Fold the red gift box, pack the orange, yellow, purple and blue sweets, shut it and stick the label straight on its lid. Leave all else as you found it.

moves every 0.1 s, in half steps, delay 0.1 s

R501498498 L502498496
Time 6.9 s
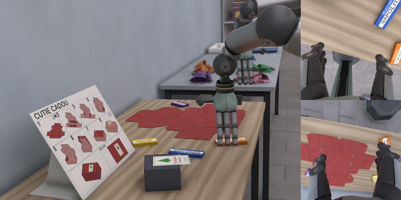C513 R600582679500600500489500401126t500425645i523574647m500574647r477574647e674499664 L558609566500600499512501599126t500576645i523426647m500426647r477426647e576516497

Rt500503500i500496500m500496500r500496500 L488498468504500500500t500496500i500504500m500504500r500504500
R503498497t500507500i500493500m500493500r500493500 L469498423509500500500t500493500i500507500m500507500r500507500
R502496495t500510500i500490500m500490500r500490500 L455498390513500499500t500490500i500510500m500510500r500510500
Rt500511500i500490500m500490500r500490500 L452498382516500498500t500489500i500511500m500511500r500511500
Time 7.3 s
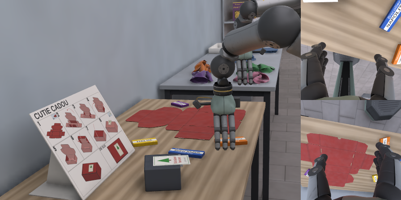C513 R600583680500600500489500401121t500429645i523568647m500568647r477568647e674499664 L553609556501600503512497599122t500571645i523431647m500431647r477431647e575517488

Rt500509499i500489499m500489499r500489499 L454498388516500498500t500490500i500511500m500511500r500511500
Rt500507500i500489500m500489500r500489500 L452498387516500498500t500492500i500511500m500511500r500511500
Rt500506500i500489500m500489500r500489500 L454498388516500498500t500494500i500511500m500511500r500511500
Rt500506500i500489500m500489500r500489500 L455500390513500499500t500494500i500511500m500511500r500511500e531516406
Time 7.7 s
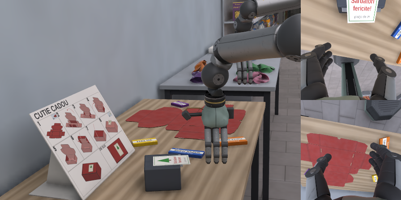C513 R600582679500600500489500401098t500439645i523555647m500555647r477555647e674499664 L543609531502599516512484598098t500560646i523444647m500444647r477444647e577521459

Rt500507500i500489500m500489500r500489500 L458498398513500499500t500494500i500511500m500511500r500511500e531512426
Rt500508500i500489500m500489500r500489500 L463498411511500500500t500492500i500511500m500511500r500511500
Rt500509499i500489500m500489500r500489500 L477500439506500501500t500491499i500511500m500511500r500511500
Rt500510499i500488500m500488500r500488500 L492498474t500490499i500512500m500512500r500512500
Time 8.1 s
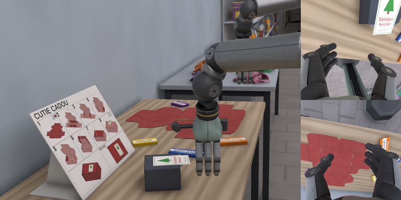C513 R600582679500600500489500401079t500446646i523543647m500543647r477543647e674499664 L534609511503597525512474596079t500554646i523457647m500457647r477457647e584524441

Rt500510500i500488500m500488500r500488500 Lt500490500i500512500m500512500r500512500
Rt500510500i500488500m500488500r500488500 Lt500490500i500512500m500512500r500512500
Rt500510500i500489500m500489500r500489500 Lt500490500i500512500m500512500r500512500
Rt500510500i500494500m500494500r500494500 Lt500490500i500506500m500506500r500506500
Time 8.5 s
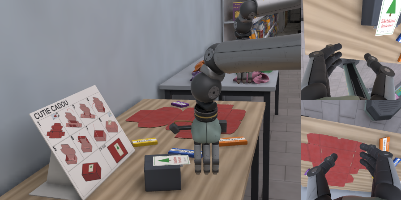C513 R600582679500600500489500401055t500457645i523529647m500529647r477529647e674499664 L533609509503597526512474596055t500543645i523470647m500470647r477470647e585525439

Rt500511500i500495500m500495500r500495500 Lt500489500i500505500m500505500r500505500
R504496495t500512500 L503498497t500488500
Rt500512500 Lt500488500
Rt500508498i500495499m500495499r500495499 Lt500492498i500505499m500505499r500505499
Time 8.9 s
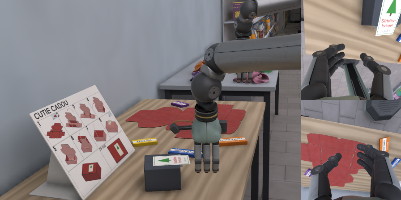C513 R601582679500600500489500401038t500468645i523523647m500523647r477523647e674499664 L533609509503597526512474596038t500532645i523477647m500477647r477477647e585525439

Rt500501500i500500499m500500499r500500499 Lt500499500i500500499m500500499r500500499
Rt500502500i500501500m500501500r500501500 Lt500498500
Rt500502500i500502500m500502500r500502500 Lt500498500i500498500m500498500r500498500
Rt500503500
R502502496497496501500 Lt500498500
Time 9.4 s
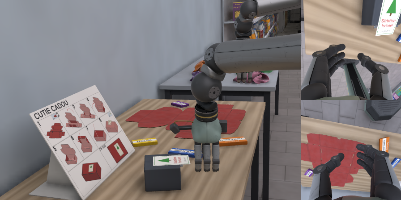C513 R601582679500600500489500401031t500474645i523523646m500523646r477523646e674499664 L533609509503597526512474596031t500526645i523477646m500477646r477477646e585525439

R498506495494494504500
R497512492491490505500
R496516489489488506500
R493518486486484507500
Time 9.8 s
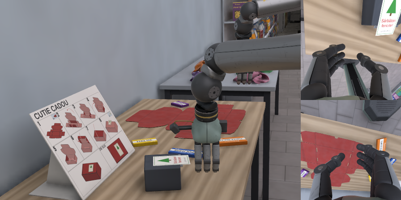C513 R600585677497600493496493400030t500475645i523523646m500523646r477523646e676502667 L533609509503597526512474596030t500525645i523477646m500477646r477477646e585525439

R492522483485480509500
R489524480484478512500
R485528476480476515500
R483530470477472516500e504554535
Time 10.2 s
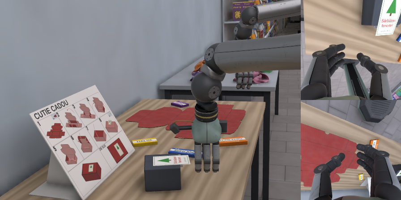C513 R597590673491597479513481403030t500475645i523523646m500523646r477523646e678509672 L533609509503597526512474596030t500525645i523477646m500477646r477477646e585525439

R480532465476468520500
R476532461474466524500
R472530455473464525500e499562532
R469528447474462530500e494572532
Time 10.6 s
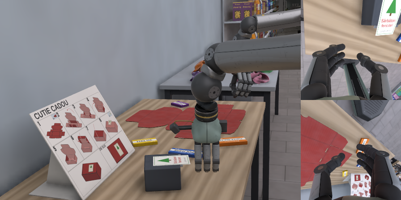C513 R591598665483589457542467415030t500475645i523523646m500523646r477523646e678522679 L533609509503597526512474596030t500525645i523477646m500477646r477477646e585525439

R468528440474460534500e493578532
R465524432472458538500e487584529
R460520423470456543500e480588526
R460514419471456546500e471588520
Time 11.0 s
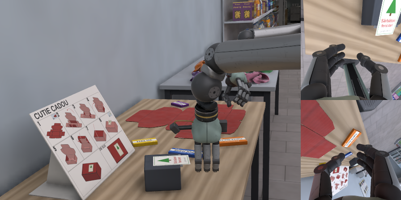C513 R584603652478574437571468437030t500475645i523523646m500523646r477523646e677535684 L533609509503597526512474596030t500525645i523477646m500477646r477477646e585525439

R458508411471458551500e469592517
R459502405471458555500e462594512
R458498403473460556500e452590505
R463500411481466548500e446578498
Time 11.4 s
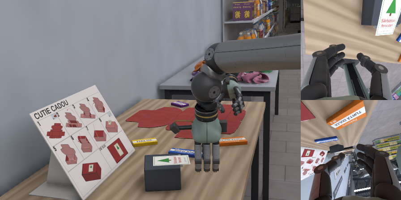C513 R574605632478549416595491470030t500475645i523523646m500523646r477523646e670555688 L533609509503597526512474596030t500525645i523477646m500477646r477477646e585525439

R469498427489474539500e446558498
R475500434495476531500e444540493
R477500439499478526500e440532491
R477496439502478525500e439520488
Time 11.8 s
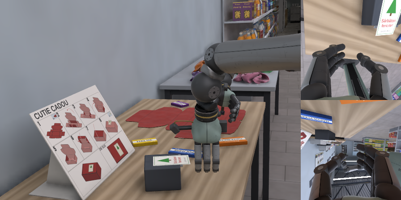C513 R566605615486537408598519493030t500475645i523523646m500523646r477523646e655570686 L533609509503597526512474596030t500525645i523477646m500477646r477477646e585525439

R479498438505478524500e438514488
R481496439507478525500e436506487
R482496442509476524500e433494483
R485494445512476523500e434486482
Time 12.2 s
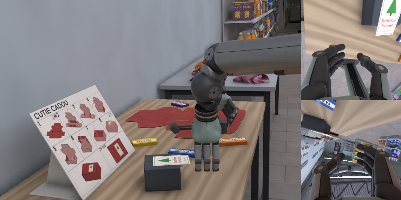C513 R561605602495539408592537511030t500475645i523523646m500523646r477523646e642571684 L533609509503597526512474596030t500525645i523477646m500477646r477477646e585525439

R488494449514476524500e436478482
R488494453514476522500e437472479
R488494458516476523500e438468477
R489496465518476523500e445456476
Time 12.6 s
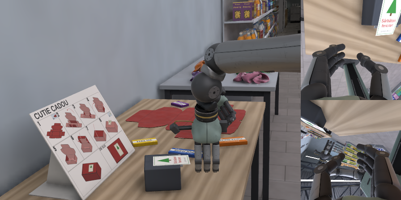C513 R558604593504547412583548529030t500475645i523523646m500523646r477523646e632567680 L533609509503597526512474596030t500525645i523477646m500477646r477477646e585525439

R491494472521476522500e445450476
R490494478523478523500e453450473
R489494484523478521500e456444472
R488492492523478521500e461438470
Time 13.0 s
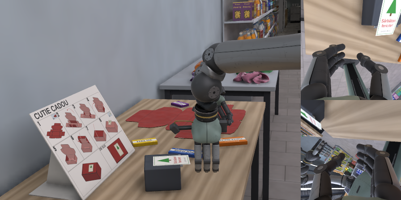C513 R555604587510563423564555554030t500475645i523523646m500523646r477523646e619553674 L533609509503597526512474596030t500525645i523477646m500477646r477477646e585525439

R487492499524480519500e468438473
R489490506526482520500e474440471
R489488510525484518500e478442471
R486488516525484518500e483442470
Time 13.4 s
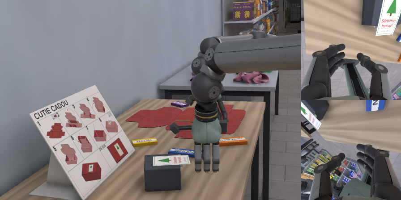C513 R552602588510577437547552571030t500475645i523523646m500523646r477523646e613540668 L533609509503597526512474596030t500525645i523477646m500477646r477477646e585525439

R487486520523486517500e489442471
R488482523524488515500e492444473
R489482526522488514500e495446472
R488482527520490513500e497452472
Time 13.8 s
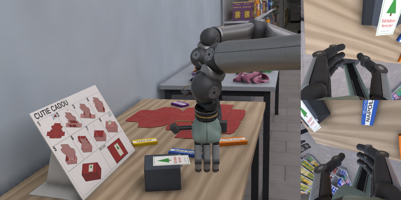C513 R549599593506588452534543584030t500475645i523523646m500523646r477523646e613528663 L533609509503597526512474596030t500525645i523477646m500477646r477477646e585525439

R488480527521492512500e498456475
R490480526519492511500e500460476
R493480525516494509500e501464478
R494482524515496506500e502468481
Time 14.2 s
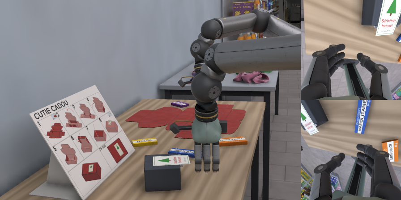C513 R546595599501594465526533591030t500475645i523523646m500523646r477523646e614519659 L533609509503597526512474596030t500525645i523477646m500477646r477477646e585525439

R493484521513496506500e501474483
R495486517510496507500e502480486
R496486514508498506500e501484487
R500490509505498502500e499488488
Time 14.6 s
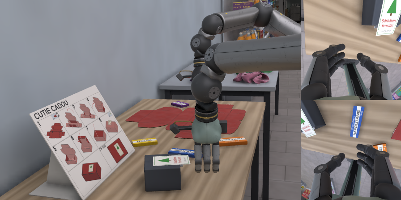C513 R545592604497596473522527594030t500475645i523523646m500523646r477523646e615514656 L533609509503597526512474596030t500525645i523477646m500477646r477477646e585525439

R502494505504498502500
R501498503502500501500
hold
hold
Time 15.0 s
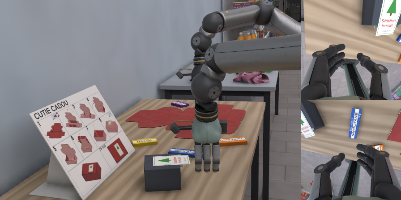C513 R544592604497597474522526594030t500475645i523523646m500523646r477523646e615513655 L533609509503597526512474596030t500525645i523477646m500477646r477477646e585525439

hold
hold
hold
R504498502
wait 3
L503496499
R503492499e495494498 L503490499e497494503
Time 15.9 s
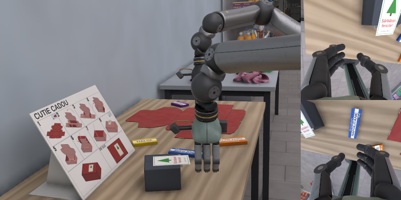C513 R545592605497597474522526594030t500475645i523523646m500523646r477523646e615513656 L533609509503597526512474596030t500525645i523477646m500477646r477477646e585525439

R503480499e495482498 L502480501e497482503
R502470501e495472496 L502472501e496472505
R502462501e495464496 L503462499e498464505
R503454499e495460496 L503454499e498460504
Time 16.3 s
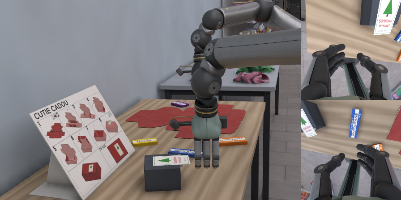C513 R545587605497597474522526594030t500475645i523523646m500523646r477523646e615507656 L533604509503597526512474596030t500525645i523477646m500477646r477477646e585519439

R503446499e496454494 L502444501e498454504
R503450499e496456494 L503448499e498456505
R502456501e495460496 L503456499e498460505
R502460501e495462498 L502462501e496462505
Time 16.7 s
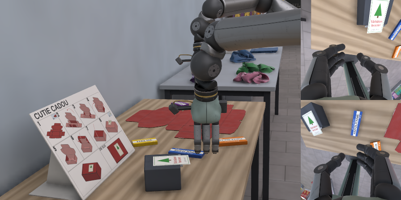C513 R545576605497597474522526594030t500475645i523523646m500523646r477523646e616497655 L533593509503597526512474596030t500525645i523477646m500477646r477477646e585509439

R503458499e495460496 L502458501e496460505
R503458499e495460496 L502458501e496460505
R504460500e495462498 L503462499e497462503
R503458499e495460498 L503460499e497460503
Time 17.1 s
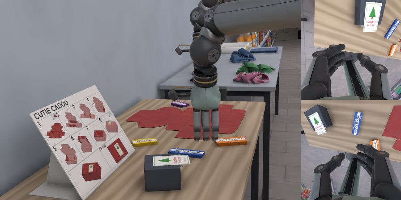C513 R544567605497597474522526594030t500475645i523523646m500523646r477523646e616488655 L533584509503597526512474596030t500525645i523477646m500477646r477477646e585500439

R502458501e495460496 L503456499e496460505
R502456501e495460496 L502454501e498460505
R503458499e495462496 L502458501e496460505
R503458499e495460496 L503460499e496460505
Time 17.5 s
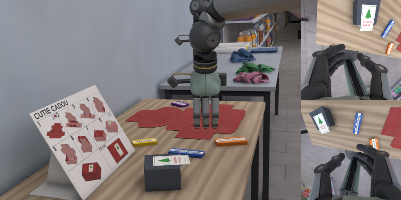C513 R544558605497597474522526594030t500475645i523523646m500523646r477523646e616479655 L533575509503597526512474596030t500525645i523477646m500477646r477477646e585491439

R503460499e495460496 L504458500e497460503
R503460499e495460496 L503458499e497462503
R504458500e495462496 L503460499e496462505
R502458501e495462496 L502460501e496462505
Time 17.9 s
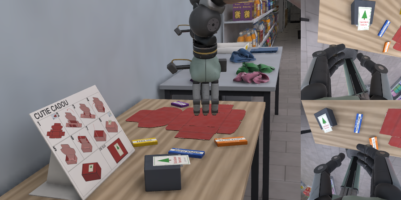C513 R544551604497597474522526594030t500475645i523523646m500523646r477523646e615472655 L533567509503597526512474596030t500525645i523477646m500477646r477477646e585484439

R502460501e495462498 L502460501e496462505
R503458499e495460498 L502456501e496460505
R503458499e495460498 L503458499e496458505
R503466499e495462498 L503466499e496462505
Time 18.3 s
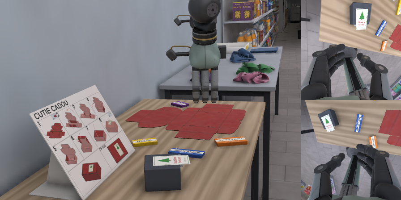C513 R544541604497597474521526594030t500475645i523523646m500523646r477523646e615461655 L533557509503597526512474596030t500525645i523477646m500477646r477477646e585473439

R504476502e494472499 L503476499e494472504
R502488501e495486498 L504488500e496486505
Re495498496 L502494501
hold
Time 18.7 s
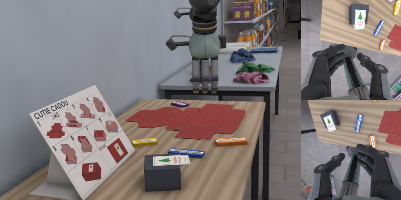C513 R544537605497597474522526594030t500475645i523523646m500523646r477523646e615458656 L533554509503597526512474596030t500525645i523477646m500477646r477477646e585469439

hold
R504496500
hold
B500498499
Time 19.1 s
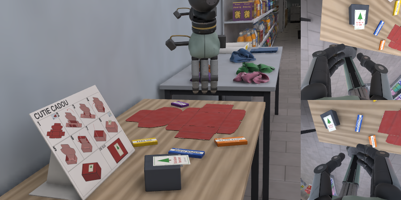C513 R545537605497597474522526594030t500475645i523523646m500523646r477523646e615458656 L533553509503597526512474596030t500525645i523477646m500477646r477477646e585469439

B502493498
B504485495
B506476492
B507467490
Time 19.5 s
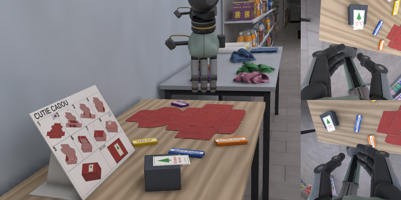C513 R545536607497597475522525594030t500475645i523523646m500523646r477523646e616458659 L533553512503596526512474596030t500525645i523477646m500477646r477477646e584469443

B509460488
B511455485
B512449483
B513443482
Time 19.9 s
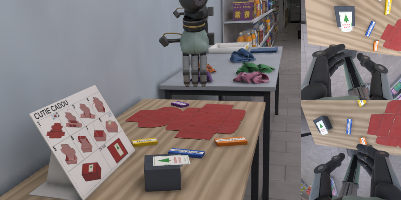C513 R546537635496597474527526593030t500475645i523523646m500523646r477523646e620458685 L529553540504597526517474595030t500525645i523477646m500477646r477477646e577469471

B513439481
B514435479
B515434479
B515434479
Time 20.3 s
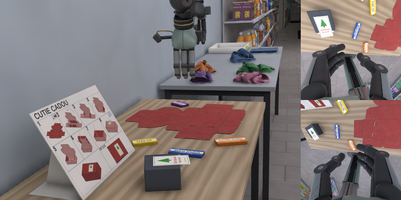C513 R549536670494597475532526591030t500475645i523523646m500523646r477523646e626458717 L527553576506597525522474594030t500525645i523477646m500477646r477477646e570469505

B515431478
B514433479
B514435479
B514438480
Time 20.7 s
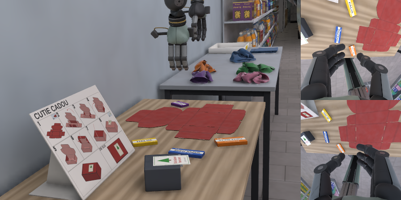C513 R555537704493597475537526589030t500475645i523523646m500523646r477523646e633458742 L527553612507597525528474593030t500525645i523477646m500477646r477477646e567469534

B514442481
B513445482
B511452484
B509458486
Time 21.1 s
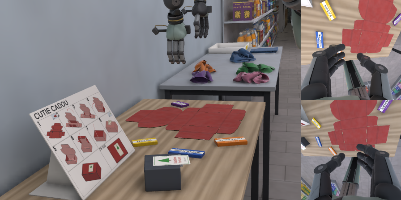C513 R562537738491597475542526587030t500475645i523523646m500523646r477523646e643458771 L529553648509597524533474591030t500525645i523477646m500477646r477477646e564469567

B508465489
B507472491
B505479493
B503488496
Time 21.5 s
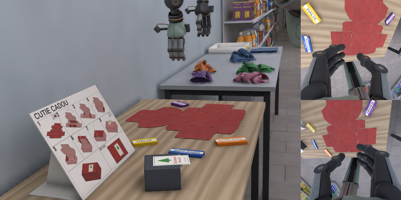C513 R568536760490597476546526585030t500475645i523523646m500523646r477523646e650457791 L532553671509597524537474589030t500525645i523477646m500477646r477477646e563469590

hold
hold
hold
hold
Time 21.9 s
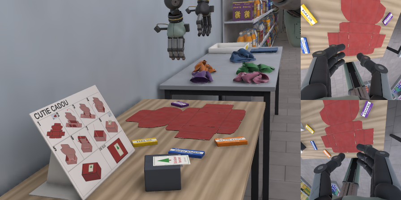C513 R569536762490597476546526585030t500475645i523523646m500523646r477523646e651458792 L532553673510597524537474589030t500525645i523477646m500477646r477477646e563469591

hold
hold
hold
hold
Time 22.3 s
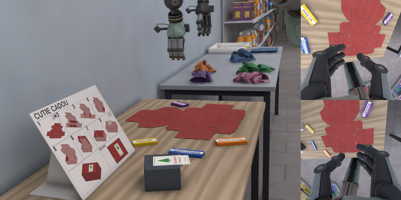C513 R569537762490597476546526585030t500475645i523523646m500523646r477523646e651458792 L532553673510597524537474589030t500525645i523477646m500477646r477477646e563469592

hold
R495550502500498500500 L495550502
R488602508500496500500 L486602507
R484626512500496500500 L483626510
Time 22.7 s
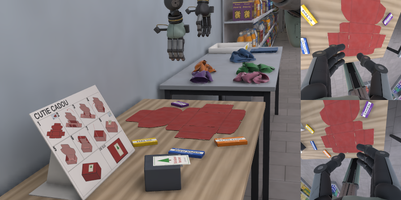C513 R568544762491597476545526585030t500475645i523523646m500523646r477523646e647463794 L531561673510597524537474589030t500525645i523477646m500477646r477477646e560475594

R482624512501496503500 L480620511
R485620509501496503500 L483618508
R489618506500496504500e464576508 L488618508
R489620506500496504500 L486620507
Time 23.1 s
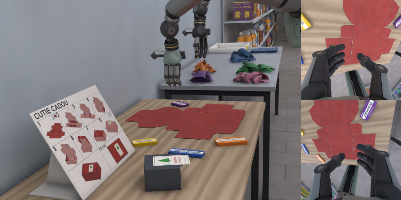C513 R563572765491597476542525587030t500475645i523523646m500523646r477523646e640477796 L527588676510597523537474589030t500525645i523477646m500477646r477477646e555489600

R485618509499496502500 L483616508e485564548
R483620508499496502500 L483618508
R483620510501496503500e465588491 L483612508
R485618509501496503500 L489602504
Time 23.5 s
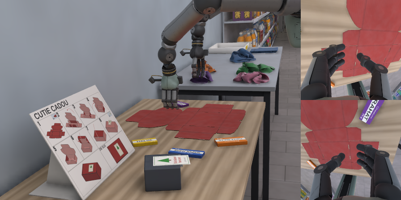C513 R560599768491597476539526588030t500475645i523523646m500523646r477523646e632494795 L523614678511597523537474589030t500525645i523477646m500477646r477477646e552503610

R488614508 L497584503
R491602505501498503500 L500546500
R495586502 L502514501
R496560498 L503512499e500522509
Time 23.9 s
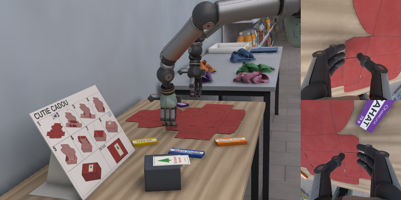C513 R557624770491597476537526589030t500475645i523523646m500523646r477523646e625510790 L521629679510597524537474589030t500525645i523477646m500477646r477477646e553511614

R499540497 L503522499e503536508
R501524498 L503526499
R503518499 L502520501
R503508499
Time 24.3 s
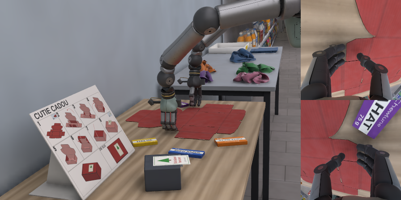C513 R557632770490597476537526589030t500475645i523523646m500523646r477523646e624515787 L522634679510597524537474589030t500525645i523477646m500478646r477478646e553516615

R503502499 L503506499m500499501r500499501
Li500499501
hold
L504504502i500498501m500498501r500497501
R501500494 L508502508m500497502r500497502
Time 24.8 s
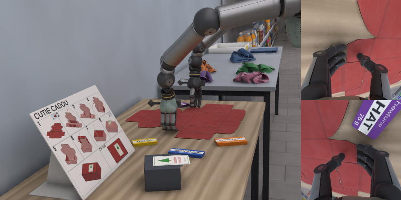C513 R557633770490597476537526589030t500475645i523523646m500523646r477523646e624515787 L521634678510597524537475589028t500525645i523479646m500479646r477479646e553517615

R499500488 L511500516i500497501
R498498486 L513500519i500498501r500497502
R496498485 L512502518i500499500m500498501
R498498486 L511502514i500501500
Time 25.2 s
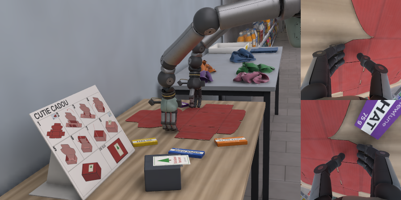C513 R556633768490597477537525589031t500475645i523524646m500524646r477524646e623515786 L522633681509597523537475589032t500525645i523475647m500475647r477475647e553516617

R498498490m500498500r500498500 L510502511r500501500
R500490491i500497500 L509494509i500504499m500504499r500503500
R500482491i500496500m500496500r500496500 L509486509r500505499
R500474491 L509476510i500506498m500505498
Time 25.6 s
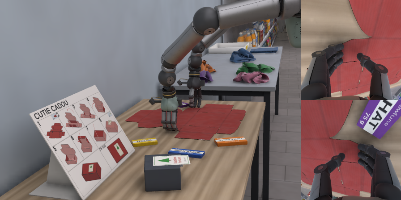C513 R556632767491597477538525589033t500475645i523526647m500526647r477526647e623514786 L523633682509597523537476590034t500525645i523473648m500473648r477473648e553516617

R499468488i500494499m500494499r500494499 L508468512i500507498m500506498r500506499
R497464483 L511462516i500508498m500507498r500507499
R495462478i500493498m500493498r500493498 L513460521i500508498m500507498r500507498
R489460471i500492498m500492498r500492498 L515460531i500508498m500508498r500508498
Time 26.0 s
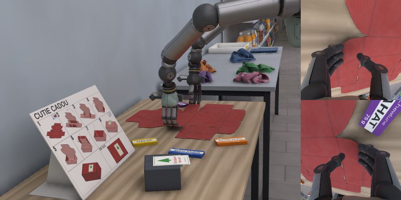C513 R556626766490597478538524589033t500475645i523526648m500526647r477526647e624509788 L524626683509597523537475590033t500525645i523474647m500474647r477473648e553511615

R488462464i500492498m500492498r500492498 L517462536i500509498m500508498r500508498
R485466456495498502500i500492498m500492498r500492498 L522466545506502496500m500508498r500509498
R483474451489498504500r500492499 L524474550511502496500i500508498m500508498
R481484448485500504500i500494499m500494499 L525484553514500493500m500506499r500507499
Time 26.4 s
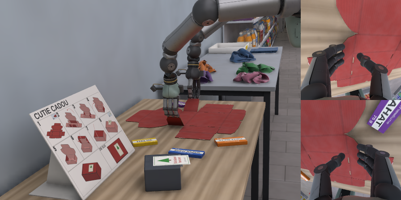C513 R553617759490597476537526589028t500475645i523522646m500522646r477522646e623505787 L526617689510597524537474589029t500525645i523478646m500478646r477477646e552507617

R481494448482500507500i500497500 L524494550517500492500i500503500
R483508449479500508500i500500501m500500501r500500501 L524508550521500492500m500499501r500500501
R483518451476500509500i500503502m500503502r500503502 L525518548524500491500i500497502m500496502r500497502
R483532449478500510500i500506502m500506502r500506502 L524532545524500491500i500494502m500494503r500494503
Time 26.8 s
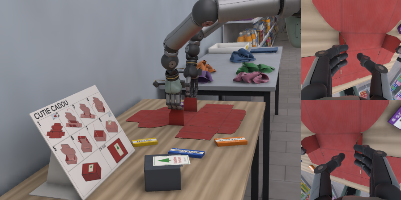C513 R549615750486593466536537586022t500475645i523515644m500515644r477515644e623508787 L530615699514593534536463586022t500525645i523485644m500485644r477485644e552509617

R484544451482500507500i500508503m500508503r500508503 L521546542518500493500i500492503m500492503r500492504
R488552462489500504500i500509502m500509502r500509502 L517550536511500496500i500492502m500492502r500492502
R490544469494500504500m500504501 L515542531i500494501m500496500
R496536481i500504500m500502500r500502500 L512536516i500498500m500498500
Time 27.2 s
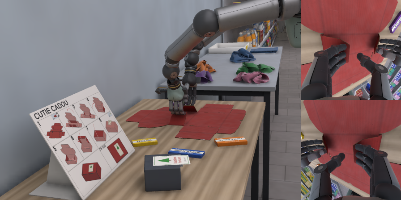C513 R544625739481587454534549580029t500475645i523521647m500522647r477522647e621519783 L534625710520587545534451580029t500525645i523478647m500478647r477478647e554521622

R500528489 L509528509r500498500
R501516494i500501500 L505518502r500499500
R501504498 L503504499
R506478507 L500480491
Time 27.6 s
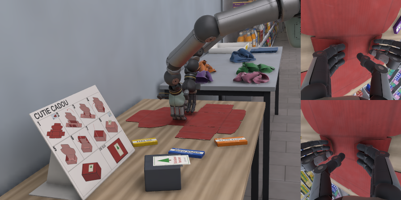C513 R544629737481587454533550580029t500475645i523523646m500523647r477523647e620522781 L535630711519587546534450580030t500525645i523477646m500477646r477477646e555523624

R512454518 L494454480
R518438539i500500501 L485436460
R526436555i500499500 L479434443
R530446566 L475446432
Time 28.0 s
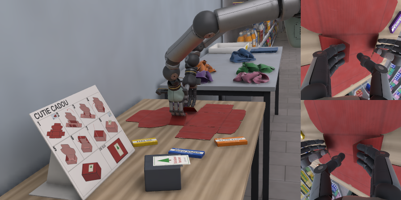C513 R545621742481587454533550580030t500475645i523524647m500523647r477523647e623516787 L533622707519587546534451580030t500525645i523477647m500477647r477477647e553518617

R536458571503500499500 L477458424r500501500
R570472559509500495500 L507472409493500501500
R605482540514498493500 L547484398487500505500
R627492519516498494500 L578492399483500508500
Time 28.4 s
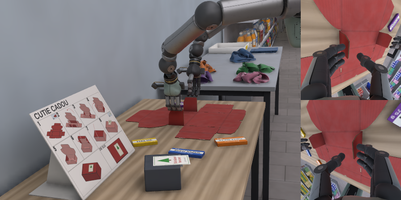C513 R558612757482589458534546582030t500475645i523523647m500523647r477523647e638506800 L532613687518589543534454582030t500525645i523477647m500477647r477477647e555508597

R632500497516500494500e569478537 L594500411484500506500
R627510484514500493500e558486528 L602512423485500504500e520486445
R623518478514500493500e551498523 L606522429485500504500e517494457
R620530470513500495500e551522518 L606530438485500504500e515512465
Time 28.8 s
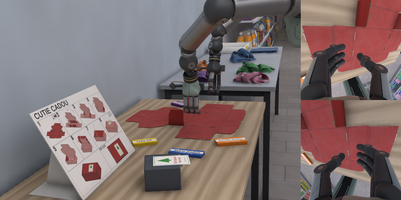C513 R587613756486594468536535587030t500475645i523523647m500523647r477523647e653503807 L553614668513594533536465586030t500525645i523477647m500477647r477477647e560505582

R616542466511500494500e544538515 L606542444488500503500e515524472
R595564468509500495500e520546504 L590566455492500503500e509538491
R569582472e504556495 L569584467495500502500e505556502
R534568482e501550494 L538568484e505552504
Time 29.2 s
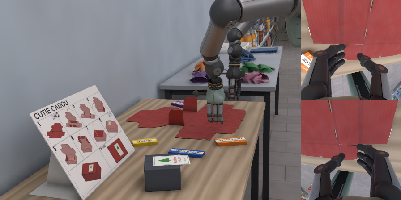C513 R610625749490596476537526589030t500475645i523523647m500523647r477523647e660513809 L574625656510596525537473589030t500525645i523477647m500477647r477477647e562513578

R511542494e500536496 L512542497e506538507
R501520498e497520497 L500522500499500502500e503520503
R502514496 L502514501
R503508499 L503512499r500498501
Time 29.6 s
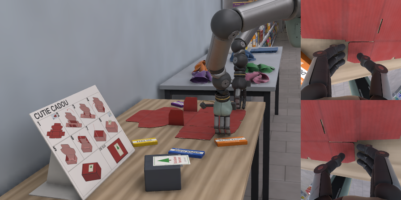C513 R612633748490597476537526589029t500475645i523523647m500523647r477522646e660518808 L576634655509597524537474589029t500525645i523478646m500478646r477479646e563518578

Li500498501m500498501
hold
Rr500502501 Li500497501m500497502r500496502
R500504496i500502501m500502501 L505510502m500496502r500495502
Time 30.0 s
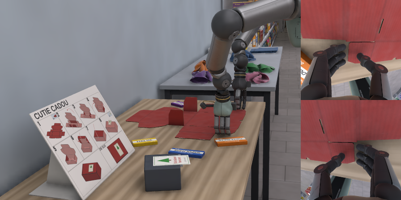C513 R612634748490597476537526589028t500475645i523522646m500522646r477521646e660518808 L576634655509597523537475589028t500525645i523479646m500479645r477480645e563519579

R499502488r500503501 L513504510i500496501r500494502
R498500479m500502501 L520500520i500496502m500495502
R497500477m500502501 L519500522r500495502
R497500481r500502501 L514502517i500498501
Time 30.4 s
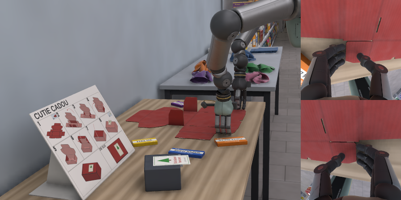C513 R612634746490597476537525589030t500475645i523523647m500523647r477523646e658519807 L578633658509597523537475589031t500525645i523476647m500476647r477476646e561519581

R498500486 L510502511
R499498488 L508502508i500502500r500500501
R500492491m500498500r500498500 L507496505m500503500r500502501
R501484492i500497499m500497499 L507486505i500505499m500504500r500504501
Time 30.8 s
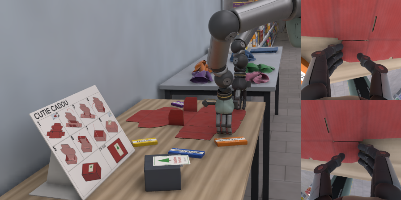C513 R611633744490597477538525589033t500475645i523526647m500527647r477527647e657519807 L579633659509597523537476590035t500525645i523472648m500472648r477472647e561519582

R501476494i500496499m500496499r500496499 L507478505i500505499m500505500r500505500
R498470490i500495499m500495499 L506470507503500499500i500507498m500506499r500506499
R496466485i500494499r500495499 L507464514i500507498m500507498r500506498
R494462480i500493498m500494498r500494499 L509462519i500508498m500508498r500507498
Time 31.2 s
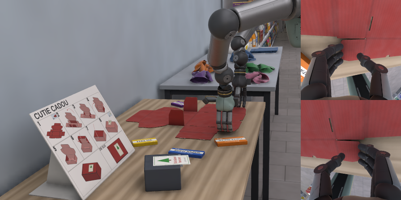C513 R611629744490597477538525589033t500475645i523527647m500527647r477527647e657517807 L579629659509597523537475590035t500525645i523473648m500472648r477472649e561517581

R490460474499498502500m500493498r500493498 L514460528i500508498m500508498r500508498
R489462466i500492498m500492498 L515460535i500501500m500510498r500510498
R484464458495500502500i500492498r500492498 L520464544506500496500i500498500m500511497r500511497
R482472452490500502500i500492498m500492498 L521472546511500496500m500513497r500513497
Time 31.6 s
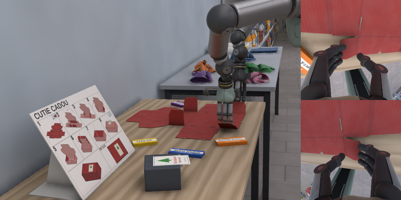C513 R610620740490597478537524590032t500475645i523526647m500526647r477526647e655513807 L581620663509597522537476590036t500525645i523480646m500471648r477471648e559514584

R481482448484500506500r500493499 L523482552516500494500m500514496r500514496
R481494450482500507500i500495499r500495500e495510498 L524494554519500491500m500512498r500512498e499512506
R483508451479500508500i500499501m500499501r500499502e501520498 L524510554524500491500i500496502e503524497
R483520449476500509500i500502502m500503502r500503503e507532499 L522520549524498491500i500493503m500501501r500501501
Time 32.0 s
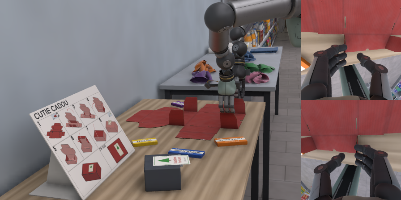C513 R605615728487594468536535587022t500475645i523516644m500516644r477515644e651514806 L586615675514594532537465586022t500525645i523484644m500485644r477485644e558514587

R483534451476500509500i500506503m500506503r500507504e504540495 L520532544522498490500i500489504m500496502r500497502
R484544451482500507500i500509503m500509504r500510504 L520544544519500491500i500486505m500492503r500493503
R487546461489500506500i500508502m500508503r500510503 L517548536513500495500i500492503m500491503r500492503
R490542469m500504500r500507501 L514544528i500499500m500493501r500492502
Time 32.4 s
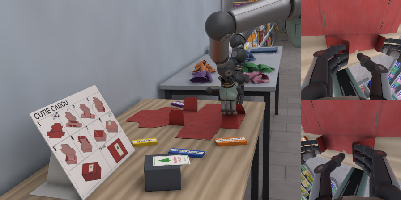C513 R601622718482587455533549581027t500476645i523520646m500520647r477520647e650522803 L590622685519587545534451581025t500525645i523475647m500483646r477483645e559524589

R496536481m500502500r500506501 L510536517i500502499
R499530488 L507528510r500497500
R500518496r500503500 L503518503i500502499m500499500
R503504499 L501504498
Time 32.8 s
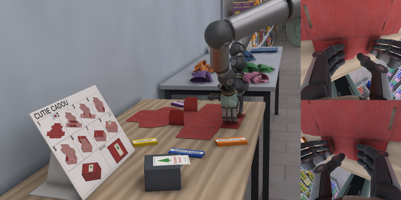C513 R599629714481587454533550580030t500475645i523523647m500523647r477524648e647527801 L591629689519587546533450580030t500525645i523476647m500477646r477477647e559528593

R506480507 L500480491
R509456519 L494454480r500498501
R515438540r500502500 L484438462
R526438555 L479438443
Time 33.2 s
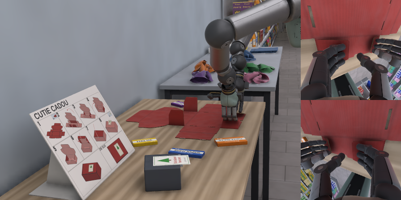C513 R600625717481587454533550580030t500475645i523523647m500523647r477525647e650524803 L590625687519586546533450580030t500525645i523478646m500477646r477478646e560525589

R532448567r500498499 L476448430
R530460566r500497499 L474460431
R518478543 L483478455
Rr500498500
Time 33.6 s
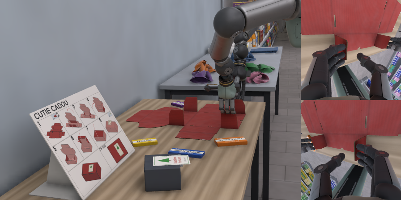C513 R606613731480587454533550580030t500475645i523523647m500523647r477524647e667514810 L584613672519586547533450580030t500525645i523478646m500477646r477477647e566515571

hold
hold
hold
hold
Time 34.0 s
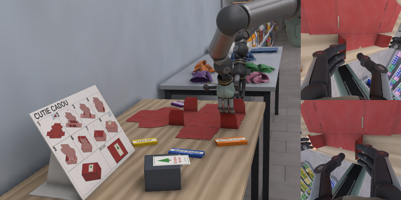C513 R606613732481587454533550580030t500475645i523523647m500523647r477523647e667514810 L584613672519586546533450580030t500525645i523478646m500477646r477477647e566515572

hold
L504500500
hold
hold
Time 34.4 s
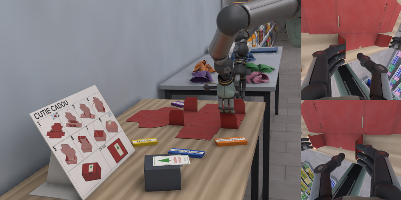C513 R606613732481587454533550580030t500475645i523523647m500523647r477523647e667514810 L585613671519586546533450580030t500525645i523478646m500477646r477477647e566515572

hold
R488494547508500497500 L497442507499500502500e493462501
R474494598514500493500 L490390522497500501500
R469508620517500492500e495470502 L472404558492500503500
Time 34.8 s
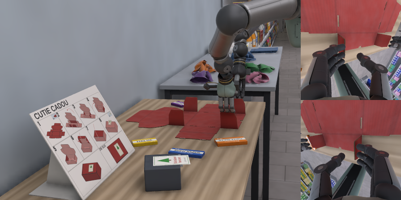C513 R605613736481588456533548581030t500475645i523523647m500523647r477523647e668513811 L584609672519586546533450580030t500525645i523478646m500477646r477477647e565512572

R467528623518500493500 L457452592489500504500
R466540621519500491500 L448508608488500503500
R469546615519500491500 L449554604488500503500
R473554595516500494500 L460584585491500505500
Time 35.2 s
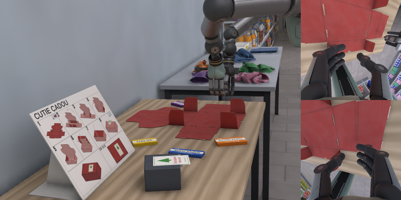C513 R598618763487594467536535586030t500475645i523523647m500523647r477523647e665509810 L575598689517590540534457583030t500525645i523478646m500477646r477477647e556505591

R480560574512500497500 L468602567493500506500
R489552539 L480610541
R499536508504500500500 L489606519e508562552
R502524496 L495578502
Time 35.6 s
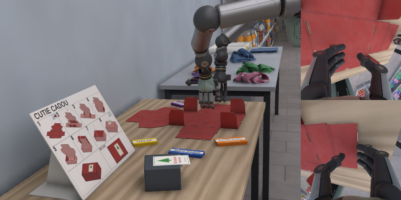C513 R594632780490596475537527589030t500475645i523523647m500523647r477523647e657514808 L567622705515593534535463586030t500525645i523478646m500477646r477477647e554519616

R500516496 L497550497
R500510496m500501500 L500532496
L501524498
Ri500502501m500502501 L500514500
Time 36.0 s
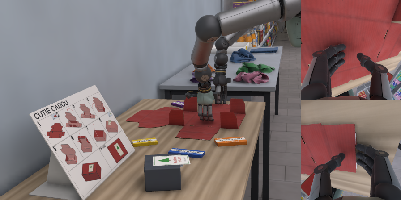C513 R594634780490597477537525589028t500475645i523521646m500521646r477522646e656515807 L567633706515593535536462585029t500525645i523478646m500478646r477479646e555524618

Rr500502501 Li500499501r500498501
Ri500503501m500503501 Lr500497501
Li500497502m500497502r500496502
Lm500496502r500495502
R499504493i500504501m500504501 Li500496502r500494502
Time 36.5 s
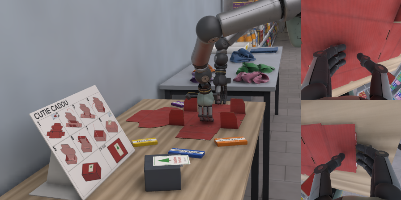C513 R594634780491597477537525590029t500475645i523522646m500522646r477522646e656515807 L567633705514593534536463586028t500525645i523479646m500479646r477480646e555524618

R497500488r500503502 Li500495502m500495502
R495500482 Lr500493502
R494500480i500502501m500502501 Li500495502m500494502
R496500481r500501501 Li500494503m500494503r500493503
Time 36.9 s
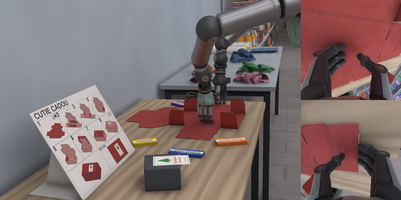C513 R593633778491597477537525589032t500475645i523527647m500525647r477525647e655515807 L567633705514593534535463586028t500525645i523479646m500479646r477479646e555524618

R496502481i500498500m500499500 Lm500494503r500492503
R497502483i500495500m500497500r500497500 Lm500494503
R498500486i500493499m500495499r500495499 Li500495502
R497498488i500491499m500494499r500494499 Lr500493502
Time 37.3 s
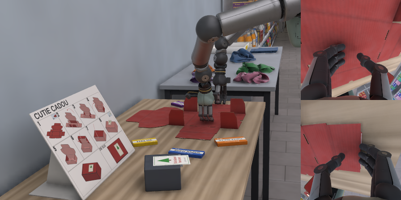C513 R593633777491597478537524590034t500475645i523530648m500527648r477528648e655515807 L567632706514593534536463586030t500525645i523477647m500477647r477478647e555524618

R497496488i500490498r500493498 Lm500494502
R497492488i500488498m500493498r500493498 Lr500492502
R497486488i500487497m500492498r500492498
R498482486i500486497m500491498r500491498
R496480485i500485497m500491498r500491498
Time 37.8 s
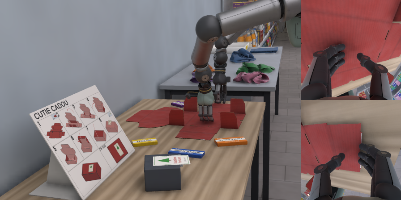C513 R593631777491597478538524589033t500475645i523529648m500526647r477526647e656514807 L567632706514593534535463586030t500525645i523477647m500477647r477477647e555524618

R495476482i500484496m500491498r500491498 Li500495501
R494472480i500484496m500491498
R493466477i500484496r500492498 Lr500493501
R491462472i500483496m500492498r500492498e496480500 Lr500493501
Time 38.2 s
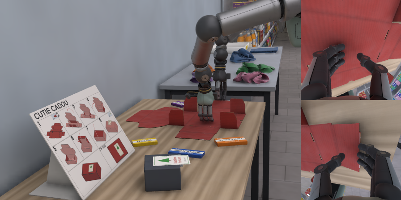C513 R592625776491597478538524589030t500475645i523527647m500523647r477523647e657511808 L567632706514593534536463586030t500525645i523477647m500477647r477477647e555524618

R486462463i500483496 L502516496502500501500m500495501
R485464456i500482495m500500499r500497499
R481466448489496504500m500505501r500504501
R478472442484496506500i500478493r500505501 Lr500493502
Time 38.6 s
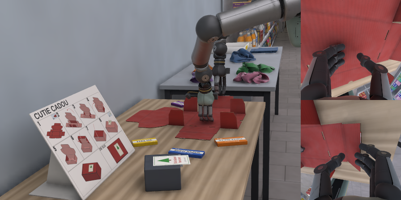C513 R590618771490597478538525589024t500475645i523527647m500518645r477517645e656508808 L567633706514593534536463586030t500525645i523477646m500477646r477477646e555524618

R480484445482498505500i500496499r500505501 Lm500495502
R480490447480500506500i500509503m500502501
R486504459479500508500i500512504
R490512469481500509500i500509502 Lr500492503
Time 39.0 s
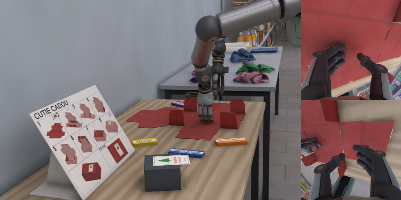C513 R585615758485591463535540585029t500475645i523518645m500522647r477522646e655510807 L567633706514593534536463586030t500525645i523477646m500477646r477477646e555524618

R496510485484500506500i500505501
R501502503487500505500
R512494532492500503500 Li500495502
R524488554 L501514498m500494503
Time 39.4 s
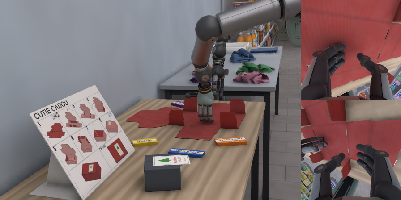C513 R585616759481587454533549580030t500475645i523522646m500523647r477523646e660512809 L567633706514593534536463586030t500525645i523477646m500477646r477477646e555524618

R525480562503500499500
R524470559505500498500
R514452537505500498500 Lm500494502
R506444516
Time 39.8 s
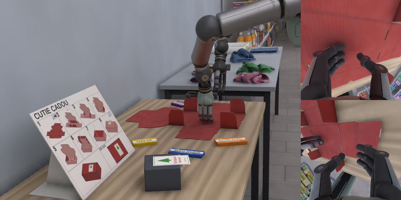C513 R590609771482588457534547582030t500475645i523523646m500523647r477523646e668508811 L567632706514593534536463586030t500525645i523477647m500477647r477477647e555524619

R501462503
R500486500
hold
hold
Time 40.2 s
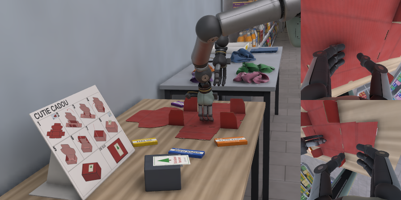C513 R591604771482588457534547582030t500475645i523523646m500523647r477523646e669506811 L567632706514593534536463586030t500525645i523477647m500477647r477477647e555524619

hold
hold
R499500497e491494500
R497500497 Li500496501
hold
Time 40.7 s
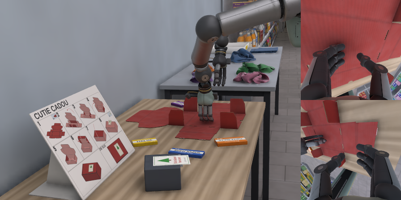C513 R590604771482588457534547582030t500475645i523523646m500523647r477523646e669505811 L567632706514593534536463586030t500525645i523477647m500477647r477477647e555524619

hold
hold
R505550518516500494500 Lm500495501
R509600535530500487500
R510614537530500487500
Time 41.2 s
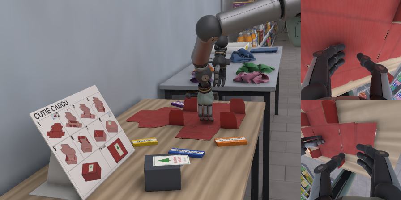C513 R591612774485592464535539585030t500475645i523523646m500523647r477523646e663508810 L567632706514593534536463586030t500525645i523477647m500477647r477477647e555524619

R508600532521500492500
R507574518512500497500
R503546503
R499524497
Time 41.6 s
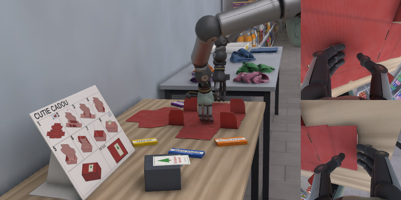C513 R593631780491597476537526589030t500475645i523523646m500523647r477523646e656515807 L567632706514593534536463586030t500525645i523477647m500477646r477477646e555524619

R500516496
hold
Rm500501500
hold
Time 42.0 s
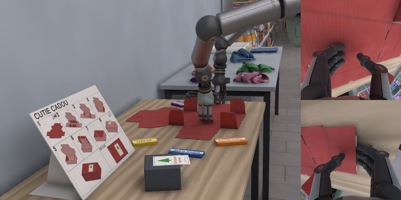C513 R593634780490597477537525589029t500475645i523523646m500522646r477522646e656516807 L567632706514593534536463586030t500525645i523477647m500477646r477477646e555524619

hold
R501504492i500501501m500502501r500501501 Lm500494502
R503502488
R503502484
R498502479 Lr500492503
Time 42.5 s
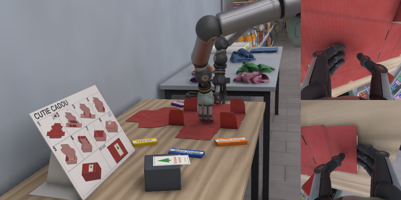C513 R593633779490597477537525590030t500475645i523525647m500523647r477523647e656515807 L567632706514593534536463586030t500525645i523477647m500477646r477477646e555524619

R495502476r500501500
R496504474i500496500
R496504479i500494500r500498500 Lm500495502
Ri500492499m500496499
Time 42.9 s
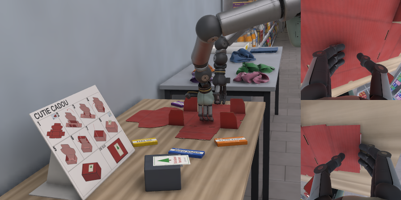C513 R592633777490597478537524590034t500475645i523530648m500527647r477527647e655515807 L567632706514593534536463586031t500525645i523477647m500477647r477477647e555524619

Ri500490499r500495499 Li500497501
Ri500488498m500495498
Ri500487498m500494499r500494499
R498504484i500486498m500493499r500493499
R497502481i500485498m500493499r500493499 Lr500493503
R496500481i500484497m500493498r500492499
R496496481i500483497m500492498
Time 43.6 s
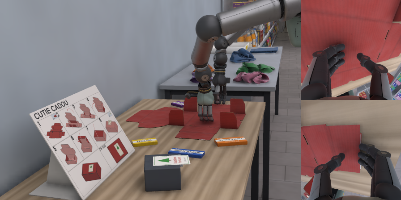C513 R592633777490597479538523590033t500475645i523529648m500526647r477526647e654515807 L567632706514593534536464586030t500525645i523477647m500477647r477477647e555524619

R496494481i500482496r500491498
R496492481i500482496m500491498r500492498e498494499 Li500498500r500493502
R497490483i500480495m500499500e494492499
R497488483i500479494m500503501r500491497 Lm500496501
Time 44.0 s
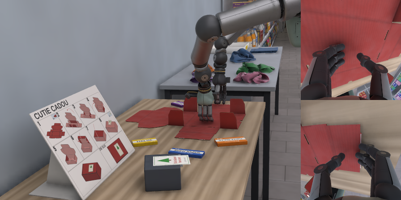C513 R592632776490597478538524589025t500475645i523529648m500518645r477526648e654514807 L567632706514593533536464586031t500525645i523476647m500477647r477477647e555524619

R497488483i500478494m500505501r500490497
R497488483i500477493 Li500499501
R497490483
Ri500475492r500502501
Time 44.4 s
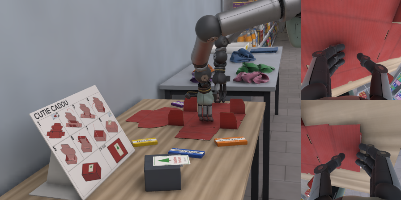C513 R592630776490597478538524589029t500475645i523529648m500523646r477517645e655513807 L567632706514593533536464586031t500525645i523476647m500477647r477477647e555524619

Ri500474491r500505501
Rr500506501
Ri500473490r500504501
R495494482i500472489 Li500499501
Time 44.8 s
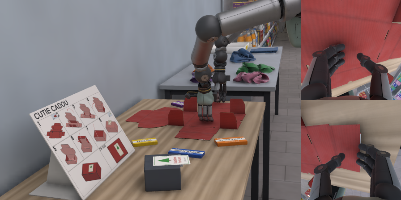C513 R592630776490597478538524589030t500475645i523528648m500523646r477522646e655513807 L567632706514593533536464586031t500525645i523477647m500477647r477477647e555524619

R496488481
R495482478i500472489
R493478475i500472489
R492472473i500471489 Lm500497502
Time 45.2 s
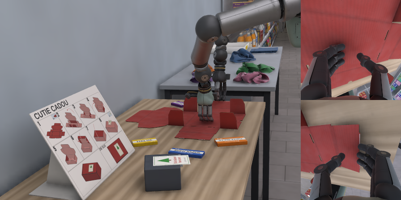C513 R592626776490597479539524589030t500475645i523526647m500523646r477523647e656511808 L567632706514593533536464586031t500525645i523477647m500476647r477477647e555524619

R492468468i500471489
R489466460i500471489
R484466451
R481470444488496503500i500472490r500503500 Li500499500
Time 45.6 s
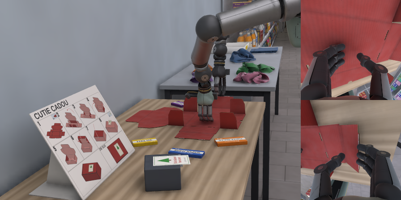C513 R590619772490597479539524589030t500475645i523523645m500523646r477520646e656509808 L567632706514593534536464586031t500525645i523477647m500477647r477477647e555524619

R479478438482496505500r500505501
R480492441481496504500i500490498r500506502 Lm500497501
R480500441479498508500i500516507r500503502
R486516452479500508500i500523509r500504503
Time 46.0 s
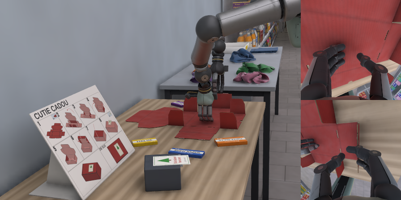C513 R585614761487594469536534587029t500475645i523499638m500522646r477520644e654508807 L567633705514593534536463586030t500525645i523477647m500478647r477478647e555524619

R490524467479500508500i500520507r500507503
R498518484482500507500i500512503r500510504
R507510503484500506500i500513504r500513505 Lm500495502
R518504532i500515504r500514505 Lr500491502
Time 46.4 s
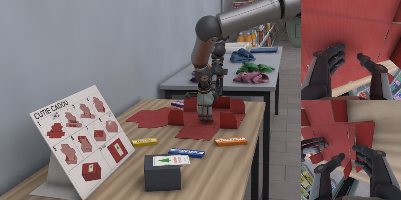C513 R583615755481587455533549581030t500476645i523514643m500523646r477516644e657513808 L567633705514593534536463586029t500525645i523478646m500478646r477478646e555524619

R530498561i500516505r500515505 Li500498501
R533492569503500497500i500518505r500517505
R530484561506500496500i500519505r500518504
R519464537i500515504e521470507 L503514499i500498501
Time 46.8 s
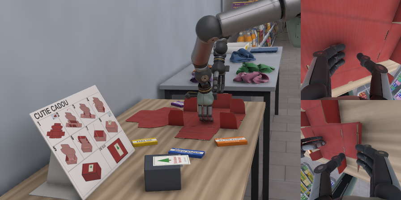C513 R589612768482588456534547581030t500476645i523527647m500523646r477529649e665510810 L567633706514593534536463586030t500525645i523477647m500477646r477477646e555524619

R506444516i500501500r500497498e517468505 Lm500495502
R503458503i500493499r500492498
Ri500491498r500491498 Lr500491503
Ri500493499
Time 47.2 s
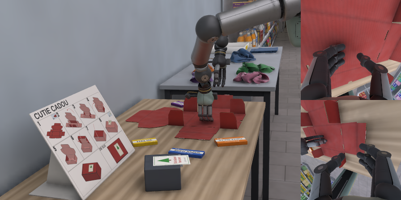C513 R590604770482588456534547581030t500475645i523527647m500523646r477526647e668505811 L567632706514593534536463586030t500525645i523477647m500477646r477477646e555524619

R500500500 Li500497501
hold
hold
R468502449516500494500t500496500i500503500m500504500r500503500 L503498497
R437510400529500489500t500493500i500507500m500507500r500507500 L500482491
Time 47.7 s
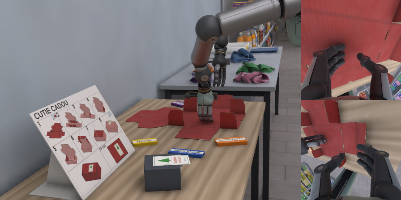C513 R590604770482588456534547581030t500475645i523523647m500523646r477524647e668505811 L567632706514593534536463586030t500525645i523477647m500477647r477477646e555524619

R423526378537500486500t500489500i500510500m500510500r500510500 L479468454500500500500i500500499m500499500
R426542380539500487500t500488500i500512500m500512500r500511500e327526406 L462458413497500501500i500502499m500503499r500503499
R431552384538500488500t500487500i500512500m500512500r500512500e346560388 L455466395497500503500m500504498r500507498
R437558391534500489500t500487500i500513500m500512500r500512500e364574367 L456482393495500502500r500508498
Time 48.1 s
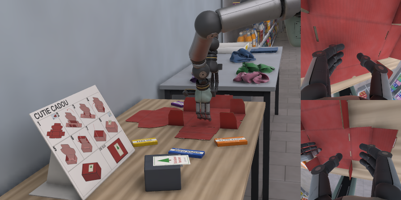C513 R572612745493598483538519591051t500465645i523533647m500534646r477534647e628512791 L561625694513594533536465586033t500525645i523476647m500474648r477470649e554516604

R445568403528500491500t500487500i500512500m500512500r500512500e386568358 L455492390493500501500
R450578416523500493500t500487500i500512500m500512500r500512500 L447492389494500504500m500501500
R470562449515500496500t500487500i500512499m500513500r500512499 L448502385492502503500
R489524480t500487500i500512499m500513500r500512499 L448504385492500503500
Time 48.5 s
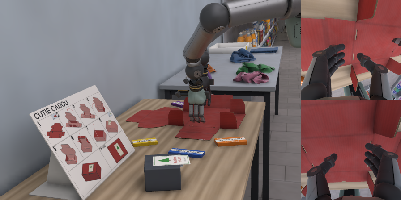C513 R561626727501600500538499592075t500453645i523546647m500546647r477546647e611522768 L551624672511595529536469588030t500525645i523477647m500477646r477477647e557512591

Rt500489500i500511500m500511500r500511500 L453514394494500504500e515490456
Rt500492500i500507500 L459528410495500502500
Ri500504500r500504500 L475536443496500500500
L491536476497500501500
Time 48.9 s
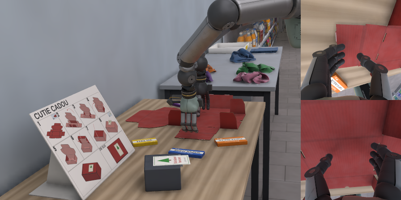C513 R560629724501600503538497592101t500440645i523559647m500559647r477560647e609524764 L540629647510596525537473589030t500525645i523477647m500477647r477477647e561511579

L501530498
L503522503
L503510503
hold
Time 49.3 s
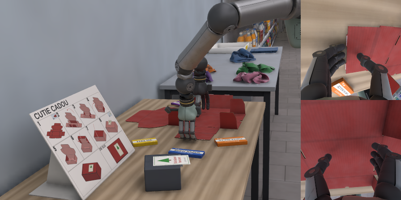C513 R560629724501600503538497592103t500439645i523560647m500560647r477560647e608524763 L539634645510597524537474589029t500525645i523477646m500478646r477479646e561513581

Lr500498501
Lm500498501
R502510501 L505508504i500499501r500497501
R502524501
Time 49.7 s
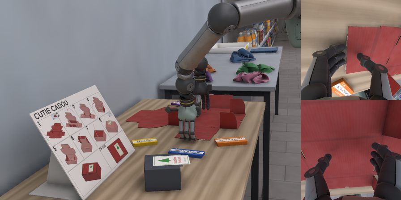C513 R560630724501600503538497592104t500439645i523560647m500560647r477560647e608524763 L539634645510597523537475589029t500525645i523478646m500478646r477479646e561513581

R502530501 Lr500496501
R502526501 Lm500497501
R502516501 Li500498501r500495501
hold
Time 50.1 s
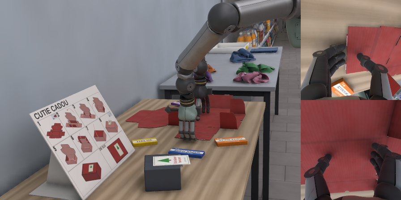C513 R560634724501600502538498593103t500439645i523560647m500560647r477560647e609527763 L539634646509597523537475589029t500525645i523478646m500478646r477478646e560513581

hold
Lm500498502r500496502
hold
L506506507
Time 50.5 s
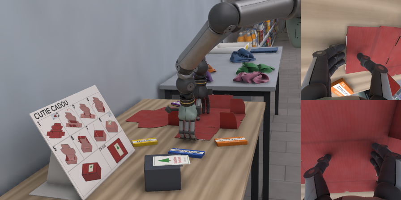C513 R560635724500600501538499593104t500438645i523560647m500560647r477560647e609527763 L539634646509597523537475589030t500525645i523477646m500477646r477478646e560513581

L508502512r500495502
L511502516i500499501m500498501
L512504518i500501500
L513504521r500499501
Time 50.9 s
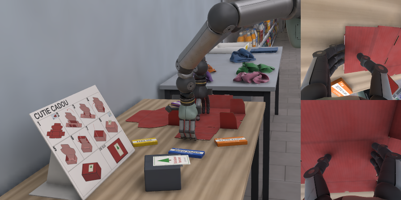C513 R560635724500600500538500593104t500438645i523560647m500560647r477560647e609527763 L539633647510597523537475589032t500525645i523476647m500476648r477475647e560513582

L514504522i500503499m500501500
L513506519i500506499m500502499r500501500
Li500508499m500504499r500503500
L511506516i500510498r500505499
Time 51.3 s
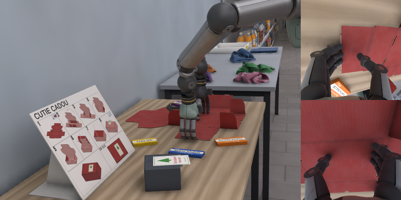C513 R560635724500600500538500593103t500439645i523560647m500560647r477560647e609527763 L540633649508597522537476590034t500525645i523471647m500473648r477472648e560513583

Rt500498500 L511502516i500511498m500506499r500506499
L511500516i500512498r500507499
L509498515i500513498m500507498r500506499
L509496515i500515498r500507499
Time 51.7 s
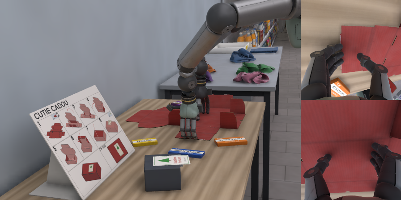C513 R559635724500600500538500593104t500438645i523560647m500560647r477560646e609527764 L540633649509597522537476590033t500525645i523471647m500474647r477474647e560513583

Rt500499501 L508492512i500515497m500507498
L506490511i500515497
Rt500500501r500499500 L505488509i500515496m500499500r500505498
L507488510i500515496m500497501
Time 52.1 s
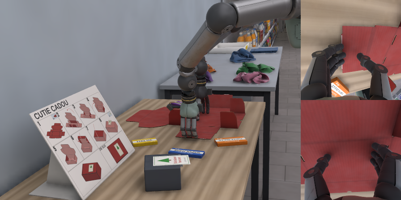C513 R559635724500600501538499593105t500437645i523560647m500560647r477561646e609527764 L541632650509597523537475590027t500525645i523473648m500480646r477476647e560513583

Rt500501501 L506486511i500516495
L506488511r500499500
Li500517495r500497501
hold
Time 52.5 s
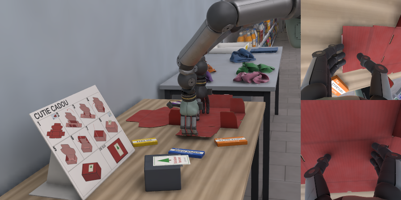C513 R559635724500600500538500592105t500438645i523560647m500560647r477560646e609527764 L541630650509597523536475590029t500525645i523474648m500478646r477480646e560512582

Rt500501500 Li500518494
hold
L508494512
L508488508501500498500i500505498
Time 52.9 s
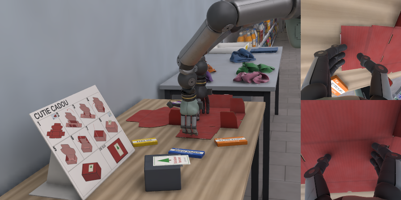C513 R559635724500600500538500592105t500438645i523560647m500560647r477560646e609527764 L541630651509597524537475589030t500525645i523486644m500478646r477478646e560512582

Rt500502501 L507482505500498500500i500491503
Rr500501500 L506478507i500488504
L506474511i500490503
L506470516i500494502
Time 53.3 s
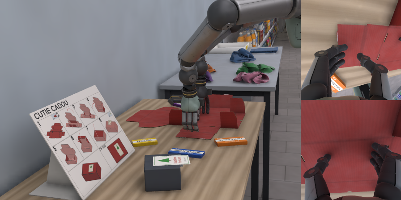C513 R559635724500600501538500592105t500438645i523560647m500560647r477560646e609527763 L542626653509597524536474590030t500525645i523481645m500478646r477478646e560510581

L512466523
L515464531
L517464540505500498500
Rt500503501 L518470543511500496500
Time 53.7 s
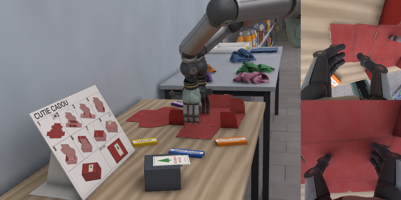C513 R559635724500600500538500592105t500438645i523560647m500560647r477560646e609527763 L545618659510596525536473589030t500525645i523477647m500478646r477478646e559507582

L520478548514500493500
L521488551517500492500
L518502543518500493500e497512507
L514514532518500493500e502518501
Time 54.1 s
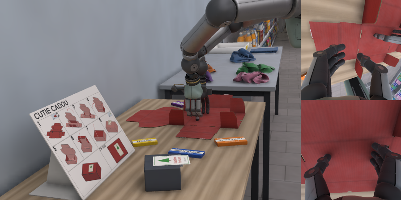C513 R559635724500600500538500592105t500438645i523560647m500560647r477560646e609527763 L549615670515592536534461585030t500525645i523477647m500478646r477478646e559508583

L508512517518500493500
L501504503516500494500
L493496477511500496500
Rt500503501 L481490450
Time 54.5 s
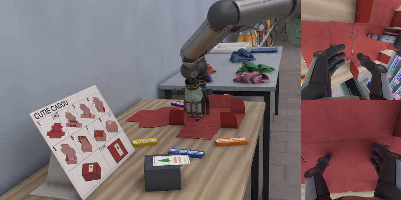C513 R559635724500600500538500592105t500438645i523560647m500560647r477560646e609527763 L549616670519587546532450581030t500525645i523477647m500478646r477478646e561511579

L476482437499500502500
L477474439494500504500
L486458459
L494442480
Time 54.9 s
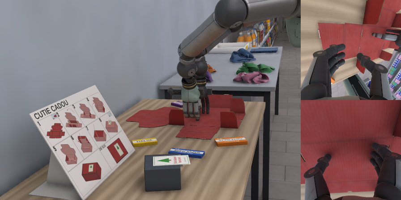C513 R559635724500600500538500592104t500438645i523560647m500560647r477560646e609527763 L545612658517588545533452582030t500525645i523477647m500478646r477478646e565508572

L499452493
L503480499498502499500
R505512502
hold
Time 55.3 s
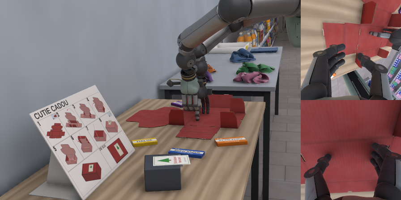C513 R559635724500600500538500592104t500438645i523560647m500560647r477560646e609527763 L544604657518588544533453582030t500525645i523477647m500478646r477478646e567504569

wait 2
Rr500499500 L499500502
L498500504
hold
L501498503
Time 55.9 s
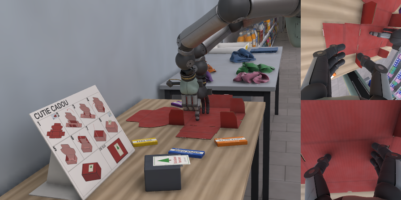C513 R559635724500600500538500592104t500438645i523560647m500560647r477560646e609527763 L544605657518588544533453582030t500525645i523477647m500478646r477478646e566504569

hold
Rm500499500r500500501
L500514496495500502500
R506512501 L495560478481498509500e481510529
R504514500 L492600464470498513500e473518547
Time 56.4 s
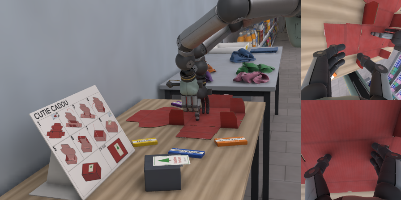C513 R559634724500600501538499592103t500439645i523560647m500560647r477560647e609527763 L543611655515591538534459585030t500525645i523477647m500478646r477478646e565505572

R504516500 L491608461473500512500
R505516498r500499500 L493596466482500507500
R503516497 L497566483489500504500
R503518497 L501540498
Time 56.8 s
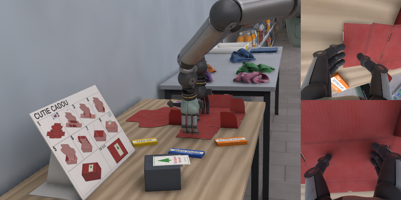C513 R559635724500600500538500593102t500440645i523560647m500560647r477561647e609527763 L542631648510597524536474589030t500525645i523477647m500478646r477478646e561512580

R503518497r500498500 L503524503
R503520497508502497500t500499501 L501514503
Rt500498500r500497500 L501506503
Lr500498501
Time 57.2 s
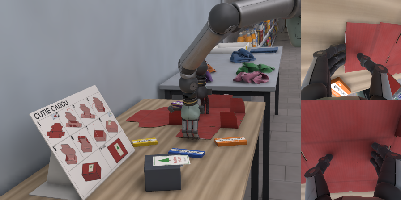C513 R559634723500600500538500592100t500442645i523560647m500560647r477561647e609527762 L542634648509597523536475590029t500525645i523478646m500478646r477478646e561514581

R504520500t500496500 Lm500498501
Rt500495500 Li500498500
Rt500495500m500501500r500498500 L500504504r500497501
Rt500494500 L501502507
L501502512i500498501m500497501
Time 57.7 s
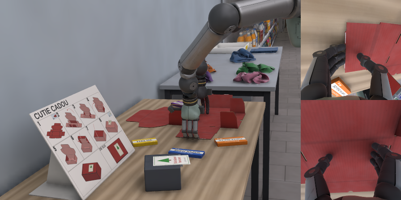C513 R559635723500600500538500592100t500442645i523560647m500560647r477559646e609527762 L542634648509597523536475590029t500525645i523477646m500478646r477478646e560514582

Rt500493500 L503502517
Rt500492500r500499501 L506502520
L510504522i500501500r500499501
Rt500492500 L509504524
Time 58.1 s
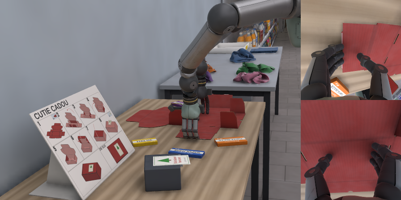C513 R559634723500600500538500592101t500441645i523560647m500560647r477559646e609527762 L542633650509597522536476590033t500525645i523473647m500474647r477474647e560514583

Rt500491499 L510506522i500506500m500503500r500503501
Rt500490499 L508506521i500508499m500505500r500505500
Li500510499m500507500r500507500
Rt500489498r500501500 Li500512498m500508499r500509499
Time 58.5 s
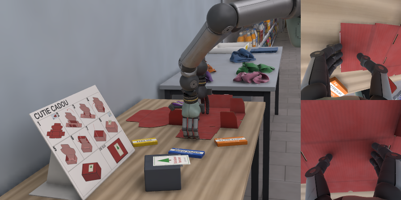C513 R559634723500600500538500592102t500441646i523560647m500560647r477559647e609527762 L543633651508597521536477591036t500525645i523470648m500471648r477471648e559514584

Rt500489498 Li500513498m500509499r500510499
Li500514497m500510498r500511499
Li500515497m500511498r500511499
L509504519i500516496m500511498r500512498
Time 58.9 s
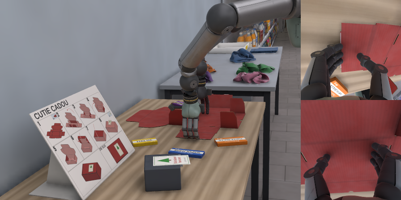C513 R559635723500600501539499592107t500435645i523560647m500560647r477560647e609527762 L542633650508597521536478591034t500525645i523471648m500473647r477472648e559514584

Rt500495499 L508500521i500516496m500511498r500512498
Rt500496499 L510498522i500517496r500512498
Rt500497499r500499500 L510496522i500518495m500511497r500513497
Rt500499500r500498500 L507492518m500511497
Rt500507502i500498501m500497501r500497501 L506490516i500515495
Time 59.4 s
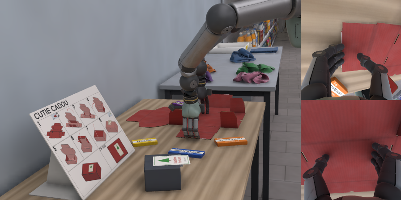C513 R559635723500600501539499592111t500432644i523561647m500562646r477562646e609527762 L543633651509597521536477590030t500525645i523476647m500477647r477477647e559514584

Rt500512503i500496501m500495501r500495501 L505488518
Rt500515503i500494501m500493501r500493501 L505486518
Rt500516503i500493501m500493501r500492501 L505484518m500507498
Rt500513502r500494501 L504484515r500506498
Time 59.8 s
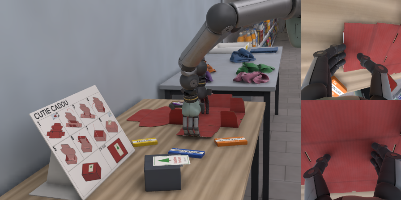C513 R558635723500600501539500592104t500437645i523558647m500559647r477560647e609527762 L543631652509597522536476590027t500525645i523481645m500480646r477480646e560513583

Rt500511502i500497500 L505484513i500498501m500505498
Rt500508501i500499500m500498500r500498501 L504486511i500490504m500497501
Rt500505501i500501500m500499500r500499500 L503490508i500488504m500493502r500508497
Rt500504501m500501500
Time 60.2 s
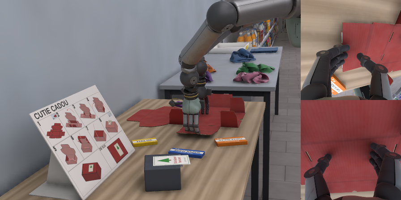C513 R558635723500600501539499592101t500439645i523556647m500558647r477558647e609527761 L544629653509597523537475590023t500525645i523486644m500484645r477477647e560512583

Rt500503501i500502500r500501500
Rt500502501 Li500498500
Ri500503500m500502500 L502496510503498499500m500498500
Rt500501501 L504494515
L508490521m500499500
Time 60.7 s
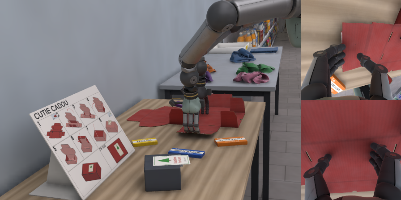C513 R558635723500600501539499592101t500439645i523558647m500558647r477558647e608527761 L544628653510597523536475590030t500525645i523478647m500478647r477475647e560512583

L509486524r500511497
Rt500501500 L508482526r500514497
L510476526r500517496
L511472529r500520496
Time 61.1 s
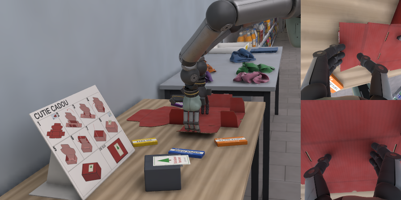C513 R558635723500600501539499592102t500439645i523559647m500558647r477558647e608527761 L544626655509597523536475590030t500525645i523477647m500477647r477469648e559511583

L513470534r500523495
Rr500501500 L514470537r500517496
L512470532r500497501
Rt500501501 L512474532503500499500r500490503
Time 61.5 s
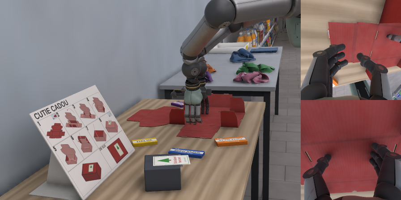C513 R558635723500600501539499592103t500438644i523559647m500558647r477558647e608527761 L547620662510597524536474590030t500525645i523477647m500477647r477488644e558508586

L514478532508500497500r500490503
L515482535513500495500r500494501
L517488540516500494500e498504504
L518496543517500492500r500498500
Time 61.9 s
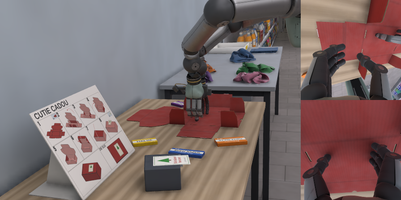C513 R558635723500600501539499592103t500438644i523559647m500558647r477558647e608527761 L550615670512594531535467588030t500525645i523477647m500477647r477478646e558508586

L514506537518500493500
L510514522518500493500
L505510509516500494500
L497500492513500495500
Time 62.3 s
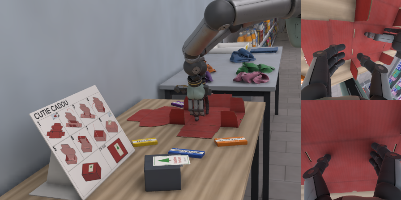C513 R558635723500600501539499592103t500438644i523559647m500559647r477558647e608527761 L553617676517590541533455583030t500525645i523477647m500477647r477477646e559511585

L488492464
L478486442
L475478438497500503500
L478468446492500503500
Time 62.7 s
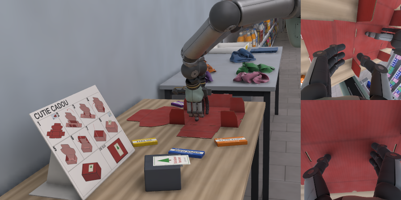C513 R558635723500600501539499592103t500438644i523559647m500559647r477558647e608527761 L549615668518587546532450581030t500525645i523477647m500477647r477477646e563510575

L488450468
L497444488
L501466498
hold
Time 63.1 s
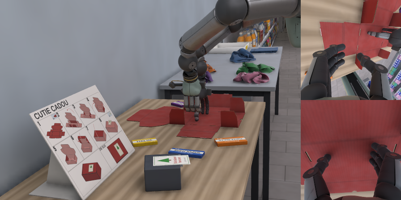C513 R558635723500600501539499592103t500438644i523559647m500559647r477558647e608527761 L547605661517588544533453582030t500525645i523477647m500477647r477477646e565505571

hold
hold
R510500502t500505501i500496500m500497500r500498500 L502530477497500501500
R512476499t500516502i500491500m500492500r500493501 L501560454494500504500
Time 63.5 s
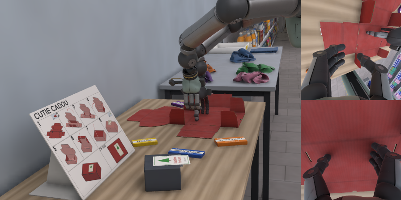C513 R559635723500600501539499592103t500438644i523559647m500559647r477558647e608527761 L547605661517588544533453582030t500525645i523477647m500477647r477477646e566506570

R518442479t500529501i500485500m500486501r500486501 L502570446494500504500e505518493
R528418458500498500500t500535498i500482500m500482501r500483501 L504568447494500504500e503516497
R540420439497498503500t500492499i500502499m500501499r500501499e488450501 L506566457495498502500
R548430427495500502500t500486499i500504499m500503499r500503499e484440491 L505566469495498502500
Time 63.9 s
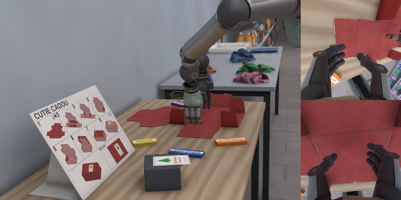C513 R562624718501600502538498592070t500460646i523546647m500547648r477547648e608522763 L546619650516590540534457584030t500525645i523477647m500477647r477477646e567509569

R548442421495500502500t500484499i500503499m500502499r500503499e483448479 L502552486
R548450416493498501500t500498499i500495500m500495500r500495500e484456473 L502536496
R549460410490498502500t500507499i500490500m500490500r500491500e482462466 L504522502
R551472409490498502500t500510500i500489500m500489500r500489500 L504514502
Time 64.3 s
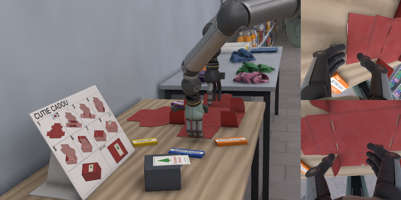C513 R572609698498600497537503593078t500450645i523546647m500546647r477547647e603508758 L547632646515591538533459585030t500525645i523477647m500477647r477477646e566514571

R543496427t500512500i500488500m500488500r500488500 L504506502
R522506466497500501500i500488500m500488500r500488500
Rt500507500i500488500m500488500r500488500
R503498503t500508500i500489500m500489500r500488500
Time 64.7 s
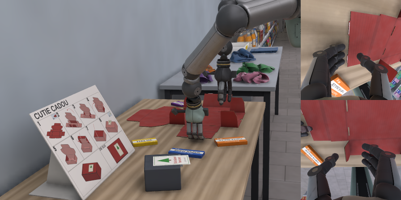C513 R579608685497600494537507593057t500460645i523534647m500534647r477535647e602509753 L547633646515591538533459585030t500525645i523477647m500477646r477477646e566515572

Rt500510500i500495500m500494500r500495500
Rt500512500i500495500m500496500r500495500
Rt500509498i500495499m500495499r500495499
R508510492t500501500i500499500m500499500r500499500
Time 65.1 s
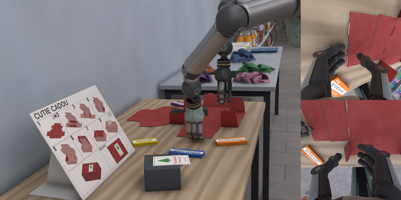C513 R579608685497600493537507593036t500470645i523525647m500524647r477525647e602509753 L547633646515591538533459585030t500525645i523477647m500477646r477477646e566515572

R518538473497500501500t500501500i500499500m500499500r500499500 L502498501
R523558462t500501500m500499500r500499500
R513556475497500501500t500512497i500494499m500494499r500493499
R504548491t500502500i500500501m500501500r500499500
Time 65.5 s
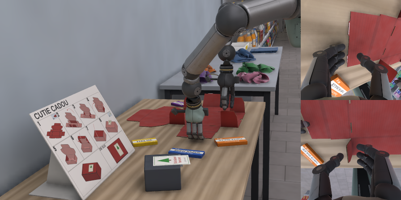C513 R582617679497600492537508593032t500473645i523523646m500522647r477523647e601516749 L547633646515591538533459585030t500525645i523477647m500477646r477477646e566515572

R501546498t500503500i500498500m500499500r500499500 L502498501
R501536498t500498501i500503500m500503500r500503500
R503518499i500502500m500502500
Rr500502500
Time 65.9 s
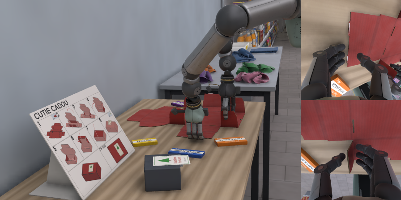C513 R582626678497600492537509593027t500476644i523522646m500521646r477521646e602521747 L547633646515591538533459585030t500525645i523477647m500477646r477477646e566515572

hold
hold
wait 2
R505498504
hold
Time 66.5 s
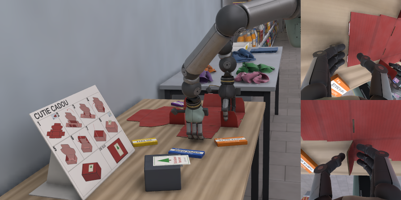C513 R582626679497600492537509593029t500476644i523523647m500523646r477523646e602521747 L547633646515591538533459585030t500525645i523477647m500477646r477477646e566515572

hold
hold
R505498502t500502500i500497500m500498500r500498500
R510498502t500504500i500495500m500495500r500496500
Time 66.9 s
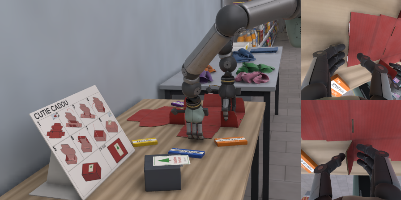C513 R582626679497600492537509593029t500476644i523523647m500523646r477523646e602521748 L547633646515591538533459585030t500525645i523477647m500477646r477477646e566515572

Ri500495500
Rt500504500i500495500m500495500r500496500
Rt500504500i500495500m500495500r500496500
Ri500495500m500495500r500496500
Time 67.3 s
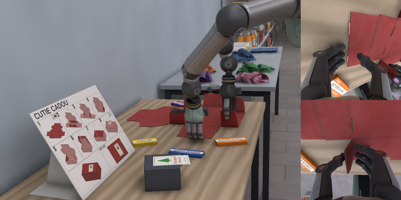C513 R583626679497600492537509593019t500481644i523517647m500517646r477518646e602521748 L547633646515591538533459585030t500525645i523477647m500477646r477477646e566515572

Rt500504501i500495500m500495500r500496500
Rt500504501i500495500m500495500r500496500
Ri500495500m500495500r500496500 L500496500505500498500
Rt500505500i500495500m500495500r500496500 L498496499511502496500
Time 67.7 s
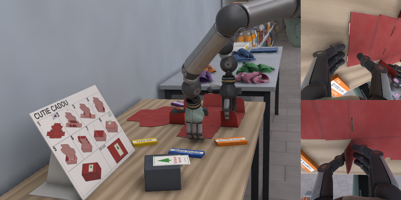C513 R583626679497600492537509593009t500484645i523511647m500512647r477514646e602521748 L547633646516591539533458584030t500525645i523477647m500477646r477477646e566515571

R502492501t500506500i500495500m500495500r500496500 L499496497513502495500
R502484501t500506500i500495500m500495500r500496500 L499496497512500497500
R504478502t500506500i500496500m500495500r500496500 L501496498507500499500
R504476502t500500499i500499499r500495500
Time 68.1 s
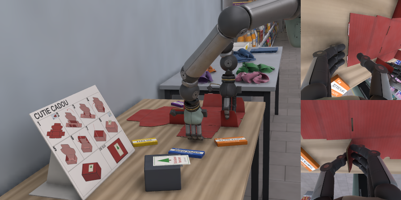C513 R583624679497600492537509593001t500488646i523508647m500507647r477510646e602520748 L546632646518587546532451581030t500525645i523477647m500477646r477477646e567516570

R501482498t500500499i500499499m500500499r500495500
R499490493t500507497i500495498m500496498r500498499
R498494486t500520491i500489496m500491496r500494497 L504500506
R496496481t500529484i500484493m500486494r500489494 L506500511
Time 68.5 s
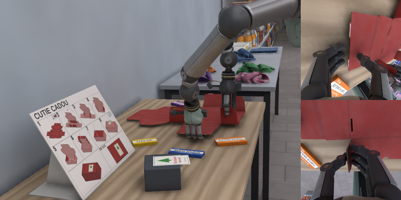C513 R582621677497600492537509593000t500489645i523506647m500506647r477506646e601518747 L546632646518587546532450580030t500525645i523477647m500477646r477477646e567516570

R496498481t500530481i500482491m500484492r500487493 L507498514
R497498483t500528482m500483492 L509496515
R498498490t500528483 L508496512
R500498496i500481491 L506498511
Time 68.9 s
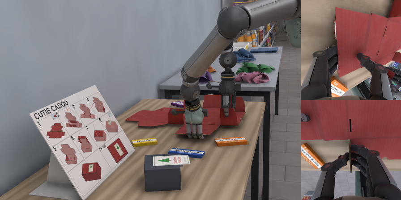C513 R581621674497600492537509592000t500492644i523507647m500506647r477506646e600518743 L547632649518587546532450581030t500525645i523477647m500477646r477477646e567516571

hold
hold
R503498499 Lr500501500
hold
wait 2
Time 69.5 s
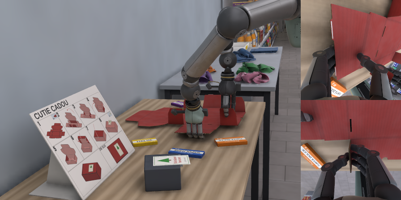C513 R581621673497600492537509592000t500492644i523507647m500506647r477506646e600519743 L548632650518587546532450580030t500525645i523477647m500477646r477477647e566516571

L504496502
hold
hold
Ri500480490
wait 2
R502508501
R502518501
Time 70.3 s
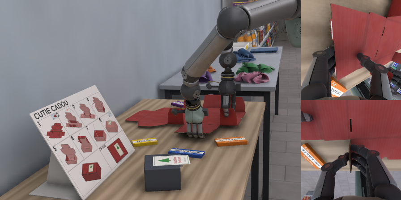C513 R581621673497600492537509592000t500491645i523506647m500506647r477506646e600519743 L548632650518587546532450580030t500525645i523477647m500477646r477477647e566516571

R502522501
R502518501 Lr500501500
R502514501
R502512501
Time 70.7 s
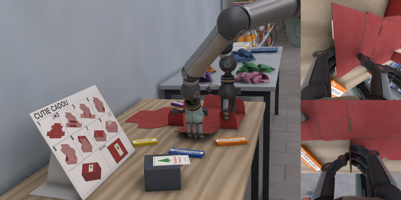C513 R581625673497600492537509592000t500492644i523506647m500506647r477506646e601521742 L548632650518587546532450580030t500525645i523477647m500477646r477477647e566516571

hold
hold
L501498503504500502500t500498500i500502500m500501500
L505496504507500505500t500495500i500505500m500505500r500500501
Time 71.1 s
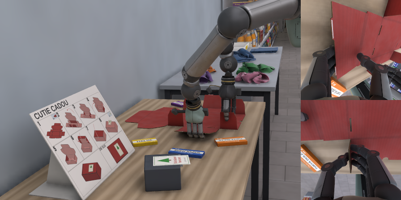C513 R581625673496600492537509592000t500491644i523506647m500506646r477506646e601521742 L548632650518587546532450580030t500525645i523477647m500477646r477477647e566516571

Rt500527484i500480490r500488494 L505494504508498506500r500499500
L505494504511498505500t500495500i500499500m500505500r500500499
L505494504510498507500t500495500i500498500m500505500r500500499
L505492504508498506500t500495500i500498500m500505500
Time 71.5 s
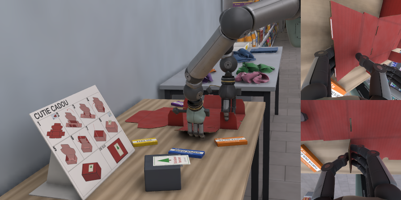C513 R581625673496600492537509592000t500491644i523506647m500506646r477506646e601521742 L548631651515584552534446577022t500520645i523480647m500481647r477477647e569517568

L504492506506498507500t500495500m500499500
L503492508503496508500t500495500r500499501
L504492506499498506500t500495500m500498500
L504492506494500504500t500495500
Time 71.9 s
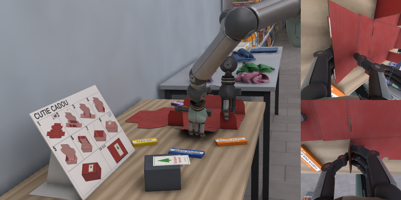C513 R581625673496600492537509592000t500491644i523506647m500506646r477506646e601521742 L549630652509582556535445576016t500515645i523478647m500481647r477476647e571517564

L503494508491500505500t500495500
L503494508492498503500t500495500
L503496503495498502500t500495500
Lt500498499i500502499m500502499r500502499
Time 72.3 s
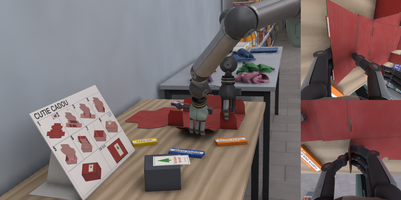C513 R581625673496600492537509592000t500491644i523506647m500506646r477506646e601521742 L549629653506585552536450579011t500509645i523478647m500481647r477476647e570516565

Lt500490495i500507498m500507498r500507498
L502498501t500482489i500512496m500512496r500513496
Lt500479487i500513496m500513496r500514496
Ri500479489 L501498494505502498500t500490493i500508498m500507498r500507498
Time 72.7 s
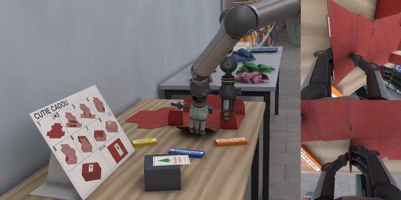C513 R581625673496600492537509592000t500491644i523506647m500506646r477506646e601521742 L549629653506586551536450579001t500503642i523482645m500485646r477481645e570516565

L499496487511502496500t500509501i500501500m500499500r500497501
L498490486516502494500t500521504i500496501m500493501r500492503
L498484490518502493500t500523504m500492501r500491503
L500480496518502493500t500519503i500495501m500493501
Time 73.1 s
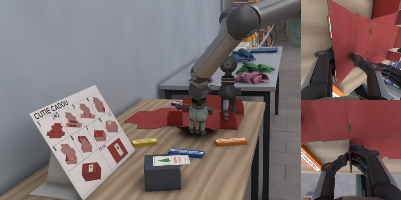C513 R581625673496600492537509592000t500491644i523506646m500506646r477506646e601521742 L549628651510580559535442573011t500511643i523480646m500482646r477482646e573517562

L501480498518502495500t500509501m500497500
L501482498515500496500m500499500r500499500
L501484498511500496500
hold
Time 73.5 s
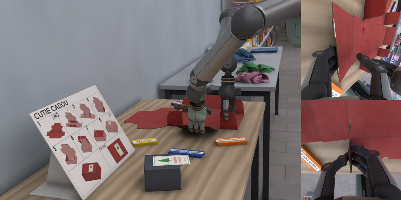C513 R581625673496600492537509592000t500491644i523506646m500506646r477506646e601521742 L549624650514573567533432566029t500524645i523476647m500477647r477478647e575517560

L502494501i500502500
Li500503500m500501500
hold
Lt500499500i500502499m500501500r500502500
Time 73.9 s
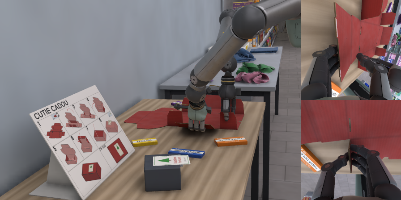C513 R581625673496600492537509592000t500491644i523506646m500506646r477506646e601521742 L549623650515571569532431565029t500524645i523476647m500478647r477478647e575517559

L500500500t500495500i500501499m500499500r500506500
L500502500m500499500
L501504498500498500500r500506500
L501502498t500495500r500501500
Rt500526485 L501502498t500495500
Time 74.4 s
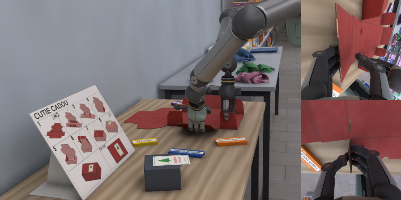C513 R581625673496600492537509592000t500491644i523506646m500506646r477506646e601521742 L549623650514571569532431565025t500520645i523477647m500477647r477482647e575517559

L501502498
L501502498500498500500t500495500r500500499
L501502498t500495500
R503510503
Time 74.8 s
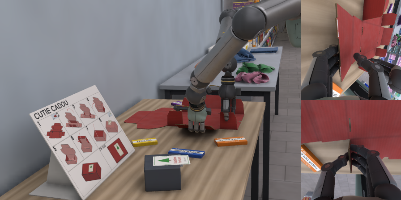C513 R581625673496600492537509592000t500491645i523506646m500506646r477506646e601521742 L549624650514571569531431565021t500515645i523477647m500477647r477482647e576517559

Lt500495500
L501498503497500503500t500495500
L502498505489498504500
L505498509480498506500t500495500
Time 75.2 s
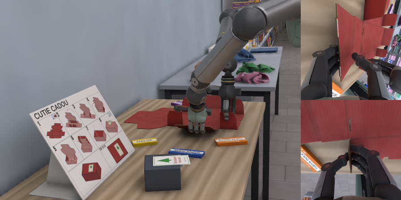C513 R581625673496600492537509592000t500491645i523506646m500506646r477506646e601521742 L549625649513572568531432567015t500509645i523476647m500477647r477481647e575517559

L507496514469498510500t500495497i500504499m500504499r500504499
L508496521459498514500t500486492i500509497m500510497r500509497e468476534
L512496527452496518500t500478485i500515495m500515495r500515494
L513496530448496519500t500479485i500515495m500514495r500514494
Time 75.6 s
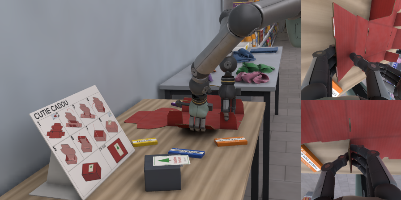C513 R581625673496600492537509592000t500491645i523506646m500506646r477506646e601521742 L549625651506585552534450579007t500504643i523478646m500480646r477483646e572514563

L512496527451496517500t500483489i500514496m500512496r500513495
L511496520470498513500t500486491i500514496r500514495
Lt500487492
Lm500513496
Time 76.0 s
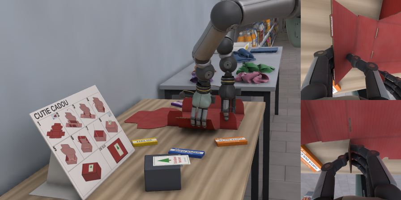C513 R581625673496600492537509592000t500491645i523506646m500506646r477506646e601521742 L550624655493597522537482591000t500497639i523481645m500483645r477486645e562511578

Ri500479488 Li500514495
hold
hold
R504510506498500499500 L507506510494500499500
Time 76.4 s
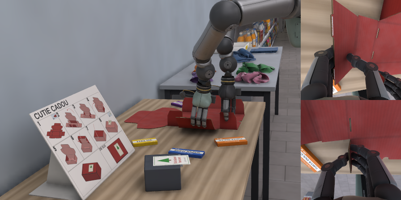C513 R581625673496600492537509592000t500491645i523506646m500506646r477506646e601521742 L550624655493597521537483591000t500498639i523482645m500484645r477486645e562511578

R504510506496500500500 L508510512488500501500
R504510506493498501500 L511510520487500505500
R504510506493498501500 L515510526487500505500
R504510506495500502500 L516508529489500504500
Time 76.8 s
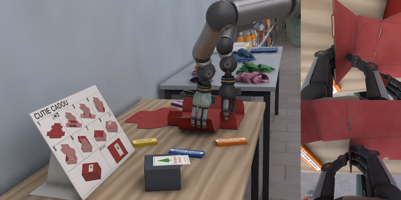C513 R581625673495599489537512592000t500491645i523506646m500506646r477506646e601522745 L551625656490598514537490592000t500498639i523482645m500484645r477486645e559512585

R503510503495500502500 L516508529492500503500t500486492i500512496r500516494
R503510503495498502500 L515510526495500502500
R503510503496498500500 L515508524497498501500
L514510522498498499500
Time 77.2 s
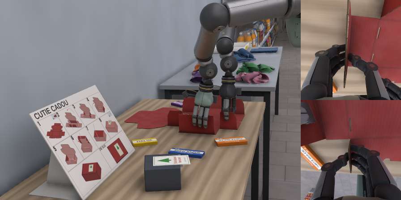C513 R581625674493599485537516591000t500491645i523506646m500506646r477506646e603522749 L553627661487599507537498593000t500500641i523484645m500484645r477484646e555513596

L512512516496500498500t500483489i500509497m500511496r500518493
L509512510
hold
L505510502503498499500
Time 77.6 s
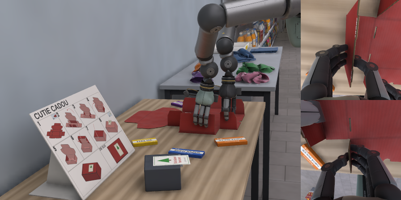C513 R581625674493599484537517591000t500491645i523506646m500506646r477506646e603523749 L553627664487599504538501593000t500501642i523485645m500484645r477484646e554513600

R502508501 Lt500482488i500507498
Rt500523488i500481490m500485493r500489495 Lt500484489m500509497r500517494
Rt500511495i500491496m500493497r500495498 L509508509t500492496i500503499m500504499r500508498
R502504501t500499500i500499500m500500501r500501500 L514504513505498498500t500501500i500499500m500500501r500500501
Ri500501500m500501500 L512500508513500495500m500499500r500499500
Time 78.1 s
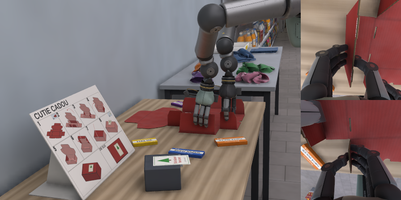C513 R581625674493599484537517591000t500491645i523506646m500506647r477506646e603522749 L554627664486599505538501593000t500502642i523485645m500484645r477483646e554514600

R504504502m500501500r500501500 L508494497519500491500t500500499i500499500
R505488504t500500499i500501500m500501500r500501500 L500490480529502489500t500499499i500499500m500499500
R506468507t500499500i500502500m500502500r500502500 L493492466538502484500t500501499i500498500m500498500r500499500
R507448510499500502500t500495499i500506500m500507499r500506500 L486492457543502482500t500507500i500493500m500494500r500495500
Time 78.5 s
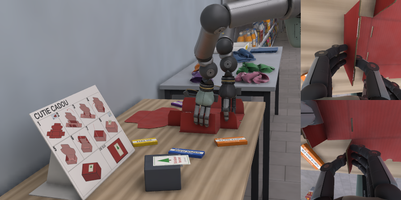C513 R581624675494599484537517592002t500488645i523508646m500508647r477508646e603521750 L554626663494598521538483591003t500503642i523483645m500482645r477482646e560514581

R507436514t500491499i500510500m500512499r500511500 L484494453547504484500t500516502i500487501m500490501r500491501
R492448538503500499500t500487499i500512500m500513499r500514500 L477490448543504486500t500519502m500491501r500492500
R471472570508500497500t500487500i500513500m500512500r500513500 L476486441538504488500t500516502i500493501r500496500
R458498591511500494500t500488500i500513500m500511500r500512500 L480470447524502491500i500499501m500498500e536486454
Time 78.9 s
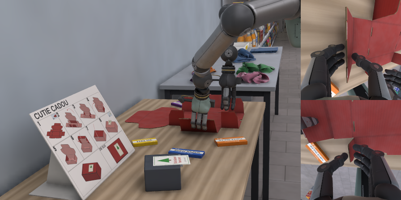C513 R581613678493599485537517592018t500482644i523516646m500517646r477517646e603515755 L551624654505588548536454581022t500514644i523473646m500475646r477475647e571514565

R454514598511500494500t500488500i500513500m500511500r500512500 L484454453i500502501m500501500r500501500
R454524598511500494500t500488500i500513500m500512500r500512500 L488440468r500502500
R456526594513500495500t500487500i500512500m500512500r500512500 L498438484500500500500t500502500i500503500m500502500r500503500
R456532594512500497500t500487500i500512500m500513500r500512500 L501454494i500503500m500503500
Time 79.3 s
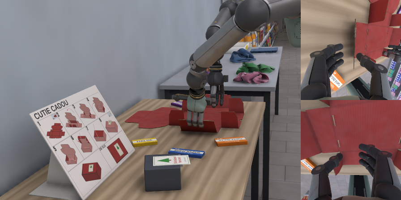C513 R570616702498600494537506593047t500467645i523532646m500532646r477532646e605511762 L546613644508582557534444576032t500524645i523473647m500474646r477475646e580509553

R458538589512500497500t500487500i500512500m500513500r500512500 L501482498i500503500
R465546574511502496500t500487500i500512500m500513500r500512500 Li500503500m500503500
R474550554507500499500t500487500i500512500m500512500r500512500 L502500501
R485538533504500500500t500487500i500512500m500512500r500513500
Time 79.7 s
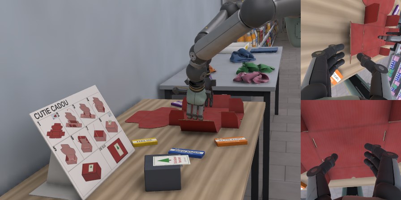C513 R561625720501600502537498593076t500453645i523546647m500546646r477546646e605515761 L546609643508582557534444576031t500525645i523476647m500477646r477477646e581508553

Rt500487500i500512500m500512500r500513500 Li500501500
R504500502i500509500r500508500
hold
hold
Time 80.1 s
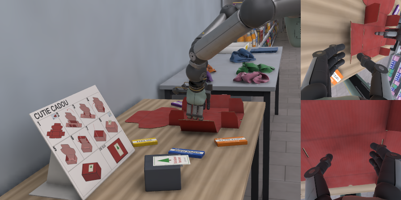C513 R560629722502600503537496593099t500441645i523558647m500558647r477559646e605516760 L546609643509582557534444576030t500525645i523477647m500477646r477477646e581508553

Rr500501500
Rt500499500
R500504504500498500500 L535498515501500498500
R500510511500494500500 L587496536502500496500
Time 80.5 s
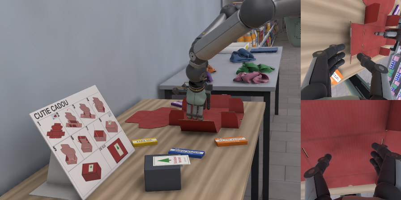C513 R560629723501600503537496593103t500439645i523560647m500560647r477560646e605516760 L547609644509582557534444576030t500525645i523477647m500477646r477477646e581508552

R501516512500494500500 L624498546504500495500
R504520506 L634504544505500493500
R502522501 L636508539506502492500
R500520500 L632510537507502490500e497512503
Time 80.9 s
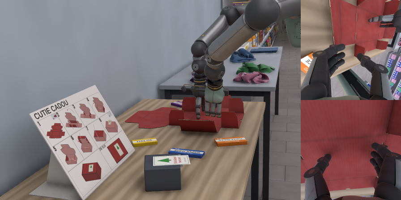C513 R560633724502600503534496594104t500438645i523560647m500560647r477560646e605518760 L570610652512580559532441574030t500525645i523477647m500477646r477477646e584510550

R502516501 L632512543508502488500
L624516551508502488500
R503514503503500499500 L601534558506500487500
R502512501 L571552567505500489500
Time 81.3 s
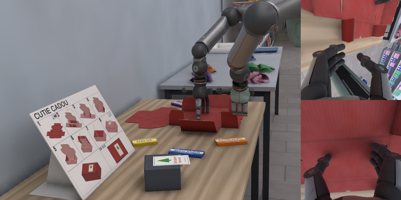C513 R560634724500600501534499594104t500438644i523560647m500560647r477560646e606519760 L598612661519576562528435571030t500525645i523477647m500477646r477477646e581515553

L533550554
L493530530503500499500
L474504515
L470482509
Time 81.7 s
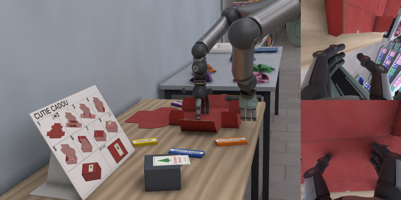C513 R559634724500600500533500594103t500439644i523560647m500560647r477560646e606519761 L607622672523573564525432569030t500525645i523477647m500477646r477477646e573526565

Rt500499501 L466464511
L462456516e486468507
L448454523499502497500
L438458527497504492500
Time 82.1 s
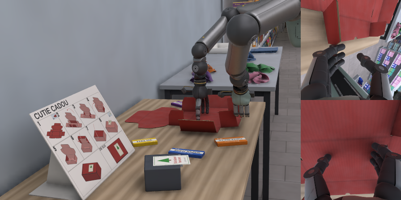C513 R559634724500600501534500594104t500438645i523560647m500560647r477560646e606519760 L599614675523573564524432569030t500525645i523478646m500477646r477477646e570520566

L428468529496506489500
Rt500501501 L423482529495506487500
L427496527495506487500i500496501
Rt500502501 L435506524495506487500i500493501
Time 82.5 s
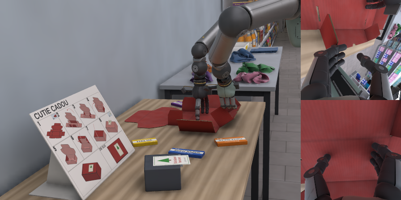C513 R559634724500600501535499594105t500437645i523560647m500560647r477560646e606519760 L584608681532573561521432570030t500525645i523482645m500477646r477477646e565515574

L448512519498504490500i500491502
L464516512i500490502
L495508502500500500500i500489502
Rt500503501 L534494489500498504500i500488503e508494482
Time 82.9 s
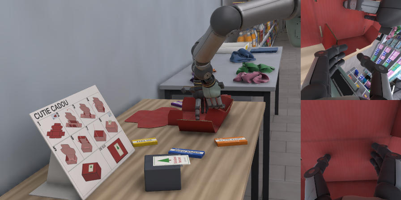C513 R559634724500600500534500594105t500437645i523560647m500560647r477560646e606519761 L574610684537572559519432571030t500525645i523483645m500477646r477477646e562516579

L557490479502496510500i500487503e517496466
L567494477503494512500i500487503e522500460
L567492477504494511500i500489502e526504457
Rt500503501 L557484479505496509500
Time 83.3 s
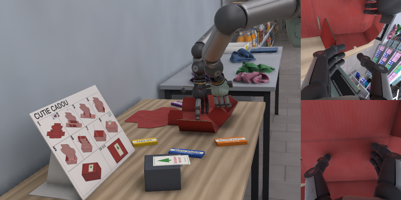C513 R559634724500600500535500594105t500437645i523560647m500560647r477560646e606519761 L586608680529573561522432570030t500525645i523474647m500477646r477477646e567515570

Rt500503501 L522476466503498508500i500501500
Rt500504501 L471470441499498508500i500506499
L436478428497498507500i500507498
L421492428496498509500
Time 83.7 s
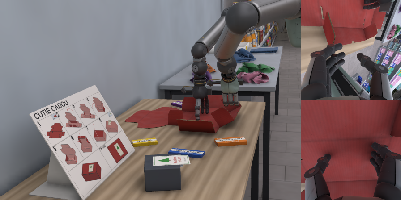C513 R559634724500600500534500594105t500437645i523560647m500560647r477560646e606519761 L588603673524574563525433570030t500525645i523471648m500477646r477477646e573512561

L416506432495496511500i500503499
L413516435492496512500
L413524440492496512500e509488491
L414532447494496513500
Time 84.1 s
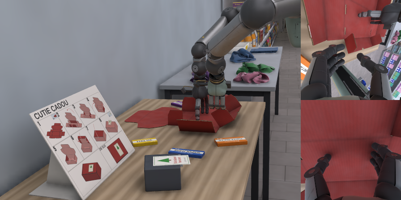C513 R559634724500600500534500594104t500438645i523560647m500560647r477560646e606519761 L567605656515578560528438573030t500525645i523476646m500477646r477477646e581508552

L421548461494496513500
L439568484495498511500
L466572507495498507500
L495558526
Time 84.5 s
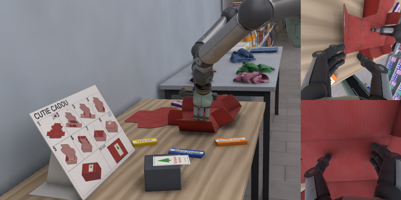C513 R559634724500600500534500594104t500438645i523560647m500560647r477560646e606519761 L551617649508581558532443576030t500525645i523477646m500477646r477477646e576512558

L512548536
L517546536
Rt500504500 L513532525
L506514511
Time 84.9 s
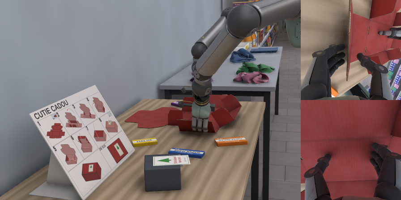C513 R559634724500600500534500594104t500438645i523560647m500560647r477560646e606519761 L553628656507582557532444577030t500525645i523477646m500477646r477477646e571517564

L503500503501500503500
Rt500504501
Lm500499500
L498500504t500497500i500503500m500503500r500503500
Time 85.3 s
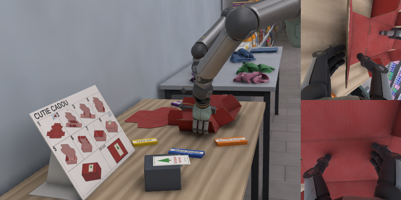C513 R559634724500600501534499594104t500438644i523560647m500560647r477560646e606519761 L553629656506582557532444576030t500525645i523477646m500477646r477477646e571517564

L491500505t500496500i500504500m500504500r500504500
L489498506498502499500i500504500r500504500
Rt500504502 L489498506498504499500t500496500i500504500m500504500r500504500
L491498505t500496500i500504500m500504500r500504500
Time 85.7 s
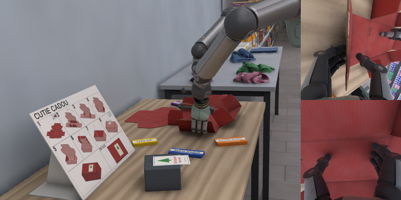C513 R559634724500600501535500594104t500438644i523560647m500560647r477560646e606519761 L551629657507582557532444576024t500522645i523480646m500480646r477480646e570518566

Lt500496500i500504500r500504500
Lt500496500i500504500m500504500r500504500
Lt500496500i500504500m500504500r500504500
L503492503497500503500t500496500i500504500r500504500
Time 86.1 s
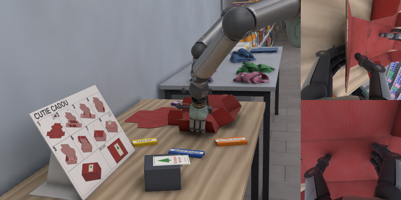C513 R559634724500600500534500594104t500438645i523560647m500560647r477560646e606519761 L550629657508582556533444576015t500517644i523485646m500485646r477485646e570518567

L503478508489500506500t500496500i500504500m500504500r500504500
Rt500504501 L509462519476498509500t500496500i500505500m500504500r500504500
L516448533464496512500t500496500i500499500r500504500e460462555
Rt500504501 L520442544454496515500t500496500i500499500m500504500r500505500
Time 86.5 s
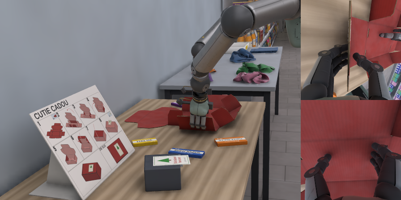C513 R559634724500600500534500594104t500438645i523560647m500560647r477560646e606519761 L551624660503589546535456583007t500513644i523488647m500488646r477489646e566512571

L522444554448496519500t500496500m500499500r500500499
L524452559447496520500t500496500m500499500r500500499
L526460564448498519500t500496498i500503499m500503499r500505498
L528470565451496517500t500486492i500509496m500510496r500512496
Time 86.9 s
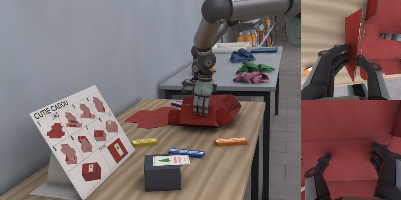C513 R559634724500600500534500594104t500438645i523560647m500560647r477560646e606519761 L554614668491598515536489593004t500510645i523487647m500488647r477488647e555505594

L528478565458496516500t500477486i500515494m500516493r500519493e502480702
L527486562462496516500t500475484i500514494m500516493r500519492e522480687
L525494553468496512500i500510496m500516493r500520492e535496653
L521502542479498508500
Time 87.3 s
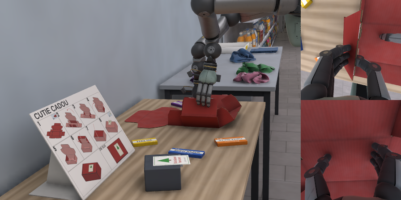C513 R559634724500600500534500594104t500438645i523560647m500560647r477560646e606519760 L559608681477595480533527590000t500508643i523492645m500490646r477488647e556500643

L514504524489498504500r500520491
L501506492505500498500
L483512449526500492500
L473520422540502485500
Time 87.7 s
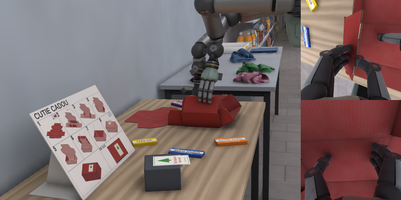C513 R559634724500600500534500594104t500438645i523560647m500560647r477560646e606519760 L560608684475593473532535588000t500508643i523492644m500490646r477488647e558500648

L469530416547502484500
L477528437536500488500
Rt500505501 L489514471520500494500
Lt500478487i500510495r500518492
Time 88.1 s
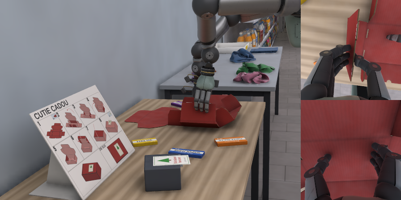C513 R559634724500600501535499594103t500439645i523560647m500560647r477560646e606519761 L554614668485599501536505593000t500507642i523492645m500491646r477490646e553502607

hold
hold
Rt500504501 Lt500486492i500507497m500510496r500512495
L502500501t500496498i500502499m500502499r500503499
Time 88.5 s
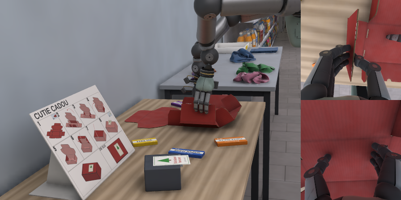C513 R559634724500600500534500594104t500438645i523560647m500560647r477560646e606519760 L554614668485599502536504593000t500507642i523492645m500491646r477490646e553502607

Lt500501500i500499500m500499500r500499500
hold
Li500499500m500499500r500499500
Lt500501500i500499500
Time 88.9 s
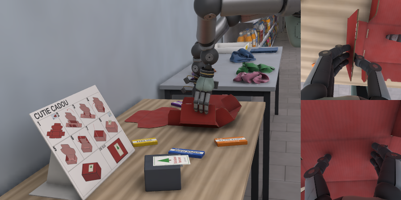C513 R559634724500600500534500594104t500438645i523560647m500560647r477560646e606519761 L554614669485599502536503593002t500509643i523490645m500489646r477488647e553502607

Lt500503500i500496500m500497500r500497500
L502496501t500510501i500491501m500492500r500492500
L502486501t500511501m500491500r500491499
L502470501m500494500r500494499
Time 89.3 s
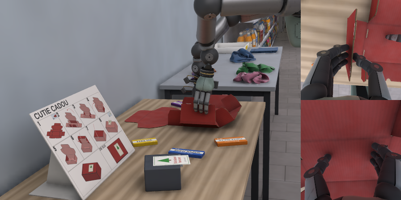C513 R559634724500600500534500594104t500438645i523560647m500560647r477560646e606519761 L554613669485599502536503593011t500513643i523485645m500485646r477484647e553502607

L502442501t500505501i500498501m500498500r500498500
L507422503503496499500r500501501e505450493
L536430518513478499500
L569452533527456499500r500501500
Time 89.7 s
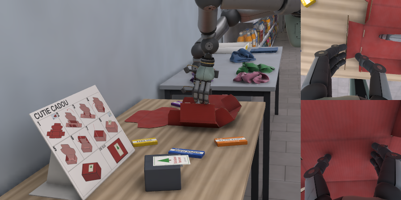C513 R559634724500600500534500594104t500438645i523560647m500560647r477560646e606519760 L557599670485599506529499596022t500520644i523481646m500481646r477480647e554493603

L588478539538442497500
L595498538544436495500
L597512539546436490500
L596520540548438486500
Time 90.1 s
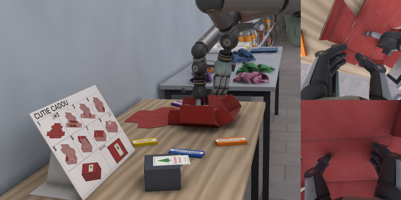C513 R559634724500600500534500594104t500438645i523560647m500560647r477560646e606519760 L577597679481594529483468593022t500520645i523481646m500481646r477481647e553500602

L593530541549442484500e502584514
L585534540544448485500
L559528530532464488500
L531518518518482493500
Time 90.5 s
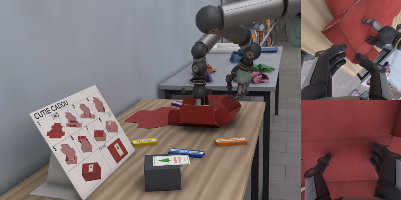C513 R559634724500600500534500594104t500438645i523560647m500560647r477560646e606519761 L594603687476585547449448569022t500520645i523481646m500481646r477481647e554515606

L521512512512490497500
L519512511511490496500e522550461
L520512513511490496500e524554456
L520512515512490497500e527548455
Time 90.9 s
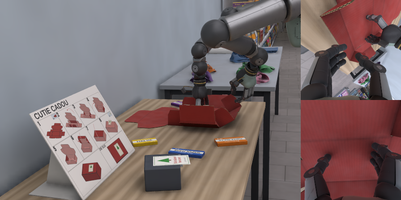C513 R559634724500600500534500594104t500438645i523560647m500560647r477560646e606519760 L599606691474581553440444557022t500520645i523481646m500481646r477481647e559530598

L521512516512492497500e523538469
L518512513512492497500e517534486
L517514516512492497500e511534509
L514518517512492499500e509536530
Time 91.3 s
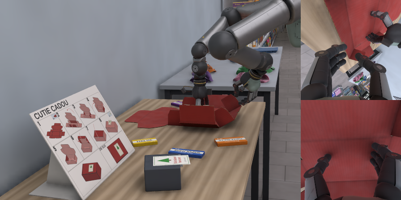C513 R559634724500600500534500594104t500438645i523560647m500560647r477560646e606519761 L603609693473578557435442549022t500520645i523481646m500481646r477481647e562537594

L512520516511492500500e512540538
L514522517512492499500e520548535
L514522517512492499500e525552528
L514522517512490499500e530554520
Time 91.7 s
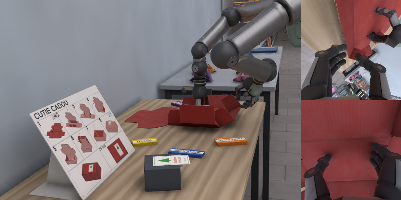C513 R559634724500600500534500594104t500438645i523560647m500560647r477560646e606519761 L606614697471573562431439539022t500520645i523481646m500481646r477481647e567549602

L513530521513490499500e543562511
Rt500505502 L505554537517492505500e563576497
L492566542516492509500e567572486
L481548529e539536482
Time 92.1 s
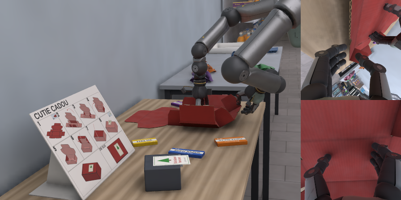C513 R559634724500600500534500594104t500438645i523560647m500560647r477560646e606519761 L606625704465566567430434528022t500520645i523481646m500481646r477481647e579564603

L473526516
Rt500505501 L468520512
L474516510
L488508503
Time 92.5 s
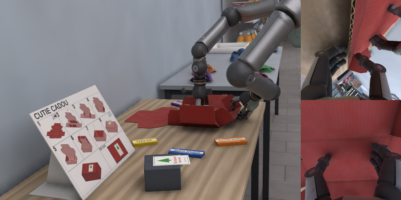C513 R559634724500600500534500594104t500438645i523560647m500560647r477560646e606519761 L601630707464565567431433527022t500520645i523481646m500481646r477481647e579564601

Rt500504501 Li500499500
Li500497500
Li500497501
Lt500498500i500501501m500502500r500503500
L500498500t500496500i500503501m500504500r500505500
Li500504500
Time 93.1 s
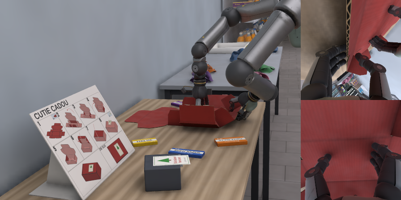C513 R559634724500600500534500594104t500438645i523560647m500560647r477560646e606519761 L600630707464565567430433527020t500519645i523484647m500482646r477483647e579563601

Lt500496500i500505500m500504500r500505500
Rt500504500 Lt500496500i500505500m500504500r500505500
Lt500496500i500505500m500504500r500505500
Lt500496500i500505500m500504500r500502500
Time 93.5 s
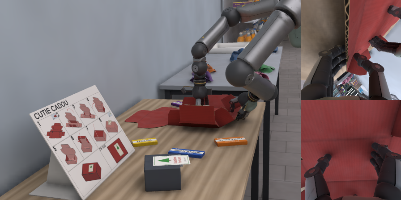C513 R559634724500600500534500594104t500438645i523560647m500560647r477560646e606519761 L600630707464565567431433527011t500515645i523489647m500487646r477487647e578563601

Rt500504501 Lt500496500i500505500m500504500r500500499
L500498500t500496500i500505500m500504500
Lt500496501i500504500m500504501
L501498503501500498500t500496500m500505500
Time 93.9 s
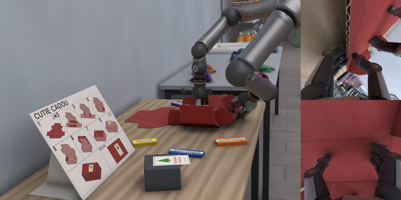C513 R559634724500600500534500594104t500438644i523560647m500560647r477560646e606519760 L600630707464565567431433527004t500511645i523494647m500490647r477487646e578563601

L498494504497500492500t500496500i500501500m500505500
L496490505494500484500t500497499i500503499m500503499r500501500e475468487
L490486507493500477500t500486493i500509496m500508496r500507498e464454486
L488484508490502474500t500477486i500515493m500514493r500513495
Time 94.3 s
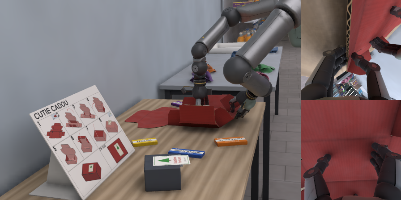C513 R559634724500600501534500594104t500438645i523560647m500560647r477560646e606519760 L599629708469569565425440528000t500509645i523494647m500491648r477487646e576560599

Rt500504502 L486484507490502474500t500473483i500517491m500517491r500515494
L483482508489500471500i500518491m500517491
L479482508487500466500
L474482508486500463500
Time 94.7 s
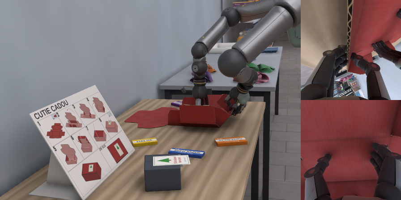C513 R559634724500600500535500594104t500438645i523560647m500560647r477560646e606519761 L596626710488580559413463533000t500507644i523495647m500492647r477489646e570552597

L469484510483500460500m500517492
L466488511481502454500e466462546
Rt500504501 L466494511480500452500e470466548
L469498510482500457500
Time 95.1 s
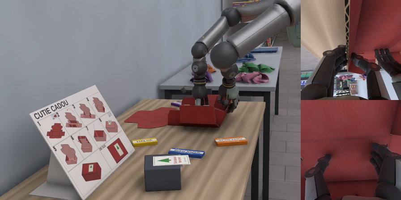C513 R559634724499600500535500594104t500438645i523560647m500560647r477560646e606519761 L591624712516586548407497536000t500507644i523495647m500492647r477490646e564545606

L475502507486500468500
L486508502492500483500
L491512500
L496512498500500500500t500476485i500519490
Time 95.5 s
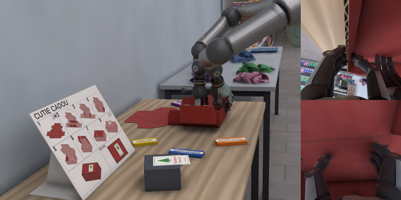C513 R559634724499600501535500594104t500438645i523560647m500560647r477560646e606519761 L588624712530586542408514536000t500506644i523495647m500492647r477489646e563544611

hold
Rt500504500
hold
R508508501i500498500m500497500r500497500
R510494502t500506500i500495500m500494500r500494500
R507470503t500510500i500491500m500491500r500490500
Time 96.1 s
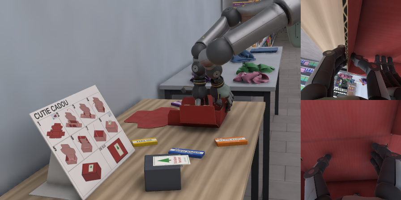C513 R559634724500600501535499594102t500438645i523559647m500559646r477559646e606519760 L588624712530585543408514536000t500506644i523495647m500492647r477489646e563544610

R494432504t500511500i500489500m500489500r500489500
R487410505499512502500t500509500i500488500m500488500r500488500 Li500516492m500518491r500518492
R487410505490546507500i500488500m500488500r500488500
R489428506481580509500t500505500i500488500m500488500r500488500
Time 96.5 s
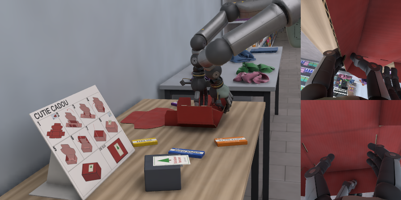C513 R557620725499600501542500591079t500449645i523547647m500546646r477547646e608510766 L587625712529586543408514536000t500506643i523496646m500492647r477486647e563544610

R488454508473596508500t500506500i500488500m500488500r500488500e540506564
R487472510467602505500t500508500i500488500m500488500r500488500
R484482511465602500500t500509500i500490500m500494500r500490500 Lt500477487r500520491
R484486511463600495500t500510500i500495500m500495500r500495500
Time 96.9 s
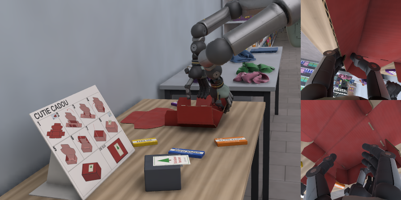C513 R554611726491599486587515546063t500454645i523535647m500535647r477535646e615512777 L587625712529586542408513536000t500506643i523496646m500492647r477486647e563544610

R485490513460600491500t500510500i500496500m500496500r500496500
R487490514456600487500t500511500r500498500
R486490516453596482500t500504500i500496500r500497500
R486492518453592477500t500501500i500499500m500499500r500500501
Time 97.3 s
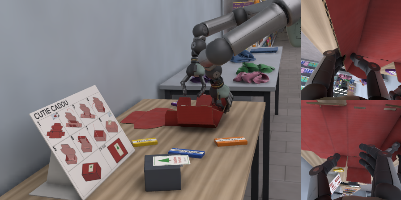C513 R550608729480593469594510468047t500464645i523529647m500529647r477529646e626522787 L587625712529586542408513536000t500506643i523496646m500492647r477486647e563544610

R486494518450590474500t500502500r500500501
R486496518448588470500t500504500i500499500m500498500r500499500
R485496520444584464500t500513497i500494499m500494499r500493498
R487496520441580461500t500502500i500501500m500499500r500500499e531536505
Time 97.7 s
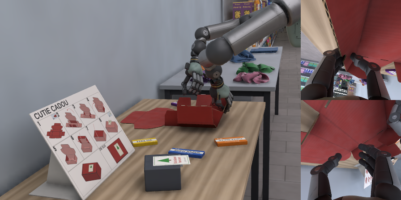C513 R546607733469581451542466416042t500468645i523527647m500528647r477528647e638534792 L587625712529586542408513536000t500506643i523496646m500492647r477486647e563544610

R486496522441578456500t500501500m500501500
R487496520440574454500
R486498522435572449500i500502500 Lt500478487m500519490r500521490
R485500524434568447500
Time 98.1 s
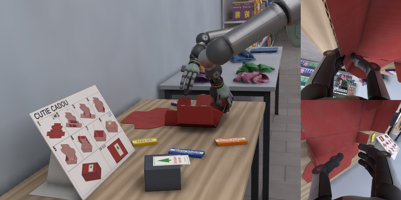C513 R543606738461567437477426437038t500471645i523528647m500527646r477527646e644542792 L587625712529586542408513536000t500506643i523496646m500492647r477486647e563544610

R486500522433562444500
R487502520432556441500
R486506522429552438500
R486508522428548435500
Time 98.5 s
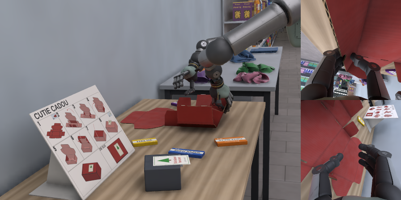C513 R539606744454549426428431499039t500471645i523528647m500527646r477528646e643550786 L587625712529586542408513536000t500506643i523496646m500492647r477486647e563544610

R486512522429542433500
R488516517430534436500e427482452
R489520510438526442500e414464447
R487520514447522448500e425470447
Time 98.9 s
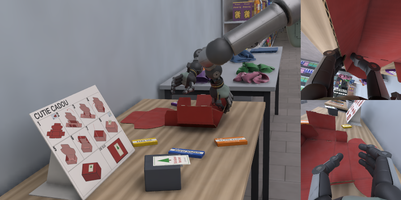C513 R536609748450529418414486548039t500471645i523528647m500527646r477528646e630548777 L587625712529586542408513536000t500506643i523496646m500492647r477486647e563544610

R488520517454518456500e450490449
R494526513466512468500e473512453 Lt500479488i500515493m500520490r500522489
R497530507476508476500e486526452
R498530504479508482500e501538459
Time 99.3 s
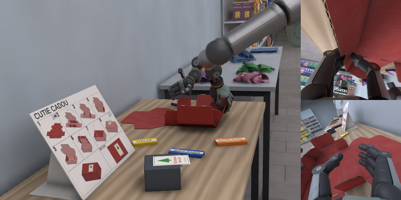C513 R534614752448518417421528555039t500471645i523528647m500527646r477528646e622548766 L587625712529586542408513536000t500506643i523496646m500492647r477486647e563544610

R500522500484506486500e511538470
R503512499
R503502497498502499500
hold
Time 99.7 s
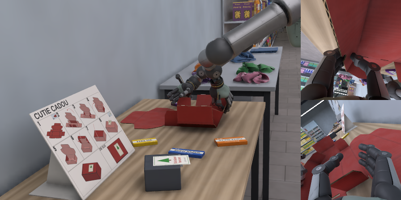C513 R534618752448515416425539553039t500471645i523528647m500527646r477528646e624553762 L587625712529586542408513536000t500506643i523497646m500492647r477487647e563544610

hold
hold
hold
R505496498 L495506502495498487500
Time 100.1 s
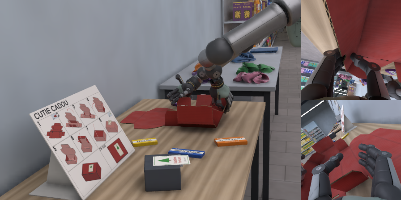C513 R533618752448515416425539554039t500471645i523528647m500527646r477528646e624553762 L587625712529586542408513536000t500506643i523497646m500492647r477487647e563544610

L488508503492500474500
L485508504490500469500
L486510502488498468500t500480489m500520489r500522488
L488512503488498468500
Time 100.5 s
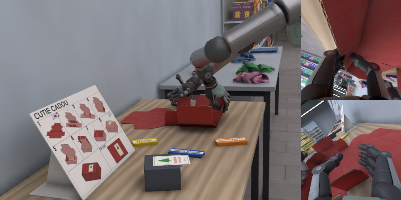C513 R534618752448515416425539554039t500471645i523528647m500527646r477528646e624553762 L585625713546581537412534534000t500506643i523497646m500492647r477486647e562543618

L488512501489500471500
L494510499493500482500
L501510498497498492500
hold
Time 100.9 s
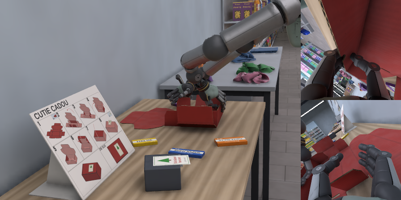C513 R533619752448515416425539554039t500471645i523528647m500527646r477528646e624554762 L583625714556576533418547533000t500506643i523497647m500491647r477486647e562542624

hold
R512502497496500498500e513508510
R519508496495500496500e525514522
R521504496496500498500e532508536 Lt500481490r500524487
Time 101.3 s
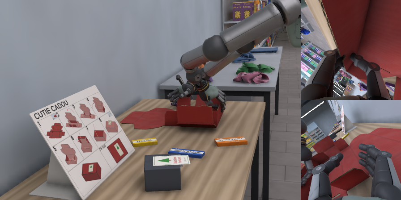C513 R535620752448514416426541553039t500471645i523528647m500527646r477528646e627555765 L583625714556576533418547533000t500506643i523497647m500491647r477486647e562542624

R522496495e534496548
R526486492500498500500
R531478490503496503500
R541474487509492515500r500496500
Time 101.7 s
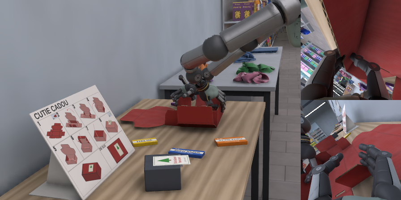C513 R539618751449513415424540552039t500471645i523528647m500527646r477532647e636553778 L583625714556576533418547533000t500506643i523496647m500492647r477486646e562542624

R550472485515490526500r500494500
R558474482516486529500r500493500
R567480482516482529500r500491499e540486538
R572488481514482528500r500489499e538488532
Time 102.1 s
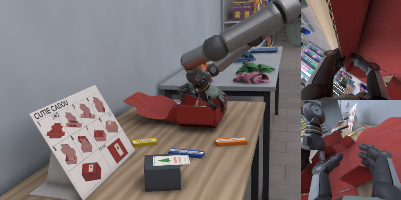C513 R550612748454513412413516547039t500471645i523528647m500527646r477534647e647548790 L583625714557576533418547533000t500506643i523497647m500492647r477486646e562542624

R574498482511482525500r500488499 Lt500482491m500521489
R569506483509482519500r500487499
R564514485505482513500r500488498
R553520489503484508500r500489498
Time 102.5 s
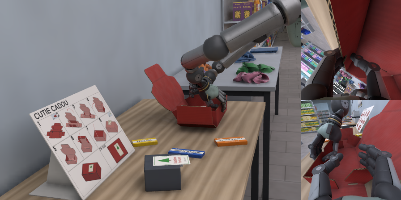C513 R563611745463513408407498537039t500471645i523528647m500527646r477530647e652545795 L583625714557576533418547533000t500506643i523497647m500492647r477486646e562542624

R538522493501488503500r500491498
R528520495500492500500r500494499
R519520496501496503500r500497500
R515524496504496515500r500500501
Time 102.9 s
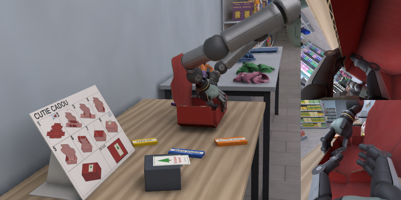C513 R571613743469514406405490530039t500471645i523528647m500527646r477520645e654544796 L583625714557576533418547533000t500506643i523497647m500492647r477486646e562542624

R512528497508496527500r500503501
R507522499506498520500r500505501
Rr500506501
Rr500506500
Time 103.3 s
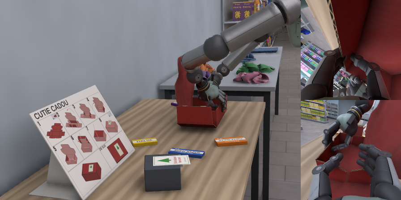C513 R572615742469513406407474527039t500471645i523528647m500527646r477524646e654545796 L583625714557576533418547533000t500506643i523497647m500492647r477486646e562542625

Rr500505500
Rt500499500r500504500
hold
hold
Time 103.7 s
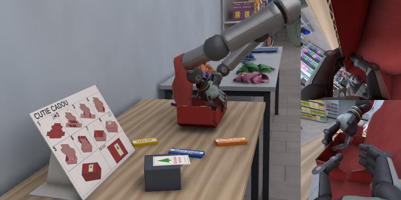C513 R572615742469513406407474527039t500471645i523528647m500527646r477529646e654545796 L583625714557576533418547533000t500506643i523497647m500492647r477486646e562542625

hold
R499514502t500501500i500498500m500499500 Lt500487494i500511494m500516492r500519491
Rt500505500i500495500m500495500r500496500 Lt500495498i500504498m500506497r500507497
Lt500501500i500499500m500499500r500499500
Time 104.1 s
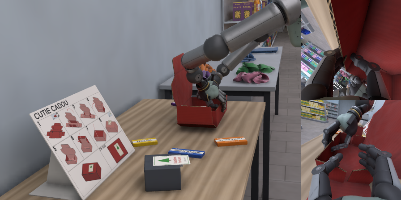C513 R572615742469513406408473527038t500471645i523527647m500526646r477529646e654545796 L583625714557576533418547533000t500506643i523496646m500491647r477486646e562542625

Ri500495500 L499508497
Rt500504500m500497500r500496500 L489494491t500502500
Rr500496500 L480472485i500500499m500501499r500501499
Rr500496500 L490440487t500503500i500498499m500498499r500499499
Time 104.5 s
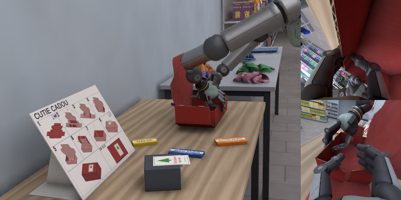C513 R572615743469513406408473527028t500476645i523522647m500522646r477526646e654545796 L581622712557576533418547532002t500509644i523495647m500489647r477483647e561541623

R502514501r500496500 L505420485502502501500t500508500i500492500m500493499r500495499
Rt500503500i500498500m500499500r500499500 L493422457508508508500t500514501i500485500m500489499r500491500
Rt500506498i500496499m500497499r500498499 L471436428514514513500t500515501i500484500m500488500r500488500
Rt500506498 L458448411519520517500t500514501i500484500m500489500r500488500
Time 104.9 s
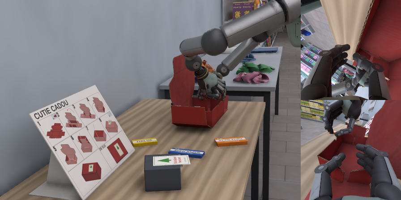C513 R572616743469513406407473527025t500478645i523521646m500521646r477523646e654545796 L578606704554577534417541539021t500519644i523484646m500480646r477476646e558534610

Rr500498500 L454456405523526523500t500513500i500486500m500489500r500488500
Rt500501500i500500501r500500501 L453464405525530528500t500513500i500487500m500489500r500488500
Rt500498501i500501501m500501501 L449468403528536535500t500511500i500490500m500491500r500491500
L450474406532542541500r500495500
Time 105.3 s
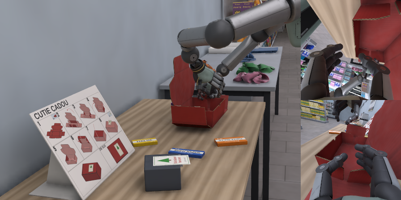C513 R572616743469514406407474527019t500483643i523519646m500519645r477522646e654545796 L569599685546580538421518559044t500531645i523470646m500469646r477464646e559527593

Rt500496501i500501500 L446480404534550548500r500499500
Ri500501500m500501500 L446488406535558559500r500501500
L448498411536564566500r500502500
Ri500501500 L449510418534570572500r500503500
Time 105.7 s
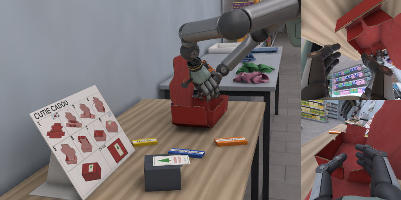C513 R572615743469514406407474527021t500481644i523520647m500520646r477522646e654545796 L557595665530584545453472584053t500536645i523465646m500466646r477461646e567519571

Rt500497501 L450524430529570572500r500503500
L453544438524566570500
L460558447517554560500e536498463
Rt500497501r500501500 L476558470515532535500e518506484
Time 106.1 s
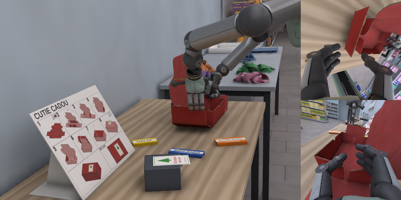C513 R572615743469514406407474527022t500481644i523521647m500521646r477523646e654545796 L546602650510584553520446582053t500537645i523465646m500466646r477464646e578515556

L491550491513512510500e505512498
L502546505512502499500
L501540507512500497500
L503526503
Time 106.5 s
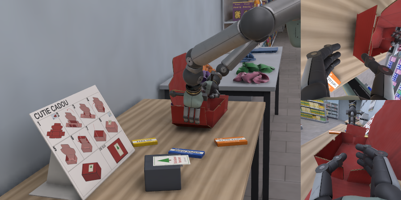C513 R572615742469514406407474527023t500480644i523521647m500521646r477523646e654545796 L544613648509579560532440574053t500537645i523465646m500466646r477464646e580518554

hold
hold
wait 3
L499500502
hold
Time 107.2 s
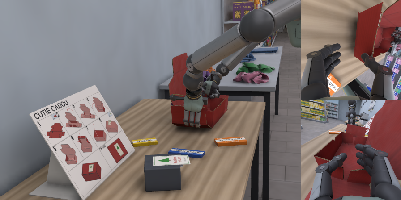C513 R572615742469514406407474527023t500480644i523521647m500521646r477524646e654545796 L544615648509578562532439572053t500537645i523465646m500466646r477464646e580519555

hold
hold
R501516503500498500500t500502500i500497500m500497500r500498500 L494504519505504498500
R498516504500498504500t500504499i500495499m500496499r500497499 L486508536508508497500
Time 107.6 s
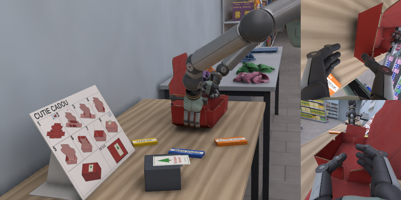C513 R572615743469514406407473526022t500481644i523520647m500520646r477524646e653545795 L543616650510577563532437571053t500537645i523465646m500466646r477464646e579520556

R498514504t500504499 L485510544508510497500
Rt500504499m500497499r500497499 L488508543508508497500
Rm500498500r500497500 L502508545512506497500
R501512503i500498500m500498500 L515508546516502494500
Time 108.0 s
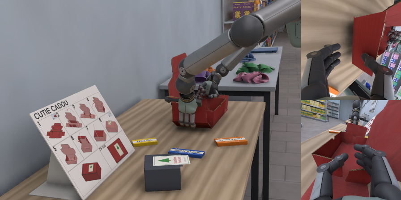C513 R571616743469513406408470526014t500485643i523516646m500517645r477521646e653545795 L541618659517572568535431564053t500537645i523465646m500466646r477464646e574525563

L522506545514500493500
Rt500501500i500498500m500498500r500497500 L523502547513502495500
Rt500501500 L527502552516502494500
Ri500499500 L534502557518500493500
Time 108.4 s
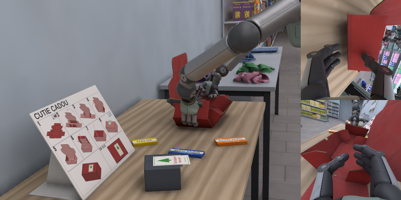C513 R571616743469513406408470526011t500486643i523514646m500515645r477520646e653545795 L545619668520564574532424557053t500537645i523465646m500466646r477464646e573528566

Rt500501500i500499500m500499500r500497500 L527494543511500494500
Rt500501500i500499500m500499500 L517486530
Rt500495502i500502501m500502501r500496501 L509484524497500503500
Ri500503501 L511488525491500505500t500500501
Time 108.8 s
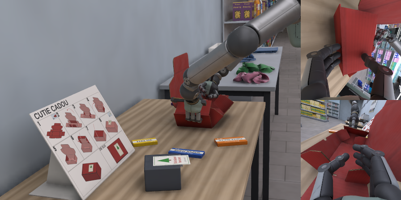C513 R571616743469513406408470526010t500487643i523514646m500514646r477518646e653545795 L550617677522559578530420552054t500537645i523465646m500465646r477464646e573532569

L512490527489498506500
R501512503r500497500 L514494528484498506500r500501500
L512498523484500506500
L505500513
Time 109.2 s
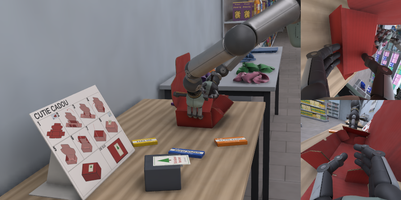C513 R571616743469513406408470526016t500482645i523516647m500516646r477516647e653545795 L553615682519568571533427560055t500537646i523465646m500465646r477464646e570531571

Lm500500501
hold
R500500500500500500500 L500500500r500502500
Lt500499499
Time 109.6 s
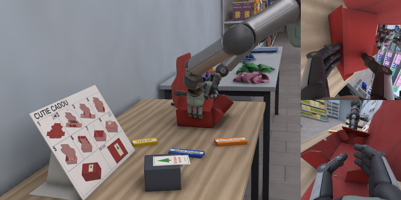C513 R571616743469514406408469526016t500482645i523516647m500516646r477515647e653545795 L553616683519568571533428561055t500537646i523465646m500464647r477465646e570531572

Rr500500499 Lm500501500
hold
Lt500499499
L504498502497500501500m500501499
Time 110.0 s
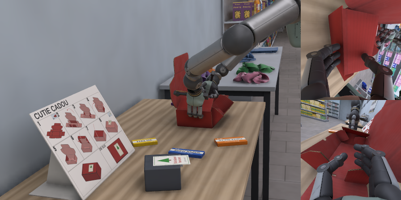C513 R571615743469513406408469526016t500482645i523516647m500516646r477516646e653545795 L553616683519568571533428561055t500537645i523465646m500465647r477465646e570531571

R501510503500500496500 L508502512483498508500t500499500r500501501
R500518504499500493500 L513508525469496515500
R502518505 L511506520475498511500
R502518505 L505504509489500504500r500501500
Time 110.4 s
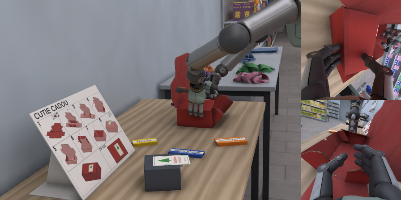C513 R571616743469513406408470526016t500482645i523516647m500516646r477516646e653545795 L554616685512579560537440571054t500537645i523465646m500466646r477465647e567530577

hold
hold
hold
hold
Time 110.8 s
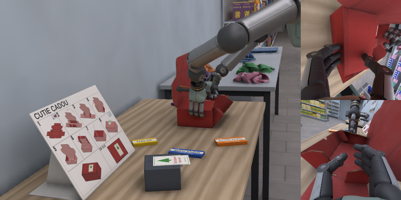C513 R571616743469514406408469525016t500482645i523516647m500516646r477516646e652545795 L554617686512580559537441572054t500537645i523465646m500466646r477465647e566530577

R501510503493504477500t500497500i500503500m500503500r500503501
R502504501487506461500t500494500i500506500m500506500r500507501
R502502501485508454500t500491500i500509500m500510500r500512501
R502502501485508454500t500489500i500511500m500511500r500516500 Lr500501499
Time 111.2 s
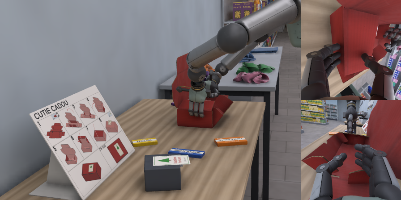C513 R571615743468514406406485529022t500479645i523519647m500519646r477519647e654545795 L554617686512580559537441572054t500537645i523465646m500466646r477465647e566530577

R502504501487508461500t500488500i500512500m500512500r500520499
R502506501489506471500t500487500i500512500m500512500r500524499
R504510502491506481500t500487500i500512500m500512500r500527498 Lt500498501
R504514502t500487500i500512500m500512500r500530498
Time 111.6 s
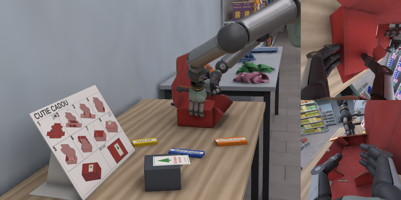C513 R571612742466514407407508535052t500465645i523534647m500534646r477533646e657545797 L554617686512580559537441572054t500537645i523465646m500466646r477465646e566530577

R504516500t500487500i500513500m500513500r500532497
R504518500496502494500t500487500i500513500m500513500r500532496 Lr500501500
R504518500496504494500t500486500i500513500m500513500r500530494 Lr500500501
R505518498t500486500i500512500m500512500r500526494
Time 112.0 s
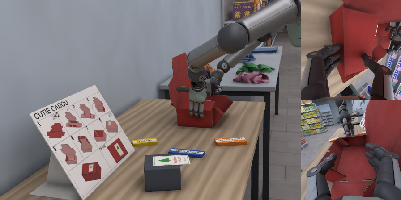C513 R571612742463515408408506538080t500451645i523549647m500549647r477564643e659545798 L554617686512580559537441572054t500537646i523465646m500466646r477465646e566530577

R508516497495502491500t500486500i500512500m500512500r500520495 Lt500499499
R503500497t500486500i500512500m500512500r500509499 Lt500498499
R509500495498502499500t500484499i500512500m500512500r500502503
R509500495t500484498i500512499m500511500r500493506 Lr500501499
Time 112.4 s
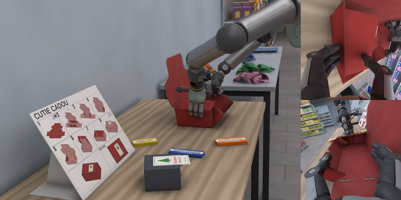C513 R572614741463514408408510539109t500436645i523563647m500563647r477582640e661546798 L554617686512580559537441572053t500536645i523465646m500465646r477464647e566530577

R506500496499502502500t500485497i500511499m500508500r500493506
R503498497499504502500t500492500m500507500r500493505
R504498495501504503500
R506500496t500500501 Lt500499500
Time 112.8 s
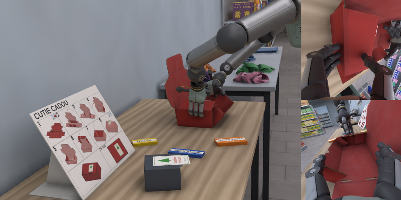C513 R573614741461514409409510541126t500423644i523574646m500573647r477576646e662547798 L554617686512580559537441572053t500536645i523465646m500465646r477465646e567530577

R505500498501500503500
R505500498501500503500
R506500496501500503500
R506500496501500503500
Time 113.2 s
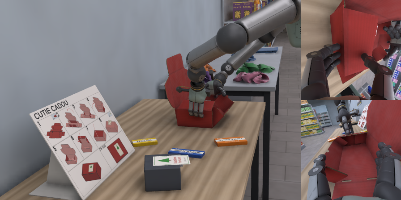C513 R574615740460514409409507541126t500424645i523575646m500574647r477574647e664547798 L554617686512580559537441572053t500536645i523465646m500465646r477465646e567530577

R505500498501500503500
R505500498501500503500 Lt500500499r500502500
R505500498501500503500 Lt500500499
R505500498501500503500 Lt500499500r500502501
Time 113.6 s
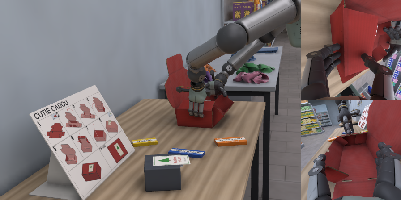C513 R575615740460514409409506541126t500424645i523575646m500574647r477574647e664547798 L554617686512580559537441572053t500536645i523465646m500465646r477465646e567530577

R505500498501500503500 Lt500499500
R506502496501500503500t500501501
R506502496501500503500
R506502496502498505500 Lr500501500
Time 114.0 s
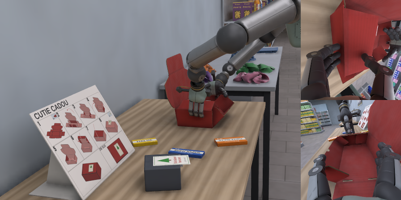C513 R575615739460514410409504541126t500424645i523575646m500574647r477574647e665547798 L554617686512580559537441572054t500537644i523465646m500465646r477465647e567530577

R507502499 Lt500499501
R505504498502500505500
R505506498
R508506497502500505500 Lr500501499
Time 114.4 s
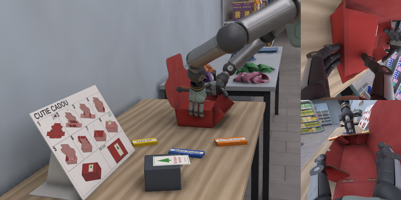C513 R576615739460514409409502540126t500424645i523575646m500574647r477574647e665547799 L554617686512580559537441572054t500537645i523465646m500465646r477465647e566530577

hold
R505508498503500508500t500501500
R505510498
R506510501503500508500
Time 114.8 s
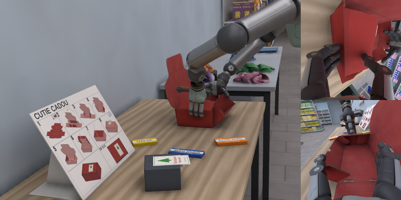C513 R577615738461514409408500540126t500424645i523575646m500574647r477574647e666546799 L554617686512580559537441572054t500536645i523465646m500465646r477465646e566530577

hold
Lt500500499
Rt500503501
hold
R501510498t500505501i500497500m500498500r500498500
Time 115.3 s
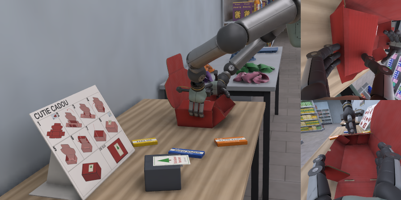C513 R578615738461514409408500539126t500423644i523575646m500574647r477574647e666546799 L554617686512580559537441572054t500537645i523465646m500465646r477465646e566530577

R502510490t500507501i500494501m500494500r500495500
R502508481t500510501i500491500m500491500r500491500
R500508476t500512501i500490500m500490500r500490500
R497504477t500513501i500489500m500490500r500489500
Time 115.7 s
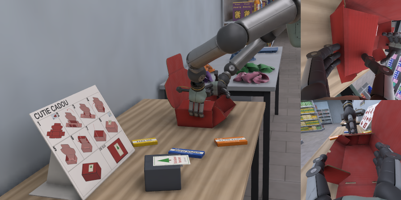C513 R578615735461514409408499539120t500429644i523567647m500567647r477567647e666547799 L554617686512580559537441572054t500537644i523465646m500465646r477465646e566530577

R500490485504500515500i500489500m500490500r500490500e497496501
R503478493507498523500t500509501i500495500m500491500r500491500
R512472503509498524500t500507500i500496500m500497500r500497500 Lt500499500
R525476507507496523500t500507500i500497500m500497500r500497500 Lt500499501r500500501
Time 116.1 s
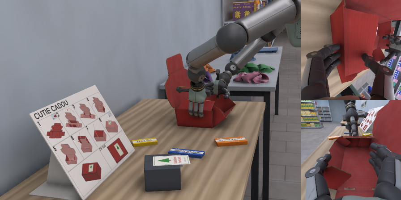C513 R578612733460514410409487538097t500440645i523556647m500555647r477555647e668544800 L554617686512580559537441572054t500537644i523465646m500465646r477465646e567530577

R536488507508496521500t500499500m500499500r500499500
R538502504507498518500t500505501i500493500m500494500r500494500
R531514499505498513500t500499500i500499500m500499500r500499500 L503498497508500497500
R523520493502498510500t500503500 L504496495516500494500
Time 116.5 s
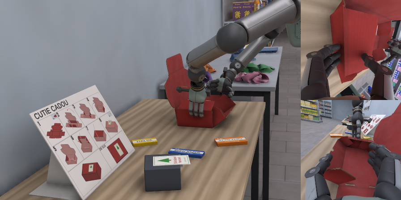C513 R586612734460514409410473535091t500443646i523551647m500552647r477552647e672542802 L554617686513578561537439570054t500537645i523465646m500465646r477465647e567530576

R509516495t500505500i500499500m500499500r500499500 L501496494518500493500
R503512497t500501499i500501500m500500499r500501499 L501496494517500492500r500501499
Rt500502500i500499500r500500499 L502496496511500496500
Rt500500499i500501500
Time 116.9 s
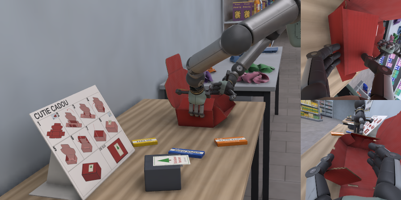C513 R587615733460513409411471535089t500446645i523552647m500552647r477552647e672544801 L554616685517570569533430563054t500536645i523465646m500465646r477465647e570531573

Rm500501500
R500498500
Lt500500499
hold
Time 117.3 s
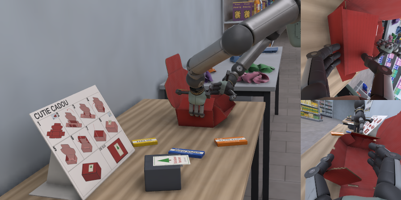C513 R587614733460513409411471535089t500446645i523552647m500553646r477553646e672544801 L554616685516570570533430563054t500536645i523465646m500465646r477465646e570531573

R501500498
L503500497
hold
hold
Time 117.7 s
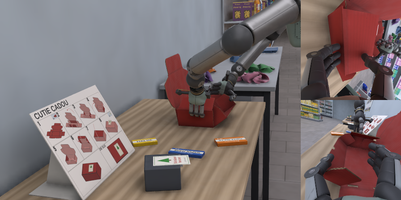C513 R586615733460513409411471535089t500446645i523553647m500553646r477553646e672544801 L555616685516570570533430563054t500537645i523465646m500465646r477465646e570531572

hold
R506484501502500501500t500504500i500497500m500496500r500496500
R509470509503500499500t500507500i500493500m500493500r500492500
R492460542504500491500t500510500i500490500m500489500r500489500
R470458577507502479500t500510500i500489500m500488500r500488500
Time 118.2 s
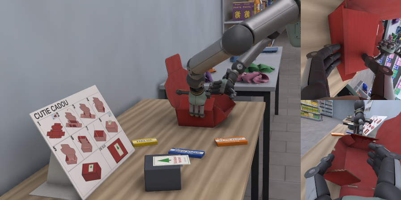C513 R587611734460514409411471535084t500448645i523550647m500550646r477550646e674541803 L555616685517570570533430563054t500537645i523465646m500465646r477465646e570531572

R451464590512504468500t500508500i500488500m500488500r500488500
R439478589516506459500t500506500i500488500m500488500r500488500e451448511 Lt500500501
R436500579522508460500t500505500i500488500m500488500r500489500
R440520565525508463500t500507500i500495500m500495500r500495500
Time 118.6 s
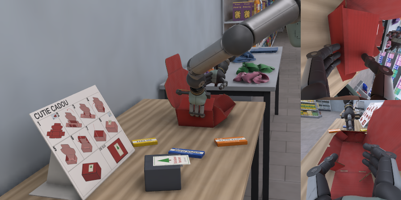C513 R576605755463533413407492537060t500458645i523535647m500535646r477534646e665529807 L555616685517570570533430563054t500537645i523465646m500465646r477465646e570531572

R467542536517504477500t500509500i500495500m500495500r500495500 L501498498
R490554507t500507500i500499500m500499500r500501500 Lt500499500
R509552491t500507499i500494499m500495499r500495499
R511536485t500501500i500498500m500499500r500499500
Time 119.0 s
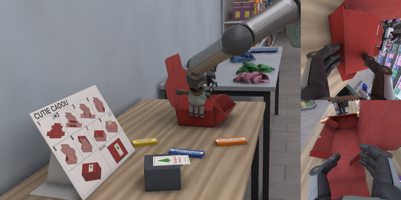C513 R570615761466546418408502539047t500465645i523530647m500530647r477530646e657531803 L554616685517570570533430563054t500537645i523465646m500465646r477465646e570531572

R513518471t500503500m500499500r500498500
R513506456t500505499i500498499m500498500r500499500
R510502452t500516497i500492499m500493499r500493499
R505500454t500524493i500487497m500487497r500488498
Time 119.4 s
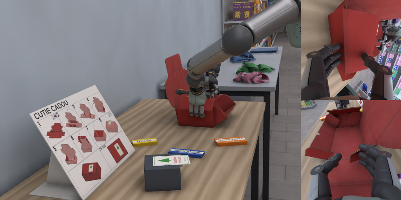C513 R572619754466546418408501539041t500469644i523527646m500528646r477528646e659534803 L555616685516570570533430563054t500537645i523465646m500465646r477465646e570531572

R495498456t500518495i500491498m500490498r500490498
R491496465t500492502i500506501m500505501r500505501e487500494
R497492483 Lt500499499
R503484508499500502500
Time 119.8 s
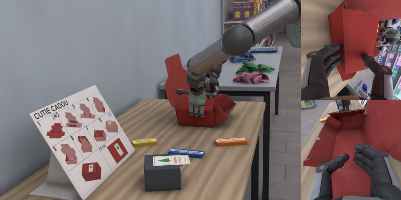C513 R571619746466546418408501539021t500482642i523521645m500521645r477521645e658534803 L555616685517570570533430563054t500537645i523465646m500465646r477465646e570531572

R507466529486500507500t500492502m500506501
R504448535471500511500m500503500
R486444496457502509500m500501500 Lt500499500
R469456456450504504500
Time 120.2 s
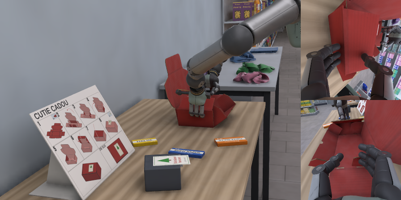C513 R571612751464536414408501539039t500471645i523528646m500528646r477528646e661534803 L555616685516570570533430563053t500536644i523465646m500465646r477465646e570531572

R479486458465504500500
R497514483486502498500
R507524494495502498500
R511524494
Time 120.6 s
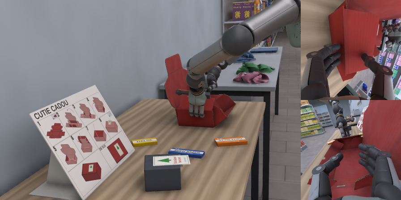C513 R567609744462514409409510540040t500471645i523528646m500528646r477528646e659545798 L554616685517570570533430563053t500536645i523465646m500465646r477465646e570531572

R516520494499500497500
R516518494 Lt500500501
R516520494
R515520496
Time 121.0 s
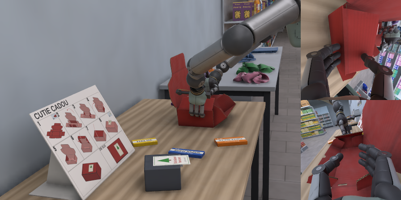C513 R570612743462514409409510540040t500471645i523528646m500528646r477526646e660546797 L555616685516570570534430563053t500536645i523465646m500465646r477465646e570531572

R510516498r500503501 Lt500501500
Rr500505501
Rr500506501
hold
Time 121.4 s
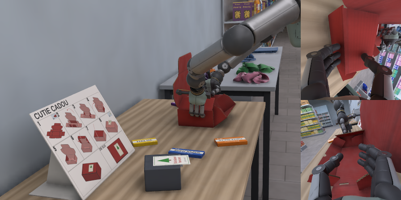C513 R571612742461514409409509540040t500471645i523528646m500528646r477525646e661546797 L555616685516570570533430563054t500537645i523465646m500465646r477465646e570531572

Rr500507501 L500500500501500498500
L498500495508500497500
Rr500508501 L495500487516498494500
L490506474518498493500
Rr500508500 L486512463518500495500
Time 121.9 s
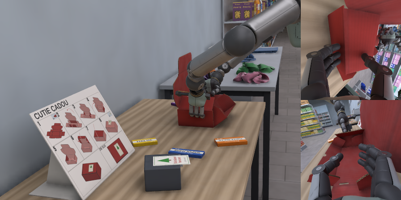C513 R571612743461514409409509540040t500471645i523528646m500528646r477525647e661546798 L554616684518565574531425559054t500537645i523465646m500465646r477465646e572532571

Rr500508500 L487520466511502496500
Rr500508500 L485520465503500499500
Rr500509500 L471502441487498505500t500499500
Rr500509501 L457480415472498509500
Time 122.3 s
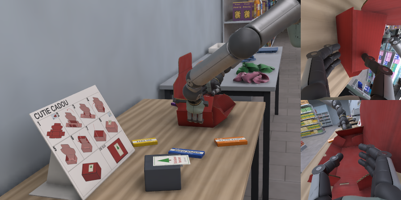C513 R571612742461514409409509540040t500471645i523528646m500528646r477526646e661546798 L551619676520558579529420552054t500537645i523465646m500465646r477465646e574533567

L459468416468498512500
R502512501r500509501 L470466430473498512500
L480454447474498510500
L484438462474498508500
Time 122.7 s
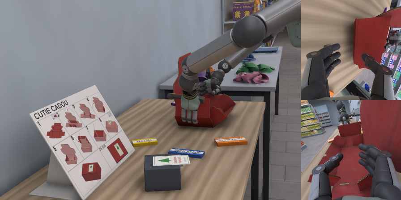C513 R571612742461514409409509540040t500471645i523528646m500528646r477528647e661546798 L543614658513574566534434568054t500537645i523465646m500465646r477465646e576523560

L491426481477500507500
L498424495482500507500
L502452501489500504500
hold
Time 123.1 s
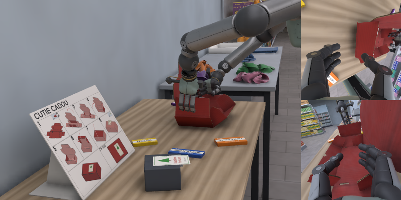C513 R571612742461514409409509540040t500471645i523528646m500528646r477528647e661546798 L540600652507585553537449578054t500537645i523465646m500465646r477465646e577515557

hold
hold
hold
hold
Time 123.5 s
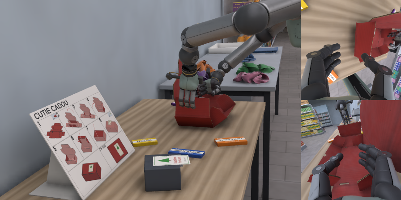C513 R571612742461515409409509540040t500471645i523528646m500528646r477528647e661546798 L540598652507586551537450578054t500537645i523465646m500465646r477465646e577514557

L499498502
L498498504
hold
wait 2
L506474542500482496500t500496500i500503500m500503500r500503500
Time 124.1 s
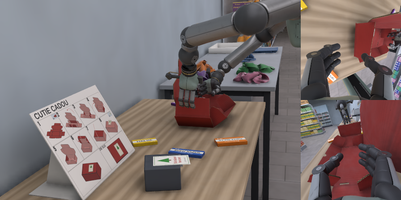C513 R571612742461514409409509540040t500471645i523528646m500528646r477528647e661546798 L540598653507586551537450578054t500537645i523465646m500465646r477465646e576514558

L513450584500462489500t500493500i500507500m500507500r500507500e474496528
L530454601502450486500t500490500i500510500m500510500r500510500e469498536
L547472602505442485500t500488500i500512500m500512500r500512500
L567488595507440484500t500492499i500507500m500507500r500507500
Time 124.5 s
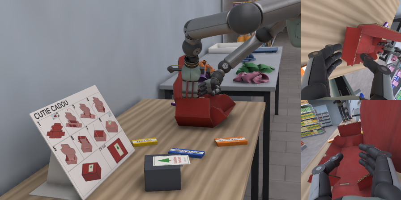C513 R571612742461514409409509540040t500471645i523528646m500528646r477528647e661546798 L544590670498585553509448585041t500530645i523472646m500472646r477472646e570515565

L580502586510440483500i500501500m500501500r500501500
L588516574512444483500t500499500i500501500m500500501r500501500
L592526563514448484500t500496500i500503500m500503500r500504500
L598536555513452486500t500499500i500501500m500501500r500501500
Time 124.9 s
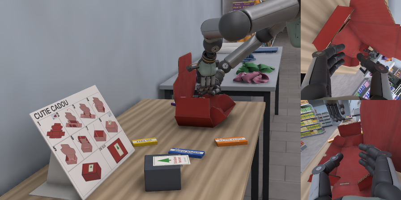C513 R571612743461514409409509540040t500471645i523528646m500528646r477528647e661546798 L562591688485582555466443575031t500524645i523476646m500476647r477477646e565524576

L599542548513456486500t500495499i500503500m500503499r500503500
L600546542515460487500t500498500m500503500
L595548533514466489500t500499500i500501500m500501500r500501500
L581544525510474491500t500496499i500502499m500502499r500502499e524570535
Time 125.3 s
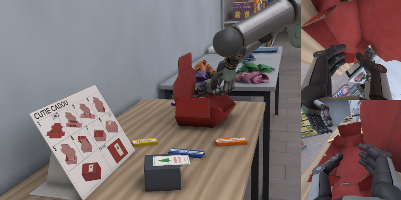C513 R571612743461514409409509540040t500471645i523528646m500528646r477528647e661546798 L583600698475579557439442554024t500521644i523479646m500480646r477480646e566541589

L561536516507482494500t500501500i500499500m500499500r500499500e522550519
L551532514506486496500t500498500i500501500m500501500r500501500e514534513
L549534513506486496500t500496499i500502500m500502500r500502500e498514530
L543536512506488496500t500495499e479494556
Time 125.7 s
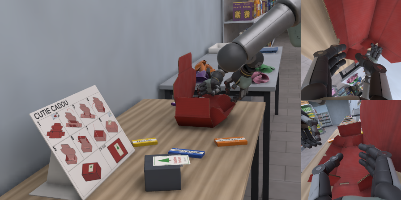C513 R571612742461514409409509540040t500471645i523528646m500528646r477528647e661546798 L597608702471577557430442542022t500520644i523480646m500480646r477480646e569549595

L534536513506490496500t500501501i500501501m500500501r500500501e470482578
L532538512506490496500e474484598
L521540512507490499500e483488602
L492540514507494505500
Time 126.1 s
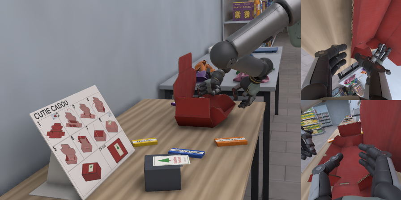C513 R571612743461514409409509540040t500471645i523528646m500528646r477528647e661546798 L605617704468576557425443534021t500519645i523481647m500481647r477481647e564546614

L466538518505498509500e500504529
L460534515504500506500e508514488
L466528511
L470526509500500500500
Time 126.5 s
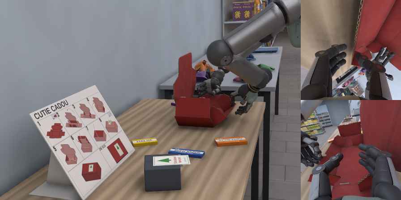C513 R571612743461514409409509540040t500471645i523528646m500528646r477528647e661546798 L599625708464572559427438531022t500520645i523481647m500480647r477481647e565548615

L473522508
L483512503
hold
L501500498
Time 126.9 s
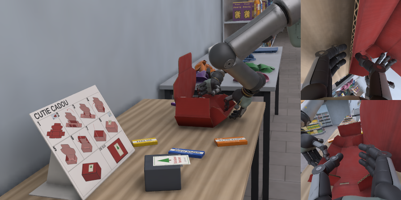C513 R571612743461514409409509540040t500471645i523528646m500528646r477528647e661546798 L594629710464572559427439531022t500520645i523481647m500480647r477481647e565549613

hold
L500500500t500497500i500504500m500504500r500504500
L497498503t500495500i500506500m500506500r500506500
Rr500507500 L494498504t500495500i500506500m500506500r500506500
Lt500495500i500506500m500506500r500507500
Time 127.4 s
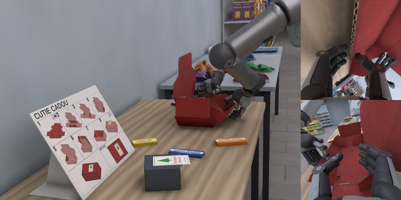C513 R571612743461514409409509540040t500471645i523528646m500528646r477528647e661546798 L594629710464572559427439531016t500518645i523484647m500484647r477484647e565549613

L498498499t500495500i500506500m500506500r500506500
Rr500507501 Lt500495500i500506499m500506499r500507499
Lt500495500i500506499m500507499r500507499
Lt500495500i500506500m500506500
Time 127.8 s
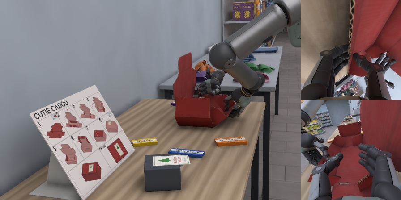C513 R571612743461514409409509540040t500471645i523528646m500528646r477528646e661546798 L594629710464572559427439531006t500513645i523490647m500490647r477490647e565549612

Lt500498499i500501499m500501499r500502499
Lt500487493i500505497m500505497r500507496
L499500502499500497500t500477487i500510494m500511494r500513494
L498496504498500490500t500472482i500513493m500514493r500516492
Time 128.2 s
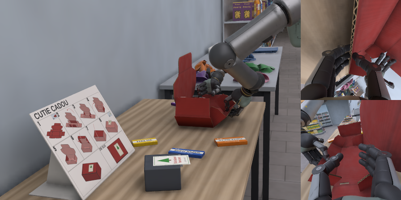C513 R571613743461514409409509540040t500471645i523528646m500528646r477528647e661546798 L594629710464572559427439531000t500510645i523495645m500493646r477492647e565549612

L497492503494500484500t500474484
L491490500491500481500m500514493r500516492
L487488501491500476500e509506475
L484488502492500474500e496492498
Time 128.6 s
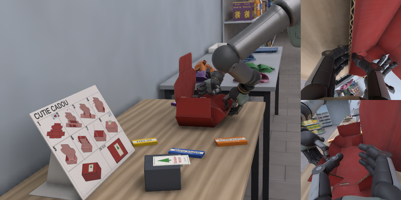C513 R571612743461514409409509540040t500471645i523528646m500528646r477528647e661546798 L592627711473579555421449534000t500509644i523495645m500494646r477493646e568551604

Rr500506500 L482488505488500473500r500517492
L476486509483500464500
L469486510479500454500
L466492511478500451500
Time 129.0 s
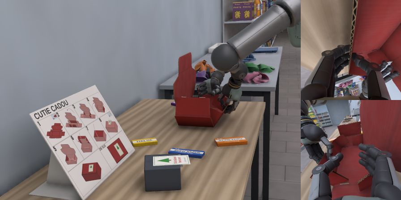C513 R571613743461514409409509540040t500471645i523528646m500528646r477529647e661546798 L588625713494588547411473537000t500509644i523495645m500494646r477493646e565547610

Rr500505500 L468496512480500452500
L475500511482500457500
Rr500504500 L483506508486500468500
L491510505
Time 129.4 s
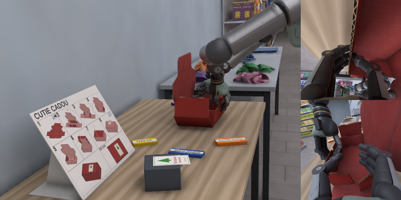C513 R571613743461514409409509540040t500471645i523528646m500528646r477529647e661546798 L584624714521591535408506539000t500508644i523495645m500494646r477492646e563544617

L497512503
Rr500503500
hold
hold
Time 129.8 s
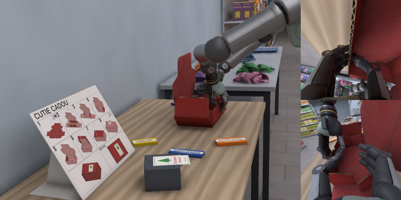C513 R571613743461514409409509540040t500471645i523528646m500528646r477530646e660546797 L583624715528590533409514538000t500508643i523495645m500494646r477492646e562543620

R503518497500500504500r500502501
R503522493503498512500
R503526493505496518500
R501526494507496518500
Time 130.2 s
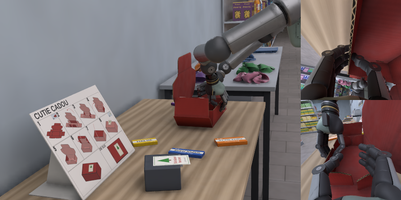C513 R571614741461514409408496539040t500471645i523528646m500528646r477528647e660547797 L583624715527590533409514538000t500508643i523495645m500494646r477492646e562543620

R500526496507496518500
R501526498505496518500
R500526500504496515500
R499526502503496512500
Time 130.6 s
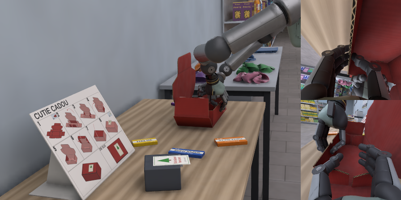C513 R571616741461514409409478536039t500472645i523528646m500528646r477529647e659547796 L582624715527590533409514538000t500508643i523495645m500494645r477493646e562543620

Rr500503500
R506526501498500499500t500497500
Rr500500499
Rr500498499
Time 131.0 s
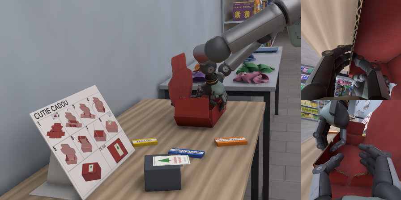C513 R570616741461515409410474534038t500473644i523528646m500528646r477532647e658547796 L582624715527590533408514538000t500509643i523495645m500494645r477493646e562543620

Rt500496501
Rt500495501r500497500 L505514498t500480489i500509496m500511495r500513494
Lt500492497i500504499m500504499r500505498
Rt500495501 Lt500501500i500499500m500499500r500499500
Rt500495501r500497500 L505514498498502499500
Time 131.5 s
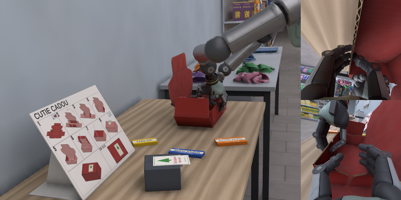C513 R570616741461515409410475534039t500472645i523528646m500528646r477530646e658547796 L582624715527590533408514538000t500510644i523495645m500494645r477493646e562543620

Li500499500m500499500r500499500
Rt500495500 Lt500500499i500499500m500499500r500499500
Rt500495500 L504504500t500501499i500497500m500497500r500497500
Lt500506500i500492500m500492500r500492500
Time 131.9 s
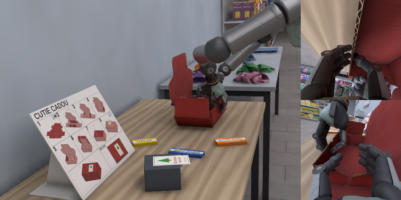C513 R570616741461515409410475534040t500471645i523528646m500528646r477528646e658547796 L582625715528591532409514538002t500512644i523494645m500492645r477491646e562544620

Lt500512500i500487501m500488501r500489500
Lt500517500i500485501m500486501r500487500
Lt500517501i500485502m500486501r500486501
Rr500499501 Lt500514501i500486501m500486501r500487501
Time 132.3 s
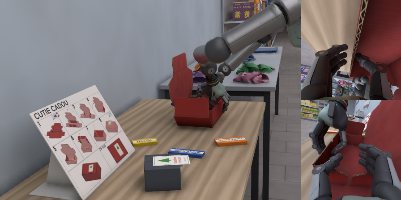C513 R570616741461515409410475534040t500471645i523528646m500528646r477528646e658547796 L583626715528591532409514539025t500524644i523481646m500481646r477481646e563544620

Rt500495501 Lt500511500i500487500m500487500r500487500
Lt500507500i500490500m500490500r500490500
Lt500504500
Lr500497500
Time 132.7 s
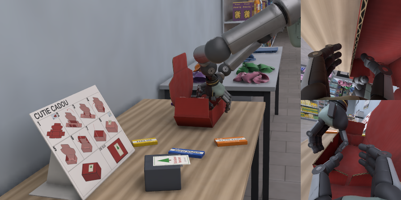C513 R570616741461515409410475534041t500470645i523528646m500528646r477528647e658547796 L583626715528591532409514539052t500536645i523466647m500466647r477466647e563544620

hold
R509526500496500498500
R509528500495500496500t500496500r500500499 L498498499
L494484493
L490462487
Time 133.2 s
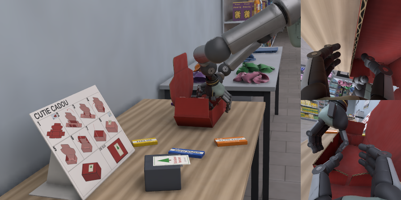C513 R570616741461515409409476534041t500470645i523528646m500528646r477527647e658547796 L582625715528591532409514539054t500536645i523466647m500465647r477465647e562543620

L499438488
Rr500501500 L508420486
Rt500495500 L502422457505510504500
Rr500501500 L488430418509520510500
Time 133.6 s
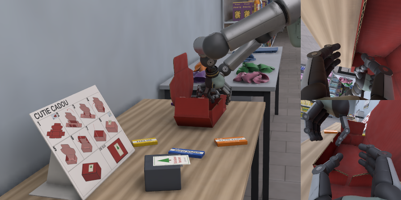C513 R570616741461515409409476534040t500471645i523528646m500528646r477527646e658547796 L583610711527591533409513540054t500536645i523465647m500465647r477465647e559536613

L475444395513528515500
L465452386518536519500
Rr500501500 L455462388520546524500
R508526501495500498500r500501501 L448468396522554529500
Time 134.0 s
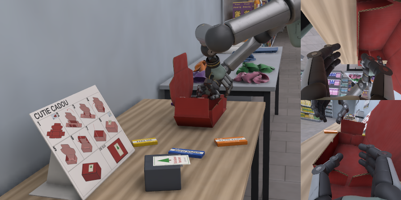C513 R570616741461515409409476534040t500471645i523528646m500528646r477528646e658547796 L576598688523590537420496560054t500536645i523465647m500465647r477465647e562528586

L436476404525564537500
L425488412528572545500
L417500426529578552500
L413510444528578554500
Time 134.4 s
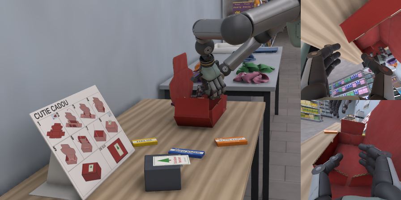C513 R570616741462515409409476534040t500470645i523528646m500528646r477529647e658547796 L561594667517588545465463586054t500536645i523465647m500465647r477465647e572520565

L408530455525576557500
L413550464521568555500e514500484
L436558476520548539500e507508494
L471556496517524516500
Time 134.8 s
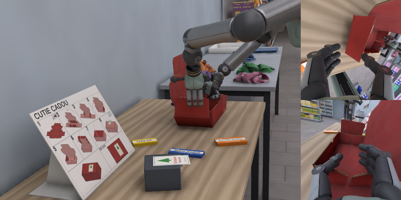C513 R570616741462515409409476534040t500470645i523528646m500528646r477529647e658547796 L545600659510584553524446581054t500536645i523465647m500465647r477465647e575519560

L500554511515506500500
Rr500499499 L507552514515500496500
L506538511511500496500
hold
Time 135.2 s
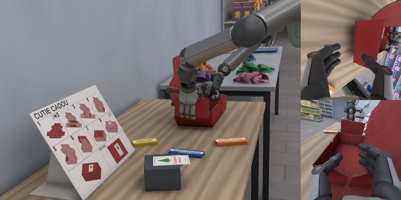C513 R570616741462515409409476534041t500470645i523528646m500528646r477528647e658547796 L542613660512577563534437570054t500536645i523465647m500465647r477465647e576525562

L501502503
hold
hold
R509526500r500500501 L505508513506500496500
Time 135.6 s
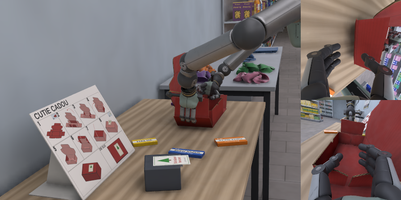C513 R570616741462515409409476534041t500470645i523528646m500528646r477527646e658547796 L542614660513576564534436569054t500536645i523465647m500465647r477465647e576526562

Rt500496501r500501501 L515518531517502492500
R511526500495500496500 L521520542521502492500
L522514545518500495500
L526510551516500494500
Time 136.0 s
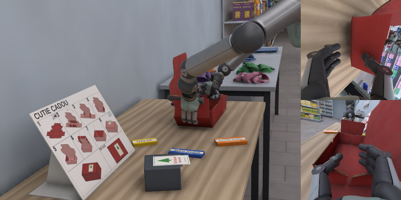C513 R570616741462515409409476534041t500470645i523528646m500528646r477528647e658547796 L544617665517569571532428562054t500536645i523465647m500465647r477465647e575530564

L531510558518502493500
R509526500 L529506552515502496500
Rr500499500 L519494537507500499500
L509486524498498499500
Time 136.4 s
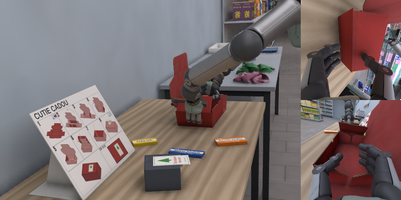C513 R570616741462516409409476534040t500470645i523528646m500528646r477528647e658547796 L551618678520558579529420552054t500537645i523465647m500465647r477465647e575536568

L509486524495500502500
L509490528489500504500
L511494529485498504500
L511498529482498507500
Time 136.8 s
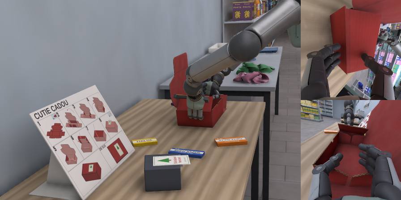C513 R570616741462516409409476534040t500470645i523528646m500528646r477528647e658547796 L553616682519561577530422555054t500537645i523465647m500465647r477465647e574536569

L510502526476498509500t500500501
L511502525474498510500
Rt500495500 L507504518474498510500
L506504511482498507500
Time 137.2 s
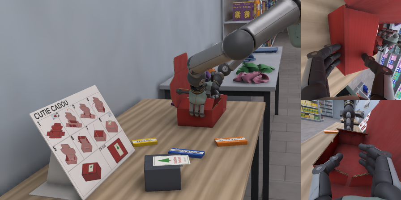C513 R570616741462516409409476534040t500470645i523528646m500528646r477528647e658547796 L555616687513576564534436569054t500537645i523465647m500465647r477465647e569535577

L503502508492500503500
hold
Lt500501499
Rr500499499 L501502503500500500500t500499499
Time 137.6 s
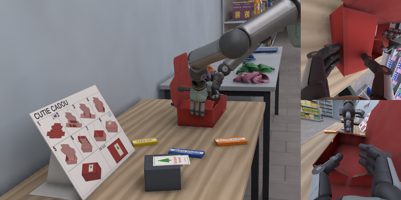C513 R570616741462516409409476534040t500470645i523528646m500528646r477528647e658547796 L555617688511580559535442573054t500536645i523465647m500465647r477464647e568534578

L504508506489498504500t500496499i500504500
L508516512474498510500t500495500i500505500
L508518512468498512500i500501500r500500501
Rt500495500r500501500 L507518510471498511500t500495500i500499500r500500501
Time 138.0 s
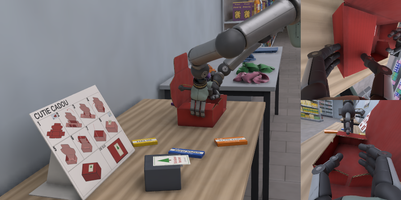C513 R570616741462516409409476534040t500470645i523528646m500528646r477527646e658547796 L556619689504588547538455581052t500534645i523467647m500465647r477464647e564534585

Rr500501501 L506518507475498511500t500495500r500500499
L504518502479496513500i500505500m500503500r500504499
Rr500501501 L503518499484496517500t500497500m500504500
L503516497485496520500i500504500m500503500
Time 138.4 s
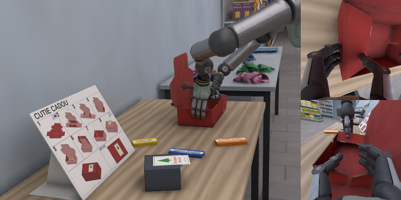C513 R570616741462515409409476534040t500470645i523528646m500528646r477528647e658547796 L556621689494594533540472587046t500530644i523468647m500466647r477466646e561534594

L503516497487496520500
L502516496488496521500
L502514495490496522500
L501514494491496520500t500499500
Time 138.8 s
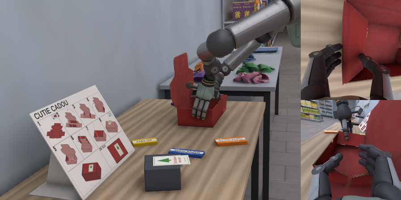C513 R570616741462515409409476534040t500470645i523528646m500528646r477528647e658547796 L556623688477594525541485590044t500529644i523469647m500468647r477467646e561536599

L501516494491496520500t500496500i500503500m500503500r500503500
Rt500495501 L501516494491496520500
L501514494492496518500i500503500m500503500r500503500
L501514492493496516500t500496500i500503500m500503500r500503500
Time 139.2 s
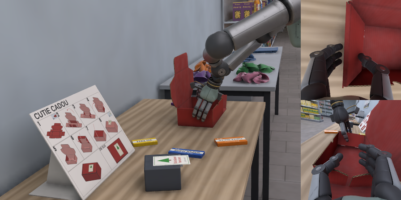C513 R570616741462515409409476534040t500470645i523528646m500528646r477528647e658547796 L556625688464591520540495592040t500527644i523472647m500470647r477469646e561538603

L500514496492496518500i500503500m500503500r500503500
Rr500499500 L499514497490496517500t500496500m500503500r500503500
Lt500496499i500503499m500503499r500503499
Lt500496499i500503499m500503499r500503499
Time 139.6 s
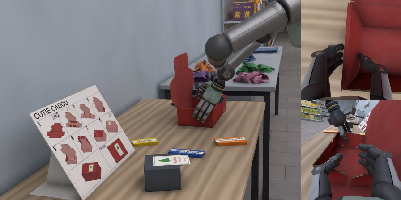C513 R570616741462515409409476534041t500470645i523528646m500528646r477528647e658547796 L555627687453587515538505592033t500524644i523475646m500473647r477473646e561541610

R498500499500500500500 L500500500500500500500r500503500
Rt500496500 Li500502500
Rt500498500 Lm500501500
Lt500496499i500502500m500502500r500501500
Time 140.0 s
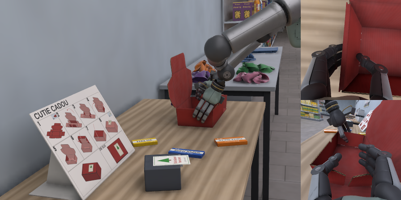C513 R569616741462517409409476534044t500467645i523528646m500528646r477528647e658546797 L555627687453587515538505592030t500523644i523476646m500475646r477475646e561541610

Rt500501500 Lt500495499i500503500r500502500
Rt500499500 Lt500494499i500504499m500502500
Rt500506499i500497500m500498500r500497500 L500502496499500502500t500493499i500505499m500503500r500503500
Rt500511497i500495499m500495499r500495499 L498506495496498505500t500493498i500506498m500504499r500503499
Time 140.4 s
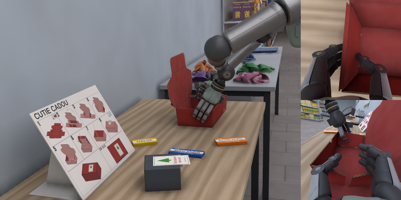C513 R569615741462516409409476534044t500467645i523528646m500528646r477528647e658546797 L555627687453587515538505592027t500521644i523477646m500476646r477477646e561541610

Rt500514497i500494499m500494499r500493499 L500506496495498507500t500493498i500506498m500504499r500504499
Rt500510498i500497499r500495499 L501502498498498505500t500492498i500506499m500504499r500504499
Rt500504500i500499500m500499500r500498500 Li500506499m500504500
Rt500498501i500502501m500502501r500501500 L501500498t500492498i500507499m500504500r500503500
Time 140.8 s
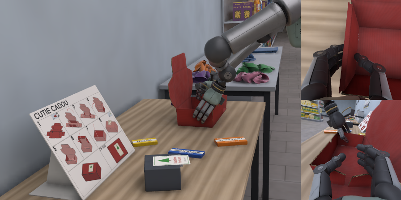C513 R569616741462516409409476534027t500479643i523523646m500523645r477524646e658546797 L555628687449585512536509593018t500516643i523480645m500480645r477480645e562543613

Rt500496501i500503501 Lt500491497i500508498m500505499r500504499
R503504497t500495501m500503500r500501500 Lt500490497i500509498m500506499r500505499
Rt500495501i500503500m500502500r500501500 Lt500489496i500509498m500506498r500505499
Rm500502500 L501504498t500488496i500510498m500507499r500506499
L501506498t500487495m500507498
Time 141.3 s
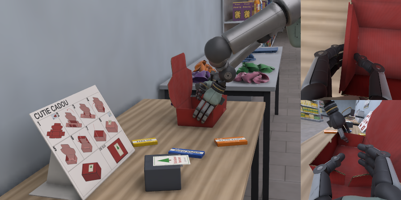C513 R569615741462516409409476534034t500475644i523526646m500526646r477527646e658546797 L555628687449585512536508593016t500515643i523481646m500481646r477482645e562543613

L501508498i500511497m500508498r500507498
Rt500497500 Lt500486494i500512497m500509497
hold
L501508498t500484493i500512496m500510497r500508497
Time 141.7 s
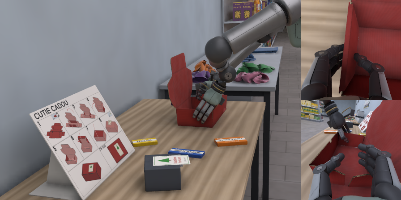C513 R569615741462516409409476534035t500474644i523527646m500527646r477527646e658546796 L555628687449585512536508593016t500515643i523482646m500482646r477482645e562543613

hold
Rt500498501 Lt500483493i500513496m500510497r500509498
Rm500501500
Lt500482492i500514495m500511496r500509497
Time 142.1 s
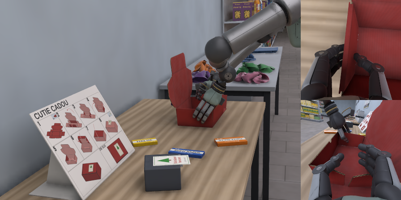C513 R569615741462516409409476534036t500473644i523527646m500527646r477527646e658546797 L555628687449585512536508593015t500514643i523482646m500482645r477482645e562543613

hold
Lt500481491i500515495m500512496r500510496
hold
L503508499t500480490i500515495m500513496r500511496
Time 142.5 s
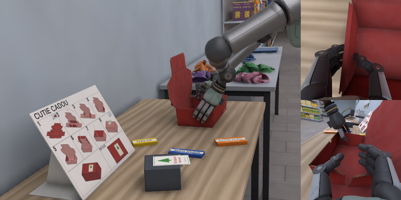C513 R569615741462516409409476534037t500473645i523527646m500527646r477528646e658546797 L554628687449585512536508593014t500513643i523482646m500482645r477483645e562543613

hold
Lt500480489i500516494m500513495r500512496
hold
hold
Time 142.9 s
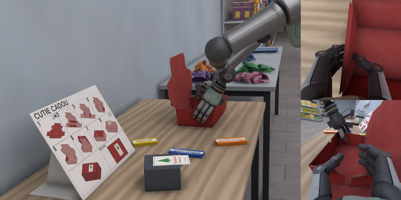C513 R569615741462516409409476534037t500473645i523527646m500527646r477528646e658546797 L554628686448585512536509593009t500511641i523484645m500484644r477485644e562543613

Lt500481491i500516495m500513496r500512496
Lt500485493
hold
R503506497 Lm500512496
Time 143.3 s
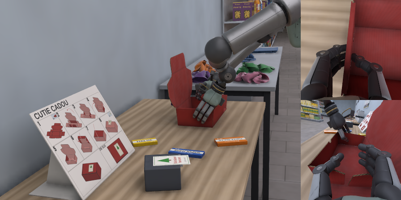C513 R569615741462516409409476534037t500473645i523527646m500527646r477528646e658546797 L554628686449585512536509593004t500508641i523486645m500486644r477486644e562543613

R501504492 Lr500511496
R500502489
R501498492m500499500
R502490495 L504506502
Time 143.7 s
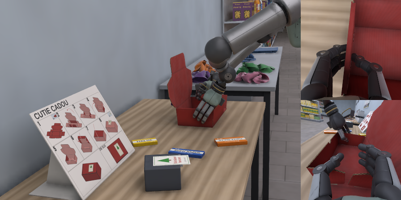C513 R569615740462516409409476534037t500472645i523527646m500527646r477528646e658546797 L554628686449585512536509593004t500508641i523486645m500486644r477487644e562543613

R503474499
R502470501 L504508502
R502482501
hold
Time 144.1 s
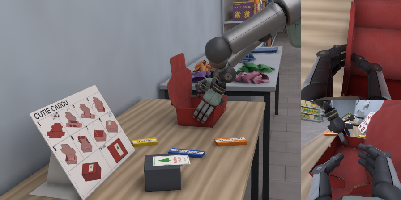C513 R570611740462516409409476534037t500472645i523527646m500527646r477527646e660544798 L554628687448585512536509593004t500508641i523486645m500487644r477487644e562543613

hold
hold
R474472456498506495500t500503500i500498500m500498500r500498500 L502502496515506491500
R447448408496512489500t500505500i500496500m500496500r500496500 L501496494531510485500
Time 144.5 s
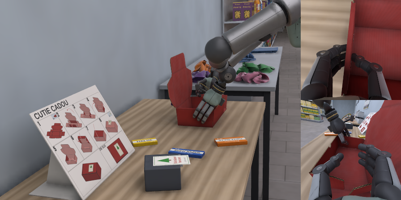C513 R569610739461516409409477535037t500472645i523527646m500527646r477527646e660544798 L555628687449585513536507593004t500508641i523487645m500487644r477487644e562543613

R435456381496518485500r500496500e477520479 L497494488535512485500
R432478378495524482500t500505500i500496500m500496500r500496500e470534465 L497494488534512487500t500482491i500514495m500512496r500512496
R432492378490526483500t500505500i500496500m500496500r500496500e464550449 L497494492529510489500
R436502384488526484500t500505500i500496500m500496500r500496500e458556437 L499494497523508493500t500479489i500511496
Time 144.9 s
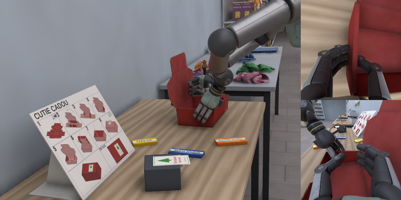C513 R553603714451516415413490548028t500477645i523523646m500523646r477523646e656549794 L554628685460584536542482589004t500510643i523490644m500489644r477487644e562534592

R439510396489522486500t500505500i500496500m500496500r500496500
R449518418491516491500t500505500i500496500m500496500r500496500 L502498501503500499500
R470516454495508496500t500505500i500496500m500496500r500496500 L503500503484494506500
Rt500505500i500496500m500496500r500496500 L506504507468490512500
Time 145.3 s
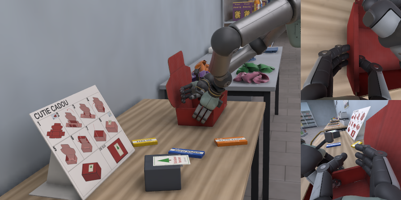C513 R540606694441514420420502560018t500482645i523518646m500518646r477518646e647560780 L554628685462583541543477587004t500511643i523490645m500489644r477488644e564533586

Rt500505500i500496500m500496500r500496500 L509504510463488514500
Rt500505500i500496500m500496500r500496500 L509504510465488515500e491538623
Rt500505500i500496500m500496500r500496500 L506508507475492511500e496522599
Rt500505500i500496500m500496500r500496500 L505510504484496506500e498512565
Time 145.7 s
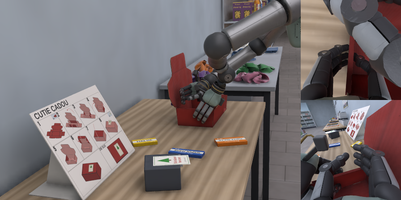C513 R540606694441514421420502560007t500488645i523514646m500513646r477514646e646561779 L555628687450585516537505593004t500509643i523488645m500488645r477488645e560539610

R502498496t500505500i500496500m500496500r500496500 L503510499i500514494e500506535
Rt500505500i500496500m500496500r500496500
Ri500495500m500496500r500495500 Lt500481490m500513495
Ri500495500m500496500r500495500
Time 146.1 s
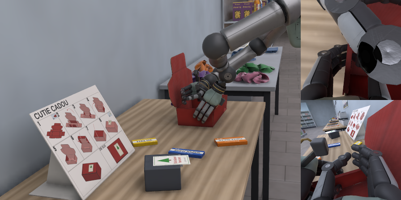C513 R540606693441515421420501560000t500493645i523509646m500509646r477509646e646561779 L555628687449585513536508593004t500509642i523488645m500488645r477488645e560539614

Ri500495500m500495500r500495500
Rt500503498i500499499m500498499r500499499
R499502502495502491500t500507497i500498499m500496499r500498499 L501510498
R497510507484506477500t500505498i500500499m500498499r500500499
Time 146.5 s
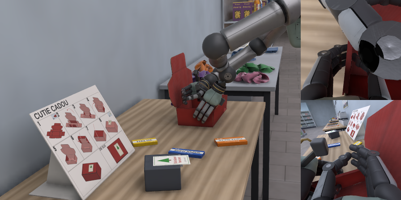C513 R540606694440515421421505561000t500494645i523505646m500508647r477505646e646561779 L555628687449585513536508593004t500509642i523488645m500488645r477488645e560540615

R496516509478506471500 L501512498
R497518507481504474500t500503499
R498516504489502484500 Lt500479487i500513495m500511496r500510496
R500516504
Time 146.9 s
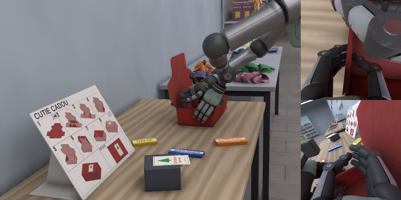C513 R539610695440515421425526561000t500495645i523505645m500509647r477505645e647563776 L555628687449585513536508593003t500509642i523488645m500488645r477488645e560540615

R501516507
R503516508500500500500r500501501
R506518507 L502512496
hold
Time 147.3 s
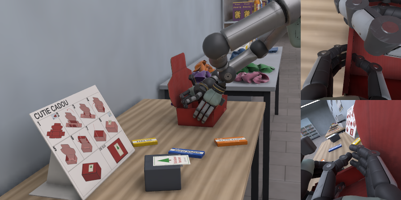C513 R539611696440513421425526561000t500495645i523505645m500509647r477502645e647564775 L555628687449585513536508593003t500508642i523487645m500488645r477488645e560540615

hold
R508524508 Lt500481489i500512495m500510496
R509530510e499500497 Lt500486493i500509497m500507498r500507498
R510536511e499500497 Lt500490496i500507498m500505499r500505499
R512540512r500505502 Lt500492496i500506498m500504499r500503499
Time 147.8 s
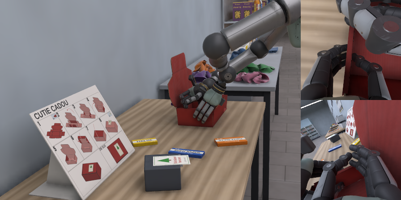C513 R539611697440512421425526561000t500495645i523505645m500509647r477500644e646564775 L555628687449585513536508593004t500509642i523487645m500487645r477488645e560539615

R512540512 Lt500493497i500505499m500503499r500502500
L501510498t500494498i500504499m500503499
Lt500495498m500502499r500501499
Lt500496499i500504499r500502499
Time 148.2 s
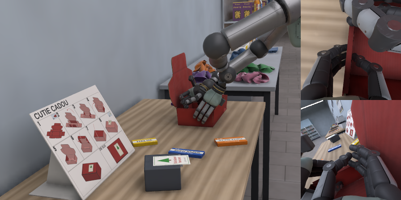C513 R539612698440512421425526561000t500495645i523505645m500509647r477497643e646564775 L555629687449585512536508593005t500509642i523487646m500487645r477487645e560539615

Lt500497499
Li500504499r500502500
Lt500498499i500503499m500502500r500501500
L501504498t500499500i500501500m500501500
L501502498t500500499i500499500m500499500r500500499
Lt500501500r500499500
Li500499500m500499500
Lt500501500i500499500m500499500r500498500
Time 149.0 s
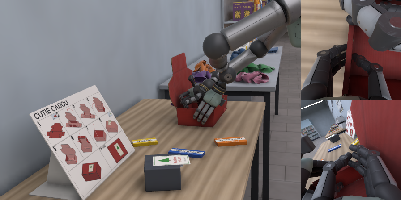C513 R538612698440512421425526561000t500495645i523505645m500509647r477497643e646564775 L555629687449585512536508593008t500511642i523485646m500485645r477486645e560540615

Lt500503500i500497500m500497500r500496500
R514530504 Lt500504500i500497500m500496500
R512520499 Lm500498500r500499500
R509504491 Lt500503500
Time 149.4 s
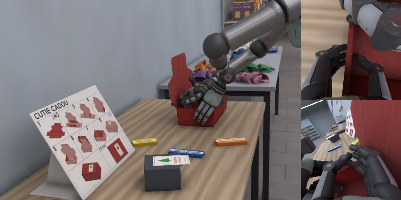C513 R539612698440513421425526561000t500495645i523505645m500509647r477498643e646564775 L555630687449585512536508593014t500514643i523482646m500482645r477482645e560540615

R505488485505500498500 Lt500505501i500498500m500499501r500500501
R506476485513498515500 L501498498t500505502r500498501
R508470488521494531500 Lt500505502m500498501
R507480494516496523500 Lt500504502r500498501
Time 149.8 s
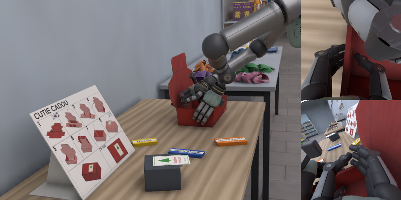C513 R539608695440515421422513561000t500495645i523505645m500509647r477505646e647562778 L554630687450585512536508593020t500519644i523481646m500481646r477482646e560540615

R503492497507498510500 Lt500503501
Rt500502499
R502500501500500500500
hold
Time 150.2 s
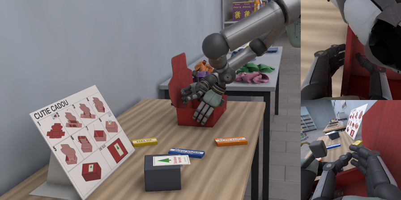C513 R540607695440515421421508561000t500494645i523505645m500509647r477505646e647561778 L555630687449585512536508593023t500521645i523481646m500480646r477480647e560540615

R503500499
L503498497
R503500499
hold
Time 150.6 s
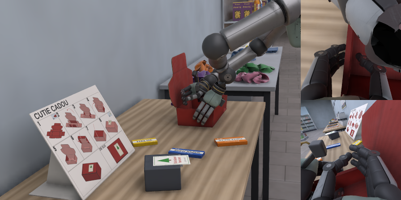C513 R540607695440515421421508561000t500494645i523505645m500509647r477505646e647561778 L555629686449585512536508593023t500521645i523481646m500480646r477480647e560540614

hold
R504494502i500500501m500498499 L500492500t500498500i500501500m500501500r500502500
R509486510505498504500t500497499i500504501m500502499r500505500 L498486499t500495500i500504500m500505500r500505500
R523476537529492528500t500488500i500512501m500509500r500512501e508462545 Lr500505500
R539472561556486556500t500482500i500517500m500512499r500517500e517436569 Lt500495500i500504500r500505500
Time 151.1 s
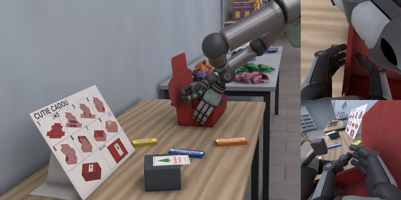C513 R540606696440515421421507561000t500494645i523506646m500509647r477506646e648561780 L554628686449585512537508593021t500520645i523481646m500481646r477482647e560539614

R545482572568480568500m500512500e522430569 L502498501t500495500i500504500m500505500r500505500
R545494570572476569500t500489500i500509500r500509500e522434558 Lt500495500i500504500m500505500r500505500
R543502570572472569500t500494500e520438548 Lt500495500i500504500r500505500
R541502566570470568500e519440541 Lt500495500i500504500m500505500r500506500
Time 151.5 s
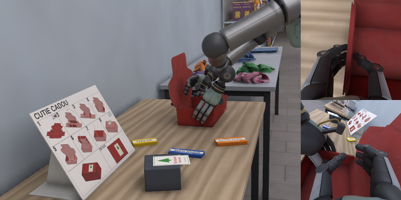C513 R549602711442526423426444537025t500478645i523521646m500521647r477521646e653546794 L554628686449585512536508593010t500514645i523486646m500487647r477487647e560539614

R539502565570466568500e519442537 Lt500500499i500504500m500500499r500501500
R539504565570462568500e517444531 Lt500494497i500502499m500503498r500503498
R538506563570458568500e516446527 Lt500483492i500507497m500508497r500509496
R536504562569456566500e518450523 Lt500473485i500512494m500514494r500514493
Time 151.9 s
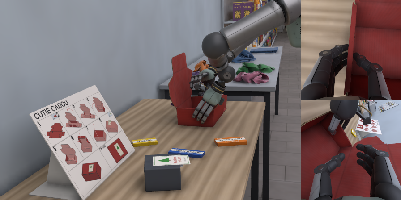C513 R558603725444538426463409481029t500476645i523523646m500523647r477522646e658533803 L554628686449585512536508593008t500513645i523488647m500488646r477489647e560539614

R537504560568454563500e515450520 L503502499t500472484i500514494m500515494r500516493
R537504560567450565500e516450518 L503504499
R535504559566448562500e513454515 Li500514494
R533504558565446560500 L502504496500502500500
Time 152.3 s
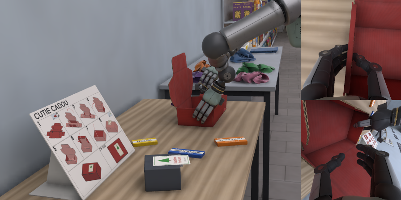C513 R566604739448549430522429434029t500475645i523523646m500523647r477523646e663522808 L554628687449585512536508593004t500511644i523489646m500489646r477490646e560539614

R533504558565442560500
R535504555564440559500
R533506554563438556500
R531506553562434554500e517478505
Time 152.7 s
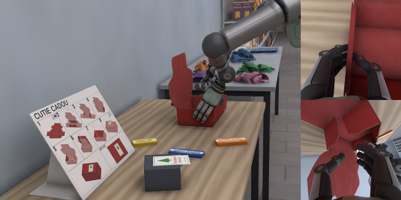C513 R575606754452561437577494436029t500475645i523523646m500523647r477523646e668511811 L554628687449585513537508593004t500511644i523489646m500490646r477490646e560539614

R530504555560432553500e522490505
R531506553557430549500e523494503
R532506551555428549500
R533510550555424549500e514490502
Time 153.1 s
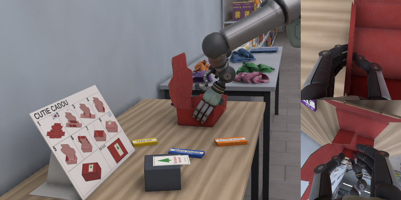C513 R582608766458570443588546491030t500475645i523523646m500523647r477523646e674509812 L554628687449585513537508592004t500511644i523489646m500490646r477490646e560539614

R529512548554422546500e508494501
R529518548553422543500e506496501
R529538543548424539500e494504499
R524560535544428535500
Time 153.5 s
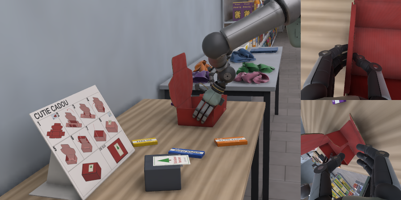C513 R588611776463578449561562550030t500475645i523523646m500523647r477523646e676508812 L554628687449585513537508593004t500511644i523489646m500490646r477490646e560539614

R506564501526456520500
R490560467
R483556451
R482552452
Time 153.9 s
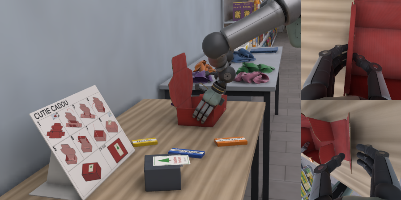C513 R589626776467582454529556578030t500475645i523523646m500523647r477523646e667514810 L554628687449585513537508593004t500511644i523489646m500490646r477490646e560539614

R490530469 Li500515493m500515493r500516493
R497508488499500502500
hold
Rr500502501 L503504499
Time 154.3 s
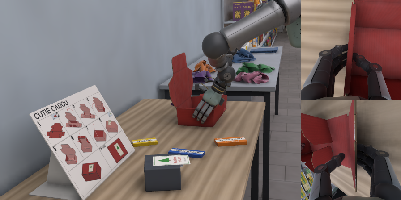C513 R587632771466582454529556578030t500475645i523523646m500523647r477521646e664517809 L554628687449585513537508593003t500511644i523489646m500490646r477490646e560539614

R503496503r500503501
R505476522
R509454543
R514442552
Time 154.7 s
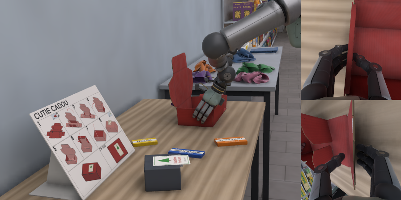C513 R588628775466582454529556578030t500475645i523523646m500523647r477523647e668514811 L554628687449585513537508593003t500511644i523489646m500490646r477490646e560539614

R514436543502500501500r500499500
R490430507509502504500r500499500
R462428468518504508500
R444444440524506511500e475476498
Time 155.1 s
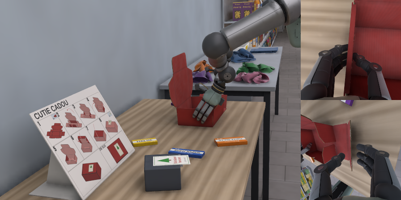C513 R589616781464582456529554579030t500475645i523523646m500523647r477523647e674508812 L554628687449585512537509593003t500511644i523489646m500490646r477490646e560539614

R433460429525508513500e449480493
R434482422522508514500e431494487
R438502422520506513500e419510480
R451536432516504509500
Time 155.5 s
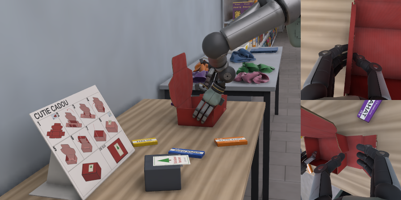C513 R573608765454585475529541587030t500475645i523523646m500523647r477523647e660505809 L554628687449585513537508593003t500511644i523489646m500490646r477490646e560539614

R469562447509504504500
R484560462503502503500
R495542472
R498518466
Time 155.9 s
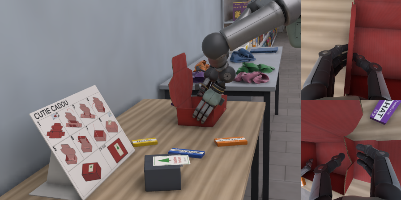C513 R566618756451585481529537588030t500475645i523523646m500523647r477523647e651512806 L554628687449585513537508593003t500511644i523489646m500490646r477490646e560539614

R496504455
R493498457
R493498471
R503498499
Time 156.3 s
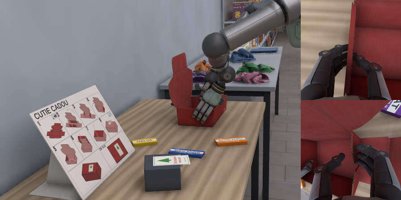C513 R565621748451585481529537588030t500475645i523523646m500523647r477523647e646515803 L554628687449585513537508593003t500511644i523489646m500490646r477490646e560539614

R513492521
R513458521
R512426518
R525432542495498496500e550454525
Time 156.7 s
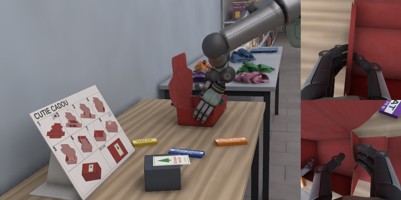C513 R566617750450585481529537588030t500475645i523523646m500523647r477523647e649513805 L554628687449585513537508593003t500511644i523489646m500490646r477490646e560539614

R545460572491496491500e575466529
R556486591484494491500e584480527
R560502592481494489500e577492519
R561516589479494488500 Lt500475486m500515494
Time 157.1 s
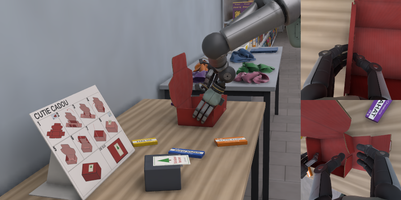C513 R576608766455585472528543586030t500475645i523523646m500523647r477523647e668505811 L554628687449585513537508593003t500511644i523489646m500490646r477490646e560539614

R560530581477492488500
R550554555479492488500
R534570528483494490500
R510566493490498493500
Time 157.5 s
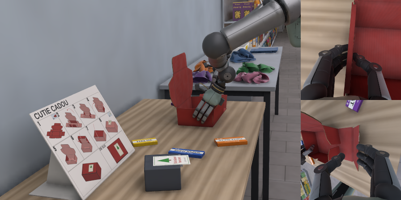C513 R589617781464582456528554579030t500475645i523523646m500523647r477523647e673509812 L554628687449585512537509592003t500511644i523489646m500490646r477490646e560539614

R492556468
R485548456
R485542460
R491526476
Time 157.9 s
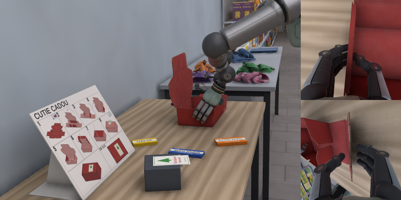C513 R587629775466582453529556578030t500475645i523523646m500523647r477523647e665516810 L554628687449585513537508592003t500511644i523489646m500490646r477490646e560539614

hold
Rr500501500
hold
Rr500502500
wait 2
R501498498r500503501
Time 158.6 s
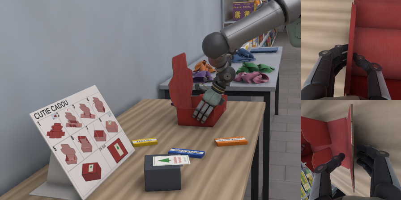C513 R586631773466582454529556578030t500475645i523523646m500523647r477522646e664517809 L554628687449585513537509593003t500511644i523489646m500490646r477490646e560539614

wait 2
Rt500503500i500497500m500496500r500498500
R500498496t500505500i500496500m500495500r500496500
Ri500496500m500495500
Rt500505500i500496500m500495500r500496500
Rt500505500i500496500m500495500r500496500 Li500516493
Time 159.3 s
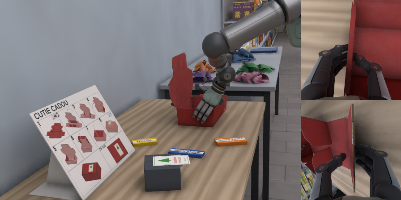C513 R586631773466582454529556578021t500479645i523519646m500518647r477519646e664517809 L554628687449585513537509592003t500511644i523489646m500490646r477490646e560539614

Rt500505500i500496500m500495500r500496500
Rt500505500i500496500m500495500r500496500
Rt500505500i500496500m500495500r500496500
Rt500505500i500496500m500495500r500496500
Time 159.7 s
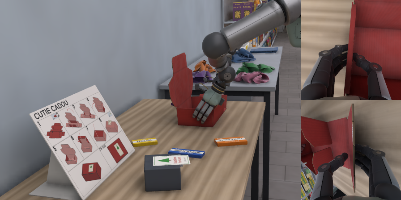C513 R586631773466582454529556578009t500485645i523514646m500512647r477514646e664517809 L554628687449585513537509593003t500511644i523489646m500490646r477490646e560539614

Rt500505500i500496500m500495500r500495500
Rt500505500i500496500m500494500r500495500
Rt500505500i500496500m500495500r500495500
Rt500505500i500495500m500499499r500495500
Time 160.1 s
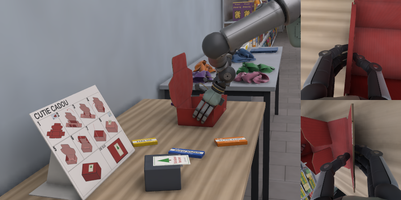C513 R586631773466582454529556578000t500490645i523510646m500508647r477509647e664517809 L554628687449585512537509593003t500511644i523489646m500490646r477490646e560539614

Rt500499500i500495500m500500499r500495500
Rt500505498i500498499m500495498r500498499
Rt500516491i500492496m500488495r500493496
Rt500527484i500488494m500484493r500489494
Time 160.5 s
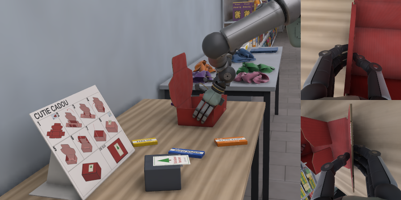C513 R586631773466582454529556578000t500490645i523509647m500507647r477507647e664517809 L554628687449585512537509593003t500511644i523489646m500490646r477490646e560539614

Rt500529482i500486493m500483492r500487493
hold
Rt500527483
R502498496i500486493m500483492
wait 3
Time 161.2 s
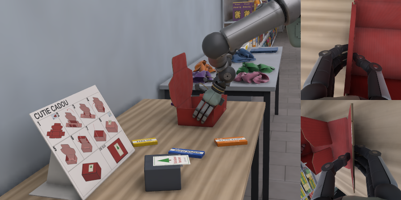C513 R586631773466582454529556578000t500492644i523508646m500507647r477506646e664517809 L554628687449585512537509593003t500511644i523489646m500490646r477490646e560539614

R500488496503500499500
R498470490511500496500
R494456484521500492500
R493450477529500489500
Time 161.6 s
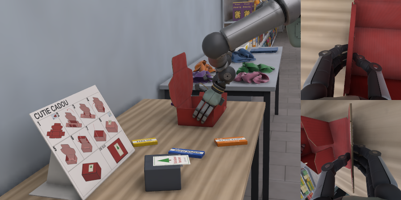C513 R586626771469586461531548582000t500492644i523508646m500507647r477506646e664513810 L554628687449585512537509593003t500511644i523489646m500490646r477490646e560539614

R489450471532502486500
R487452466534502487500
R487464470528500491500e448482484 Li500517491r500516492
R492482483513500495500
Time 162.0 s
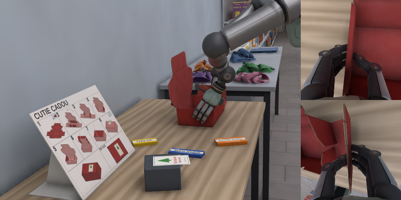C513 R584618767476595480535527589000t500492644i523507646m500507647r477506645e657507808 L554628686449585513537508593003t500511644i523489646m500490646r477490646e560539614

hold
hold
R492484479515502496500
R483472460532502488500
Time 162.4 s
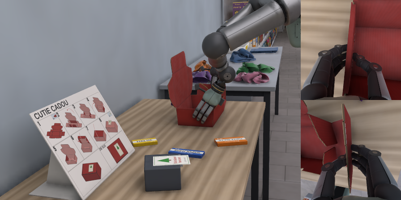C513 R583616765480597488537519591000t500492644i523507646m500507647r477507645e650505806 L554628686449585512537509593003t500510644i523488646m500489646r477490646e560539614

R475466447537502486500
R474470445536502488500 Lt500477487m500516493
R483482460522502495500i500488495m500481492
Lt500478488i500521490m500518492r500517492
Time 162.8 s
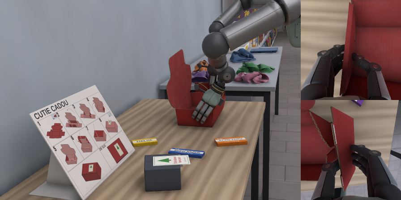C513 R580611758491599513539491592000t500492645i523507645m500508647r477509646e629500793 L553628685449585512537509593003t500508643i523486646m500488647r477489646e560539613

Lt500476485i500517494m500517493r500516493
R493498486i500487493m500481491
hold
R494500489491500505500
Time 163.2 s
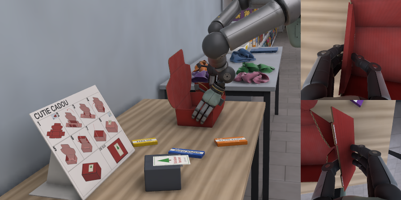C513 R580611758491599513539491592000t500492645i523507645m500508647r477508645e628500792 L553628686449585512536509593003t500508643i523485647m500487647r477489646e560539613

R509514519476500509500t500527482i500487494m500483493
R523526547458498516500
R529540559447498520500
R526550555446496522500
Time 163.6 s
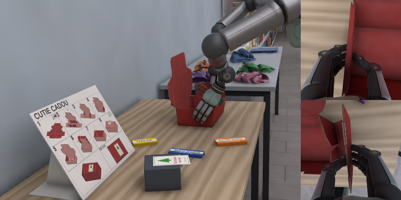C513 R582615762483598492538514592000t500492644i523507646m500507647r477507645e642503802 L554628686449585512537509593003t500509643i523487646m500488646r477489646e560539614

R518554543451496522500
R513552530459498519500
R508532517475498513500
hold
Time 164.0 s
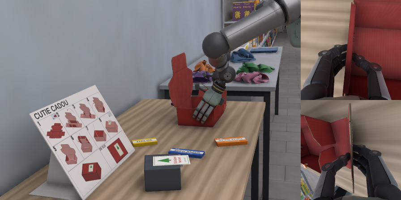C513 R586626771469586460531549582000t500493644i523508646m500507647r477506645e665515810 L554628687449585512537509593003t500509643i523488646m500488646r477489646e560539614

R501500498497500501500i500484493m500482492r500488495
hold
hold
R502502501497498501500t500520489i500488495m500486494r500491496
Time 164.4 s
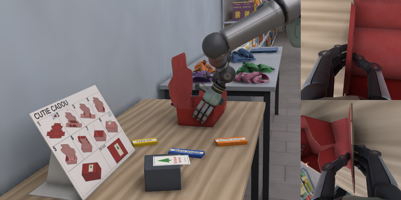C513 R586626772468585459531550581000t500493644i523508646m500507647r477506646e666515810 L554628687449585512537509593003t500509643i523488646m500489646r477489646e560539614

R501502503495498502500t500507496i500496498m500495498r500497498
R502502501t500499500i500501500m500501500r500501500
R501500498499500502500
R501498498i500501500m500501500r500501500
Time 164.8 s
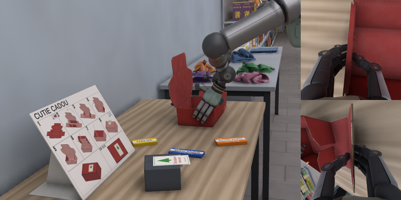C513 R586627772467584457530552580000t500491645i523509646m500508647r477507646e666516810 L554628687449585512537509593003t500509643i523488646m500489646r477489646e560539614

R502494501t500500499i500501500m500501500r500501500
R508476512t500498500i500503500m500503500r500503500
R512454527t500493500i500506500m500508499r500507500 Li500514494m500515494
R516434538t500487500i500510500m500510499r500511500e533462510
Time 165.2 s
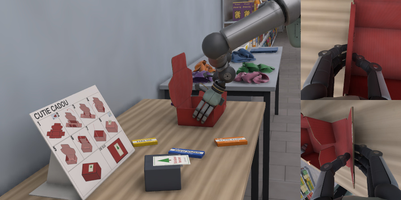C513 R587624774467584457529553580003t500489644i523512646m500510647r477509646e668515810 L554628687449585512537509593003t500509643i523488646m500489646r477489646e560539614

R515426535t500487500i500512500m500512499r500513500
R489428504510502502500i500508500r500509501
R464438469517504505500
R445458443523506508500
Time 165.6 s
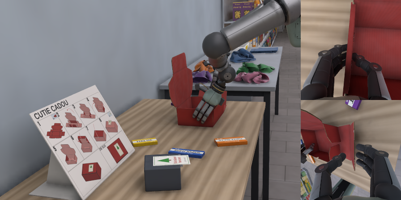C513 R585607777464586463530548582028t500477645i523523646m500522646r477522647e674506812 L554628687449585512537509593003t500509643i523488646m500489646r477489646e560539614

R439480429524506511500r500501500
R439502425524506511500
R447524428518504508500e412514476
R461552441513502506500e418526472
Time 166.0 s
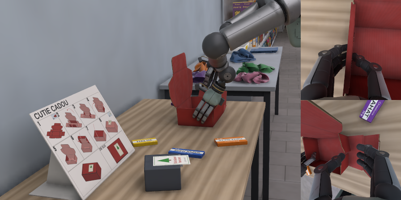C513 R571608762458588479531536588029t500476645i523523647m500523646r477523647e659507809 L554628687449585512537509593003t500509643i523488646m500489646r477489646e560539614

R475570458507502503500e439538475
R486562468e455538478
R489542466e464526482
R487520461504502502500
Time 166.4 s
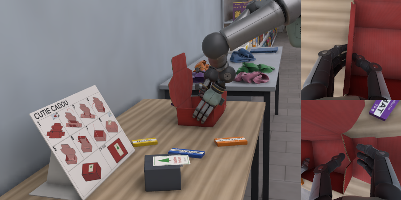C513 R567621754457588482531534589029t500476645i523523647m500523646r477523647e648514804 L554628687449585512537509593003t500509643i523488646m500489646r477489646e560539614

R483506455507502499500
R482500452511502496500
R480500456513502495500
R483500464511502496500
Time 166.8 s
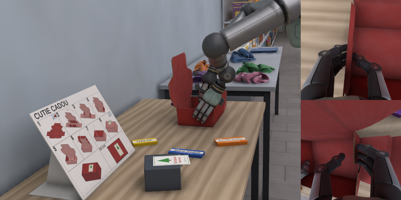C513 R563622745459590489533526591030t500476645i523524647m500523646r477523647e637515798 L554628687449585512537508593003t500509643i523488646m500489646r477489646e560539614

R487500470508502497500
R493498482
R500498496i500498500
R510498517497498503500
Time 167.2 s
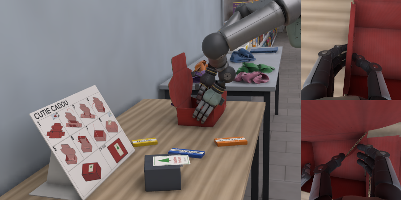C513 R561622741460591492534523591030t500476645i523524647m500523646r477523647e632515794 L554628687449585513537508593003t500509643i523488646m500489646r477489646e560539614

R521496538489498504500i500497500
R526488549485498504500
R525476548486496507500i500499500
R519442541491498505500i500501500
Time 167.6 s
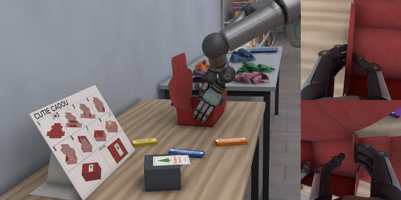C513 R565619751456588484531532589030t500476645i523522647m500523646r477523647e645514803 L554628687449585512537509593003t500509643i523488646m500489646r477489646e560539614

R513418530
R506440516
R503478503
hold
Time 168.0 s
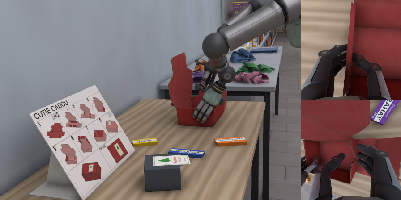C513 R567608755456588482531534589030t500476645i523523647m500523646r477523647e652508807 L554628687449585513537508593003t500509643i523488646m500489646r477489646e560539614

hold
hold
R495536496506500501500e474512489
R492570492512502499500
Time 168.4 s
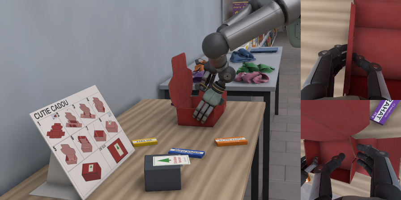C513 R567609755456588483531533589030t500476645i523523647m500523646r477523647e652508806 L554628687449585512537509593003t500509643i523488646m500489646r477489646e560539614

R492566479515504496500
R491540465518504495500
R487524450523504493500
R480516441529506493500 Lt500474484m500514495
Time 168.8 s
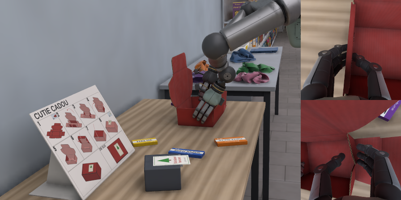C513 R565622750459591495534521592030t500476645i523523647m500523646r477523647e640513800 L554628687449585512537509593003t500509643i523488646m500489646r477489646e560539614

R474510445531506499500
R472508450530506507500
R473510457525504518500
R475512463516502527500i500498499
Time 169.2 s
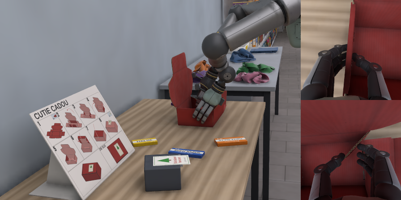C513 R559625740458589516538501592030t500476645i523525647m500523646r477523647e621517784 L554628687449585513537508593003t500509643i523488646m500488646r477489646e560539614

R476510474513500530500i500497499
R479510484511500529500
R479508493509500524500
R485504500506500516500i500497500
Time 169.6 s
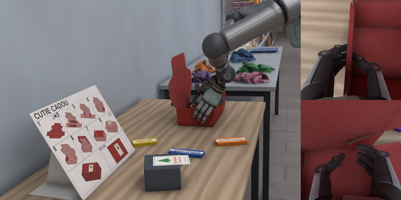C513 R553627735441577525539500592030t500476645i523523646m500523646r477523647e616523776 L554628687449585512537508593003t500509643i523488646m500488646r477489646e560539614

R491500500i500498500
hold
hold
hold
R497498501
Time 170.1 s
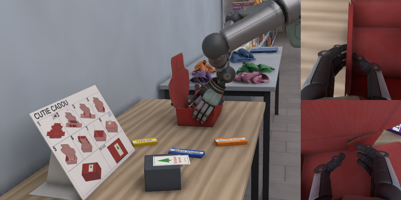C513 R551628735438573527539500592030t500476645i523522646m500523646r477523647e615524774 L554628687449585512537508593003t500509643i523487646m500488646r477490646e560539614

R495496502
R505490504496494489500i500500501
R521478507491488476500
R530454516487490470500i500501500
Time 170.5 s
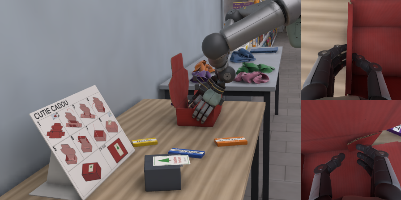C513 R553625736443579521535500594030t500476645i523522647m500523646r477523647e616520778 L554628687449585513537508593003t500509643i523487646m500489646r477490646e560539614

R530432520483496470500i500501500 Li500516494r500515494
R526416520477496472500i500501500
R525414522476494476500
R535432549477496483500
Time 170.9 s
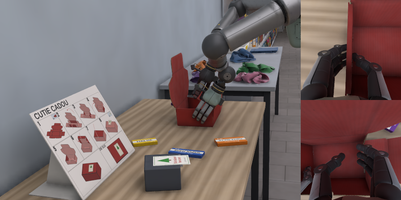C513 R558611739457590508532507594030t500476645i523522647m500523646r477523647e622509786 L554628687449585512537508593003t500509643i523487646m500489646r477490646e560539614

R549456581478496490500e604466581
R559474598475494493500
R562484602469494495500
R559494598467494496500
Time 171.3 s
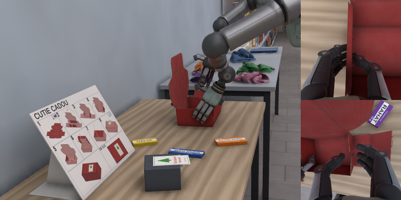C513 R569602756463592489530523593030t500476645i523523647m500523646r477523647e644501803 L554628687449585512537508593003t500509643i523487646m500489646r477490646e560539614

R557498598465494495500
R555506597463492495500
R552520591463492495500
R534550552471494496500
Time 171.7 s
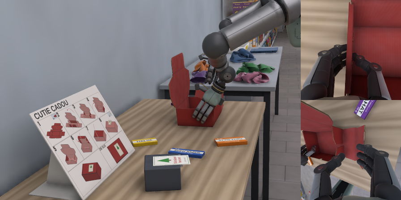C513 R583604780467586460525549584030t500476645i523523647m500523646r477523647e673505812 L554628687449585512537509593003t500509643i523487646m500488646r477490646e560539614

R516576509481496498500
R498574475490498498500
R490560463e457526489
R488552458
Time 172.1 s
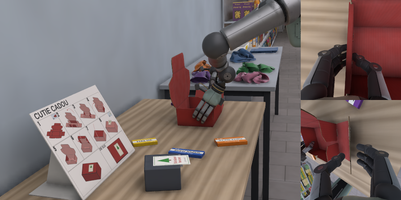C513 R584619778469582451524556579030t500476645i523523647m500523646r477523647e666512810 L554628687449585512537509593003t500509643i523487646m500489646r477490646e560539614

R488546462
R493528475
hold
R502498496
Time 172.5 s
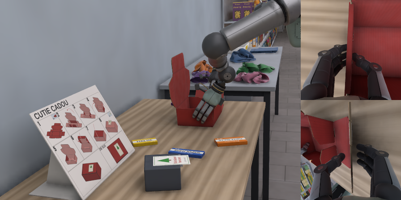C513 R582626773469582452524556579030t500476645i523523647m500523646r477523647e662516809 L554628687449585512537509593003t500509643i523487646m500489646r477490646e560539614

hold
R501498498
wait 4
R498496499502500501500t500503500i500496499m500497500r500497500
R498496499504502500500t500504500i500494499m500496500r500495500
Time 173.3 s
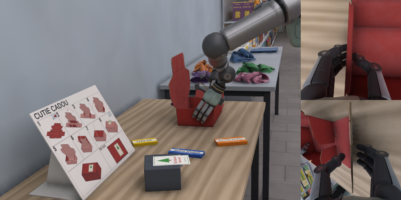C513 R582626773469582452524556579030t500476645i523523647m500523646r477523647e662516809 L554628687449585512537509593003t500509643i523487646m500489646r477490646e560539614

R500498500i500494500m500496500
R500498500503502499500t500504500m500496500r500495500
R500498500503500499500t500504500i500496500m500496500r500495500
Rt500504500i500495500m500496500r500495500
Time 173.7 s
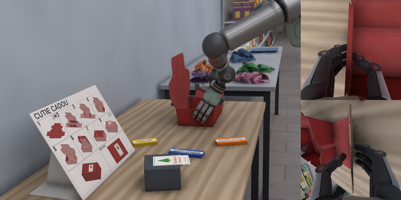C513 R582626773469583454526554580022t500479644i523517647m500519646r477518647e662515809 L554628687449585512537509593003t500509643i523487646m500489646r477490646e560539614

Rt500504500i500495500m500496500r500495500
R500494496505500498500t500504500i500495500m500496500r500495500
R495472482524502491500t500504500i500495500m500496500r500495500
R489450465545504483500t500504500i500495500m500496500r500495500
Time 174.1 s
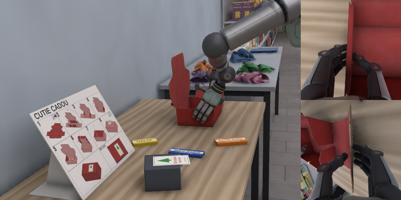C513 R582625773470586458527550582012t500484644i523512647m500514646r477512647e660513809 L554628687449585512537509593003t500509643i523487646m500489646r477490646e560539614

R484442451555504480500t500504500i500495500m500496500r500495500
R482446446556502481500t500504501i500499500m500496501r500495500
R478454442554502482500t500504501m500496501r500498500
R476460437554504482500t500504500m500495500r500500499
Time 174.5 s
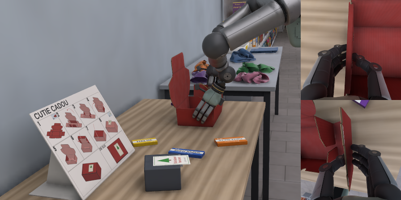C513 R578614764483598494534512593004t500488645i523508647m500510647r477508647e639503800 L554628687449585512537509593003t500509643i523487646m500489646r477490646e560539614

R476470435549504484500t500501499i500498499m500499499r500497498e356476381
R476480435543502486500t500511494i500492497m500494497r500490496e373484372
R479490443536502488500t500521488i500487494m500488494r500483493e397490371
R484494451528502491500t500528483i500484493m500484493r500480491e422500384
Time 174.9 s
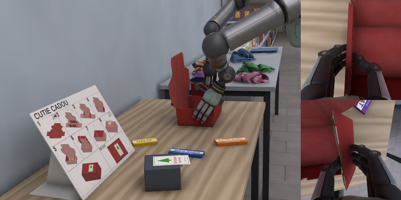C513 R573609751495596527535476591001t500490645i523507646m500508646r477509647e612499775 L554628687449585513537508593003t500509643i523487646m500489646r477490646e560539614

R490498469518502495500i500486493m500486493e456504426
R498500490t500526484
R512504527487500505500
R526510564469498510500
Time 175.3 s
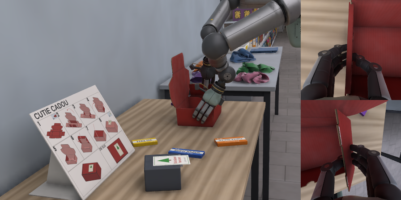C513 R572609747499593536534466588000t500491644i523505646m500507646r477508647e610499770 L554628687449585513537508593003t500510643i523487646m500489646r477490646e560539614

R533524583459498514500 Lt500473483i500516493m500513495r500514494
R531532577459498514500
R520520544474498510500
hold
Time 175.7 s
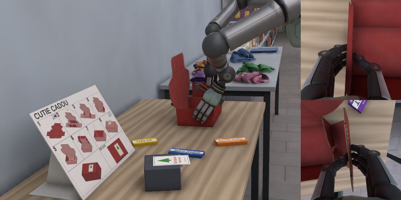C513 R577613762490599512535492593000t500492643i523506646m500507646r477506646e629500793 L554628687449585512537509593003t500509643i523487646m500489646r477490646e560539614

Rt500524486i500484492
hold
hold
hold
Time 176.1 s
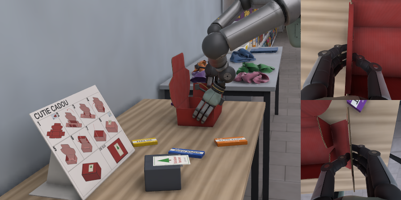C513 R578614763488599508535497594000t500492643i523507646m500507646r477506646e633501796 L554628687449585513537508593003t500510643i523487646m500489646r477490646e560539614

R503500499
R503502499
hold
hold
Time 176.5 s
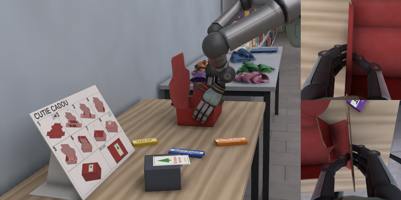C513 R578614763488599508535497594000t500492643i523507646m500507646r477506646e633501796 L554628687449585512537508593003t500510643i523487646m500489646r477490646e560539614

hold
R504502502498500499500t500512494i500491496m500493497r500491496
R505504504496500500500t500499500i500499500m500499500r500499500
Ri500501500m500501500r500501500
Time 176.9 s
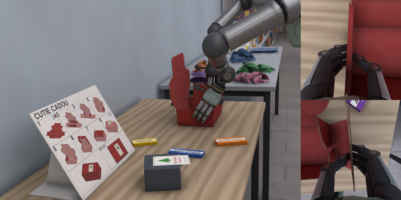C513 R578615764488599508535497594000t500492643i523507646m500507646r477506647e633501796 L554628687449585513537508593003t500510643i523487646m500489646r477490646e560539614

hold
R501500498t500500499i500501499m500501499r500501499
Rt500499500i500501500m500501500
Rt500495500i500505500m500505500r500505500
R502498501t500489501i500511500m500510500r500512500
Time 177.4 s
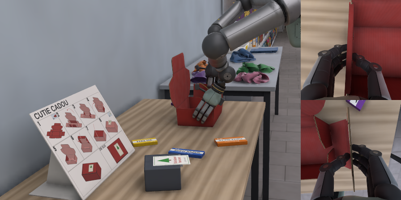C513 R578615764487599506535498594003t500489643i523510646m500510646r477509646e634501797 L554628687449585512537508593003t500510643i523487646m500489646r477490646e560539614

R505498504495498502500t500485501i500513500m500512500r500513500
R505494509489498504500t500485501i500513500m500513500r500514500
R506474511489500504500t500486501i500512500m500513500r500512500
R507450514489500504500t500487500i500512500m500513500r500512500
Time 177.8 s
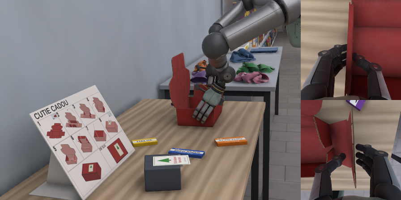C513 R579614765486599501534504594028t500476645i523522646m500522646r477522647e638502799 L554628687449585513537508593003t500510643i523487646m500489646r477490646e560539614

R509440524485498504500t500488500i500511500m500511500r500511500
R512446532480498506500t500492500m500508500
R517468540473498508500t500496500
R518490543467498510500
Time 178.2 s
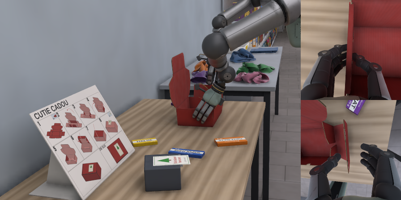C513 R581602772480597486533520592053t500464645i523534646m500534646r477534647e656498808 L554628687449585513537508593003t500510643i523487646m500489646r477490646e560539614

R517506545466498511500
R513514541466498513500
R511522534466498513500
R509528524466498511500
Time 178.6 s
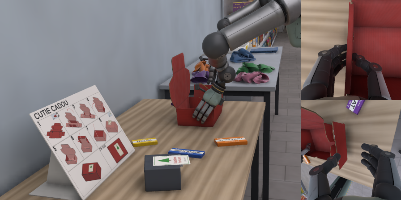C513 R584604780472589464528543585054t500464645i523535646m500535646r477535647e668502811 L554628687449585512537509593003t500510643i523487646m500489646r477490646e560539614

R504542511471498511500
R501552498476498509500 Lm500512496
R501536494
R500512496
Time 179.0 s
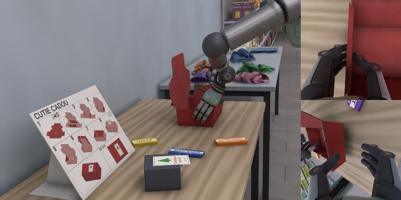C513 R585614783467578447523561576054t500464645i523535646m500535646r477535647e670511811 L554628687449585512537509593003t500509643i523487646m500488647r477490646e560539614

hold
hold
hold
hold
R500498496
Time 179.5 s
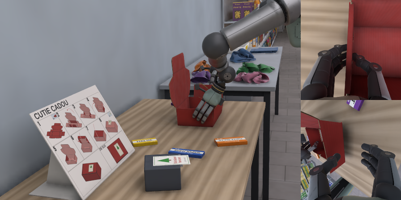C513 R585614783467578447523561576054t500464645i523535646m500535646r477535647e670511811 L554628687449585512537509593004t500509643i523487646m500488647r477490646e560539614

R498496495
hold
hold
hold
R492508473492500503500e486508496
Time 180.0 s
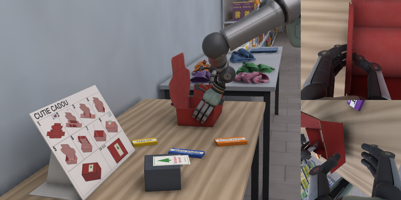C513 R585614782467578447523561576054t500464645i523535646m500535646r477535647e670511811 L554628687449585512537509593004t500509643i523487646m500488647r477490646e560539614

R482518446484500506500
R480518441482500507500
R480510445483498508500
R483506449484498506500
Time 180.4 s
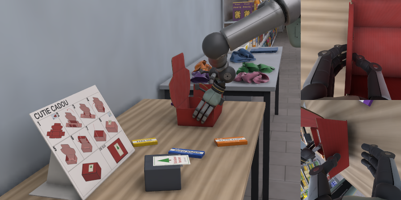C513 R581617773464571439520570569054t500464645i523535646m500535646r477535647e666516810 L554628687449585512537508593004t500509643i523487646m500488647r477490646e560539614

R483504449486500507500
R486506443484500506500
R487506435482500507500
R489496447487500505500
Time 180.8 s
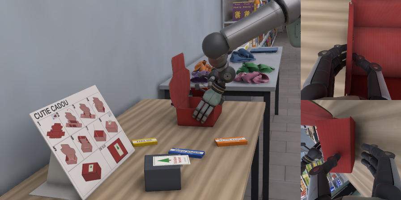C513 R577619761462561431516578560054t500463645i523535646m500535646r477535647e663522808 L554628687449585512537509593004t500509643i523487646m500488647r477490646e560539614

R493486466
R492484473504500500500
R492486474510500498500
R492490473513500495500
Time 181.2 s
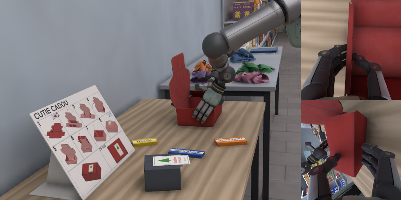C513 R575616753461559430515580559054t500463645i523535646m500535646r477535647e662522808 L554628687449585512537509593004t500509643i523487646m500488647r477490646e560539614

R491494472516502494500t500499501
R491498472521502492500
R492500473526500492500
R495502478526502490500t500501500
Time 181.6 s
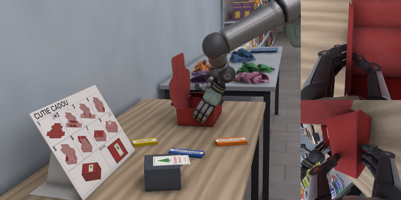C513 R573616749463568437519572567055t500462645i523535646m500535646r477535647e659519808 L554628687449585512537509593004t500509643i523487646m500488647r477490646e560539614

R496504485524502491500e461480489
R498502490516500494500
hold
Rt500501500
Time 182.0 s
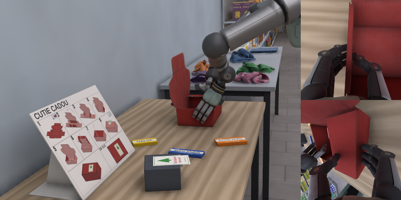C513 R572617745468580449524559577055t500463645i523535646m500535646r477535647e653515806 L554628687449585512537508593004t500510643i523487646m500489647r477490646e560539614

hold
R501500498503500499500t500502499i500499500m500499500r500498500
R500508489515502496500t500505499i500495500m500495500r500495500
R500514480530504491500t500505500 Lt500473482
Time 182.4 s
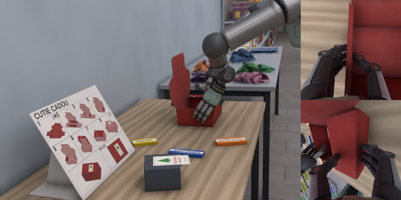C513 R572617746468580450524558578054t500463645i523535646m500535646r477535647e652515806 L554628687449585512537508593004t500509643i523487646m500488647r477490646e560539614

R500512485531502490500t500499500r500501500
R501512492528502491500t500501500i500501500m500501500r500499500
R502512496527502494500t500506499i500499500m500499500r500497500
R503512499525502498500t500506499i500499500m500499500
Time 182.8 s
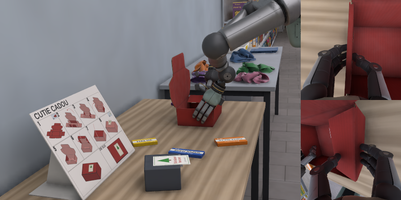C513 R572620744473591468529539587049t500465645i523531646m500531646r477533647e643513802 L554628687449585513537508593003t500509643i523487646m500488647r477490646e560539614

R503512499525504502500i500497500m500498500
R503510499525504507500t500505500i500497500m500497500r500497500
R504508502522504510500t500504500i500497500m500497500
R504506502519504511500t500504500i500497500m500497500r500497500
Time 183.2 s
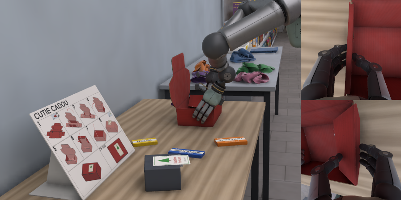C513 R572623744471595488531521593042t500470644i523529646m500530646r477530647e636513797 L554628687449585513537508593003t500509643i523487646m500488647r477490646e560539614

R504504500513502506500t500504500i500497500m500497500r500497500
Ri500497500m500497500r500497500
R502502501m500497500
R501498498500500500500 L501498498500500500500
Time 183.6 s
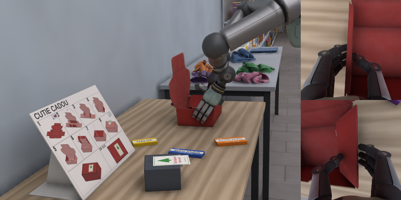C513 R572623744467594495532516593037t500472644i523526646m500527646r477527647e634513796 L554628687449585513537508593003t500509643i523487646m500488647r477490646e560539614

R501498498
Rt500505499i500497499m500498499r500497499
hold
hold
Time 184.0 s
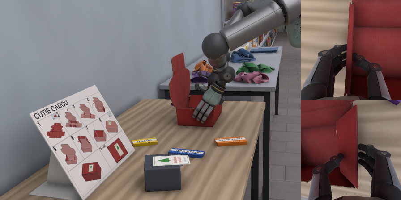C513 R572623744467594495532516593036t500472644i523526646m500526646r477526647e634513796 L554628687449585512537508593004t500509643i523487646m500488647r477490646e560539614

R505510504516504507500t500505499i500497500m500498500
R508518508532506516500t500506499m500497500
R508516508530504516500t500505499m500499500
R505510504521504512500i500499500m500498500r500499500
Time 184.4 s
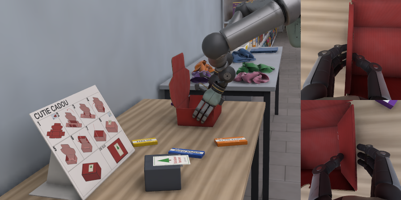C513 R573625745462592507533507594033t500473644i523523646m500524646r477524646e631515794 L554628687449585512536508593004t500510643i523487646m500489647r477490646e560539614

R502508501521504512500t500504499i500499500r500498500
R500508500524504511500
R497508501517504505500r500499500
Rt500503500
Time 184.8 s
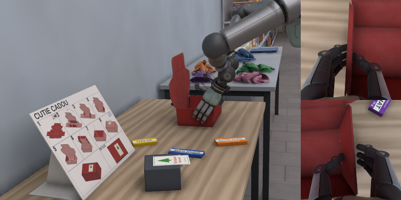C513 R573627746455586522536495593030t500475644i523522646m500523646r477522646e625519788 L554628687449585512536508593004t500510643i523487646m500489647r477490646e560539614

hold
hold
hold
R501498498500500500500 L502498501500500500500
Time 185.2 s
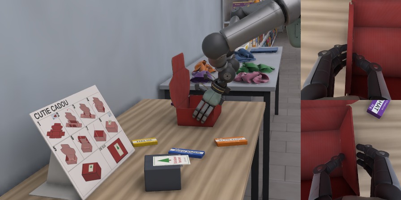C513 R573627746454585525537492593029t500475644i523522646m500522646r477522646e624520786 L554628687449585512536508593004t500510643i523487646m500489647r477490646e560539614

hold
Rt500503500i500499500m500499500r500499500
Rt500503500i500498500
hold
Rm500499500r500499500
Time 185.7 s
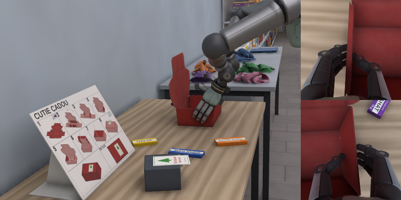C513 R573627745454585525537493593028t500476644i523521646m500522646r477522646e624520786 L554628687449585512536508593004t500510643i523487646m500489647r477490646e560539615

R503502503
R504504506503500499500
R504506506
hold
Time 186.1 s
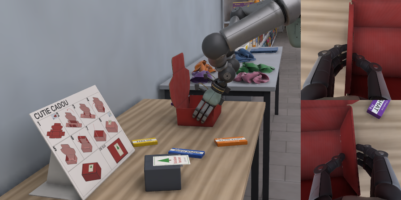C513 R573627746454585525537492593027t500476644i523520646m500521646r477521646e624520786 L554628687449585512536508593004t500510643i523487646m500489647r477490646e560539615

hold
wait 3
R503504503 Lt500485492i500508497m500506498r500507497
R503506503 Lt500499500i500501500m500501500r500501500
R503508503 Lt500501500i500499500m500499500r500499500
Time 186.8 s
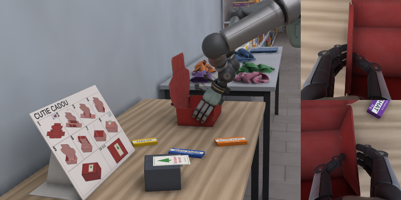C513 R573628746454585525537492593026t500477644i523520646m500521646r477521646e624520786 L554628687449585512536508593005t500511644i523487646m500488647r477490646e560539615

R503510503 L503496497
R503510503 L511484496t500500499i500499500m500499500r500499500
R503510503 L519468496i500498500m500498500r500498500e492484514
L533448495t500502499i500495500m500494500r500494500e481458538
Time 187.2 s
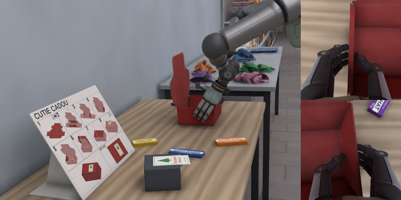C513 R573629746454585526537492593026t500477644i523520646m500521646r477521646e624521786 L556625687449585513537508593010t500515645i523486646m500487647r477489647e560538616

L543434493500500500500t500505499i500494500m500494500r500493500e471414566
L531424494t500505499i500496500r500494500e470380577
Rt500504499i500498499m500499500r500499500 L513422495t500505500r500496500e480376561
Rt500505499m500498500r500497500 L503442497t500503500e490414533
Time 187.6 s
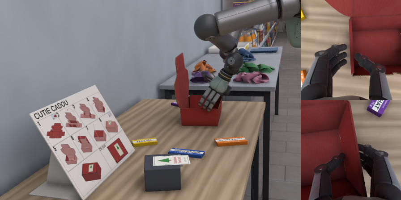C513 R573630746455585526537492593027t500477644i523520646m500521646r477522646e624521786 L562609685449585513537507593021t500520644i523481646m500482647r477482647e554515629

Rt500506499i500498500m500497500 L501476498t500501501
Rr500496499
Rt500507498i500497499m500496499r500495498
Rt500508498i500495499m500495499r500493499 Lm500501500
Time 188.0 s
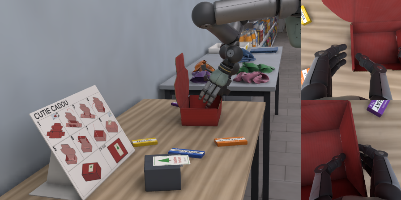C513 R573630746455585526537491593025t500478644i523520646m500521646r477522646e624521786 L561606685449585513536508593022t500521645i523481646m500481647r477481647e554511631

R504494502488498501500t500509497m500494498r500493498 L503488517521476492500t500497500i500504500m500505500r500504500e496470498
R507488505473494506500t500509497i500495499e563478561 L502474536553442480500t500495500i500505500m500506500r500505500e493462475
R506486507464492508500t500511497i500495499m500494499r500493498e593488576 L501470547570424470500t500495500m500506500e493490438
R506492507463490510500t500512496m500495499r500493498e593498566 L503480547573418463500t500495500i500505500m500506500r500505500e494526419
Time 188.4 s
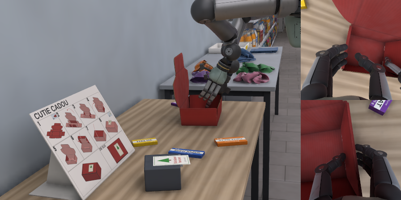C513 R574628747451587511533507594022t500479644i523517646m500519646r477520646e635518796 L561603692454586523500475597014t500518645i523485646m500486647r477485647e553507625

R503494503469490510500t500512496i500496499m500495499r500492498e572498545 L500488544573418458500t500495500i500505500m500506500r500505500e501542413
R500494500477492507500t500513495i500496499m500494498r500491498 L499494541570418455500t500495500i500505500m500506500r500505500
R499494497487496505500t500514495i500495499m500493498r500490498 L497494540568420449500t500495500i500505500m500506500r500505500
Rt500515494 L497496540566422444500t500495500i500505500m500505500r500505500
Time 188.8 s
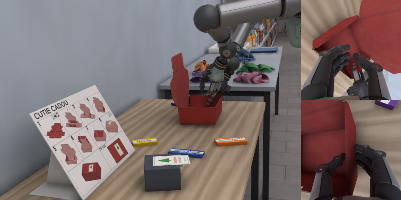C513 R573627748446584494528525593019t500480644i523516646m500517645r477519646e646518802 L562601702463583542434445552003t500513645i523490647m500493647r477490647e554517609

R502500496510504498500 L498496539564424441500t500495500i500505500r500505500
R501502494527508492500t500516493i500494498m500493498r500490497 L498498539561426435500t500495500i500505500r500505500e525552443
R497500492536510492500 L498498539559428430500t500498499i500501500m500502499r500501500
R495500491539510491500t500517493i500493498m500491498r500489497 L498498539557430427500t500491496i500504498m500506497r500504498
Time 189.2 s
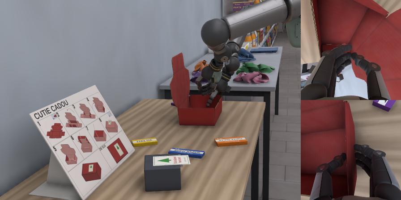C513 R573628747451586510533508594016t500482643i523515646m500517646r477517646e636519797 L561600712473576559404479483000t500509645i523495647m500494648r477495647e559529597

R498502490531508494500 L500500539555430421500t500496498i500501499m500504498r500502499
R496504494519506497500t500516493i500491497m500490497r500489496 L500502539554434419500
R501506498510504498500t500516493i500489496m500489496r500488496 L502502540551438415500
Rt500517493i500488496m500489496 L502502540548442412500e528550495
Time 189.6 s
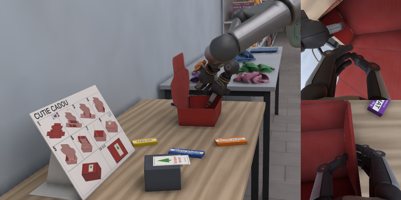C513 R573630746455585525537492593012t500486642i523515646m500515646r477515646e626523788 L561601722482563575434548443000t500508645i523496646m500494647r477497646e566542592

Rt500517493m500488496r500488496 L501502542545446408500e529550504
Rt500518492i500488496r500488495 L501502542542450405500
R501498498 L501504542539454401500m500503498
Rt500520491i500487495m500488495r500487495 L501504542538458399500t500498499
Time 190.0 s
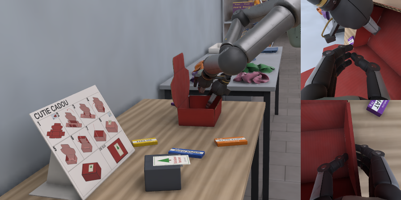C513 R573630746455585526537492592009t500486642i523513646m500514646r477514645e626523787 L561601732490548587509588453000t500508645i523496646m500494647r477497646e573554593

L503504543537462398500m500503499
Rt500521490i500487495m500487495r500487495 L502506545533466396500e539554535
Rt500522489i500486495m500486495r500486495 L501508547532472394500e538550543
L501510547530476393500
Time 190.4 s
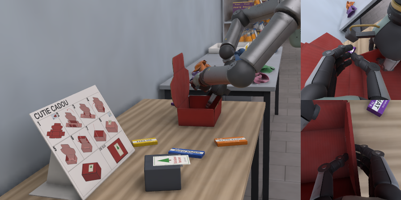C513 R573630746455585526537492592008t500487643i523513646m500513645r477513645e626523787 L561602741497532595574564481000t500508645i523496646m500493647r477497646e579563598

Rt500523488i500485494r500486494 L503518543526482402500
L504526539520488415500
L504520526514494445500
L503506508505498478500
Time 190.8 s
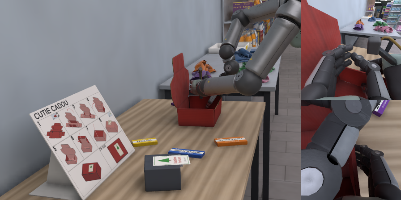C513 R573630746455585526537492592007t500487643i523512646m500512645r477512645e626523787 L562606751502515599600501498000t500508645i523496646m500493647r477497646e590575611

hold
L501498498
hold
Lt500497499m500504498
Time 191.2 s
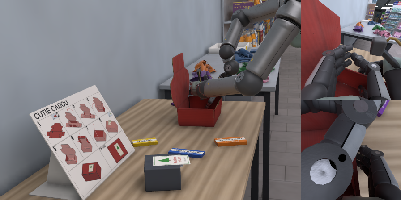C513 R573630746455585526537492592007t500487643i523512646m500512645r477512645e626523787 L562606751502515599600498498000t500508645i523496646m500493647r477497646e590575612

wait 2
R503498499
Lt500498499
hold
R502498501
hold
R503498499 L501500498500500496500
L499506497499504478500m500503499
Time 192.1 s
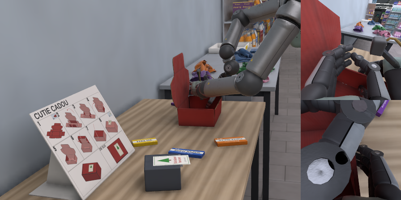C513 R573630747455585526537492592007t500487643i523512646m500512645r477512645e626523787 L562606751502515599600498498000t500508645i523496646m500494647r477497646e590575612

R503500499 L497512497498506464500
R501502498 L495514498499504467500
L497518497499500478500
L500516496499498488500
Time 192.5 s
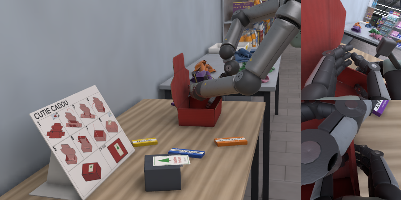C513 R573630747455585526537491592006t500488643i523512645m500512645r477512645e626523787 L561609750508514599597476496000t500508645i523496646m500494647r477497646e590575615

L501520492
Rt500521489m500487494 L502524490r500498501
L503528488
L503528488
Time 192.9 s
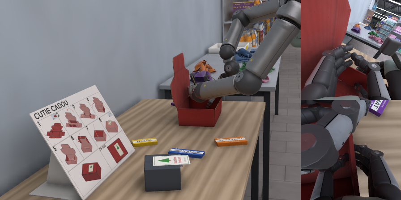C513 R573630747455585526537491592004t500489642i523510645m500511645r477511645e626524787 L560610750508513599596474496000t500508645i523496646m500493647r477500645e590575615

hold
hold
L506530487
Rt500515493i500491497m500492497r500491497 L505536485
Rt500510496i500494498m500494498r500493498 L505540483
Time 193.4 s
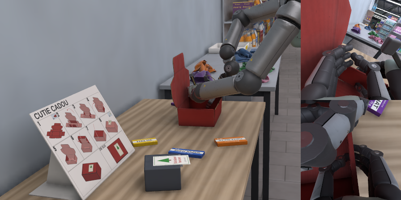C513 R573630747455585526537491592003t500489642i523510645m500510644r477510644e626524787 L560610750508512599597474496000t500508645i523496646m500493647r477502644e590575616

Rt500508497i500495498m500496499r500495498 L504542482
Rt500506498i500496499m500497499r500496499
Rt500505498i500497499r500497499 L505540483
Rt500504498i500498499m500498499
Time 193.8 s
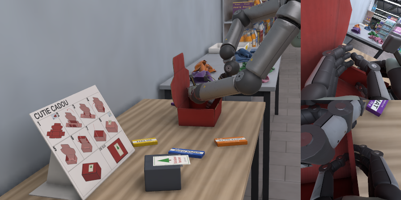C513 R573630747455585526537491592005t500488644i523511645m500511645r477511645e626524787 L559611750508512599597474496000t500508645i523496646m500494647r477503644e590575616

Rr500498499
Rt500503498i500498499 Lm500504499
Rt500503499m500498500
Rt500502499
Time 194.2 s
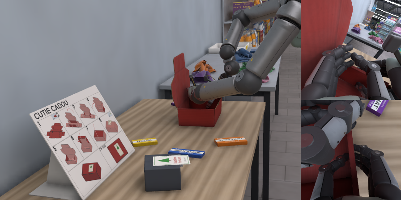C513 R573630747455585526537491592006t500488643i523511645m500511645r477512645e626524787 L559611750508512599597474496000t500508645i523496646m500493647r477503644e590575616

Rt500503499r500497499
Rt500501500i500499500m500499500r500499500 L506534485
R499496497t500500499i500501500m500500499r500501500
Rt500499500m500501499
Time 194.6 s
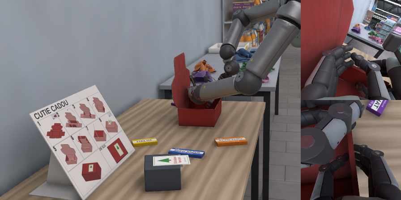C513 R573630747455585526537491592007t500487644i523512645m500512646r477512645e626524787 L559611749508512599597474496000t500508645i523496646m500494648r477503644e590575616

Ri500501500r500501500
R501498498t500498500i500501500m500501500r500501500
R501498498t500497500i500502500m500502500r500502500
Rt500496500i500504500m500504500r500504500 L507528490
Ri500503500 L510520493e495498496
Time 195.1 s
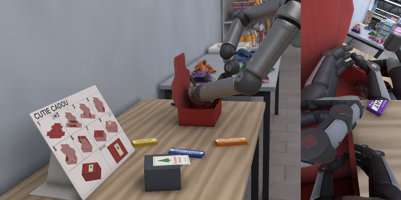C513 R573630747455585526537492592011t500485643i523514646m500514645r477514645e626523787 L559611749508512599597474496000t500508645i523496646m500494648r477503644e590575616

Rt500496500i500503500 L510508498
Rt500496501i500503501m500503501r500503501 L510498502496500500500
Rt500496501 L514486504499502517500
Ri500502501r500502501 L514476502502506536500
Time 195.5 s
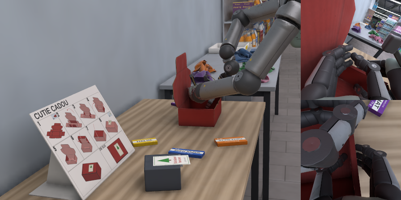C513 R573630746455586526537492592019t500481644i523518646m500518645r477518646e626523787 L560610750507515599597475496000t500508645i523496646m500494648r477499645e589574614

Rt500498501m500502501 L509478500503506532500
Ri500501500r500501500
Ri500501500 L503498499
Rr500501500
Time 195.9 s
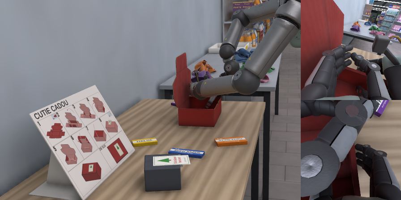C513 R573630747455585526537492592023t500479645i523519647m500520646r477519646e626523787 L562607750508515599599492493000t500508645i523496646m500494648r477497646e588573613

L501498498
L495488478t500507502i500491503m500494501r500491503
L486474452499500502500t500529504i500476505m500476503r500473504
R510484493 L482470426483504519500t500547501i500452502m500453500r500456502
R518468488 L482474413462510542500i500459500r500455499
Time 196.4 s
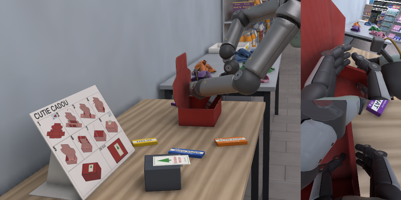C513 R573630747455586526537492592023t500479645i523520647m500520647r477520646e626523787 L560605745508515599600493493008t500514646i523489648m500488649r477489648e587572608

R527448484 L480474406452516553500t500532497e436418428
R535432480 L481476404450522554500i500483497m500482497r500482497e435408440
R526420485502500501500 L482476407449526552500m500491498r500490498e438408462
R515416496500502500500e478434495 L485478406448530549500
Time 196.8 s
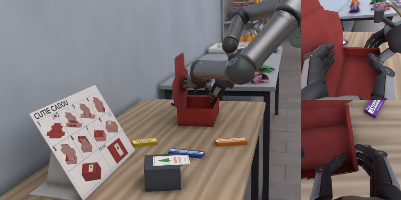C513 R580617743455586526537492593024t500479645i523520647m500520647r477520646e625518788 L555600723506553585593527476093t500556646i523447648m500445648r477445648e573552589

R536436518475528491500e515406526 L514492399457528538500i500497499r500497499
R569462537447562481500e583432574 L554508388469524526500
R588476543435584473500e622468594 L573516379473524521500r500501500
R590478544435588469500e633486579 L571518374471528522500
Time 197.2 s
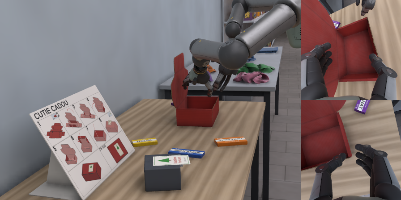C513 R590605747469594514564509576024t500479645i523520647m500520647r477520646e639504800 L560600698504575566577540450099t500558645i523442647m500442647r477442647e572540576

R581482540446584465500e617494556 L557520372466532522500e515458446
R570482535455576463500e595498538 L541522367462536522500
R547488523473552473500 L529520362459542523500
R521498507 L523524359455548522500
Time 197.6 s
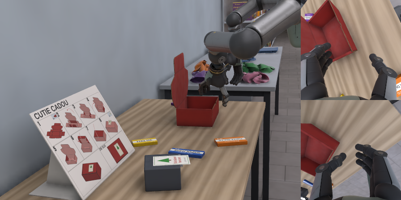C513 R605601754492599491595511528024t500479645i523520647m500520647r477520646e658502809 L571603673503588547558537427099t500559645i523442647m500442647r477442647e575532566

L516520360455550517500
L513522362455548513500e498464486
L512528374459542508500e493460490
L512534394467534505500e498468490
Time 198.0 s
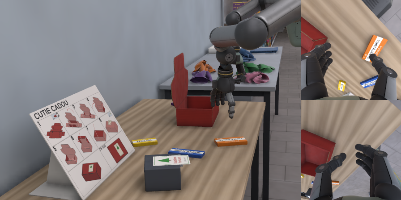C513 R607601755496599487598507519024t500479645i523520647m500520647r477520646e660503809 L575608642501599516522516404099t500559645i523442647m500442647r477442647e577524559

L510526432479522502500
hold
hold
L502500501
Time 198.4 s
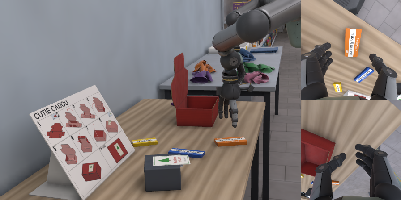C513 R608601755496599487598507519024t500479645i523520647m500520647r477520646e660503809 L576613626500600501505501400099t500559645i523442647m500442647r477442647e578520557

hold
hold
L503498499
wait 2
L501526498t500499500i500501500m500501500
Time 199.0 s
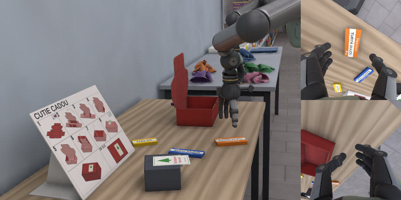C513 R607601755496599487598507519024t500479645i523520647m500520647r477520646e660503809 L576613626500600500505500400099t500559645i523442647m500442647r477442647e578520557

L502552496t500496500i500504500m500504500r500504500
L502560495t500492500i500508500m500508500r500508500
L502556495499502502500t500490500i500510500m500510500r500511500
L503546497t500491500i500511500m500512500r500511500
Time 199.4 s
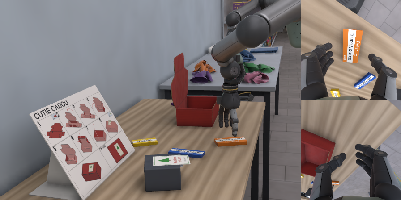C513 R607601755496599487598507519024t500479645i523520647m500520647r477520646e660503809 L576624626501600500505500400090t500555645i523447647m500447647r477447647e578524558

L503540499t500493500i500512500m500512500r500512500
L501536498t500495500i500512500m500512500r500512500
L503532499t500495500i500512500m500512500r500512500
L503516499t500493500i500512500m500512500r500512500
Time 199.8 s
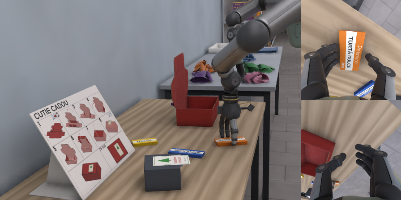C513 R607601755496599487598507519024t500479645i523520647m500520647r477520646e660503809 L576633625500600500505500400070t500547645i523460647m500460647r477461647e579528559

Lt500492500i500505500m500505500r500505500
L501502498500500500500t500491500i500505500m500505500r500505500
Lt500490500i500505500m500504500r500503500
Lt500495500i500501500m500501500r500501500
Lt500495499i500503499m500503499r500503499
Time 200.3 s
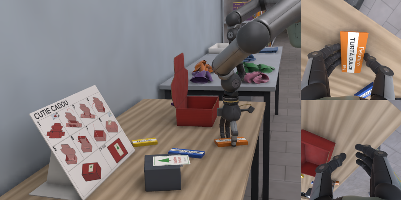C513 R608601755496599487598507519024t500479645i523520647m500520647r477520646e660503809 L576634625500600500505500400055t500541645i523467646m500468647r477468647e579529560

Lt500490498i500505499m500506499r500506499
Lt500486497i500508498m500508498r500508498
L502496501i500507499
L499464508t500485498i500508499m500509499r500509499
L493426521503500499500
L488408541505502498500e475468517
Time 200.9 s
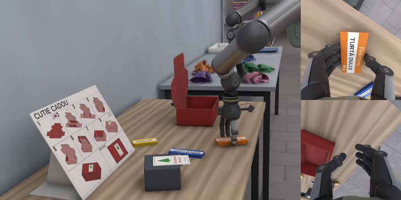C513 R607601755496599487598507519024t500479645i523520647m500520647r477520646e660503809 L576629627500600501505501400053t500540645i523468646m500469646r477469647e578526560

L483404563505504498500e457464533
L475406581506504496500e441454559
L470414592509506495500e437434568
L469424595508508497500e440428576
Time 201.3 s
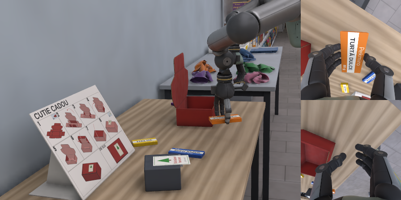C513 R608601755496599487598507519024t500479645i523520647m500520647r477520646e660503809 L571609642502600506502506400053t500540645i523469646m500469647r477470647e567515570

L470430598508508497500e448434582
L470436603510510498500e456448583
L468444606510512498500e463466582
L468454613507514499500e466476592
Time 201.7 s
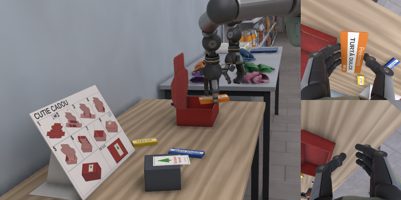C513 R607601755496599487598507519024t500479645i523520647m500520647r477520646e660503809 L564596661505599511496511401053t500540645i523469646m500469647r477470647e559505583

Re500498500 L469466613506514501500e473464604
R502498501 L472486617503518503500e479470617
L475510616498522505500e486488634
L484550600490522507500
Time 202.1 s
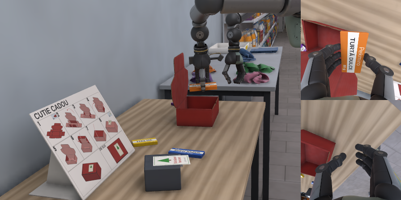C513 R608601755496599487598507519024t500479645i523520647m500520647r477520646e661503810 L556590689506599513483514403053t500540645i523469646m500469647r477470647e552498613

L491582584485518509500
L498608554485512509500
L500616530490508509500
L501614512493504506500
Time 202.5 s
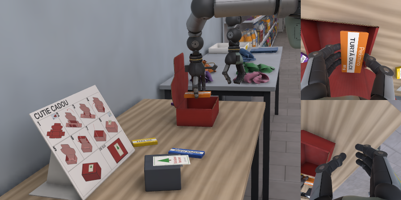C513 R608601755496599487598507519024t500479645i523520647m500520647r477520646e661503810 L554609706502600502470503405053t500540645i523469646m500469647r477470647e555509639

L501602503
L502580496
L501560494
L502534496
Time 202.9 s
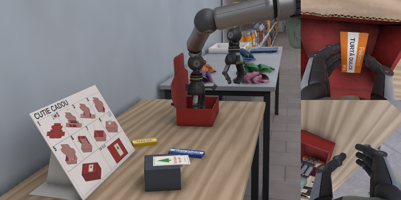C513 R608601755496599487598507519024t500479645i523520647m500520647r477520646e661503810 L554628707501600500469500405053t500540645i523469646m500469647r477470647e558519644

L502522496
hold
L502502496
hold
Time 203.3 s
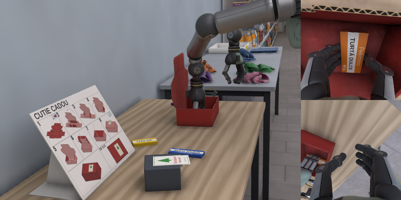C513 R608601755496599487598507519024t500479645i523520647m500520647r477520646e661503810 L554634707500600500469500405053t500540645i523469646m500469647r477470647e559523644

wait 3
L502498496
L500496496
hold
hold
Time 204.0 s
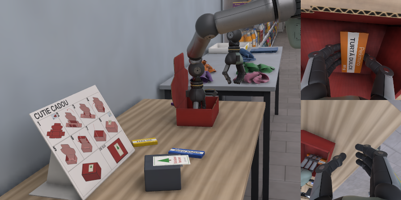C513 R608601755496599487598507519024t500479645i523520647m500520647r477520646e661503810 L554634707500600500469500405053t500540645i523469646m500469647r477470647e559523644

hold
Lt500493499i500504499m500504499r500504499
Lt500499500i500501500m500501500r500501500
Lt500501500i500499500m500499500r500499500
Li500499500m500499500r500499500
Lt500501500i500499500m500499500r500499500
Li500498500m500498500r500498500
Lt500505500i500495500m500495500r500495500
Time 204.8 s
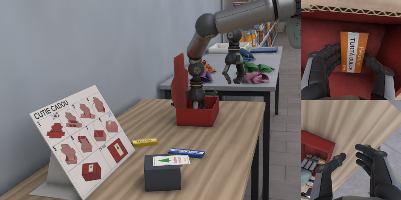C513 R608601755496599487598507519024t500479645i523520647m500520647r477520646e661503810 L554634707500600500469500405057t500542645i523467646m500467647r477468647e559522644

Lt500508500i500490500m500489500r500489500
L502500496t500507500
Lt500503500
Lt500499500
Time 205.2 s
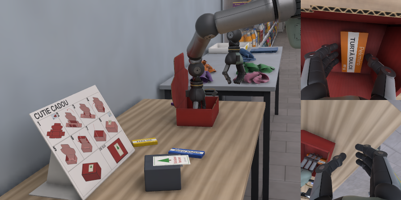C513 R608601755496599487598507519024t500479645i523520647m500520647r477520646e661503810 L554634707500600500469500405074t500548645i523458646m500457647r477458647e559523644

hold
Lt500497500
hold
Lt500498500
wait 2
R460508526503494499500t500496500i500504500m500503500r500503500 L505458498t500503500i500495500m500496500r500496500
R419518554505486498500t500493500i500507500m500507500r500507500 L511414500t500507500i500492500m500492500r500492500
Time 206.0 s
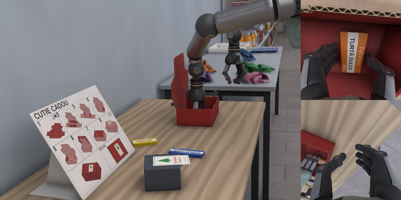C513 R607601756496599487598506520024t500479645i523520647m500520647r477520646e661503810 L554633706500600500469500405071t500546645i523457646m500457647r477457647e559523644

R405522561507480499500t500490500i500510500m500510500r500510500 L521390503500498500500t500510500i500490500m500490500r500490500
R406520563509478500500t500488500i500511500m500512500r500512500e435498473 L534382498498494499500t500508500e490432489
R408520564509480500500t500487500i500512500m500512500r500512500e431496469 L545376492500492500500e491410490
R406518563509480500500t500487500i500512500m500512500r500512500 L551376483500490500500e497390488
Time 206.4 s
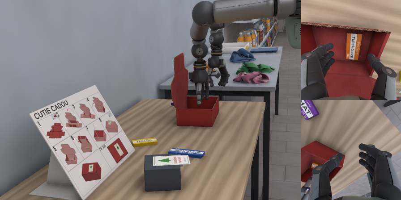C513 R586607771499600492594504535044t500469645i523530647m500531647r477531647e649504805 L559609707500600501472500404089t500554645i523448647m500447647r477448647e556510640

R407518562509480500500t500487500i500513500m500512500r500512500 L547384462498488499500e503384477
R404520563509480500500t500487500i500513500m500512500r500512500 L537388442498484499500e506388452
R406520559509482500500t500487500i500513500m500512500r500513500 L507404420499482497500e509402425
R412518555509484500500t500487500i500512500m500512500r500513500 L479418403499480497500e508428403
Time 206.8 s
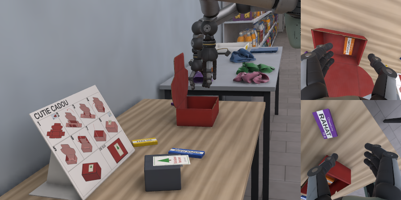C513 R565612786501600497587501549071t500455645i523545647m500544647r477544647e632505795 L568584698499600501482500402091t500555645i523447647m500447647r477447647e556486633

R443510534506490501500t500489500i500510500m500510500r500510500 L450438395499480497500e507460391
L428462396499484497500e508484394
L413480405498486499500e508498407
R504498500 L406494412500486500500e509508425
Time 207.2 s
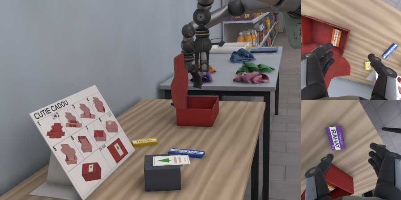C513 R555614792501600500584499554093t500444645i523556647m500555647r477555647e621508785 L555573676500600501495501400091t500555645i523447647m500447647r477447647e557475610

Re495496491 L396510419500488500500
L392522428499490502500
L389534433497490501500
L393544440499492502500
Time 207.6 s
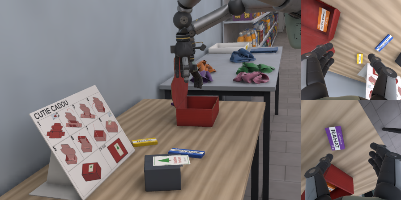C513 R555614792501600500584499554095t500443645i523556647m500556647r477556647e621507785 L529577658501600500505500400091t500555645i523447647m500447647r477447647e559479595

L396556447499492502500
L400566454499494502500
L410582462499496502500
L421596471501496503500
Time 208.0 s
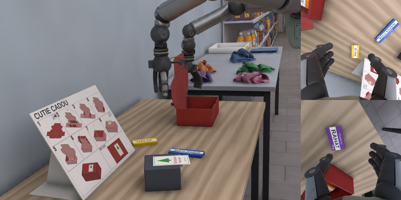C513 R555614792501600501584499554095t500443645i523556647m500556647r477556647e621506785 L507592647502600500510500400091t500555645i523447647m500447647r477447647e555489599

L441610480e483588549
L464612488e486588546
L486574496e494558532
hold
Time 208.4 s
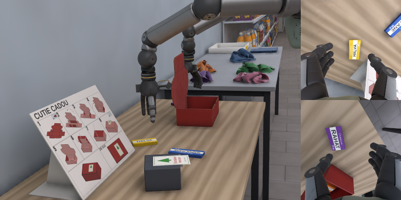C513 R555614792501600501584499554095t500443645i523556647m500556647r477556647e621507786 L497613643501600500511500401091t500555645i523447647m500447647r477447647e553505607

hold
L505498502499498502500
hold
L502500501
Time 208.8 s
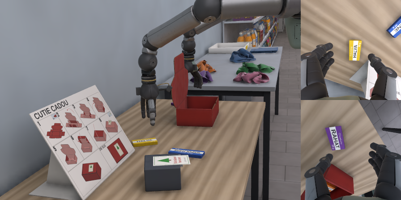C513 R555614792501600500584499554095t500443645i523556647m500556647r477556647e621506786 L498613644500600500512500401091t500555645i523447647m500447647r477447647e553505607

hold
hold
hold
L504496500
hold
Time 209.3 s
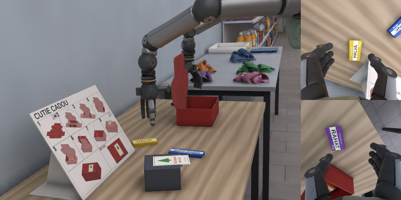C513 R555614792501600500584499554095t500443645i523556647m500556647r477556647e621506786 L497613644500600500511500401091t500555645i523447647m500447647r477447647e553505607

L504498502
hold
hold
B503499503
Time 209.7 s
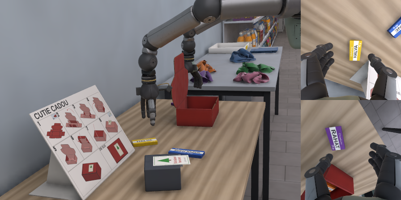C513 R555614792501600500584499554095t500443645i523556647m500556647r477556647e621506786 L498613644500600500511500401091t500555645i523447647m500447647r477447647e553505607

B512497510
B521495517
B524495519
B519496515
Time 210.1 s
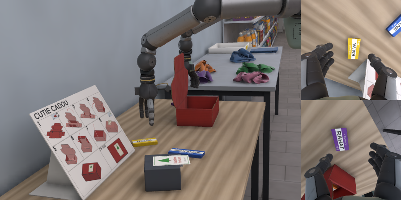C513 R549613791500600501583500556095t500443645i523556647m500556647r477556647e614507786 L495613642500600500514500401091t500555645i523447647m500447647r477447647e550505607

B509498507
hold
hold
hold
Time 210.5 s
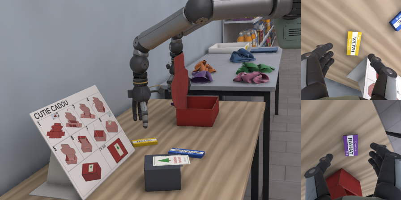C513 R539614791501600500581499558095t500443645i523556647m500556647r477556647e606506788 L490614641501600500517500401091t500555645i523447647m500447647r477447647e548505605

hold
hold
hold
hold
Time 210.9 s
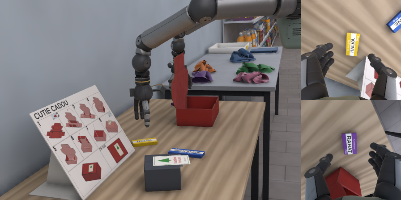C513 R540614791501600500581499558095t500443645i523556647m500556647r477556647e606507787 L491614640500600500517500401091t500555645i523447647m500447647r477447647e548505606

hold
hold
R503524499t500503500i500499500m500499500r500498500 L502524496t500497500i500502500m500501500r500501500
R498552499499502502500t500506500i500495500m500495500r500495500 L499552493t500493500i500506500m500505500r500504500
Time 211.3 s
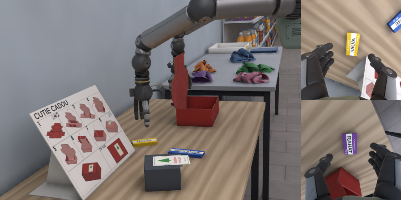C513 R541613791500600501581499558095t500443645i523556647m500556647r477556647e606506788 L491613640500600500517500401091t500555645i523447647m500447647r477447647e548505606

R498560499t500509500i500492500m500492500r500491500 L501560492t500490500i500509500m500508500r500508500
R500552500t500510500i500489500m500489500r500489500 L501554494t500489500i500511500m500511500r500510500
R503544497500502500500t500508500i500489500m500489500r500488500 L502546495i500512500m500511500r500511500
R505540498t500506500i500489500m500489500r500488500 L503540497t500494500i500512500m500512500r500511500
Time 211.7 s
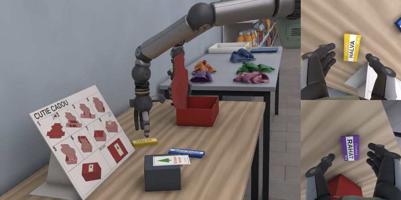C513 R540627791500600500582500558078t500451645i523548647m500547647r477546647e604516783 L490627639500600500517500401073t500546645i523456646m500455647r477455647e548515610

R504534500t500505500i500489500m500488500r500488500 L503534499t500495500i500512500m500512500r500511500
R503530499499500502500t500506500i500488500m500488500r500488500 L504530500t500495500i500512500m500512500r500512500
R503516499t500507500i500488500m500488500r500489500 L504516500t500493500i500510500m500512500r500512500
R503504499t500508500i500495500m500495500r500501500 Lt500490500i500499500m500505500r500506500
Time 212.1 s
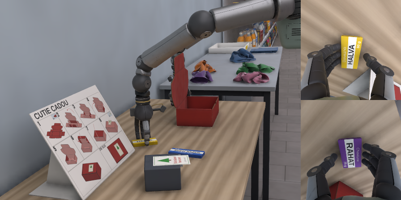C513 R540634791500600500582500557060t500457645i523535647m500534647r477533647e603521781 L491634638500600500517500401055t500541645i523470647m500468647r477468647e549520613

Rt500510500i500495500m500495500r500504500 L503498499t500488500m500505500r500506500
Rt500502499i500498499m500498499r500498499 Lt500498499i500501500m500502499r500502499
Rt500506499i500495499m500495499r500493499 Lt500495498i500507499m500506498r500506498
Rt500511498i500492498m500491498r500489499 Lt500490497i500510498m500510497r500510497
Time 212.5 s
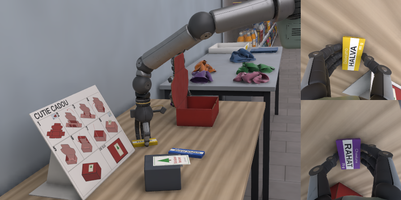C513 R540634791500600500582500557053t500460645i523531647m500531647r477532646e603521781 L491635638500600500517500401047t500536645i523470647m500472647r477471647e549520613

Rt500514497i500492498 Lt500486497i500509498m500509498
Rt500515497i500491498m500491498r500492499 Lt500485497i500507499
Rm500491498
hold
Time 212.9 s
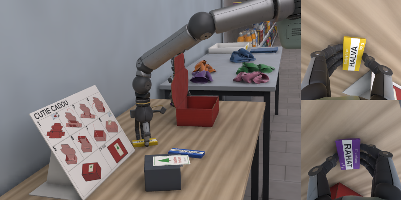C513 R540635791500600500582500557051t500461645i523530646m500529647r477529647e603521781 L491635638500600500517500401045t500536645i523474646m500474646r477473646e549520613

R504496500 L503496499
hold
L503496499
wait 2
L534474508499504502500
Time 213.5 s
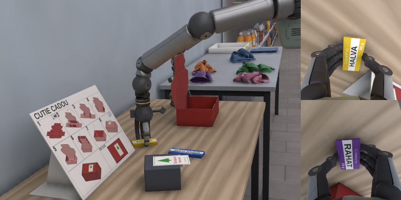C513 R540634791500600500582500557051t500461645i523530646m500529647r477529647e603521781 L490635638500600500517500401045t500536645i523474646m500473646r477473646e549520613

L564454519499506502500e500450445
L586448527500508500500e505450445
L605454535501512498500e509462451
L612454548500514500500e506466466
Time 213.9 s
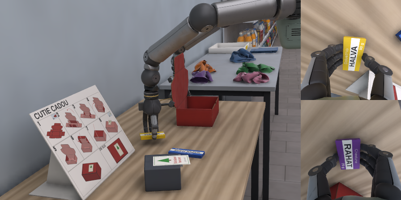C513 R540634791500600500582500557051t500461645i523530646m500529647r477529647e603521781 L505626643499600500512500401045t500536645i523474646m500473646r477473646e550509599

L608456552500514500500e502470486
L604454561501516498500
L598454570499518497500
L592456583499520497500
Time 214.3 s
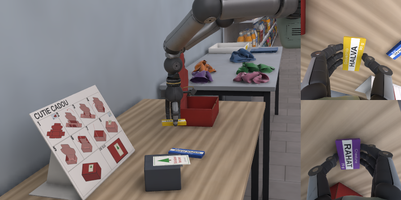C513 R540634791500600500582500557051t500461645i523530646m500529647r477529647e603521781 L528616655499600501500501400045t500536645i523474646m500473646r477473646e550503598

L582460591500520500500
L574468600500518500500e486490586
L565476610501516498500e489490604
L556486615501516498500e494500611
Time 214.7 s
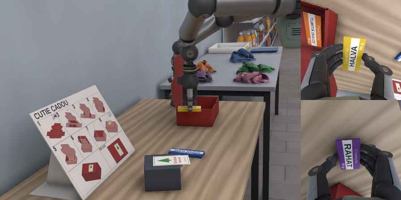C513 R540634791500600500582500557051t500461645i523530646m500529647r477529647e603521781 L545609676499600500485500401045t500536645i523474646m500473646r477473646e547500615

L548494618500514500500e501508616
L544508618500512500500e511516623
L538520617500512500500
L535536614501510498500
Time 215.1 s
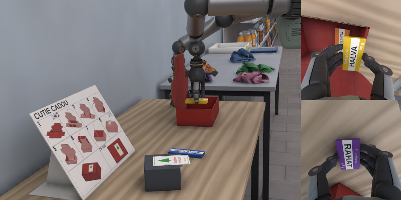C513 R540634791500600500582500557051t500461645i523530646m500529647r477529647e603521781 L555609702500600500475500403045t500536645i523474646m500473646r477473646e549503641

L528550604503508499500
Rr500491498 L521566581502506501500
L512574551
L505566524e526542540
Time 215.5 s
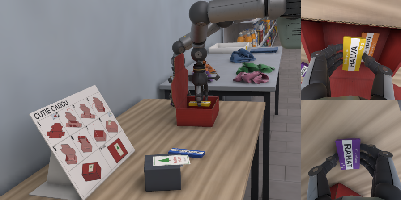C513 R540635791500600500582500557051t500461645i523530646m500529647r477529647e603521781 L560622723500600500470500405045t500536645i523474646m500473646r477473646e557515660

L500552504
L500534496
L501520494
hold
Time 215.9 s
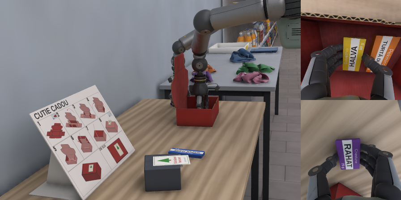C513 R540634791500600500582500557051t500461645i523530646m500529647r477529647e603521781 L560633725500600500470500405045t500536645i523474646m500473646r477473646e560520663

L501500498
hold
L502498496
hold
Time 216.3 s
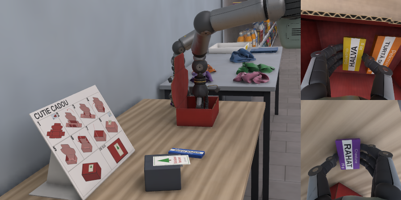C513 R540635791500600500582500557051t500461645i523530646m500529647r477529647e603521781 L560633725500600500470500405045t500536645i523474646m500473646r477473646e560520663

hold
L500498496
L500500496
hold
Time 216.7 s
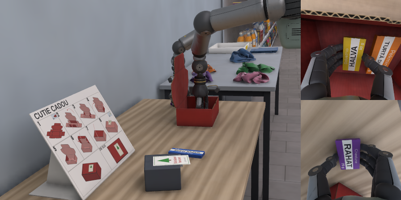C513 R540634791500600500582500557051t500461645i523530646m500529647r477529647e603521781 L560634725500600500470500405045t500536645i523474646m500473646r477473646e560520663

L502498496
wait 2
Lt500493499i500504499m500504499r500504499
Lt500499500i500501500m500501500r500501500
Lt500501500i500499500m500499500r500499500
Lm500499500r500499500
Lt500501500i500498500m500499500r500499500
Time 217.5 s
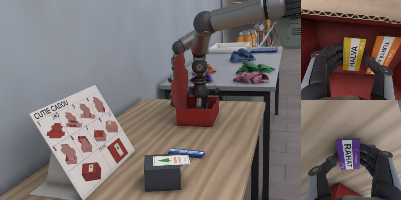C513 R540634791500600500582500557051t500461645i523530646m500529647r477529647e603521781 L560634725500600500470500405049t500538645i523473647m500472647r477472647e560520663

Lm500498500r500498500
Lt500505500i500495500m500495500r500495500
Lt500508500i500490500m500489500r500490500
Lt500506500i500490500
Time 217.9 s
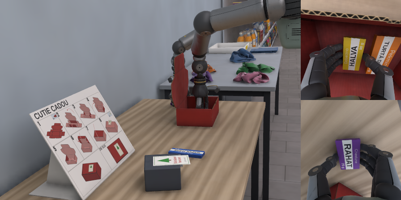C513 R540634791500600500582500557051t500461645i523530646m500529647r477529647e603521781 L560634725500600500470500405056t500541645i523468647m500468647r477468647e560520663

Lt500503500r500493500
Li500496500
hold
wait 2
R532468492500516500500 L501458487t500505500i500495500m500495500r500495500
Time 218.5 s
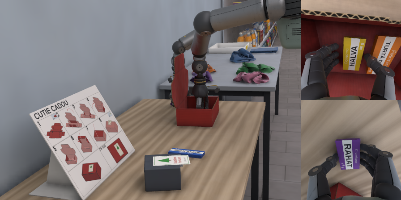C513 R540634791500600500582500557051t500461645i523530646m500529647r477529647e603521781 L560634725500600500470500405065t500544645i523461647m500461647r477461647e560520663

R562438484500534500500 L499418473t500510500i500491500m500491500r500491500
R586424473502560501500 L494400449500502500500t500512500i500489500m500489500r500489500
R597432458502584501500 L491406422500504500500t500509500i500491500m500491500r500491500e462430424
R586440449499596502500 L481424400t500504500
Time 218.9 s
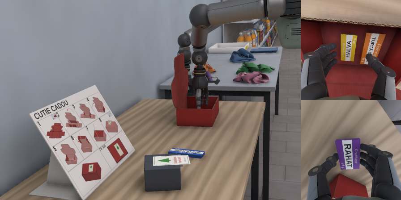C513 R554623786500600500597500525051t500461645i523530646m500529647r477529647e619512799 L559617717500600500469500405083t500552645i523452647m500452647r477452647e552507650

R568446440499600502500 L474444386500502500500t500500499
R550454432498600499500 L468466379498504499500t500499500
R535460426498600499500e500500500 L464482375498504499500t500499500e489476386
R521466418498602499500e480502487 L464496375498504499500e496482385
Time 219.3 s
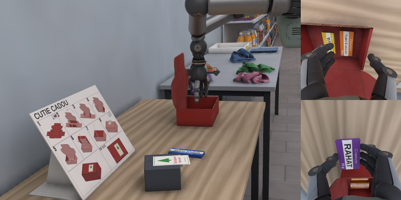C513 R567612773499600500588501452051t500461645i523530646m500529647r477529647e626512804 L553606692499600500467500406087t500554645i523449647m500449647r477449647e547499624

R509468410497602501500e465508476 L463504376500504500500e505490386
R496478400499598502500e448514459 L462510378500506500500e513496392
R483490390500598500500e431516443 L463514376e519500393
R473506383498592499500e419502427 L463516376498504499500e525504399
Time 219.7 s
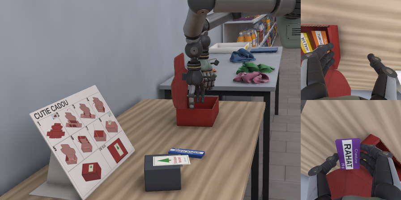C513 R568607753500600501532501405051t500461645i523530646m500529647r477529647e616514797 L545608666499600501463500407087t500554645i523449647m500449647r477449647e550498599

R465528382497584501500e413484411 L462516374498504499500
R466554399499566502500e426500410 L462514369500504500500e545520393
R475576432500542500500e453532429 L464512368499504502500
R488580464497522501500 L471508369499504502500
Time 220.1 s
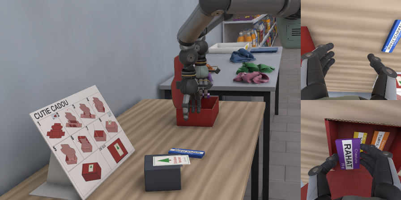C513 R560615729501600501477501403051t500461645i523530646m500529647r477529647e601515779 L536611637500600501460501408087t500554645i523449647m500449647r477449647e559500576

R497566488 L474500372499504502500e559520417
R501544503499502502500 L478498381497504501500
R505528504 L484504388
R502514501i500492499r500490497 L491506417
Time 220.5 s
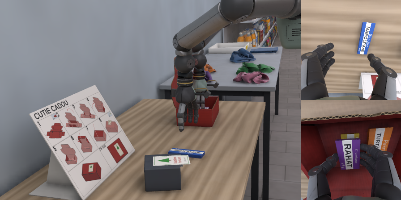C513 R559629727501600500470501405051t500461645i523530646m500529647r477529647e600522775 L530612610500600501458501409087t500554645i523449647m500449647r477449647e572503559

R502504501 L497502463
L501498494
hold
hold
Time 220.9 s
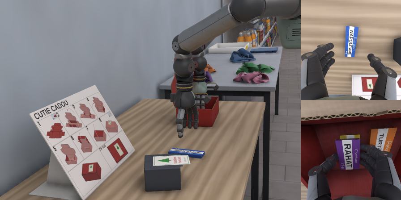C513 R559630726500600500470500405051t500460645i523530647m500529646r477528646e600523775 L529613602500600500458500409087t500554645i523449647m500449647r477449647e574504557

hold
L504498502
L505498504
L504498506500502500500
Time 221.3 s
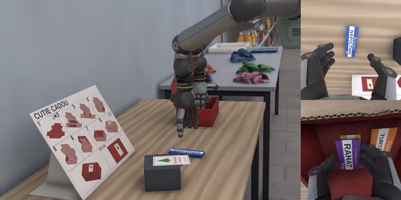C513 R559630726500600500470500405051t500460645i523529647m500529646r477528646e600523775 L529613602500600500458500409087t500554645i523449647m500449647r477449647e574504557

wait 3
Rt500509499i500496499m500495499r500495499
Rt500502500i500499500m500499500r500499500
Rt500499500i500501500m500501500r500501500
hold
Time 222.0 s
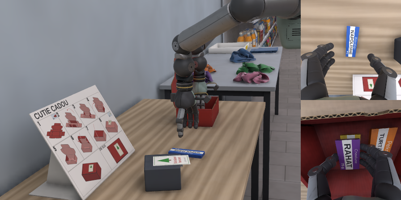C513 R559630727500600500470500405054t500459645i523530647m500530647r477529646e600523775 L529613603500600500457500410087t500554645i523449647m500449647r477449647e574504557

Rt500499500i500501500m500501500r500501500
Ri500501500m500501500r500501500
Rt500496500i500504500m500504500r500504500
Rt500493500i500510500m500510500r500510500
R502500501i500510500m500510500r500511500
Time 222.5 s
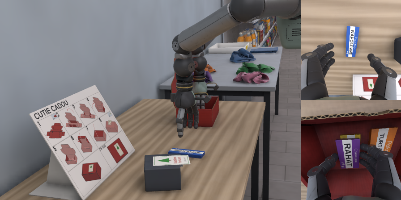C513 R559630727500600500470500405056t500457645i523532647m500531647r477531646e600523775 L529613603500600500457500410087t500554645i523449647m500449647r477449647e574504557

Rt500497500m500508500
Rt500501500
hold
Rt500503500
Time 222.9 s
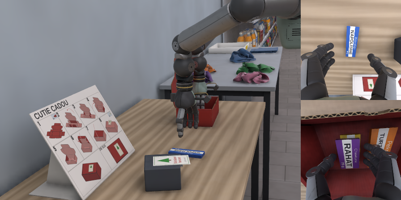C513 R559630726500600500470500405069t500454645i523541647m500541647r477541646e600523775 L529613603500600500457500410087t500554645i523449647m500449647r477449647e574504557

Rt500503500
Rt500503500
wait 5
R501498503
hold
hold
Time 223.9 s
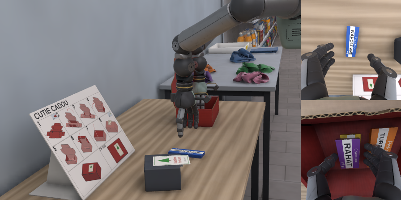C513 R559630727500600500470500405067t500456645i523541647m500541647r477541646e600523775 L529613603500600500457500410087t500554645i523449647m500449647r477449647e574504557

hold
R512456499 L503524499t500497500i500502500m500503500r500503500
R523412503497500501500 L503550497t500493500i500506500m500506500r500506500
R538396528495500502500e532440562 L505558498t500490500i500509500m500510500r500510500
R555404559493500501500e551420582 L504552500t500489500i500511500m500511500r500511500e490528513
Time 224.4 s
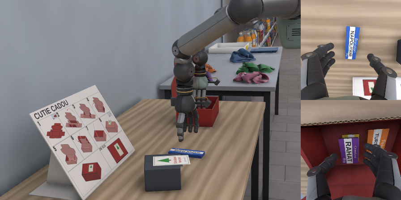C513 R560620727500600500470499405067t500456645i523541647m500541647r477541646e601518779 L530619602500600500457500410083t500552645i523451647m500451647r477451647e573506558

R555426597490500502500e576432595 L504544502i500512500m500512500r500512500
R550452625491500500500e601458602 L504540500t500494500i500512500m500512500r500512500
R543472639489500500500e614478592 L502536501t500495500i500512500m500512500r500512500
R537482639491500500500e613488576 L502530501t500493500i500512500m500512500r500512500
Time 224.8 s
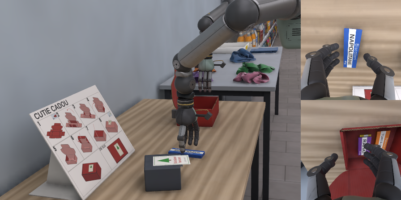C513 R571604745497600494470493405067t500456645i523541647m500541647r477541646e618505799 L530630602500600500457500410061t500542645i523463647m500464647r477464647e571511561

R532484630493500501500e603488559 L500516500t500490500i500511500m500511500r500511500
R532488610493500501500e586492538 Lt500488500i500506500m500505500r500505500
R520490564e547494518 Lt500488500i500504500m500504500r500504500
R508494521e513502506 Lt500498499i500502499m500502499r500502499
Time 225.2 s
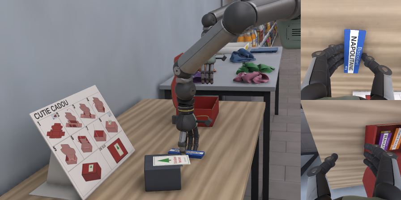C513 R578601773496599487471486405067t500456645i523541647m500541647r477541646e642502813 L530634602500600500457500410042t500535645i523475647m500475647r477475647e570513562

Re496502500 Lt500494498i500506498m500506498r500506498
Lt500489496i500509497m500509497r500509497
Lt500486496
Lt500485496i500508498
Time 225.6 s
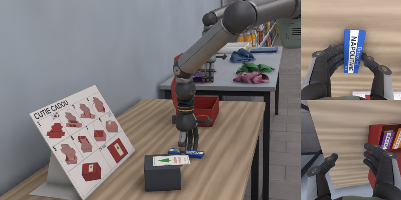C513 R579600775496599486471486405067t500456645i523541647m500541647r477541646e644502814 L530634602500600500457500410041t500534645i523476646m500476646r477476646e569512562

L504490502
L504458502t500486497
L505420504m500508498
L512392512503500499500
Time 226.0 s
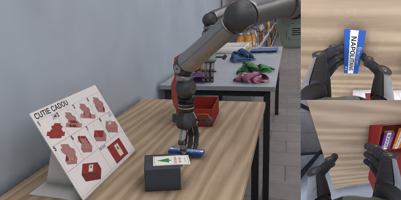C513 R579601775496599487471486405067t500456645i523541647m500541647r477541646e644502814 L530628602500600500457500410040t500534645i523476646m500476646r477476646e572509559

L521380522505500498500
L529380533506500496500
L539384546509498495500
L551394562509496495500
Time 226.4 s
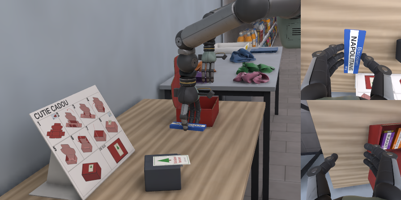C513 R579600775496599487470486405067t500456645i523541647m500541647r477541646e644502814 L535603608501600505457505410040t500534645i523476646m500476646r477476646e579503553

L561408571509496495500e501474503
L567422580510498493500e490476507
L571434591510496493500e478476519
L573448598507496494500
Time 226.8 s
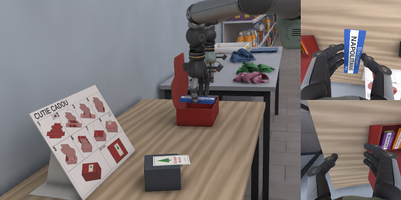C513 R579600775496599487471486405067t500456645i523541647m500541647r477541646e644502814 L548584624503599512460512409040t500534645i523476646m500476646r477476646e578498554

L571456606506496496500
L565466614503496497500
L558476620502494496500e423466599
L546490623499494497500e420466620
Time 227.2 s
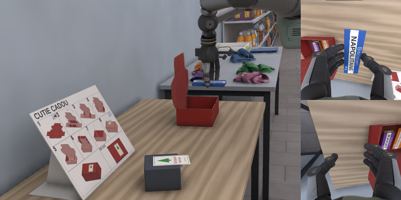C513 R579600775496599487471486405067t500456645i523541647m500541647r477541646e644502814 L562576648504599515463515408040t500534645i523476646m500476646r477476646e564491569

L533500628498496499500e428462643
L517514630496496500500e438464659
L498528624492496503500e453484661
L482546615492496503500e468510652
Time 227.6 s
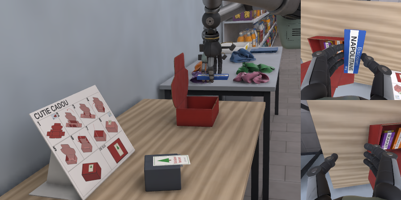C513 R579601775496599487471486405067t500456645i523541647m500541647r477541646e644502814 L567577672504599512466512407040t500534645i523476646m500476646r477476646e553485594

L473562604492496503500
L465580589492496503500
L461596573492498503500
L465610554494500504500
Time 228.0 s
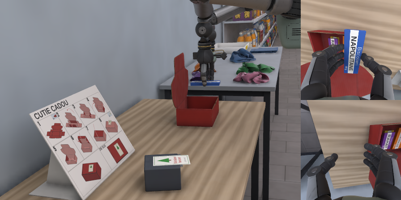C513 R579601776496599486471486405067t500456645i523541647m500541647r477541646e644502814 L560593698502600503469504405040t500534645i523476646m500476646r477476646e548494632

L470616537498500505500
L479610517
L489604506499500502500
L495584498
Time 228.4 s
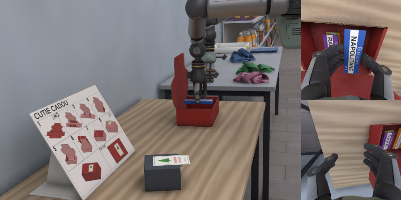C513 R579601776496599486471486405067t500456645i523541647m500541647r477541646e644502814 L555617706500600500469500405040t500534645i523476646m500476646r477476646e550510643

L498560495
L498536495
L500520496
L501508498
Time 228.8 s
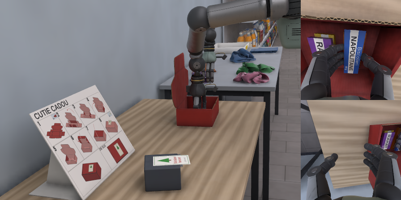C513 R579601776496599486471486405067t500456645i523541647m500541647r477541646e644502814 L555629706500600500469500405040t500534645i523476646m500476646r477476646e551516645

L501502498
hold
hold
hold
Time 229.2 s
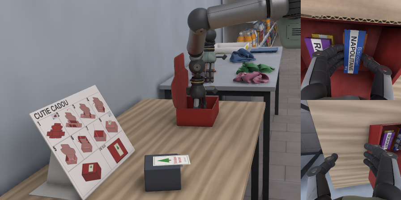C513 R579601776496599486470486406067t500456645i523541647m500541647r477541646e644502814 L555630706500600500469500405040t500534645i523476646m500476646r477476646e551517645

hold
L500496496
hold
L500498496
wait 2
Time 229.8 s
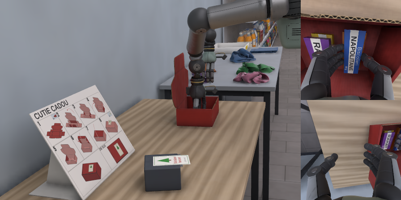C513 R579601776496599486471486405067t500456645i523541647m500541647r477541646e644502814 L554630706500600500469500405040t500534645i523476646m500476646r477476646e551517644

hold
Lt500493499i500504499m500504499r500504499
Lt500501500i500501500m500501500r500501500
Li500499500m500499500r500499500
hold
Lt500500499i500498500m500498500r500498500
hold
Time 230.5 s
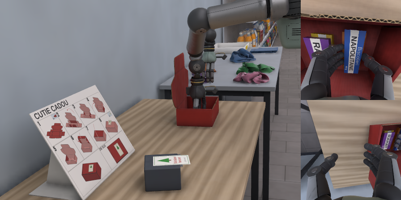C513 R579601776496599486471486405067t500456645i523541647m500541647r477541646e644502814 L554630706500600500469500405044t500536645i523475646m500475646r477475646e551517644

Lt500504500i500495500m500495500r500495500
Lt500508500i500490500m500490500r500490500
Lt500506501i500490500m500490500r500490500
Lt500503500
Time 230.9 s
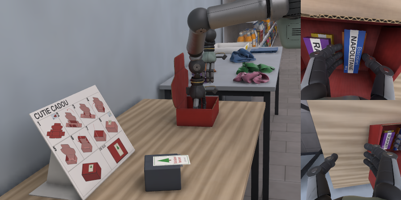C513 R579601776496599486471486405067t500456645i523541647m500541647r477541646e644502814 L554630706500600500469500405053t500540644i523469647m500469646r477469646e551517644

Lt500499500
Lt500498500
Lt500497500
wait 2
R487476490477530503500t500503500i500497500m500497500r500496500 L503454493502500501500
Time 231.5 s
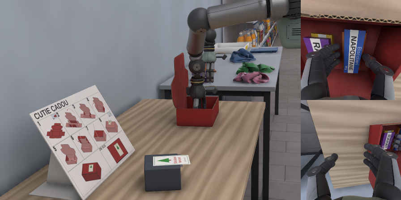C513 R579601776496599486471486405067t500456645i523541647m500541647r477541646e644502814 L554630706500600500469500405058t500539645i523464646m500464646r477464646e551517644

R472456483451560507500t500507500i500493500m500493500r500493500 L503408484504504500500
R472456490439568504500t500510500i500490500m500490500r500490500 L500384465506514501500e482420437
R477464497435564498500t500512500i500488500m500488500r500488500 L497382442511526500500e483414405
R478468501430562491500t500512500i500488500m500488500r500488500 L478388416522548501500
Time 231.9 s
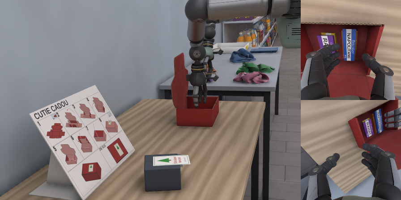C513 R573592774480586453434453442051t500464645i523533647m500533647r477533646e657506817 L554607699499600506459505409058t500539645i523464646m500464646r477464646e547501630

R479470504428558485500t500508500i500497500m500497500r500494500 L460408397531566505500
R479470504431548483500t500508498i500496499m500496499r500496499 L445428401535576509500e531456317
R481472504436540481500t500501500i500498500m500498500r500499500 L439444416539580515500e547474339
R477472507436534476500t500503500i500495500m500495500r500497500 L433450433540580522500
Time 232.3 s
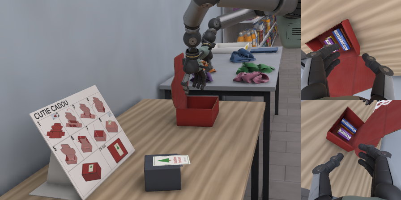C513 R568585774466558426415447498036t500473644i523527646m500527646r477526646e664513818 L543590680503595531417520448058t500539645i523464646m500464646r477464646e553491590

R473470506433530474500t500507499i500497500m500497500r500497500 L430450447542580529500
R465464500428528470500t500499500i500499500m500499500r500501500 L426454460545580537500
R451454487423522466500t500502500i500499500m500499500r500499500 L431462483545574542500
R440448471425516467500t500509498i500494499m500494499r500495500 L445472500538560539500e509510484
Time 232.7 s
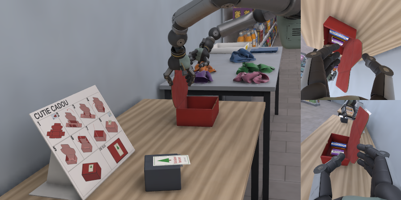C513 R561577775459527413410472534031t500475644i523524647m500524647r477524646e663520817 L529581673507583555400507501058t500539645i523464646m500464646r477464646e561493573

R438456448443508475500t500499501i500499500m500499500r500501501 L472486503521532522500
R445464441462504483500t500499500r500500501
R473480462481502494500t500496501
R495492487
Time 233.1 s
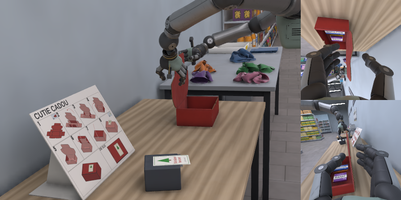C513 R548569765457500410410503543029t500476644i523522646m500522646r477524647e656535811 L524579673508576565403492522058t500539645i523464646m500464646r477464646e563494570

hold
L502498501
hold
hold
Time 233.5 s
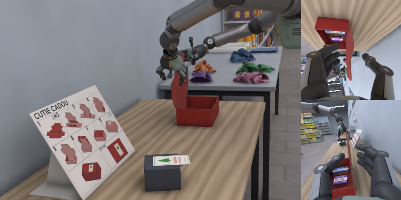C513 R548568765457500410410502543029t500475645i523523647m500523646r477524647e656535811 L524579674508576565403492522058t500539645i523464646m500464646r477464646e563494571

R500498496 L502500501
hold
R502498496
hold
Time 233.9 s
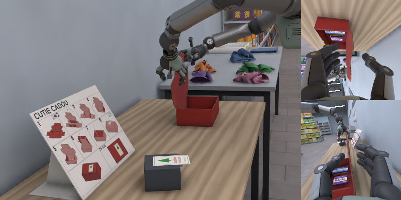C513 R548568765457500410410502543029t500475645i523523647m500523646r477524647e656536811 L524579674508576565403492522058t500539645i523464646m500464646r477464646e563494571

hold
R496498474502500501500i500499500r500498499 Li500501500m500501500r500501500
R488498449t500504500i500496500m500496500r500495499e487506494 Lt500496500i500504500m500504500r500504500
R484498438i500495500m500495500r500494500e482510492 Lt500492500i500508500m500507500r500507500
R485496441t500504500i500495500e483512490 Lt500489500i500510500m500510500r500510500
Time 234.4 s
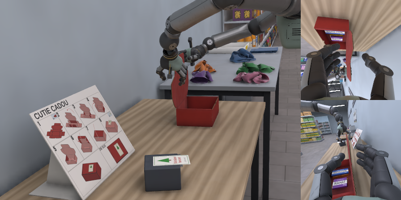C513 R545568756457500410410502543025t500477645i523520647m500520646r477520646e654537810 L524579674508576565403492522052t500537645i523467647m500467646r477467646e563494571

R491498461t500504500i500495500m500495500r500496500 Lt500488500i500510500m500510500r500510500
R498498484501500503500t500504500i500495500m500495500r500495500 Lt500494499i500503500m500503500r500503500
R504498495503500508500t500504500i500495500m500495500r500495500 Lt500499500
R508498497508500517500t500504500i500495500m500495500r500495500 Lt500499500i500502500m500502500r500502500
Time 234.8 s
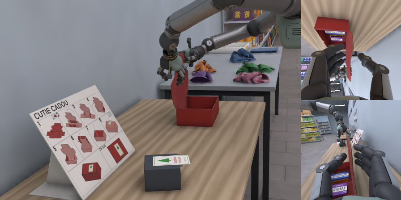C513 R544568751457500410410499543016t500481645i523515647m500515647r477515647e653538809 L524579674508576565403492522036t500527644i523474647m500474646r477474646e563494571

R515500496516500533500t500504500i500495500m500495500r500495500 Lt500497500m500502500r500502500
R520502494523498552500t500504500i500495500m500495500r500495500 Lt500486496i500508498m500508498r500507498
R526506492529496568500t500504500i500495500m500495500r500495500 Lt500498500i500502500m500502500r500502500
R528510491533496578500t500504500i500497500m500495500r500494500 Lt500495499i500503500m500503500r500503500
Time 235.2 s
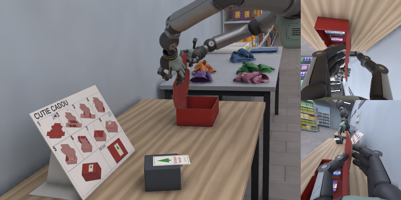C513 R548569749458500409417460538007t500485645i523511647m500509647r477510647e655536810 L524579674508576565403492522025t500521643i523479646m500478645r477478645e563494571

R527518492538498587500t500499500i500499499m500495500r500494500 Lt500504502i500498501m500499501r500499501
R524524491539498590500t500505498i500493497m500498499r500498499e498486505
R519530491541502590500t500514494i500484494m500495497r500494497e496488505
R513534495543508591500t500523488i500475490m500491494r500491494
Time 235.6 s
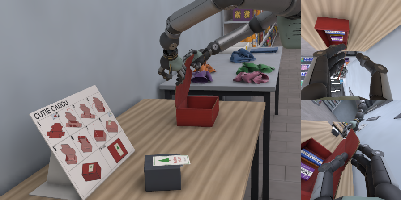C513 R553573748459500409462409517003t500486645i523519649m500506646r477505646e656533812 L524579674508576565403492522028t500524645i523477647m500478646r477477646e563494571

R508540497542510589500t500524487i500472488m500488494r500490494
R502538501540510581500t500520489i500473488m500485493
R498534504538510572500i500479491m500484493r500494497
R498530504533508558500i500483493r500490496
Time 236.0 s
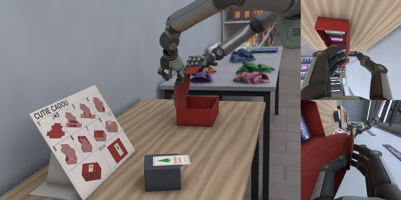C513 R553580747453500412524404488000t500491643i523509646m500506645r477503644e656534812 L524579674508576565403492522029t500524645i523477647m500478646r477477646e563494571

R498522504522506538500i500486494m500485493r500487494
R498518504512504518500
hold
hold
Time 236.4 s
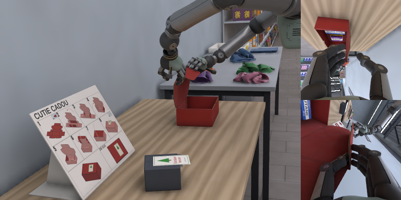C513 R553581747451499413542412477000t500491643i523508646m500506645r477504645e656534811 L524579674508576565403492522029t500524645i523477647m500478646r477477646e563494571

Rr500485492
hold
Rt500514493i500490496m500489495r500489494
R503510503500500491500t500505498i500497499m500496499r500496499
R503508503494500484500t500499500i500501500m500501500r500500501
R504502502486498472500r500501500
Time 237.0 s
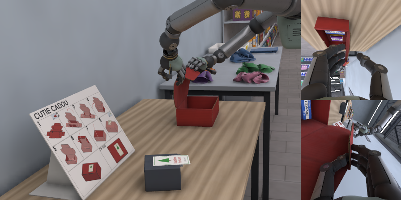C513 R553581747452500413540411478000t500490643i523509647m500507646r477505645e656535811 L524579674508576565403492522029t500524645i523477647m500478646r477477646e563495571

R506494501481496459500t500499500i500500499m500500499e497494501
R507486499476494450500t500498500i500499499m500499499
R504482500474494445500t500496500i500501499m500501499r500501499
R502480501472494439500t500492501i500507499m500508500r500509500
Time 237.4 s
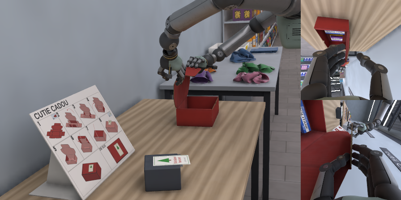C513 R554579747454500411512401494002t500489643i523512647m500509646r477507645e657533812 L524579674508576565403492522029t500524645i523477647m500478646r477477646e563494571

R501478503471494441500t500488502i500512499m500514500r500515501
R502480510477494453500t500488501i500513499r500514501
R505486524484494462500i500507500m500508501r500509501
R515490559489496475500t500495501
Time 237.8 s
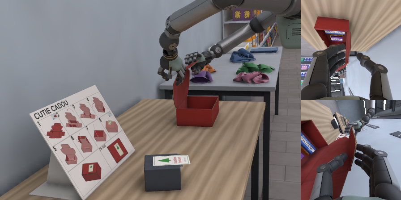C513 R554575749458500409473405512025t500479644i523523646m500521646r477520646e657533812 L524579674508576565403492522029t500524645i523477647m500478646r477477646e563494571

R526496590498498490500i500499501
R523502596524498519500
R515504585550496546500
R505504557566490562500
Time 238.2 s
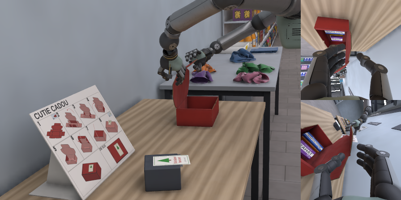C513 R558575768459508409476403503030t500475645i523524647m500523647r477522646e660525815 L524579674508576565403492522029t500524645i523477647m500478646r477477646e563494571

R500504529575484568500e484418512
R498502510578476570500e483420508
R499502506578470570500e485424504
R500502504576462565500
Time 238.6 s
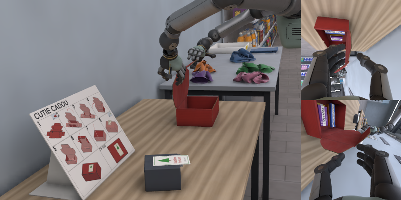C513 R558577774460536416528417451030t500475645i523523647m500523647r477522646e658508817 L524579674508576565403492522029t500524645i523477647m500478646r477477646e563494571

R498498504575456562500e480440496
R497498503575448557500e478458495
R497498503573444552500
R493500501566444544500e469470491
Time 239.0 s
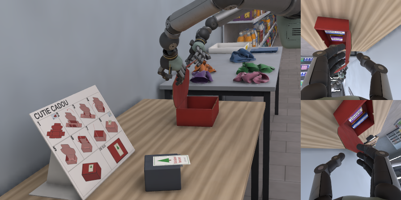C513 R557578775463560429569467436030t500475645i523523647m500523647r477522646e656499817 L524579674508576565403492522029t500524645i523477647m500478646r477477646e563494571

R491504500553450532500
R494504499531470518500
hold
hold
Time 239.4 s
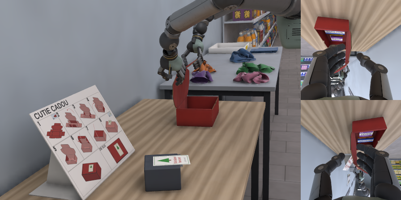C513 R555579775468576444591509460030t500475645i523523647m500523647r477522646e651493815 L524579674508576565403492522029t500524645i523477647m500478646r477477646e563494571

R503498499500500500500
R503500497t500503500i500498500m500498500r500499501 L504500502499502502500t500498500i500502500m500501500r500501500
R504508491501500507500t500506500i500494500m500495500r500496501 L509508509501502507500t500495500i500505500m500504500r500504500
R505516483503500512500m500495500r500495500 L515518515505502513500
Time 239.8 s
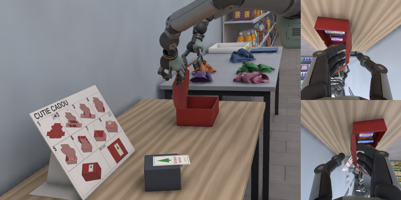C513 R555579775468576444591509460030t500475645i523523647m500523647r477522646e651493815 L524579674508576564403492522029t500524645i523477647m500478646r477477646e563494571

R502524477t500506500i500494500m500495500r500494500 L514526524504502511500t500495500i500505500m500504500r500504500
R492530474t500506500i500494500m500494500r500494500 L508532527t500495500i500505500m500505500r500504500
R483538470t500506500i500494500m500495500r500494500 L503536532t500495500i500505500r500504500
R482538472t500506500i500494500m500494500r500494500 L501536531t500495500i500505500m500505500r500504500
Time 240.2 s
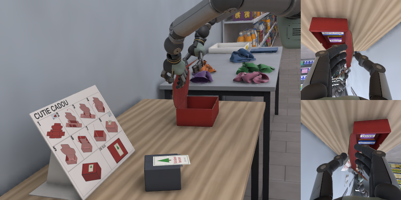C513 R554585770464575445591514460016t500483645i523515647m500516647r477516647e649498815 L526586680505575566404485523018t500518645i523484647m500483646r477482646e560498575

R488522482t500506500i500494500m500494500r500494500 L502524521t500495500i500505500m500505500r500504500
R500506491499502502500t500506500i500494500m500494500r500494500 L506508507500498500500t500495500i500505500m500505500r500504500
R510498493499512502500t500506500i500494500m500494500r500494500 L512498497501484498500t500495500i500505500m500505500r500504500
R517496492498526499500t500506500i500494500m500494500r500494500 L522498495502466496500t500495500i500505500m500505500r500504500
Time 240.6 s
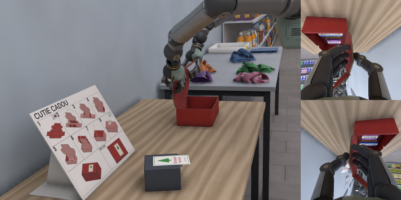C513 R551590767464575445590514460005t500488645i523510647m500511647r477510647e646499814 L526590684504575566404486523008t500514645i523488647m500488646r477486646e558500577

R524498486497540497500t500504498i500498499m500498499r500497499 L530500496502452495500t500495500i500505500m500505500r500504500
R526498481493552495500t500511494i500495497m500496497r500493496 L534500498503446493500t500501500i500505500m500505500r500505500
R528498477490556493500t500518490i500493496m500493496r500489494 L534500502503444488500t500499500i500501500m500502500r500499500
R525498474486556492500t500520489i500492496m500492496r500488494 L535500509505444483500t500491496i500503498m500502498r500503498
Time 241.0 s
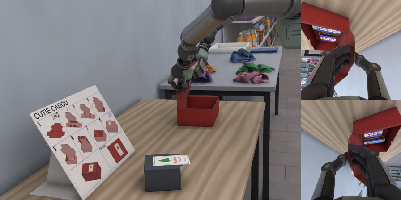C513 R555590765451575456575511435000t500489646i523505646m500507647r477509648e656502817 L531590683486575565401489490001t500511646i523494647m500492647r477490647e562503571

R521500468480556491500r500486494e515510500 L537502514511444481500t500482492i500505497m500505497r500505498e490508513
R518500464475554493500e508508501 L538504517518446479500t500477488i500508496m500508496r500509496e489508515
R518502460471554496500e504512502 L538504523522448479500r500509497
R514502458469552501500 L534504526525448483500t500482491
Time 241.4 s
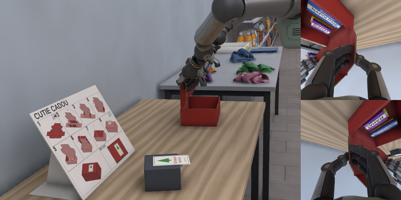C513 R560590760440574468542496410000t500491645i523504645m500506646r477508647e661504818 L538590685469573561413505450000t500510645i523497645m500494646r477491646e562505571

R507504459468546508500 L531506529529454489500i500507497m500509496
R507504459470542513500t500518491i500490496r500489495 L529508528532458492500
R508504466477534516500 L525508522526466501500
R508502473486526516500i500487494r500490495 L520508515519474506500
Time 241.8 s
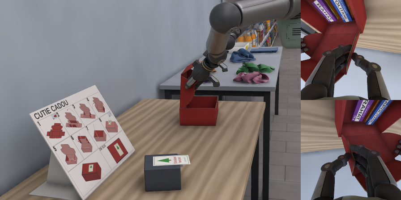C513 R562592752428565477508475403000t500492644i523507647m500507646r477506647e662510818 L544591690454565561438525426000t500509644i523496646m500493646r477490646e561515574

R506504476493522516500 L518508513516478509500i500509496r500509496e510582517
R507506479493518516500 L518510513516482509500e516594523
R516514483496502520500 L522520501514496513500e526586510
R527522488500488524500 L525530487511512520500e533564495
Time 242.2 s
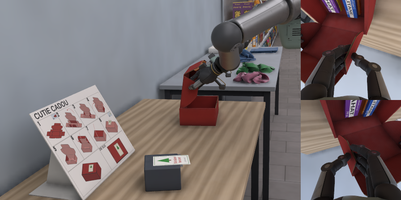C513 R563594748417555487494468406000t500492644i523507647m500508647r477506647e662521816 L548593693440554559451533420000t500508644i523495646m500493646r477491646e564535578

R532530492504484526500e526548492 L530540483508516526500t500485493i500511494m500511495
R530536491508486527500 L529546484507512529500
R526542492509490528500 L525550487507508529500
R522544490509492528500t500516492i500486493m500490496r500491496 L523554488505506528500m500512495r500512495
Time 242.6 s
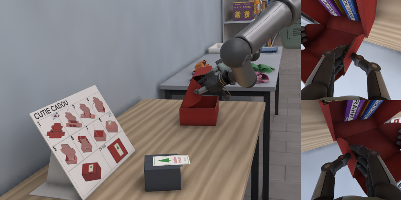C513 R570599747411542482506471404000t500492644i523507647m500508647r477506646e665528815 L554598690438540567439529426000t500507643i523495646m500492646r477489647e570544577

R517542490508494526500e503560477 L518554488505504524500e541556507
R514538493508496521500e506552476 L514550489502504521500t500488495i500514493m500514494e538546504
R513532495508496517500 L511546490501504518500e533540504
R509528495505498513500i500494497m500489494r500489495 L510538493502502514500t500490496i500516492e531536503
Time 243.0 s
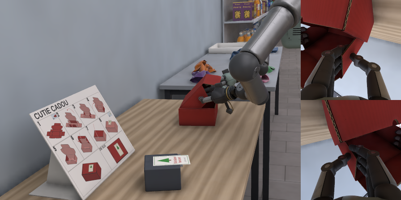C513 R574608746406526480515480403000t500492644i523502645m500508647r477507646e665541810 L558607689434525571432520429000t500505642i523492647m500491647r477489647e577555579

R504518495501500507500 L504528495e522522501
hold
hold
R499498497500500500500 Lt500491496i500517490
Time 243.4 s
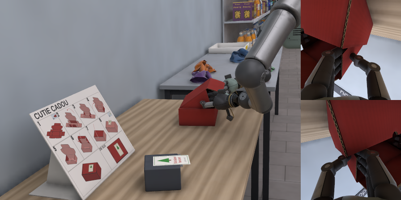C513 R575612745404521480517484403000t500493644i523502645m500508647r477507646e664546807 L559611688433519572431518430000t500505642i523492647m500491647r477489647e582561579

hold
Rt500512495i500496498m500490496r500491497 Lt500493497i500514492m500512495r500510496
Rt500505498i500498499m500496499r500497499 Lt500497499i500505497m500505498r500504498
Rt500499500i500501500m500501500r500501500 Lt500501500i500499500m500499500r500499500
hold
Rt500499500i500501500 L501508498497502501500t500501500i500500499
Rt500499500i500501500m500501500r500501500 Lt500501500i500500499m500500499r500499500
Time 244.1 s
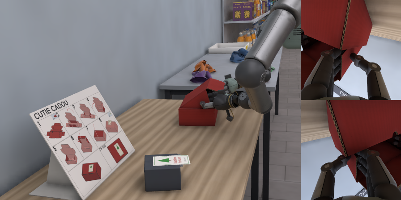C513 R575612745404521480517484403001t500491644i523503645m500510648r477508647e664546807 L559612688433520571431518430000t500506642i523490648m500489648r477487647e582560579

Rt500497500i500503500m500503500r500503500 Lt500503500i500498500m500498500r500498500
R503498499t500493500i500510500m500507499r500507500 Lt500508501i500493500m500494500r500494500
Rt500487500i500515501m500509499r500510500 Lt500514501i500489499m500491499r500492499
Rt500487500 Lt500513501i500492499m500494499r500494499
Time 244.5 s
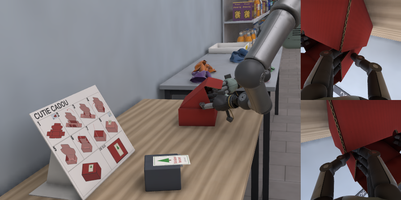C513 R575612745404521480517483403009t500487644i523508645m500514647r477512647e664546808 L559612688433520572430517430008t500511643i523487647m500485647r477484647e582560579

Rt500491500m500504500 Lt500508502r500498500
Rt500498500i500503501 Lt500503501i500499500r500501500
hold
hold
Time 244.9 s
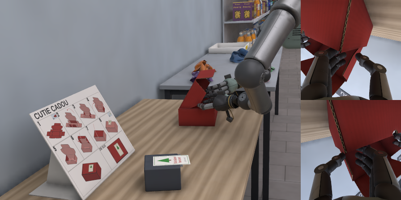C513 R575612745404521480517483403023t500478644i523519646m500519646r477519647e664546807 L559612688433520572430517431022t500521645i523481647m500481646r477481646e582560579

R503498497 L503498499
R515494496 L515494496
R532490492t500501501 L533490490e519508487
R545486492 L544488485e534512478
R553486495 L549486478e542512470
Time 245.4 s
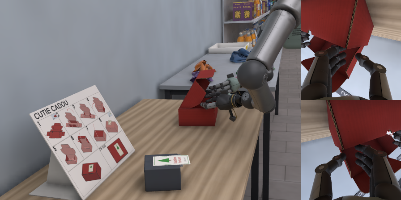C513 R581610744404521480517484403022t500479645i523519647m500519646r477519647e668545808 L564611686433520572430517431022t500521645i523481647m500481646r477481646e586562576

R565486507 L553484460e545502457
R573484517e562476512 L553484445500500500500e545490448
R551488514 L533488460e531488465
R520494504 L514496484
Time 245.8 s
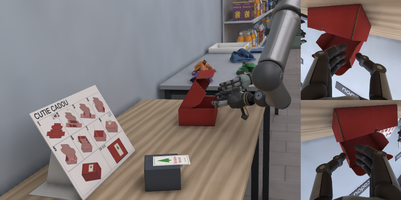C513 R594607747404521480517484403022t500479645i523519647m500519646r477519647e678541810 L575607677433520572430517430022t500521645i523481647m500481646r477481646e595561567

L501500498
hold
hold
hold
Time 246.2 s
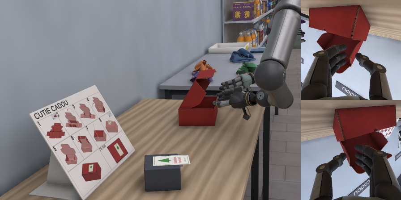C513 R594607747404521480517484403022t500479645i523519647m500519646r477519647e678541810 L574608677433520572430517430022t500521645i523481647m500481646r477481646e595561567

R505498498
R504498500 L503498497
R503498499
hold
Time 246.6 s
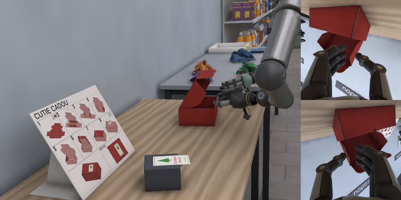C513 R594607747404521480517484403022t500479645i523519647m500519646r477519647e678541810 L575607677433520572430517430022t500521645i523481647m500481646r477481646e595561567

L503500499
hold
R500480515504498495500t500497500i500503500m500503500r500503500 L488494482482508505500
R491444549516494483500t500494500i500506500m500506500r500506500 L456484446450524515500
R482420564525490474500t500491500i500510500m500509500r500509500 L433476429428536520500
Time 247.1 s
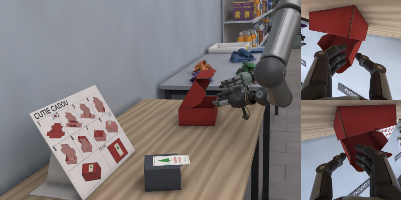C513 R594604749405525479518486403024t500478645i523520647m500520647r477520647e679538811 L573607674436526573426507433022t500521645i523481647m500481646r477481646e594558565

R474426550528486471500t500489500i500511500m500511500r500511500 L430480447431538522500
R469442536529484469500t500488500i500512500m500512500r500512500 L432488470443540521500
R466450533530482467500t500487500i500512500m500512500r500512500 L430492484445540520500
R466456527528480466500t500487500i500512500m500512500r500512500 L425494495450544519500
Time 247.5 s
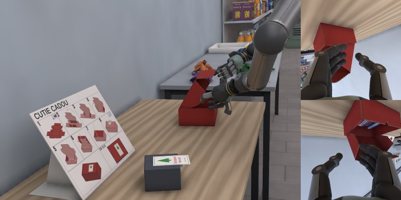C513 R586589761418552478527503404050t500466645i523534647m500534647r477534647e696510815 L555604664452554570413463468022t500521645i523481647m500481646r477481646e588525549

R468462518528480466500t500489500i500510500m500510500r500510500 L425496506452548518500
R468464514528478466500i500507500m500507500 L425498511452550518500
R466466507527474464500 L424500523454558519500e432484549
R465466500527472459500 L418500538456568520500e410480574
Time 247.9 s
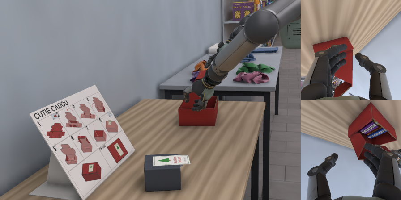C513 R579581764437575478545512411070t500456645i523543647m500543647r477543647e686508818 L539604667469570564417447519022t500521645i523481647m500481646r477481646e579520555

R462468492527468455500 L417502555458574521500e398482601
R459468480526462452500 L418504577459584523500
R461470465523458449500e306448464 L429504602463590523500
R466476452517458446500e312428441 L446506622473586521500
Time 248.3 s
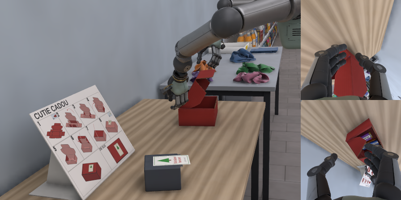C513 R572575761467592480567508426071t500455645i523544647m500544647r477543647e660505818 L522606680490583555451448570022t500521645i523481647m500481646r477481646e562517573

R469478442515458447500e321416414 L467508634480580520500e440496690
R474486431509458449500e337416393 L495512634486566516500e467506678
R473490422504458451500e351420368 L520518633490554513500
R476498421502464457500e373442358 L534522611495536511500
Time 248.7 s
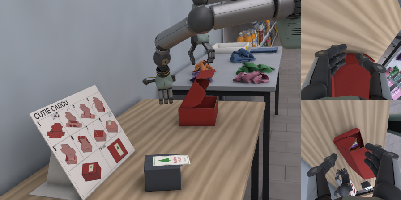C513 R565572749510598483586483451071t500455645i523544647m500544647r477543647e623488801 L517609709507589544503456590022t500521645i523481647m500481646r477481646e548515612

R479504419499470462500e390470353 L545528590499522508500
R481512415496472465500e406486342 L549534577499514506500
R483534416495476472500e421502338 L541540546499508502500
R484554423495482476500e436524343 L527546512
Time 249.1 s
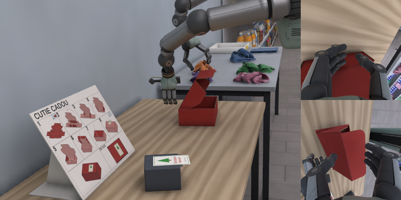C513 R560574731540591487587458473071t500455645i523544647m500544647r477543647e599479769 L526616729511591541521458588022t500521645i523481647m500481646r477481646e549518636

R491540450498490486500e463526396 L514532498
R498514479e487512459 L506512496
hold
hold
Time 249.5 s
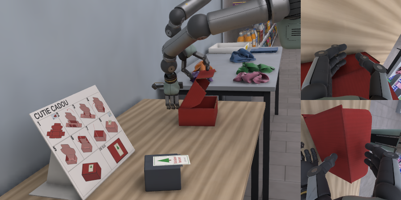C513 R558580722549586489584450479071t500455645i523544647m500544647r477543647e590482748 L528622729511591541521458588022t500521645i523481647m500481646r477481646e551522639

hold
L501498498
L499498497
R503500499
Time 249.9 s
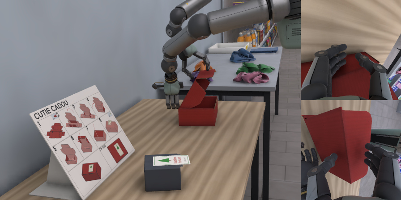C513 R558580722548587489584450479071t500455645i523544647m500544647r477543647e590482749 L528622729511591541521458588022t500521645i523481647m500481646r477481646e551522638

hold
hold
R505512489501500503500 L504500491
R507524479501498507500 L508500482
R512526483501498507500 L512500483
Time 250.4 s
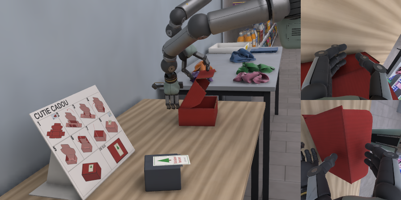C513 R558583721547587489585451479071t500455645i523544647m500544647r477543647e590484749 L528622728511591541521458588022t500521645i523481647m500481646r477481646e550522636

R517520492502500510500 L511500494
R528524495504500521500 L509500500
R535530496507500534500t500499499
R533532495508500541500
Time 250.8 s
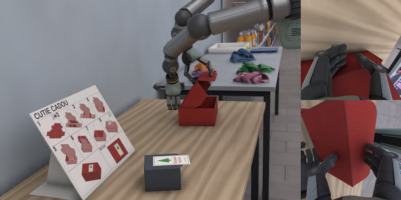C513 R562588719536593492590463478071t500455645i523544647m500544647r477545647e594484762 L530622726511591541521458588022t500521645i523481647m500481646r477481646e550522635

R527532494507500543500r500499499
R518534495506500540500
R509532495507500534500
R503530499505500528500r500499500
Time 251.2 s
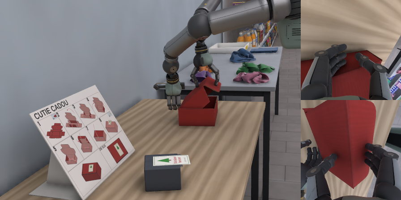C513 R566595718510599498597489476072t500454645i523544647m500544647r477544646e597485770 L530622726511591541521458588022t500521645i523481647m500481646r477481646e550522635

R496528498505500524500
R493526501504500515500
R490522502502500510500i500499500
R488516501
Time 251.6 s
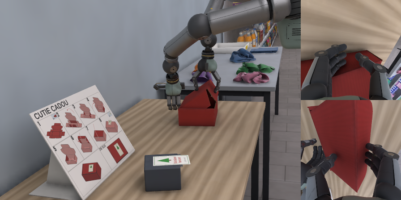C513 R565602718494600502597506476073t500454645i523545647m500545647r477545646e597488770 L530622726511591541521458588022t500521645i523481647m500481646r477481646e550522635

R491514500500500504500i500498500m500498500
R498514499502500510500r500498500
R505516498503500517500r500497501
R510516498504500519500i500497500
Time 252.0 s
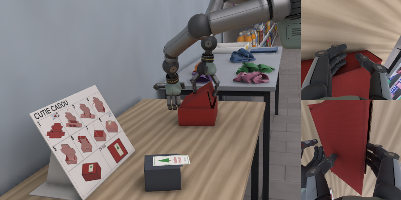C513 R564605718489599503597511476073t500454645i523545646m500545646r477545646e596490770 L530622726511591541521458588022t500521645i523481647m500481646r477481646e550522635

R512516499504500519500m500497500
R509512500503500517500
R507508499501500512500
R504506500t500501501
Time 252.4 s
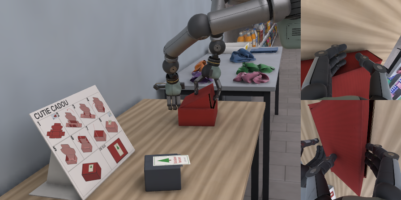C513 R565608718476597506594524477073t500453644i523544646m500544646r477544647e595492769 L530622726511591541521458588022t500521645i523481647m500481646r477481646e550522635

R502502501501498503500
Rt500502501
R500500500 Lr500500501
hold
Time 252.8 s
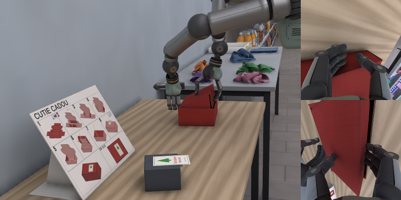C513 R566609718473596506594527477072t500454645i523544647m500544646r477544647e595493769 L530622726511591541521458588022t500521645i523481647m500481646r477481647e550522635

Rt500502501
Rt500503500r500499500 Lr500501500
Ri500498501m500499501 L504498500
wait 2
R510500498499502493500t500500499i500499500m500500501r500500499e498496495 L499498502r500501499
R517500497498502486500t500496499i500503500m500504500r500505499 L496498505
R519504496497500481500t500493500i500508500m500509500r500509500 L492498503
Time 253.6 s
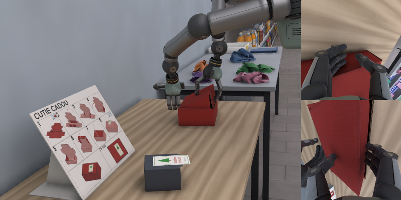C513 R567609718477597506594524476076t500452645i523545647m500545647r477545647e595492769 L530622727511591541521458588022t500521645i523481647m500481646r477481647e550522636

R521508496496500481500t500490500i500512500m500512499r500512500 L490498502
R521512496496500481500t500489500i500511499m500511499r500511500 L493498501
R521514496496500479500t500491500r500506500 Lr500499500
R517512497496500479500t500494500r500503500
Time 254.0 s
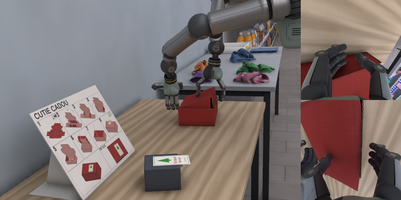C513 R571611716491600502597509476101t500438644i523556647m500557647r477557647e595493770 L528622727511591541521458588022t500521645i523481647m500481646r477482646e550522637

R514512498495500476500m500501500
R514510498495500476500t500499500i500501500
R514508498495500478500
R513506499496500481500t500504501
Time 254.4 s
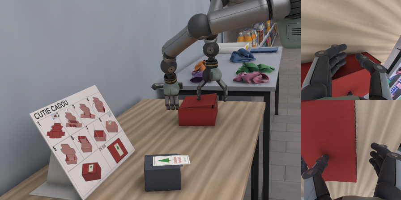C513 R573612716506600499597494476108t500432643i523558646m500558647r477558647e595496769 L528622727511591541521458588022t500521645i523481647m500481646r477481646e550522637

R510504498496500485500t500506502
R507502499498500490500t500508502
Rt500509502
Rt500509502
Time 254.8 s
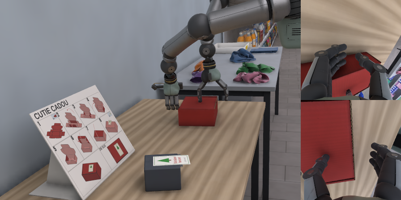C513 R574613716512599497596488476106t500435644i523558646m500558647r477558647e595497769 L528622727511591541521458588022t500521645i523481647m500481646r477481646e550522637

Rt500509502
Rt500509501
R504500500t500506501i500497500m500498500r500498500 L498492490500498500500t500503500i500497500m500497500r500497500
R506492501t500507500i500493500m500494500r500494500 L486474463497488497500t500505500i500495500m500495500r500495500
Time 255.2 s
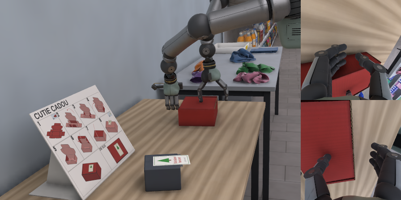C513 R574613716512599497596488476101t500440645i523558646m500558647r477558647e595497769 L528622727511591541521458588023t500521645i523481647m500480646r477480646e550522636

R502476505499496497500t500508500i500490500m500491500r500491500 L472458431493474490500
R487454518498488499500t500510500i500489500m500489500r500489500 L460458399490460483500
R473444536499476502500t500509500i500488500m500488500r500488500 L458466383489450480500
R456448559498460504500t500507500i500488500m500488500r500488500e518446514 L459472375486442476500
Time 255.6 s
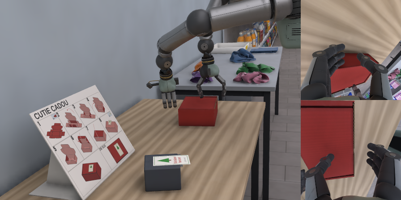C513 R572606719512599497598487483083t500448645i523548646m500549647r477548647e596493771 L521615710510592538496462593031t500525645i523476647m500476646r477476646e548518625

R442456577496448505500t500506500i500488500m500488500r500488500e518452513 L462476374485436476500
R436462585495440507500t500507500i500488500m500488500r500488500e520462515 L466478374485430476500
R433466591497434507500t500508500i500488500m500488500r500488500e517486521 L468480370484426477500
R432470590497432507500t500509500i500488500m500488500r500488500e515506526 L473480370484424477500
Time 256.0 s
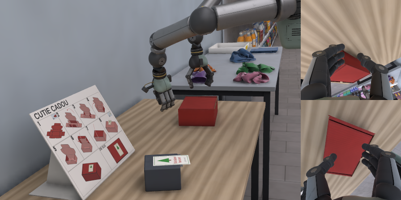C513 R557596738508600498595493530060t500455645i523533646m500533647r477533647e602482776 L511609678507595531439480576032t500525645i523476647m500476646r477476646e550515601

R432474588498434505500t500510500i500494500m500490500r500494500e508516521 L475482373484422477500
R432476588499434506500t500511500i500495500m500495500r500495500e502512510 L478484372484420477500
R431478592501432507500t500512500i500497500m500496500r500496500e499510502 L478484368485416480500
R433478591501436507500t500512500i500497500e493520497 L480484367484414482500
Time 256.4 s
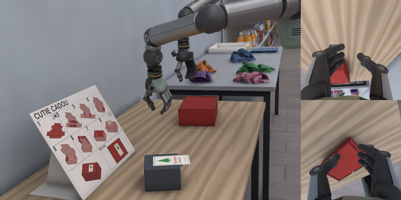C513 R542591758503600499569499572041t500466645i523525646m500525647r477525647e603484780 L505606650506597524404499527032t500525645i523476647m500476646r477476646e554513586

R441478579502446505500t500505499i500497500m500496500r500496500e487524490 L483486366483414484500
R470488543501470503500t500501500i500500501m500499500r500499500 L485486371484416486500e520482461
Rt500502500i500499500 L486486369486414487500e521472463
Rt500506498i500498499m500498499r500497499 L485486366487414490500e516478468
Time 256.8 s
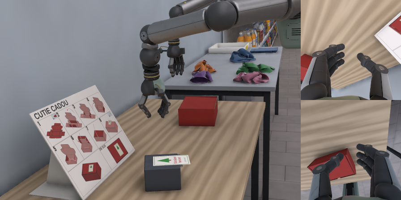C513 R533588769501600500549500587033t500472645i523523647m500522647r477523647e602486779 L502603624504599516405509470032t500525645i523476647m500476646r477476646e559511577

Rt500501500i500499500m500501500r500501500 L485488366486414492500e518486475
Rt500502500 L484490368487416494500e511484481
L483492370489422495500e505488489
Rr500501500 L481492369488424497500
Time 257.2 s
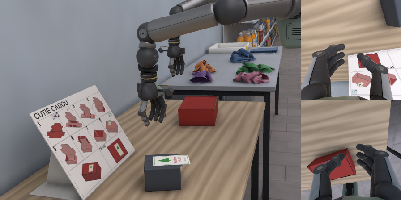C513 R534588769500600500549500587030t500474645i523523647m500522646r477523646e602486779 L497601594502600509443508418032t500525645i523476647m500476646r477476646e564507569

Rt500501500 L481494369490426498500
L480500373491434500500
L480504388491444500500
L490500439493470501500
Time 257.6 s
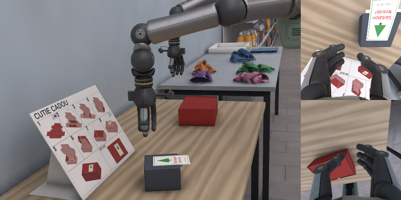C513 R534588769500600500549500587030t500475645i523523647m500523647r477523646e602486779 L492601565500600502493502400032t500525645i523476647m500476646r477476646e564507569

hold
hold
hold
L505498502500500500500
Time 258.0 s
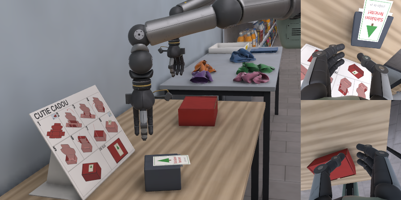C513 R534589769500600500549500587030t500475645i523523647m500523647r477523646e602486779 L491601560500600500501500400032t500525645i523476647m500476646r477476646e562508572

hold
hold
R503500503
hold
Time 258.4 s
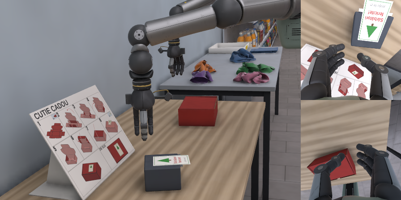C513 R533589769500600500549500587030t500475645i523523647m500523647r477523646e602486779 L491601560500600500501500400032t500525645i523476647m500476646r477476646e561509572

R504498502
hold
hold
B495499502
B482496507
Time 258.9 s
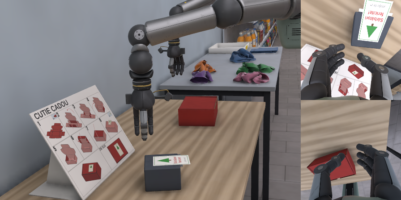C513 R533589769500600500549500587030t500475645i523523647m500523647r477523646e603486779 L492602560500600500502500400032t500525645i523476647m500476646r477476646e562509572

B467492513
B454488517
B448487519
L512492503 B448487519
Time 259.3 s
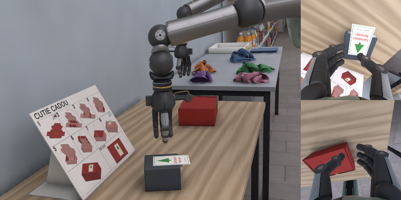C513 R545588762500600500545500589030t500475645i523523647m500523647r477523646e612486776 L512601551500600500505500400032t500525645i523476647m500476646r477476646e579508566

B455488517
B464491514
B480495508
hold
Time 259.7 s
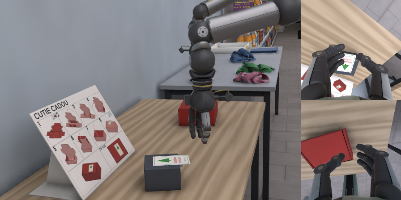C513 R561588755500600500541500591030t500475645i523523647m500523647r477523646e628487770 L538601542499600500510500401032t500525645i523476647m500476646r477476646e605509562

hold
hold
hold
hold
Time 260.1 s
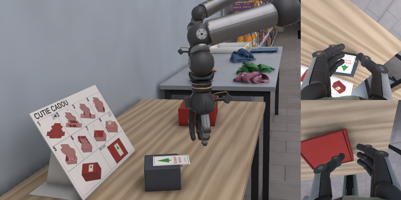C513 R559589754501600500541499591030t500475645i523523647m500523647r477523646e627487770 L536602542500600500510500401032t500525645i523476647m500476646r477476646e605509562

hold
hold
hold
hold
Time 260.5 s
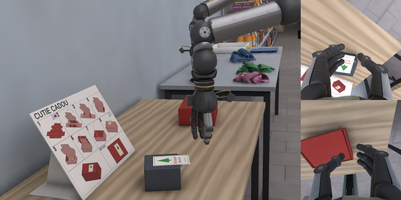C513 R560588754500600500541500591030t500475645i523523647m500523647r477523646e628486770 L537601542500600500510500401032t500525645i523476647m500476646r477476646e606509561

hold
R505498502491500511500 L506502501506480516500
R505498502479500523500 L508506501512460532500
R507498503474500530500 L510504498515450540500
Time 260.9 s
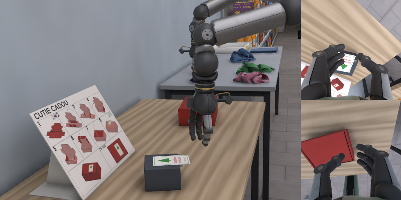C513 R560589754492599493541509591030t500475645i523523647m500523647r477523646e633487779 L537603542489599503524506403032t500525645i523476647m500476646r477476646e616509550

R505498502472498534500 L504504500523442547500
R503502503469500536500 L502512501532434551500
R501504503468500534500 L502514501542434554500
R499502502473500527500 L501514503547440552500
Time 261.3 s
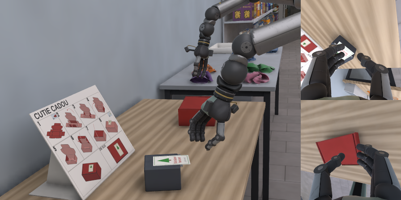C513 R560589754468591473535538586030t500475645i523523647m500523647r477523646e649493797 L536606542452587509557539428032t500525645i523476647m500476646r477476646e640510535

R500500500484500517500 L502518501552448550500
R502500501 L502524501556454547500
L500532500554460541500
L493536501550468535500
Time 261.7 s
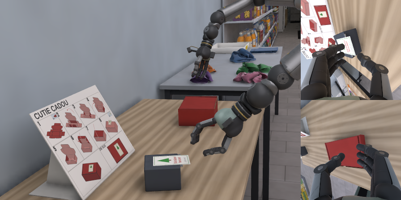C513 R560589754461586467531546583030t500475645i523523647m500523647r477523646e653496801 L535611543423562515557578473032t500526645i523476647m500476646r477476646e645512533

L494528504535482524500
L500512504514494513500
L504498502502498505500
L504496502
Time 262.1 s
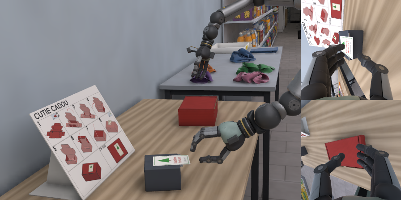C513 R559589755461586467532546583030t500475645i523523647m500523647r477523646e653496801 L534614543415550517549587490032t500526645i523476647m500476646r477476646e642518535

hold
hold
hold
L503498503
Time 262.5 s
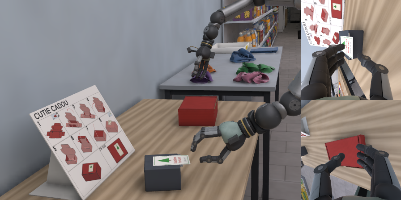C513 R559589754461586467532546583030t500475645i523523647m500523647r477523646e653496801 L534614543415550517549587490032t500526645i523476647m500476646r477476646e642518535

L503496503
hold
hold
hold
R502498501 L488516503t500498500i500502500m500502500r500502500
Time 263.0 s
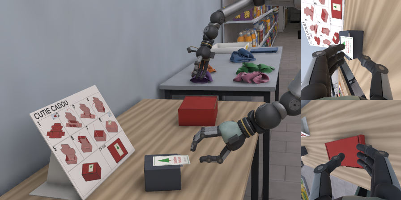C513 R560589755461586467532546583030t500475645i523523647m500523647r477523646e653496801 L534614543415550517549587490032t500526645i523476647m500476646r477476646e642518535

L473530508t500496500i500505500m500505500r500505500
L463524510
L462510507t500496500i500505500m500505500r500505500
L471502507t500496500i500505500m500505500r500505500
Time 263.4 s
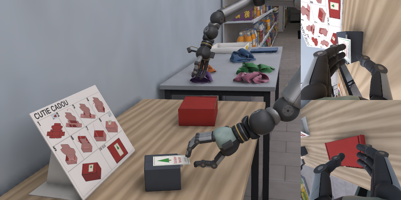C513 R559589754461586467532546583030t500475645i523523647m500523647r477523646e653496801 L527619544415550517549587490025t500523645i523480647m500480646r477480646e636524540

L484498506t500496500i500505500m500505500r500505500
Lt500496500i500505500m500505500r500505500
Lt500496500i500505500m500505500r500505500
L502496501t500496500i500505500m500505500r500505500
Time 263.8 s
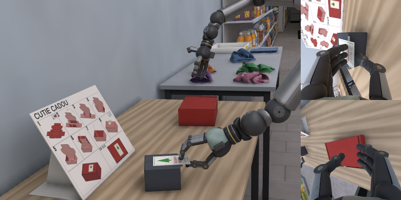C513 R559589754461586467532546583030t500475645i523523647m500523647r477523646e653496801 L524620545415550517549587490017t500519645i523485647m500484646r477484646e634525541

Lt500496500i500505500m500505500r500505500
Lt500496500i500505500m500505500r500505500
Lt500496500i500505500m500505500r500505500
Lt500496500i500505500m500505500r500505500
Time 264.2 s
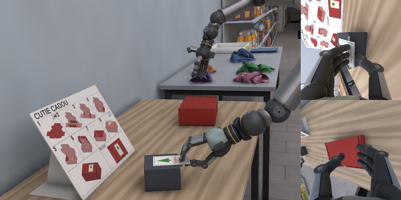C513 R559589754461586467532546583030t500475645i523523647m500523647r477523646e653496801 L524620545415550517549587490006t500514645i523491647m500491647r477491647e634525541

Lt500496500i500505500m500505500r500505500
Lt500499500i500501500m500501500r500501500
Lt500496498i500502498m500502498r500502498
L506496501t500492497i500504498m500503498r500503498
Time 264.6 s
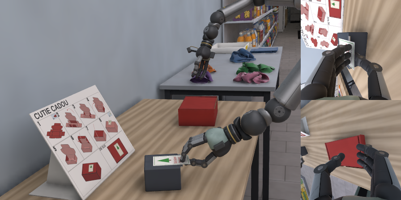C513 R560589754461586467532546583030t500475645i523523647m500523647r477523646e653496801 L524619545415550517549587490002t500513645i523493648m500493647r477493647e634525541

L513492501t500491496i500505498m500504498r500504498
L517482501i500505498m500504498
L523470502t500492496i500507497m500506498r500505498
L527450499
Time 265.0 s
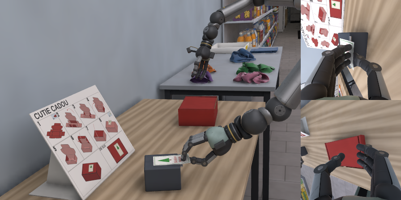C513 R559589754461586467532546583030t500475645i523523647m500523647r477523646e653496801 L526617545415550517549587490000t500509644i523495646m500493646r477495646e637522538

L524434500t500495498i500503499m500507498
L522418501m500506498
L519412502
L513442501
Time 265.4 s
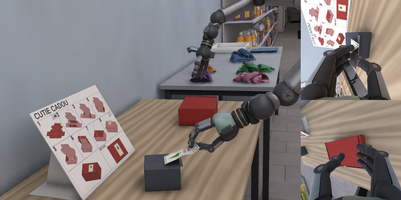C513 R559589754461586467531546583030t500475645i523523647m500523647r477523646e653496801 L531602545415550516549587490000t500508643i523499645m500494646r477498644e647510532

L505478502i500501500m500507497
hold
hold
Lr500501500
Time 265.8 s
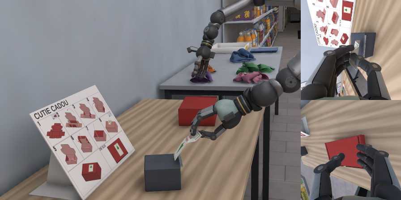C513 R559589754461586467532546583030t500475645i523523647m500523647r477523646e653496801 L531598545415550517549587490000t500508643i523499645m500494646r477498644e648509532

hold
L504496500t500496499
L504496500
hold
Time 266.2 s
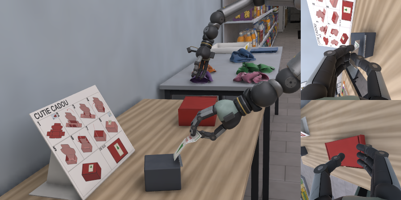C513 R559589754461586467532546583030t500475645i523523647m500523647r477523646e653496801 L531597545415550517549587490000t500508643i523499645m500494646r477499645e648509532

Lm500508497r500501500
Li500501500
hold
L509488528t500495498
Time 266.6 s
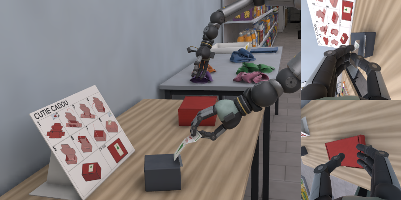C513 R559589754461586467532546583030t500475645i523523647m500523647r477523646e653496801 L531598545415550517549587490000t500508644i523500645m500494647r477499645e648509532

L523472576503502499500
L532466610503504499500
L533470624503506499500
L532478626503506499500
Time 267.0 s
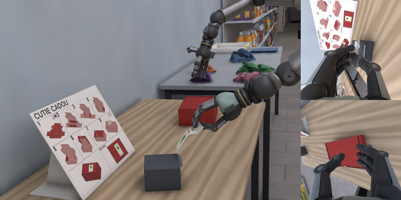C513 R560589754461586467531546583030t500475645i523523647m500523647r477523646e653496801 L536593562416550519549586490000t500508644i523500645m500494647r477499645e652505531

L531484628504504500500
L530488629504506500500m500509496r500501500
L530488629504506500500
L529486627503504499500
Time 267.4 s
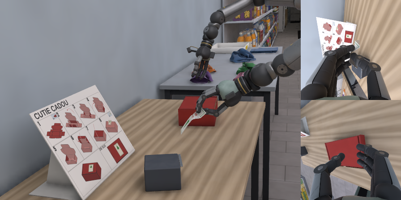C513 R559589754461586467532546583030t500475645i523523647m500523647r477523646e653496801 L543589590417550524550586491000t500508644i523500645m500494647r477500645e648508532

L529488627503504499500
L529490631504506500500e446538524
L527490630504506502500e435540533
L525490627502504501500
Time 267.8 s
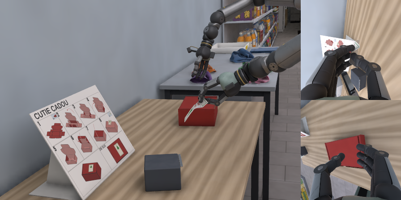C513 R560589755461586467532546583030t500475645i523523647m500523647r477523646e653496801 L549587619418550528549586491000t500508644i523500645m500494647r477500645e637516537

L526494630503504499500
L526494630504506500500
L526494630504506500500
L524496629504504500500e428554579
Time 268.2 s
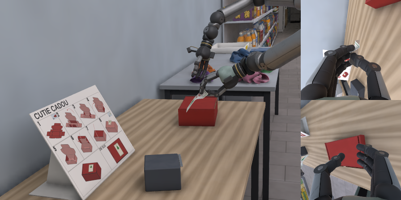C513 R559589755461586467532546583030t500475645i523523647m500523647r477523646e653496801 L554586647419549532549587491000t500508644i523500645m500494647r477500645e622528549

L523498631504504500500e426552592
L522498628503504499500e435550598
L522500628502506501500e443546604
L520500627504506502500e451542612
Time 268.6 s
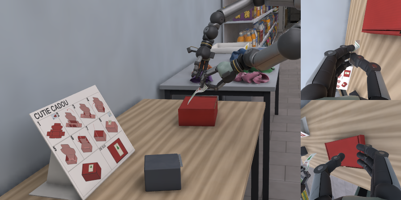C513 R559589755461586467532546583030t500475645i523523647m500523647r477523646e653497801 L558586672421549535550586492000t500508644i523500645m500494647r477500645e611537565

L519504629504504500500e460540616
L518508628504504500500t500496499m500510496e470538618
L514512627504504500500e482538615
L510520611504504500500
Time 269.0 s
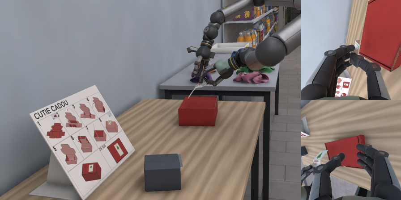C513 R559589755461586467532546583030t500475645i523523647m500523647r477523646e653496801 L562588704422548540549587492000t500508644i523500645m500494647r477500645e600546597

L501530592502504501500
L497540560502504501500
L501544522
L510542498
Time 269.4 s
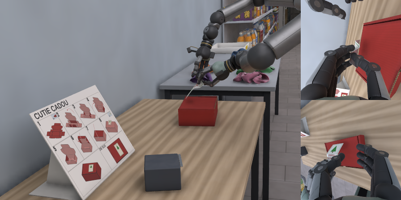C513 R560589755461586467532546583030t500475645i523523647m500523647r477523646e653496801 L561595723423547543549587493000t500508644i523500645m500495647r477500645e601552611

L520534489
L527532488
L530532491e500498511
L527530494t500495498i500501500m500511495r500501500e501500513
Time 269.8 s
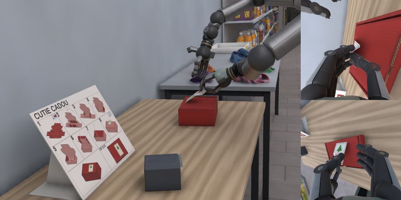C513 R560589755461586467531546583030t500475645i523523647m500523647r477523646e653496801 L565602721423547543549587493000t500508644i523500645m500495647r477500645e601552612

L518526495e504506511
L513520495e504508506
L507508494e504504502
Le503502499
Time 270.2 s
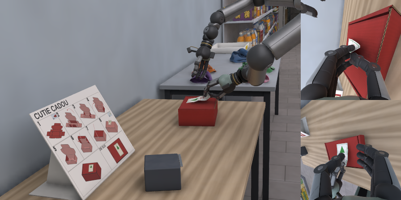C513 R560589755461586467532546583030t500475645i523523647m500523647r477523646e653496801 L569608720423547543549587493000t500508644i523501645m500495647r477501645e601552614

hold
hold
hold
hold
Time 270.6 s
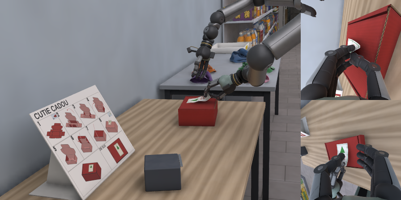C513 R560589755461586467531546583030t500475645i523523647m500523647r477523646e653496801 L569609720423547543549587493000t500508644i523501645m500495647r477501645e601552614

L500498496
hold
hold
hold
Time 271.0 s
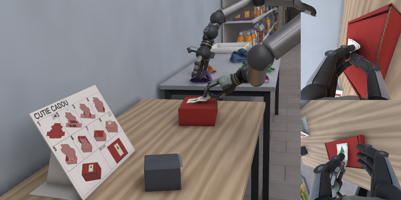C513 R560589755461586467532546583030t500475645i523523647m500523647r477523646e653496801 L569609720423547543549587493000t500508644i523501645m500495647r477501645e601552614

R483508464 L503498499500498500500
R463520431 L504498500500496500500
R456528417 L503500499500496500500
R457530420
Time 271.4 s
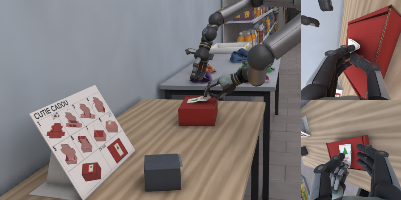C513 R555591748461586467531546583030t500475645i523523647m500523647r477523646e647498797 L569608720422547542549587493000t500508644i523501645m500495647r477501645e602552615

R462536424
R467540431
R477548444499500502500
R485550460
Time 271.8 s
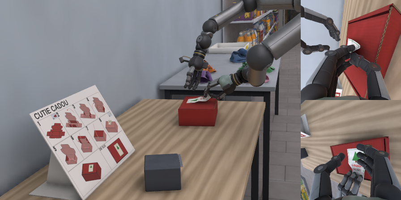C513 R545601730462586467531546583030t500475645i523523647m500523647r477523646e634506782 L569609720422547541549587494000t500508644i523501645m500495647r477501645e601552616

R494540480
R499524493
R503516499
R503514499
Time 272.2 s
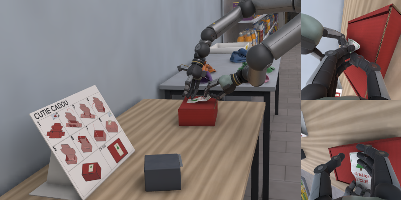C513 R544609727461586467531546583030t500475645i523523647m500523647r477523646e632511779 L569609720422547541549587494000t500508644i523501645m500495647r477501645e602552616

R503512499
R503512499
hold
R502506496
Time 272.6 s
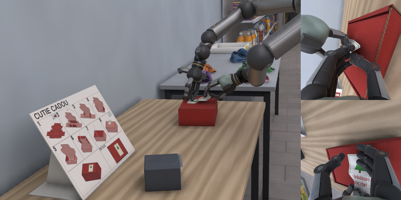C513 R544611727461586467531546583030t500475645i523523647m500523647r477520645e631512779 L569609720422547541549587494000t500508644i523501645m500495647r477501645e602552616

Rr500505503
hold
Rr500507503 Lt500496499m500509496
R502506496r500508503 L501496498t500499500m500503499
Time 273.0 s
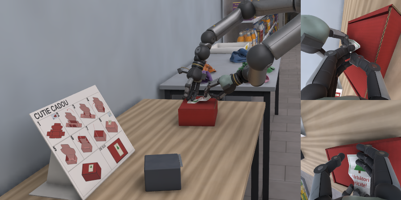C513 R544611727461586467531546583030t500475645i523523647m500523647r477519645e631512779 L569609720422547541549587494000t500508644i523501645m500495647r477501645e602552616

R502508496r500509503 L501492498t500501500m500499500
Li500499500r500499500
Rr500510504 Lt500501500i500498500m500499500r500498500
Rr500511504 Lt500501499m500499500
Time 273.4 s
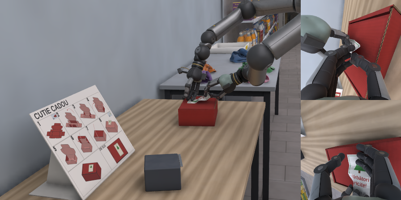C513 R544611727461586467531546583030t500475645i523523647m500523647r477519645e631512779 L569608720422547541549587494000t500510645i523501645m500494647r477501645e601552615

Rr500512504 Lt500503499i500496500m500497500r500496500
Rr500513504 Lt500508500i500490501m500492500r500490501
Rr500514504 Lt500512500i500485502m500489500r500485502
Lt500517500i500483502m500488500r500483502
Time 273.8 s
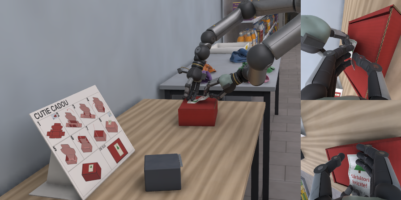C513 R544611727462586467531546583030t500475645i523523647m500523647r477519645e631512779 L569608720422547541549587494004t500513644i523497645m500491647r477497645e601552615

Rr500515504 Lt500518499i500485501m500489500r500485501
Rr500515504 Lt500516499
Rr500516504
L507498499
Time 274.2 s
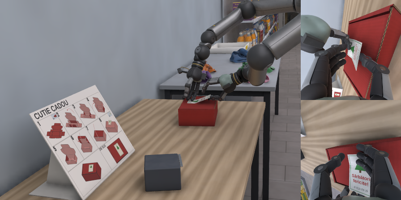C513 R544611727462586467531546583030t500475645i523523647m500523647r477520646e631512778 L569608720422547541549587494036t500532644i523479646m500478647r477479646e601552615

Rr500517504 L512498499
Rr500518505 L516498498t500499500
L519498497t500497500
Rr500519505 L521498496t500495500
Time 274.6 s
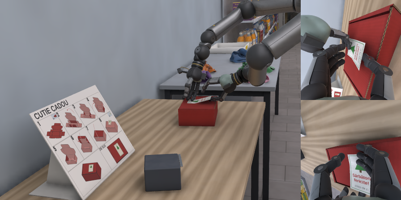C513 R543611727462586466532546583030t500475645i523523647m500523647r477521646e631512779 L569608720421547541548587494041t500535644i523477646m500477647r477477646e601551616

L524498495t500495500
Rr500519504 L524498495t500494500
L524496495t500494499
Rr500520504 L526498496
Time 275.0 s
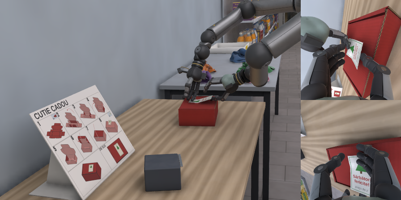C513 R544611726462586466532546583030t500475645i523523647m500523647r477521646e631512778 L572608719421546541548587494036t500531645i523477646m500477647r477477646e600550617

L526496496t500495499
L528496495
Rr500521504 L530496496t500496499
Rr500521503 L521498496
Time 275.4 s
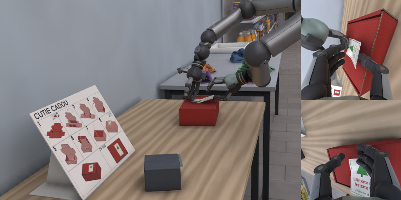C513 R544611726462586466532546583030t500475645i523523647m500523647r477522647e631512779 L575608718421547541548587494033t500527645i523477646m500477647r477477646e600549619

hold
hold
Rr500519503
Lt500501500
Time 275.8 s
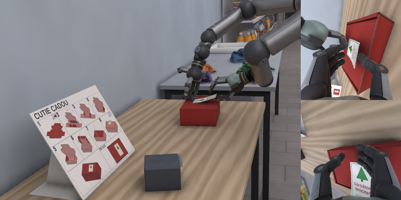C513 R543610726461586466531546583030t500475645i523523647m500523647r477524647e631512778 L578607718422547541549587494030t500525644i523477646m500477647r477477646e599548620

hold
hold
L500500500t500502500
Lt500502501
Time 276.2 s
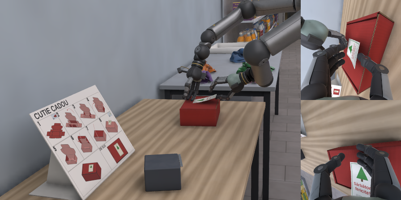C513 R543611726461586466531546583030t500475645i523523647m500523647r477524646e631512778 L578607718422547541549587494031t500525644i523477646m500477647r477477646e599549620

Rr500518503
L501500498
hold
hold
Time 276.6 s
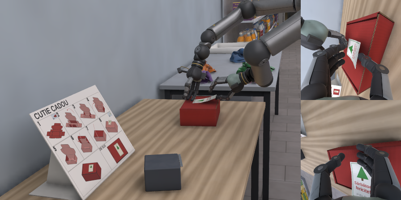C513 R543611727461586466531546583030t500475645i523523647m500523647r477523646e631512778 L578608718422547541549587494033t500527645i523477646m500477647r477477646e599549620

R504502502501502503500
R504490502501504503500
R505482504r500517503 L498496499
R507478503r500513502 L497494501
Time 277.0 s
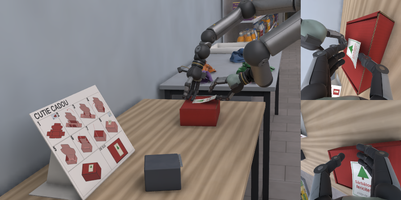C513 R543609726461586467533546582030t500475645i523523647m500523647r477531649e632510780 L577608718422547541549587494033t500527645i523477646m500477647r477477646e599549620

R509480500r500505501 L496494500
R511484496r500491499 L494492499
Rr500485497 L491494500
Rr500485497 L489496500e503506488
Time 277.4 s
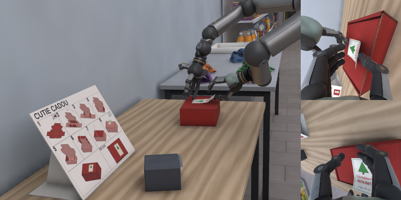C513 R545606727460586468533546582030t500475645i523523647m500523647r477536650e633508781 L576607719422547541549587493033t500527645i523477646m500477647r477477646e600549618

R501498498 L488498501e503506488
L489498500
hold
hold
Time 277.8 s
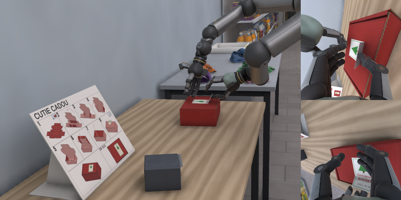C513 R545606727460586467533546582030t500475645i523523647m500523647r477524647e633509781 L573606719422547541549587494032t500526645i523477646m500477647r477477646e600550617

hold
L501500498
Lt500501500
R502498496
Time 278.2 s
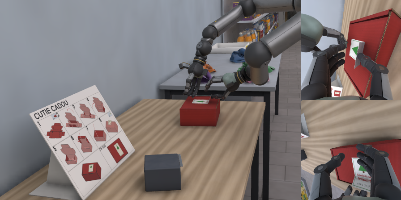C513 R545606727460586467532546582030t500475645i523523647m500523647r477524647e633509781 L573606719422547541549587494032t500526645i523477646m500477647r477477646e600550617

hold
R502498496
hold
Lt500502500
R503496503e495492496 L503500497t500501500i500501500m500503499r500501500
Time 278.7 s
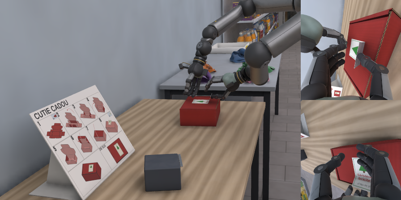C513 R545606726460586467532546582030t500475645i523523647m500523647r477524647e633509781 L573606719422547541549587494032t500526645i523477646m500477647r477477646e600550617

R515480531e515482520 L505502498500500496500i500505500m500506499r500505500
R527466562500502500500e533478545 L508506497499500493500
R534466581 L508506497497500492500i500505500m500505500r500505500
R536474582 L507506499497500492500i500505500m500504500r500505500
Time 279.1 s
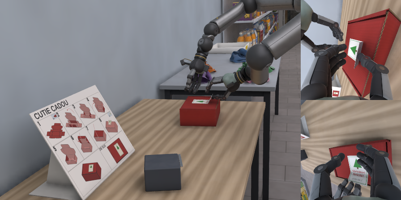C513 R549600738459586468533547582030t500475645i523523647m500523647r477524647e640504790 L574608719424551540553584493026t500526644i523482646m500482646r477482646e602553614

R534482576 L505504498499500493500i500505500m500504500r500505500
R528488565 L505506498500500496500i500505500m500504500r500505500
R518494539 L505506498500500496500i500505500m500504500r500505500
L506504496498500495500i500505500m500504500r500505500
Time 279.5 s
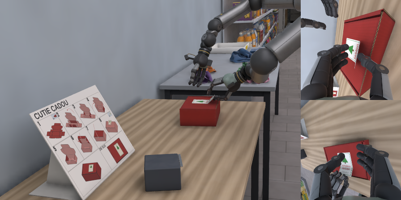C513 R555598752459585468533547582030t500475645i523523647m500523647r477524647e648502797 L575609719426555540557582492022t500527645i523487647m500487646r477487647e604556611

L504502495498500495500i500505500m500504500r500505500
L504504495500500496500i500505500m500504500r500505500
L506502496500500496500i500505500m500504500r500505500
L505500498i500505500m500505500r500505500
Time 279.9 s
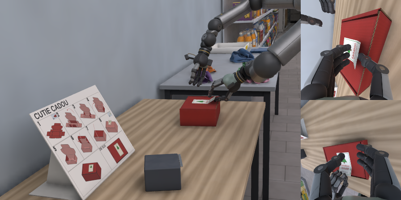C513 R555598751460586468533547582030t500475645i523523647m500523647r477524647e648502797 L576610718428558539560580491019t500527645i523492647m500490646r477492647e606559610

R503498499 Lm500505500
Lt500498500i500501500m500501500r500501500
Lt500494499i500502499m500501499r500502499
Lt500498500i500501500m500501500r500501500
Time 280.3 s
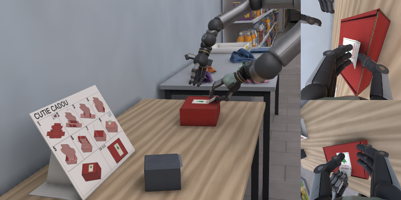C513 R555598752460586468533547582030t500475645i523523647m500523647r477524647e648502797 L576610719429559539560579491014t500526645i523496647m500494646r477496647e607560609

Lt500496500m500502500
Lt500496500
hold
Lt500496500
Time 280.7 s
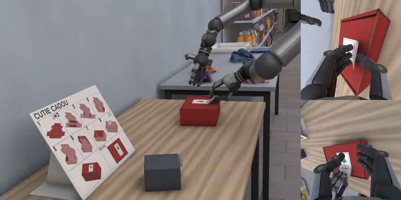C513 R555598752460586468533547582030t500475645i523523647m500523647r477524647e648502797 L576610718429559539560579491008t500521644i523496647m500496646r477496647e607560610

Lt500496500
hold
L503498497t500496500
Lt500496500
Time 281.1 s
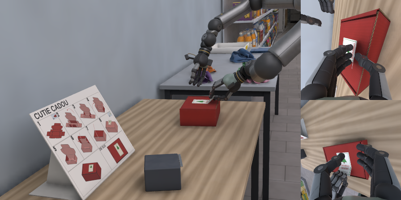C513 R555598752460586468533547582030t500475645i523523647m500523647r477524647e648502797 L576610718429559539560579491004t500518644i523496647m500496646r477496647e607560610

hold
Lt500496500
Lt500496500
hold
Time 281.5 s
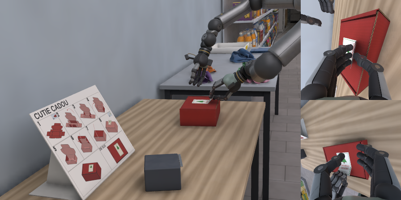C513 R555598752460586468533547582030t500475645i523523647m500523647r477524647e648502797 L576610718429559539560579491001t500514644i523496647m500496646r477496647e607559610

L503494499t500496500
L503488497501500503500t500496500
L501480498t500495500
L496472500502500505500t500495500
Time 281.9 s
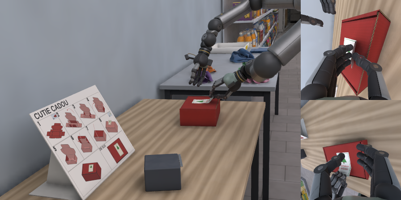C513 R555598752460586468533547582030t500475645i523523647m500523647r477524647e648502797 L576609718428558539559580491000t500512645i523496647m500495647r477496647e606559610

L488468501501500507500t500495500m500501500
L481464503501500507500t500498499i500501499m500503499r500502499
L478462505503500508500t500495497i500503498m500505497r500504498
L474456508504500511500t500492495i500505498m500507497r500505498
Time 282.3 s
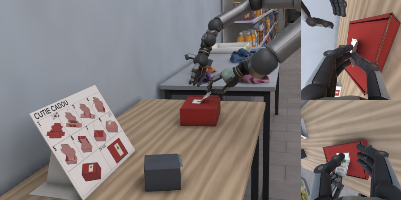C513 R555598752460586468533547582030t500475645i523523647m500523647r477524647e648502797 L573602719426554540556583492000t500510646i523497646m500494647r477497647e604555610

L474456508502500510500t500490495
L473456508502500510500m500508497r500503499e489484504
L473462506e493488501
L478468505503500503500t500491496e501500498
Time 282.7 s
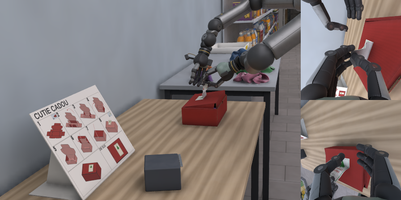C513 R555598752460586468533547582030t500475645i523523647m500523647r477524647e648502798 L566593722422548541550586493000t500509644i523501645m500494647r477501645e601551612

L487482501m500508497e505510498
L496492498t500495498m500509496e505510498
Le503504499
Li500501500r500501500
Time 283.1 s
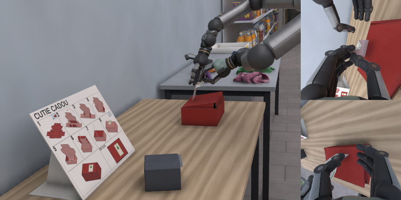C513 R555598752460586468533547582030t500475645i523523647m500523647r477524647e648502797 L563590723422547541549587494000t500507644i523501645m500494647r477501645e601551611

hold
R518500488500502500500
R547506468500508500500
R561518457500510500500
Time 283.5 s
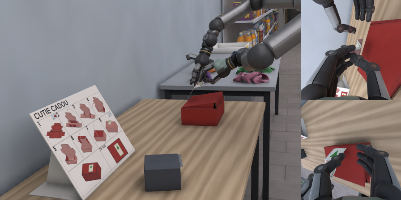C513 R560598749459586469535547581030t500475645i523523647m500523647r477524647e650502799 L563590723422547541549587494000t500507644i523502645m500494647r477502645e601551611

R559532461500508500500
R541538472
R517534486 Lm500510496
R504528495 L500500500
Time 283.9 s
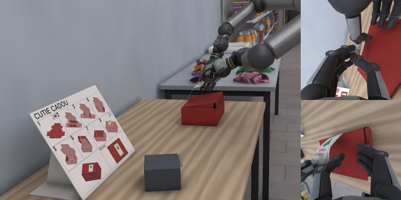C513 R568606743458586470538547580030t500475645i523523647m500523647r477523647e652506801 L564589723422547541549587494000t500507644i523502645m500494647r477502645e601551611

R501524498 L504498502500504500500
R502524496e487510490 L505496502500506500500
R502522496 L504498500500506500500
R501516498 L504498500500506500500
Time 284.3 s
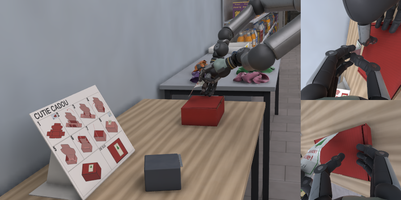C513 R568611743458586470538547580030t500475645i523523647m500523647r477521646e651508800 L564589724423547543549587492000t500507644i523502645m500494647r477502645e601551611

R503514499r500503501 L505498502500506500500
R502510496
Rr500507503 Lt500495498m500511495
Rr500509503
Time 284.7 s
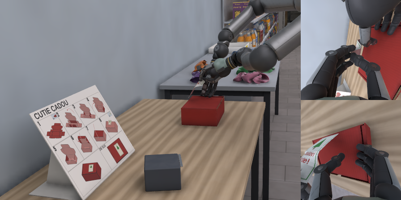C513 R568612743458586470538546580030t500475645i523523647m500523646r477518645e651509799 L565589724425547546549587491000t500507644i523502645m500494647r477502645e602552609

hold
Rr500511504
Rr500512504
Rr500512504
R503500497r500513504
R504482500r500514505 L503498497497502501500
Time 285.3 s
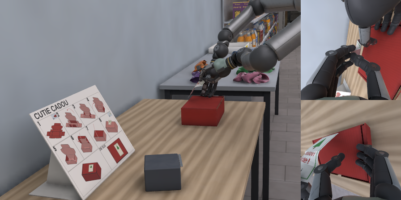C513 R568612743459586470539546580030t500475645i523523647m500523647r477519645e651508799 L565589724425547546549587491000t500507644i523502645m500494647r477502645e602552609

R502464510r500514504 L509498495495502502500
R499448522 L515500496492500503500
R495442531r500496499 L518504495492500503500
R489446539r500492497 L517506497492500503500
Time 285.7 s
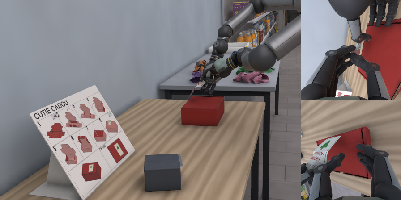C513 R568606745458586470539546580030t500475645i523523647m500523647r477532649e653505801 L566590723424548544548587487000t500507644i523502645m500494647r477502645e601551610

R489462530r500491497 L515512496494500504500
R494482513 L509516495
L504516495
L503512497
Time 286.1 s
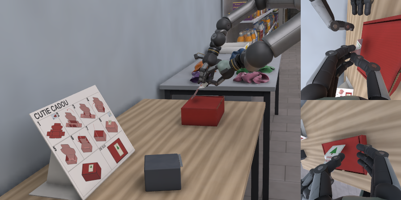C513 R566598752458586470538547580030t500475645i523523647m500523647r477524647e656501803 L568593723423548542546587483000t500507644i523502645m500494647r477502645e600549612

L503508497m500512495
L503510497
L508512497
L517516492
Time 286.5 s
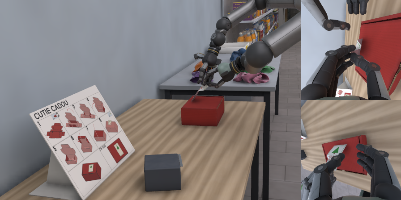C513 R566598751458586470538547580030t500475645i523523647m500523647r477524646e656501803 L569596723423548542546587483000t500508644i523502645m500494647r477502645e600549613

L524520491
L526524490
L525526489
L522530490
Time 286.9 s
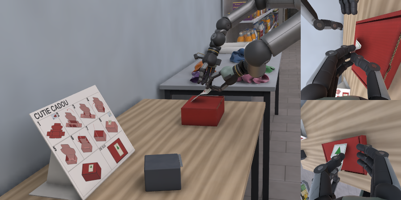C513 R566598752458586470538547580030t500475645i523523647m500523647r477524646e656501803 L573601721423548542546587483000t500508644i523502645m500494647r477502645e599548616

L520528494e499502513
L518526495e500502511
L511520494e504506506
L509514495e504506502
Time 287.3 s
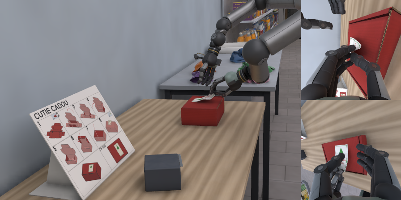C513 R566598752458586470538547580030t500475645i523523647m500523647r477524646e656501803 L577607720423548542546587483000t500508644i523502645m500494647r477502645e599547619

hold
L503502497i500501500m500513494r500501500
hold
hold
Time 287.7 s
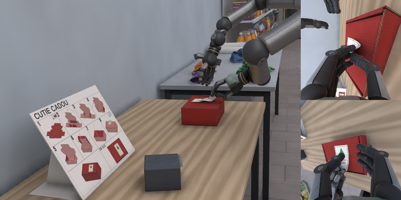C513 R566598751458586470538547580030t500475645i523523647m500523647r477524646e656502803 L577608720423548542546587483000t500507644i523502645m500494647r477502645e598547619

hold
R481502463 L501500498501498498500e507500499
R459506429 L503500499503496499500e508502501
R454514416 L501500498504496500500e507506503
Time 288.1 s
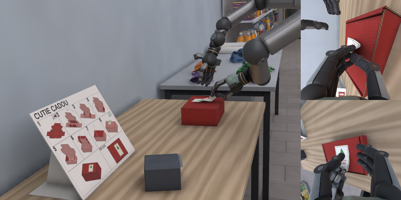C513 R563598747458586470538547580030t500475645i523523647m500523647r477523646e650502799 L578608720423549542546587484000t500508644i523502645m500495647r477503645e599547620

R459522416 L501500498503496499500e504508502
R467524426 L500500500503496499500
R478528436 L504498502504496500500
R490518463 L504498502503498499500
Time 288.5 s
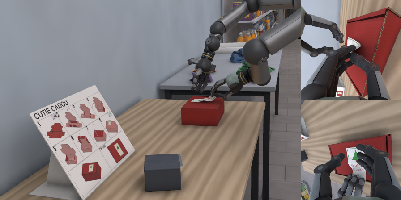C513 R555603731459586470538546580030t500475645i523523647m500523647r477523646e640505790 L577608720422548541547587487000t500508644i523503645m500495647r477503645e599547621

hold
hold
hold
hold
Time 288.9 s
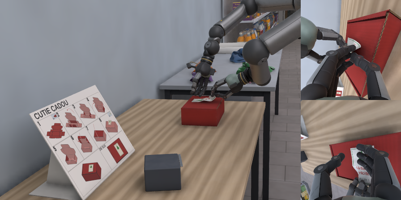C513 R553605727458586470538547580030t500475645i523523647m500523647r477523646e637507787 L577608721422548541548587489000t500508644i523503645m500495647r477503645e599548621

hold
R502508501
R505518504
R505522502
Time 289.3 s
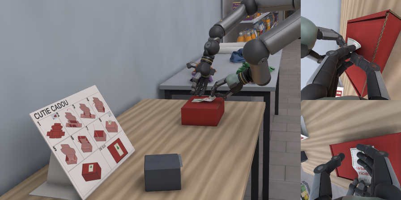C513 R553607727458586470538547580030t500475645i523523647m500523647r477523646e637508787 L577608721422548541548587489000t500508644i523503645m500495647r477503645e599548621

R504522500
R502520496
R501518498
R503514499
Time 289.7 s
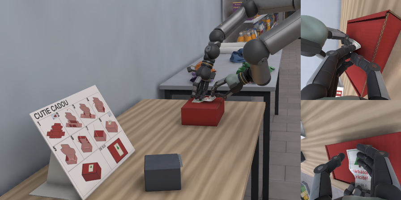C513 R553611728458586470538547580030t500475645i523523647m500523647r477521645e637511786 L577608721422548541548587489000t500508644i523503645m500495647r477503645e600548621

Rr500504502
Rr500506503
Rr500507503
Rr500509504 Lt500496499m500509496
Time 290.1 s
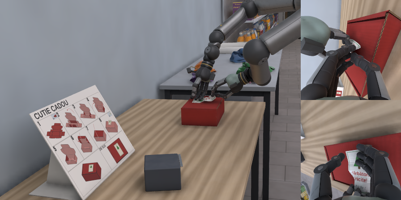C513 R553612728458586470538547580030t500475645i523523647m500523646r477518645e637511786 L578608721422548541548587489000t500508644i523503645m500495647r477503645e600548621

R504510495r500510504 L501498498t500499500m500503499
R504512495r500511504 L501496498t500501500m500499500
Rr500512504 L501494498i500499500r500499500
Rr500513504 L501494498t500501500i500498500m500499500r500498500
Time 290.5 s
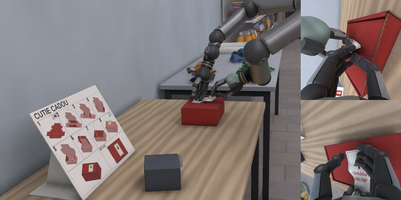C513 R553612728458586470538547580030t500475645i523523647m500523647r477518645e637511786 L578608721422548541548587489000t500509645i523503645m500494648r477503645e600548621

Rr500514504 Lt500501500m500499500
Rr500515505 Lt500503499i500496500m500497499r500496500
Rr500516505 Lt500508500i500490501m500493500r500490501
Rr500517505 Lt500513499i500484501m500490499r500484501
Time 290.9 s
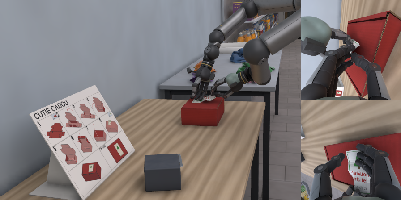C513 R553612728458586470539546580030t500475645i523523647m500523647r477518645e637511786 L577608721422548541548587489000t500510645i523501645m500493648r477501645e599547621

Rr500518505 Lt500517500i500482502m500489500r500482502
Rr500519505 Lt500517499r500486501
Rr500520505 L503498497t500513499i500492501m500495500
Rr500520504 L506498496t500509499
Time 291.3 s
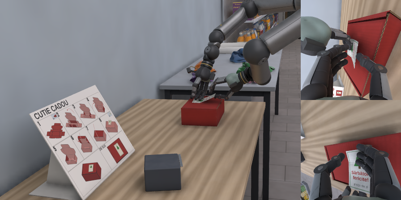C513 R553611728458586470538547580030t500475645i523523647m500523647r477519646e637511786 L577607721422548541548587489028t500527644i523483647m500481647r477483646e599547621

Rr500521504 L511500496t500504500i500498500
Rr500522504 L514500493t500501500
Rr500523505 L516498494t500498500
L513496495t500493500
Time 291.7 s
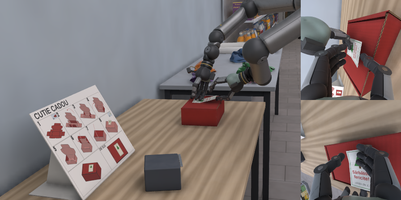C513 R553611728458586470539547580030t500475645i523523647m500523647r477520645e637511786 L579608720422548541548587489035t500533644i523480647m500480647r477480646e599546622

R504516500r500523505 Lt500491501
Rr500523504 Lt500491501
Rr500524504 Lt500493500
hold
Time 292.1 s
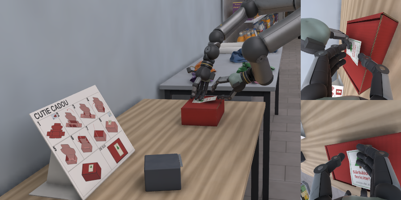C513 R553611727458586470539547580030t500475645i523523647m500523647r477521646e637511786 L580607720422548541548587489028t500525645i523480647m500480647r477480646e599546623

Rr500525504
Rr500526504 L501500498
Lt500499500
Rr500526504
Rr500527504 L500500500
hold
Rr500528504
hold
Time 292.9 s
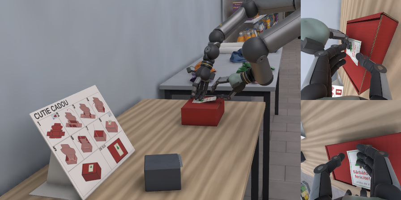C513 R553611727458586470539547579030t500475645i523523647m500523647r477521646e637511786 L580608720422548541548587489024t500522645i523480647m500480647r477480646e599546623

L501500498
Rr500529504 L501500494
L501498492
L501498492
Rr500530504 L505500493
L507500494
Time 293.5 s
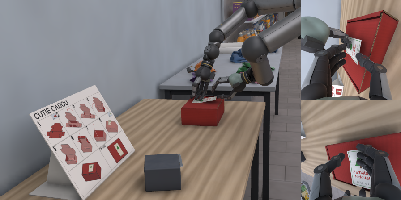C513 R553611727458586470539547579030t500475645i523523647m500523647r477522646e637511786 L580608718422548541548587489024t500522645i523480647m500480647r477480646e598545623

L506500496
hold
hold
hold
R502520505495500491500 L501486474505502498500
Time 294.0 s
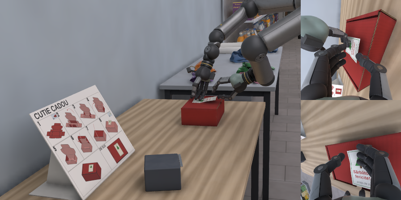C513 R553611727458586470539547579030t500475645i523523647m500523647r477522646e637511786 L581608718422548541548587489024t500522645i523480647m500480647r477480646e598544623

R499522506488500482500r500530504 L499472447510506498500
R497522507488500477500 L495468437512506499500
R498520505488502477500 L494472438511506496500e495482423
R501518507492504488500 L493472438511506496500e509502395
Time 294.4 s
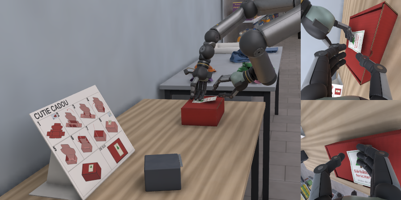C513 R552612728471587462545548575030t500475645i523523647m500523647r477523647e633512781 L581602707425546547549587493024t500522645i523480647m500480647r477480646e594537611

R506518507499506497500 L491472437512506499500e523512383
R508518506502506501500i500501500 L490470439512506499500e531506380
R508518506502506501500 L487472440512508499500e536494380
R508518508502506501500 L487472440512508499500
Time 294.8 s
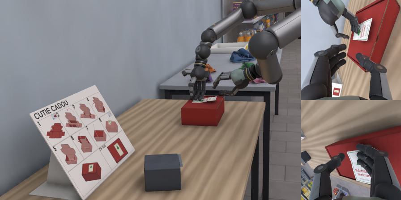C513 R552612728472587460550549572030t500475645i523522647m500523646r477523647e634512782 L579596694428544554551586498024t500522645i523480647m500480647r477480646e600538585

R508518508502506501500 L488474444510506498500
L492482468505504498500
L500496491
Rr500528502
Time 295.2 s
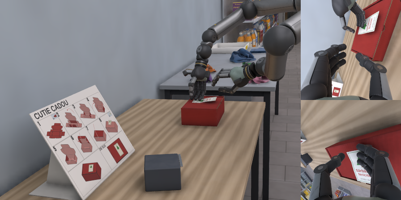C513 R552612728471587461552549570030t500475645i523523647m500523647r477523647e634513783 L576591684431542559553585501024t500522645i523480647m500480647r477480646e604533573

L501500503
hold
hold
L499498502
L500498504
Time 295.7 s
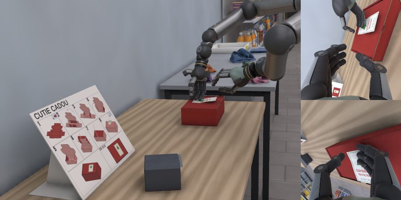C513 R552612728471587461552549570030t500475645i523522646m500523646r477523647e634513783 L577591684431542559553585501024t500522645i523480647m500480647r477480646e604533573

hold
L501500503
Ri500501500
hold
R507510505
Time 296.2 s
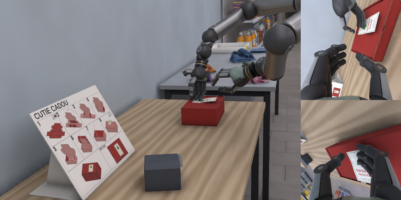C513 R552612728471587461552549570030t500475645i523523646m500523646r477523647e634513783 L576591685431542559553585501024t500522645i523480647m500480647r477480646e604533573

R505500502
R506490501r500527502
R507484503r500523502
R516484498510496511500r500516501
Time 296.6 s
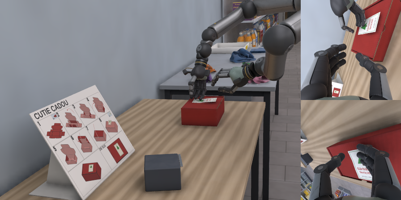C513 R552610728471588461553548570030t500475645i523523646m500523647r477536649e634512783 L576591685431542559553585500024t500522645i523480647m500480647r477480646e604533573

R534484489522488529500r500507500
R541492486523486532500r500499500
R531508490512492518500r500494500
R518522495r500482498
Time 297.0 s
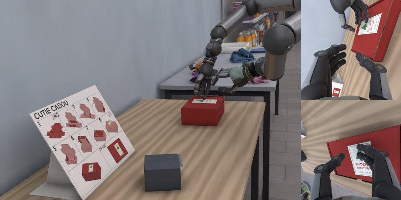C513 R558607726459586471539546580030t500475645i523523646m500523647r477544649e638509788 L576591685431542559553585500024t500522645i523480647m500480647r477480646e604533573

R508530497r500482498
R502530496r500484497
R502518496r500491499
R503500497
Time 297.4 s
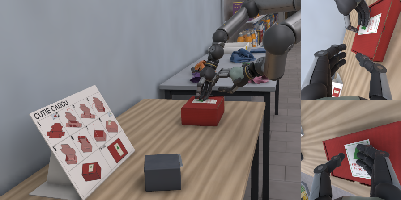C513 R559612726458586471539546580030t500475645i523523646m500523646r477518644e639511788 L576591685431542559553585500024t500522645i523480647m500480647r477480646e604533573

R503482499r500502502
R512472497r500503501e504484506
R532476492r500504501e511482514
R542486490e513490515
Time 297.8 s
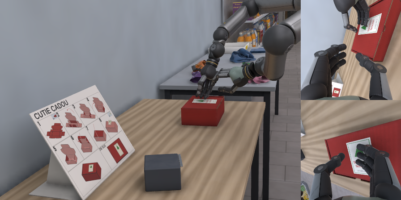C513 R560608725458586471539546580030t500475645i523523646m500523647r477519646e639509789 L576591685431542559553585500024t500522645i523480647m500480647r477480646e604533573

R542496490
R532506492r500502500
R518516495
R508522497
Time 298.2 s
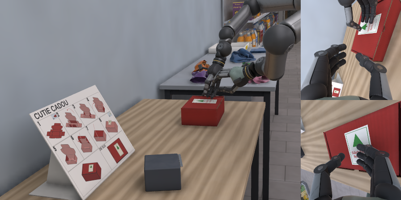C513 R568609723458586471539546580030t500475645i523523646m500523647r477523646e642509792 L576591685431542559553585500024t500522645i523480647m500480647r477480646e604533573

R503524497
R501518498
R502512501r500502501
hold
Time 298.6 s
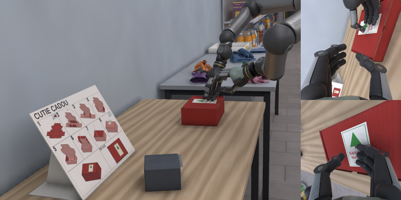C513 R568612723458586471539546580030t500475645i523523646m500523647r477519644e642511792 L576591685431542559553585500024t500522645i523480647m500480647r477480646e604533573

Rr500506503
Rr500508503
Rr500509504
Rr500510504
R502494496t500496500i500504500m500504500r500515504
R501476498t500493500i500507500m500508500r500521504
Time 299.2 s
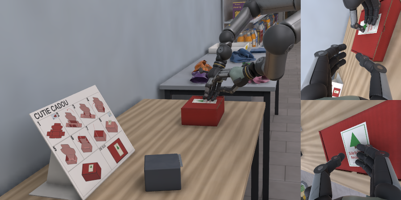C513 R568612723459586471539546580030t500475645i523523646m500523646r477519645e642510791 L576591685431542559553585500024t500522645i523480647m500480647r477480646e604533573

R508448512t500490500i500510500m500511500r500525502
R520416533t500488500i500511500m500512500r500521499
R537410556t500490500i500509500m500509500r500506498
R547422576r500497498e574452555
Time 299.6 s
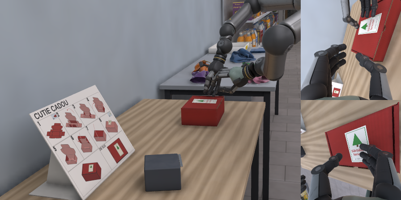C513 R571599728458586471539546580051t500465645i523533647m500534647r477544648e650502799 L576591685431542559553585500024t500522645i523480647m500480647r477480646e604533573

R551440586500500500500
R553452592
R551462586r500498500
R547468578
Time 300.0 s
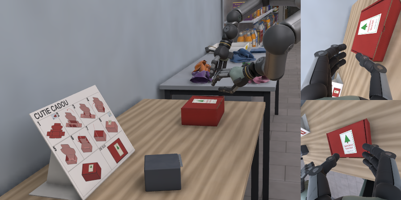C513 R581587744457586470539547580059t500461645i523537647m500537647r477539646e666497808 L576591685431542559553585500024t500522645i523480647m500480647r477480646e604533573

R534478552
R514490522
hold
R499500497
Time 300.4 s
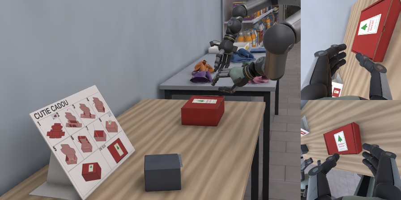C513 R588582756458585470539547579059t500460645i523537647m500538647r477538646e679496813 L576591685431542559553585500024t500522645i523480647m500480647r477480646e604533573

hold
L500492485503502499500t500504500i500496500m500496500r500496500
L496478461504506491500t500507500i500493500m500493500r500492500
L490470443506508487500t500510500i500490500m500490500r500489500
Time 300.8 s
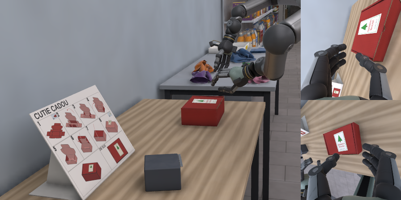C513 R588583756458586470539547580059t500460645i523537647m500538647r477538646e679496813 L576590683433543560554584501027t500523645i523479647m500479647r477479646e606528567

L490470439506510485500t500511500i500490500m500490500r500489500
L492474444506510485500t500508500r500493500
L491474450504508486500e552458438
L494480464502506490500i500498500e538472460
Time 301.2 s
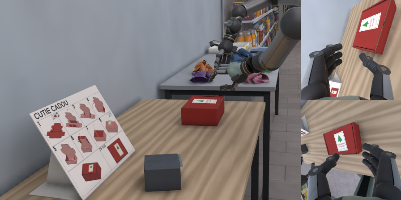C513 R588583756458586470539547580059t500460645i523537647m500538647r477538646e679496813 L573584671441546566562578501047t500533645i523468647m500468647r477468646e616516551

L497490481e515486485
Le503500499
hold
hold
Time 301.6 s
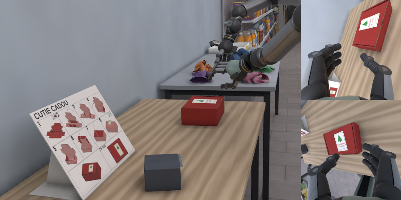C513 R588583756458586470539547580059t500460645i523537647m500538647r477538646e679497813 L573583668444548568565576500049t500534645i523467647m500468647r477467646e619515549

hold
hold
hold
hold
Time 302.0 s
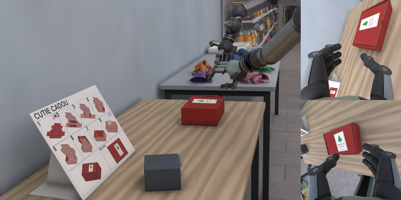C513 R588583756458586470539547580059t500460645i523537647m500538647r477538646e679497813 L573582668444548568565576500049t500534645i523467647m500468647r477467646e619515549

hold
hold
hold
hold
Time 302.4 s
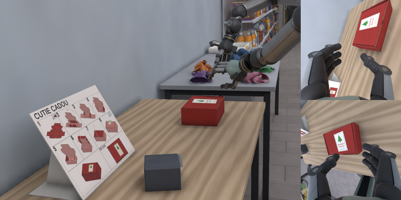C513 R588583756458586470539547580059t500460645i523537647m500538647r477538646e679497813 L573583668444548568565576500049t500534645i523467647m500468647r477467646e619515549

done
